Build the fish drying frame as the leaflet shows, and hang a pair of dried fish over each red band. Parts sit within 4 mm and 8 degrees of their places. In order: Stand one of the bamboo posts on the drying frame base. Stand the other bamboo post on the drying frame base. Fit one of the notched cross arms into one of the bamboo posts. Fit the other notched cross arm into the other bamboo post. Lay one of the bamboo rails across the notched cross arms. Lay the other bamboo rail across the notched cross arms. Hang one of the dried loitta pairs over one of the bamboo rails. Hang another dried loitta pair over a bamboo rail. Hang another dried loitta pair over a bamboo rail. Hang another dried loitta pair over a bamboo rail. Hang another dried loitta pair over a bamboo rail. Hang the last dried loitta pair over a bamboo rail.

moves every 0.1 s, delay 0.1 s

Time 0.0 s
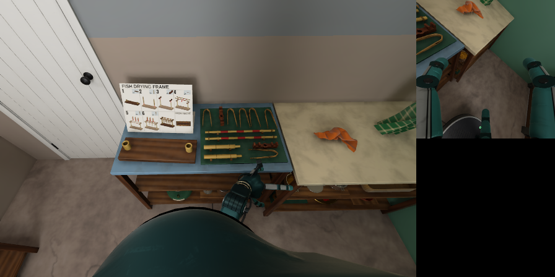C554 R565679317580557517525494403148t500416653i573542653m427542653e494646231 E487554

hold
R497497505500498501500t500506500i495497500m505497500
R491491513499496504500t500512500i490494500m510494500
R485484523497492507500t500511500i490494500m510494500
R479478533496489510500t500508500i491495500m509495500
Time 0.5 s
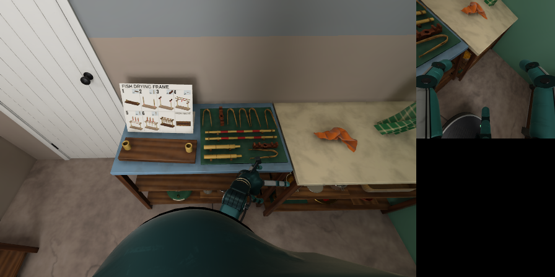C554 R562676321577560520529494405133t500425653i565537653m435537653e495646232 E487554

R474473541496486512500t500506500i491495500m509495500
R471470544496484513500t500505500i491495500m509495500
R470468546496482514500t500506500i491495500m509495500
R471467546495482515500t500507500i491495500m509495500
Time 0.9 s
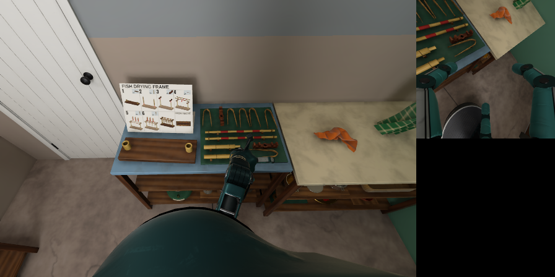C554 R550664339560574531551495414111t500434653i554531653m446531653e501647246 E487554

R471466546495482515500t500508500i490494500m510494500
R470467546495481515500t500508500i490494500m510494500
R470466545495481515500t500508500i490494500m510494500
R471466545494481515500t500508500i490494500m510494500
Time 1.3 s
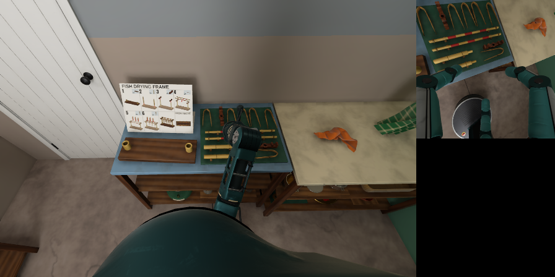C554 R536650359532587538573503432086t500443653i542524653m458524653e511641272 E487554

R473467542494482514500t500508500i491495500m509495500
R475470538495484513500t500510500i495497500m505497500
R480477529497487510500t500512500i497498500m503498500
R486484520498491507500t500501499i497498499m503498499
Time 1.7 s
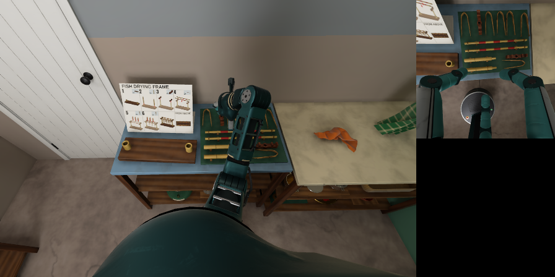C554 R524637376506593535586513451064t500455653i533519653m467519653e518626295 E487554

R492490511499495504500t500506498i489494497m511494497
Rt500504500i499500500m501500500
R499499500
Rt500500501i502501500m498501500
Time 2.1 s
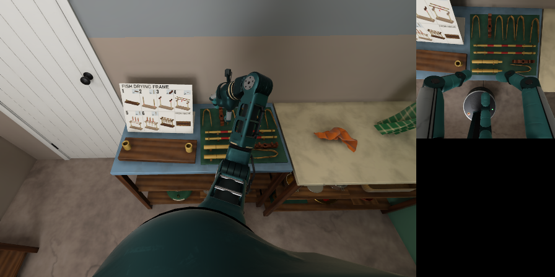C554 R520634380499594534589517457052t500462652i528516652m472516652e520620302 E487554

Rt500502500i502501500m498501500
R500502500
R500505500e500505499
R500508500e500509500
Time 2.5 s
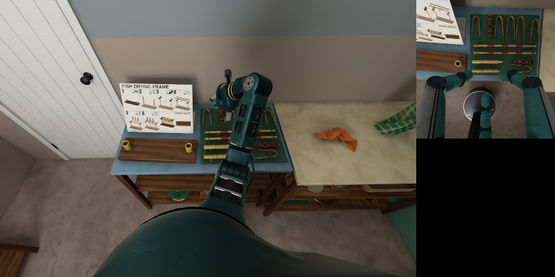C554 R520634380499594534589517457055t500464653i530518652m470518652e520620302 E487554

R500512500e501513500
R500516500e501517500
R500521500e500521499
R500524500e500522499
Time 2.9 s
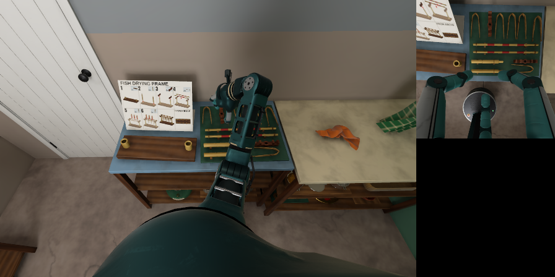C554 R520634380499594534589517457055t500464652i531518652m469518652e520619302 E487554

R500525500e500523498
R500524500e500522499
R500521500e500521499
R500520500e500520500
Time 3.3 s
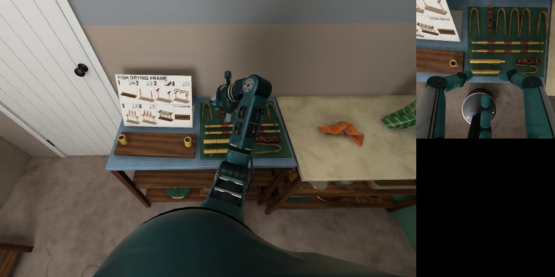C554 R520636380499594534589517457055t500464652i531518652m469518652e519620301 E487554

R500519500e500520500
R500520500e500520500
R500519500e500520500
R500520500e500520500
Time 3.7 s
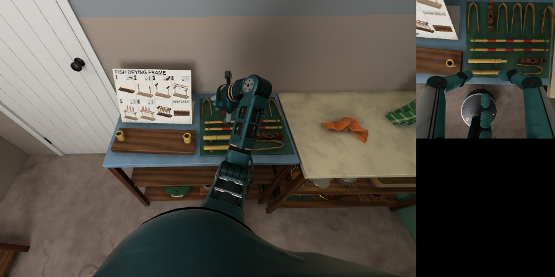C554 R520636380499594534589517457055t500464652i531518652m469518652e519620301 E487554

R500519500e500520500
R500519500e500520500
R500520500e500521500
R500522500e500522499
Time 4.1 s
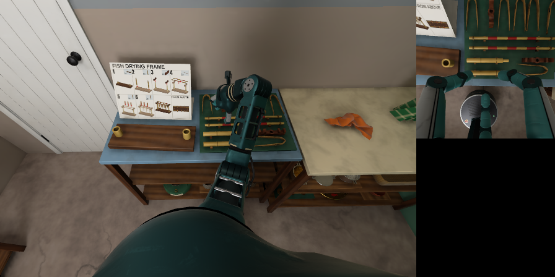C554 R520635380499594534589517457055t500464652i531518652m469518652e520620301 E487554

R500521500e500521500
R500520500e500521500
R500521500e500522500
R500522500e500522500
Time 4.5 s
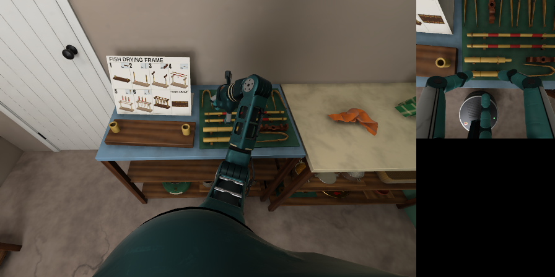C554 R521635380499594534589517457055t500464652i531518652m469518652e520620301 E487554

R500521500e500521500
R500520500e500520500
R500519500e500520500
R500520500e500521500
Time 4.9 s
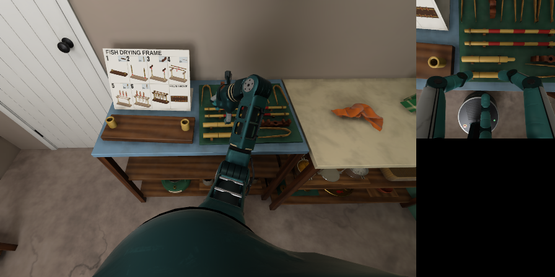C554 R521635380499594534589517457055t500464652i531518652m469518652e520620301 E487554

R500521500e500522500
R500522500e500522499
R500521500e500521500
R500519500e500521500
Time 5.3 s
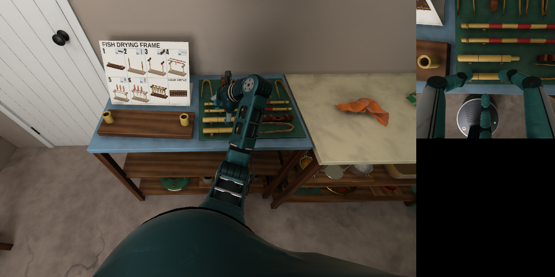C554 R521635380499594534589517457055t500464652i531518652m469518652e520620301 E487554

R500517500e500520501
R499513500e501517502
R499509500e500511501
R500505500e500505500
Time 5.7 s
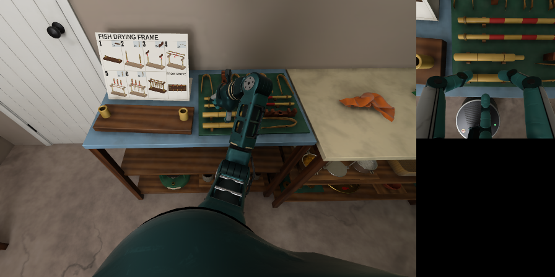C554 R520634380499594534589517457055t500464652i531518652m469518652e520620302 E487554

hold
hold
hold
R501509499
R501517499
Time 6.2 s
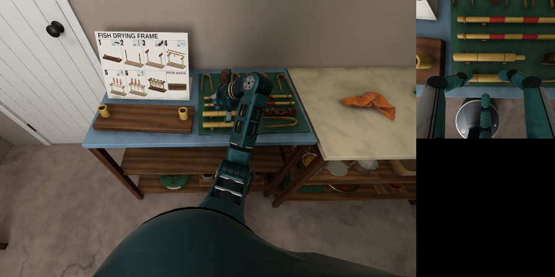C554 R521634381499594534589517457055t500464652i531518652m469518652e520620302 E487554

R502524500
R502528500500500501500
R502527500
R501523500
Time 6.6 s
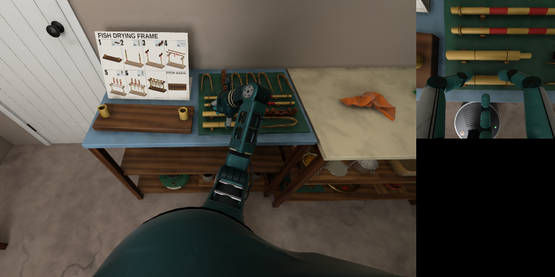C554 R521643380498594534588517457055t500464652i531518652m469518652e519624299 E487554

R500518500
R500514500
R500508500
hold
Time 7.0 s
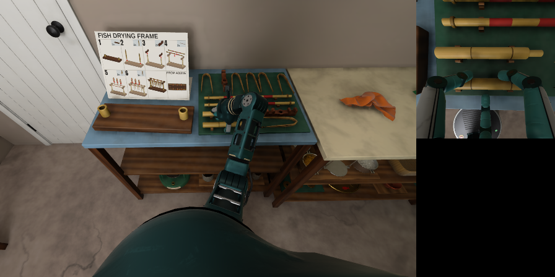C554 R522651380498594534588518457055t500464652i531518652m469518652e518626296 E487554

hold
hold
Rt500506500i496497500m504498500
Rt500511500i491495500m509495500
Rt500512500i490494500m510494500
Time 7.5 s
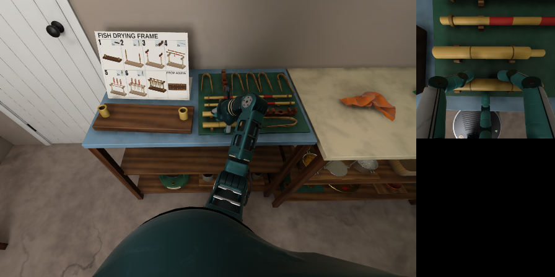C554 R522652380498594534588518457050t500467653i529517652m471517652e518626296 E487554

Rt500512500i490494500m510494500
Rt500505500i493496500m507496500
Rt500502498i497498498m504498498
Rt500504497i494497496m508496496
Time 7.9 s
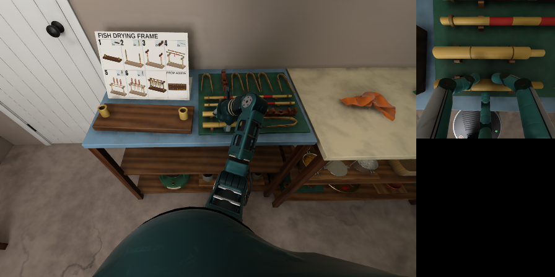C554 R522652380498594534588518457029t500478653i519511653m479512653e518626296 E487554

Rt500506496i493496495m510494494
hold
Rt500506499i493496498m510494496
hold
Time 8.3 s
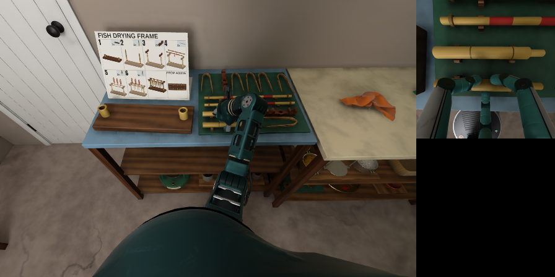C554 R522652380498594534588518457025t500481650i517510650m479512652e518626296 E487554

Rt500504499
Ri494497497
R500495499
R500485499
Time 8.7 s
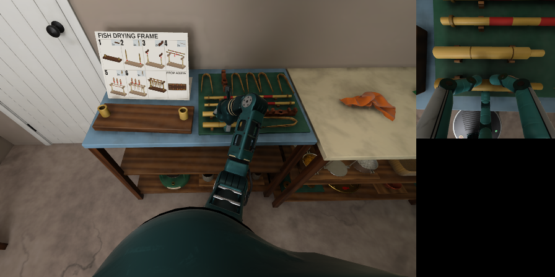C554 R522652380498594534588518457023t500483650i515509651m479512652e518626296 E487554

R495472501502499499500
R487463501504496497500
R473463501507491494500t500502500i495497498m508495497
R457469501511486490500t500502500
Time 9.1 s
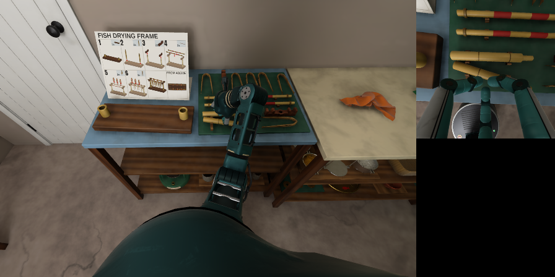C554 R518639381499592538591517461011t500486649i511507648m488507649e518624298 E487554

R447477501513484488500t500495503i506503504m495503504
R465488501509489492500i506503504m494503504
R488497501t500500501i500500501m500500501
Rt500501501i500500501m500500501
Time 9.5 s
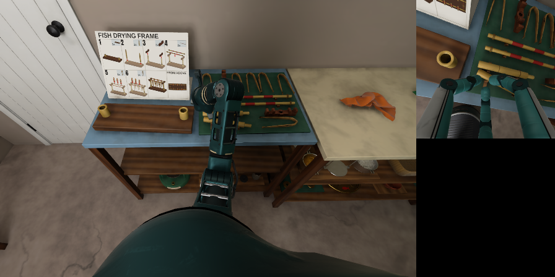C554 R502630381503586552598508481018t500482652i515508651m485508652e510626299 E487554

R502500500500500500500t500501500i499500500m501499500
R505501500499502500500t500496500i503502500m498501500
R511503500498506501500t500489501i510506501m491505501
R520505500497511503500t500483501i516509501m484509501
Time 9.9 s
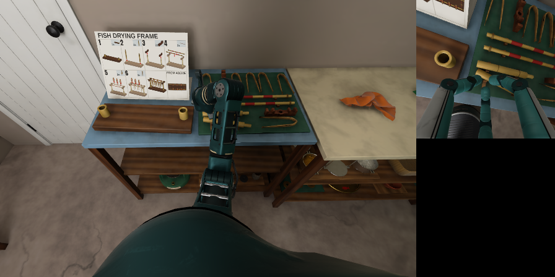C554 R503631382504586551597508478019t500481652i515509651m486508652e509625299 E487554

R529507500495514504500t500485500i515508501m485509501
R536509501494517505500m490506500
R540509501494520505500
R538509501494519504500
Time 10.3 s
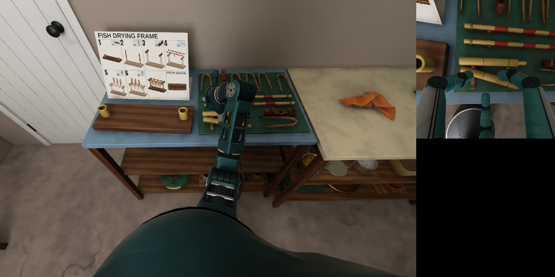C554 R516634382509590542589512456054t500464652i531518652m470517653e513625299 E487554

R532508501495516503500
R524506500496512503500
R517504500497509502500
R509502500499505501500
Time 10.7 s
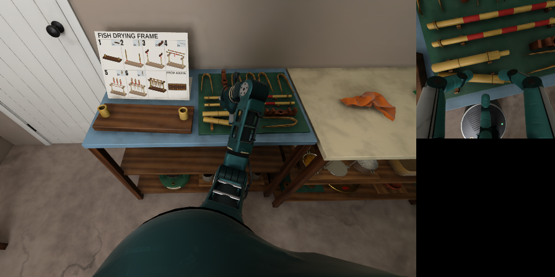C554 R529638381512594533576512437056t500464652i531518652m469518653e518623299 E487554

hold
hold
hold
R500500500
hold
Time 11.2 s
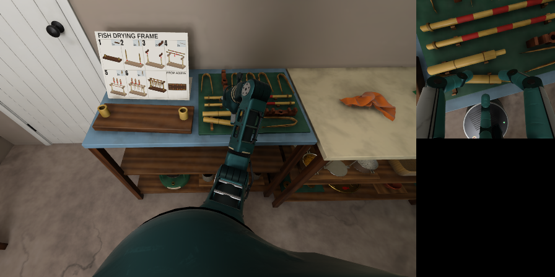C554 R531638381513594532575512435056t500464652i531518652m469518653e519623299 E487554

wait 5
R502509500
R503519500499501499500
R503526500
R502527500
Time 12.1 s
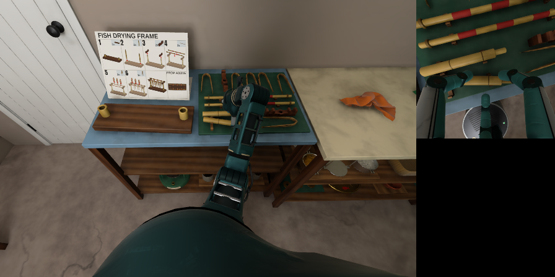C554 R532643382514594531574511434056t500464652i531518652m469518653e519624298 E487554

R501523500
R500517500
R500509500
hold
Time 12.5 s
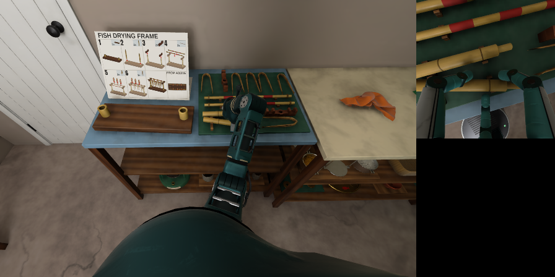C554 R532653382514594531574511434056t500464652i531518652m469518653e518627295 E487554

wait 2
Rt500505500i495497500m505497500
Rt500511500i490494500m510494500
Rt500511500i490494500m511494500
Rt500512500i489494500m511494500
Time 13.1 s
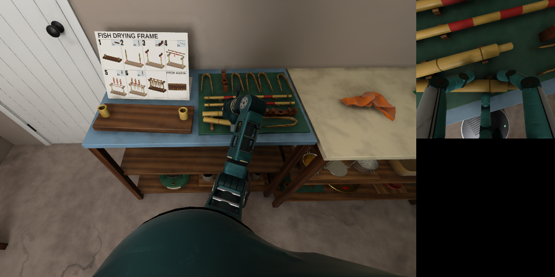C554 R532653382514594531574511434046t500469652i527516653m473516653e518627295 E487554

Rt500504500i497498499m502499499
Rt500502498i496498497m505497497
Rt500503497i494497496m507496496
hold
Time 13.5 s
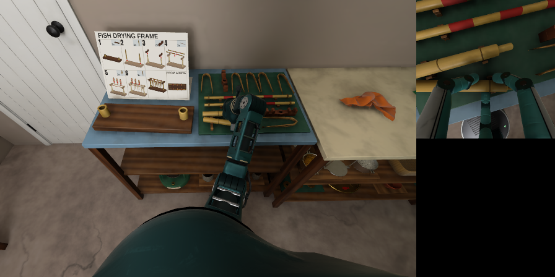C554 R532653382514594531574511434032t500476652i521512652m478513653e518627295 E487554

hold
hold
R499489499
R498477499
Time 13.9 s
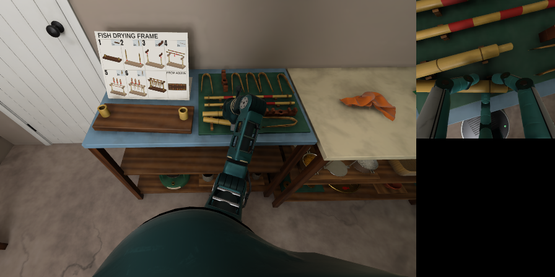C554 R532653382514594531574511434031t500477651i520511651m478512652e518627295 E487554

R493465501502498499500
R486458502504495497500m508495497
R471458502506490494500t500502500i495497498m509495496
R457461503509486491500i494496498m510494496
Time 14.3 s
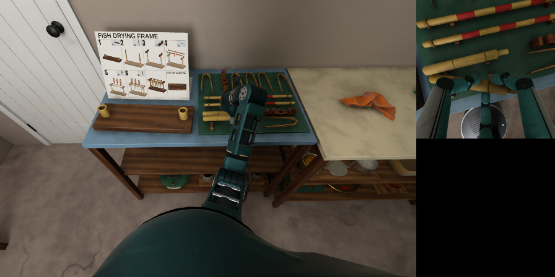C554 R529639382515593535577511437029t500479650i519511651m478513652e517624298 E487554

R459473503508487491500t500502499i493496497m511494495
R478489501504494495500m510494496
Ri494496497m509495496
Ri493496497
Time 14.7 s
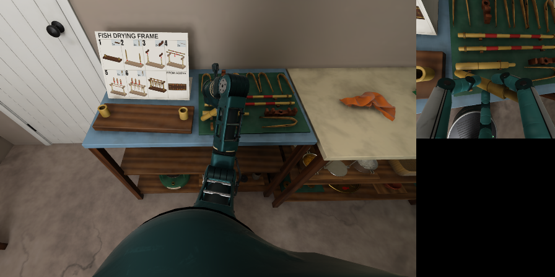C554 R515627383519587547587507451026t500482649i519511651m480512651e511624301 E487554

R500501501
hold
R499500500
hold
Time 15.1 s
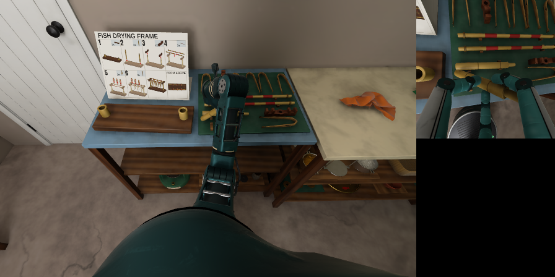C554 R515627383518587546587508451026t500482649i519511651m480512651e510624301 E487554

hold
hold
hold
hold
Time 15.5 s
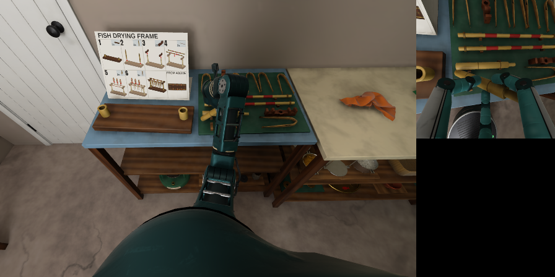C554 R515627383518587546587508451026t500482649i519511651m480512651e511624301 E487554

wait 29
R503502499501498502500
R506504497502495504500
R508505496503494505500
R508504496503493506500
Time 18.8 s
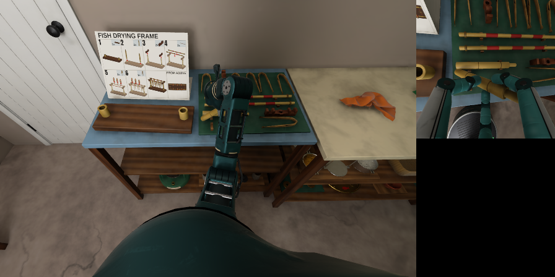C554 R516628382514587548588511454026t500482649i519511651m480512651e513625299 E487554

R508504497503492506500
R508504497503492505500
R508504497502492505500
R507504497502492506500
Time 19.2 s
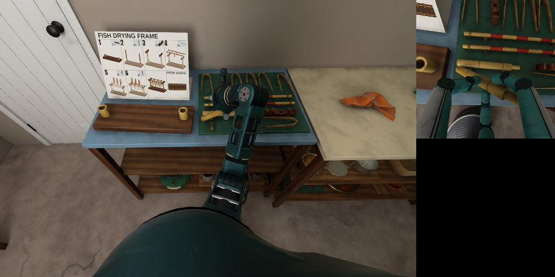C554 R519630381501585553592520465025t500482649i519511651m480511651e518626296 E487554

R507504498502492506500
R507505499501492505500
R507505499501492505500
R507506499502492506500
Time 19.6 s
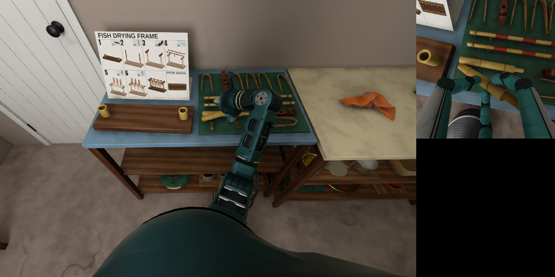C554 R521632380488583554593529477024t500482649i518510651m481511651e523626295 E487554

R506506499501492507500
R506506500501493507500
R507508501501494507500
R508510500500494508500
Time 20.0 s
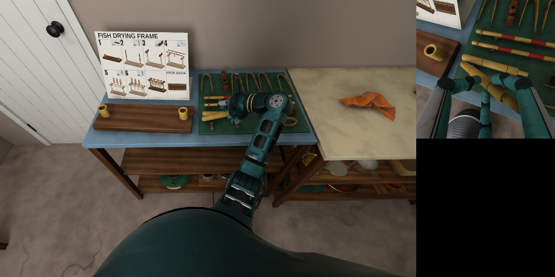C554 R524634380473580553592538489023t500482649i518510651m482511651e528624295 E487554

R508513500500496509500
R509515501500499509500
R509516501499501509500
R508515500499501508500
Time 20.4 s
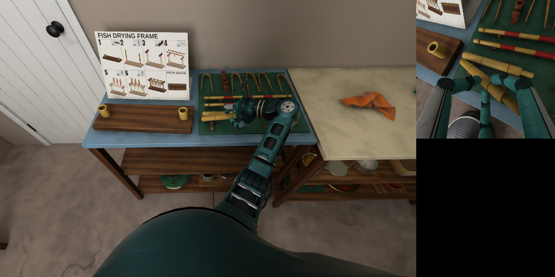C554 R527640380460576552586550494023t500482649i518510651m482510650e532622295 E487554

R506513500499501507500
R505511500499502506500
R503509501499501505500
R503508500499501505500
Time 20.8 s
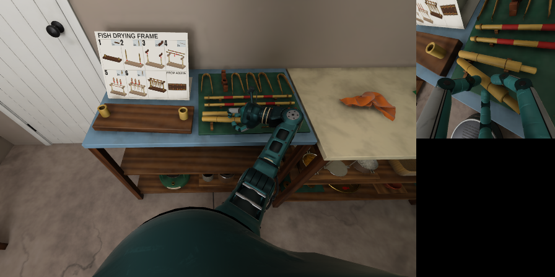C554 R530645380452571551580559492023t500482649i518510651m482510650e535620294 E487554

R503507500500501505500
R503508500500501505500
R502507500499501505500
R501506500499501505500
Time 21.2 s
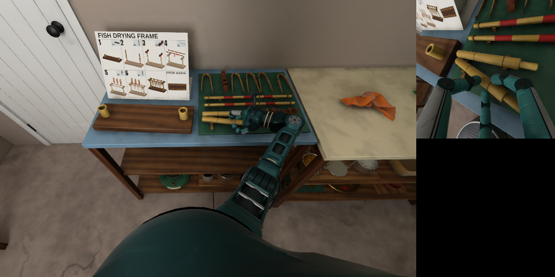C554 R531649380447568551575566490023t500482649i518510651m482510650e537619295 E487554

R501506500499501504500
R501505500499501504500
R501503500
hold
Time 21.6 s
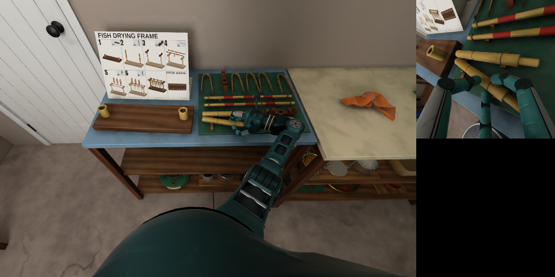C554 R531651380443565551570570488023t500482649i518510651m482510650e538617296 E487554

hold
R500501500
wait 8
Rt500496501i499499499m501499499
Rt500489503i506504501m494504502
Rt500486503i511506502m489506502
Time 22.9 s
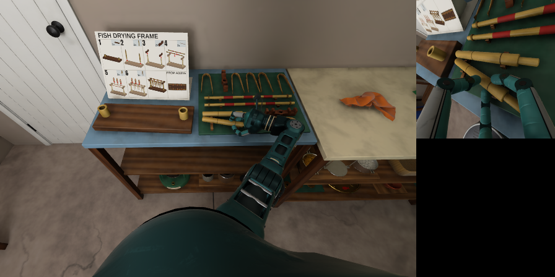C554 R531651380443564551570571488025t500479650i518511651m482510650e538617296 E487554

Ri511506502m489506502
Ri507504501
Ri502501500m498501500
hold
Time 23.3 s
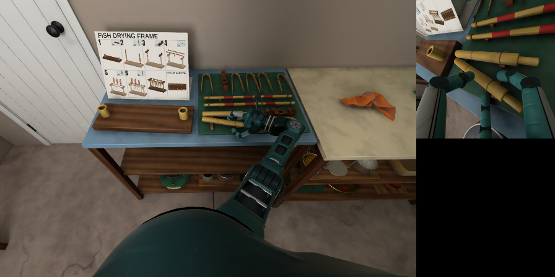C554 R532652380443565551570571488050t500467652i529517653m471517652e538617296 E487554

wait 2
R503491497t500497500i502501500m497502500
R506481494
R508474492i502501500
R508472492499501498500t500499500
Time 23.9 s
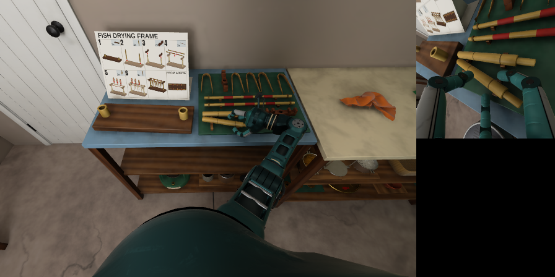C554 R533648379443565551570571488054t500465652i530517652m469518652e539618294 E487554

R502475496495505492500
R493481500491510487500
R484490505488514484500
R480498509487516482500
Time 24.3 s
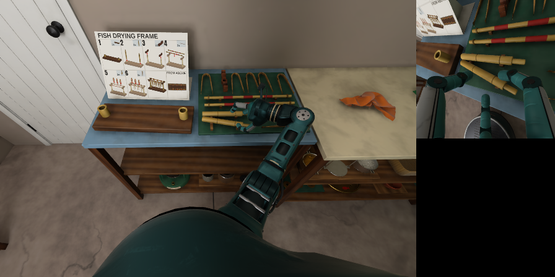C554 R534638377452572550575564480056t500464652i531518652m468518652e535621292 E487554

R479503511488517481500
R478506511488517481500
R480507511490516482500
R483507510492514485500
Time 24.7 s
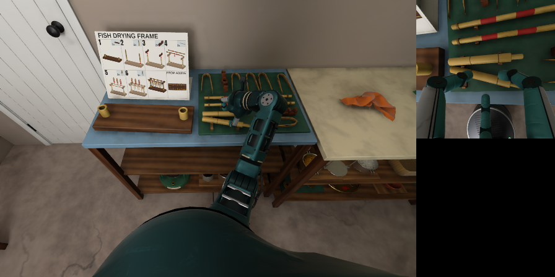C554 R526639381490591541580532449056t500464652i531518652m468518652e523625296 E487554

R488507507495511489500
R493506505497507492500
hold
hold
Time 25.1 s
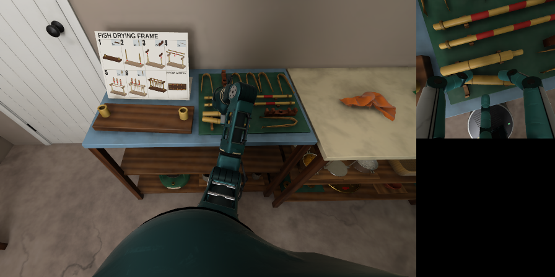C554 R521642384513594532574513434056t500464652i531518652m468518652e514624299 E487554

R500500500500500499500
hold
hold
hold
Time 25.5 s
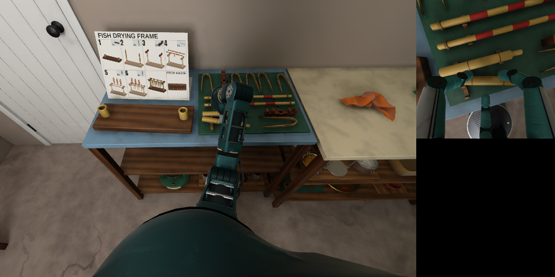C554 R521642384515594532574511433056t500464652i531518652m468518652e513624299 E487554

hold
R500507500t500505500i496498500m504498500
R500515500500500501500
R500519500m504498500
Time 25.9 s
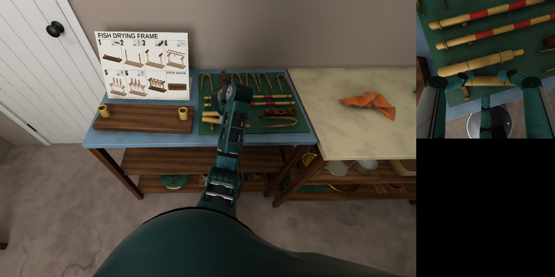C554 R521644384514594532574511433051t500467652i529517652m470517652e513625299 E487554

R500520500t500503499i496498499m504498499
R500518500t500501500i499500500m501499500
R500514500t500499500
R500508499
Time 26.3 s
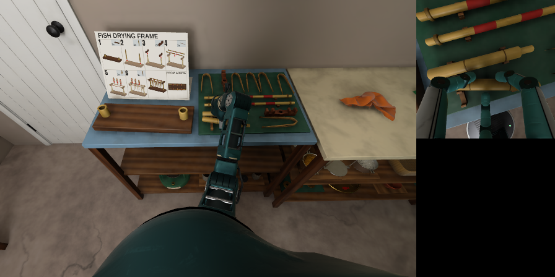C554 R521652384514594532573512433045t500470652i526515652m473515652e512627296 E487554

Rt500499500
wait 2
Rt500502500i498499500m502499500
Rt500508500i493496500m506496500
Rt500511500i490494500m510494500
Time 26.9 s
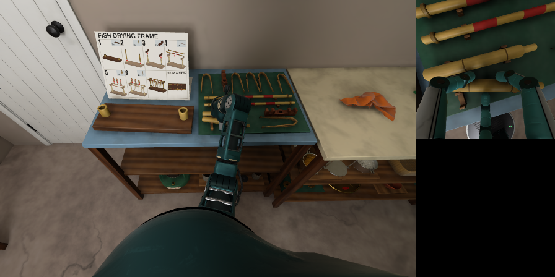C554 R521654384514594532573512433045t500469652i526515652m473515652e512628295 E487554

Rt500511500i490494500m510494500
Rt500500499i498499499m501500500
R500501500t500501498i495497496m505497496
Rt500504497i493496495m509495495
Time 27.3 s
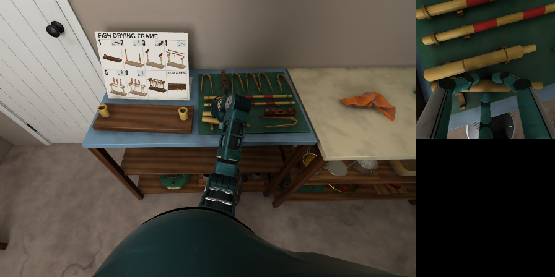C554 R521653384514594532573512433031t500477653i520512654m478513654e512628295 E487554

Rt500505498i492496496m509495495
Rt500505498m510494496
Rt500503499i494497498m508495497
Rt500504499i493497497m509495496
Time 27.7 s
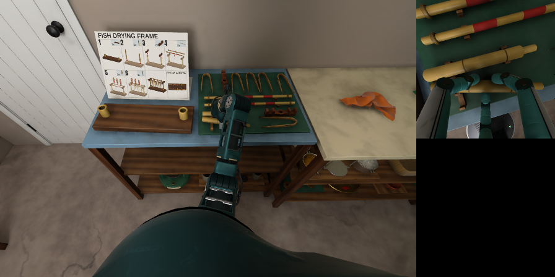C554 R521654384514594532573512433030t500478651i519511651m479512652e512628295 E487554

R500499499i493497497m510494496
R503495498i493497497m510494495
R507490496t500504498i493497497
R506479495i493496497m509495496
R501470494t500501499i497498499m506497498
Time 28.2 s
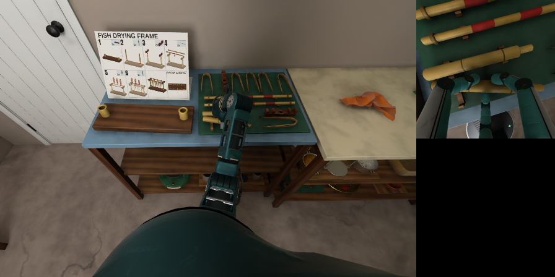C554 R522652383514594532573512433029t500478651i518510651m478513652e513628295 E487554

R490465495502496497500
R476464496505491493500
R460466497508487489500t500502499i496498498m508496497
R449471498510484487500t500501500i497498499m507496497
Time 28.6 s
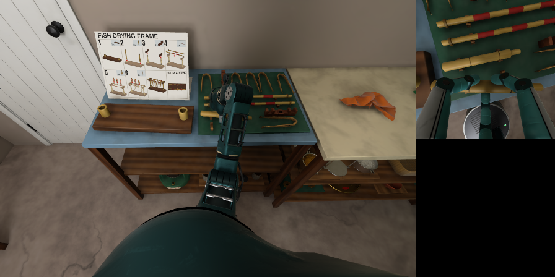C554 R518637382516592537578511439029t500478651i518510651m478513652e512626298 E487554

R443477500511482485500
R441481502511482484500
R441486503511483484500
R440488504512483484500t500502499
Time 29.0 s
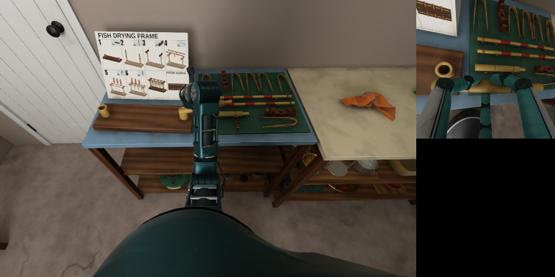C554 R495626382523580556592500462029t500478651i518510651m478513652e499627297 E487554

R440490505512483484500i495497498m508495497
R440491505513483483500t500503498i494497497m509495496
R439492505513483483500t500503499m510494496
R440492505512484483500t500503499
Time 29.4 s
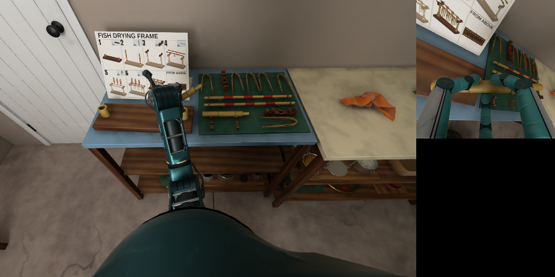C554 R468621385524561575597480485028t500479650i517510651m478513652e485629294 E487554

R440493505512484483500
R440494505513484483500
R440494505513484483500
R440494505513484483500
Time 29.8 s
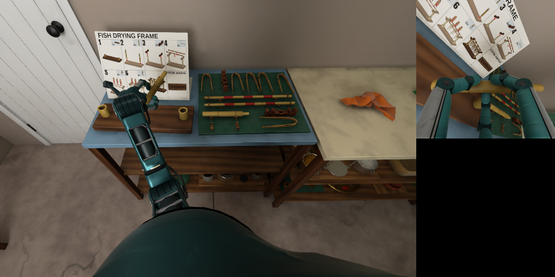C554 R442617387518540590590456501027t500480650i517510650m478513652e473627290 E487554

R440495505513484483500
R440496505513484484500
R441497504513484484500
R442498504512484484500
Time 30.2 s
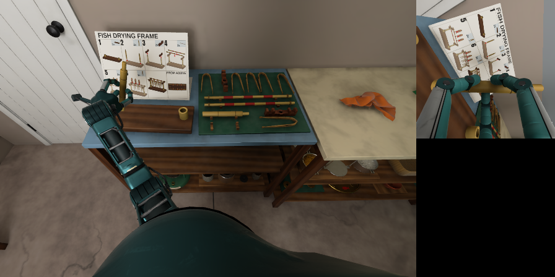C554 R414615390503518598574434510027t500480650i517510650m478513652e463623289 E487554

R446499504511485485500
R453500504510487488500
R466501503507490491500
R478501502504494494500
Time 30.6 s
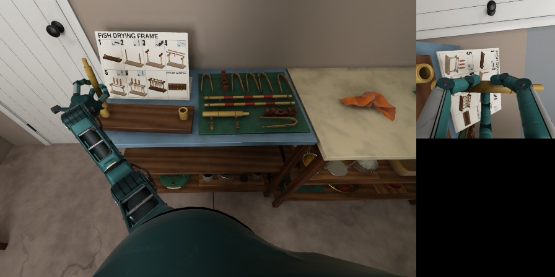C554 R390614391484502599555417511027t500480650i517510650m478513652e454615291 E487554

R490500501502497497500
Rt500501500i497498499m508495497
Rt500500501i498499499m507496497
Rt500501500
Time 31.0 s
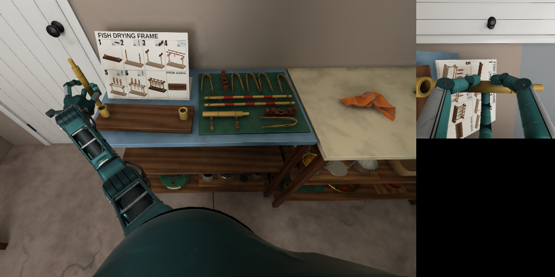C554 R384614391478499597549413510027t500479651i517510650m478513652e451612291 E487554

R501500501t500501499
hold
hold
hold
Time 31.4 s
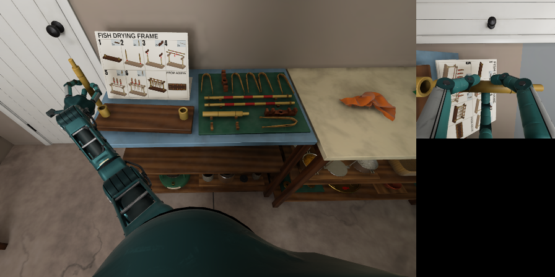C554 R384614392478499597549414510028t500479651i517510650m478513652e451612292 E487554

R500504501499500499500
R500508502497500497500
R500511502
R500512501499500499500
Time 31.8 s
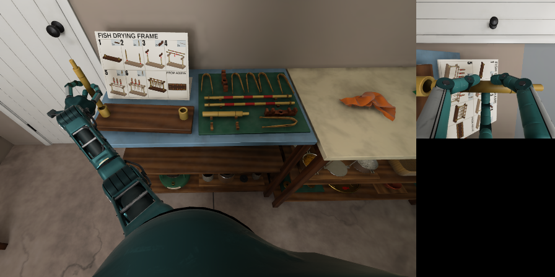C554 R384616392478501597548413512028t500479650i517510650m478513652e451611292 E487554

R500513500499501499500
R500512500
R500512500
R500513500
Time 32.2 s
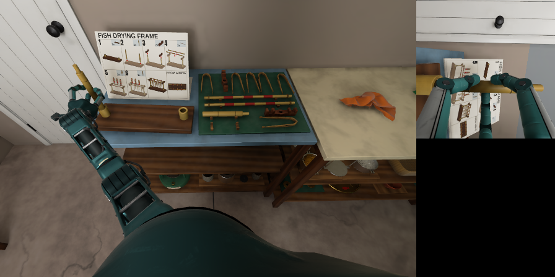C554 R384621392479503598546412513028t500479650i517510650m478513652e451611292 E487554

R500513500
R500512499
R500511499
R500510500
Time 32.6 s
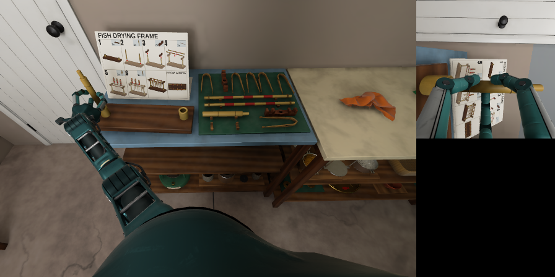C554 R384627392479503598546412513028t500479650i517510650m478513652e451612292 E487554

R500506500
hold
hold
Rt500499501i499500500m505497498
Rt500494501i505503501m500500499
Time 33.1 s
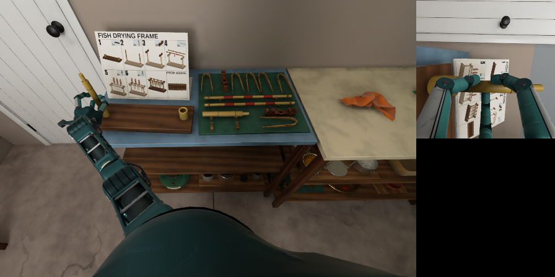C554 R384630392479503598546412513028t500479650i517510650m478513652e451612292 E487554

Rt500489502i510506502m495503500
Rt500489501i512507502m493504500
hold
hold
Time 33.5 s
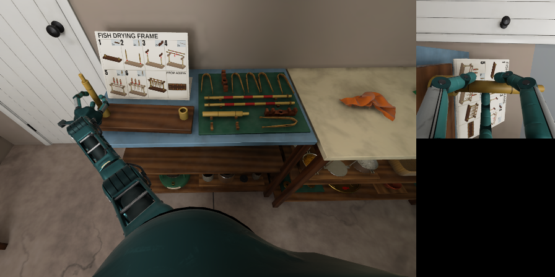C554 R384630392479503598546412513044t500469652i525515652m474515652e451612292 E487554

hold
hold
hold
hold
R502499492t500497500i502501500m498501500
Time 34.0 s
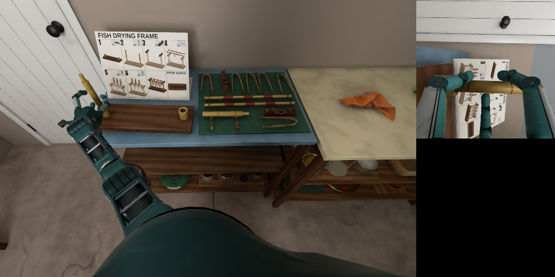C554 R384630392479503598546412513052t500466652i530517653m470517652e451612292 E487554

R504499483
R508500474500500501500t500498500
R515499470498502502500
R532498476494507506500
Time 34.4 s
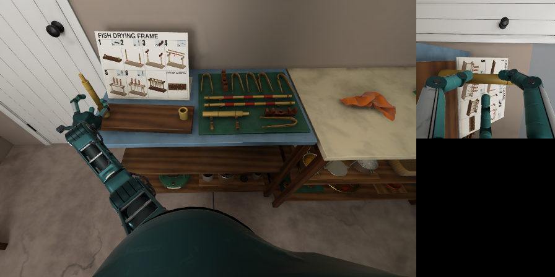C554 R386630384479504598547413514056t500464652i532518653m468518652e454619287 E487554

R548497486490511511500
R558498496487514514500
R562498503486516515500
R562498508485516516500
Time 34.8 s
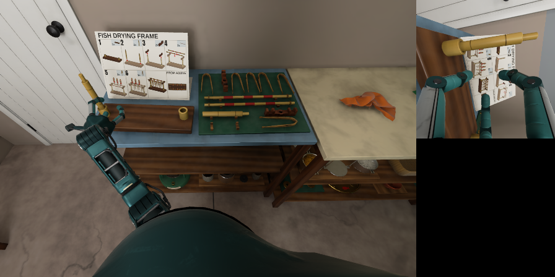C554 R408629379493518598563425518057t500464652i532518653m468518652e463629280 E487554

R562499510485516516500
R563499510486516515500
R563499511486516515500
R562499511486515515500
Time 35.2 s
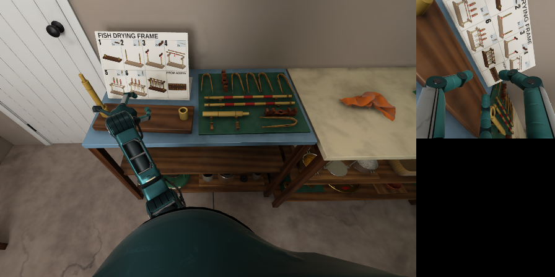C554 R435629382509539592583446515057t500464652i532518653m468518652e473632284 E487554

R562499512486515515500
R562500512486516515500
R562502512486515515500
R562504511486515515500
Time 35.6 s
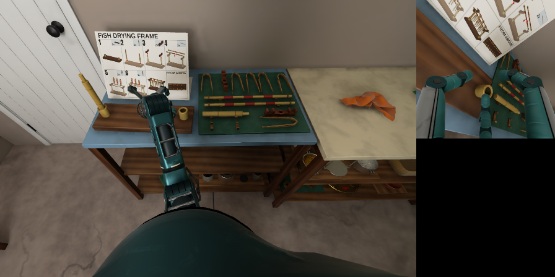C554 R463630387517560578595469504057t500464652i532518653m468518652e483630292 E487554

R562505512486516516500
R562508512486516516500
R561511512486516517500
R561513512487516518500
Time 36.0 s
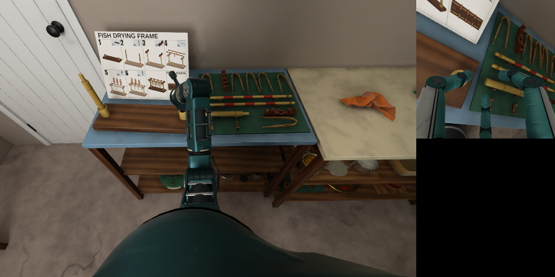C554 R490633391516579559599492485057t500464652i532518653m468518652e497625300 E487554

R560514511488516518500
R555513509489515516500
R547511508490513514500
R534508506493510510500
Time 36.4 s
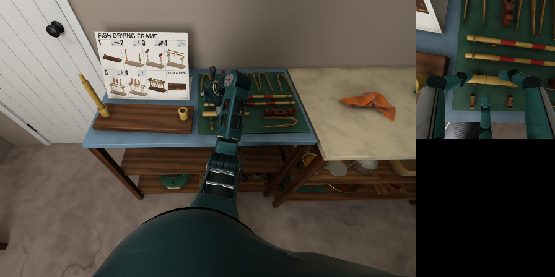C554 R514640395505591540592512462057t500464652i532518653m468518652e513617306 E487554

R522506504496506506500
R511503501498503503500
hold
hold
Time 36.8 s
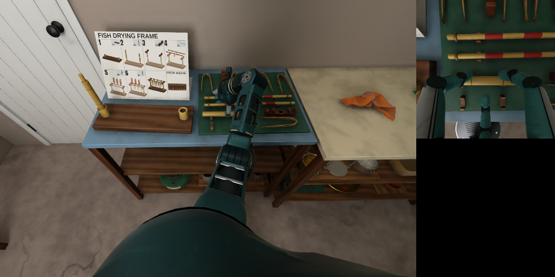C554 R523642396499594534587517454057t500464652i532518653m468518652e520612309 E487554

hold
hold
hold
hold
R500507501
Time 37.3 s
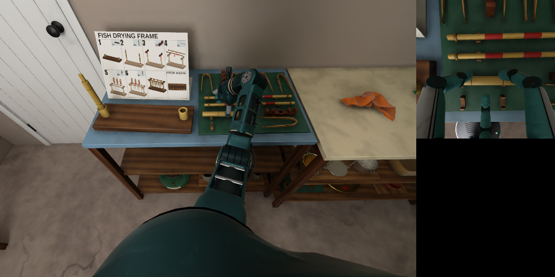C554 R523642397500594534587517454057t500464652i532518653m468518652e520612309 E487554

R500515501
R499519500
R499519500
R500518500
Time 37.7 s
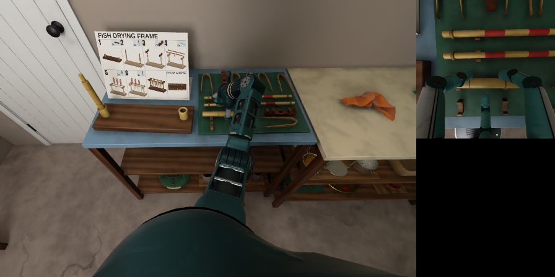C554 R522648397500594534587517454057t500464652i532518653m468518652e520613308 E487554

R500514500
R500508500
hold
hold
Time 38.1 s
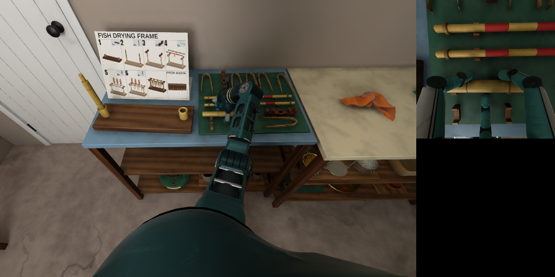C554 R522653397500594534587517454057t500464652i532518653m468518652e519615307 E487554

hold
Rt500505500i495497500m505497500
Rt500510500i490494500m510495500
Rt500511500i489494500m510494500
Rt500511500i489494500m510494500
Rt500511500i491495500m510494500
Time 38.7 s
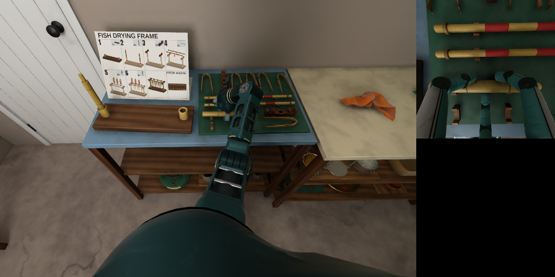C554 R522653397500594534587517454038t500473652i524514653m476514653e519615307 E487554

Rt500501499i497498498m504498498
Rt500502497i494496495m509495494
Rt500503497i492496495m512493493
hold
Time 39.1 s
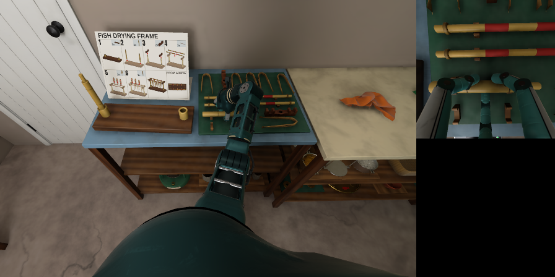C554 R523653397500594534587517454030t500478652i519511652m478513653e519615307 E487554

Ri493497497m511494495
Ri493497497m510494496
Ri493497497
Ri493497497m510494495
R500494500i493497497m511494495
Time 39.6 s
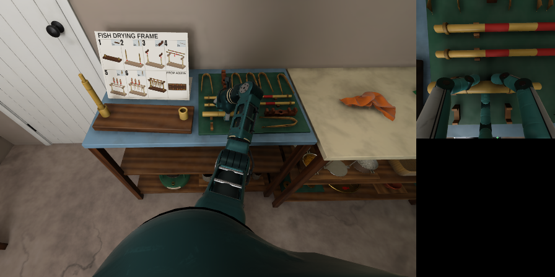C554 R522653397500594534587517454029t500479651i518511651m478513652e519615307 E487554

R500484500i493498497
R499473500500500499500i493496497m510494496
R496464499501499496500
R489461499502498490500
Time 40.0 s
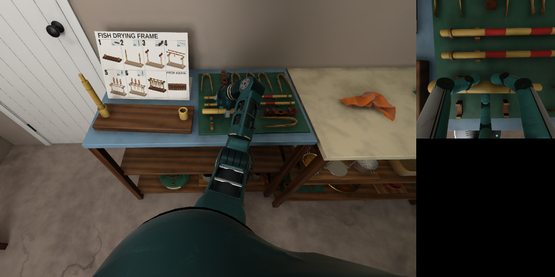C554 R522647397500594535587517454028t500479651i518510651m478513652e520613308 E487554

R481462499503497482500
R475467499504496477500
R474473498504496475500
R474477497504496475500
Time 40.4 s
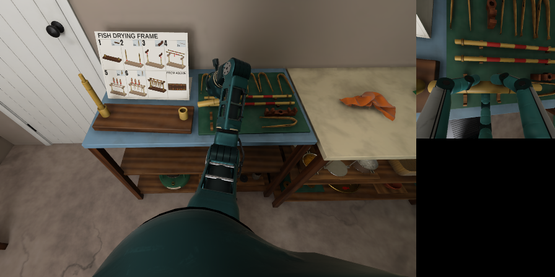C554 R516631397520590540591497459028t500479651i517510651m478513652e511612311 E487554

R473479497505496475500
R473481497505496476500
R472482496505496476500
R471483496505496475500
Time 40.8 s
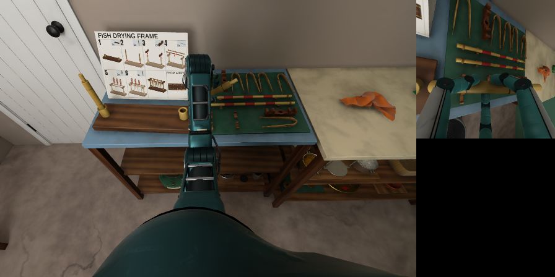C554 R505621396549573548587467463028t500479651i517510651m478513652e496614310 E487554

R470485496505496475500
R470487496506496476500
R470490495506496476500
R469494495505496475500
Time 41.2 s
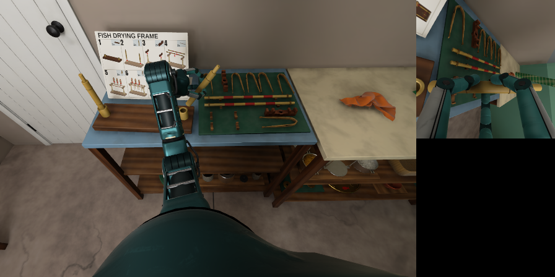C554 R493613394568547557572440464028t500479651i517510651m478513652e481617306 E487554

R468498495504495475500
R470502495504495477500
R473506496504496479500
R479508497503496483500
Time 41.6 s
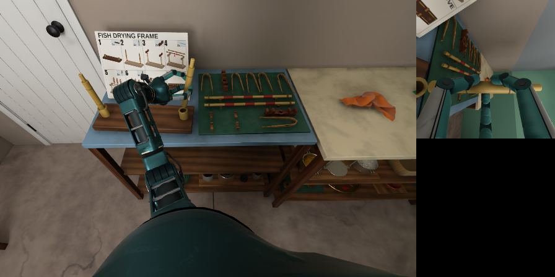C554 R480611392575516564548420464028t500479651i517510651m478513652e471620298 E487554

R485507498502497489500
R492505498501498494500
R496502499
hold
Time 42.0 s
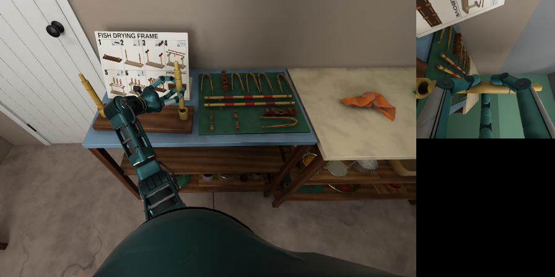C554 R472614391574500568534414463028t500479651i517510651m478513652e468623294 E487554

R501500500500500500500
R501500500
hold
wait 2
R501505500499501500500
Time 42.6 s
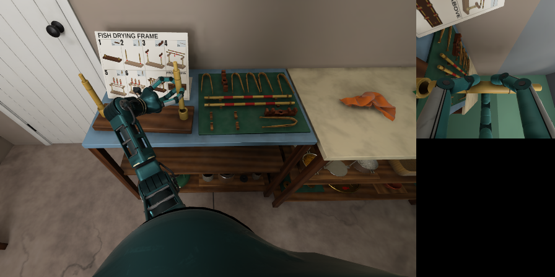C554 R472614391573499568534414463028t500479651i517510651m478513652e468623293 E487554

R502510500498501499500
R502512501
R501512500
R500511500
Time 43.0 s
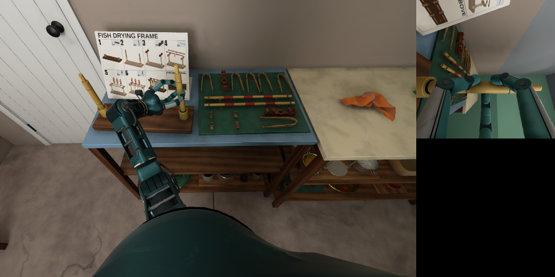C554 R473618391574500567533413464028t500479651i517510651m478513652e469623293 E487554

R500511500
R500511500
R500511500
R500511500
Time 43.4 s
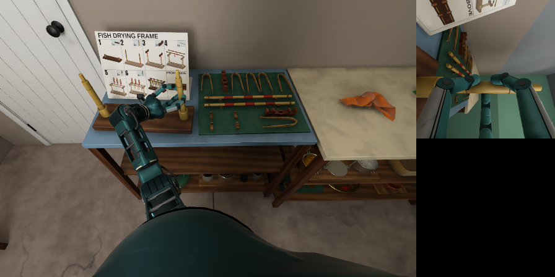C554 R473623391574500567533413464028t500479651i517510651m478513652e469624292 E487554

R500511500
R500511500
R500510499
R500506499
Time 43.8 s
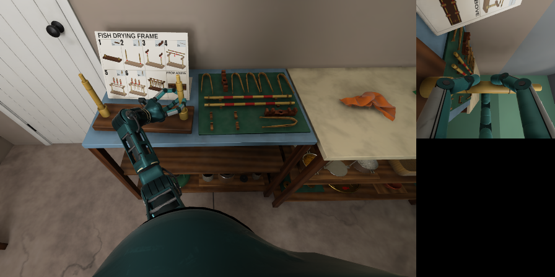C554 R473628391574500567533413464028t500479651i517510651m478513652e470625291 E487554

hold
hold
Rt500501499i496497497m509495496
Rt500496500i502501499m502499498
Rt500489502i510506502m495503500
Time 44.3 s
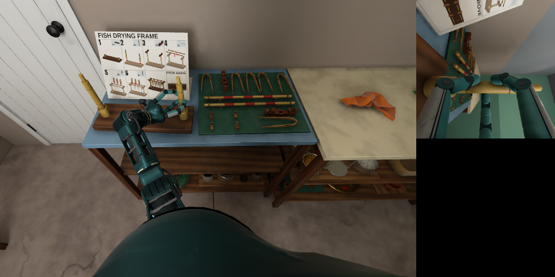C554 R473629391574500567533413464028t500478651i517510651m478513652e470626291 E487554

Rt500488502i512507502m493504500
Rt500491502i511506502m493504501
Rt500496500i505503500
Rt500499500m498501500
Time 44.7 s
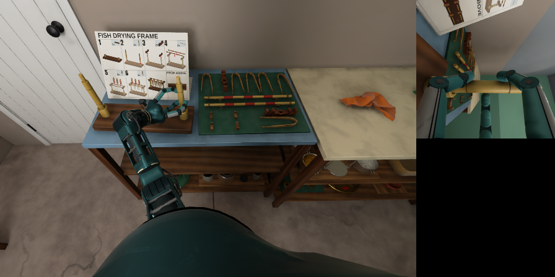C554 R473629391574500567533413464051t500466653i529517653m471517652e470626291 E487554

hold
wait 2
R493500494t500502500i499499500m502499500
R486500486t500505499i494497499m506496499
R481500478500501502500t500501500i499500500m501499500
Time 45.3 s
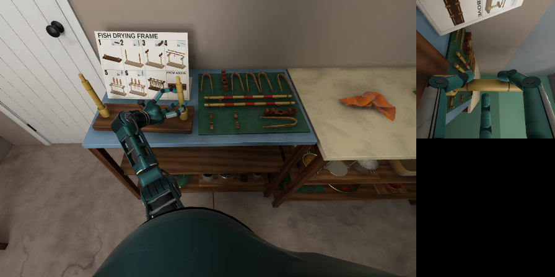C554 R471629389574500567533413464051t500467652i529517652m471517652e469626290 E487554

R483500473501502504500t500504499i495497499m505497499
R503501469504506511500t500499501i501501501m499501501
R528502467507509519500
R545502471508510523500
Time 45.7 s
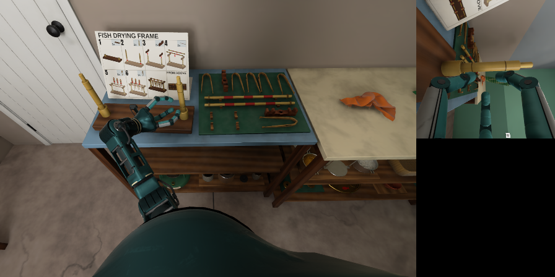C554 R469629377577507563541419459045t500469652i527515652m474515652e469630284 E487554

R553502475508511523500t500499500m499501500
R555502478508512522500
R555502480508511522500
R555502481508511521500
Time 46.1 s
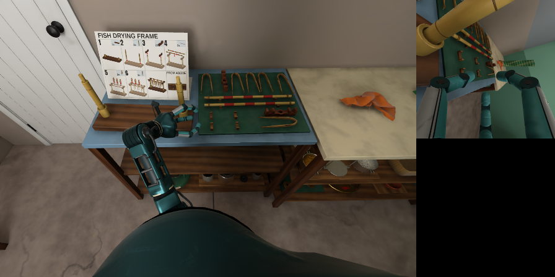C554 R489630367580525554557440444048t500468653i528516653m472516653e481638276 E487554

R556502480508511521500
R556502480508511521500
R556502480508511521500
R556502480508511521500
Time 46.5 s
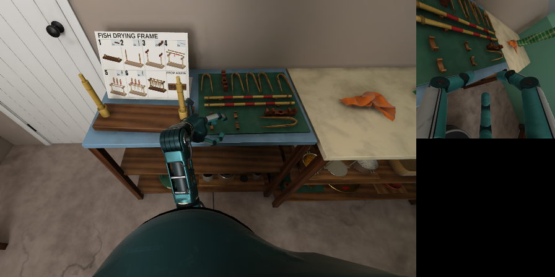C554 R516632357575548545562471427048t500468653i528516653m472516653e493642270 E487554

R555502480508510520500
R549502482507509518500
R541501485506508515500
R531501489504507511500
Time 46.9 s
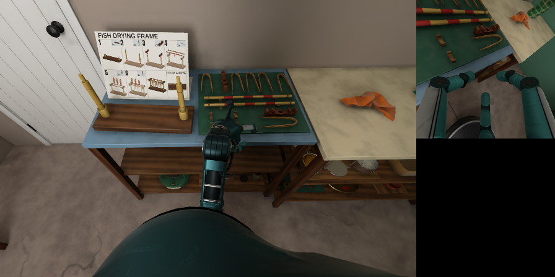C554 R538634349564564541555497417048t500468653i528516653m472516653e503644266 E487554

R520501493503505507500
R509500497
hold
R500500500
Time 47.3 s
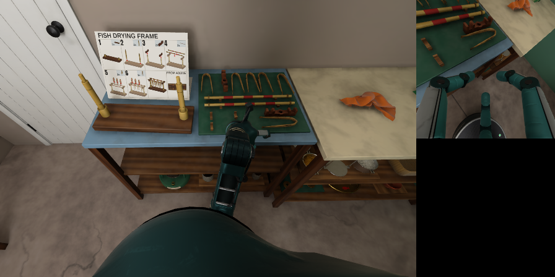C554 R546634346561569540551506414048t500468653i528516653m472516653e507644265 E487554

R500500500
B500500499
B500500489
B500500474
R501500500 B500500463
B500500464
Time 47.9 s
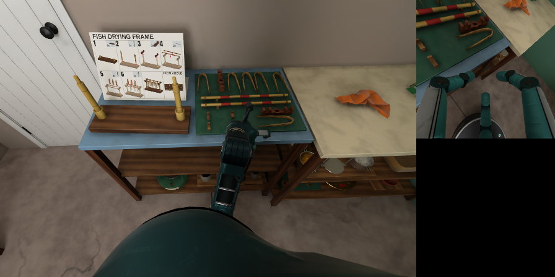C554 R546634346561568540550505414048t500468653i528516653m472516653e507644265 E487554

B500500477
B504500492
B514500497
B527500495
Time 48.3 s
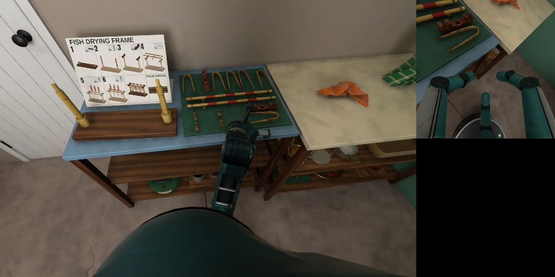C554 R546634346561568540551505414048t500468653i528516653m472516653e506644266 E487554

B540500490
R499502504 B550499487
B557499485
B560499485
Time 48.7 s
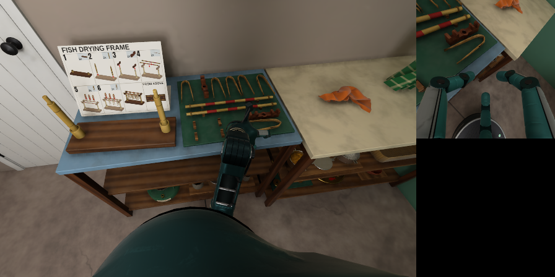C554 R546634346561568540551505414048t500468653i528516653m472516653e507644265 E487554

B561499485
B558499485
B551499487
B542500489
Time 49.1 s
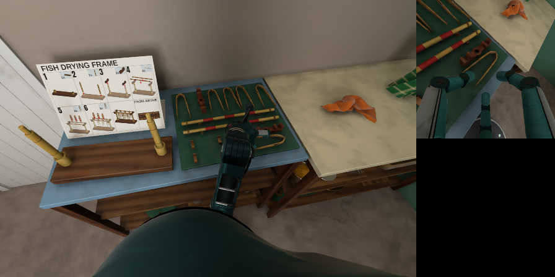C554 R546634346561568540551505414048t500468653i528516653m472516653e507644265 E487554

B530500493
B517500495
hold
hold
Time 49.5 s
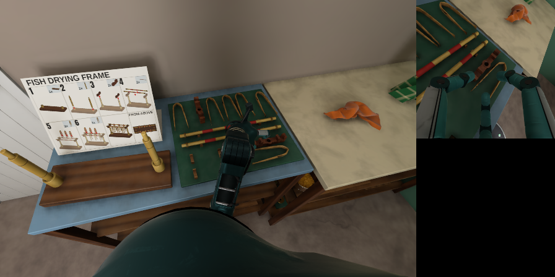C555 R546634346561569540550505414048t500468653i528516653m472516653e507644264 E487554

hold
hold
hold
hold
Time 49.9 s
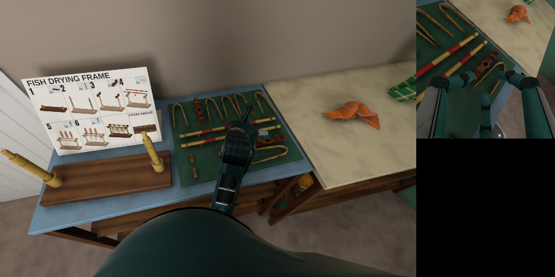C554 R546634346561568540551505414048t500468653i528516653m472516653e507644265 E487554

hold
hold
E507499
E528494
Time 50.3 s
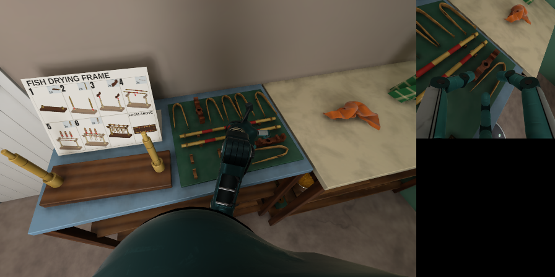C554 R546634346561568540550505414048t500468653i528516653m472516653e507644265 E487554

E556488
E576484
E575485
E553489
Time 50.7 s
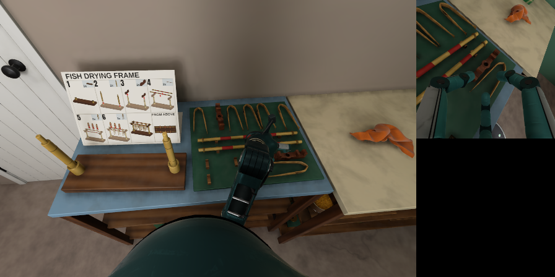C552 R566635335567568528534505406048t500468653i528516653m472516653e513645263 E497552

hold
hold
hold
hold
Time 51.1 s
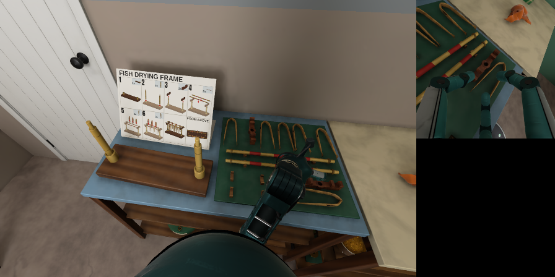C550 R584635322571568515516505401048t500468653i528516653m472516653e519645260 E508550

hold
hold
R508501500500501504500
R518502500500503509500
R529503501500505515500
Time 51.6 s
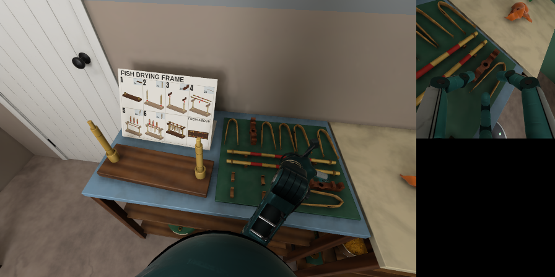C550 R587636321569571514514506401048t500468653i528516653m472516653e521645261 E508550

R537504501500506519500
R544505500500506523500
R548505500501507525500
R549506500501507525500
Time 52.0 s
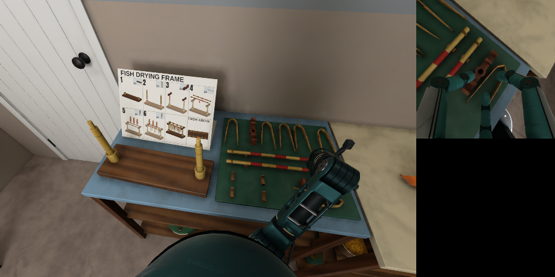C550 R603638321545589509503508400048t500468653i528516653m472516653e538637269 E508550

R546508499501507524500
R538511500501506520500
R529512501501504514500
R519510502501503508500
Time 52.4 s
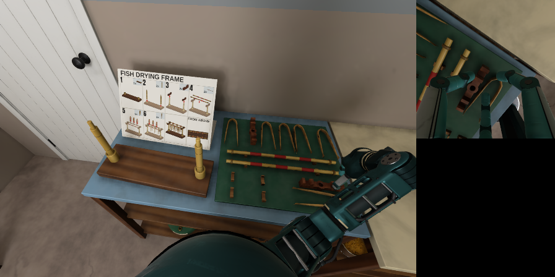C550 R621643321513599506490508401048t500468653i528516653m472516653e559621273 E508550

R512508502501502505500
R505505501
R502501500
hold
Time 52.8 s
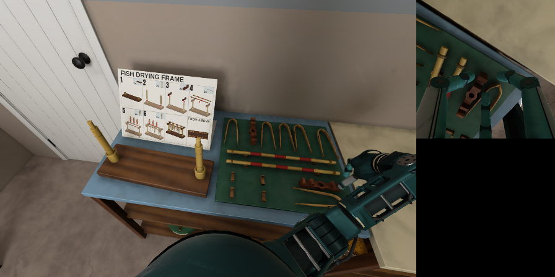C550 R625646322507600507487508401048t500468653i528516653m472516653e565615273 E508550

hold
hold
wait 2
R499510500
R499520500500501500500
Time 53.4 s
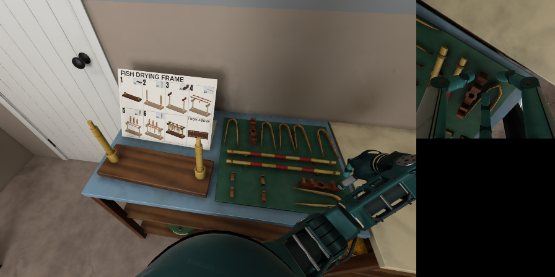C550 R625646322507599507487508401048t500468653i528516653m472516653e565615273 E508550

R499524500
R498523500
R490516501
R483507503
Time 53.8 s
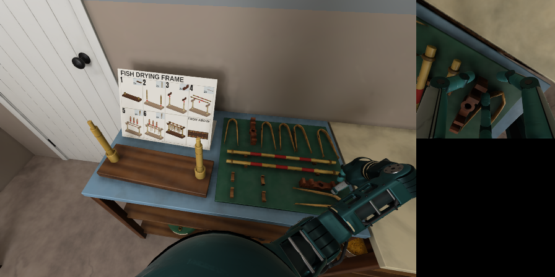C550 R624656322507600507486508401048t500468653i528516653m472516653e562619271 E508550

R478503503
R477501503
R477500503
R478500503
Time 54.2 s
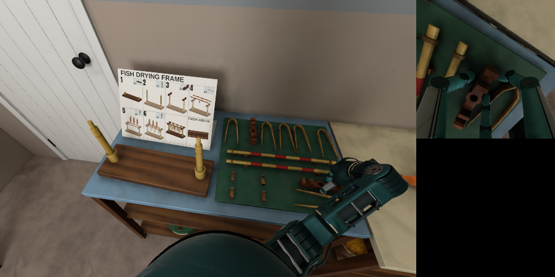C550 R615657323508599507486508401048t500468653i528516653m472516653e556625271 E508550

R480500503
R483500503
R490500502
hold
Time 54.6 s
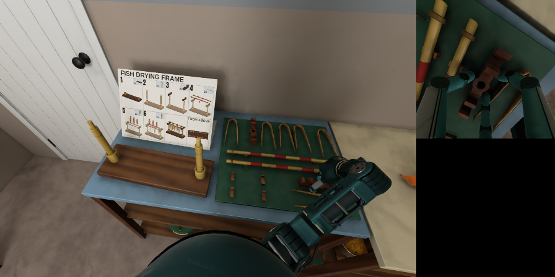C550 R607657324508599507487508401048t500468653i528516653m472516653e550629271 E508550

R500500500
hold
Rt500504500i497498500m503499500
Rt500509500i492496500m507496500
Rt500513500i489494500m511494500
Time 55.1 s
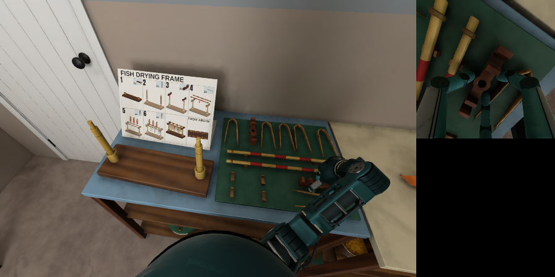C550 R607657324507599507486508401047t500468653i527516653m473516653e550630271 E508550

Rt500502500i492496500m508495500
Rt500504497i496497497m504498497
Rt500509495i491495494m508495494
Rt500513494i489494493m511494493
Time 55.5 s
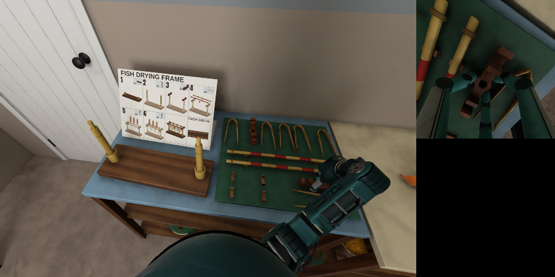C550 R607657324507599507486508401034t500472654i521512653m479512653e550630271 E508550

Rm510494495
Ri492495496m508495496
Ri493496497m507496497
Ri494496497
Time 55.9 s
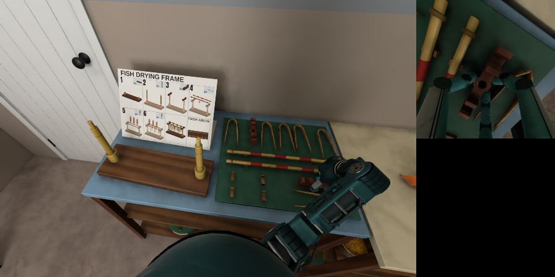C550 R607657324507599507486508401030t500472653i518510650m482511650e550630271 E508550

R500498500
R500489500
R498478501
R491469504500499500500
R480466508500497500500
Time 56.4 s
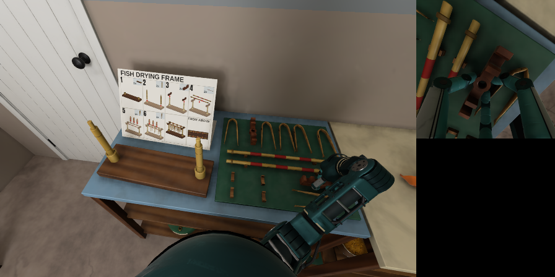C550 R606652324507599507486508401030t500472653i518510650m482511650e551628272 E508550

R465470516501496500500i495495497m506495497
R452478522501495501500i495495497m506495497
R445483524500494501500i495495497m506495497
R444486524499493500500i495495498m506494497
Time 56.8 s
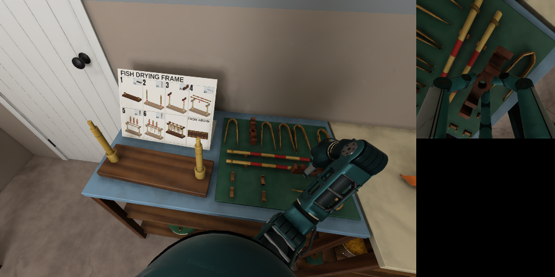C550 R595641330507599509491509401030t500472653i518510650m482511650e548628277 E508550

R444488524500493501500i495495498m506494497
R444489523500493501500t500513495i495495498m505494497
R443490522500493501500i495495497m505494497
R443491522500493501500i495495497m505494497
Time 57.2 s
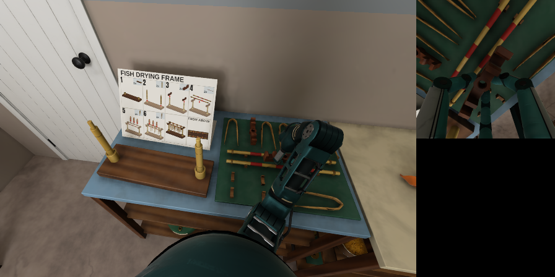C550 R568634341506599509503509400030t500472653i518510651m482511650e538629285 E508550

R443491521500493500500i495494497m505494497
R442490520501492500500i496494497m505494497
R442490518501492501500i496494497m505493497
R441490517501492501500i496494497m505493497
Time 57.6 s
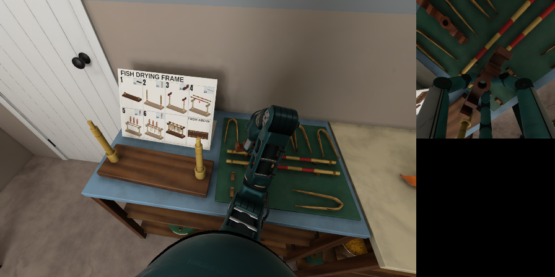C550 R542630350505599510514510401030t500472653i518510650m482511650e527628292 E508550

R441490516502492500500i496494498m505493497
R441490514502491500500i496494498m505493497
R440489510502490500500i496494498m504493497
R440489507503490500500i496494497m504493497
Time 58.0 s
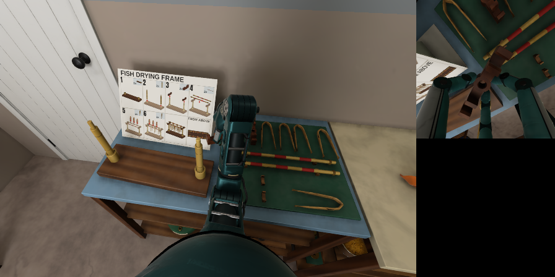C550 R516626357504599513526512404030t500472653i518510651m482511650e513627299 E508550

R439489504503489499500t500514495i496494497m504493497
R439490502503488499500i496494497m504493497
R439490501501487499500i497494498m504493498
R440489500499486500500i497494498m504493498
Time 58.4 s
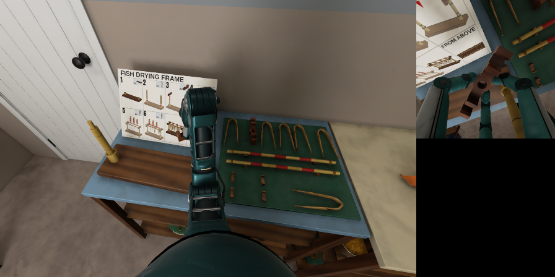C550 R490621360503598517542515410030t500472653i518510650m482511650e499624301 E508550

R440486500498484500500i497494498m504493497
R441484501498482501500i497494498m504493497
R441481500498480501500i497494498m504493497
R442479499497479501500i497494498m504493497
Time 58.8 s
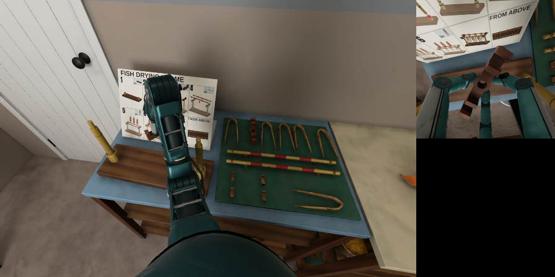C550 R463616360500599515562512423030t500472653i518510650m482511651e485617305 E508550

R443477497498479501500i497494498m504492497
R444476496498478500500i497494498m503492497
R444476494499478500500i497494498m503492497
R445477493500479501500i497494498m503492497
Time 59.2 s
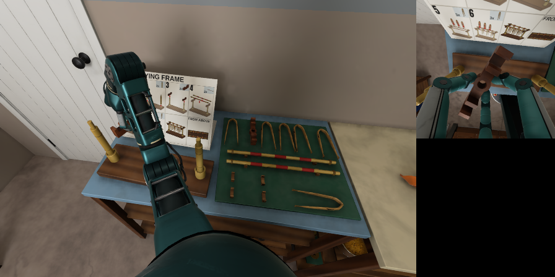C550 R437606358496599510584509446030t500472653i518510651m482511650e471604309 E508550

R449480493500481502500i498494498m503492497
R454483494500483502500i498494498m503492497
R466488495500488501500i498493498m503492497
R478493497501493501500i498493498m503492497
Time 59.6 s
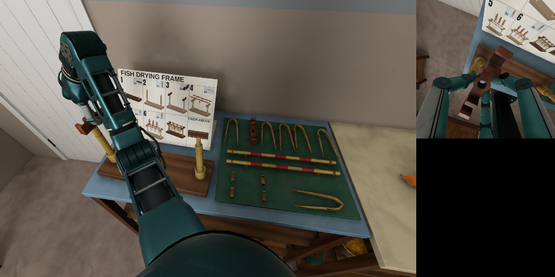C550 R415597355492599508596510473030t500472653i518510651m482511650e460591310 E508550

R490497499501496501500i498493498m503492498
Rt500514494i498493498m503492498
R501500501500500501500i498493498m503492498
Ri498493498m503492497
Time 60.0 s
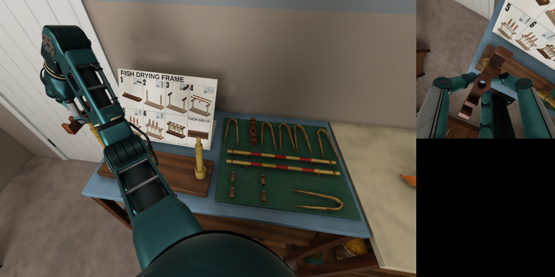C550 R409595354491599508597510480030t500472652i518510651m482511650e457587309 E508550

R500500500i498493498m503492497
Ri498493498m503492497
Ri499493499m502492498
Ri499493499m502492498
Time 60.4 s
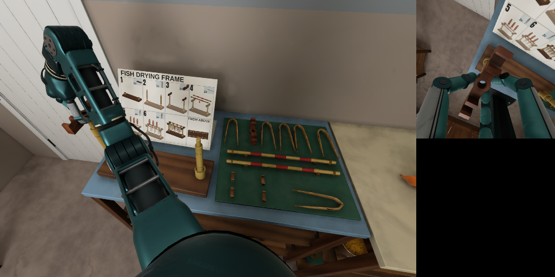C550 R409596354491599508597511480030t500472652i518510651m482511650e457588309 E508550

Ri499493498m502492498
Ri498493498m502492498
Ri498493498m502492498
R501504498500500498500i499493498m502492498
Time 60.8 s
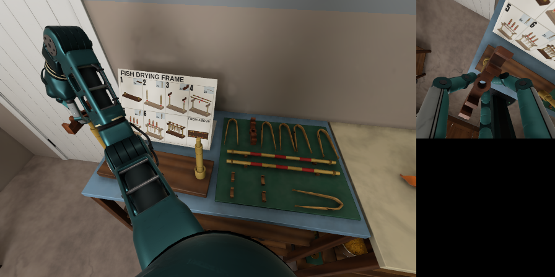C550 R409596354491599508597511479030t500472652i518510651m481511650e457588309 E508550

R501509497i499493498m502492498
R500511497500500498500i499493498m502492498
R500511499i499493499m502492498
R501510500i499493499m502492498
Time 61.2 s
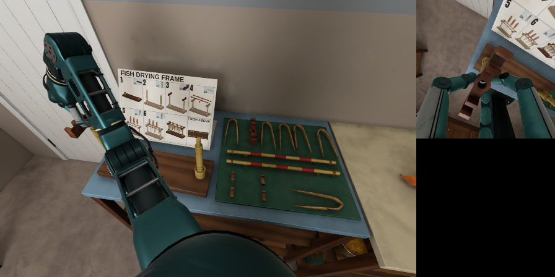C550 R409599353494599508598508480030t500472652i518510651m481511650e457590308 E508550

R501509500i499493499m502492498
R500509500i498493498m502492498
R500510500i498493498m502492498
R500509500i498493498m502492498
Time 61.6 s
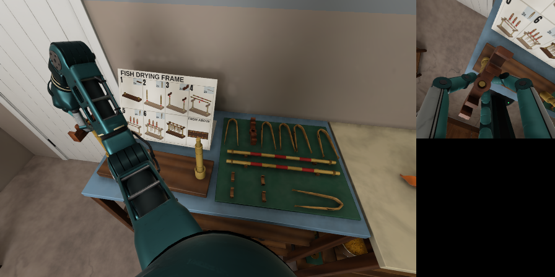C550 R409604354494599508598508479030t500472652i518511651m481511651e458593307 E508550

R500508500i499493498m502492498
R501505500i499493498m502492498
Ri499493498m502492498
R500501500i499493499m502492498
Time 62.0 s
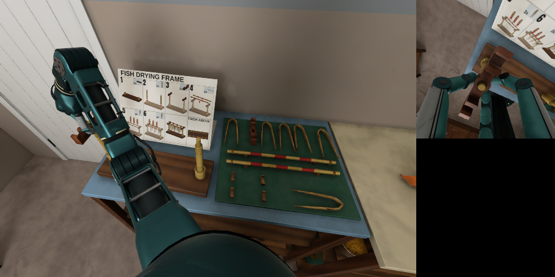C550 R409606354493599508598508479030t500472652i518510651m481511651e458595306 E508550

Ri499493499m502492498
Rt500511496i499495499m502495498
Rt500504499i500498500m501498500
Rt500499500i501500500m499500500
Rt500499500i501501500m499501500
Rt500499500i502501500m498501500
Rt500499499i503502500m497502500
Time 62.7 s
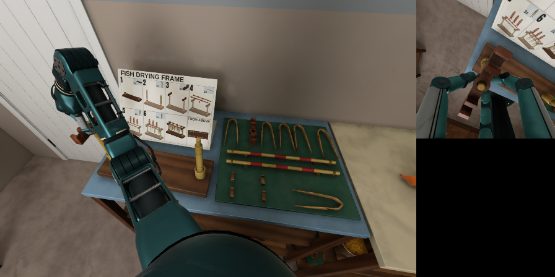C550 R409607354494599508598508479033t500470653i519511651m481511650e458595306 E508550

Rt500496499i507504500m493504500
Rt500496500i507504501m493504501
Rt500498500i506504501
Rt500501500i504502501m497502501
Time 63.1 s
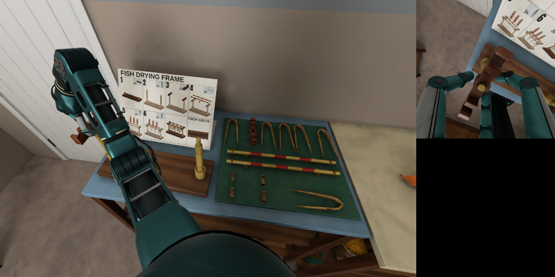C550 R409607354494599508598508479044t500466652i525514651m475514651e458595306 E508550

Rt500501500m498501501
hold
hold
R500490500t500499500i502501500m498501500
R501479500
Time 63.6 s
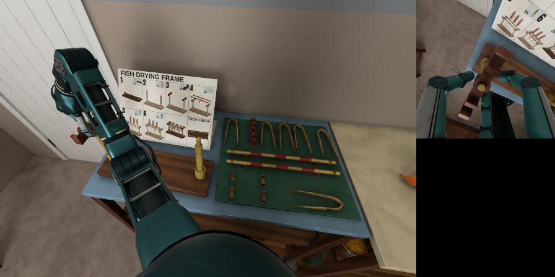C550 R409606354494600508598508479049t500467652i528516652m472516652e458595306 E508550

R506471500501501501500
R514470500502503502500
R532482502505507504500
R550497504507511505500
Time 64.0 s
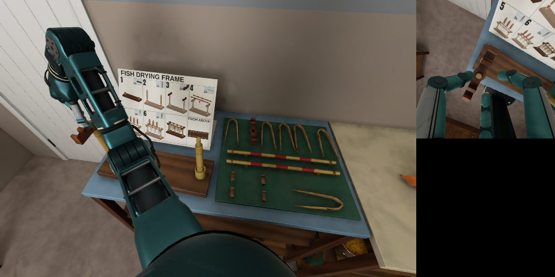C550 R413594354491599511597511477052t500466652i530517652m470517652e458590309 E508550

R559510505508513505500
R560516505508514505500
R559520504507513503500
R558521504506513502500
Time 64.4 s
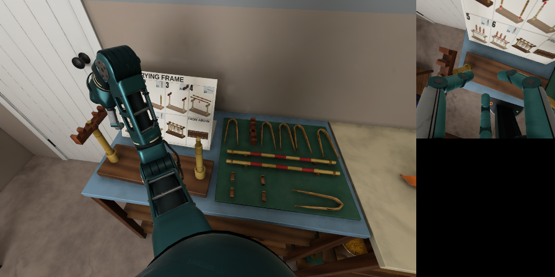C550 R438599356487596525589523460052t500466652i530517652m470517652e471605309 E508550

R558522505505513502500
R558521505505512502500
R558521506504512501500
R557521508502512501500
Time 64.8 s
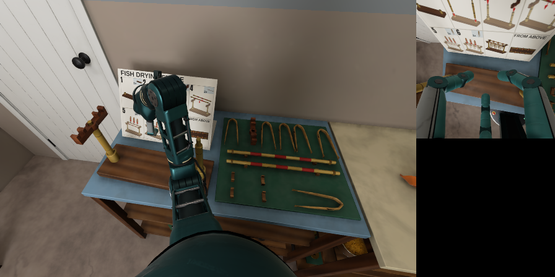C550 R463608359489593536579530447052t500466652i530517652m470517652e488619305 E508550

R556520510500511500500
R556520512498511500500
R556520515497510500500
R555520517495509499500
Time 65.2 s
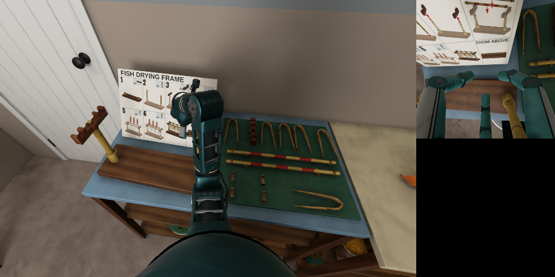C550 R488617364494593536569530434052t500466652i530517652m470517652e503626300 E508550

R554520519494509499500
R554520520494509499500
R553521522493509499500
R552521524493509498500
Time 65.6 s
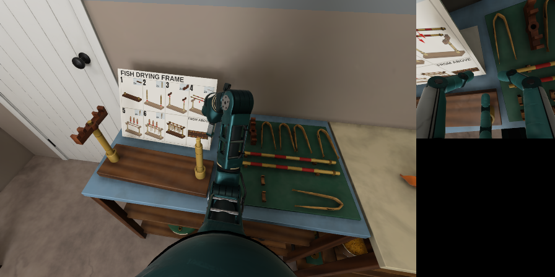C550 R512626372499596528560523423052t500466652i530517652m470517652e514625300 E508550

R551522526493509498500
R549523527492508498500
R548523528492508498500
R547523528493508497500
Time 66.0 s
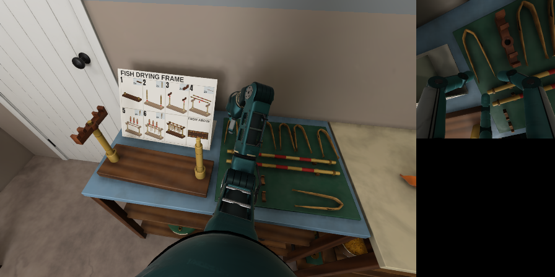C550 R535636383504599515549511414052t500466652i530517652m470517652e524618305 E508550

R540520524495507497500
R531516519497506497500
R522511514498504498500
R513506509499502498500
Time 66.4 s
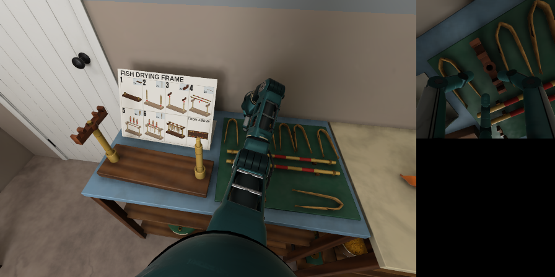C550 R551645392508600505541502409052t500466652i530517652m470517652e531605312 E508550

R505502504
hold
hold
hold
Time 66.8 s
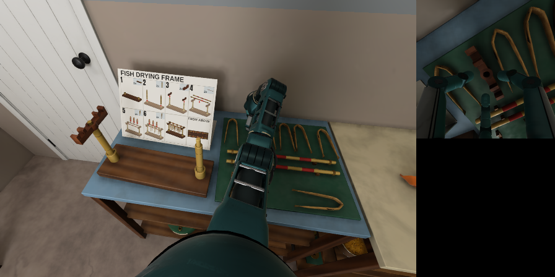C550 R553645393509599505540501408052t500466652i530517652m470517652e532601314 E508550

hold
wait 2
R500507500
R500515501
R499520501
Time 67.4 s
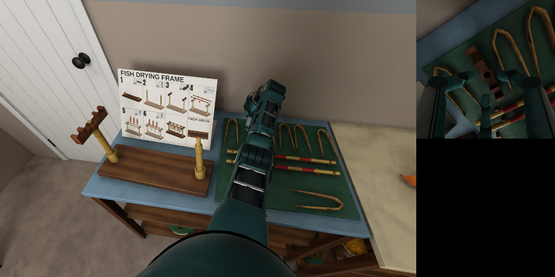C550 R553648393509599505540501408052t500466652i530517652m470517652e532601314 E508550

R499520501500500501500
R499518500
R500514500
R500508500
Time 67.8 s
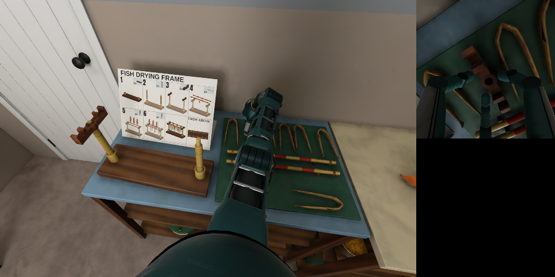C550 R553656394508600505540501408052t500466652i530517652m470517652e532602313 E508550

hold
R500500500
hold
Rt500502500i498499500m502499500
Rt500507500i494496500m507496500
Rt500511500i491495500m510494500
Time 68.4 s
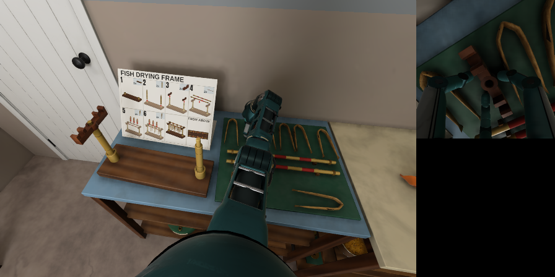C550 R553657394508600505540501408050t500467652i529517652m471517652e532602313 E508550

Rt500511500i490494500m510494500
Rt500508500i499500500m507496500
Rt500501499i495497498m503498498
Rt500503497i488493494m507496495
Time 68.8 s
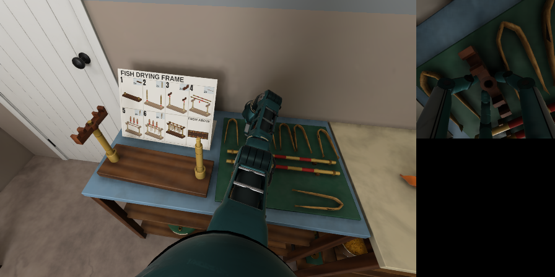C550 R553657394508600505540501408034t500478653i525515653m479512653e532602313 E508550

Rt500506496i483491492m510495494
Rt500506497i485491493m509496496
Rt500508497i485491494m511494495
hold
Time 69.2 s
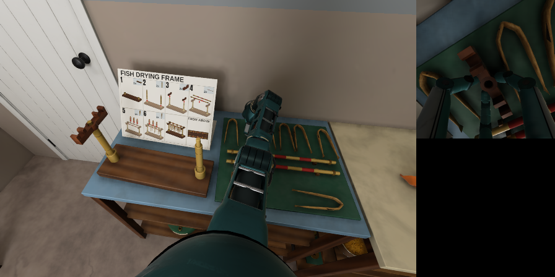C550 R553657394508600505540501408031t500478651i524514652m481511651e532602313 E508550

hold
Rm509495496
hold
R500497500
R500492500e500492500
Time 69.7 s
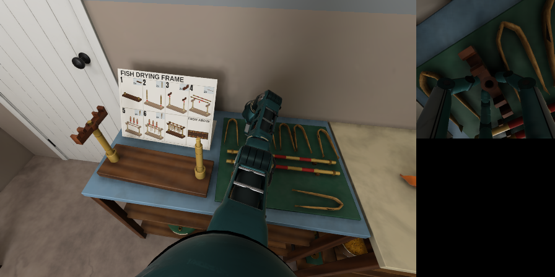C550 R553657394508600505540501408029t500480650i525514653m483510650e532602313 E508550

R500486500e500485500
R500481500e500480500
R500477499e500479500
R500473500e500478500
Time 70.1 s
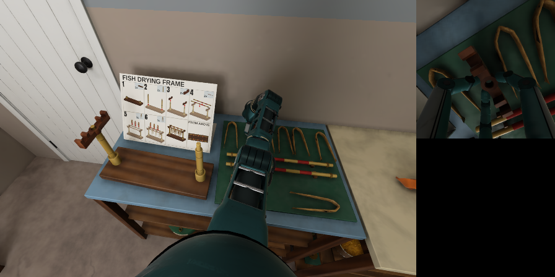C550 R553657394508600505540501408029t500480650i525514653m483510650e532603313 E508550

R500476500e500479500
R500479500e500480500
R500480500e500480500
R500479500e500480500
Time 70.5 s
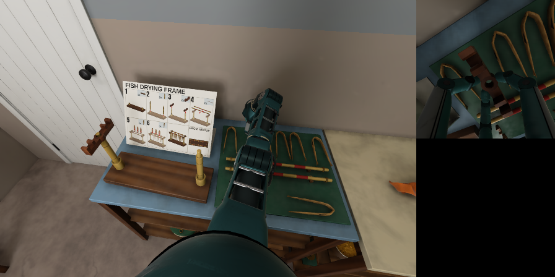C550 R553655394508600505540501408029t500480650i525514653m483510650e532603313 E508550

R500480500e500480500
R500481500e500481500
R499482500e500481500
R499480500e499480500
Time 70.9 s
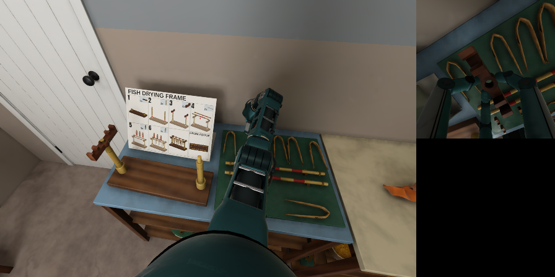C550 R553655394508600505540501408029t500480650i525514653m483510650e532603313 E508550

R500479500e500480500
R500480500e500481500
R500481500e500481500
R500481500e500481500
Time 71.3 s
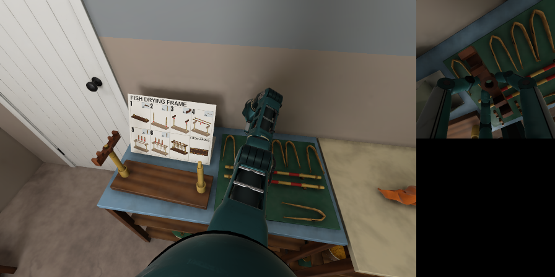C550 R553655394508600505540501408029t500480650i525514653m483510650e532603313 E508550

R500481500e500481500
R500481499e500481500
R500480499e500480500
R500480500e500479500
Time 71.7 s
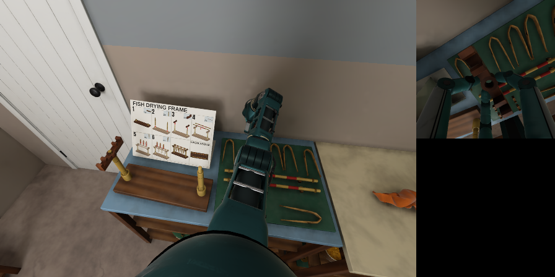C550 R553655394508600505540501408029t500480650i525514653m483510650e532603313 E508550

R500482500e500480500
R500487500e500481500
R500493500e500488500
hold
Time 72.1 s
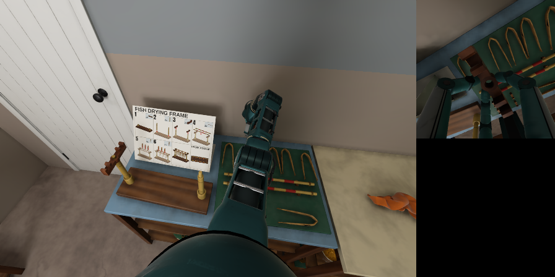C550 R553657394508600505540501408029t500480650i525514653m483510650e532603313 E508550

hold
R496498497
R491496492
R483494486499500499500
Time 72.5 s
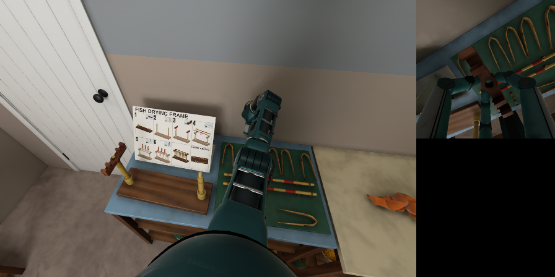C550 R552657393508600505540501408029t500480650i525514653m483510650e531603312 E508550

R477491480499501499500
R470489473
R465487467500502500500
R461486463
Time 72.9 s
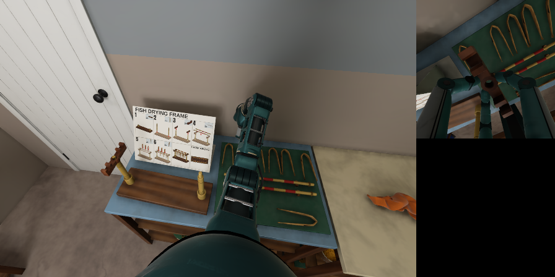C550 R541653383509599505539501408029t500480650i525514653m483510650e525616306 E508550

R460486462499502500500
R459486462499502500500
R459486462499502500500
R460487461499502500500
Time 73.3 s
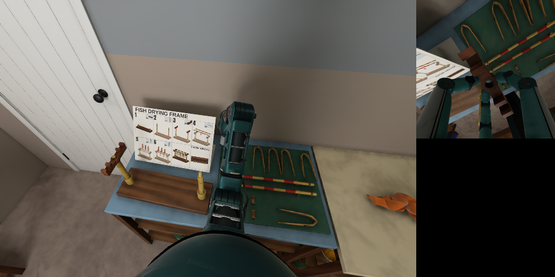C550 R524647367510599506536502407029t500480650i525514653m483510650e516628296 E508550

R460489460498503501500
R459492460
R460494461499502500500
R464500464
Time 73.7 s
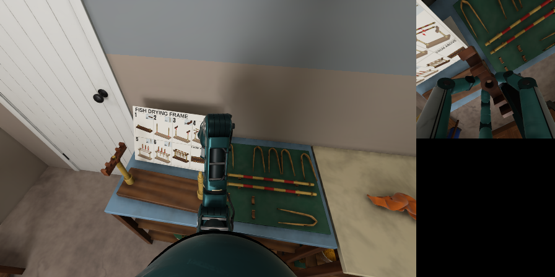C550 R506642349510599505533501406029t500480650i525514653m483510650e507635288 E508550

R469505469499501500500
R478507478
R486507487
R493505494499500500500
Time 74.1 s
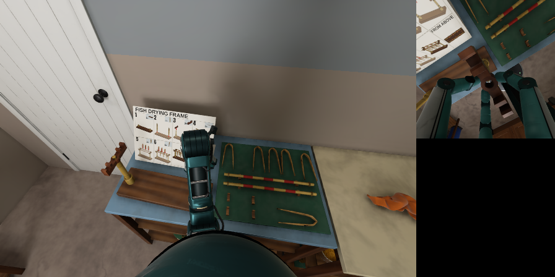C550 R495644337510599505531501405029t500480650i525514653m483510650e500640280 E508550

hold
R500500500499500500500
hold
hold
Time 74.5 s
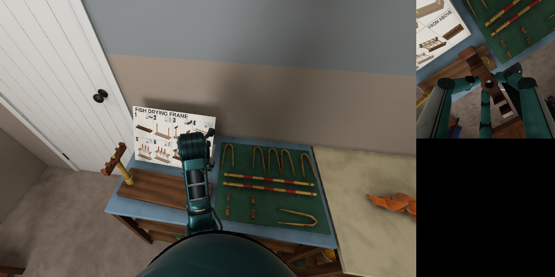C550 R493645336510599503531500405029t500480650i525514653m483510650e499640278 E508550

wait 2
R501505500500501499500
R501510500499501498500
R500511500499501499500
R499510500
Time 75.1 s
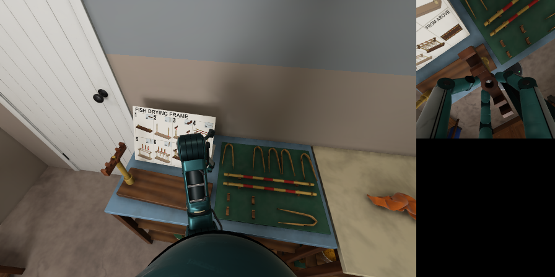C550 R494647336512599503530499405029t500480650i525514653m483510650e499641277 E508550

R500510500
R500510500
R500509500
R500509499
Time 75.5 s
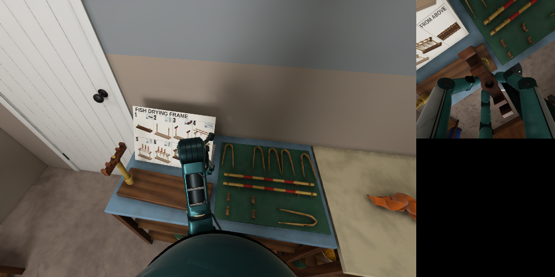C550 R494652336512599502530499405029t500480650i525514653m483510650e499642274 E508550

R500509500
R500508500
R500505500
hold
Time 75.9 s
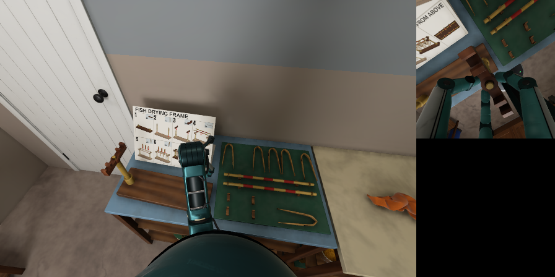C550 R494656336512599502530499405029t500480650i525514653m483510650e500644271 E508550

hold
Rt500503499i486492494m507496497
Rt500497501i493496497m499500500
Rt500489502i501500499m491505502
Rt500487502i503502500m488507502
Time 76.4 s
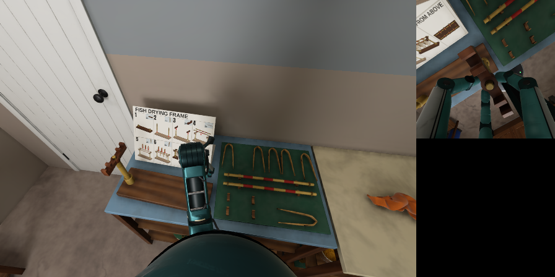C550 R493656336512599502530499405031t500479651i525515653m482510650e500644271 E508550

Rt500488501i504502500m488507502
Rt500495500m493504501
Rt500499500m498501500
hold
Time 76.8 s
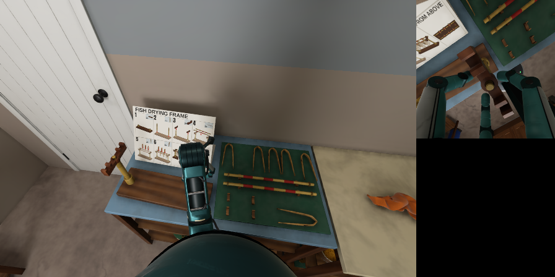C550 R493656336512599502530499405051t500466652i529517652m471517652e500644270 E508550

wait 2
R500490500t500504500i496498500m504498500
R501480500
R503472501502499500500t500501500i498499500m501499500
R509469503503498500500t500505499i494496498m506497498
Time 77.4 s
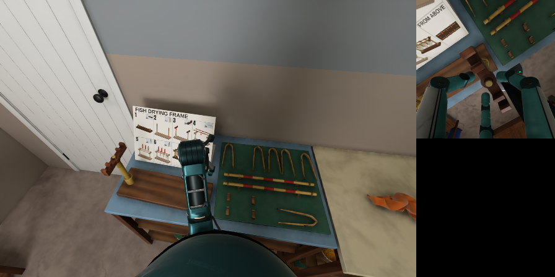C550 R494652336512599502530499405045t500469652i527515652m473515652e499643273 E508550

R526477506505495501500t500501500i498499500m501499500
R544490508506491501500t500504499i494497498m506497499
R554504509504489500500t500499501i502501501m498501501
R556514508502489500500m498501501
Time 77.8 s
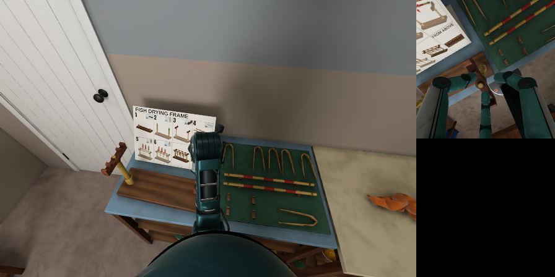C550 R505643339510599511538506407038t500472652i523513652m477514651e505640278 E508550

R555521507500489500500
R553524506500488499500
R552525506500488499500
R553525506501489499500
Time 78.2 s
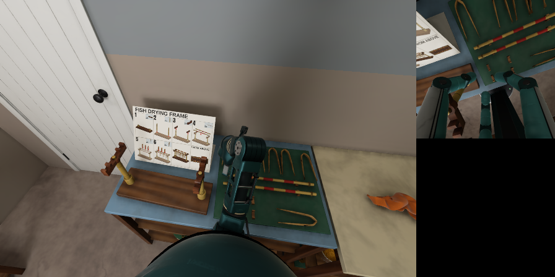C550 R528651342508599513553507416041t500471653i525514652m475514652e517641275 E508550

R553525505501489500500
R553526505501489500500
R553526505501489499500
R550526504502489499500
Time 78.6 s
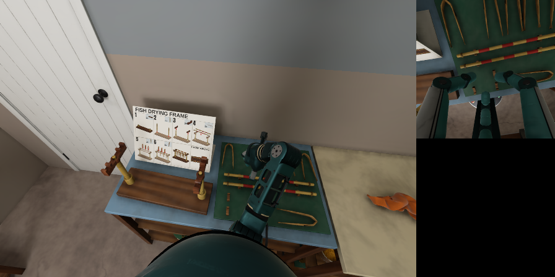C550 R551662345505599515567508426041t500471653i525514652m475515652e527639275 E508550

R545523503502490499500
R538519502501492500500
R528513502501494500500
R518509501501496499500
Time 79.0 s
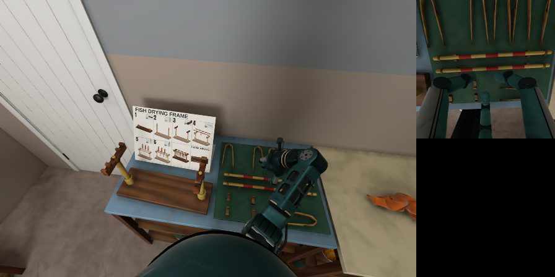C550 R571672346503598518577509437041t500471653i525514652m475515652e539633278 E508550

R509504500
hold
R499500500
hold
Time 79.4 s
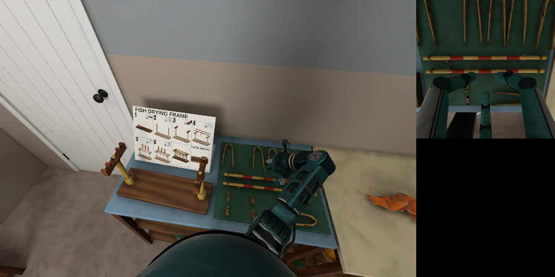C550 R576675346503598519579509440041t500471653i525514652m475515652e542630279 E508550

hold
hold
R500502500
R500508500e500508500
R500516500e500517500
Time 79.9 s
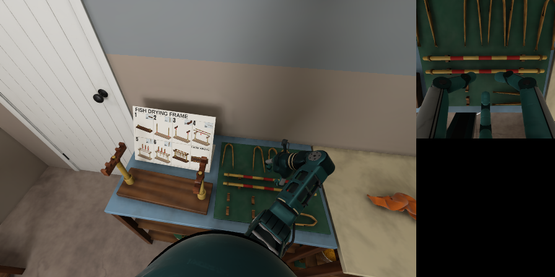C550 R576675347503598519579509440041t500471653i525514652m475515652e542630279 E508550

R500523500e500522500
R500527500e500522499
R500525500e500521499
R500520500e500520500
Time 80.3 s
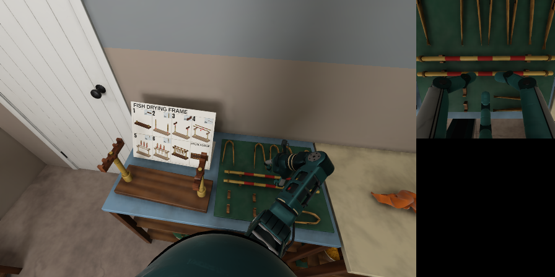C550 R576676346503598519579509440041t500471653i525514652m475515652e542630279 E508550

R500518500e500520500
R500517500e501520500
R500513500e501519501
hold
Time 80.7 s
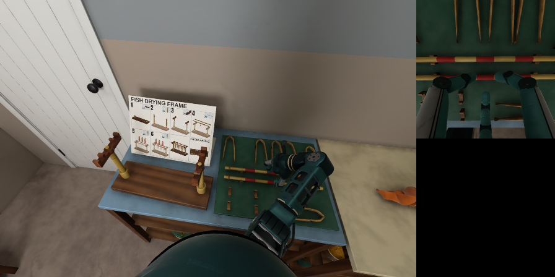C550 R576676346503598519579509440041t500471653i525514652m475515652e542630279 E508550

hold
hold
hold
hold
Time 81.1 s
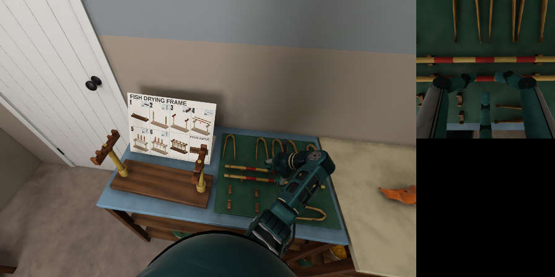C550 R576675347503598519579509440041t500471653i525514652m475515652e542630279 E508550

R500508500
R499516500500499500500
R499520500
R499520500
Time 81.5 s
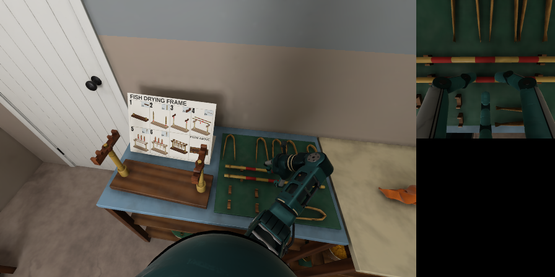C550 R576678346503598519579509440041t500471653i525514652m475515652e542631279 E508550

R500518500
R500515500
R500508500501500501500
hold
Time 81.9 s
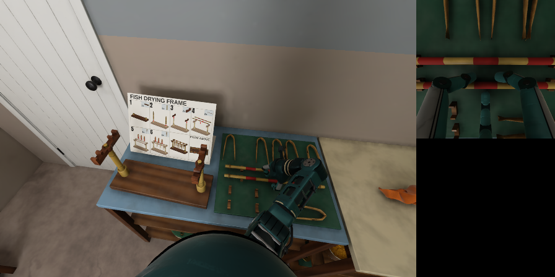C550 R576686346503598519580509440041t500471653i525514652m475515652e542631279 E508550

R500500500500500500500
hold
Rt500503500i498499500m502499500
Rt500509500i493496500m507496500
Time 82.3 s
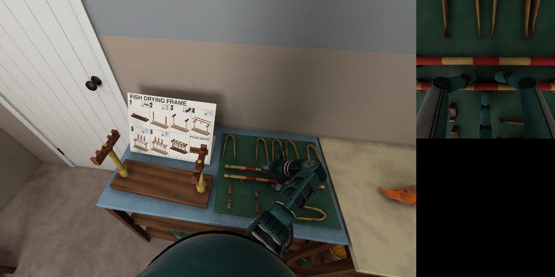C550 R576687346502598519580510440041t500471653i525514652m475515652e542631279 E508550

Rt500513500i490494500m510494500
Rt500513500i489494500m510494500
Rt500506500i494496500
Rt500504500i495497500m500500499
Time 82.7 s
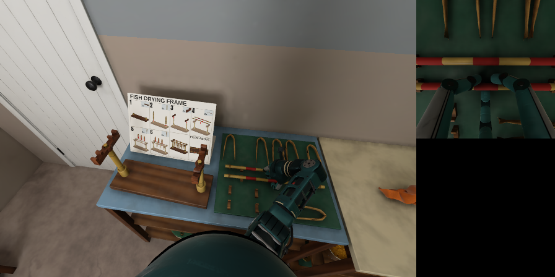C550 R576687346502598519580510440020t500484653i516509653m483510653e542631279 E508550

R500500500t500504498i497498498m505497497
Rt500507497i493496496m509495496
Rt500506497m511494496
hold
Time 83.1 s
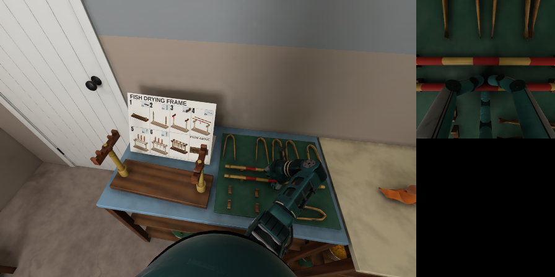C550 R576687346502598519580510440015t500487652i512507652m483510653e542631278 E508550

Rm510494495
hold
hold
R500488500
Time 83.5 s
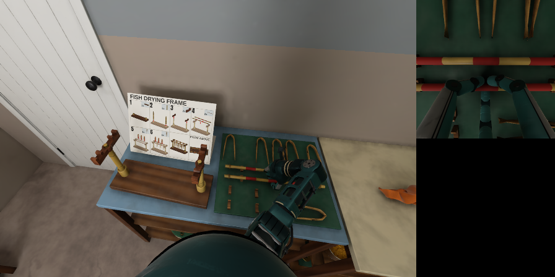C550 R576687346502598519580510440013t500488652i511506651m483510653e542631279 E508550

R499476500501500500500
R493465502503500500500
R484459504506500499500
R474457506507501499500
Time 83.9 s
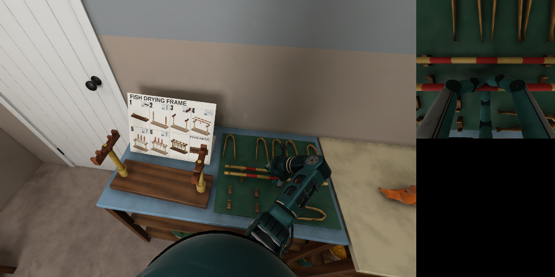C550 R574677347502598521580511441013t500488652i511506651m483510653e541632278 E508550

R466460508506501500500
R461462511504501500500
R459463512502501500500
R458465511501501500500
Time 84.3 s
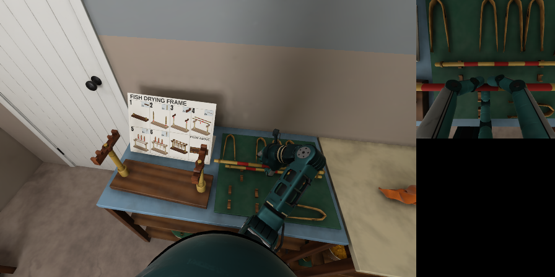C550 R561659351504595530579515441013t500488652i511506651m483510653e534635277 E508550

R457466511
R457467510500501501500
R456468510500502501500
R455469510
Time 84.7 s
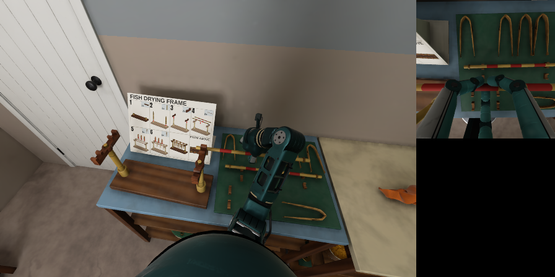C550 R542644355505595531578516439013t500488652i511506651m483510653e528634283 E508550

R454469509500501500500
R453470508500502500500
R452472507
R451475505500501501500
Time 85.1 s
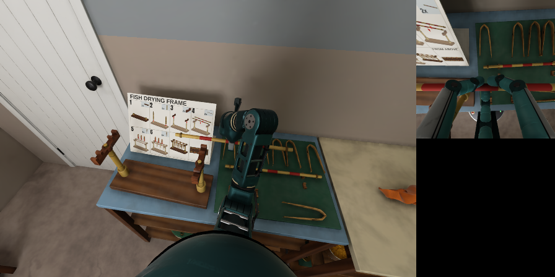C550 R522630359506595531576516437013t500488652i511506651m483510653e520631292 E508550

R450477504500501502500i496499498m511494495
R448481502500501501500
R447485501500502500500
R446490498
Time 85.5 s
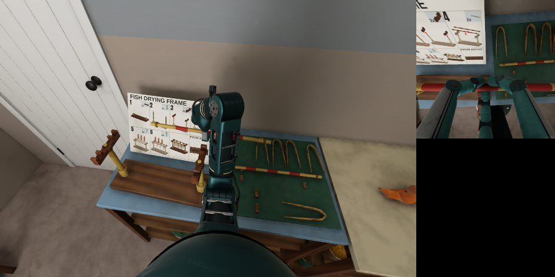C550 R500620361505595530575517436013t500488652i511506651m483510653e508626300 E508550

R444495496501501499500
R444501496502500499500
R446506495503500499500i496499498
R449511495505499499500i496499498m511493494
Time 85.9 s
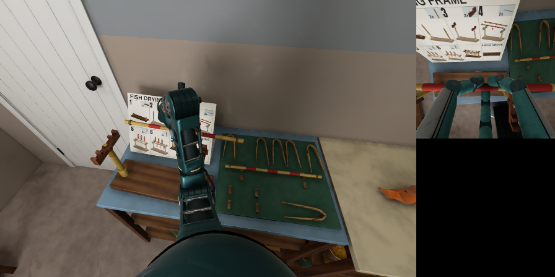C550 R476618360507595531574516435013t500488652i511506651m483510653e492625300 E508550

R455513495507498499500i496499498
R466511496507498500500i496499498
R477508497505499500500i496500498
R489504498503499500500i496500499
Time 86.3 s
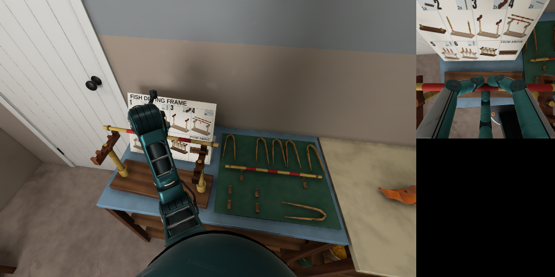C550 R457623358508592539575521438013t500488652i511506651m483510653e481629292 E508550

Ri496500499
Ri496500499
Ri496499498
Ri496500498
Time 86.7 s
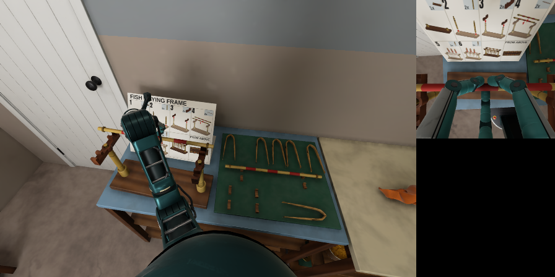C550 R454624358507590542576522439013t500488652i511506651m483510653e480630289 E508550

R500500500i496500498
Ri496500499
Ri496500499
Ri496500499
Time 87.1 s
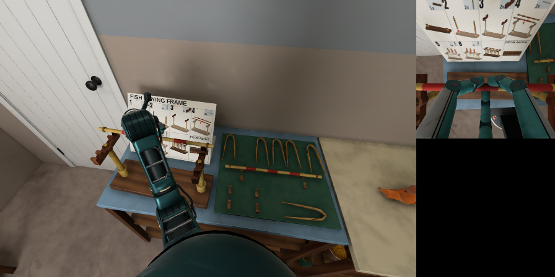C550 R454624358507590542576522439013t500488652i511506651m483510653e480630289 E508550

Ri496500498
R500501500i496500498
R500505501t500503498i496500498
R501510502500501500500i496500499m512493494
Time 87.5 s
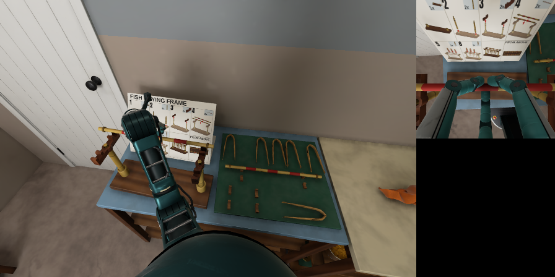C550 R454624358507590542576522439013t500488652i511506651m483510653e480630289 E508550

R501511502i496500499
R500510502i496500499
R500509501i496500499
R500509500i496500499
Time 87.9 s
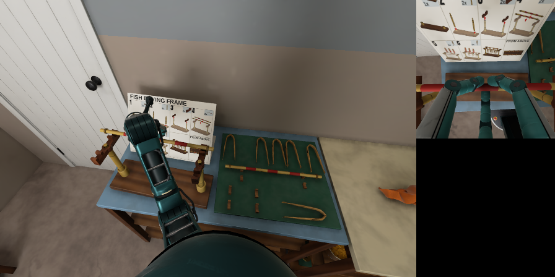C550 R454629359508591542575522438013t500488651i511506651m483510653e481632287 E508550

R500508500i496500499
R500507500i496500498
Ri496500498
Ri496500499
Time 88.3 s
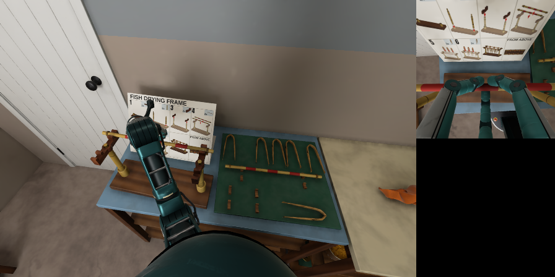C550 R454632359508591542575522438013t500488652i511506651m483510653e482634285 E508550

Ri496500499
Ri496500499
Rt500502499i497500499m509495496
Rt500501500i499500500m503498499
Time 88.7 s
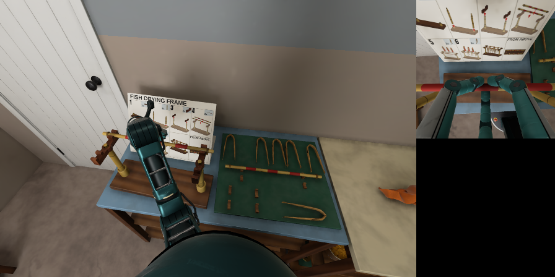C550 R454633359508590542575522438013t500488651i511506651m483510653e482634285 E508550

Rt500499500i501500500m499500500
Rt500499500i501501500
Rt500498500i502501500m499501500
Rt500497500i503502500m499501499
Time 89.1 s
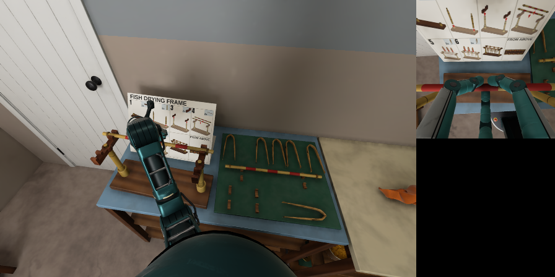C550 R454632359508590542575522438016t500487652i512507651m481511654e482634285 E508550

Rt500492500i506504500m496502499
Rt500491500i507504500m495503499
Ri506503501m497502500
Rm501500500
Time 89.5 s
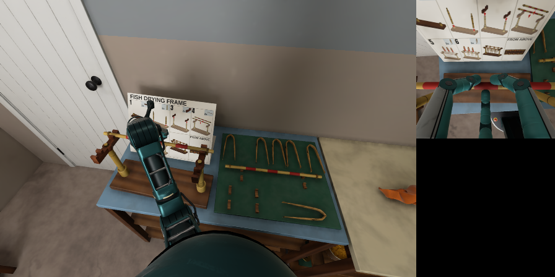C550 R454632359508590542575522438028t500479652i517510651m478513653e482634285 E508550

Rt500499501i502501501
hold
hold
hold
R501490500t500497500i502501500m498501500
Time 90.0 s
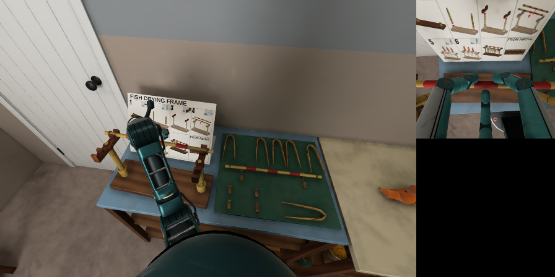C550 R454632359508590542575522438032t500476653i521512653m478512652e482634285 E508550

R503479500t500495500i505503500m496502500
R514473500501500500500
R528473499503500499500
R544479499504500499500
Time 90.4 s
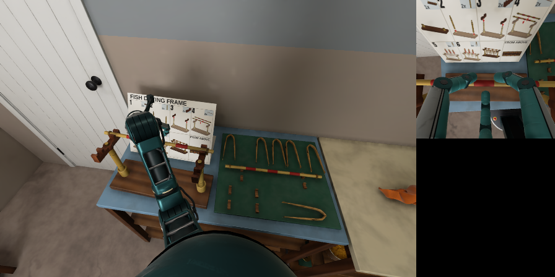C550 R456625359508590543575523438040t500472653i524514653m476514652e482631289 E508550

R556487499505500498500
R562494500504500498500
R562497501502500498500
R562502502499500497500
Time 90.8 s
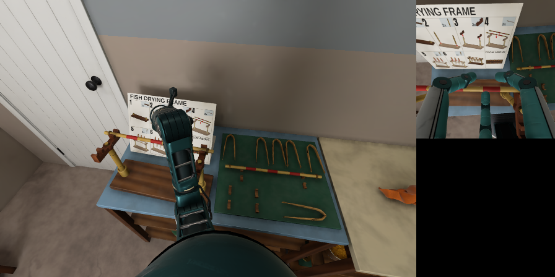C550 R479618359509587549576526440042t500471653i526515653m475515653e493632292 E508550

R561505503497499497500
R560511503496499498500
R559516503495499499500
R557523502494499499500
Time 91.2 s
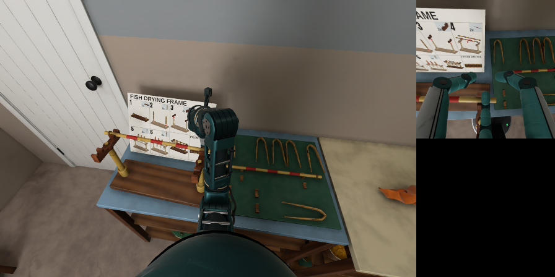C550 R506621360512588546577521440042t500471653i526515653m475515653e510632292 E508550

R555528501494499499500
R552533501494499500500
R550536500494500501500
R549538500494500501500
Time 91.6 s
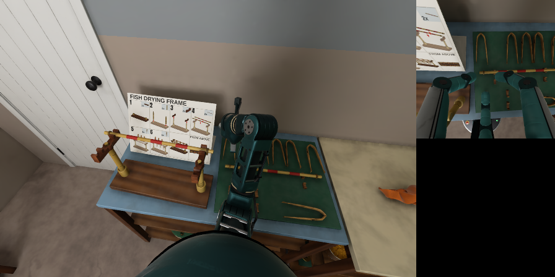C550 R530633360511592538579515440042t500471653i526515653m475515653e522633288 E508550

R548539500494499501500
R547539500494499502500
R546540499494499502500
R546541499495499502500
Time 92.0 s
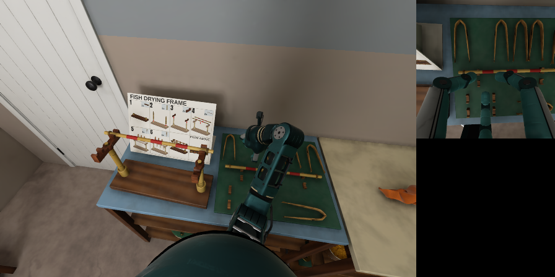C550 R551650360508595529579512440042t500471653i526515653m475515653e531632285 E508550

R544541499495500502500
R540537498495500502500
R534531498496499501500
R524522499497500501500
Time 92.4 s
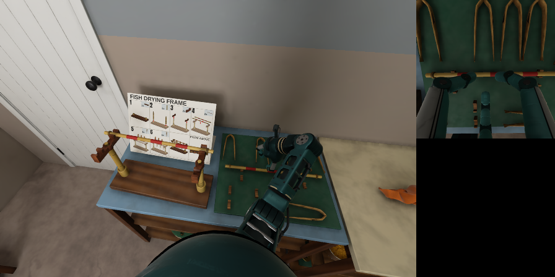C550 R570668359504598522579510440042t500471653i526515653m475515653e541627286 E508550

R515514499
R507506499
hold
R500499500
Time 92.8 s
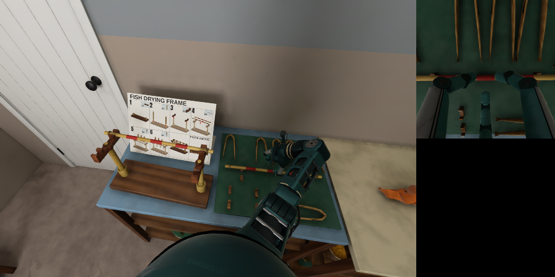C550 R578675358502598519579510440042t500471653i526515653m475515653e546622288 E508550

R500500500
hold
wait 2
R499507501500499500500
R499515502
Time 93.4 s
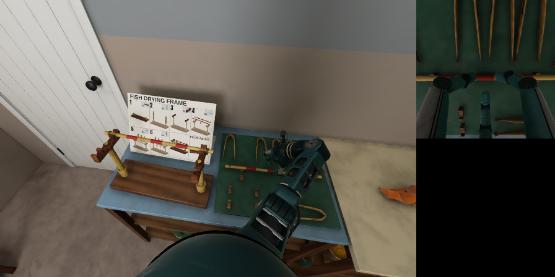C550 R578675358503598519579509440042t500471653i526515653m475515653e546622288 E508550

R500520502
R500520501
R500517500
R500513499
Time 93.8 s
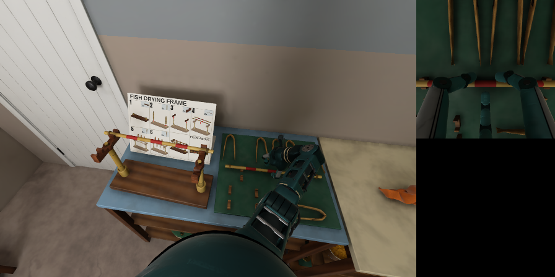C550 R578684359503598519580509440042t500471653i526515653m475515653e546621289 E508550

R500508499500500500500
hold
hold
hold
Rt500507500i495497500m505497500
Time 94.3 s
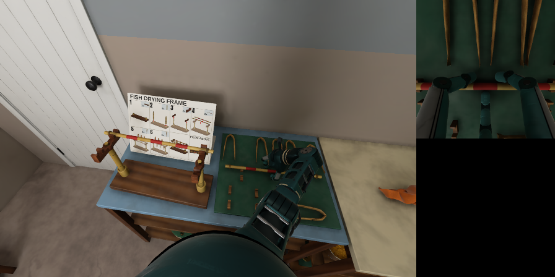C550 R578686359502598519580509440042t500471653i526515653m475515653e547621289 E508550

Rt500512500i490494500m510494500
Rt500513500i489494500m511494500
Rt500506500i489494500m510494500
Rt500506499i495497499m501500499
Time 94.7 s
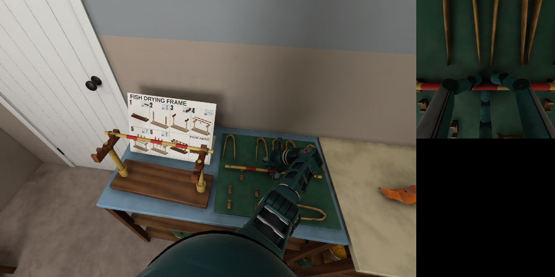C550 R578686359502598519580509440020t500483653i516509653m483510653e547621289 E508550

Rt500503499i498499499m504498498
Rt500506498i495497497m508495496
Rt500504498
hold
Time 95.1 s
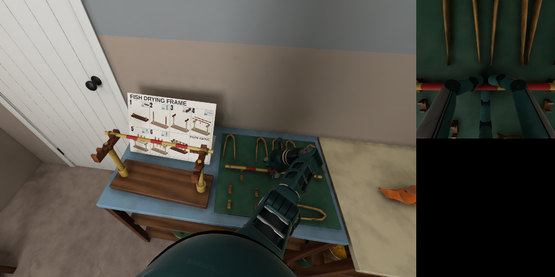C550 R578687359502598519580509440016t500486653i513507652m483510653e547621289 E508550

hold
R500489500
R499477501i497498498
R494467501502500500500
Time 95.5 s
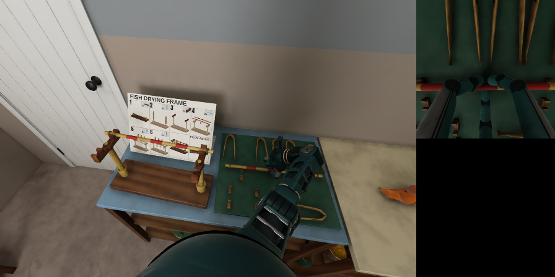C550 R578683359503598519580509440015t500487652i512507652m483510653e547621289 E508550

R487462501505500500500
R477459501507501499500
R468459502506502499500t500504498i496498498m510494495
R462460502504502499500m511494495
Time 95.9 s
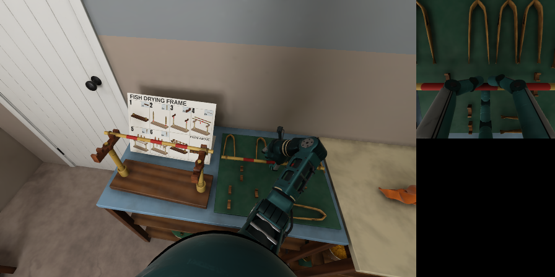C550 R570666360504596527579513440015t500487652i512507651m483510654e542627285 E508550

R459461503503502500500i495497498
R458464503502503500500t500504498
R457465502
R457465501500503501500
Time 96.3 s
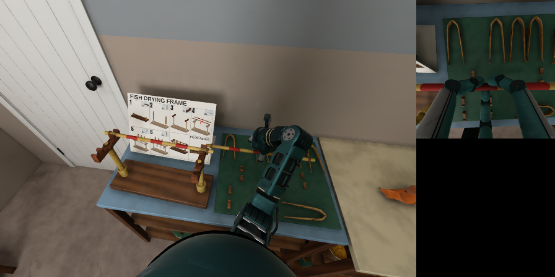C550 R553650361506595530577515438014t500487652i511506651m483510653e533632285 E508550

R456466501500503501500
R455468500500503500500
R454469500500503500500t500502499i498500499m509495496
R453470499500503501500
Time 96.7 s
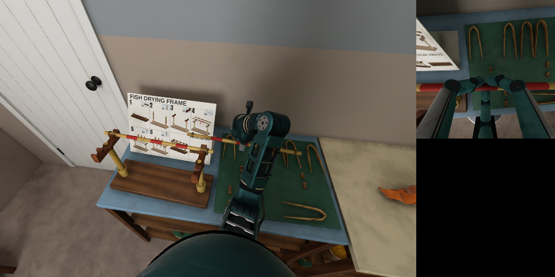C550 R533635361508595530574515434014t500487651i511506651m483510653e526631289 E508550

R452472497500503501500
R450476495501503501500
R449480494501502501500
R447487491502502502500
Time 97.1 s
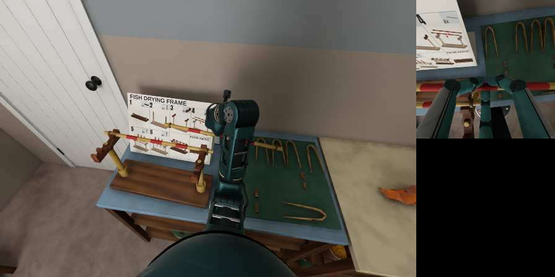C550 R512624359508595531571517431014t500487652i511507651m483510653e515629296 E508550

R446492489502502502500
R447497487502502500500
R447500485
R447501482
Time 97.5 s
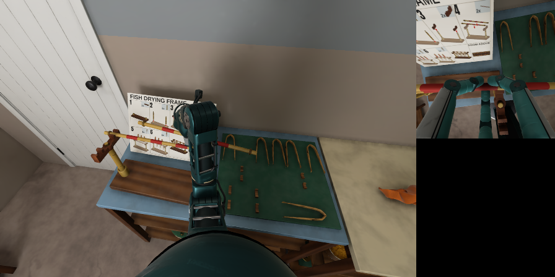C550 R488621354508594534568519430014t500487652i511507651m483510653e501629296 E508550

R448501481500498499500
R449502478501497498500
R451502475502496498500
R455502473503496498500
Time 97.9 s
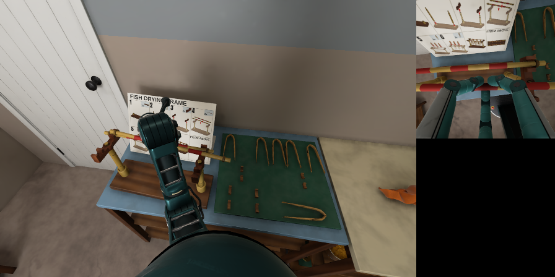C550 R465621345509593535571519432014t500487652i511507651m483510653e485631290 E508550

R461503473503495498500
R471504478503496499500
R481504485503497500500
R491503493t500502500i497500499
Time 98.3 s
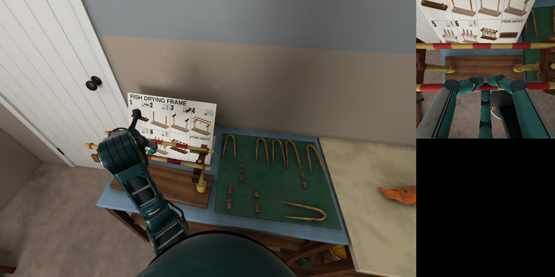C550 R450623335509591540575520437014t500487652i511507651m483510653e475634281 E508550

Ri497500499
Ri497500499
R501500500500500500500t500502499i497500499
Ri497500499
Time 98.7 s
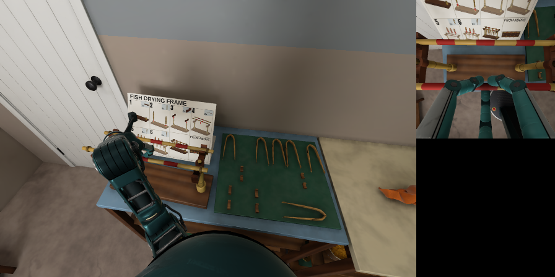C550 R449623334508591541576521438014t500487652i511507651m483510653e475634278 E508550

Ri498500499
Ri498500499
Ri498500499
Ri497500499
Ri497500499
R500500500i498500499
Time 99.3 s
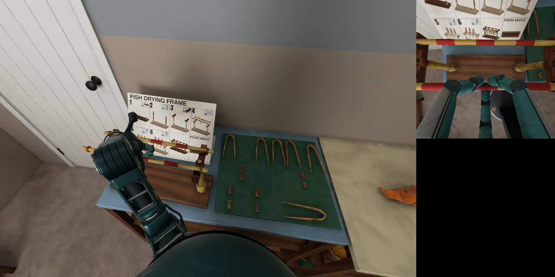C550 R449623334508591541576521438014t500487652i512507651m483510653e475635278 E508550

R500505501501501500500i498500499
R500510501i498500499
R500511501500501500500i498500500
R500509500500501500500i498501500
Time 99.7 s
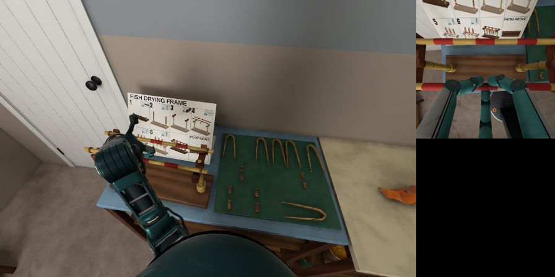C550 R449626334509591541575521437014t500487652i512507651m483510653e476636277 E508550

R500508500i498500499
R500507499i497500499
R500506498i497500499
R500506498500499500500i498501499
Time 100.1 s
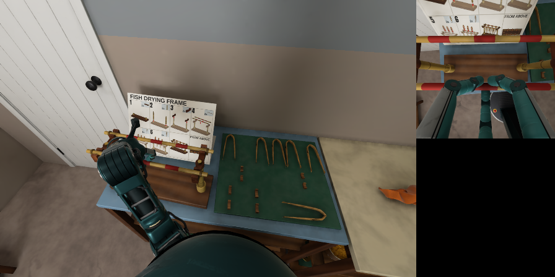C550 R449629334509591541575521437014t500487652i512507651m483510653e478638274 E508550

R499506498i498501499
R499505498i498501499
Ri498501500
R500501499i498501500
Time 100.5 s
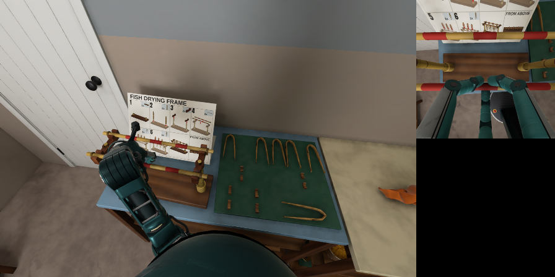C550 R449632333509591541575521437014t500487652i512507651m483510653e479639272 E508550

Ri498501499
Ri497501499
Rt500501499i498501499m507496496
Ri499500500m502499499
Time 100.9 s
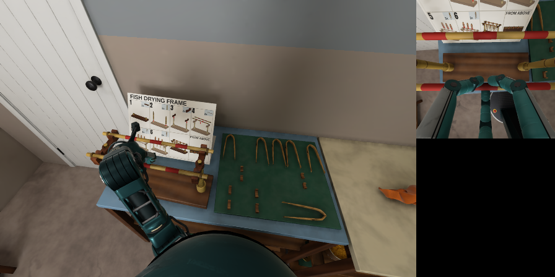C550 R449632333509591542575521438014t500487652i512507651m483510653e479639272 E508550

Rt500499500i501500500m499500500
Ri502501500
Rt500498501m499501500
Rt500497500i503502500m498501499
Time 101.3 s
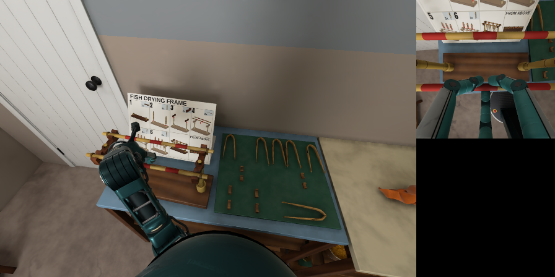C550 R449632333509591542575521438017t500486652i513507651m481511654e479639272 E508550

Rt500492500i505503500m496502499
Rt500491500i507504501m496503499
Rm498501500
Rm501500500
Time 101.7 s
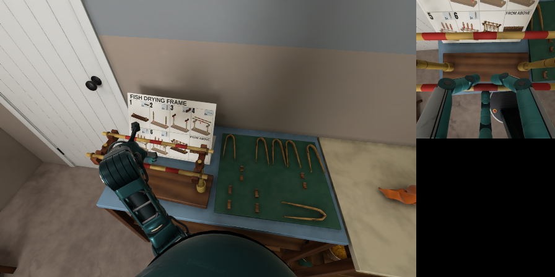C550 R449632333509591541575521438030t500478652i519511652m477513653e479639272 E508550

hold
hold
R500489500t500494500i506503501m496502500
R502477501t500488500i511506501m491505500
R512470508501502502500t500485500i513508500m487507500
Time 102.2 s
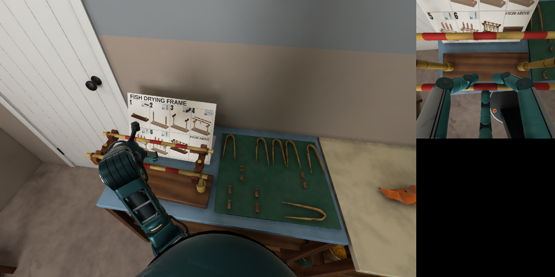C550 R449630333509591541575521438034t500474652i522512652m478513653e478639273 E508550

R524469515501505504500
R539476525502508505500
R549486532503511506500
R553494535504512507500
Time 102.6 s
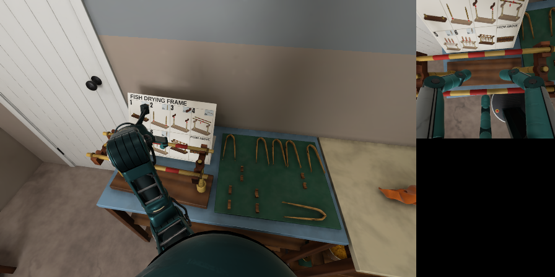C550 R459618340507590543570526433063t500460652i534520652m466520653e479633284 E508550

R554498535504511507500
R554503534504511506500
R553505534504511506500
R553507534503511506500
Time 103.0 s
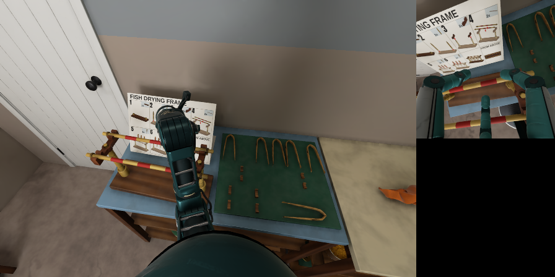C550 R482617355506588546554536424064t500460652i535520652m465520653e494633290 E508550

R554509534503510505500
R554511533503510505500
R554512532503510506500
R554513532503510506500
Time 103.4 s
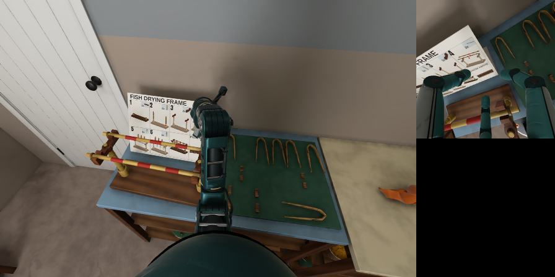C550 R505621370505587548538543418064t500460652i535520652m465520653e507633291 E508550

R554513531503510505500
R553514531503510505500
R553515531503509505500
R554515530503509505500
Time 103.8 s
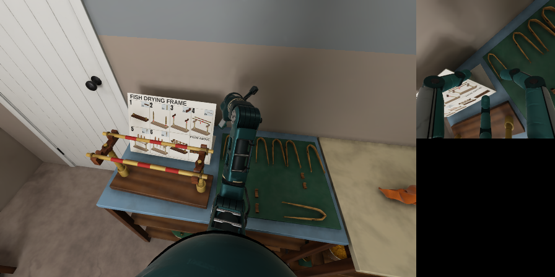C550 R529627384505586550521549415064t500460652i535520652m465520653e518630293 E508550

R554515530502510504500
R553515530502510504500
R552515529502510505500
R549514527502509504500
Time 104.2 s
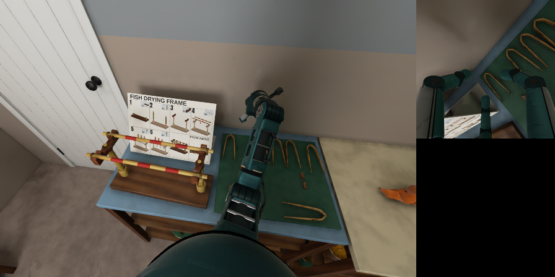C550 R553633397505585552505552414064t500460652i535520652m465520653e528623298 E508550

R542512523502508503500
R530508516501507502500
R518505510501505501500
R507502506
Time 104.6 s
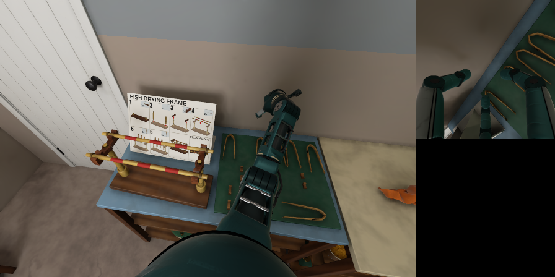C550 R572639406506585552490553416064t500460652i535520652m465520653e537613304 E508550

hold
hold
R499500500
hold
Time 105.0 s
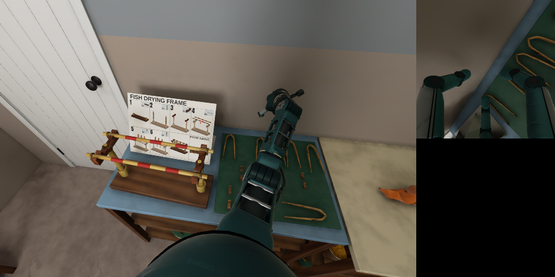C550 R574639408507585553489553416064t500460652i535520652m465520653e538611305 E508550

R500504500e500503500
R500510500e500510500
R499516500e500517500
R500522500e500520500
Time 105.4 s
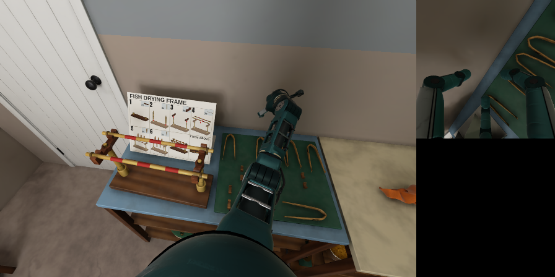C550 R574640408507585553489553416064t500460652i535520652m465520653e538611305 E508550

R500525501e500520500
R500524500e500520500
R500519500e500519500
R500518500e500519500
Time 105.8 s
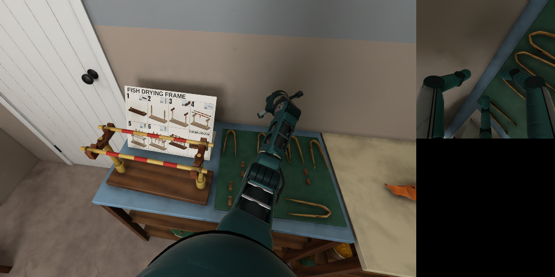C550 R574641408507585553489553416064t500460652i535520652m465520653e537611305 E508550

R500518500e500519500
R500519500e500519500
R500519500e500519500
R500519500e500519500
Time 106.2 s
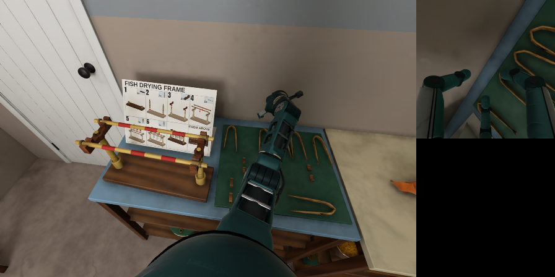C550 R574641408507585553489553416064t500460652i535520652m465520653e538611305 E508550

R500518500e500519500
R500519500e500520500
R500519500e500521500
R500518500e500521500
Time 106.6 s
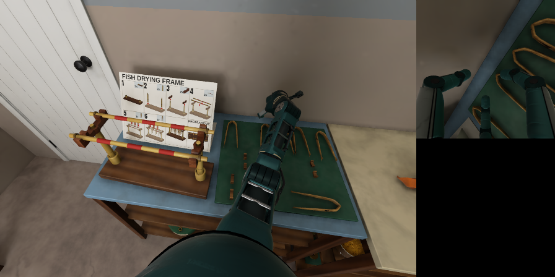C550 R574641408507585553489553416064t500460652i535520652m465520653e538611305 E508550

R500514500e500519501
R499507500e500511501
hold
hold
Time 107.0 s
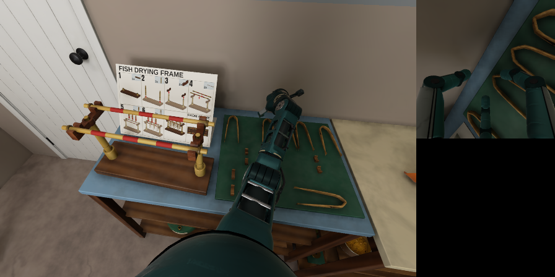C550 R574639408507585553489553416064t500460652i535520652m465520653e538611305 E508550

hold
hold
R500502500
R500508500
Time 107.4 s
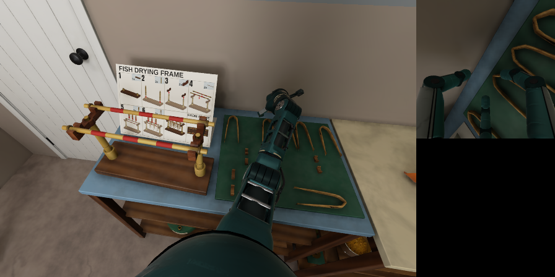C550 R574639408507585553489553416064t500460652i535520652m465520653e538611305 E508550

R500514500
R500518500
R500519500
R499517499499500500500
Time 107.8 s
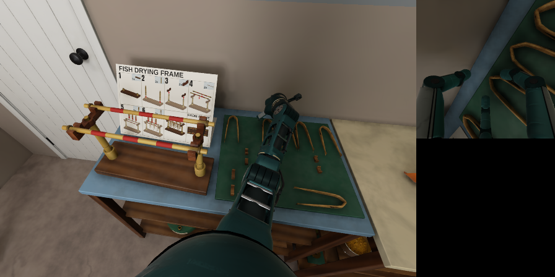C550 R574646408507585553489553416064t500460652i535520652m465520653e537612304 E508550

R499513499
R499508500
R500503500
hold
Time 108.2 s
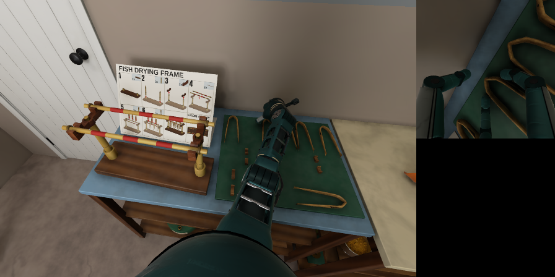C550 R573650408507585552489553416064t500460652i535520652m465520653e537612304 E508550

hold
R500501500t500505500i495497500m505497500
R500502500t500511500i491495500m510494500
R500503500t500503499i497498499m504498499
Rt500503499i495497499m505497498
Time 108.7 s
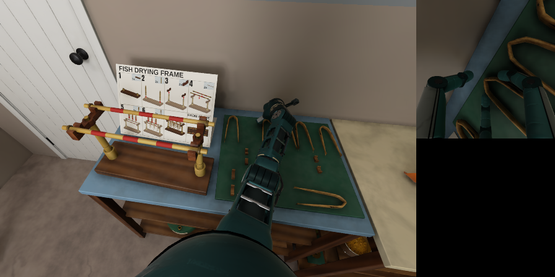C550 R573651408507585552489553416051t500467652i529517652m471517653e537612304 E508550

Rt500503500i495497499m505497499
Rt500504500m505497499
hold
R500500500501500500500
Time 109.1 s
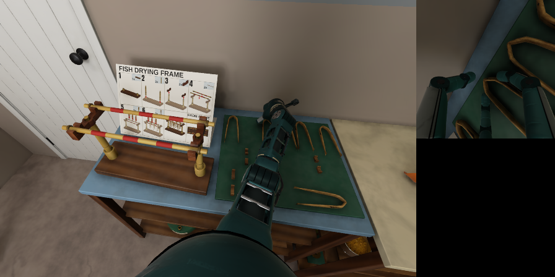C550 R574651408507585552489553416047t500470652i528516652m472516652e537612304 E508550

R499496499504499500500
R498490498508499499500
R498484495512498499500
R497479493516497499500
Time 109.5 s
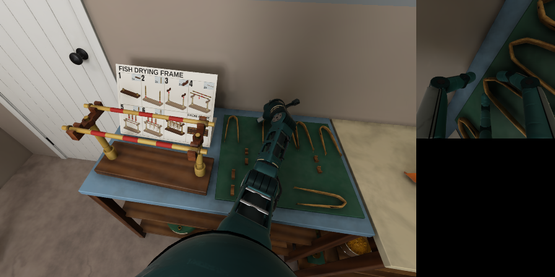C550 R573648407507580559490559420047t500470652i528516652m472516652e536615302 E508550

R496477490518497498500
R495477489518496498500
R494479488518495499500
R494480487518496499500
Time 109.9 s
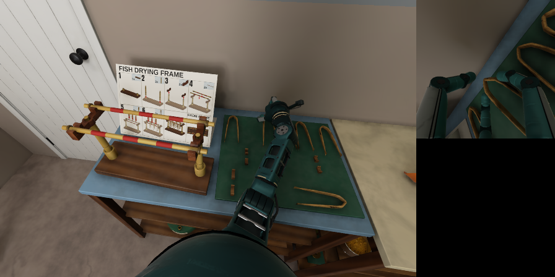C550 R571638403505562578496578438047t500470652i528516652m472516652e534625293 E508550

R495482486518496500500
R495483485517495500500
R496484484517495500500
R496484483517495500500
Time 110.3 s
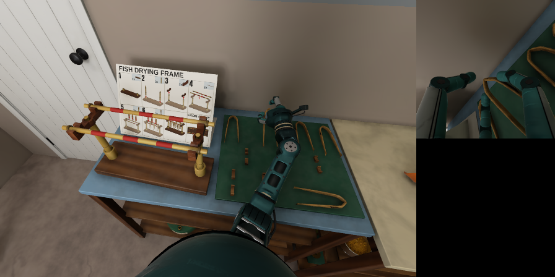C550 R569629397500540592500592460047t500470652i528516652m472516652e533632284 E508550

R498486481518496500500
R499488480518498501500
R500490483516499501500
R500493487512500501500
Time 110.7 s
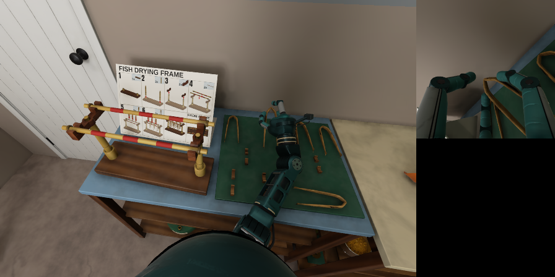C550 R568623389496515599501599485047t500470652i528516652m472516652e531636278 E508550

R500498491507500501500
R500500494
R500500494498499500500
R500498492494500499500
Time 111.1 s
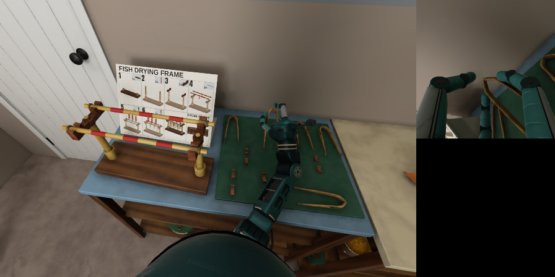C550 R568621386496506600500600494047t500470652i528516652m472516652e530638275 E508550

R500496490491500499500
R500495488489500500500
R501495486488500500500
R501495486487500500500
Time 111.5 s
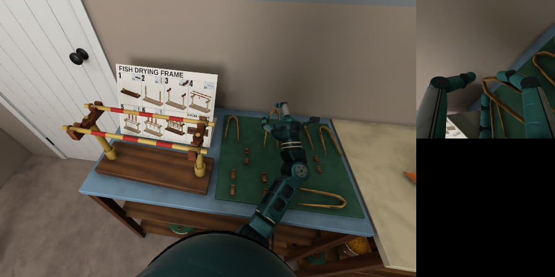C550 R568619381495519598501598481047t500470652i529516652m472516652e530639272 E508550

R501496485487500500500
R501496484486500500500
R501497482484500500500
R501499480482500500500
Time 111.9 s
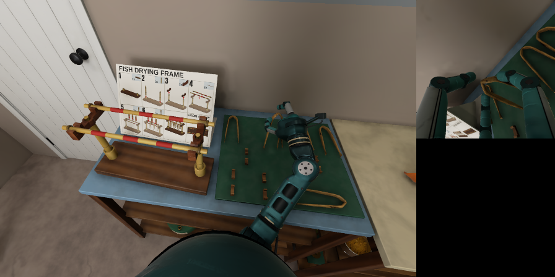C550 R568617374496538592502592462047t500470652i529516652m472516652e531639271 E508550

R501501479482501499500
R501502481483501499500
R501503486487500500500
R501503491491500500500
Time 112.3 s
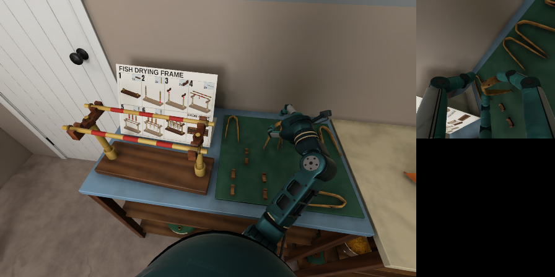C550 R569617366497559580503580441047t500470652i529517652m472516652e534638272 E508550

R501503495494500500500
hold
hold
hold
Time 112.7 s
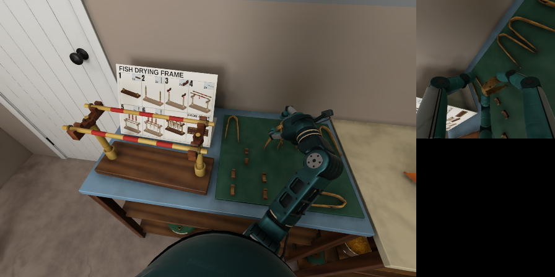C550 R569617363497565576503576436047t500470652i528516652m472516652e536637273 E508550

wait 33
R500501502
R500497502e499495500
R500491501e499489499
R500484501e499484499
R499480500e500481500
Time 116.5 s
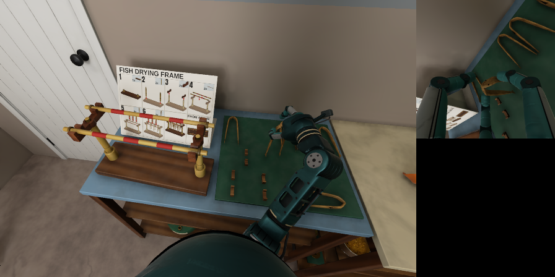C550 R569618363497565576503576435047t500470652i529517652m472516652e536636273 E508550

R499476500e501479501
R500474500e502478502
R500477500e501479501
R500480500e500480500
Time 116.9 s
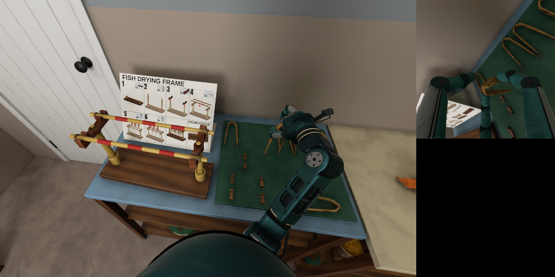C550 R569616363497565576503576435047t500470652i529517652m472516652e536636273 E508550

R500480500e500480500
R500479500e500480500
R500479500e500480500
R500480500e500480500
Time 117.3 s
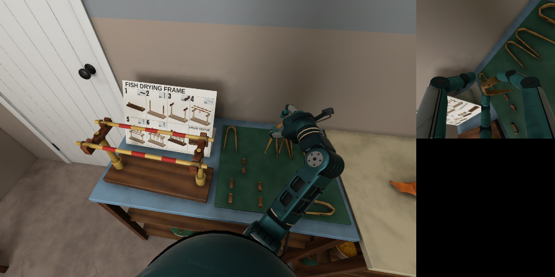C550 R569616363497565576503576435047t500470652i529517652m472516652e536636273 E508550

R500481500e500481499
R500482500e499481499
R500480500e500480499
R500478500e500479500
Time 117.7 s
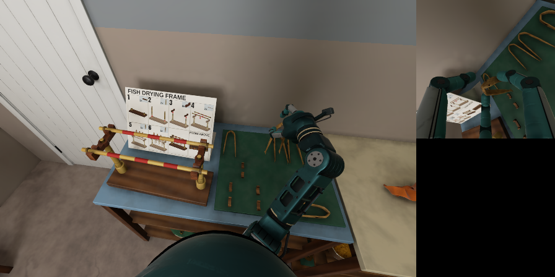C550 R569616363497565576503576435047t500470652i529517652m472516652e536636273 E508550

R500478500e500479500
R500480500e500480499
R500481500e500480499
R500481500e500480499
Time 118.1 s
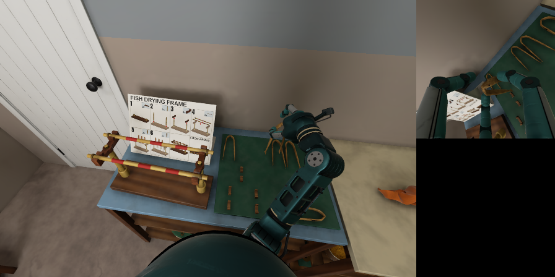C550 R569616363497565576503576435047t500470652i529517652m472516652e536636273 E508550

R500479500e500479500
R500479500e500479500
R500478500e500479500
R500479500e500480500
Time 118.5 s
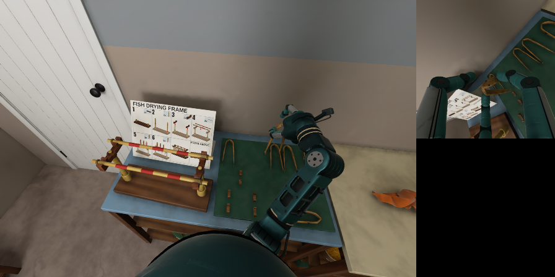C550 R569616363497565576503576435047t500470652i529517652m472516652e536636273 E508550

R500480500e500481499
R500482500e499481499
R500485500e497482497
R500490500e497487497
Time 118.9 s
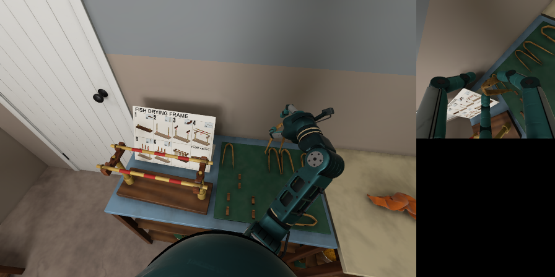C550 R569616363497565576503576435047t500470652i529517652m472516652e536636273 E508550

R499495500
hold
hold
hold
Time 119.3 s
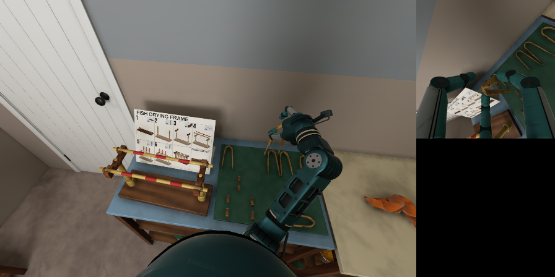C550 R569618363497565576503576435047t500470652i529517652m472516652e536637273 E508550

hold
hold
hold
R490499500500497500500
R478498500500494500500
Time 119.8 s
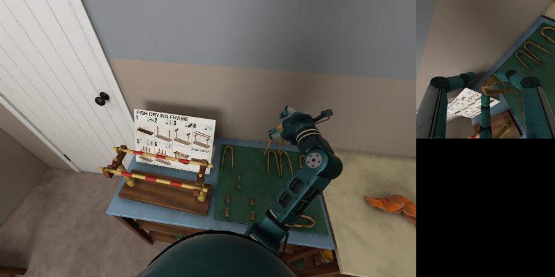C550 R568617363496565576503576435047t500470652i529517652m472516652e536637273 E508550

R465496501500490500500
R456495502501488501500
R450495502501486501500
R448495501500485500500
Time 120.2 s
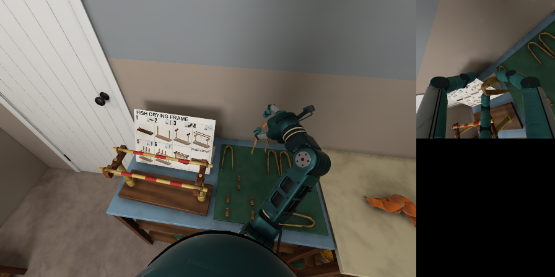C550 R552616364484564575513577437047t500470652i529517652m472516652e532638273 E508550

R448494501500485500500
R448494502500485500500
R447494502500485500500
R448495501500485500500
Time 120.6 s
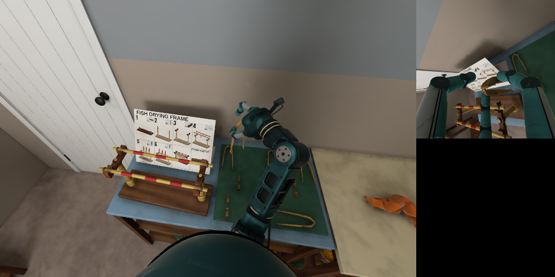C550 R528614364468564570527577442047t500470652i529517652m472516652e527638276 E508550

R448494501500485501500
R448494501500484501500
R448495501500484500500
R448495501500485500500
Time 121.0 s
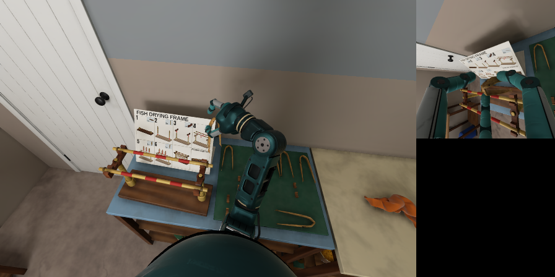C550 R505611364453564561539577449047t500470652i529517652m472516652e522638280 E508550

R448495500500485500500
R447496500500485500500
R447496500500485501500
R447495500500485501500
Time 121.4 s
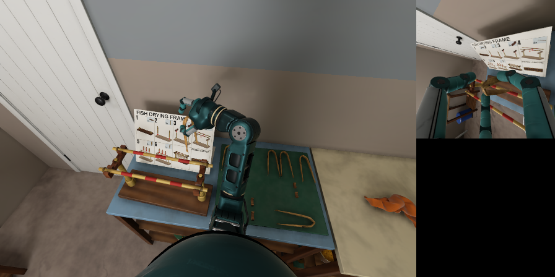C550 R484610364442565550549576458047t500470652i529517652m472516652e516636286 E508550

R448496500500485500500
R448497499500485500500
R447498499500486501500
R447499500501486501500
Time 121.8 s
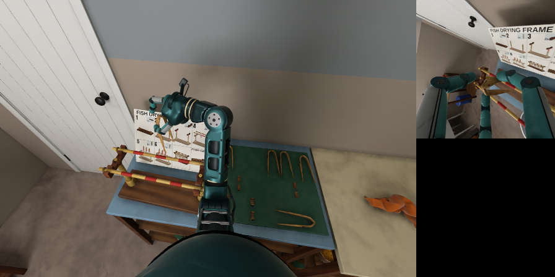C550 R458608364431565534558576471047t500470652i529517652m472516652e507632292 E508550

R447501499501486500500
R449506499500486500500
R458517499500489501500
R468529499500492501500
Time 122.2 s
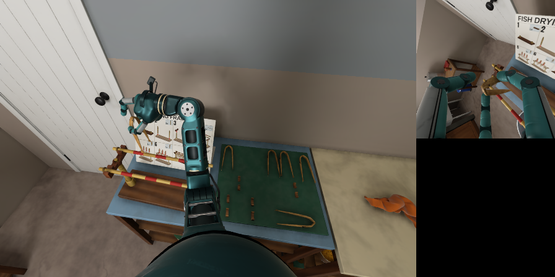C550 R435610363426564519562577484047t500470652i529517652m472516652e497627298 E508550

R483540499500495501500
R495547500
R501550500
R501549500
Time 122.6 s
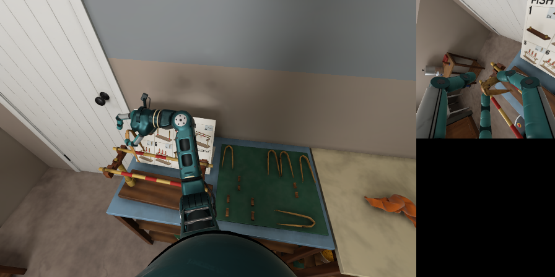C550 R428628363424564514562577488047t500470652i529517652m472516652e494630294 E508550

R501548500
R500544500
R500534500
R500522500
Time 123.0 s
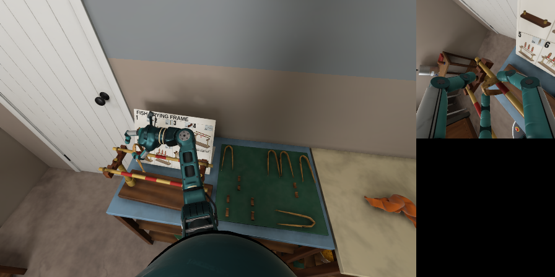C550 R428648362424563514562577488047t500470652i529517652m472516652e496634288 E508550

R501511500
hold
hold
hold
hold
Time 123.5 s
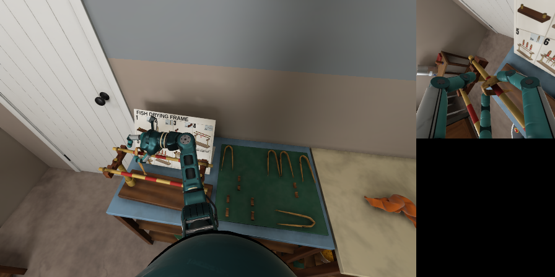C550 R428653362424564514562577488047t500470652i529517652m472516652e496635288 E508550

hold
R500500500
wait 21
R500503500500501501500
R501506500501501503500
R501508499501501503500
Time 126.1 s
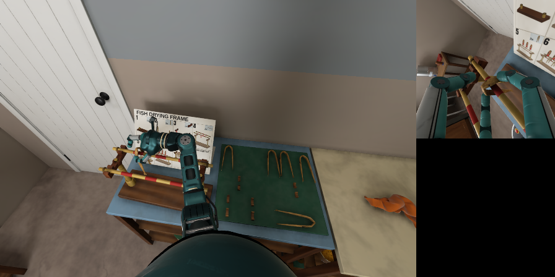C550 R428653363424563515561578488047t500470652i529517652m472516652e496635287 E508550

R501508500500501503500
R501507501
R501506501
R500503501
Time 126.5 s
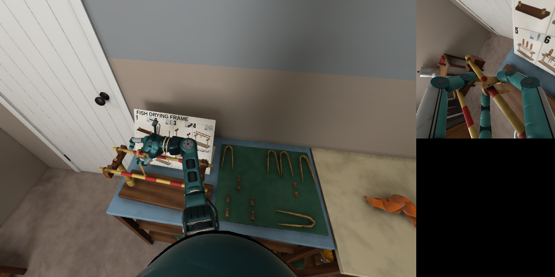C550 R429657363421560516558580487047t500470652i529517652m472516652e496636286 E508550

hold
hold
hold
hold
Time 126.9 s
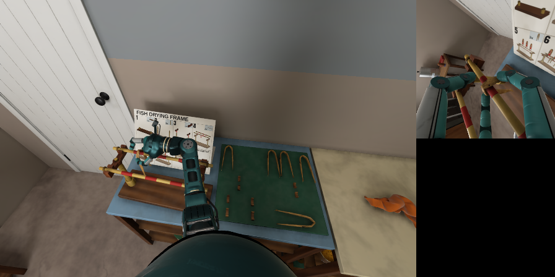C550 R429657363422560516559580487047t500470652i529517652m472516652e496636287 E508550

Rt500499500i497498499m503498499
Rt500495501i501501500m499501500
Rt500492501i504503500m495503500
Rt500492500i505503500m495503500
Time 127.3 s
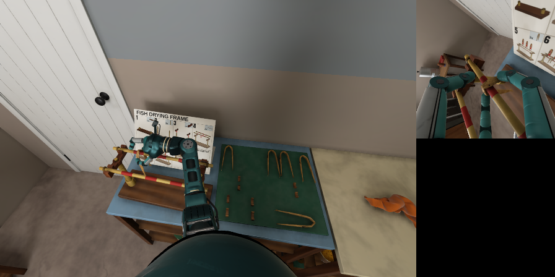C550 R429657363422560516559580487051t500467652i530517653m471517652e496636287 E508550

Rm496503500
Rt500498500
hold
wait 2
R500490500t500499500i501500500
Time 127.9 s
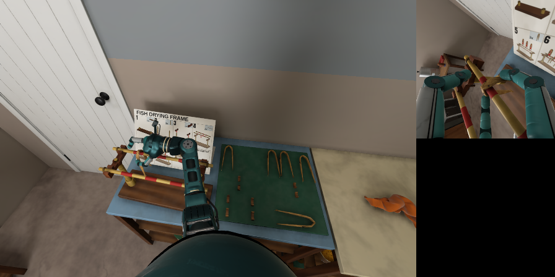C550 R429657363422560516559580487063t500460652i534520653m466520652e496636287 E508550

R501479500501501500500
R507472498501501499500
R516471496501501498500
R533477492501503496500
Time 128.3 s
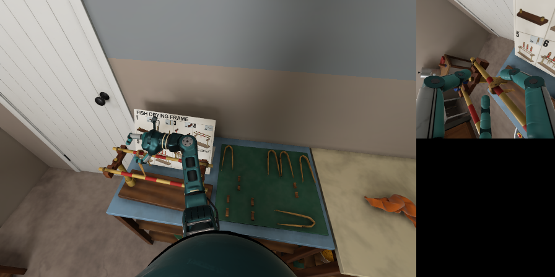C550 R430650363422560517559580488063t500460652i535520653m466520652e497636286 E508550

R549486489502505493500
R558493486503506492500
R560497485502507491500
R560501485501507491500
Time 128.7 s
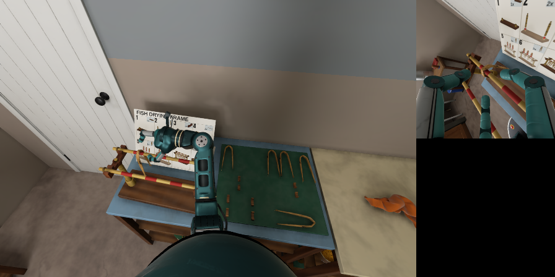C550 R449643358429566525565575486064t500459652i535520653m466520652e503640280 E508550

R560502486501507491500
R560504485501508490500
R560505484500508490500
R559505484499508490500
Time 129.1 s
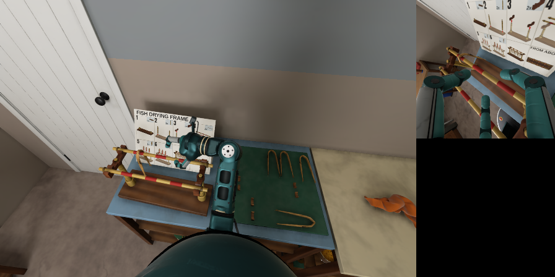C550 R472643353440573533572567480064t500459652i535520653m466520652e511643272 E508550

R559507484498509490500
R559510484498510490500
R558513485497510490500
R557516485496510490500
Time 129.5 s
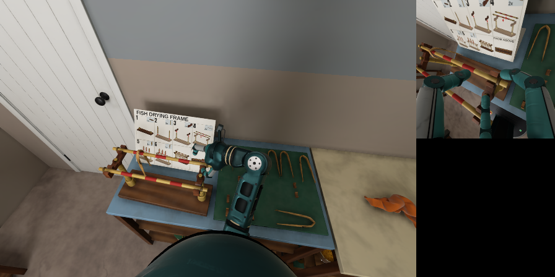C550 R502646345459582540577555468064t500459652i535520653m466520652e516644266 E508550

R556518484496510490500
R556521484495511490500
R555522484495511490500
R555524484494511490500
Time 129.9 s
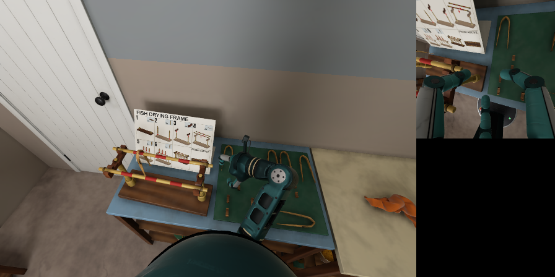C550 R527654338477589540578541452064t500459652i535520653m466520652e520645262 E508550

R554525484494512490500
R553525485494512490500
R553526484493512490500
R553527484493512490500
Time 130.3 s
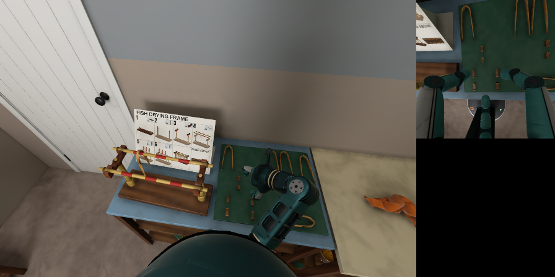C550 R551665331496594534573526436064t500459652i535520653m466520652e523645260 E508550

R552527484493512490500
R552528484493512490500
R552528483493512490500
R552528483492512490500
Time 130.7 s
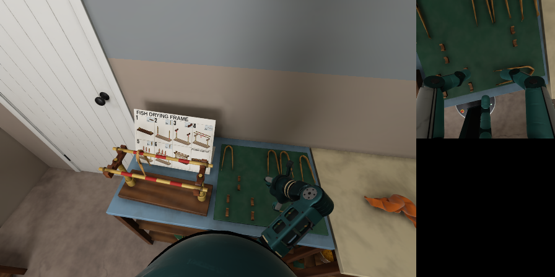C550 R575677324515596523562510422064t500459652i535520653m466520652e527644259 E508550

R552528483492512490500
R552528483493512490500
R551527483493511490500
R546525484494510490500
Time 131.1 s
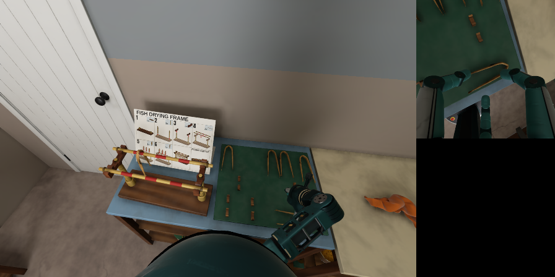C550 R598689315530595508547493412064t500459652i535520653m466520652e534642260 E508550

R539521487495509491500
R529516490496507493500
R519510494497505495500
R509505498
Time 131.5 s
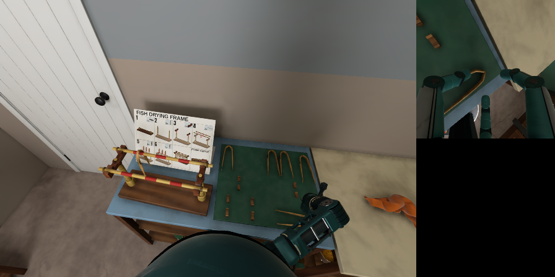C550 R615698309542591496533480408064t500459652i535520653m466520652e540638262 E508550

R502501500
hold
hold
hold
hold
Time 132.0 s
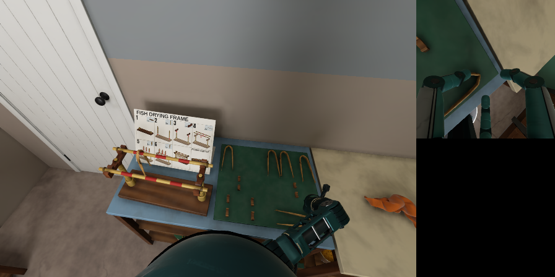C550 R618700308544590494531478407064t500459652i535520653m466520652e541637263 E508550

hold
R500507501
R500514501
R500518501
R500519501500499500500
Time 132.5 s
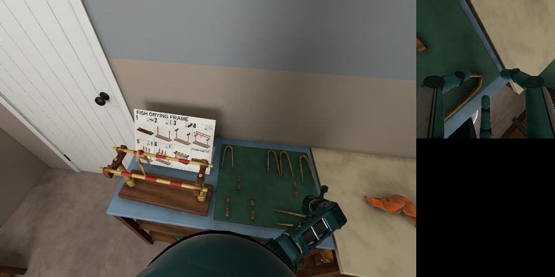C550 R618704308544590494531478407064t500459652i535520653m466520652e542637263 E508550

R500517501
R500513500
hold
R500501500
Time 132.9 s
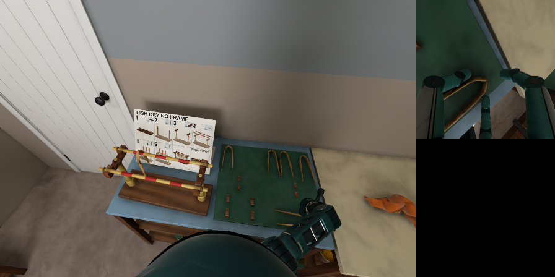C550 R618710308543590494532478408064t500459652i535520653m466520652e543636264 E508550

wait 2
R500501500t500503500i497499500m502499500
R500503500t500508500i493496500m507496500
Rt500501500i498499500m502499500
R500503500t500504499i495497499m504497499
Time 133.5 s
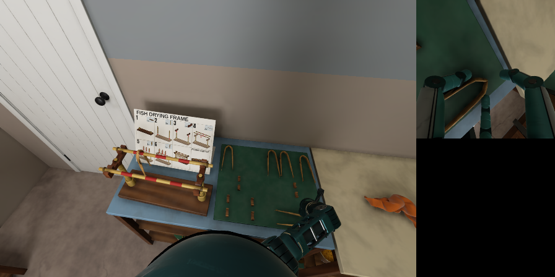C550 R618711309544590494532478408058t500462652i532519653m468518652e544636264 E508550

Rt500504499i495497499m504498499
hold
hold
R500501499t500503500m503498500
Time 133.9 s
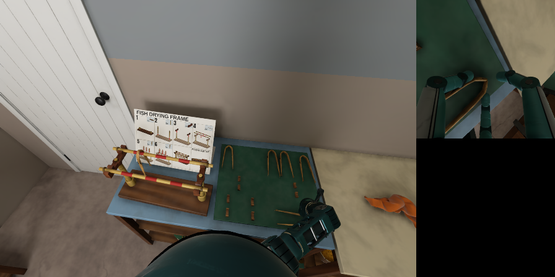C550 R618711309544590494532479408049t500465652i527515652m472516652e544635265 E508550

R498497499499500497500
R497492499498500493500t500503500i499499500
R495484501498500489500t500504499m504498499
R493479501497500485500i498499500
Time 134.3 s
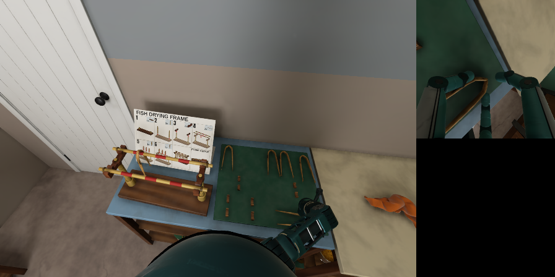C550 R617709309548588493531476408047t500466652i526515652m472516652e540638263 E508550

R491478501497501483500
R489478502497501482500m505497499
R488479502497500482500
R487479502497500482500
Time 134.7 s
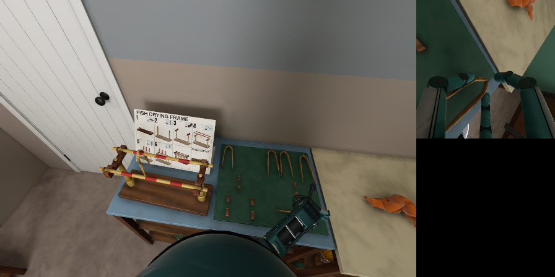C550 R615700309567573490523466409045t500467652i524514652m472516652e528644259 E508550

R486480502497500482500
R484481502497500482500
R482483502497500482500
R482484503497500483500
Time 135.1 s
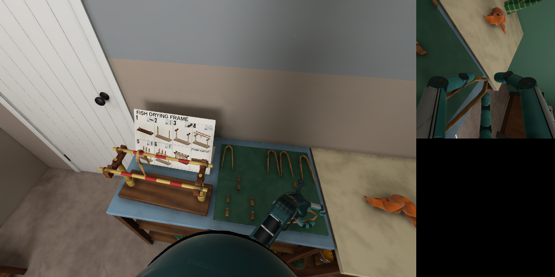C550 R609690310584552487513457411045t500467652i524514652m473516652e517647254 E508550

R482486503498500483500
R483489503498500484500
R484492502498500486500
R487493502498500488500
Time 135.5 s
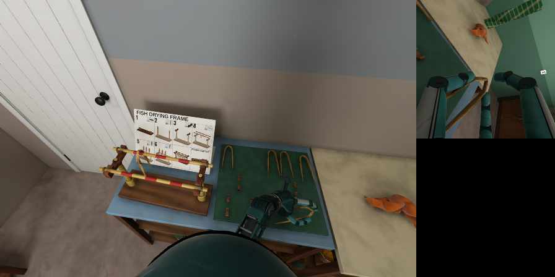C550 R601683311595529486501452412045t500467652i524514652m473516652e510648250 E508550

R491496502498500492500
R494498501499500496500
R495500501
R494500500500500502500
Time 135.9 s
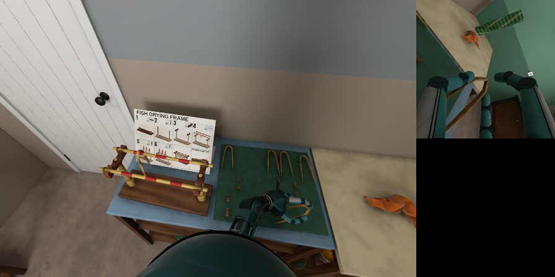C550 R597681312598517486496451413045t500467652i524514652m473516652e508648249 E508550

R490497501501500506500
R485494502502500510500
R480492503502500515500
R476492504502500518500
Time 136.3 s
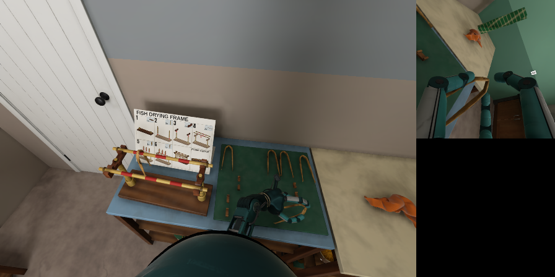C550 R593679313596524486499452412045t500467652i524514652m473516652e507649247 E508550

R474494505502500519500
R473497505502500518500
R475500505502500517500
R478502504502500516500
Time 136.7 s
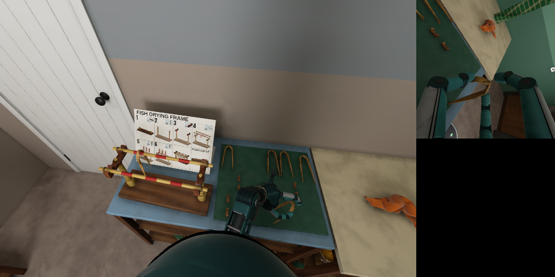C550 R582676314587548487511456411045t500467652i524514652m473516652e507649246 E508550

R483503504502500513500
R489504503501500509500
R494503502
R498503501500500502500
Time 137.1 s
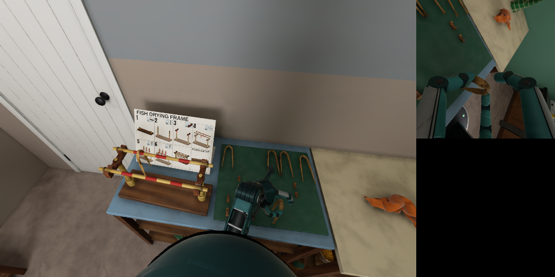C550 R574677315577563489518461410045t500467652i524514652m473516652e507649248 E508550

hold
hold
R500492500
R499480501
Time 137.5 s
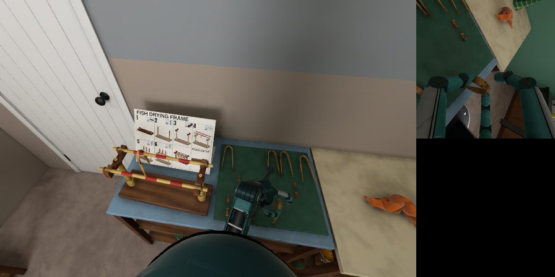C550 R573676315576564488519462410045t500467652i524514652m472516652e507648248 E508550

R492469509500500499500
R483463517500501498500
R475461523500502498500
R470464526500502498500
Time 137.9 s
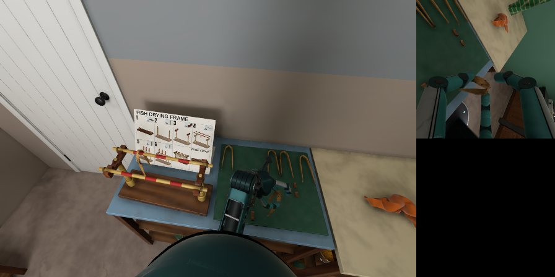C550 R568662320577563488518461409045t500467652i524514652m472516653e508648253 E508550

R467466528499502499500
R466468529499503499500
R466469529500503500500
R465470529500502500500
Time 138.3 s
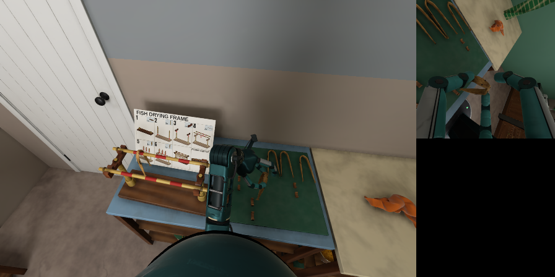C550 R554648332578561485514460409045t500467652i524514652m472516653e507644269 E508550

R465469529500502500500
R464470528500503500500
R464470528500503500500
R464470528500502500500
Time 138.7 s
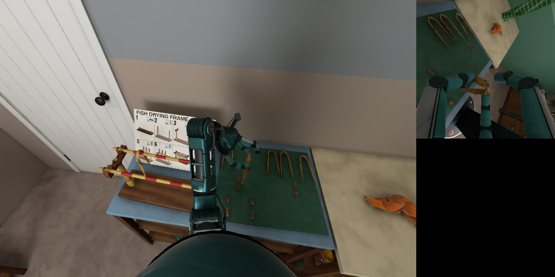C550 R538634345577561482510461409045t500467652i524514652m472516653e501636287 E508550

R463470527500502500500
R463470525500502500500
R463469524501502500500
R462469524
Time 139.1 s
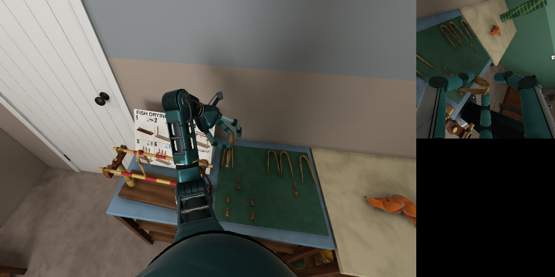C550 R522621356577561479507460408045t500467652i524514652m472516653e492623301 E508550

R461469522501501500500
R461469520501502500500
R460468517
R459467514500501500500
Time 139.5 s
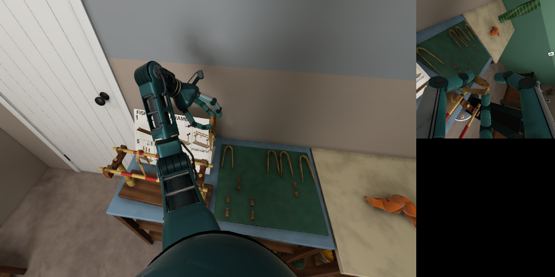C550 R505607365576561478504461408045t500467652i524514652m472516653e481607311 E508550

R460465511500501500500
R460465508
R460464503500500501500
R460463499
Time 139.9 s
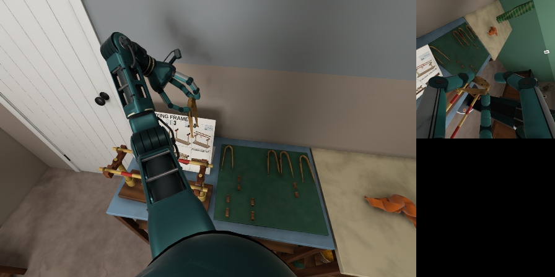C550 R487592370576560477503461408045t500467652i524514652m472516653e469587316 E508550

R461462495
R462462491500499500500
R464462486499497500500
R466463483499496499500
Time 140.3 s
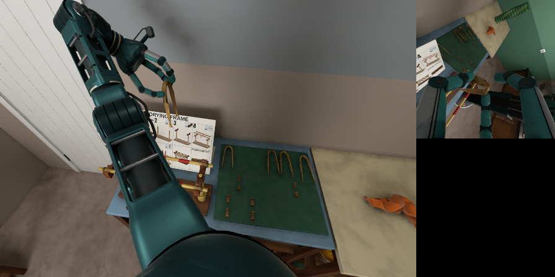C550 R470576367576560477504460408045t500467652i524514652m472516653e459565315 E508550

R468464481500496499500
R472468480500496499500
R480475484500497499500
R488484489500498499500
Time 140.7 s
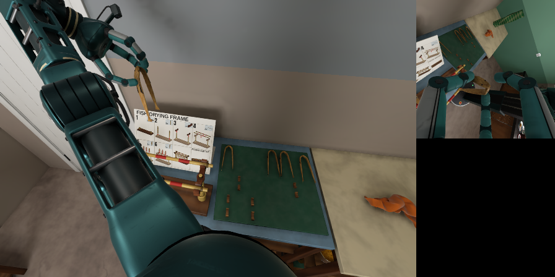C550 R457561359579559482509460409045t500467652i524514652m472516653e452548308 E508550

R495492495
hold
hold
hold
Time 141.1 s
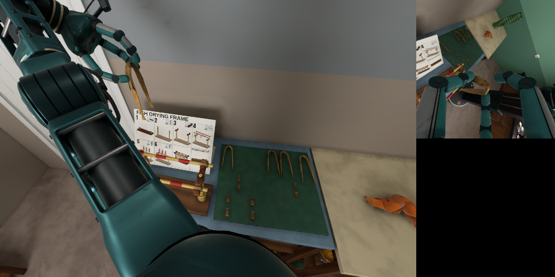C550 R454558357579558483509460409045t500467652i524514652m472516653e450543305 E508550

hold
R500503499
R500507500e499509500
R500513500e500511499
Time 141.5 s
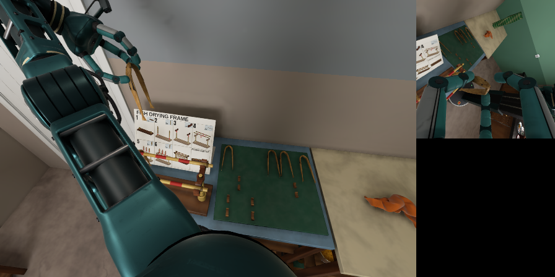C550 R454559357579558483509460409045t500467652i524514652m472516653e450544305 E508550

R500517500e501515499
R500521500e499524500
R500523500e498530502
R500521500e499526501
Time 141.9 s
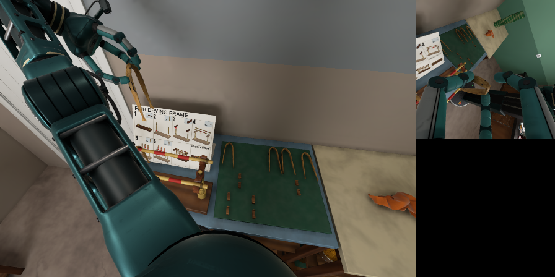C550 R454559357579558483509460409045t500467652i524514652m472516653e450543305 E508550

R500515500e501516499
R501514500e501514499
R501516499e500516500
R501518499e500519500
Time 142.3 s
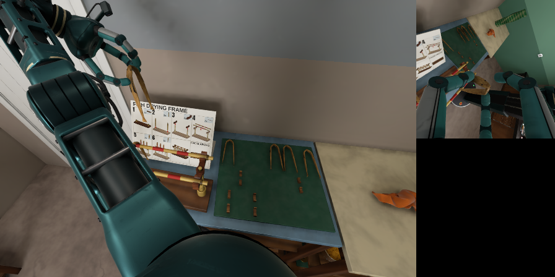C550 R454560357579558483509460409045t500467652i524514652m472516653e450546306 E508550

R500520500e500521500
R500518500e500518500
R500519500e500518500
R500520500e500521500
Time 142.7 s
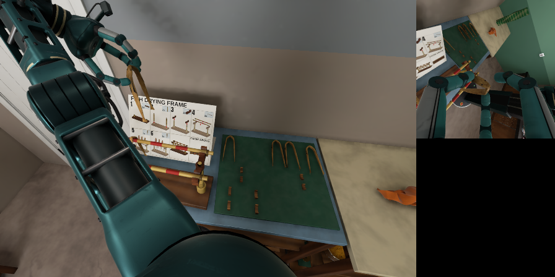C550 R454560357579558482509460409045t500467652i524514652m472516653e450546305 E508550

R500518500e500519500
R500515500e500515500
R500514500e501514499
R500514500e501513499
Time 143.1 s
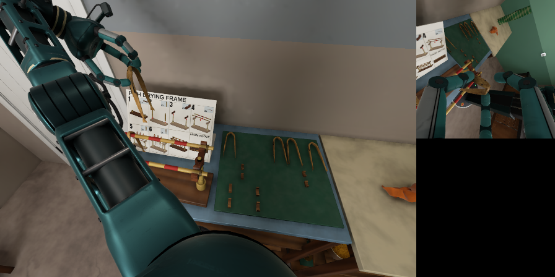C550 R454561357579558482509460409045t500467652i524514652m472516653e449546306 E508550

R501515500e500515500
R501517500e500517500
R500518500e501518499
R500518500e500519500
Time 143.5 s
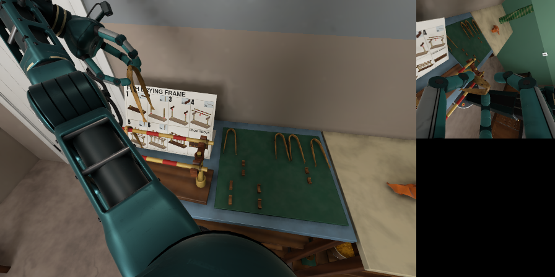C550 R454560357579558482509460409045t500467652i524514652m472516653e450546306 E508550

R500516499e500517500
R500518499e500518500
R500519500e500519500
R500518500e500518500
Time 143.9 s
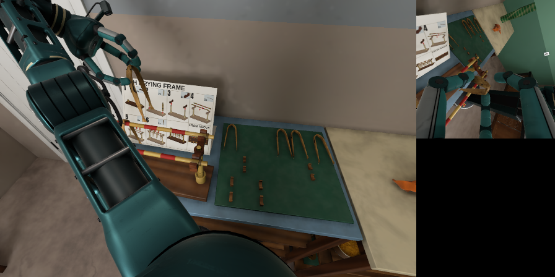C550 R454560357579558482509460409045t500467652i524514652m472516653e450545306 E508550

R500516500e500515499
R500513500e501509498
R501508500e502503498
R501503500
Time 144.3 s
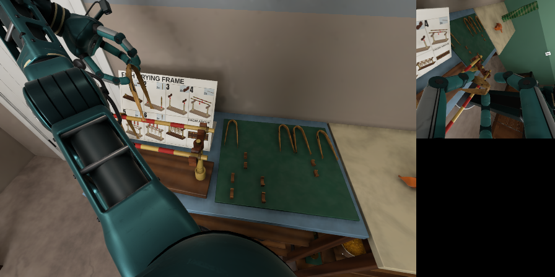C550 R454559357579558482509460409045t500467652i524514652m472516653e450544305 E508550

hold
hold
hold
hold
R500508500
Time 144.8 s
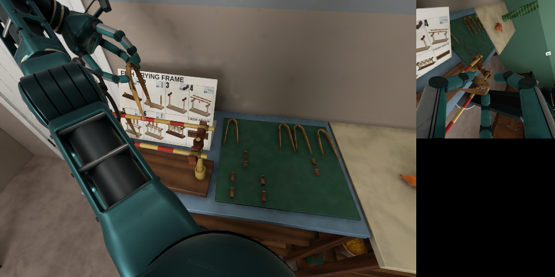C550 R454558357579558482509460409045t500467652i524514652m472516653e450543305 E508550

R500518500
R499532500
R499543500
R500550500
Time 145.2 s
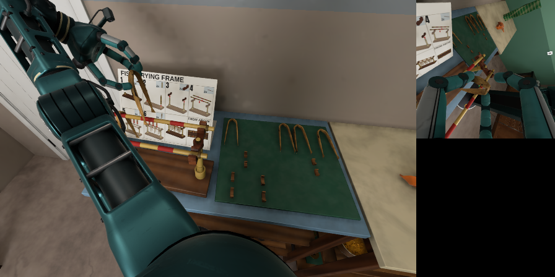C550 R454566357579559483510460409045t500467652i524514652m472516653e449554306 E508550

R500550500
R500548500
R500544500
R499535500
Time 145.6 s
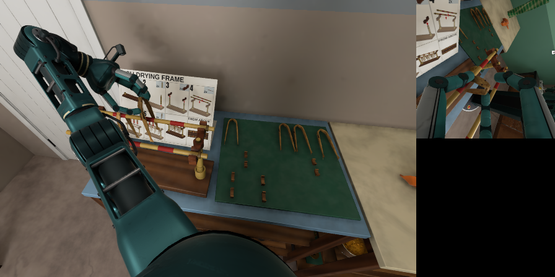C550 R454587357579558482509460409045t500467652i524514652m472516653e449575306 E508550

R499524500
R500512500
R501503500500499500500
hold
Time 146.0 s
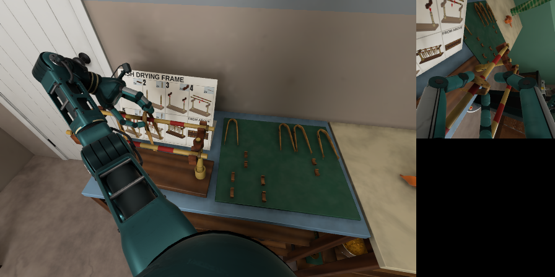C550 R454598357579558482509460409045t500467652i524514652m472516653e450582305 E508550

hold
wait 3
R501504500500501501500
R501509500500501503500
R501511501
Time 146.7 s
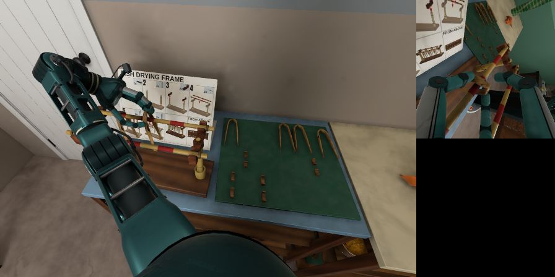C550 R454599357579559483510460409045t500467652i524514652m472516653e450583305 E508550

R500509500501500501500
R500505500
hold
hold
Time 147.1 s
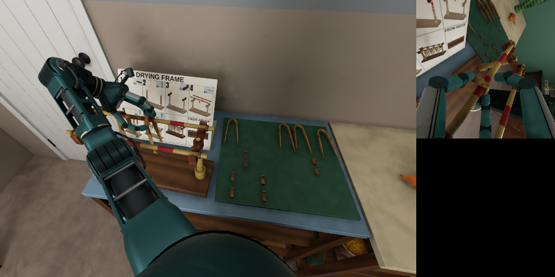C550 R454603357578561483510461409045t500467652i524514652m472516653e451586305 E508550

hold
Rt500502500m502499499
Rt500499500m501500500
Ri501501500m499500500
Rt500499500i502501500m499501500
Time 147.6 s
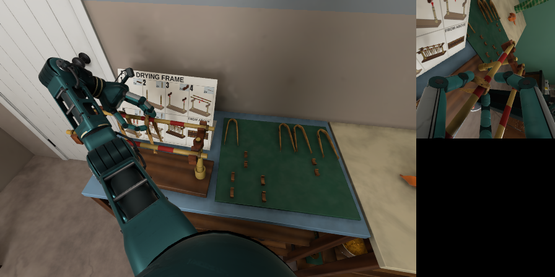C550 R454603357578561483510461409046t500466652i524514652m472516653e451586305 E508550

Rt500498500i503502500m498501500
Rt500497500i503502500m497501500
Rt500495500i508504501m495503500
Rt500497500
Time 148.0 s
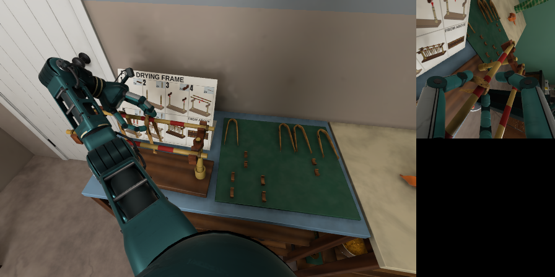C550 R454603357578561483510461409052t500463652i526515652m470517653e451586305 E508550

Rt500499500
Ri503502500m499500500
hold
hold
R500490499t500499500i501501500m499500500
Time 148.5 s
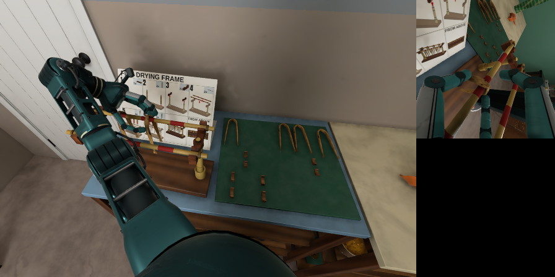C550 R454603357578561483510461409062t500460652i534519652m466520653e451586305 E508550

R500477500
R499466502502500500500
R498461505505500501500
R496461508513500506500
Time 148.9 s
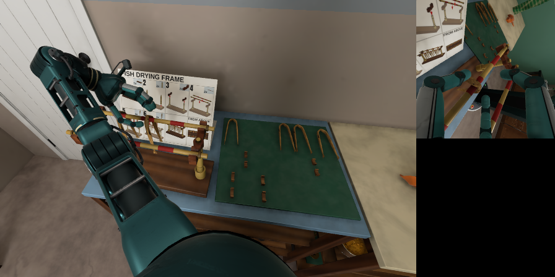C550 R454594358578561484510462408064t500460652i535520652m465520653e450580306 E508550

R496465509520499511500
R498472505523499515500
R500478499522499518500
R502483495519499519500
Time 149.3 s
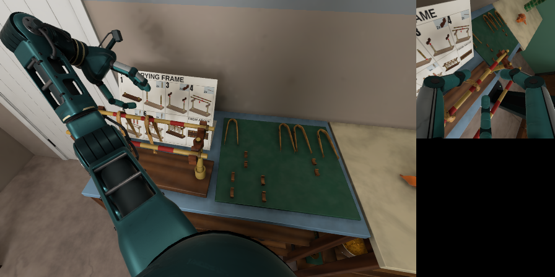C550 R452579361567574502515489402064t500460652i535520652m465520653e449578305 E508550

R503486494515500517500
R503490495510500513500
R502493497506499509500
R501497498
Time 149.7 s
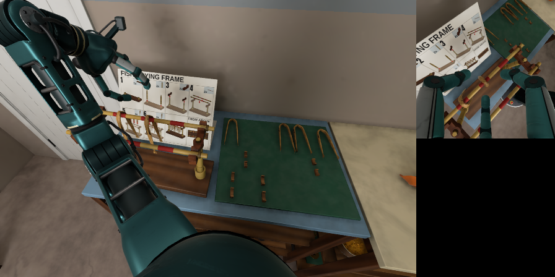C550 R452573360546586522515516403064t500460652i535520652m465520653e450583305 E508550

hold
R500500500
hold
hold
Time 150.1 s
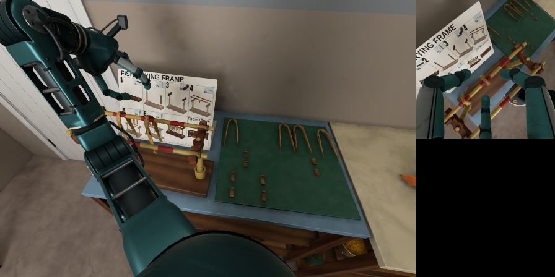C550 R452572359543587524515519403064t500460652i535520652m465520653e450584305 E508550

B497500495
B493500485
B488500474
B483501464
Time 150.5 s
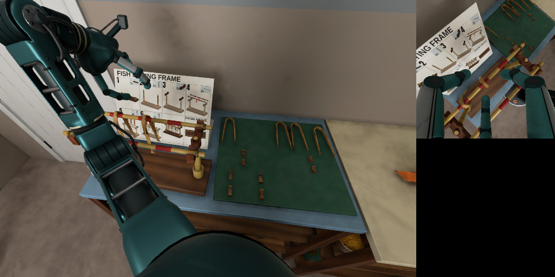C550 R453572359543587523515519403064t500460652i535520652m465520653e450584305 E508550

R502499499 B478501455
R502499499500501501500 B474501447
B471502440
B468502432
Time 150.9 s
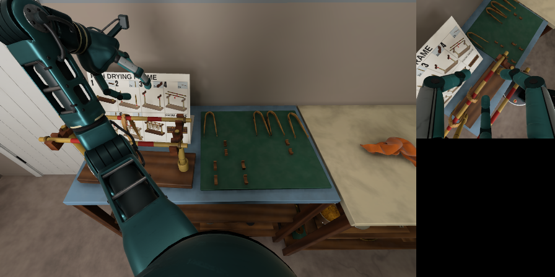C550 R453572359543587523514519403064t500460652i535520652m465520653e449583305 E508550

R501500500 B465502429
B463502425
B462503421
B462503420
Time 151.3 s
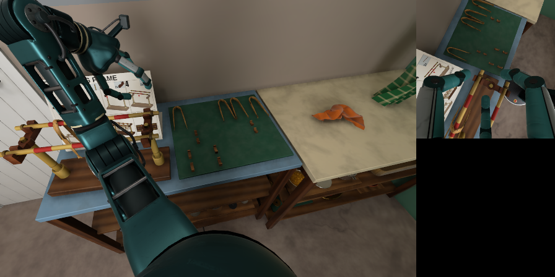C550 R453572359543587523514519403064t500460652i535520652m465520653e448583306 E508550

B463503423
B464503426
B466503429
B468502435
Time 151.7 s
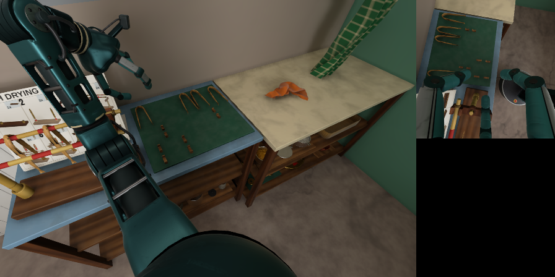C550 R453572359543587523514519403064t500460652i535520652m465520653e449583306 E508550

R499500500 B471502442
B475502448
B479501456
B484501467
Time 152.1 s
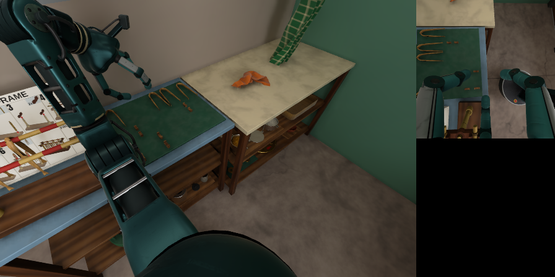C550 R453572359543587523514519403064t500460652i535520652m465520653e449583306 E508550

R499501501 B489501475
B493501485
R499501501 B499501494
R499500500 B508501496
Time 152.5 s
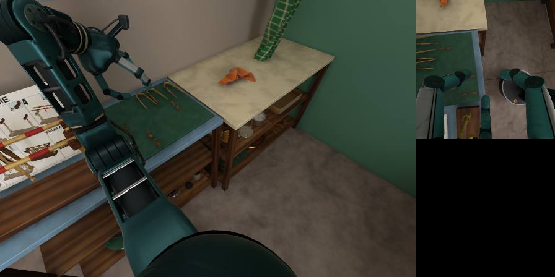C550 R453572359543587523514519403064t500460652i535520652m465520653e451583306 E508550

B518501492
B528500487
R501502504 B537500481
B545499479
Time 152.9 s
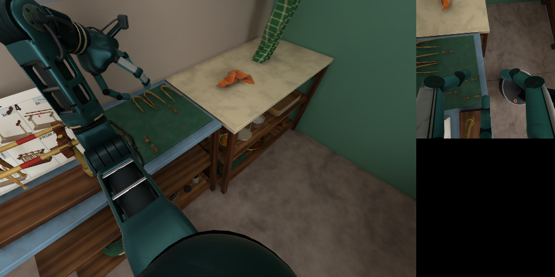C550 R453572359543587523514519403064t500460652i535520652m465520653e450583304 E508550

B552499477
B558499477
B563498476
R501501502 B566498474
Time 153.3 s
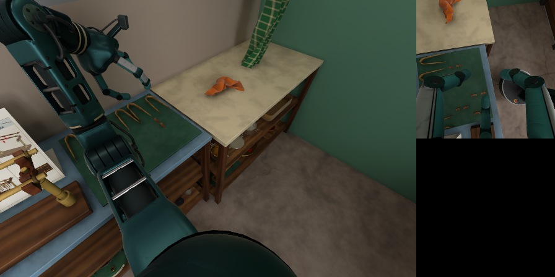C550 R452572359543587523514519403064t500460652i535520652m465520653e449583302 E508550

B567498475
B567498476
B565498476
B562498478
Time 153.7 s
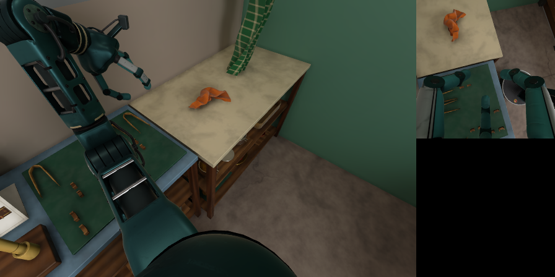C550 R453573359543587523514519403064t500460652i535520652m465520653e449583301 E508550

B558498480
B551498483
B543499487
B535499491
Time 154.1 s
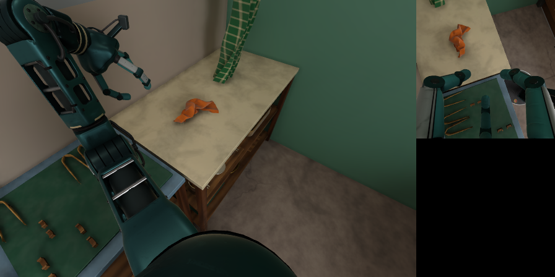C550 R453573359543587523514518403064t500460652i535520652m465520653e450583302 E508550

R499498496 B526499493
B516499495
B506499500
B500499507
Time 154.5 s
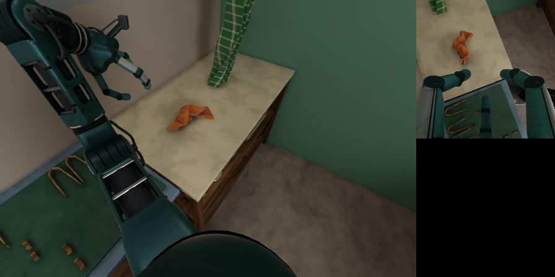C550 R452573359543587523514518403064t500460652i535520652m465520653e450583304 E508550

B499499516
B500499525
R499500501500499499500 B500499534
B500499543
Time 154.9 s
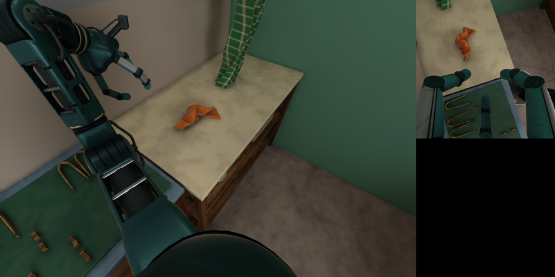C550 R452572359543587523514519403064t500460652i535520652m465520653e452583306 E508550

R499500499 B500499551
B500499558
R499500499 B500499565
R499500500 B500499570
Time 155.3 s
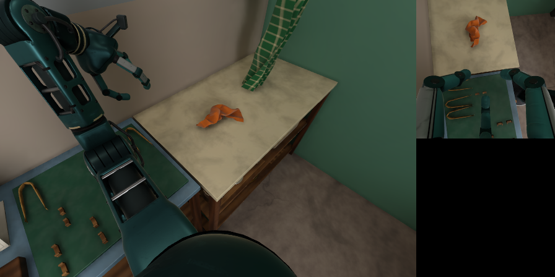C550 R452572359543587524515519403064t500460652i535520652m465520653e452584306 E508550

B500499575
B500499578
B500499580
B501499580
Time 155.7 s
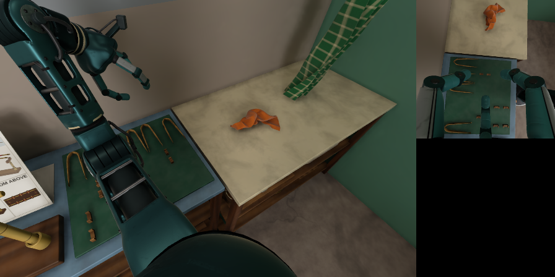C550 R452572359543587523515519403064t500460652i535520652m465520653e453583306 E508550

B501499579
B501499578
B500499576
B500499572
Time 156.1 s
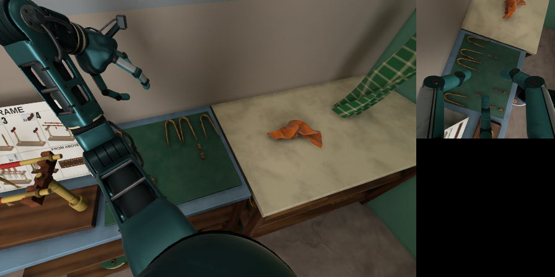C550 R452572359543587523515519403064t500460652i535520652m465520653e450583305 E508550

B501499566
B501499559
B501499553
B501499545
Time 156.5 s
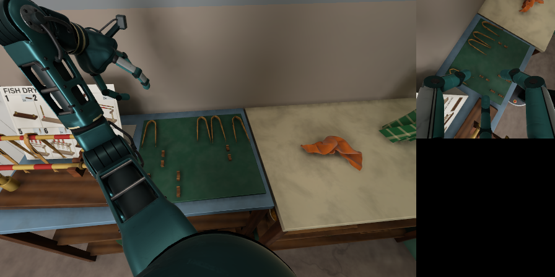C550 R452572359543587524515519403064t500460652i535520652m465520653e452583306 E508550

R501500500 B501499536
B500499527
B500499518
R502500500 B501499508
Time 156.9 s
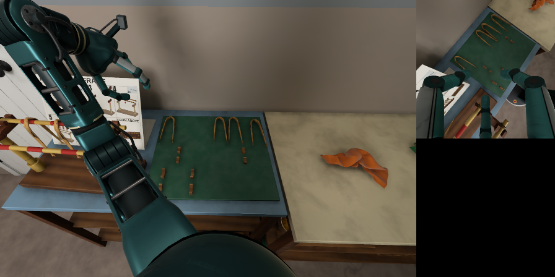C550 R452572359543587524515519403064t500460652i535520652m465520653e451583305 E508550

R502500501
hold
hold
hold
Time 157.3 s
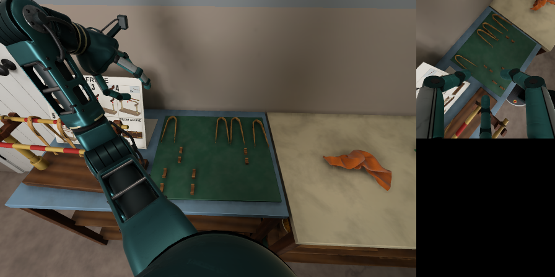C550 R452572359543587523515519403064t500460652i535520652m465520653e450584305 E508550

R508505504500500501500 B500500500
R518511509501500502500
R530519515502499503500
R538524520502499504500
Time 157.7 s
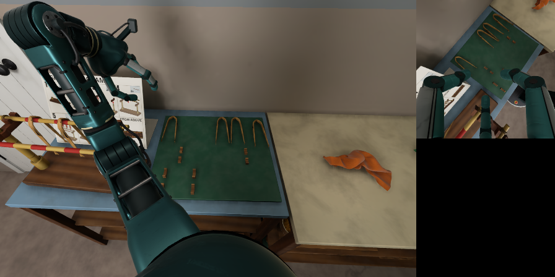C550 R458576362541588525515520403064t500460652i535520652m465520653e454586307 E508550

R544528523502499504500
R547530524503499505500
R549531524503499505500
R550531524503499505500
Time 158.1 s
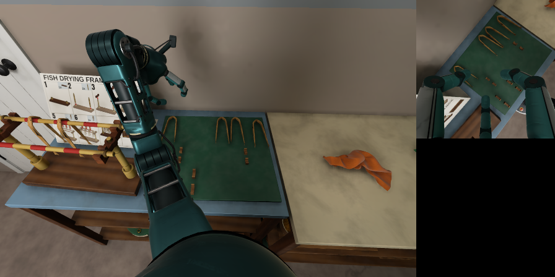C550 R477588372535589528515525404064t500460652i535520652m465520653e469598312 E508550

R549532524504499505500
R549532523504498505500
R549531522504498506500
R549531522504499506500
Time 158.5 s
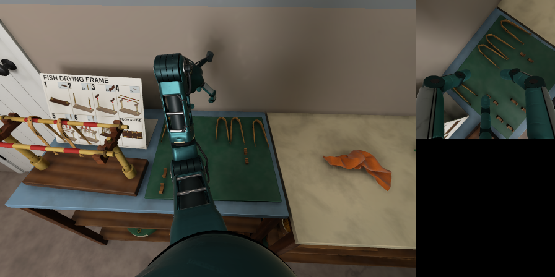C550 R498602383527590533515530406064t500460652i535520652m465520653e489610312 E508550

R549532522504499506500
R550532523505499507500
R550532522505499507500
R550532522505500507500
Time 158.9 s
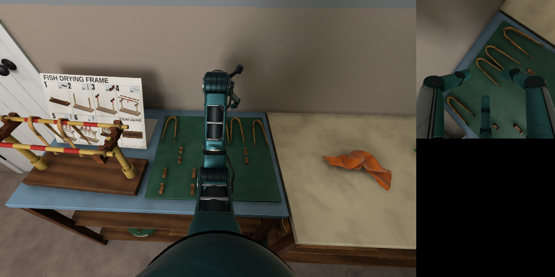C550 R519616393518590539513537408064t500460652i535520652m465520653e507617308 E508550

R550533521505500507500
R549533521506500507500
R550533521506501507500
R549532520506502507500
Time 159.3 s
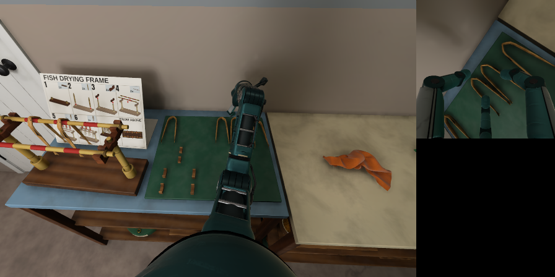C550 R541631402508589545508545411064t500460652i535520652m465520653e521619305 E508550

R545529518506502506500
R538525515505502504500
R528518511504502503500
R518511508503502502500
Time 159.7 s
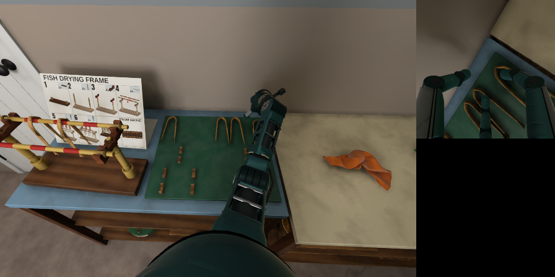C550 R559643409501586551501551414064t500460652i535520652m465520653e531614305 E508550

R508505504
hold
hold
hold
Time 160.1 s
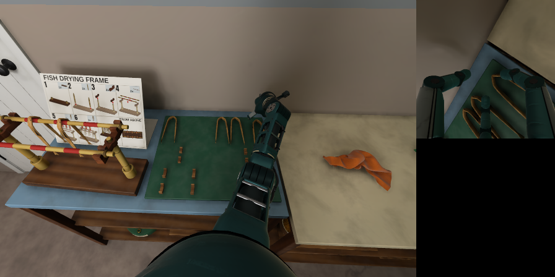C550 R563645411501585553499553415064t500460652i535520652m465520653e534612306 E508550

hold
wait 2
R500506501
R500513501
R500517501
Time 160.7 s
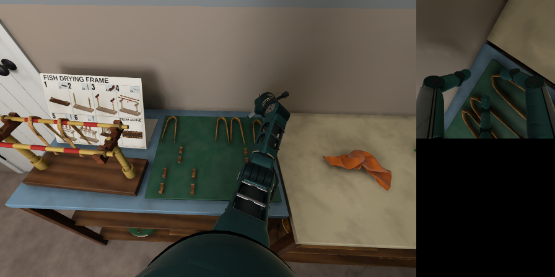C550 R562647411501585553499553415064t500460652i535520652m465520653e534612306 E508550

R501518501
R501516500
R500512500
R500507500
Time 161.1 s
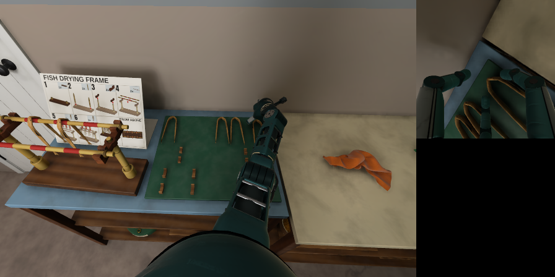C550 R563654411501585553499553415064t500460652i535520652m465520653e534611306 E508550

R500502500
hold
hold
R500501500t500505500i495497500m505497500
R500502501t500511500i491495500m509495500
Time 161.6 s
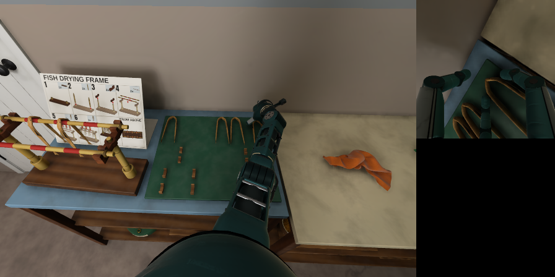C550 R563655411501585553499553415064t500460652i535520652m465520653e534611306 E508550

R500502501t500503500i496498499m505497499
R499502500t500501500i499499500m502499500
Rt500504500m501500500
Rt500505499i495497499m505497499
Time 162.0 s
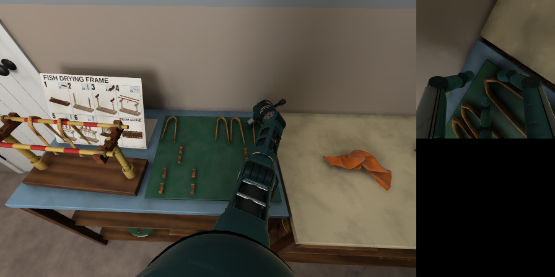C550 R563656412501585553499553415051t500466652i529517652m471517652e534611306 E508550

hold
R500499500501500500500t500502500i495497499m505497499
R501495499504501500500t500501500
R502490497508501500500
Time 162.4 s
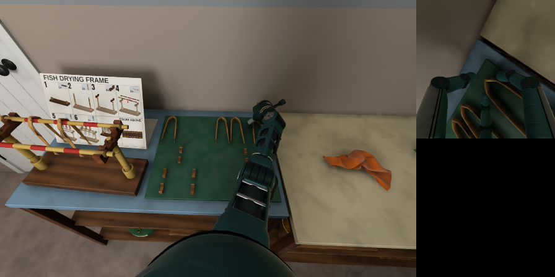C550 R562656411501585553499553415046t500471652i528516652m473516653e534611306 E508550

R503484494512502500500
R503479491516503500500
R503477489518503499500
R503477488519503499500
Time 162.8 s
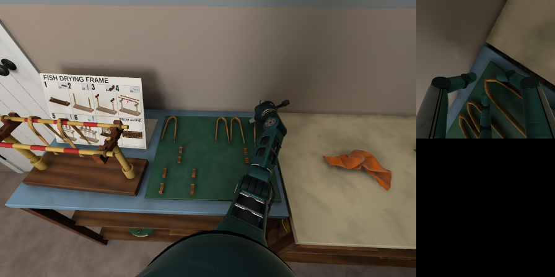C550 R564649410503574567496567426045t500471652i528516652m473516653e532621299 E508550

R503478487519504499500
R504480486518504498500
R503483487516504498500
R502486488514504498500
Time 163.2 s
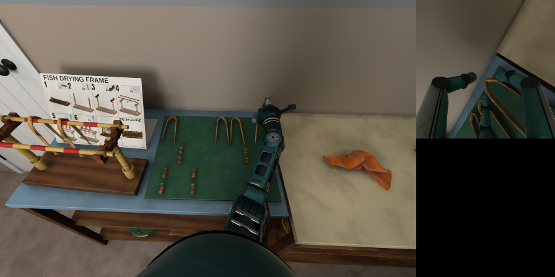C550 R565639404509553584495585447045t500471652i528516652m473516653e529631288 E508550

R501488488512503498500
R501490489511503499500
R501490489511503499500
R500491488511502498500
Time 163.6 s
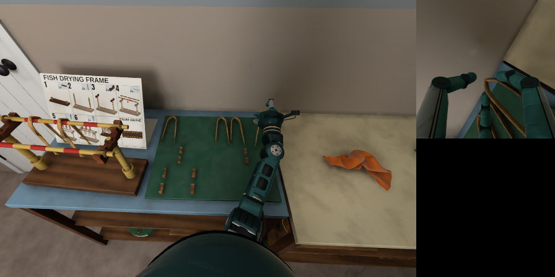C550 R566633399515536592494593464045t500471652i528516652m473516653e526636282 E508550

R499491487512502498500
R499491486513502498500
R498491485513501497500
R498493485512501497500
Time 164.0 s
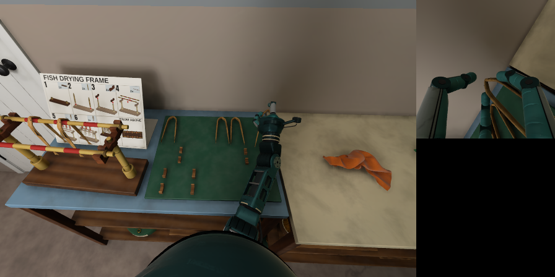C550 R566629394518519597496598481045t500471652i528516652m473516653e524639277 E508550

R499497489509501498500
R500499492
R499500494499499500500
R498499493495499501500
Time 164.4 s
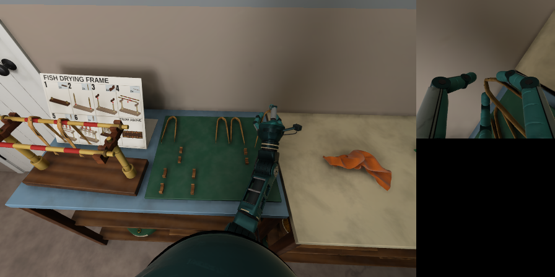C550 R565626389519506598499600494045t500471652i528516652m473516653e522641274 E508550

R497498492492500502500
R498497491491500502500
R499498491492500502500
R499498491493500502500
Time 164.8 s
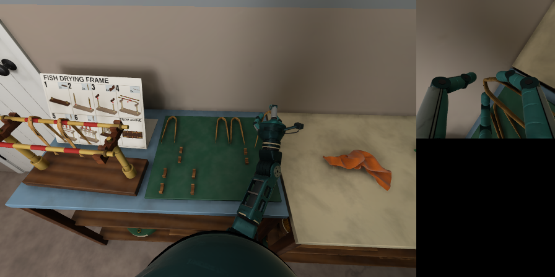C550 R564624386518515597498599486045t500471652i528516652m473516653e521642271 E508550

R499499492493500502500
R500499493493501501500
R500500493494501501500
R500500493494500502500
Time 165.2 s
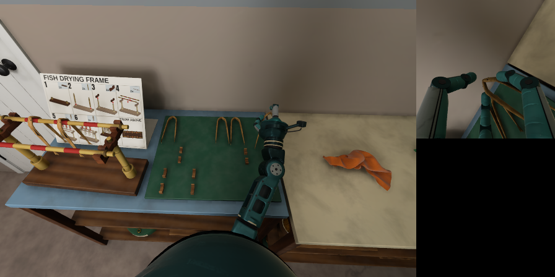C550 R564623383518524595496597476045t500471652i528516652m473516653e520643269 E508550

R499500493494500502500
R499500493494500501500
R498500492493500501500
R499500490491500502500
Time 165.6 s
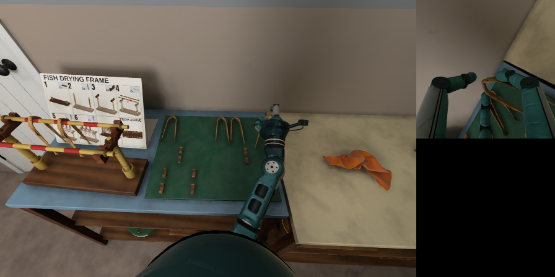C550 R563622380518532593495595469045t500471652i528516652m473516653e520643268 E508550

R498500487488500503500
R498501484485501503500
R498503482484501504500
R498504482484501504500
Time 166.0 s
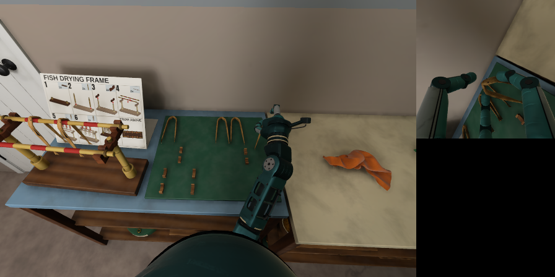C550 R562621374516547587492588454045t500471652i528516652m473516653e521643268 E508550

R498504486486501503500
R499505491490501502500
R500505495
R501504499497500501500
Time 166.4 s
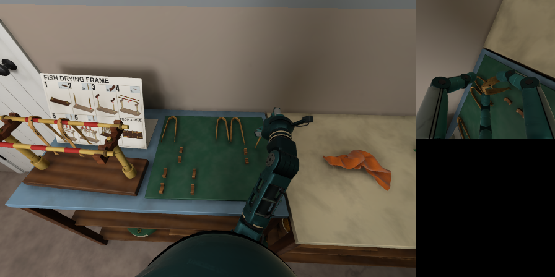C550 R561622367515562577488578439045t500471652i528516652m473516653e523642270 E508550

hold
hold
R501494501
R499482501500499500500
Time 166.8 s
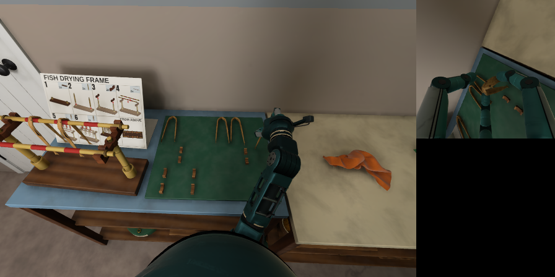C550 R561622367515564576488577437045t500471652i528516652m473516653e523642270 E508550

R488470502502495500500
R475464501502490500500m505497498
R465465501502485500500
R460470502502482500500
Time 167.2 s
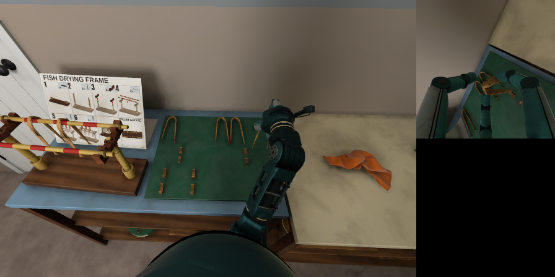C550 R555611367508563577493578438046t500471652i528516653m472516653e526639276 E508550

R458474503501481500500
R458475503501482500500
R457476503501482500500
R456477502500481500500
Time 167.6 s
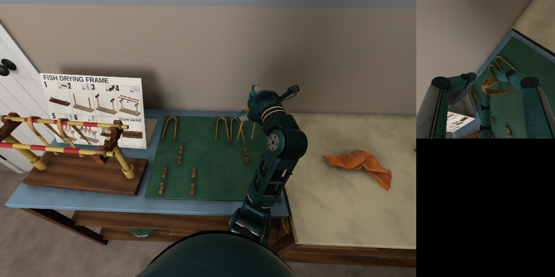C550 R536599368488561578510579440046t500471652i529516653m473516652e528634283 E508550

R456478502500481500500
R456478502500481500500
R455479502500481501500
R454479501500481501500
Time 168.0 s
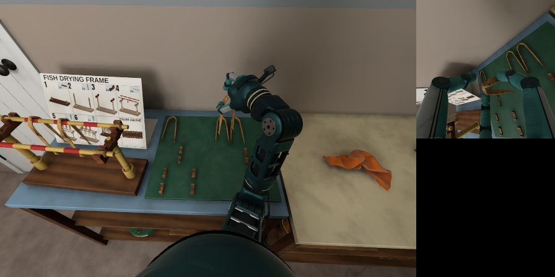C550 R516589369467561572527579445046t500471652i529516653m473516652e529627293 E508550

R453478501500482500500
R452477500500482500500
R452477499501482500500
R452478499501483500500
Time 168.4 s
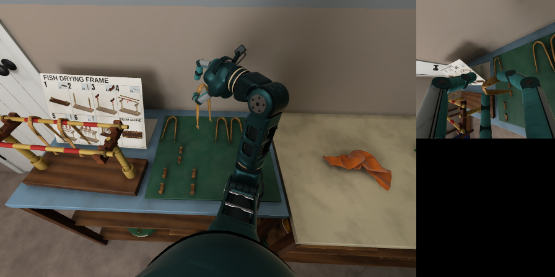C550 R495579369448561560541579454046t500471652i529516653m473516652e525619303 E508550

R452478498500484500500
R452478497500484500500
R452478495500485500500
R452479494500486500500
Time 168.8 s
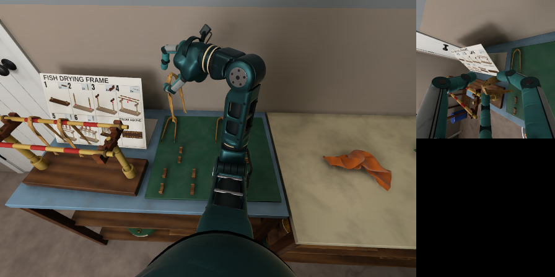C550 R473569367435561545551579466046t500471652i529516653m473516652e516610313 E508550

R451479493500487501500
R451480492500488501500
R451482490500488500500
R451484489500489500500
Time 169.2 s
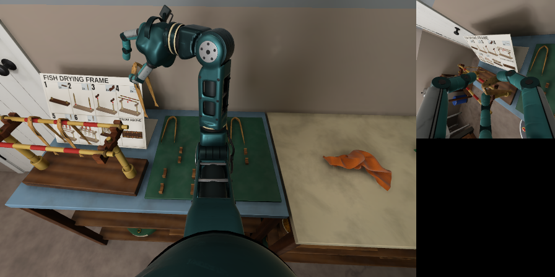C550 R452560364427561531557579477046t500471652i529516653m473516652e504600319 E508550

R450487487500489501500
R450491486500489501500
R450497485500490501500
R451503484500490502500
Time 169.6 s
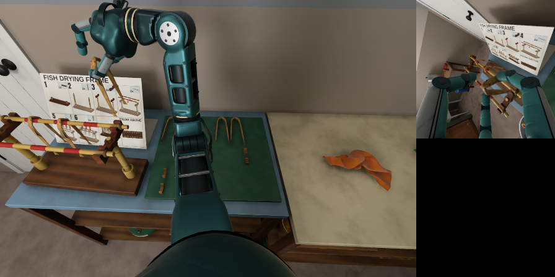C550 R430555358423561517560579487046t500471652i529516653m473516652e490594320 E508550

R458515486501492503500
R467527488501494503500
R482539494500496502500
R495547498
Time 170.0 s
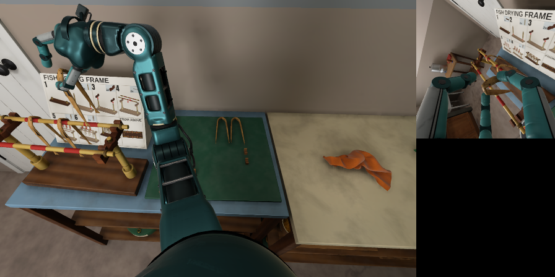C550 R411561352420559508559581495046t500471652i529516653m473516652e479598315 E508550

R501550500
R502549500
R501548500
R500545501
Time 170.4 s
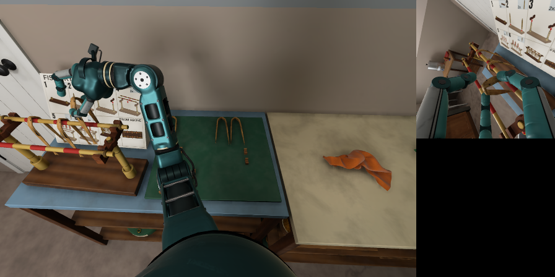C550 R409582351419558507558581496046t500471652i529516653m473516652e481614307 E508550

R500535501
R500523500
R501511500
R500503500
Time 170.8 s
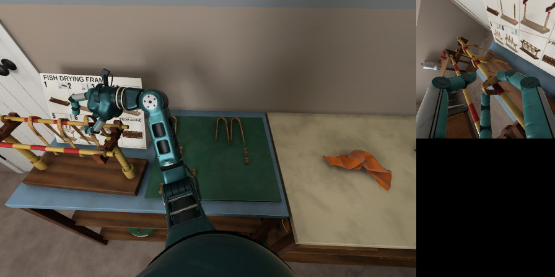C550 R410598351419558507558581496046t500471652i529516653m473516652e483622300 E508550

R500500500
hold
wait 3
R500504500500501500500
R500508500501502500500
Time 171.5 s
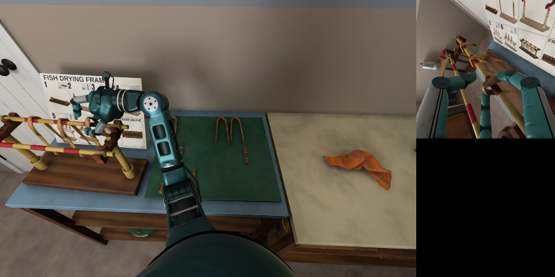C550 R410599351419558507558581496046t500471652i529516653m473516652e484622300 E508550

R500508499
R500507499500501500500
R500504500
hold
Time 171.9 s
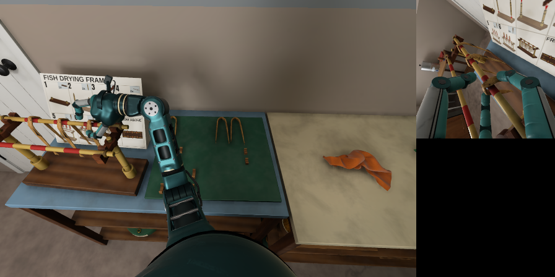C550 R410602351419558509558581495046t500471652i529516653m473516652e484625298 E508550

hold
R500500500
Rt500498500i498499499m502499499
Rt500493501i502501500m497502500
Rt500490501i505503500m494503500
Ri505503500m494503500
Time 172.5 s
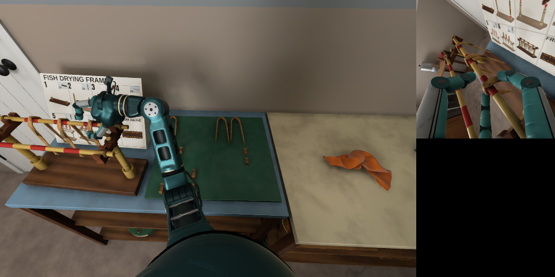C550 R410602351419558509558581495049t500469652i529517653m471516652e484625298 E508550

hold
hold
hold
hold
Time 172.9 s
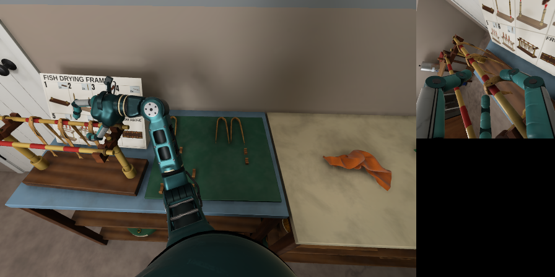C550 R410602351419558509558581495062t500461653i534520653m466520653e484625298 E508550

hold
R500490500t500499500m499500500
R500479500
R503470502501500499500t500499500
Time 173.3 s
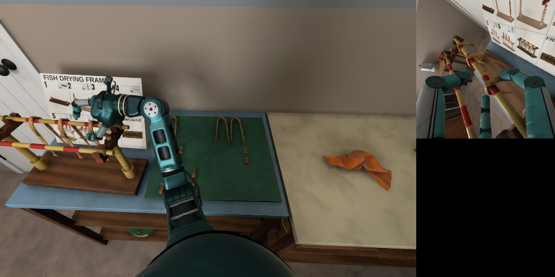C550 R410601351419558509558581495062t500461653i534520653m466520653e484624298 E508550

R508467507502499497500
R520474521506498491500
R532486533511496484500
R539499539514496481500
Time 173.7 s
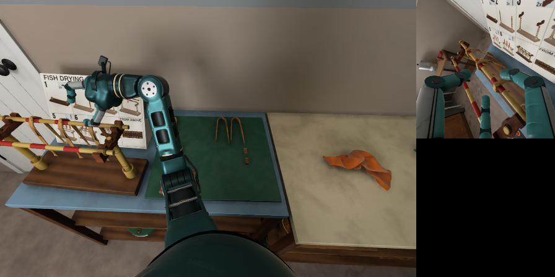C550 R414588356423563511564577499063t500460653i534520653m465520653e483614307 E508550

R540510540515496481500
R539521537515496482500
R537528534515496483500
R535533533516497483500
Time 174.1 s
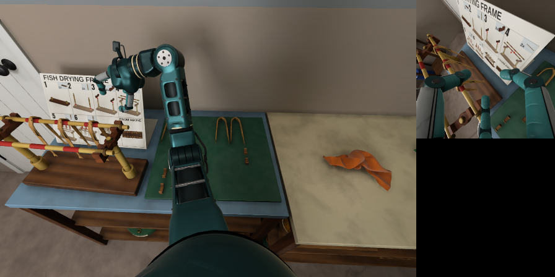C550 R431593373442578522581555519063t500460653i534520653m465520653e489602316 E508550

R534536533516497483500
R532538532515497484500
R530539532515497484500
R526541532516497483500
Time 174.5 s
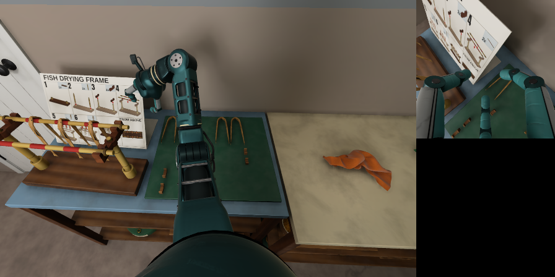C550 R447608388461583538590527533063t500460653i534520653m465520653e494602317 E508550

R523543533516498483500
R517544535517500482500
R511544535517501481500
R503541531516501482500
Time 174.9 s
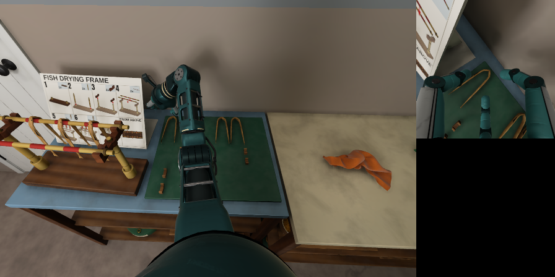C550 R458627403480580557592495539063t500460653i534520653m465520653e494604316 E508550

R498535527514502485500
R495525520511502489500
R496514513508502492500
R497506506
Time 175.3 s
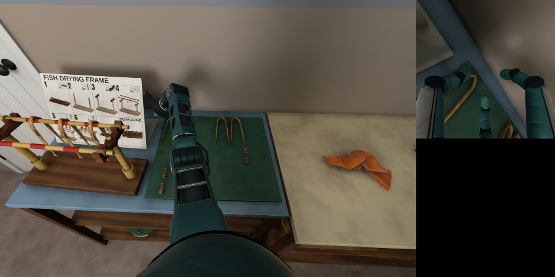C550 R459643415499570572588467534063t500460653i534520653m465520653e489604315 E508550

hold
hold
hold
hold
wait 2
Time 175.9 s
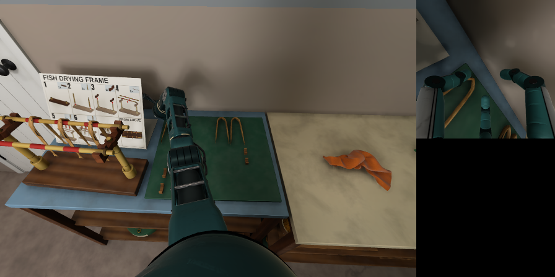C550 R458644416502567574588463531063t500460653i534520653m465520653e488604315 E508550

R500507500
R499514500
R499518499
R499518500
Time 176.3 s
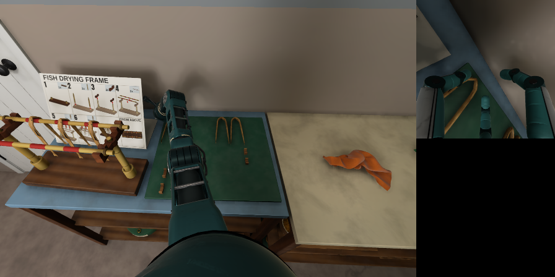C550 R458648417502567574588463531063t500460653i534520653m465520653e488604315 E508550

R500516500
R500512500
hold
R500502500
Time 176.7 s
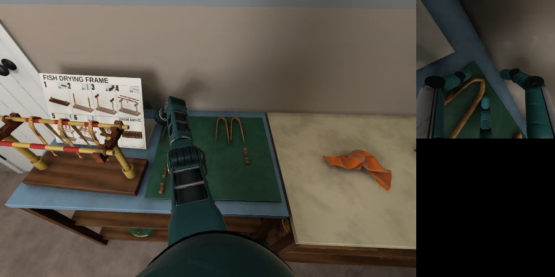C550 R458655416502567574588463531063t500460653i534520653m465520653e487604315 E508550

hold
hold
R500501500t500503500i497498500m503499500
R500502500t500509500i493496500m507496500
R500502500t500502499i498499499m502499499
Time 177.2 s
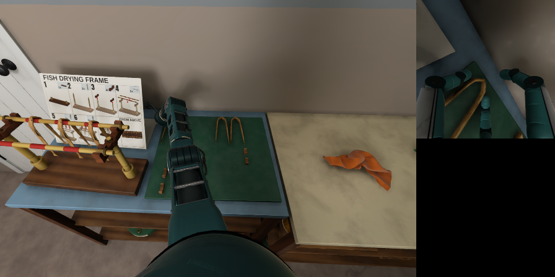C550 R458655416502567574588463531060t500462653i533519653m466519653e487604315 E508550

R500502500t500504499i495497499m505497499
Rt500504499i495497499m505497499
hold
hold
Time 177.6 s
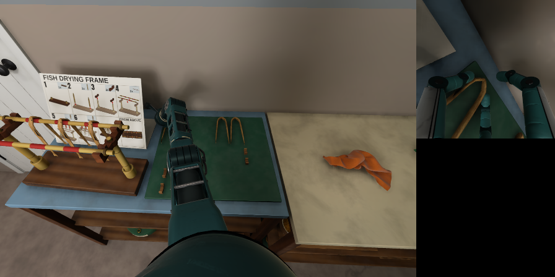C550 R458656417502567574588463531048t500467652i527516652m471517652e487604315 E508550

R500499500501500499500m504498499
R500497499503500499500
R500493497505500500500t500503499
R500487496510500500500
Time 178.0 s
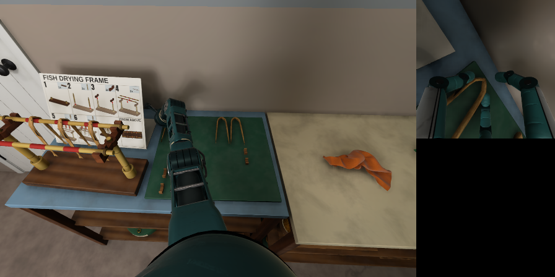C550 R458655416502565576587462530047t500467652i525515651m472516652e487606314 E508550

R500482494514500500500
R500480491517500499500
R500478489519500499500
R499478488519500499500
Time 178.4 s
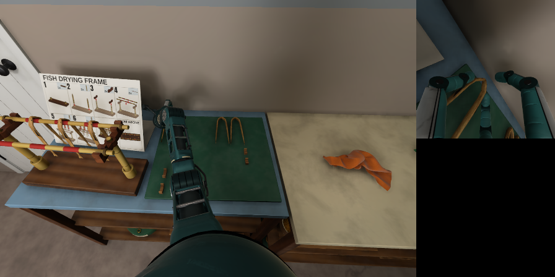C550 R458646413502547588587456521046t500468652i525515651m472516652e488619305 E508550

R499479487519500500500
R499481485519500500500
R500483484519501499500
R500483483519501499500
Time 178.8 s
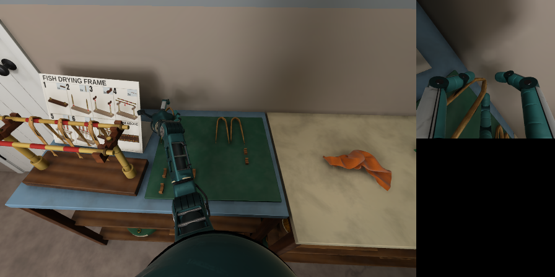C550 R457637408502520598587451508046t500468652i525515651m472516652e490630293 E508550

R499484482519500499500
R499487481518500499500
R500489481518500500500
R500492484515500500500
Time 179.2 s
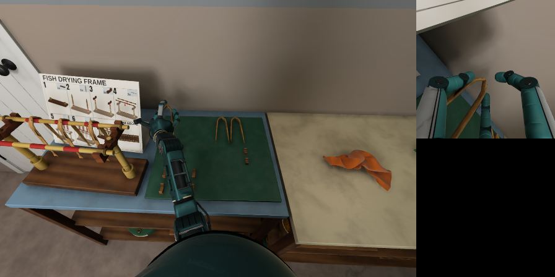C550 R457629400503493600586450494046t500468652i525515651m472516652e491638281 E508550

R500494487512500500500
R500498491507500500500
R500501494
R499500494498500500500
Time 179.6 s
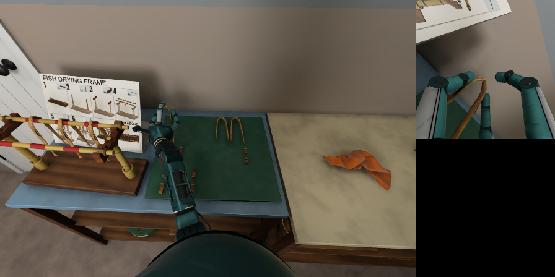C550 R457627395503478598586451487046t500468652i525515651m472516652e493641275 E508550

R498498493494500500500
R499495490488499500500
R499494488483500500500
R500494486481500500500
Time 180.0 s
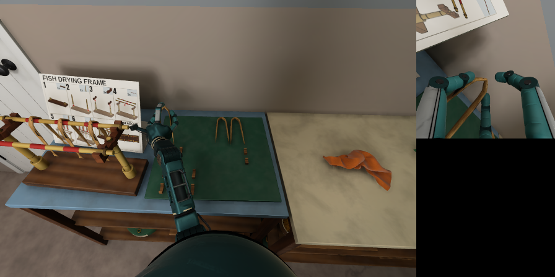C550 R457625391502490599586450493046t500468652i525515651m472516652e493642274 E508550

R499494486481500501500
R499494486481501501500
R499495485481501501500
R500497485481500500500
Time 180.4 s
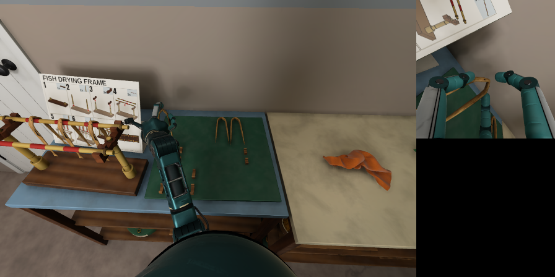C550 R457622385503518598587451506046t500468652i525515651m471516652e491640277 E508550

R500498486481500500500
R499499486481500501500
R499500487481500501500
R500502488481500500500
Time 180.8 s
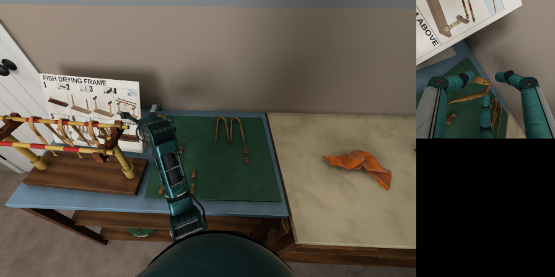C550 R457621378502544590587455520046t500468652i525515651m471516652e488635285 E508550

R499503489483500500500
R499503492487500500500
R500502495491500500500
hold
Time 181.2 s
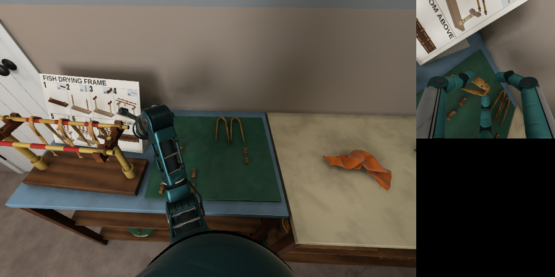C550 R456622373502561579587460528046t500468652i525515651m471516652e486630292 E508550

hold
hold
hold
R500497501e500495500
R500489501e500487500
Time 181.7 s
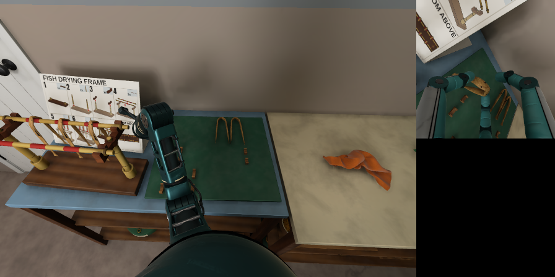C550 R457622372502564577587461530046t500468652i525515651m471516652e485629294 E508550

R500480502e500480501
R500475501e499477502
R500475500e499477502
R500478500e500479501
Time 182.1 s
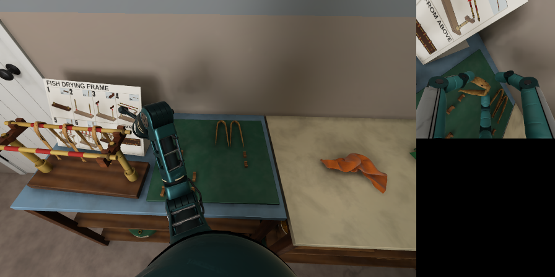C550 R457622373502564577587461530047t500467652i525515651m471517652e485628294 E508550

R500485500e501482498
R500493500e501490497
R500499500
hold
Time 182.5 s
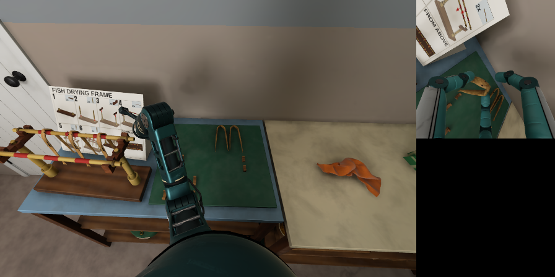C550 R457623372502564577587461530047t500467652i525515651m471517652e486629293 E508550

hold
hold
R493492504500498500500
R485484509501495500500
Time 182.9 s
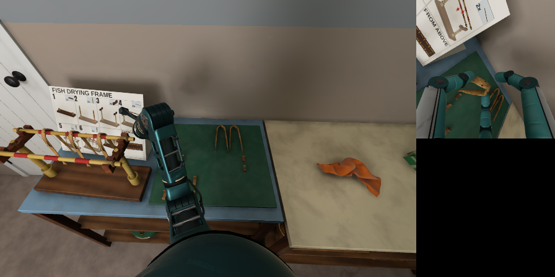C550 R457623372502564577587461530047t500467652i525515651m471517652e486629293 E508550

R476477512502492500500
R468471513502489500500
R463467512502488501500
R461467510501487501500
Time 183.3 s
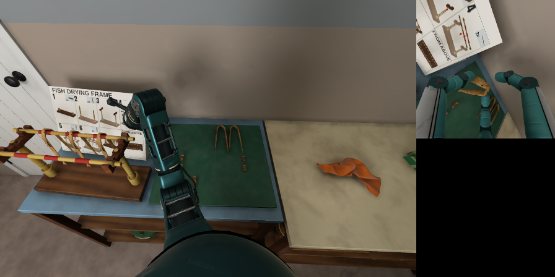C550 R446613377493562578583460539047t500467652i525515651m471517652e481621300 E508550

R459467508501486500500
R458467506501486500500
R457467502501486501500
R458467500500485501500
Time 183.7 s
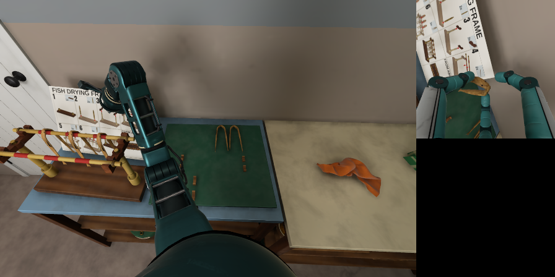C550 R428599381478561576574460554047t500467652i525515651m471517652e472607308 E508550

R458467498500485500500
R459467495501484500500
R458468491501483500500
R458469489501483500500
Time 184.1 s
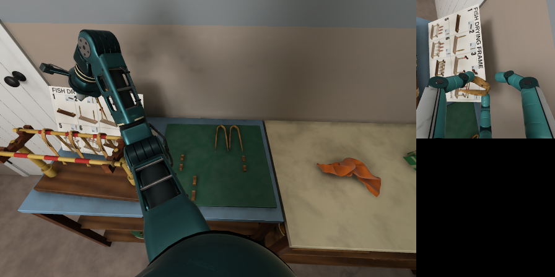C550 R409584380461561569560460569047t500467652i525515651m471517652e464590313 E508550

R458471485501482500500
R459475480501482500500
R461480474500482501500t500503500i499499500m505498499
R462484470499481501500
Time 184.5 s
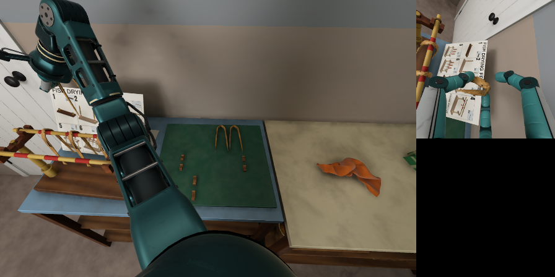C550 R390572373444560557539459582047t500467652i525515651m471517652e457572313 E508550

R464489467499481500500
R466492464499482500500
R468496461500482500500
R470499459500481500500
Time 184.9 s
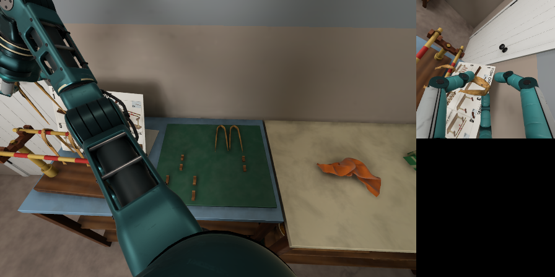C550 R373567358430561539515460590046t500467653i524514651m471517652e451561309 E508550

R473503459500481501500
R476507459500482502500
R481518464501484502500
R486529471501487502500
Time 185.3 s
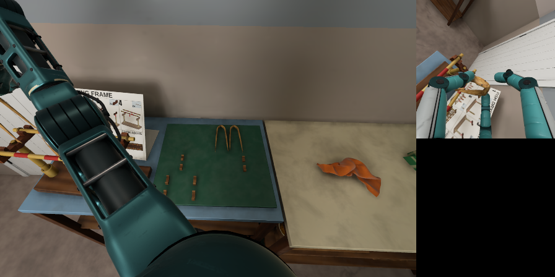C550 R361568340422559518490459591046t500467653i524514651m471517652e445557303 E508550

R493540484500492502500
R498548495
R500551501
R500551501
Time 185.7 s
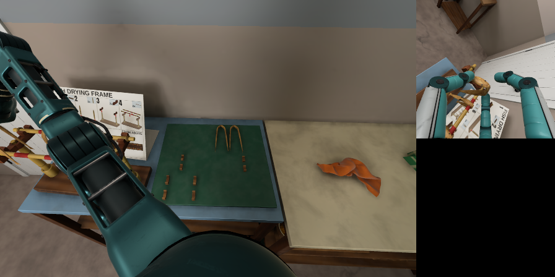C550 R357585331418557508479458589046t500467653i524514651m471517652e443573301 E508550

R500549500
R500544499
R500534500
R501523500
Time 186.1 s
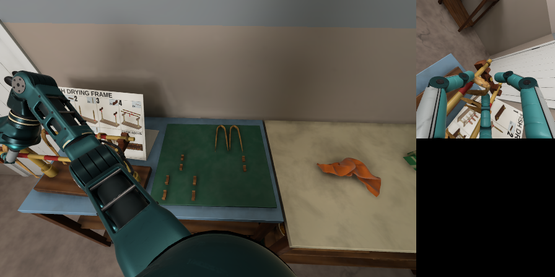C550 R357606331418557508480458589046t500467653i524514651m471517652e445587299 E508550

R501511500
hold
hold
hold
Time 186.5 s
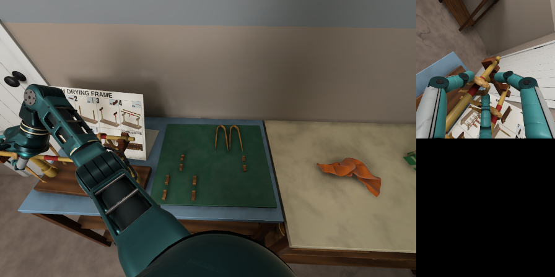C550 R357612331418557508480458589046t500467653i524514651m471517652e446590298 E508550

hold
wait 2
R501504500499500499500
R501509499499500498500
R501510500499500498500
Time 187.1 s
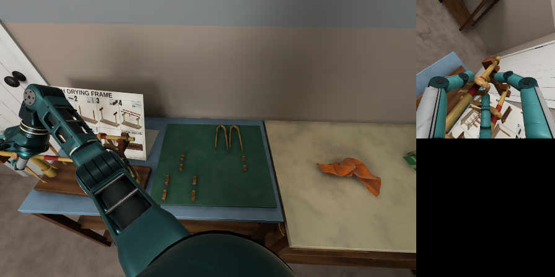C550 R357613331419558508479459589046t500467653i524514651m471517652e446590298 E508550

R501508499
R500506499
R500505498
R500503498
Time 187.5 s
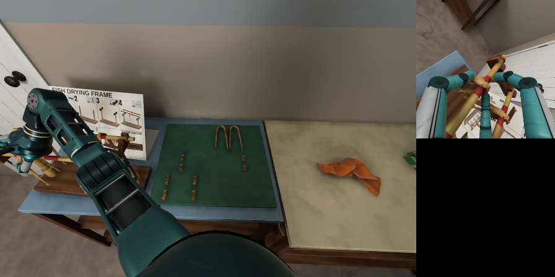C550 R357617331420559507479460589046t500467653i524514651m471517652e446590298 E508550

hold
hold
hold
Rt500502500m502499500
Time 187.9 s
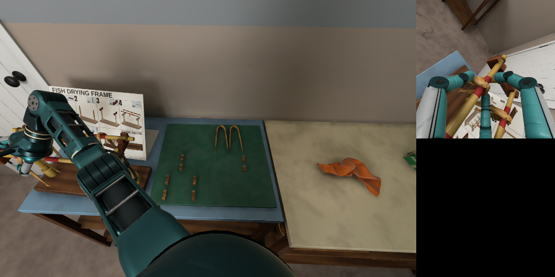C550 R357617330420559507479460589046t500467653i524514651m471517652e446591298 E508550

Rt500500501m500500501
Rt500499500i501501500m499500500
Rt500498499i502501500m499501499
Rt500498499i503502500m498501499
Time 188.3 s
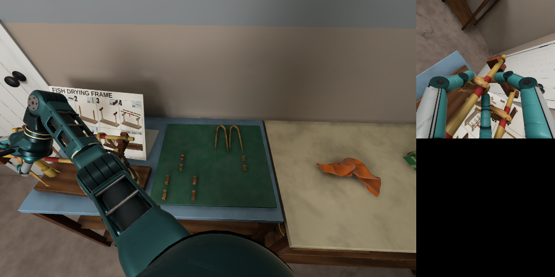C550 R357617330420559507479460589048t500465653i525514651m470517653e446591298 E508550

Rt500497500i503502500m497502500
Rt500495500i507504500m495503500
Rt500497500i506504501m497502500
Ri505503501
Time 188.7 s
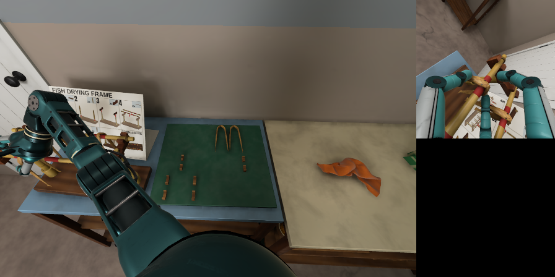C550 R357617330420559507479460589058t500461653i530517652m467519652e446591298 E508550

hold
hold
hold
R500489500t500499500i502501500m499500500
R501478500
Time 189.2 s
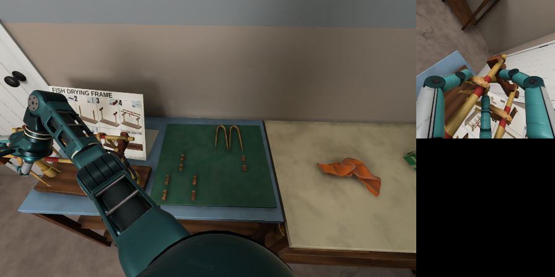C550 R357617330420559507479460589062t500461653i533519652m466520652e446591298 E508550

R504470503499502501500
R510468509497506501500
R523471520493514502500
R535478530490521504500
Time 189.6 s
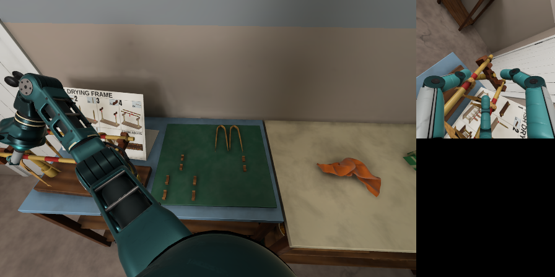C550 R360604333420559511485463592064t500460653i535520652m465520652e446588300 E508550

R543487536488525505500
R545492536488526505500
R545497534488525505500
R545501533489525506500
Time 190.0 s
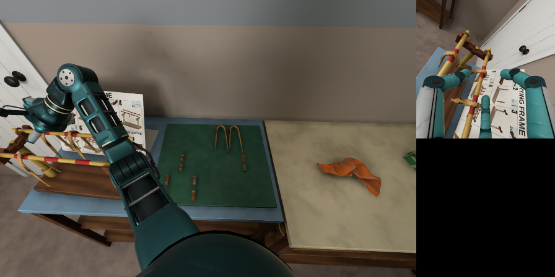C550 R379598349424557530523480595064t500460653i535520652m465520652e457598304 E508550

R546505532489526506500
R547508531488526507500
R547511530488525508500
R547514528489525508500
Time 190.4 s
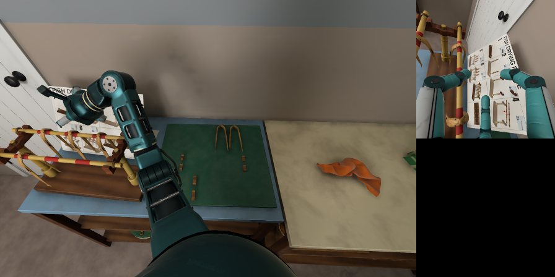C550 R399601364434557548559500581064t500460653i535520652m465520652e470609305 E508550

R547517526489525507500
R547519525489525508500
R547521524489526508500
R547522524489526508500
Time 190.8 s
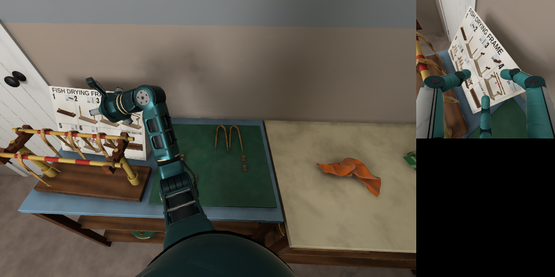C550 R421609375447560561583521551064t500460653i535520652m465520652e482619303 E508550

R548522523489525509500
R548523523489525509500
R548524522490525509500
R548524522490525509500
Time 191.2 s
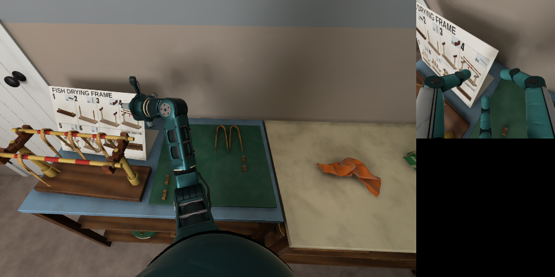C550 R442619386464565567591539512064t500460653i535520652m465520652e490626298 E508550

R548524521490525509500
R548525521490525509500
R549526521490526509500
R550525522490526509500
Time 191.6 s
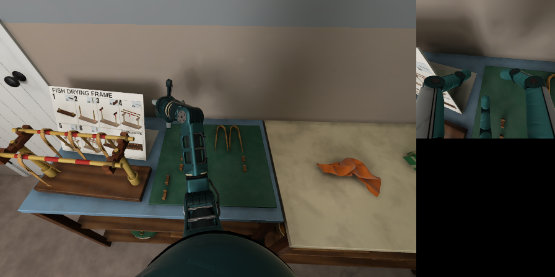C550 R464630395479572566582550471064t500460653i535520652m465520652e497630295 E508550

R550526521490525510500
R550526521490525510500
R549526521491525510500
R550526520491526509500
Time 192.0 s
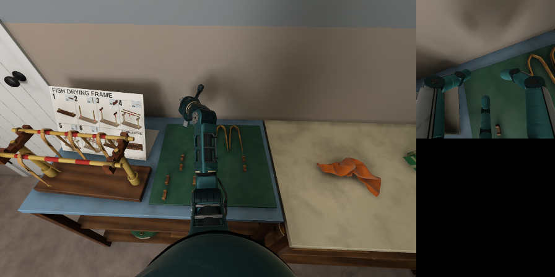C550 R486642405492580560556553436064t500460653i535520652m465520652e502629297 E508550

R551526520491526510500
R550525519491525510500
R545523517492522509500
R539519514494519508500
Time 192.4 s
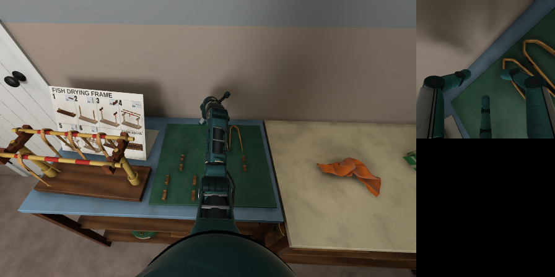C550 R508654413499587549519549415064t500460653i535520652m465520652e508623303 E508550

R529514510496514505500
R518509506497509503500
R508504503499505502500
R502500501500502500500
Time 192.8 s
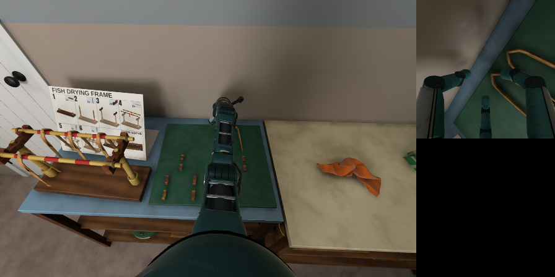C550 R520659416501590544499544410064t500460653i535520652m465520652e512616309 E508550

hold
hold
hold
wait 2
R500507503t500505500i496498500m504498500
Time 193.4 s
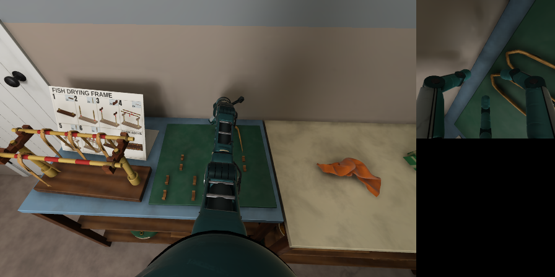C550 R520659416502590544498544410064t500460653i535520652m465520652e512615309 E508550

R500514505
R500517506t500504500i496498500m504498500
R499517505500500501500t500503499i496498499m504498499
R500517501t500501500i499499500m501499500
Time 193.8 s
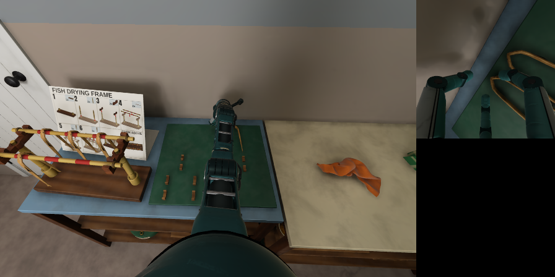C550 R520664418502590544498544410055t500464653i531518652m469518652e512612312 E508550

R500514498
R500508497
R500503496
R500501495
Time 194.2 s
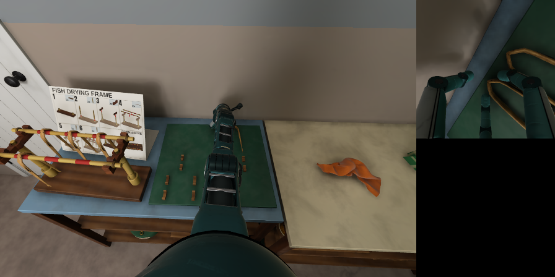C550 R519670418501590544498544410053t500465652i530518652m470517652e512610313 E508550

R500501496
hold
R500500499
hold
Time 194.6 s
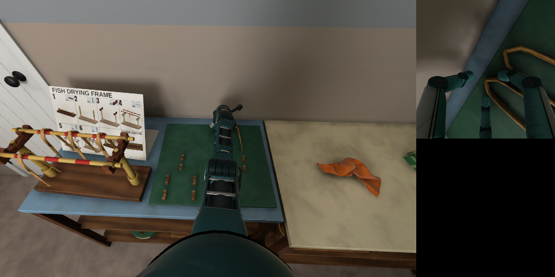C550 R519670417501590544498544410053t500465652i530518652m470517652e512613311 E508550

hold
R500501500t500503500i498499500m502499500
R500502500t500505500i496498500m503498500
R500503500i496498500m503498500
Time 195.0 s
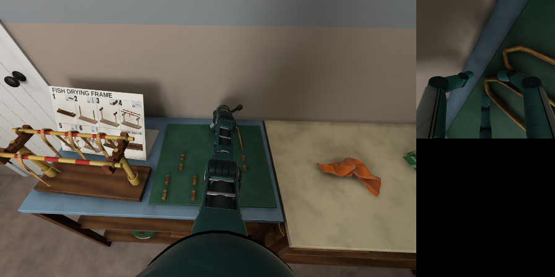C550 R520671416501590544498544410051t500467652i529517652m471517652e512613311 E508550

Rt500501500i499500500m501500500
Rt500502499i497498499m503498499
hold
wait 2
R498498499502499500500
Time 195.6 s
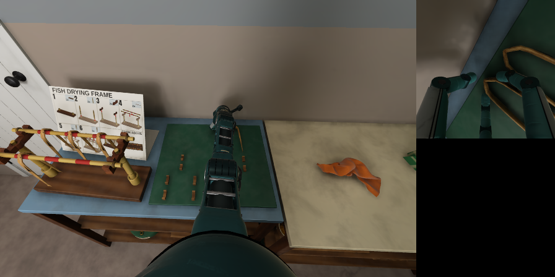C550 R520671417501590544498544410046t500471652i528516652m472516652e512613311 E508550

R497494498506498500500
R495486496511496500500
R493481493514494501500
R492479491515493501500
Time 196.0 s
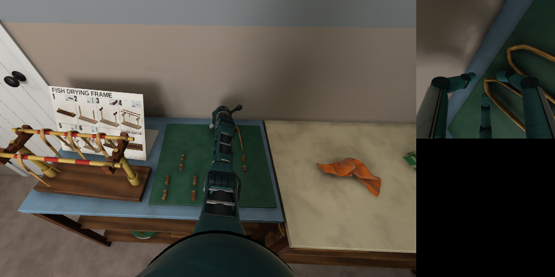C550 R518667415499584554502554416046t500472652i528516652m472516652e512620305 E508550

R492480491515493501500
R492482491514493501500
R493485492512493501500
R494486491511493502500
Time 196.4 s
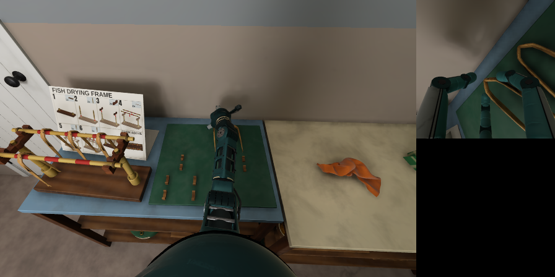C550 R514658412491571570509570430046t500472652i528516652m472516652e512630295 E508550

R495487490511493503500
R495488489511493503500
R495487489512493503500
R494487487513492503500
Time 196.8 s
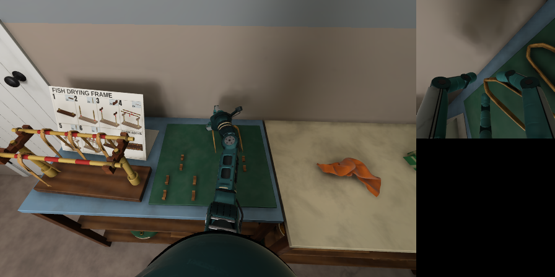C550 R511652408481558579513581443046t500472652i528516652m472516652e513635288 E508550

R495487485513491504500
R497486483514490505500
R498486482515490505500
R501488482515493506500
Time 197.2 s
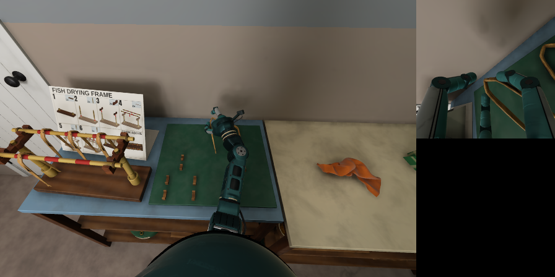C550 R509646401467540586514592463046t500472652i528516652m472516652e514638282 E508550

R505489483515497506500
R505492486512499505500
R505494489509500504500
R503498493
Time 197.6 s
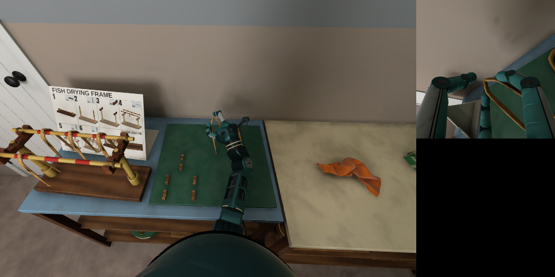C550 R511641394461520590508598482046t500472652i528516652m472516652e515640277 E508550

R502500495
R502499493497499499500
R504497490493499497500
R505495487491500496500i497498499
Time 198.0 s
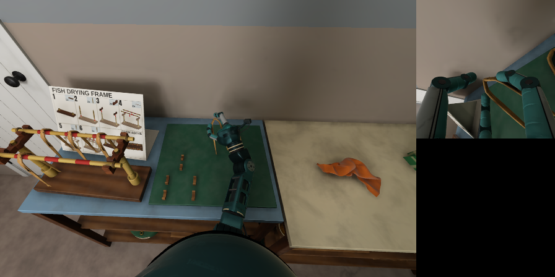C550 R512640391460520590508598482045t500472652i528516652m472516652e515641274 E508550

R506494485489501496500
R507494484488500496500
R508495484488500495500
R508497482487500494500
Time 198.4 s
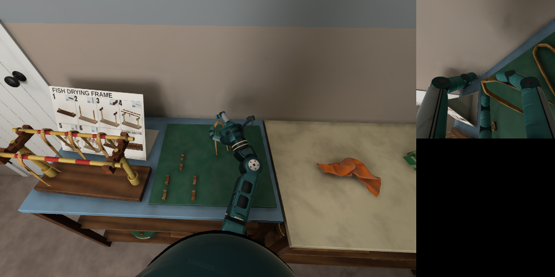C550 R515637385462536585515593467045t500472652i528516652m472516652e515643270 E508550

R509498480486500494500
R509500479485500494500
R509502480485500494500
R507503485488500495500
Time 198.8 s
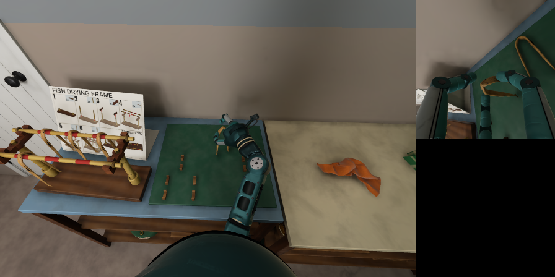C550 R518636376467556576523583449045t500472652i528516652m472516652e516644268 E508550

R505503490492501497500
R503503495
R501503499498500499500
hold
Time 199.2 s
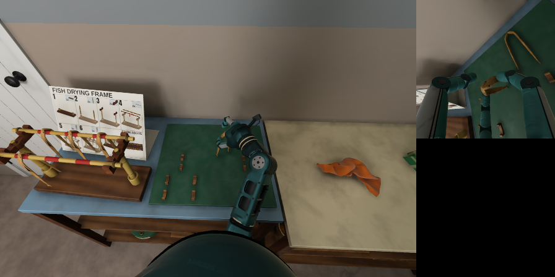C550 R521637372469564571525577442046t500472652i528516652m472516652e517644268 E508550

hold
R500492501
R498479500500499500500
R488466498501495501500
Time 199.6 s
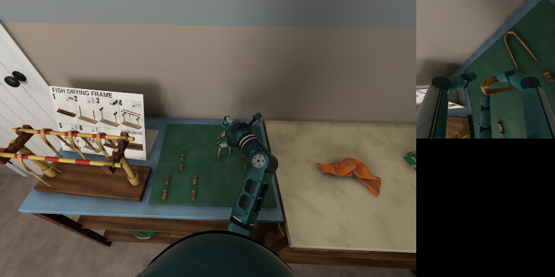C550 R521634371470564570526576441046t500472652i528516652m471517652e517643269 E508550

R478460495501491501500
R469459492501488501500
R464461490501486501500
R461464490501485501500
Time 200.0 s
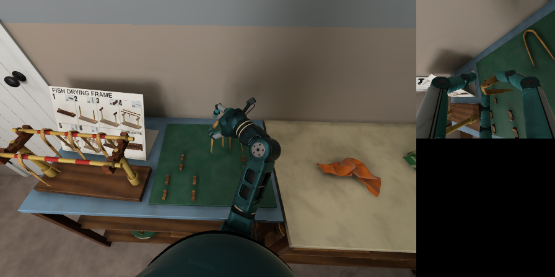C550 R510617369459563566533578446046t500472652i528516652m471517652e520640276 E508550

R460465490501484500500
R458466489500484500500
R458467488500484501500
R457469488500484501500
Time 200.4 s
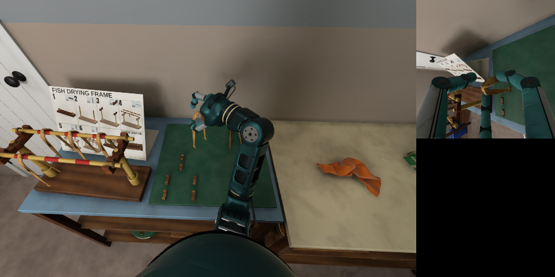C550 R491602364445563555544578456046t500472652i528516652m471517652e520635286 E508550

R457469488500484500500
R456470488500485500500
R456471488500485500500
R455472488500485500500
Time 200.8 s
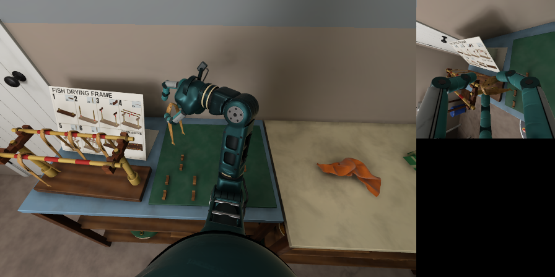C550 R472589358433563541553578467046t500472652i528516652m471517652e516627298 E508550

R454473488500486500500
R453474487500487500500
R453476487500487500500
R452479487501488500500
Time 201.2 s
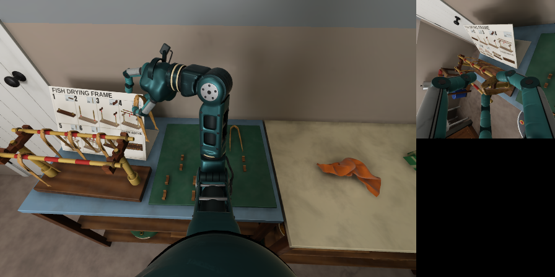C550 R451577352427563526560578479046t500472652i528516652m471517652e506617308 E508550

R451482486501489501500
R450485485501491501500
R449488485500493501500
R448491484500494501500
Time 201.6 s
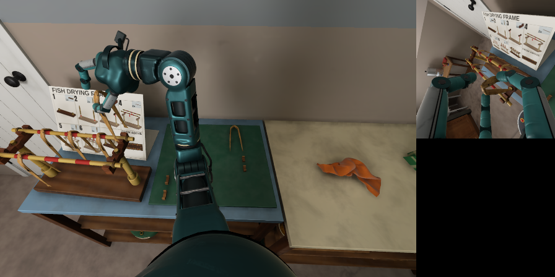C550 R429570345423563515562578489046t500472652i528516652m471517652e491610312 E508550

R448494483500495501500
R449496482500496501500
R449498481500497501500
R449502480
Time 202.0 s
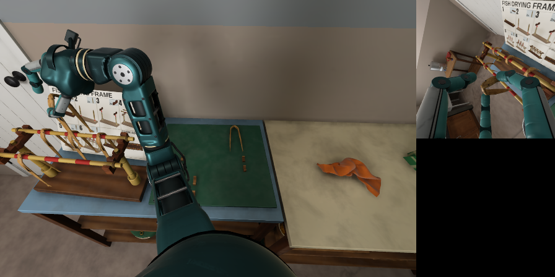C550 R406568337422562508562578494046t500472652i528516652m471517652e475607309 E508550

R450507481500499501500
R455517483500500502500
R464527485
R480538491500500502500
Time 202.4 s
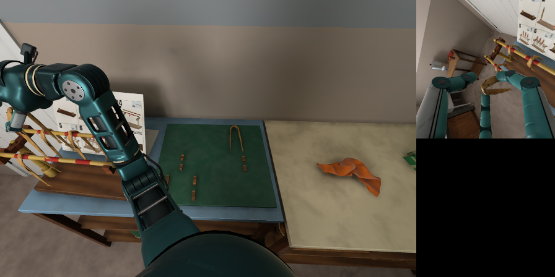C550 R386573330421561507561579494046t500472652i528516652m471517652e462608301 E508550

R494547498
R501552500
R501551500
R500550500
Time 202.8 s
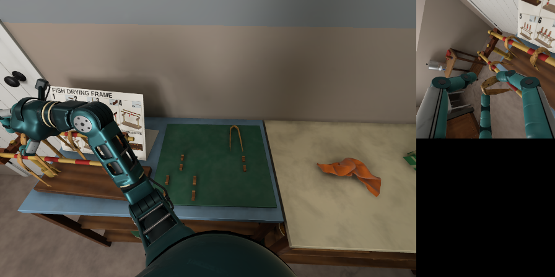C550 R382594328420560507560580494046t500472652i528516652m471517652e465621290 E508550

R500546500
R500536500
R501524500
R501512500
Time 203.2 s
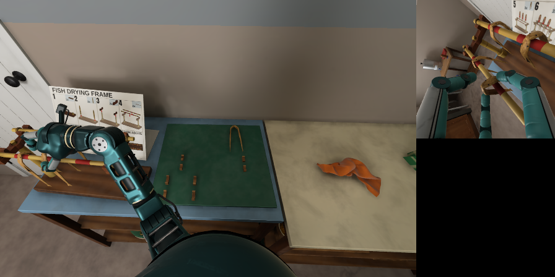C550 R382611328420560507560580494046t500472652i528516652m471517652e471631283 E508550

hold
hold
hold
hold
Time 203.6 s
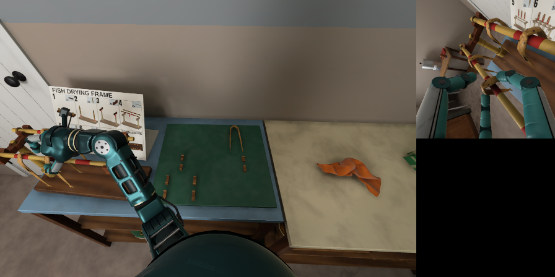C550 R382613328420560507560580494046t500472652i528516652m471517652e472632282 E508550

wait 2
R499504499500501499500
R499509499
R500510499
R500508500500501500500
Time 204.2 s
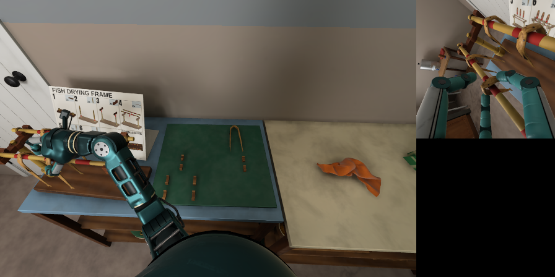C550 R382616328421561508561579494046t500472652i528516652m471517652e473632281 E508550

hold
R500501500
hold
hold
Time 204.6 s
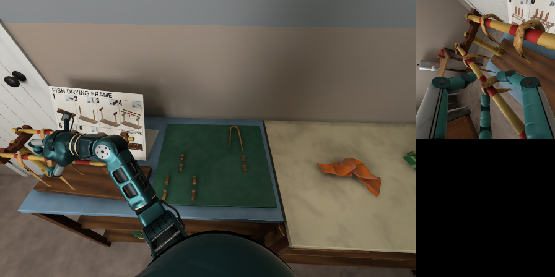C550 R382617328421561509560579493046t500472652i528516652m471517652e473633280 E508550

hold
Rt500498500i498499499m502499499
Rt500494501i502501500m499501500
Rt500491501i505503500m496503500
Rt500492501i505503501m495503501
Rt500495500i504503500
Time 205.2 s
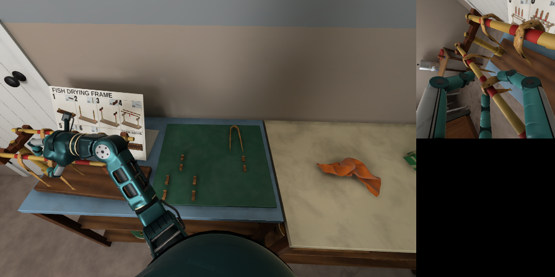C550 R382617328421561509560579493053t500466652i530517652m470518652e473633280 E508550

Rm498501500
hold
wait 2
R500490500t500499500m499501500
R501479501
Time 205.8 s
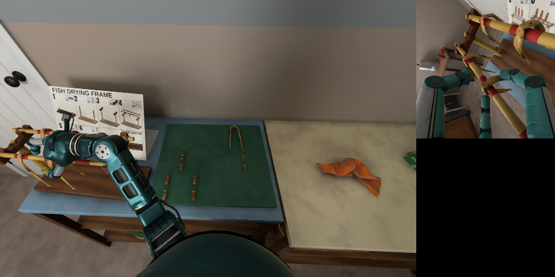C550 R382617328421561509560579493062t500461652i534520652m466520652e473633280 E508550

R505470503500501500500
R511468507499502499500
R526473516498506499500
R541481525497509498500
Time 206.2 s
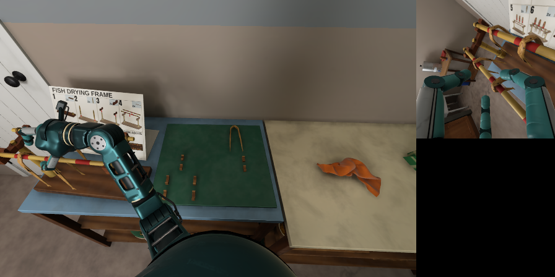C550 R384606329421561509561579492063t500460652i534520652m465520652e471629285 E508550

R549489530496511498500
R551495532495512498500
R552500531495512498500
R551503531495513497500
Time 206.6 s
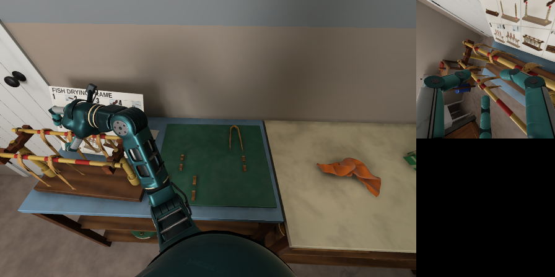C550 R404600342425564518560577477063t500460652i534520652m465520652e478628291 E508550

R551506531495513497500
R551508530496513497500
R551511530496513497500
R551513530496513497500
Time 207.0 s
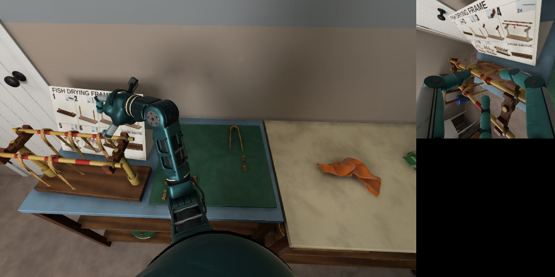C550 R427603356432568527557572461063t500460652i534520652m465520652e488628295 E508550

R550517529497513497500
R550520528497514497500
R548521528497514497500
R548522528498514497500
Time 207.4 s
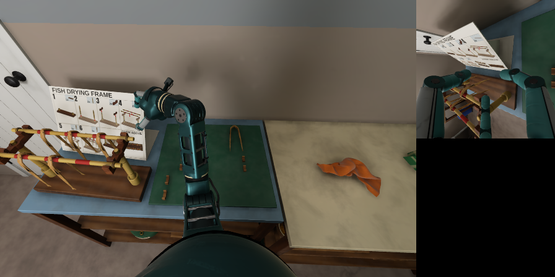C550 R450610369441572536550568446063t500460652i534520652m465520652e498630295 E508550

R548524527498514496500
R548526526497514496500
R547526526498514496500
R547527526498514497500
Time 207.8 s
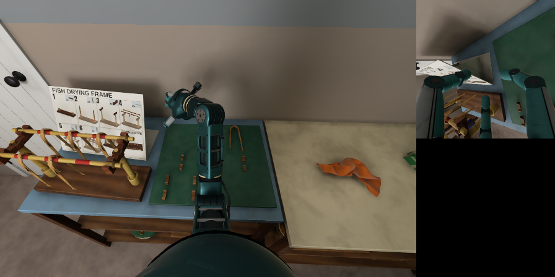C550 R471621381453577544541563434063t500460652i534520652m465520652e505631294 E508550

R547527526498514497500
R547527526499514496500
R546527525499514496500
R546528525498515496500
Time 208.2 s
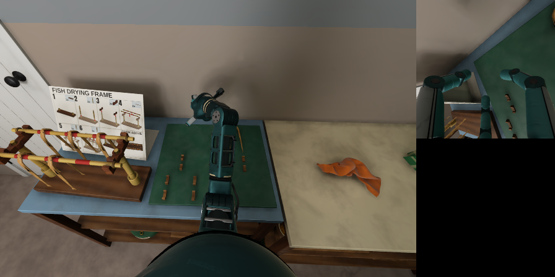C550 R492633393466580550529559425063t500460652i534520652m465520652e510631294 E508550

R547528525498515496500
R547528525499514496500
R547528525499514495500
R546528524499515495500
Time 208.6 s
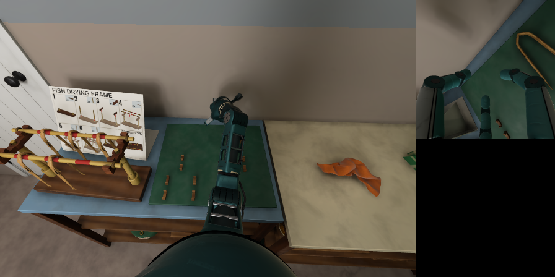C550 R513645404482583553515555418063t500460652i534520652m465520652e515628297 E508550

R542525521500514496500
R535521518500511496500
R526514513500508497500
R516509508500506498500
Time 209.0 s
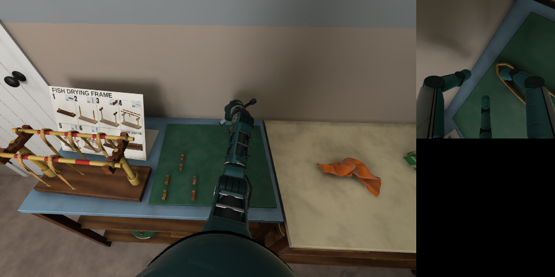C550 R532657413497585553502553415063t500460652i534520652m465520652e519621303 E508550

R508504504
hold
hold
hold
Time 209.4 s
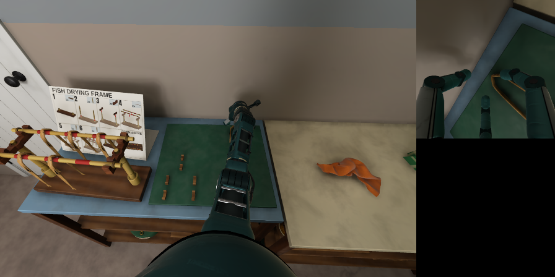C550 R537659415501585553498553415063t500460652i534520652m465520652e520618305 E508550

hold
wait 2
R499509502500501500500
R499518503
R499521502
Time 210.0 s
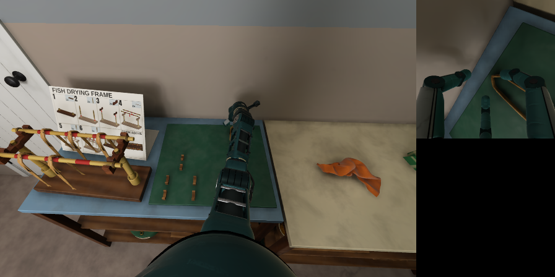C550 R537662416502585553498553415063t500460652i534520652m465520652e520618306 E508550

R500518501
R500514500
R500509500
R500505500
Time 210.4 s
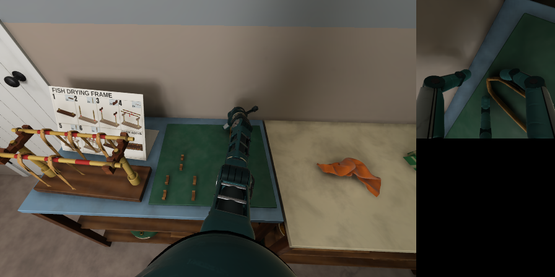C550 R537669416502585553498553415063t500460652i534520652m465520652e520616307 E508550

hold
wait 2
R500501499t500505500i496497500m505497500
R500502499t500511500i491495500m509495500
R500503500t500503499i496498499m504498499
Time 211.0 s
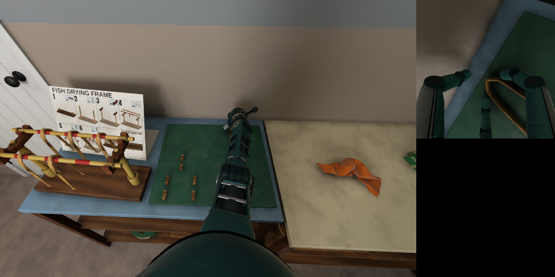C550 R537670416502585553498553415061t500461652i534519652m466520652e520615308 E508550

Rt500501500i499500500m501500500
Rt500503500
Ri496498499m504498499
Rt500503499m505497499
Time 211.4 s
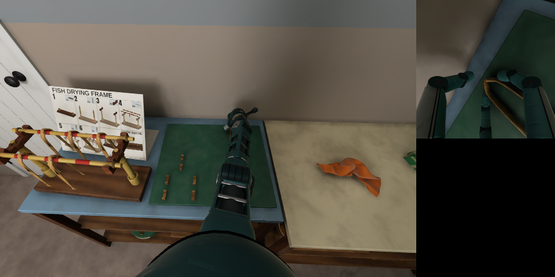C550 R537671416502585553498553415051t500467652i530517652m470517652e520615308 E508550

Rt500502499i495497499
R500496499503499500500
R499491497507499500500
R497485494511499500500
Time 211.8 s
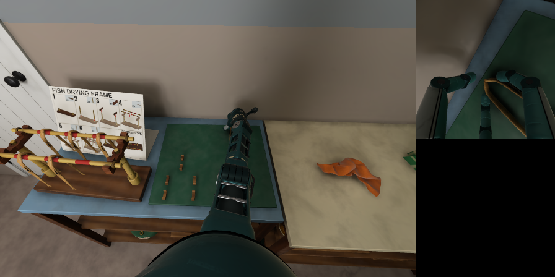C550 R537670416502584555498555416046t500471651i528516652m472516652e520616307 E508550

R496480493514498500500
R496480492515497500500m504498499
R497482491515497500500
R498484491514497500500
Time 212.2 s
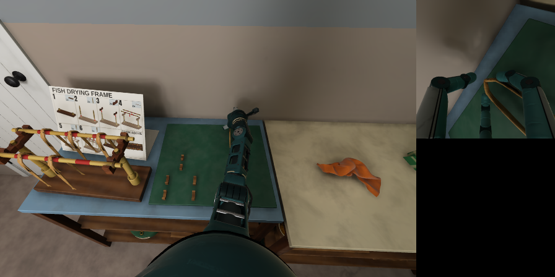C550 R535662414500572569500569428046t500471651i528516652m472516652e519627297 E508550

R497484491513497501500
R497485491513497501500
R497486490513497501500
R497485487514496501500
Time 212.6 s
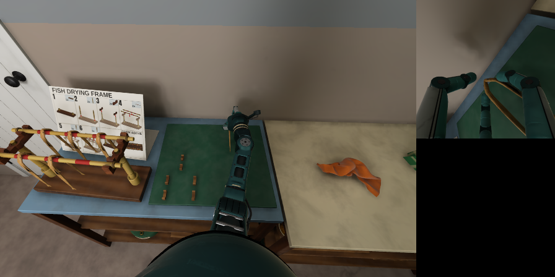C550 R534655410496557582503582443046t500471651i528516652m472516652e518633289 E508550

R497484485515496501500
R498484484517495501500
R498484482518495502500
R500486481518497502500
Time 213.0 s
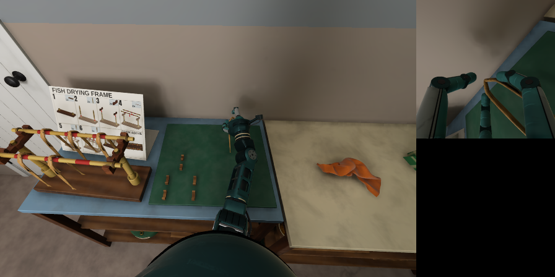C550 R532648404490537592504593463046t500471651i528516652m472516652e518637282 E508550

R501488481518498502500
R502491483515499502500
R502493487511500502500
R502497491507500502500
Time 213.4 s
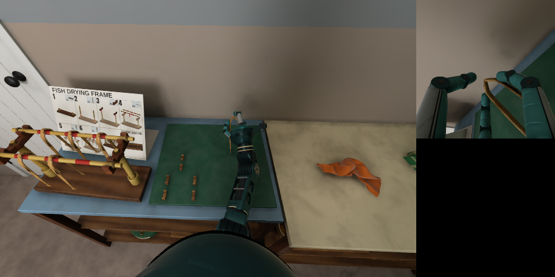C550 R532642396486512598502599488046t500471651i528516652m472516652e518640277 E508550

R501501494
R500500494498499499500
R500498492493499499500
R501496489490500499500
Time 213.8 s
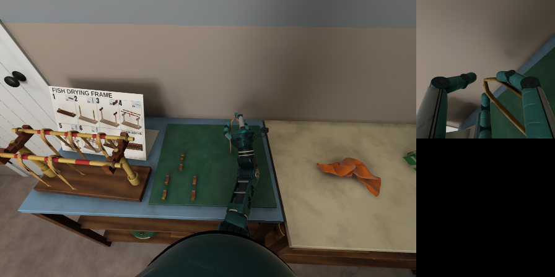C550 R533640393485507599501600493045t500471651i528516652m472516652e518641275 E508550

R502494487488500498500
R502495486488500498500
R502496487489501499500
R502497488489501499500
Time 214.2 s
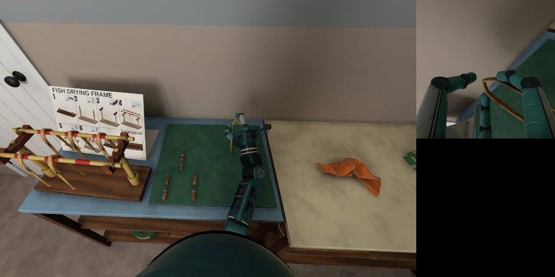C550 R533638388485522596504598478045t500471651i528516652m473516652e516644268 E508550

R502498488489500499500
R502499487489500499500
R502499487489500499500
R502500487488500499500
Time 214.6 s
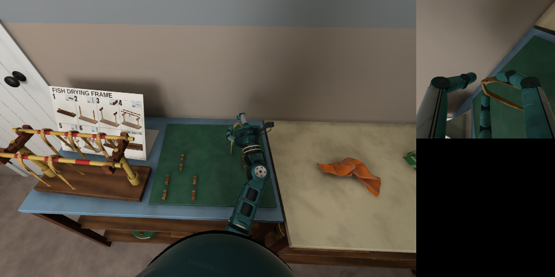C550 R534636382486537592506593464045t500471651i528516652m473516652e516645265 E508550

R502501486487501498500
R503502484486501498500
R503503483485500498500
R502504486487500499500
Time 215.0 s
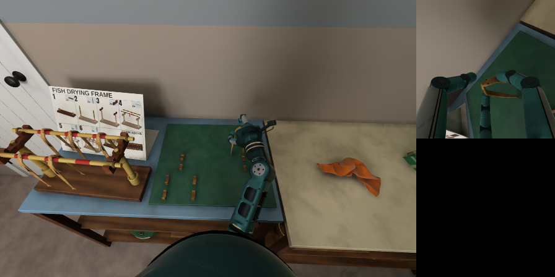C550 R535636376488553584509585448045t500471651i528516652m473516652e516645264 E508550

R502504491491501500500
R501504496495501500500
hold
hold
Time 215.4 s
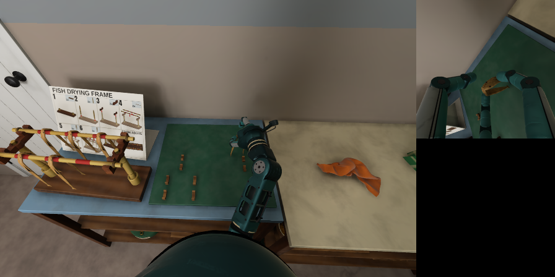C550 R536637371489563577509577437045t500471651i528516652m472516652e517645265 E508550

hold
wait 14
R500501501e500497500
R500494501e500491500
R500485501e500484500
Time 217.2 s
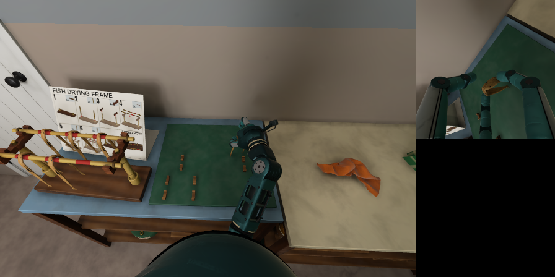C550 R536637371489564576509577436046t500471651i528516652m472516652e517645265 E508550

R500476501e501479502
R500473500e501478503
R500477500e501479501
R500480500e500480500
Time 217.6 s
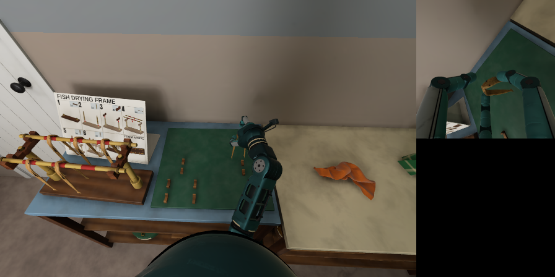C550 R536635371489564576509577436046t500471651i528516652m472516652e517646265 E508550

R499481500e500480500
R499482500e500480499
R500486500e499480497
Re499488498
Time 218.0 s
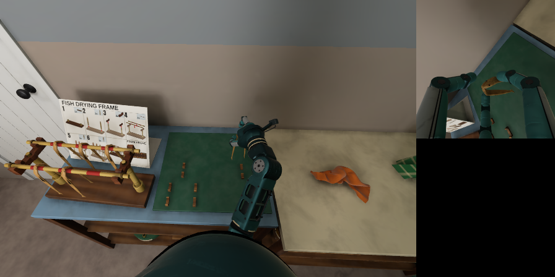C550 R536636371489564576509577436046t500471651i528516652m472516652e517646265 E508550

hold
R500500500
hold
hold
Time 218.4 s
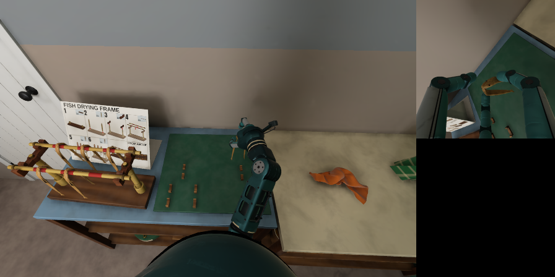C550 R536638371489564576509577436046t500471651i528516652m472516652e517645264 E508550

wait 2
R491495497500497500500
R480489494501493500500
R469484490501489500500
R461479487501487500500
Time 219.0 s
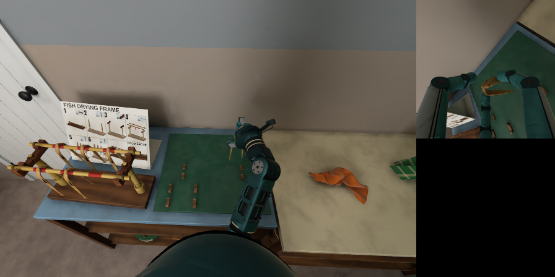C550 R532635370485564576512577437046t500471651i528516652m472516652e516645264 E508550

R456476485500485501500
R454476485500484501500
R454476485500484500500
R454476485500484500500
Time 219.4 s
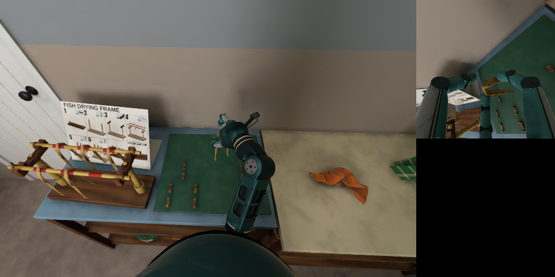C550 R513625364470563572525578442046t500471651i528516652m472516652e515645265 E508550

R454475485500483501500
R454476484500483501500
R454476484500484500500
R453476485500484500500
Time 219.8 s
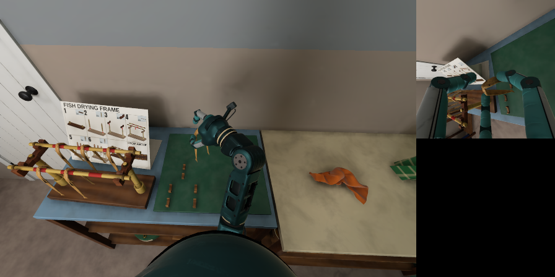C550 R492615356453563562538578450046t500471651i528516652m472516652e514643271 E508550

R453476485500484501500
R453476484499484501500
R453477484500484500500
R453478484500484500500
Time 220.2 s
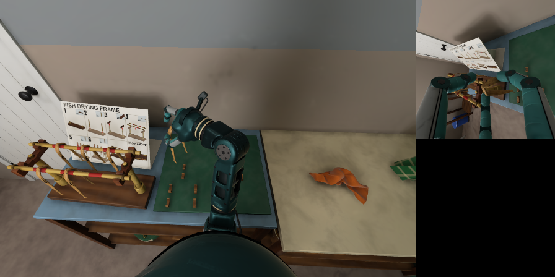C550 R471605349440563549549578460046t500471651i528516652m472516652e510639281 E508550

R453479483500484500500
R453479483500485501500
R452481483500485501500
R451484483500486500500
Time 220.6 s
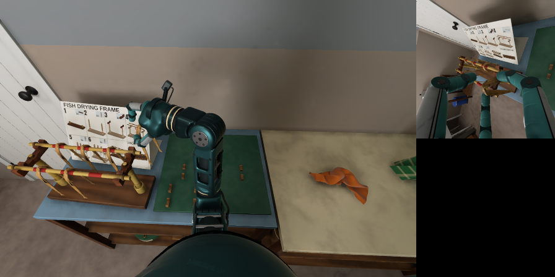C550 R450595341430563534557578473046t500471651i528516652m472516652e502633291 E508550

R450487483500487500500
R450491482500487501500
R449496481500488501500
R450502482500489501500
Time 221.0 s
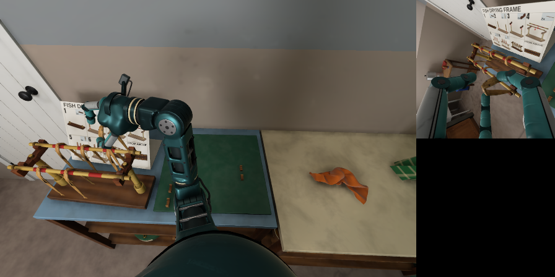C550 R428590333425563519561578485046t500471651i528516652m472516652e489628296 E508550

R456512484500490502500
R464525486500492502500
R480538492500496502500
R494548497
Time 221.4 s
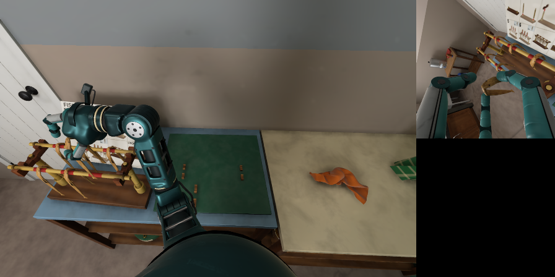C550 R408595326422562507562578494046t500471651i528516652m472516652e480629290 E508550

R501551500
R502551500
R501550500
R500546500
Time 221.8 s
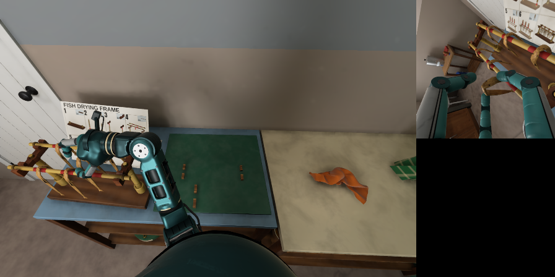C550 R407617325421561506561579495046t500471651i528516652m472516652e486639277 E508550

R500536500
R500524500
R501512501
hold
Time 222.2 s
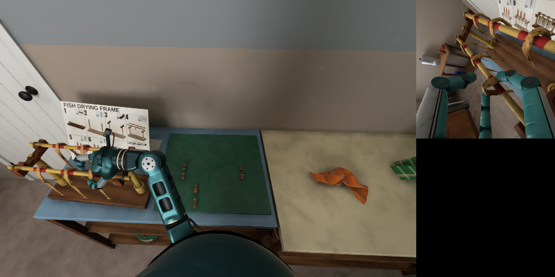C550 R407633325421561506561579495046t500471651i528516652m472516652e490643269 E508550

R500500500
hold
hold
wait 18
R500502500500500501500
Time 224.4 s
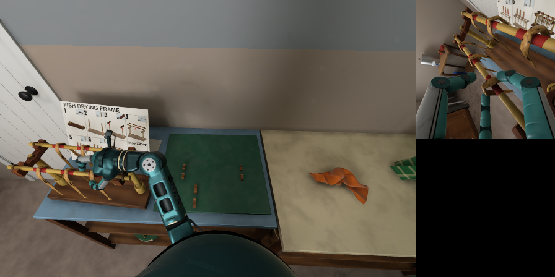C550 R407633325421561506561579495046t500471651i528516652m472516652e490643269 E508550

R500504501500500503500
R501506501500500503500
R501506501500501503500
R500507501
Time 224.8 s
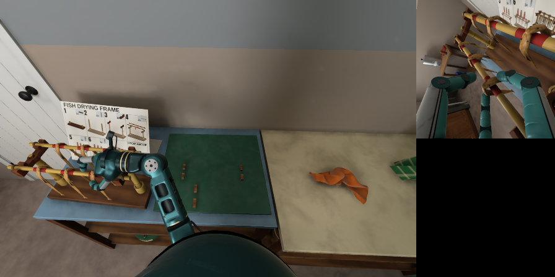C550 R407635325419559506559581495046t500471651i528516652m472516652e491644268 E508550

R500506500
R500503500
hold
hold
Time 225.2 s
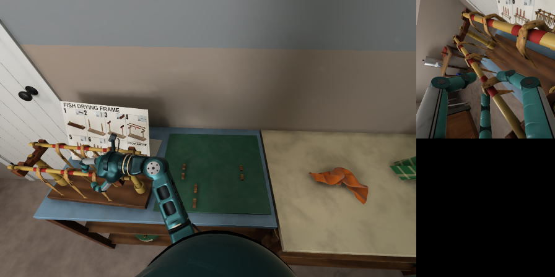C550 R407637325418557507557582494046t500471651i528516652m472516652e492644266 E508550

hold
Rt500498500i497498499m503499499
Rt500494501i501501500m499501500
Rt500491501i505503500m495503500
Rt500492501i505503500m495503500
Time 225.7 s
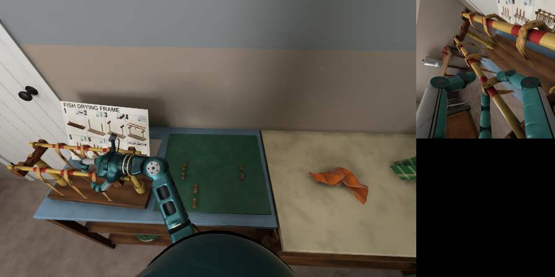C550 R407637325418557507557582494049t500469651i529517652m471517652e492644266 E508550

Ri505503500m495503500
Ri502501500m498501500
hold
hold
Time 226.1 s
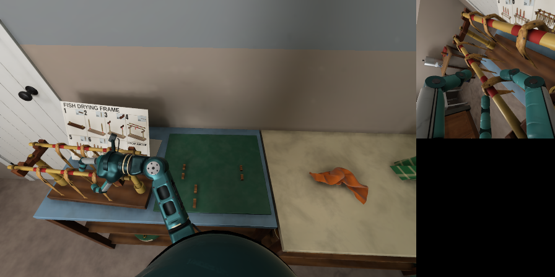C550 R407637325418558507557582494062t500461652i534520652m466520652e492644266 E508550

R500491500
R500480500
R501469500
R503463500500499498500
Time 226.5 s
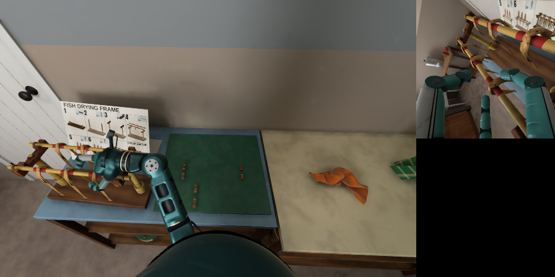C550 R407631325418557507557582494062t500461652i534520652m466520652e491644268 E508550

R511457499500499492500
R520455498499499486500
R526463498498500482500
R526473498498500481500
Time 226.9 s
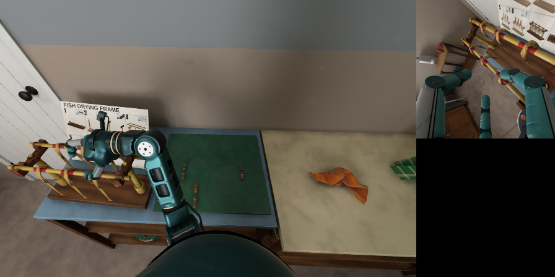C550 R413613325428569506568573495062t500461652i534520652m466520652e486638279 E508550

R521482499498501485500
R514489499499501490500
R507495499500500495500
hold
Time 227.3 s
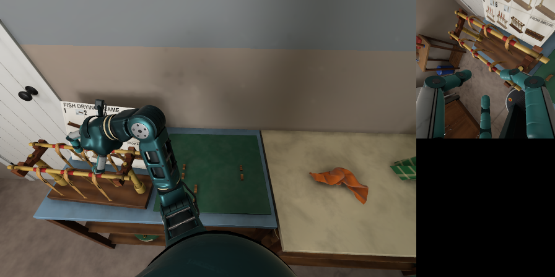C550 R421607324442581505581559492062t500461652i534520652m466520652e482629292 E508550

hold
hold
hold
hold
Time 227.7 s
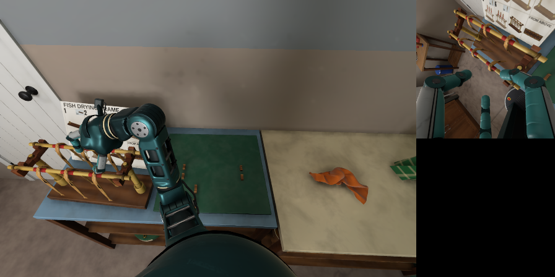C550 R422607324443582505581558493062t500461652i534520652m466520652e482628292 E508550

hold
hold
hold
hold
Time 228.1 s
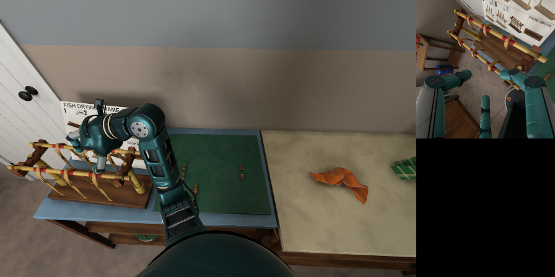C550 R422607324443582505581558493062t500461652i534520652m466520652e482628292 E508550

done
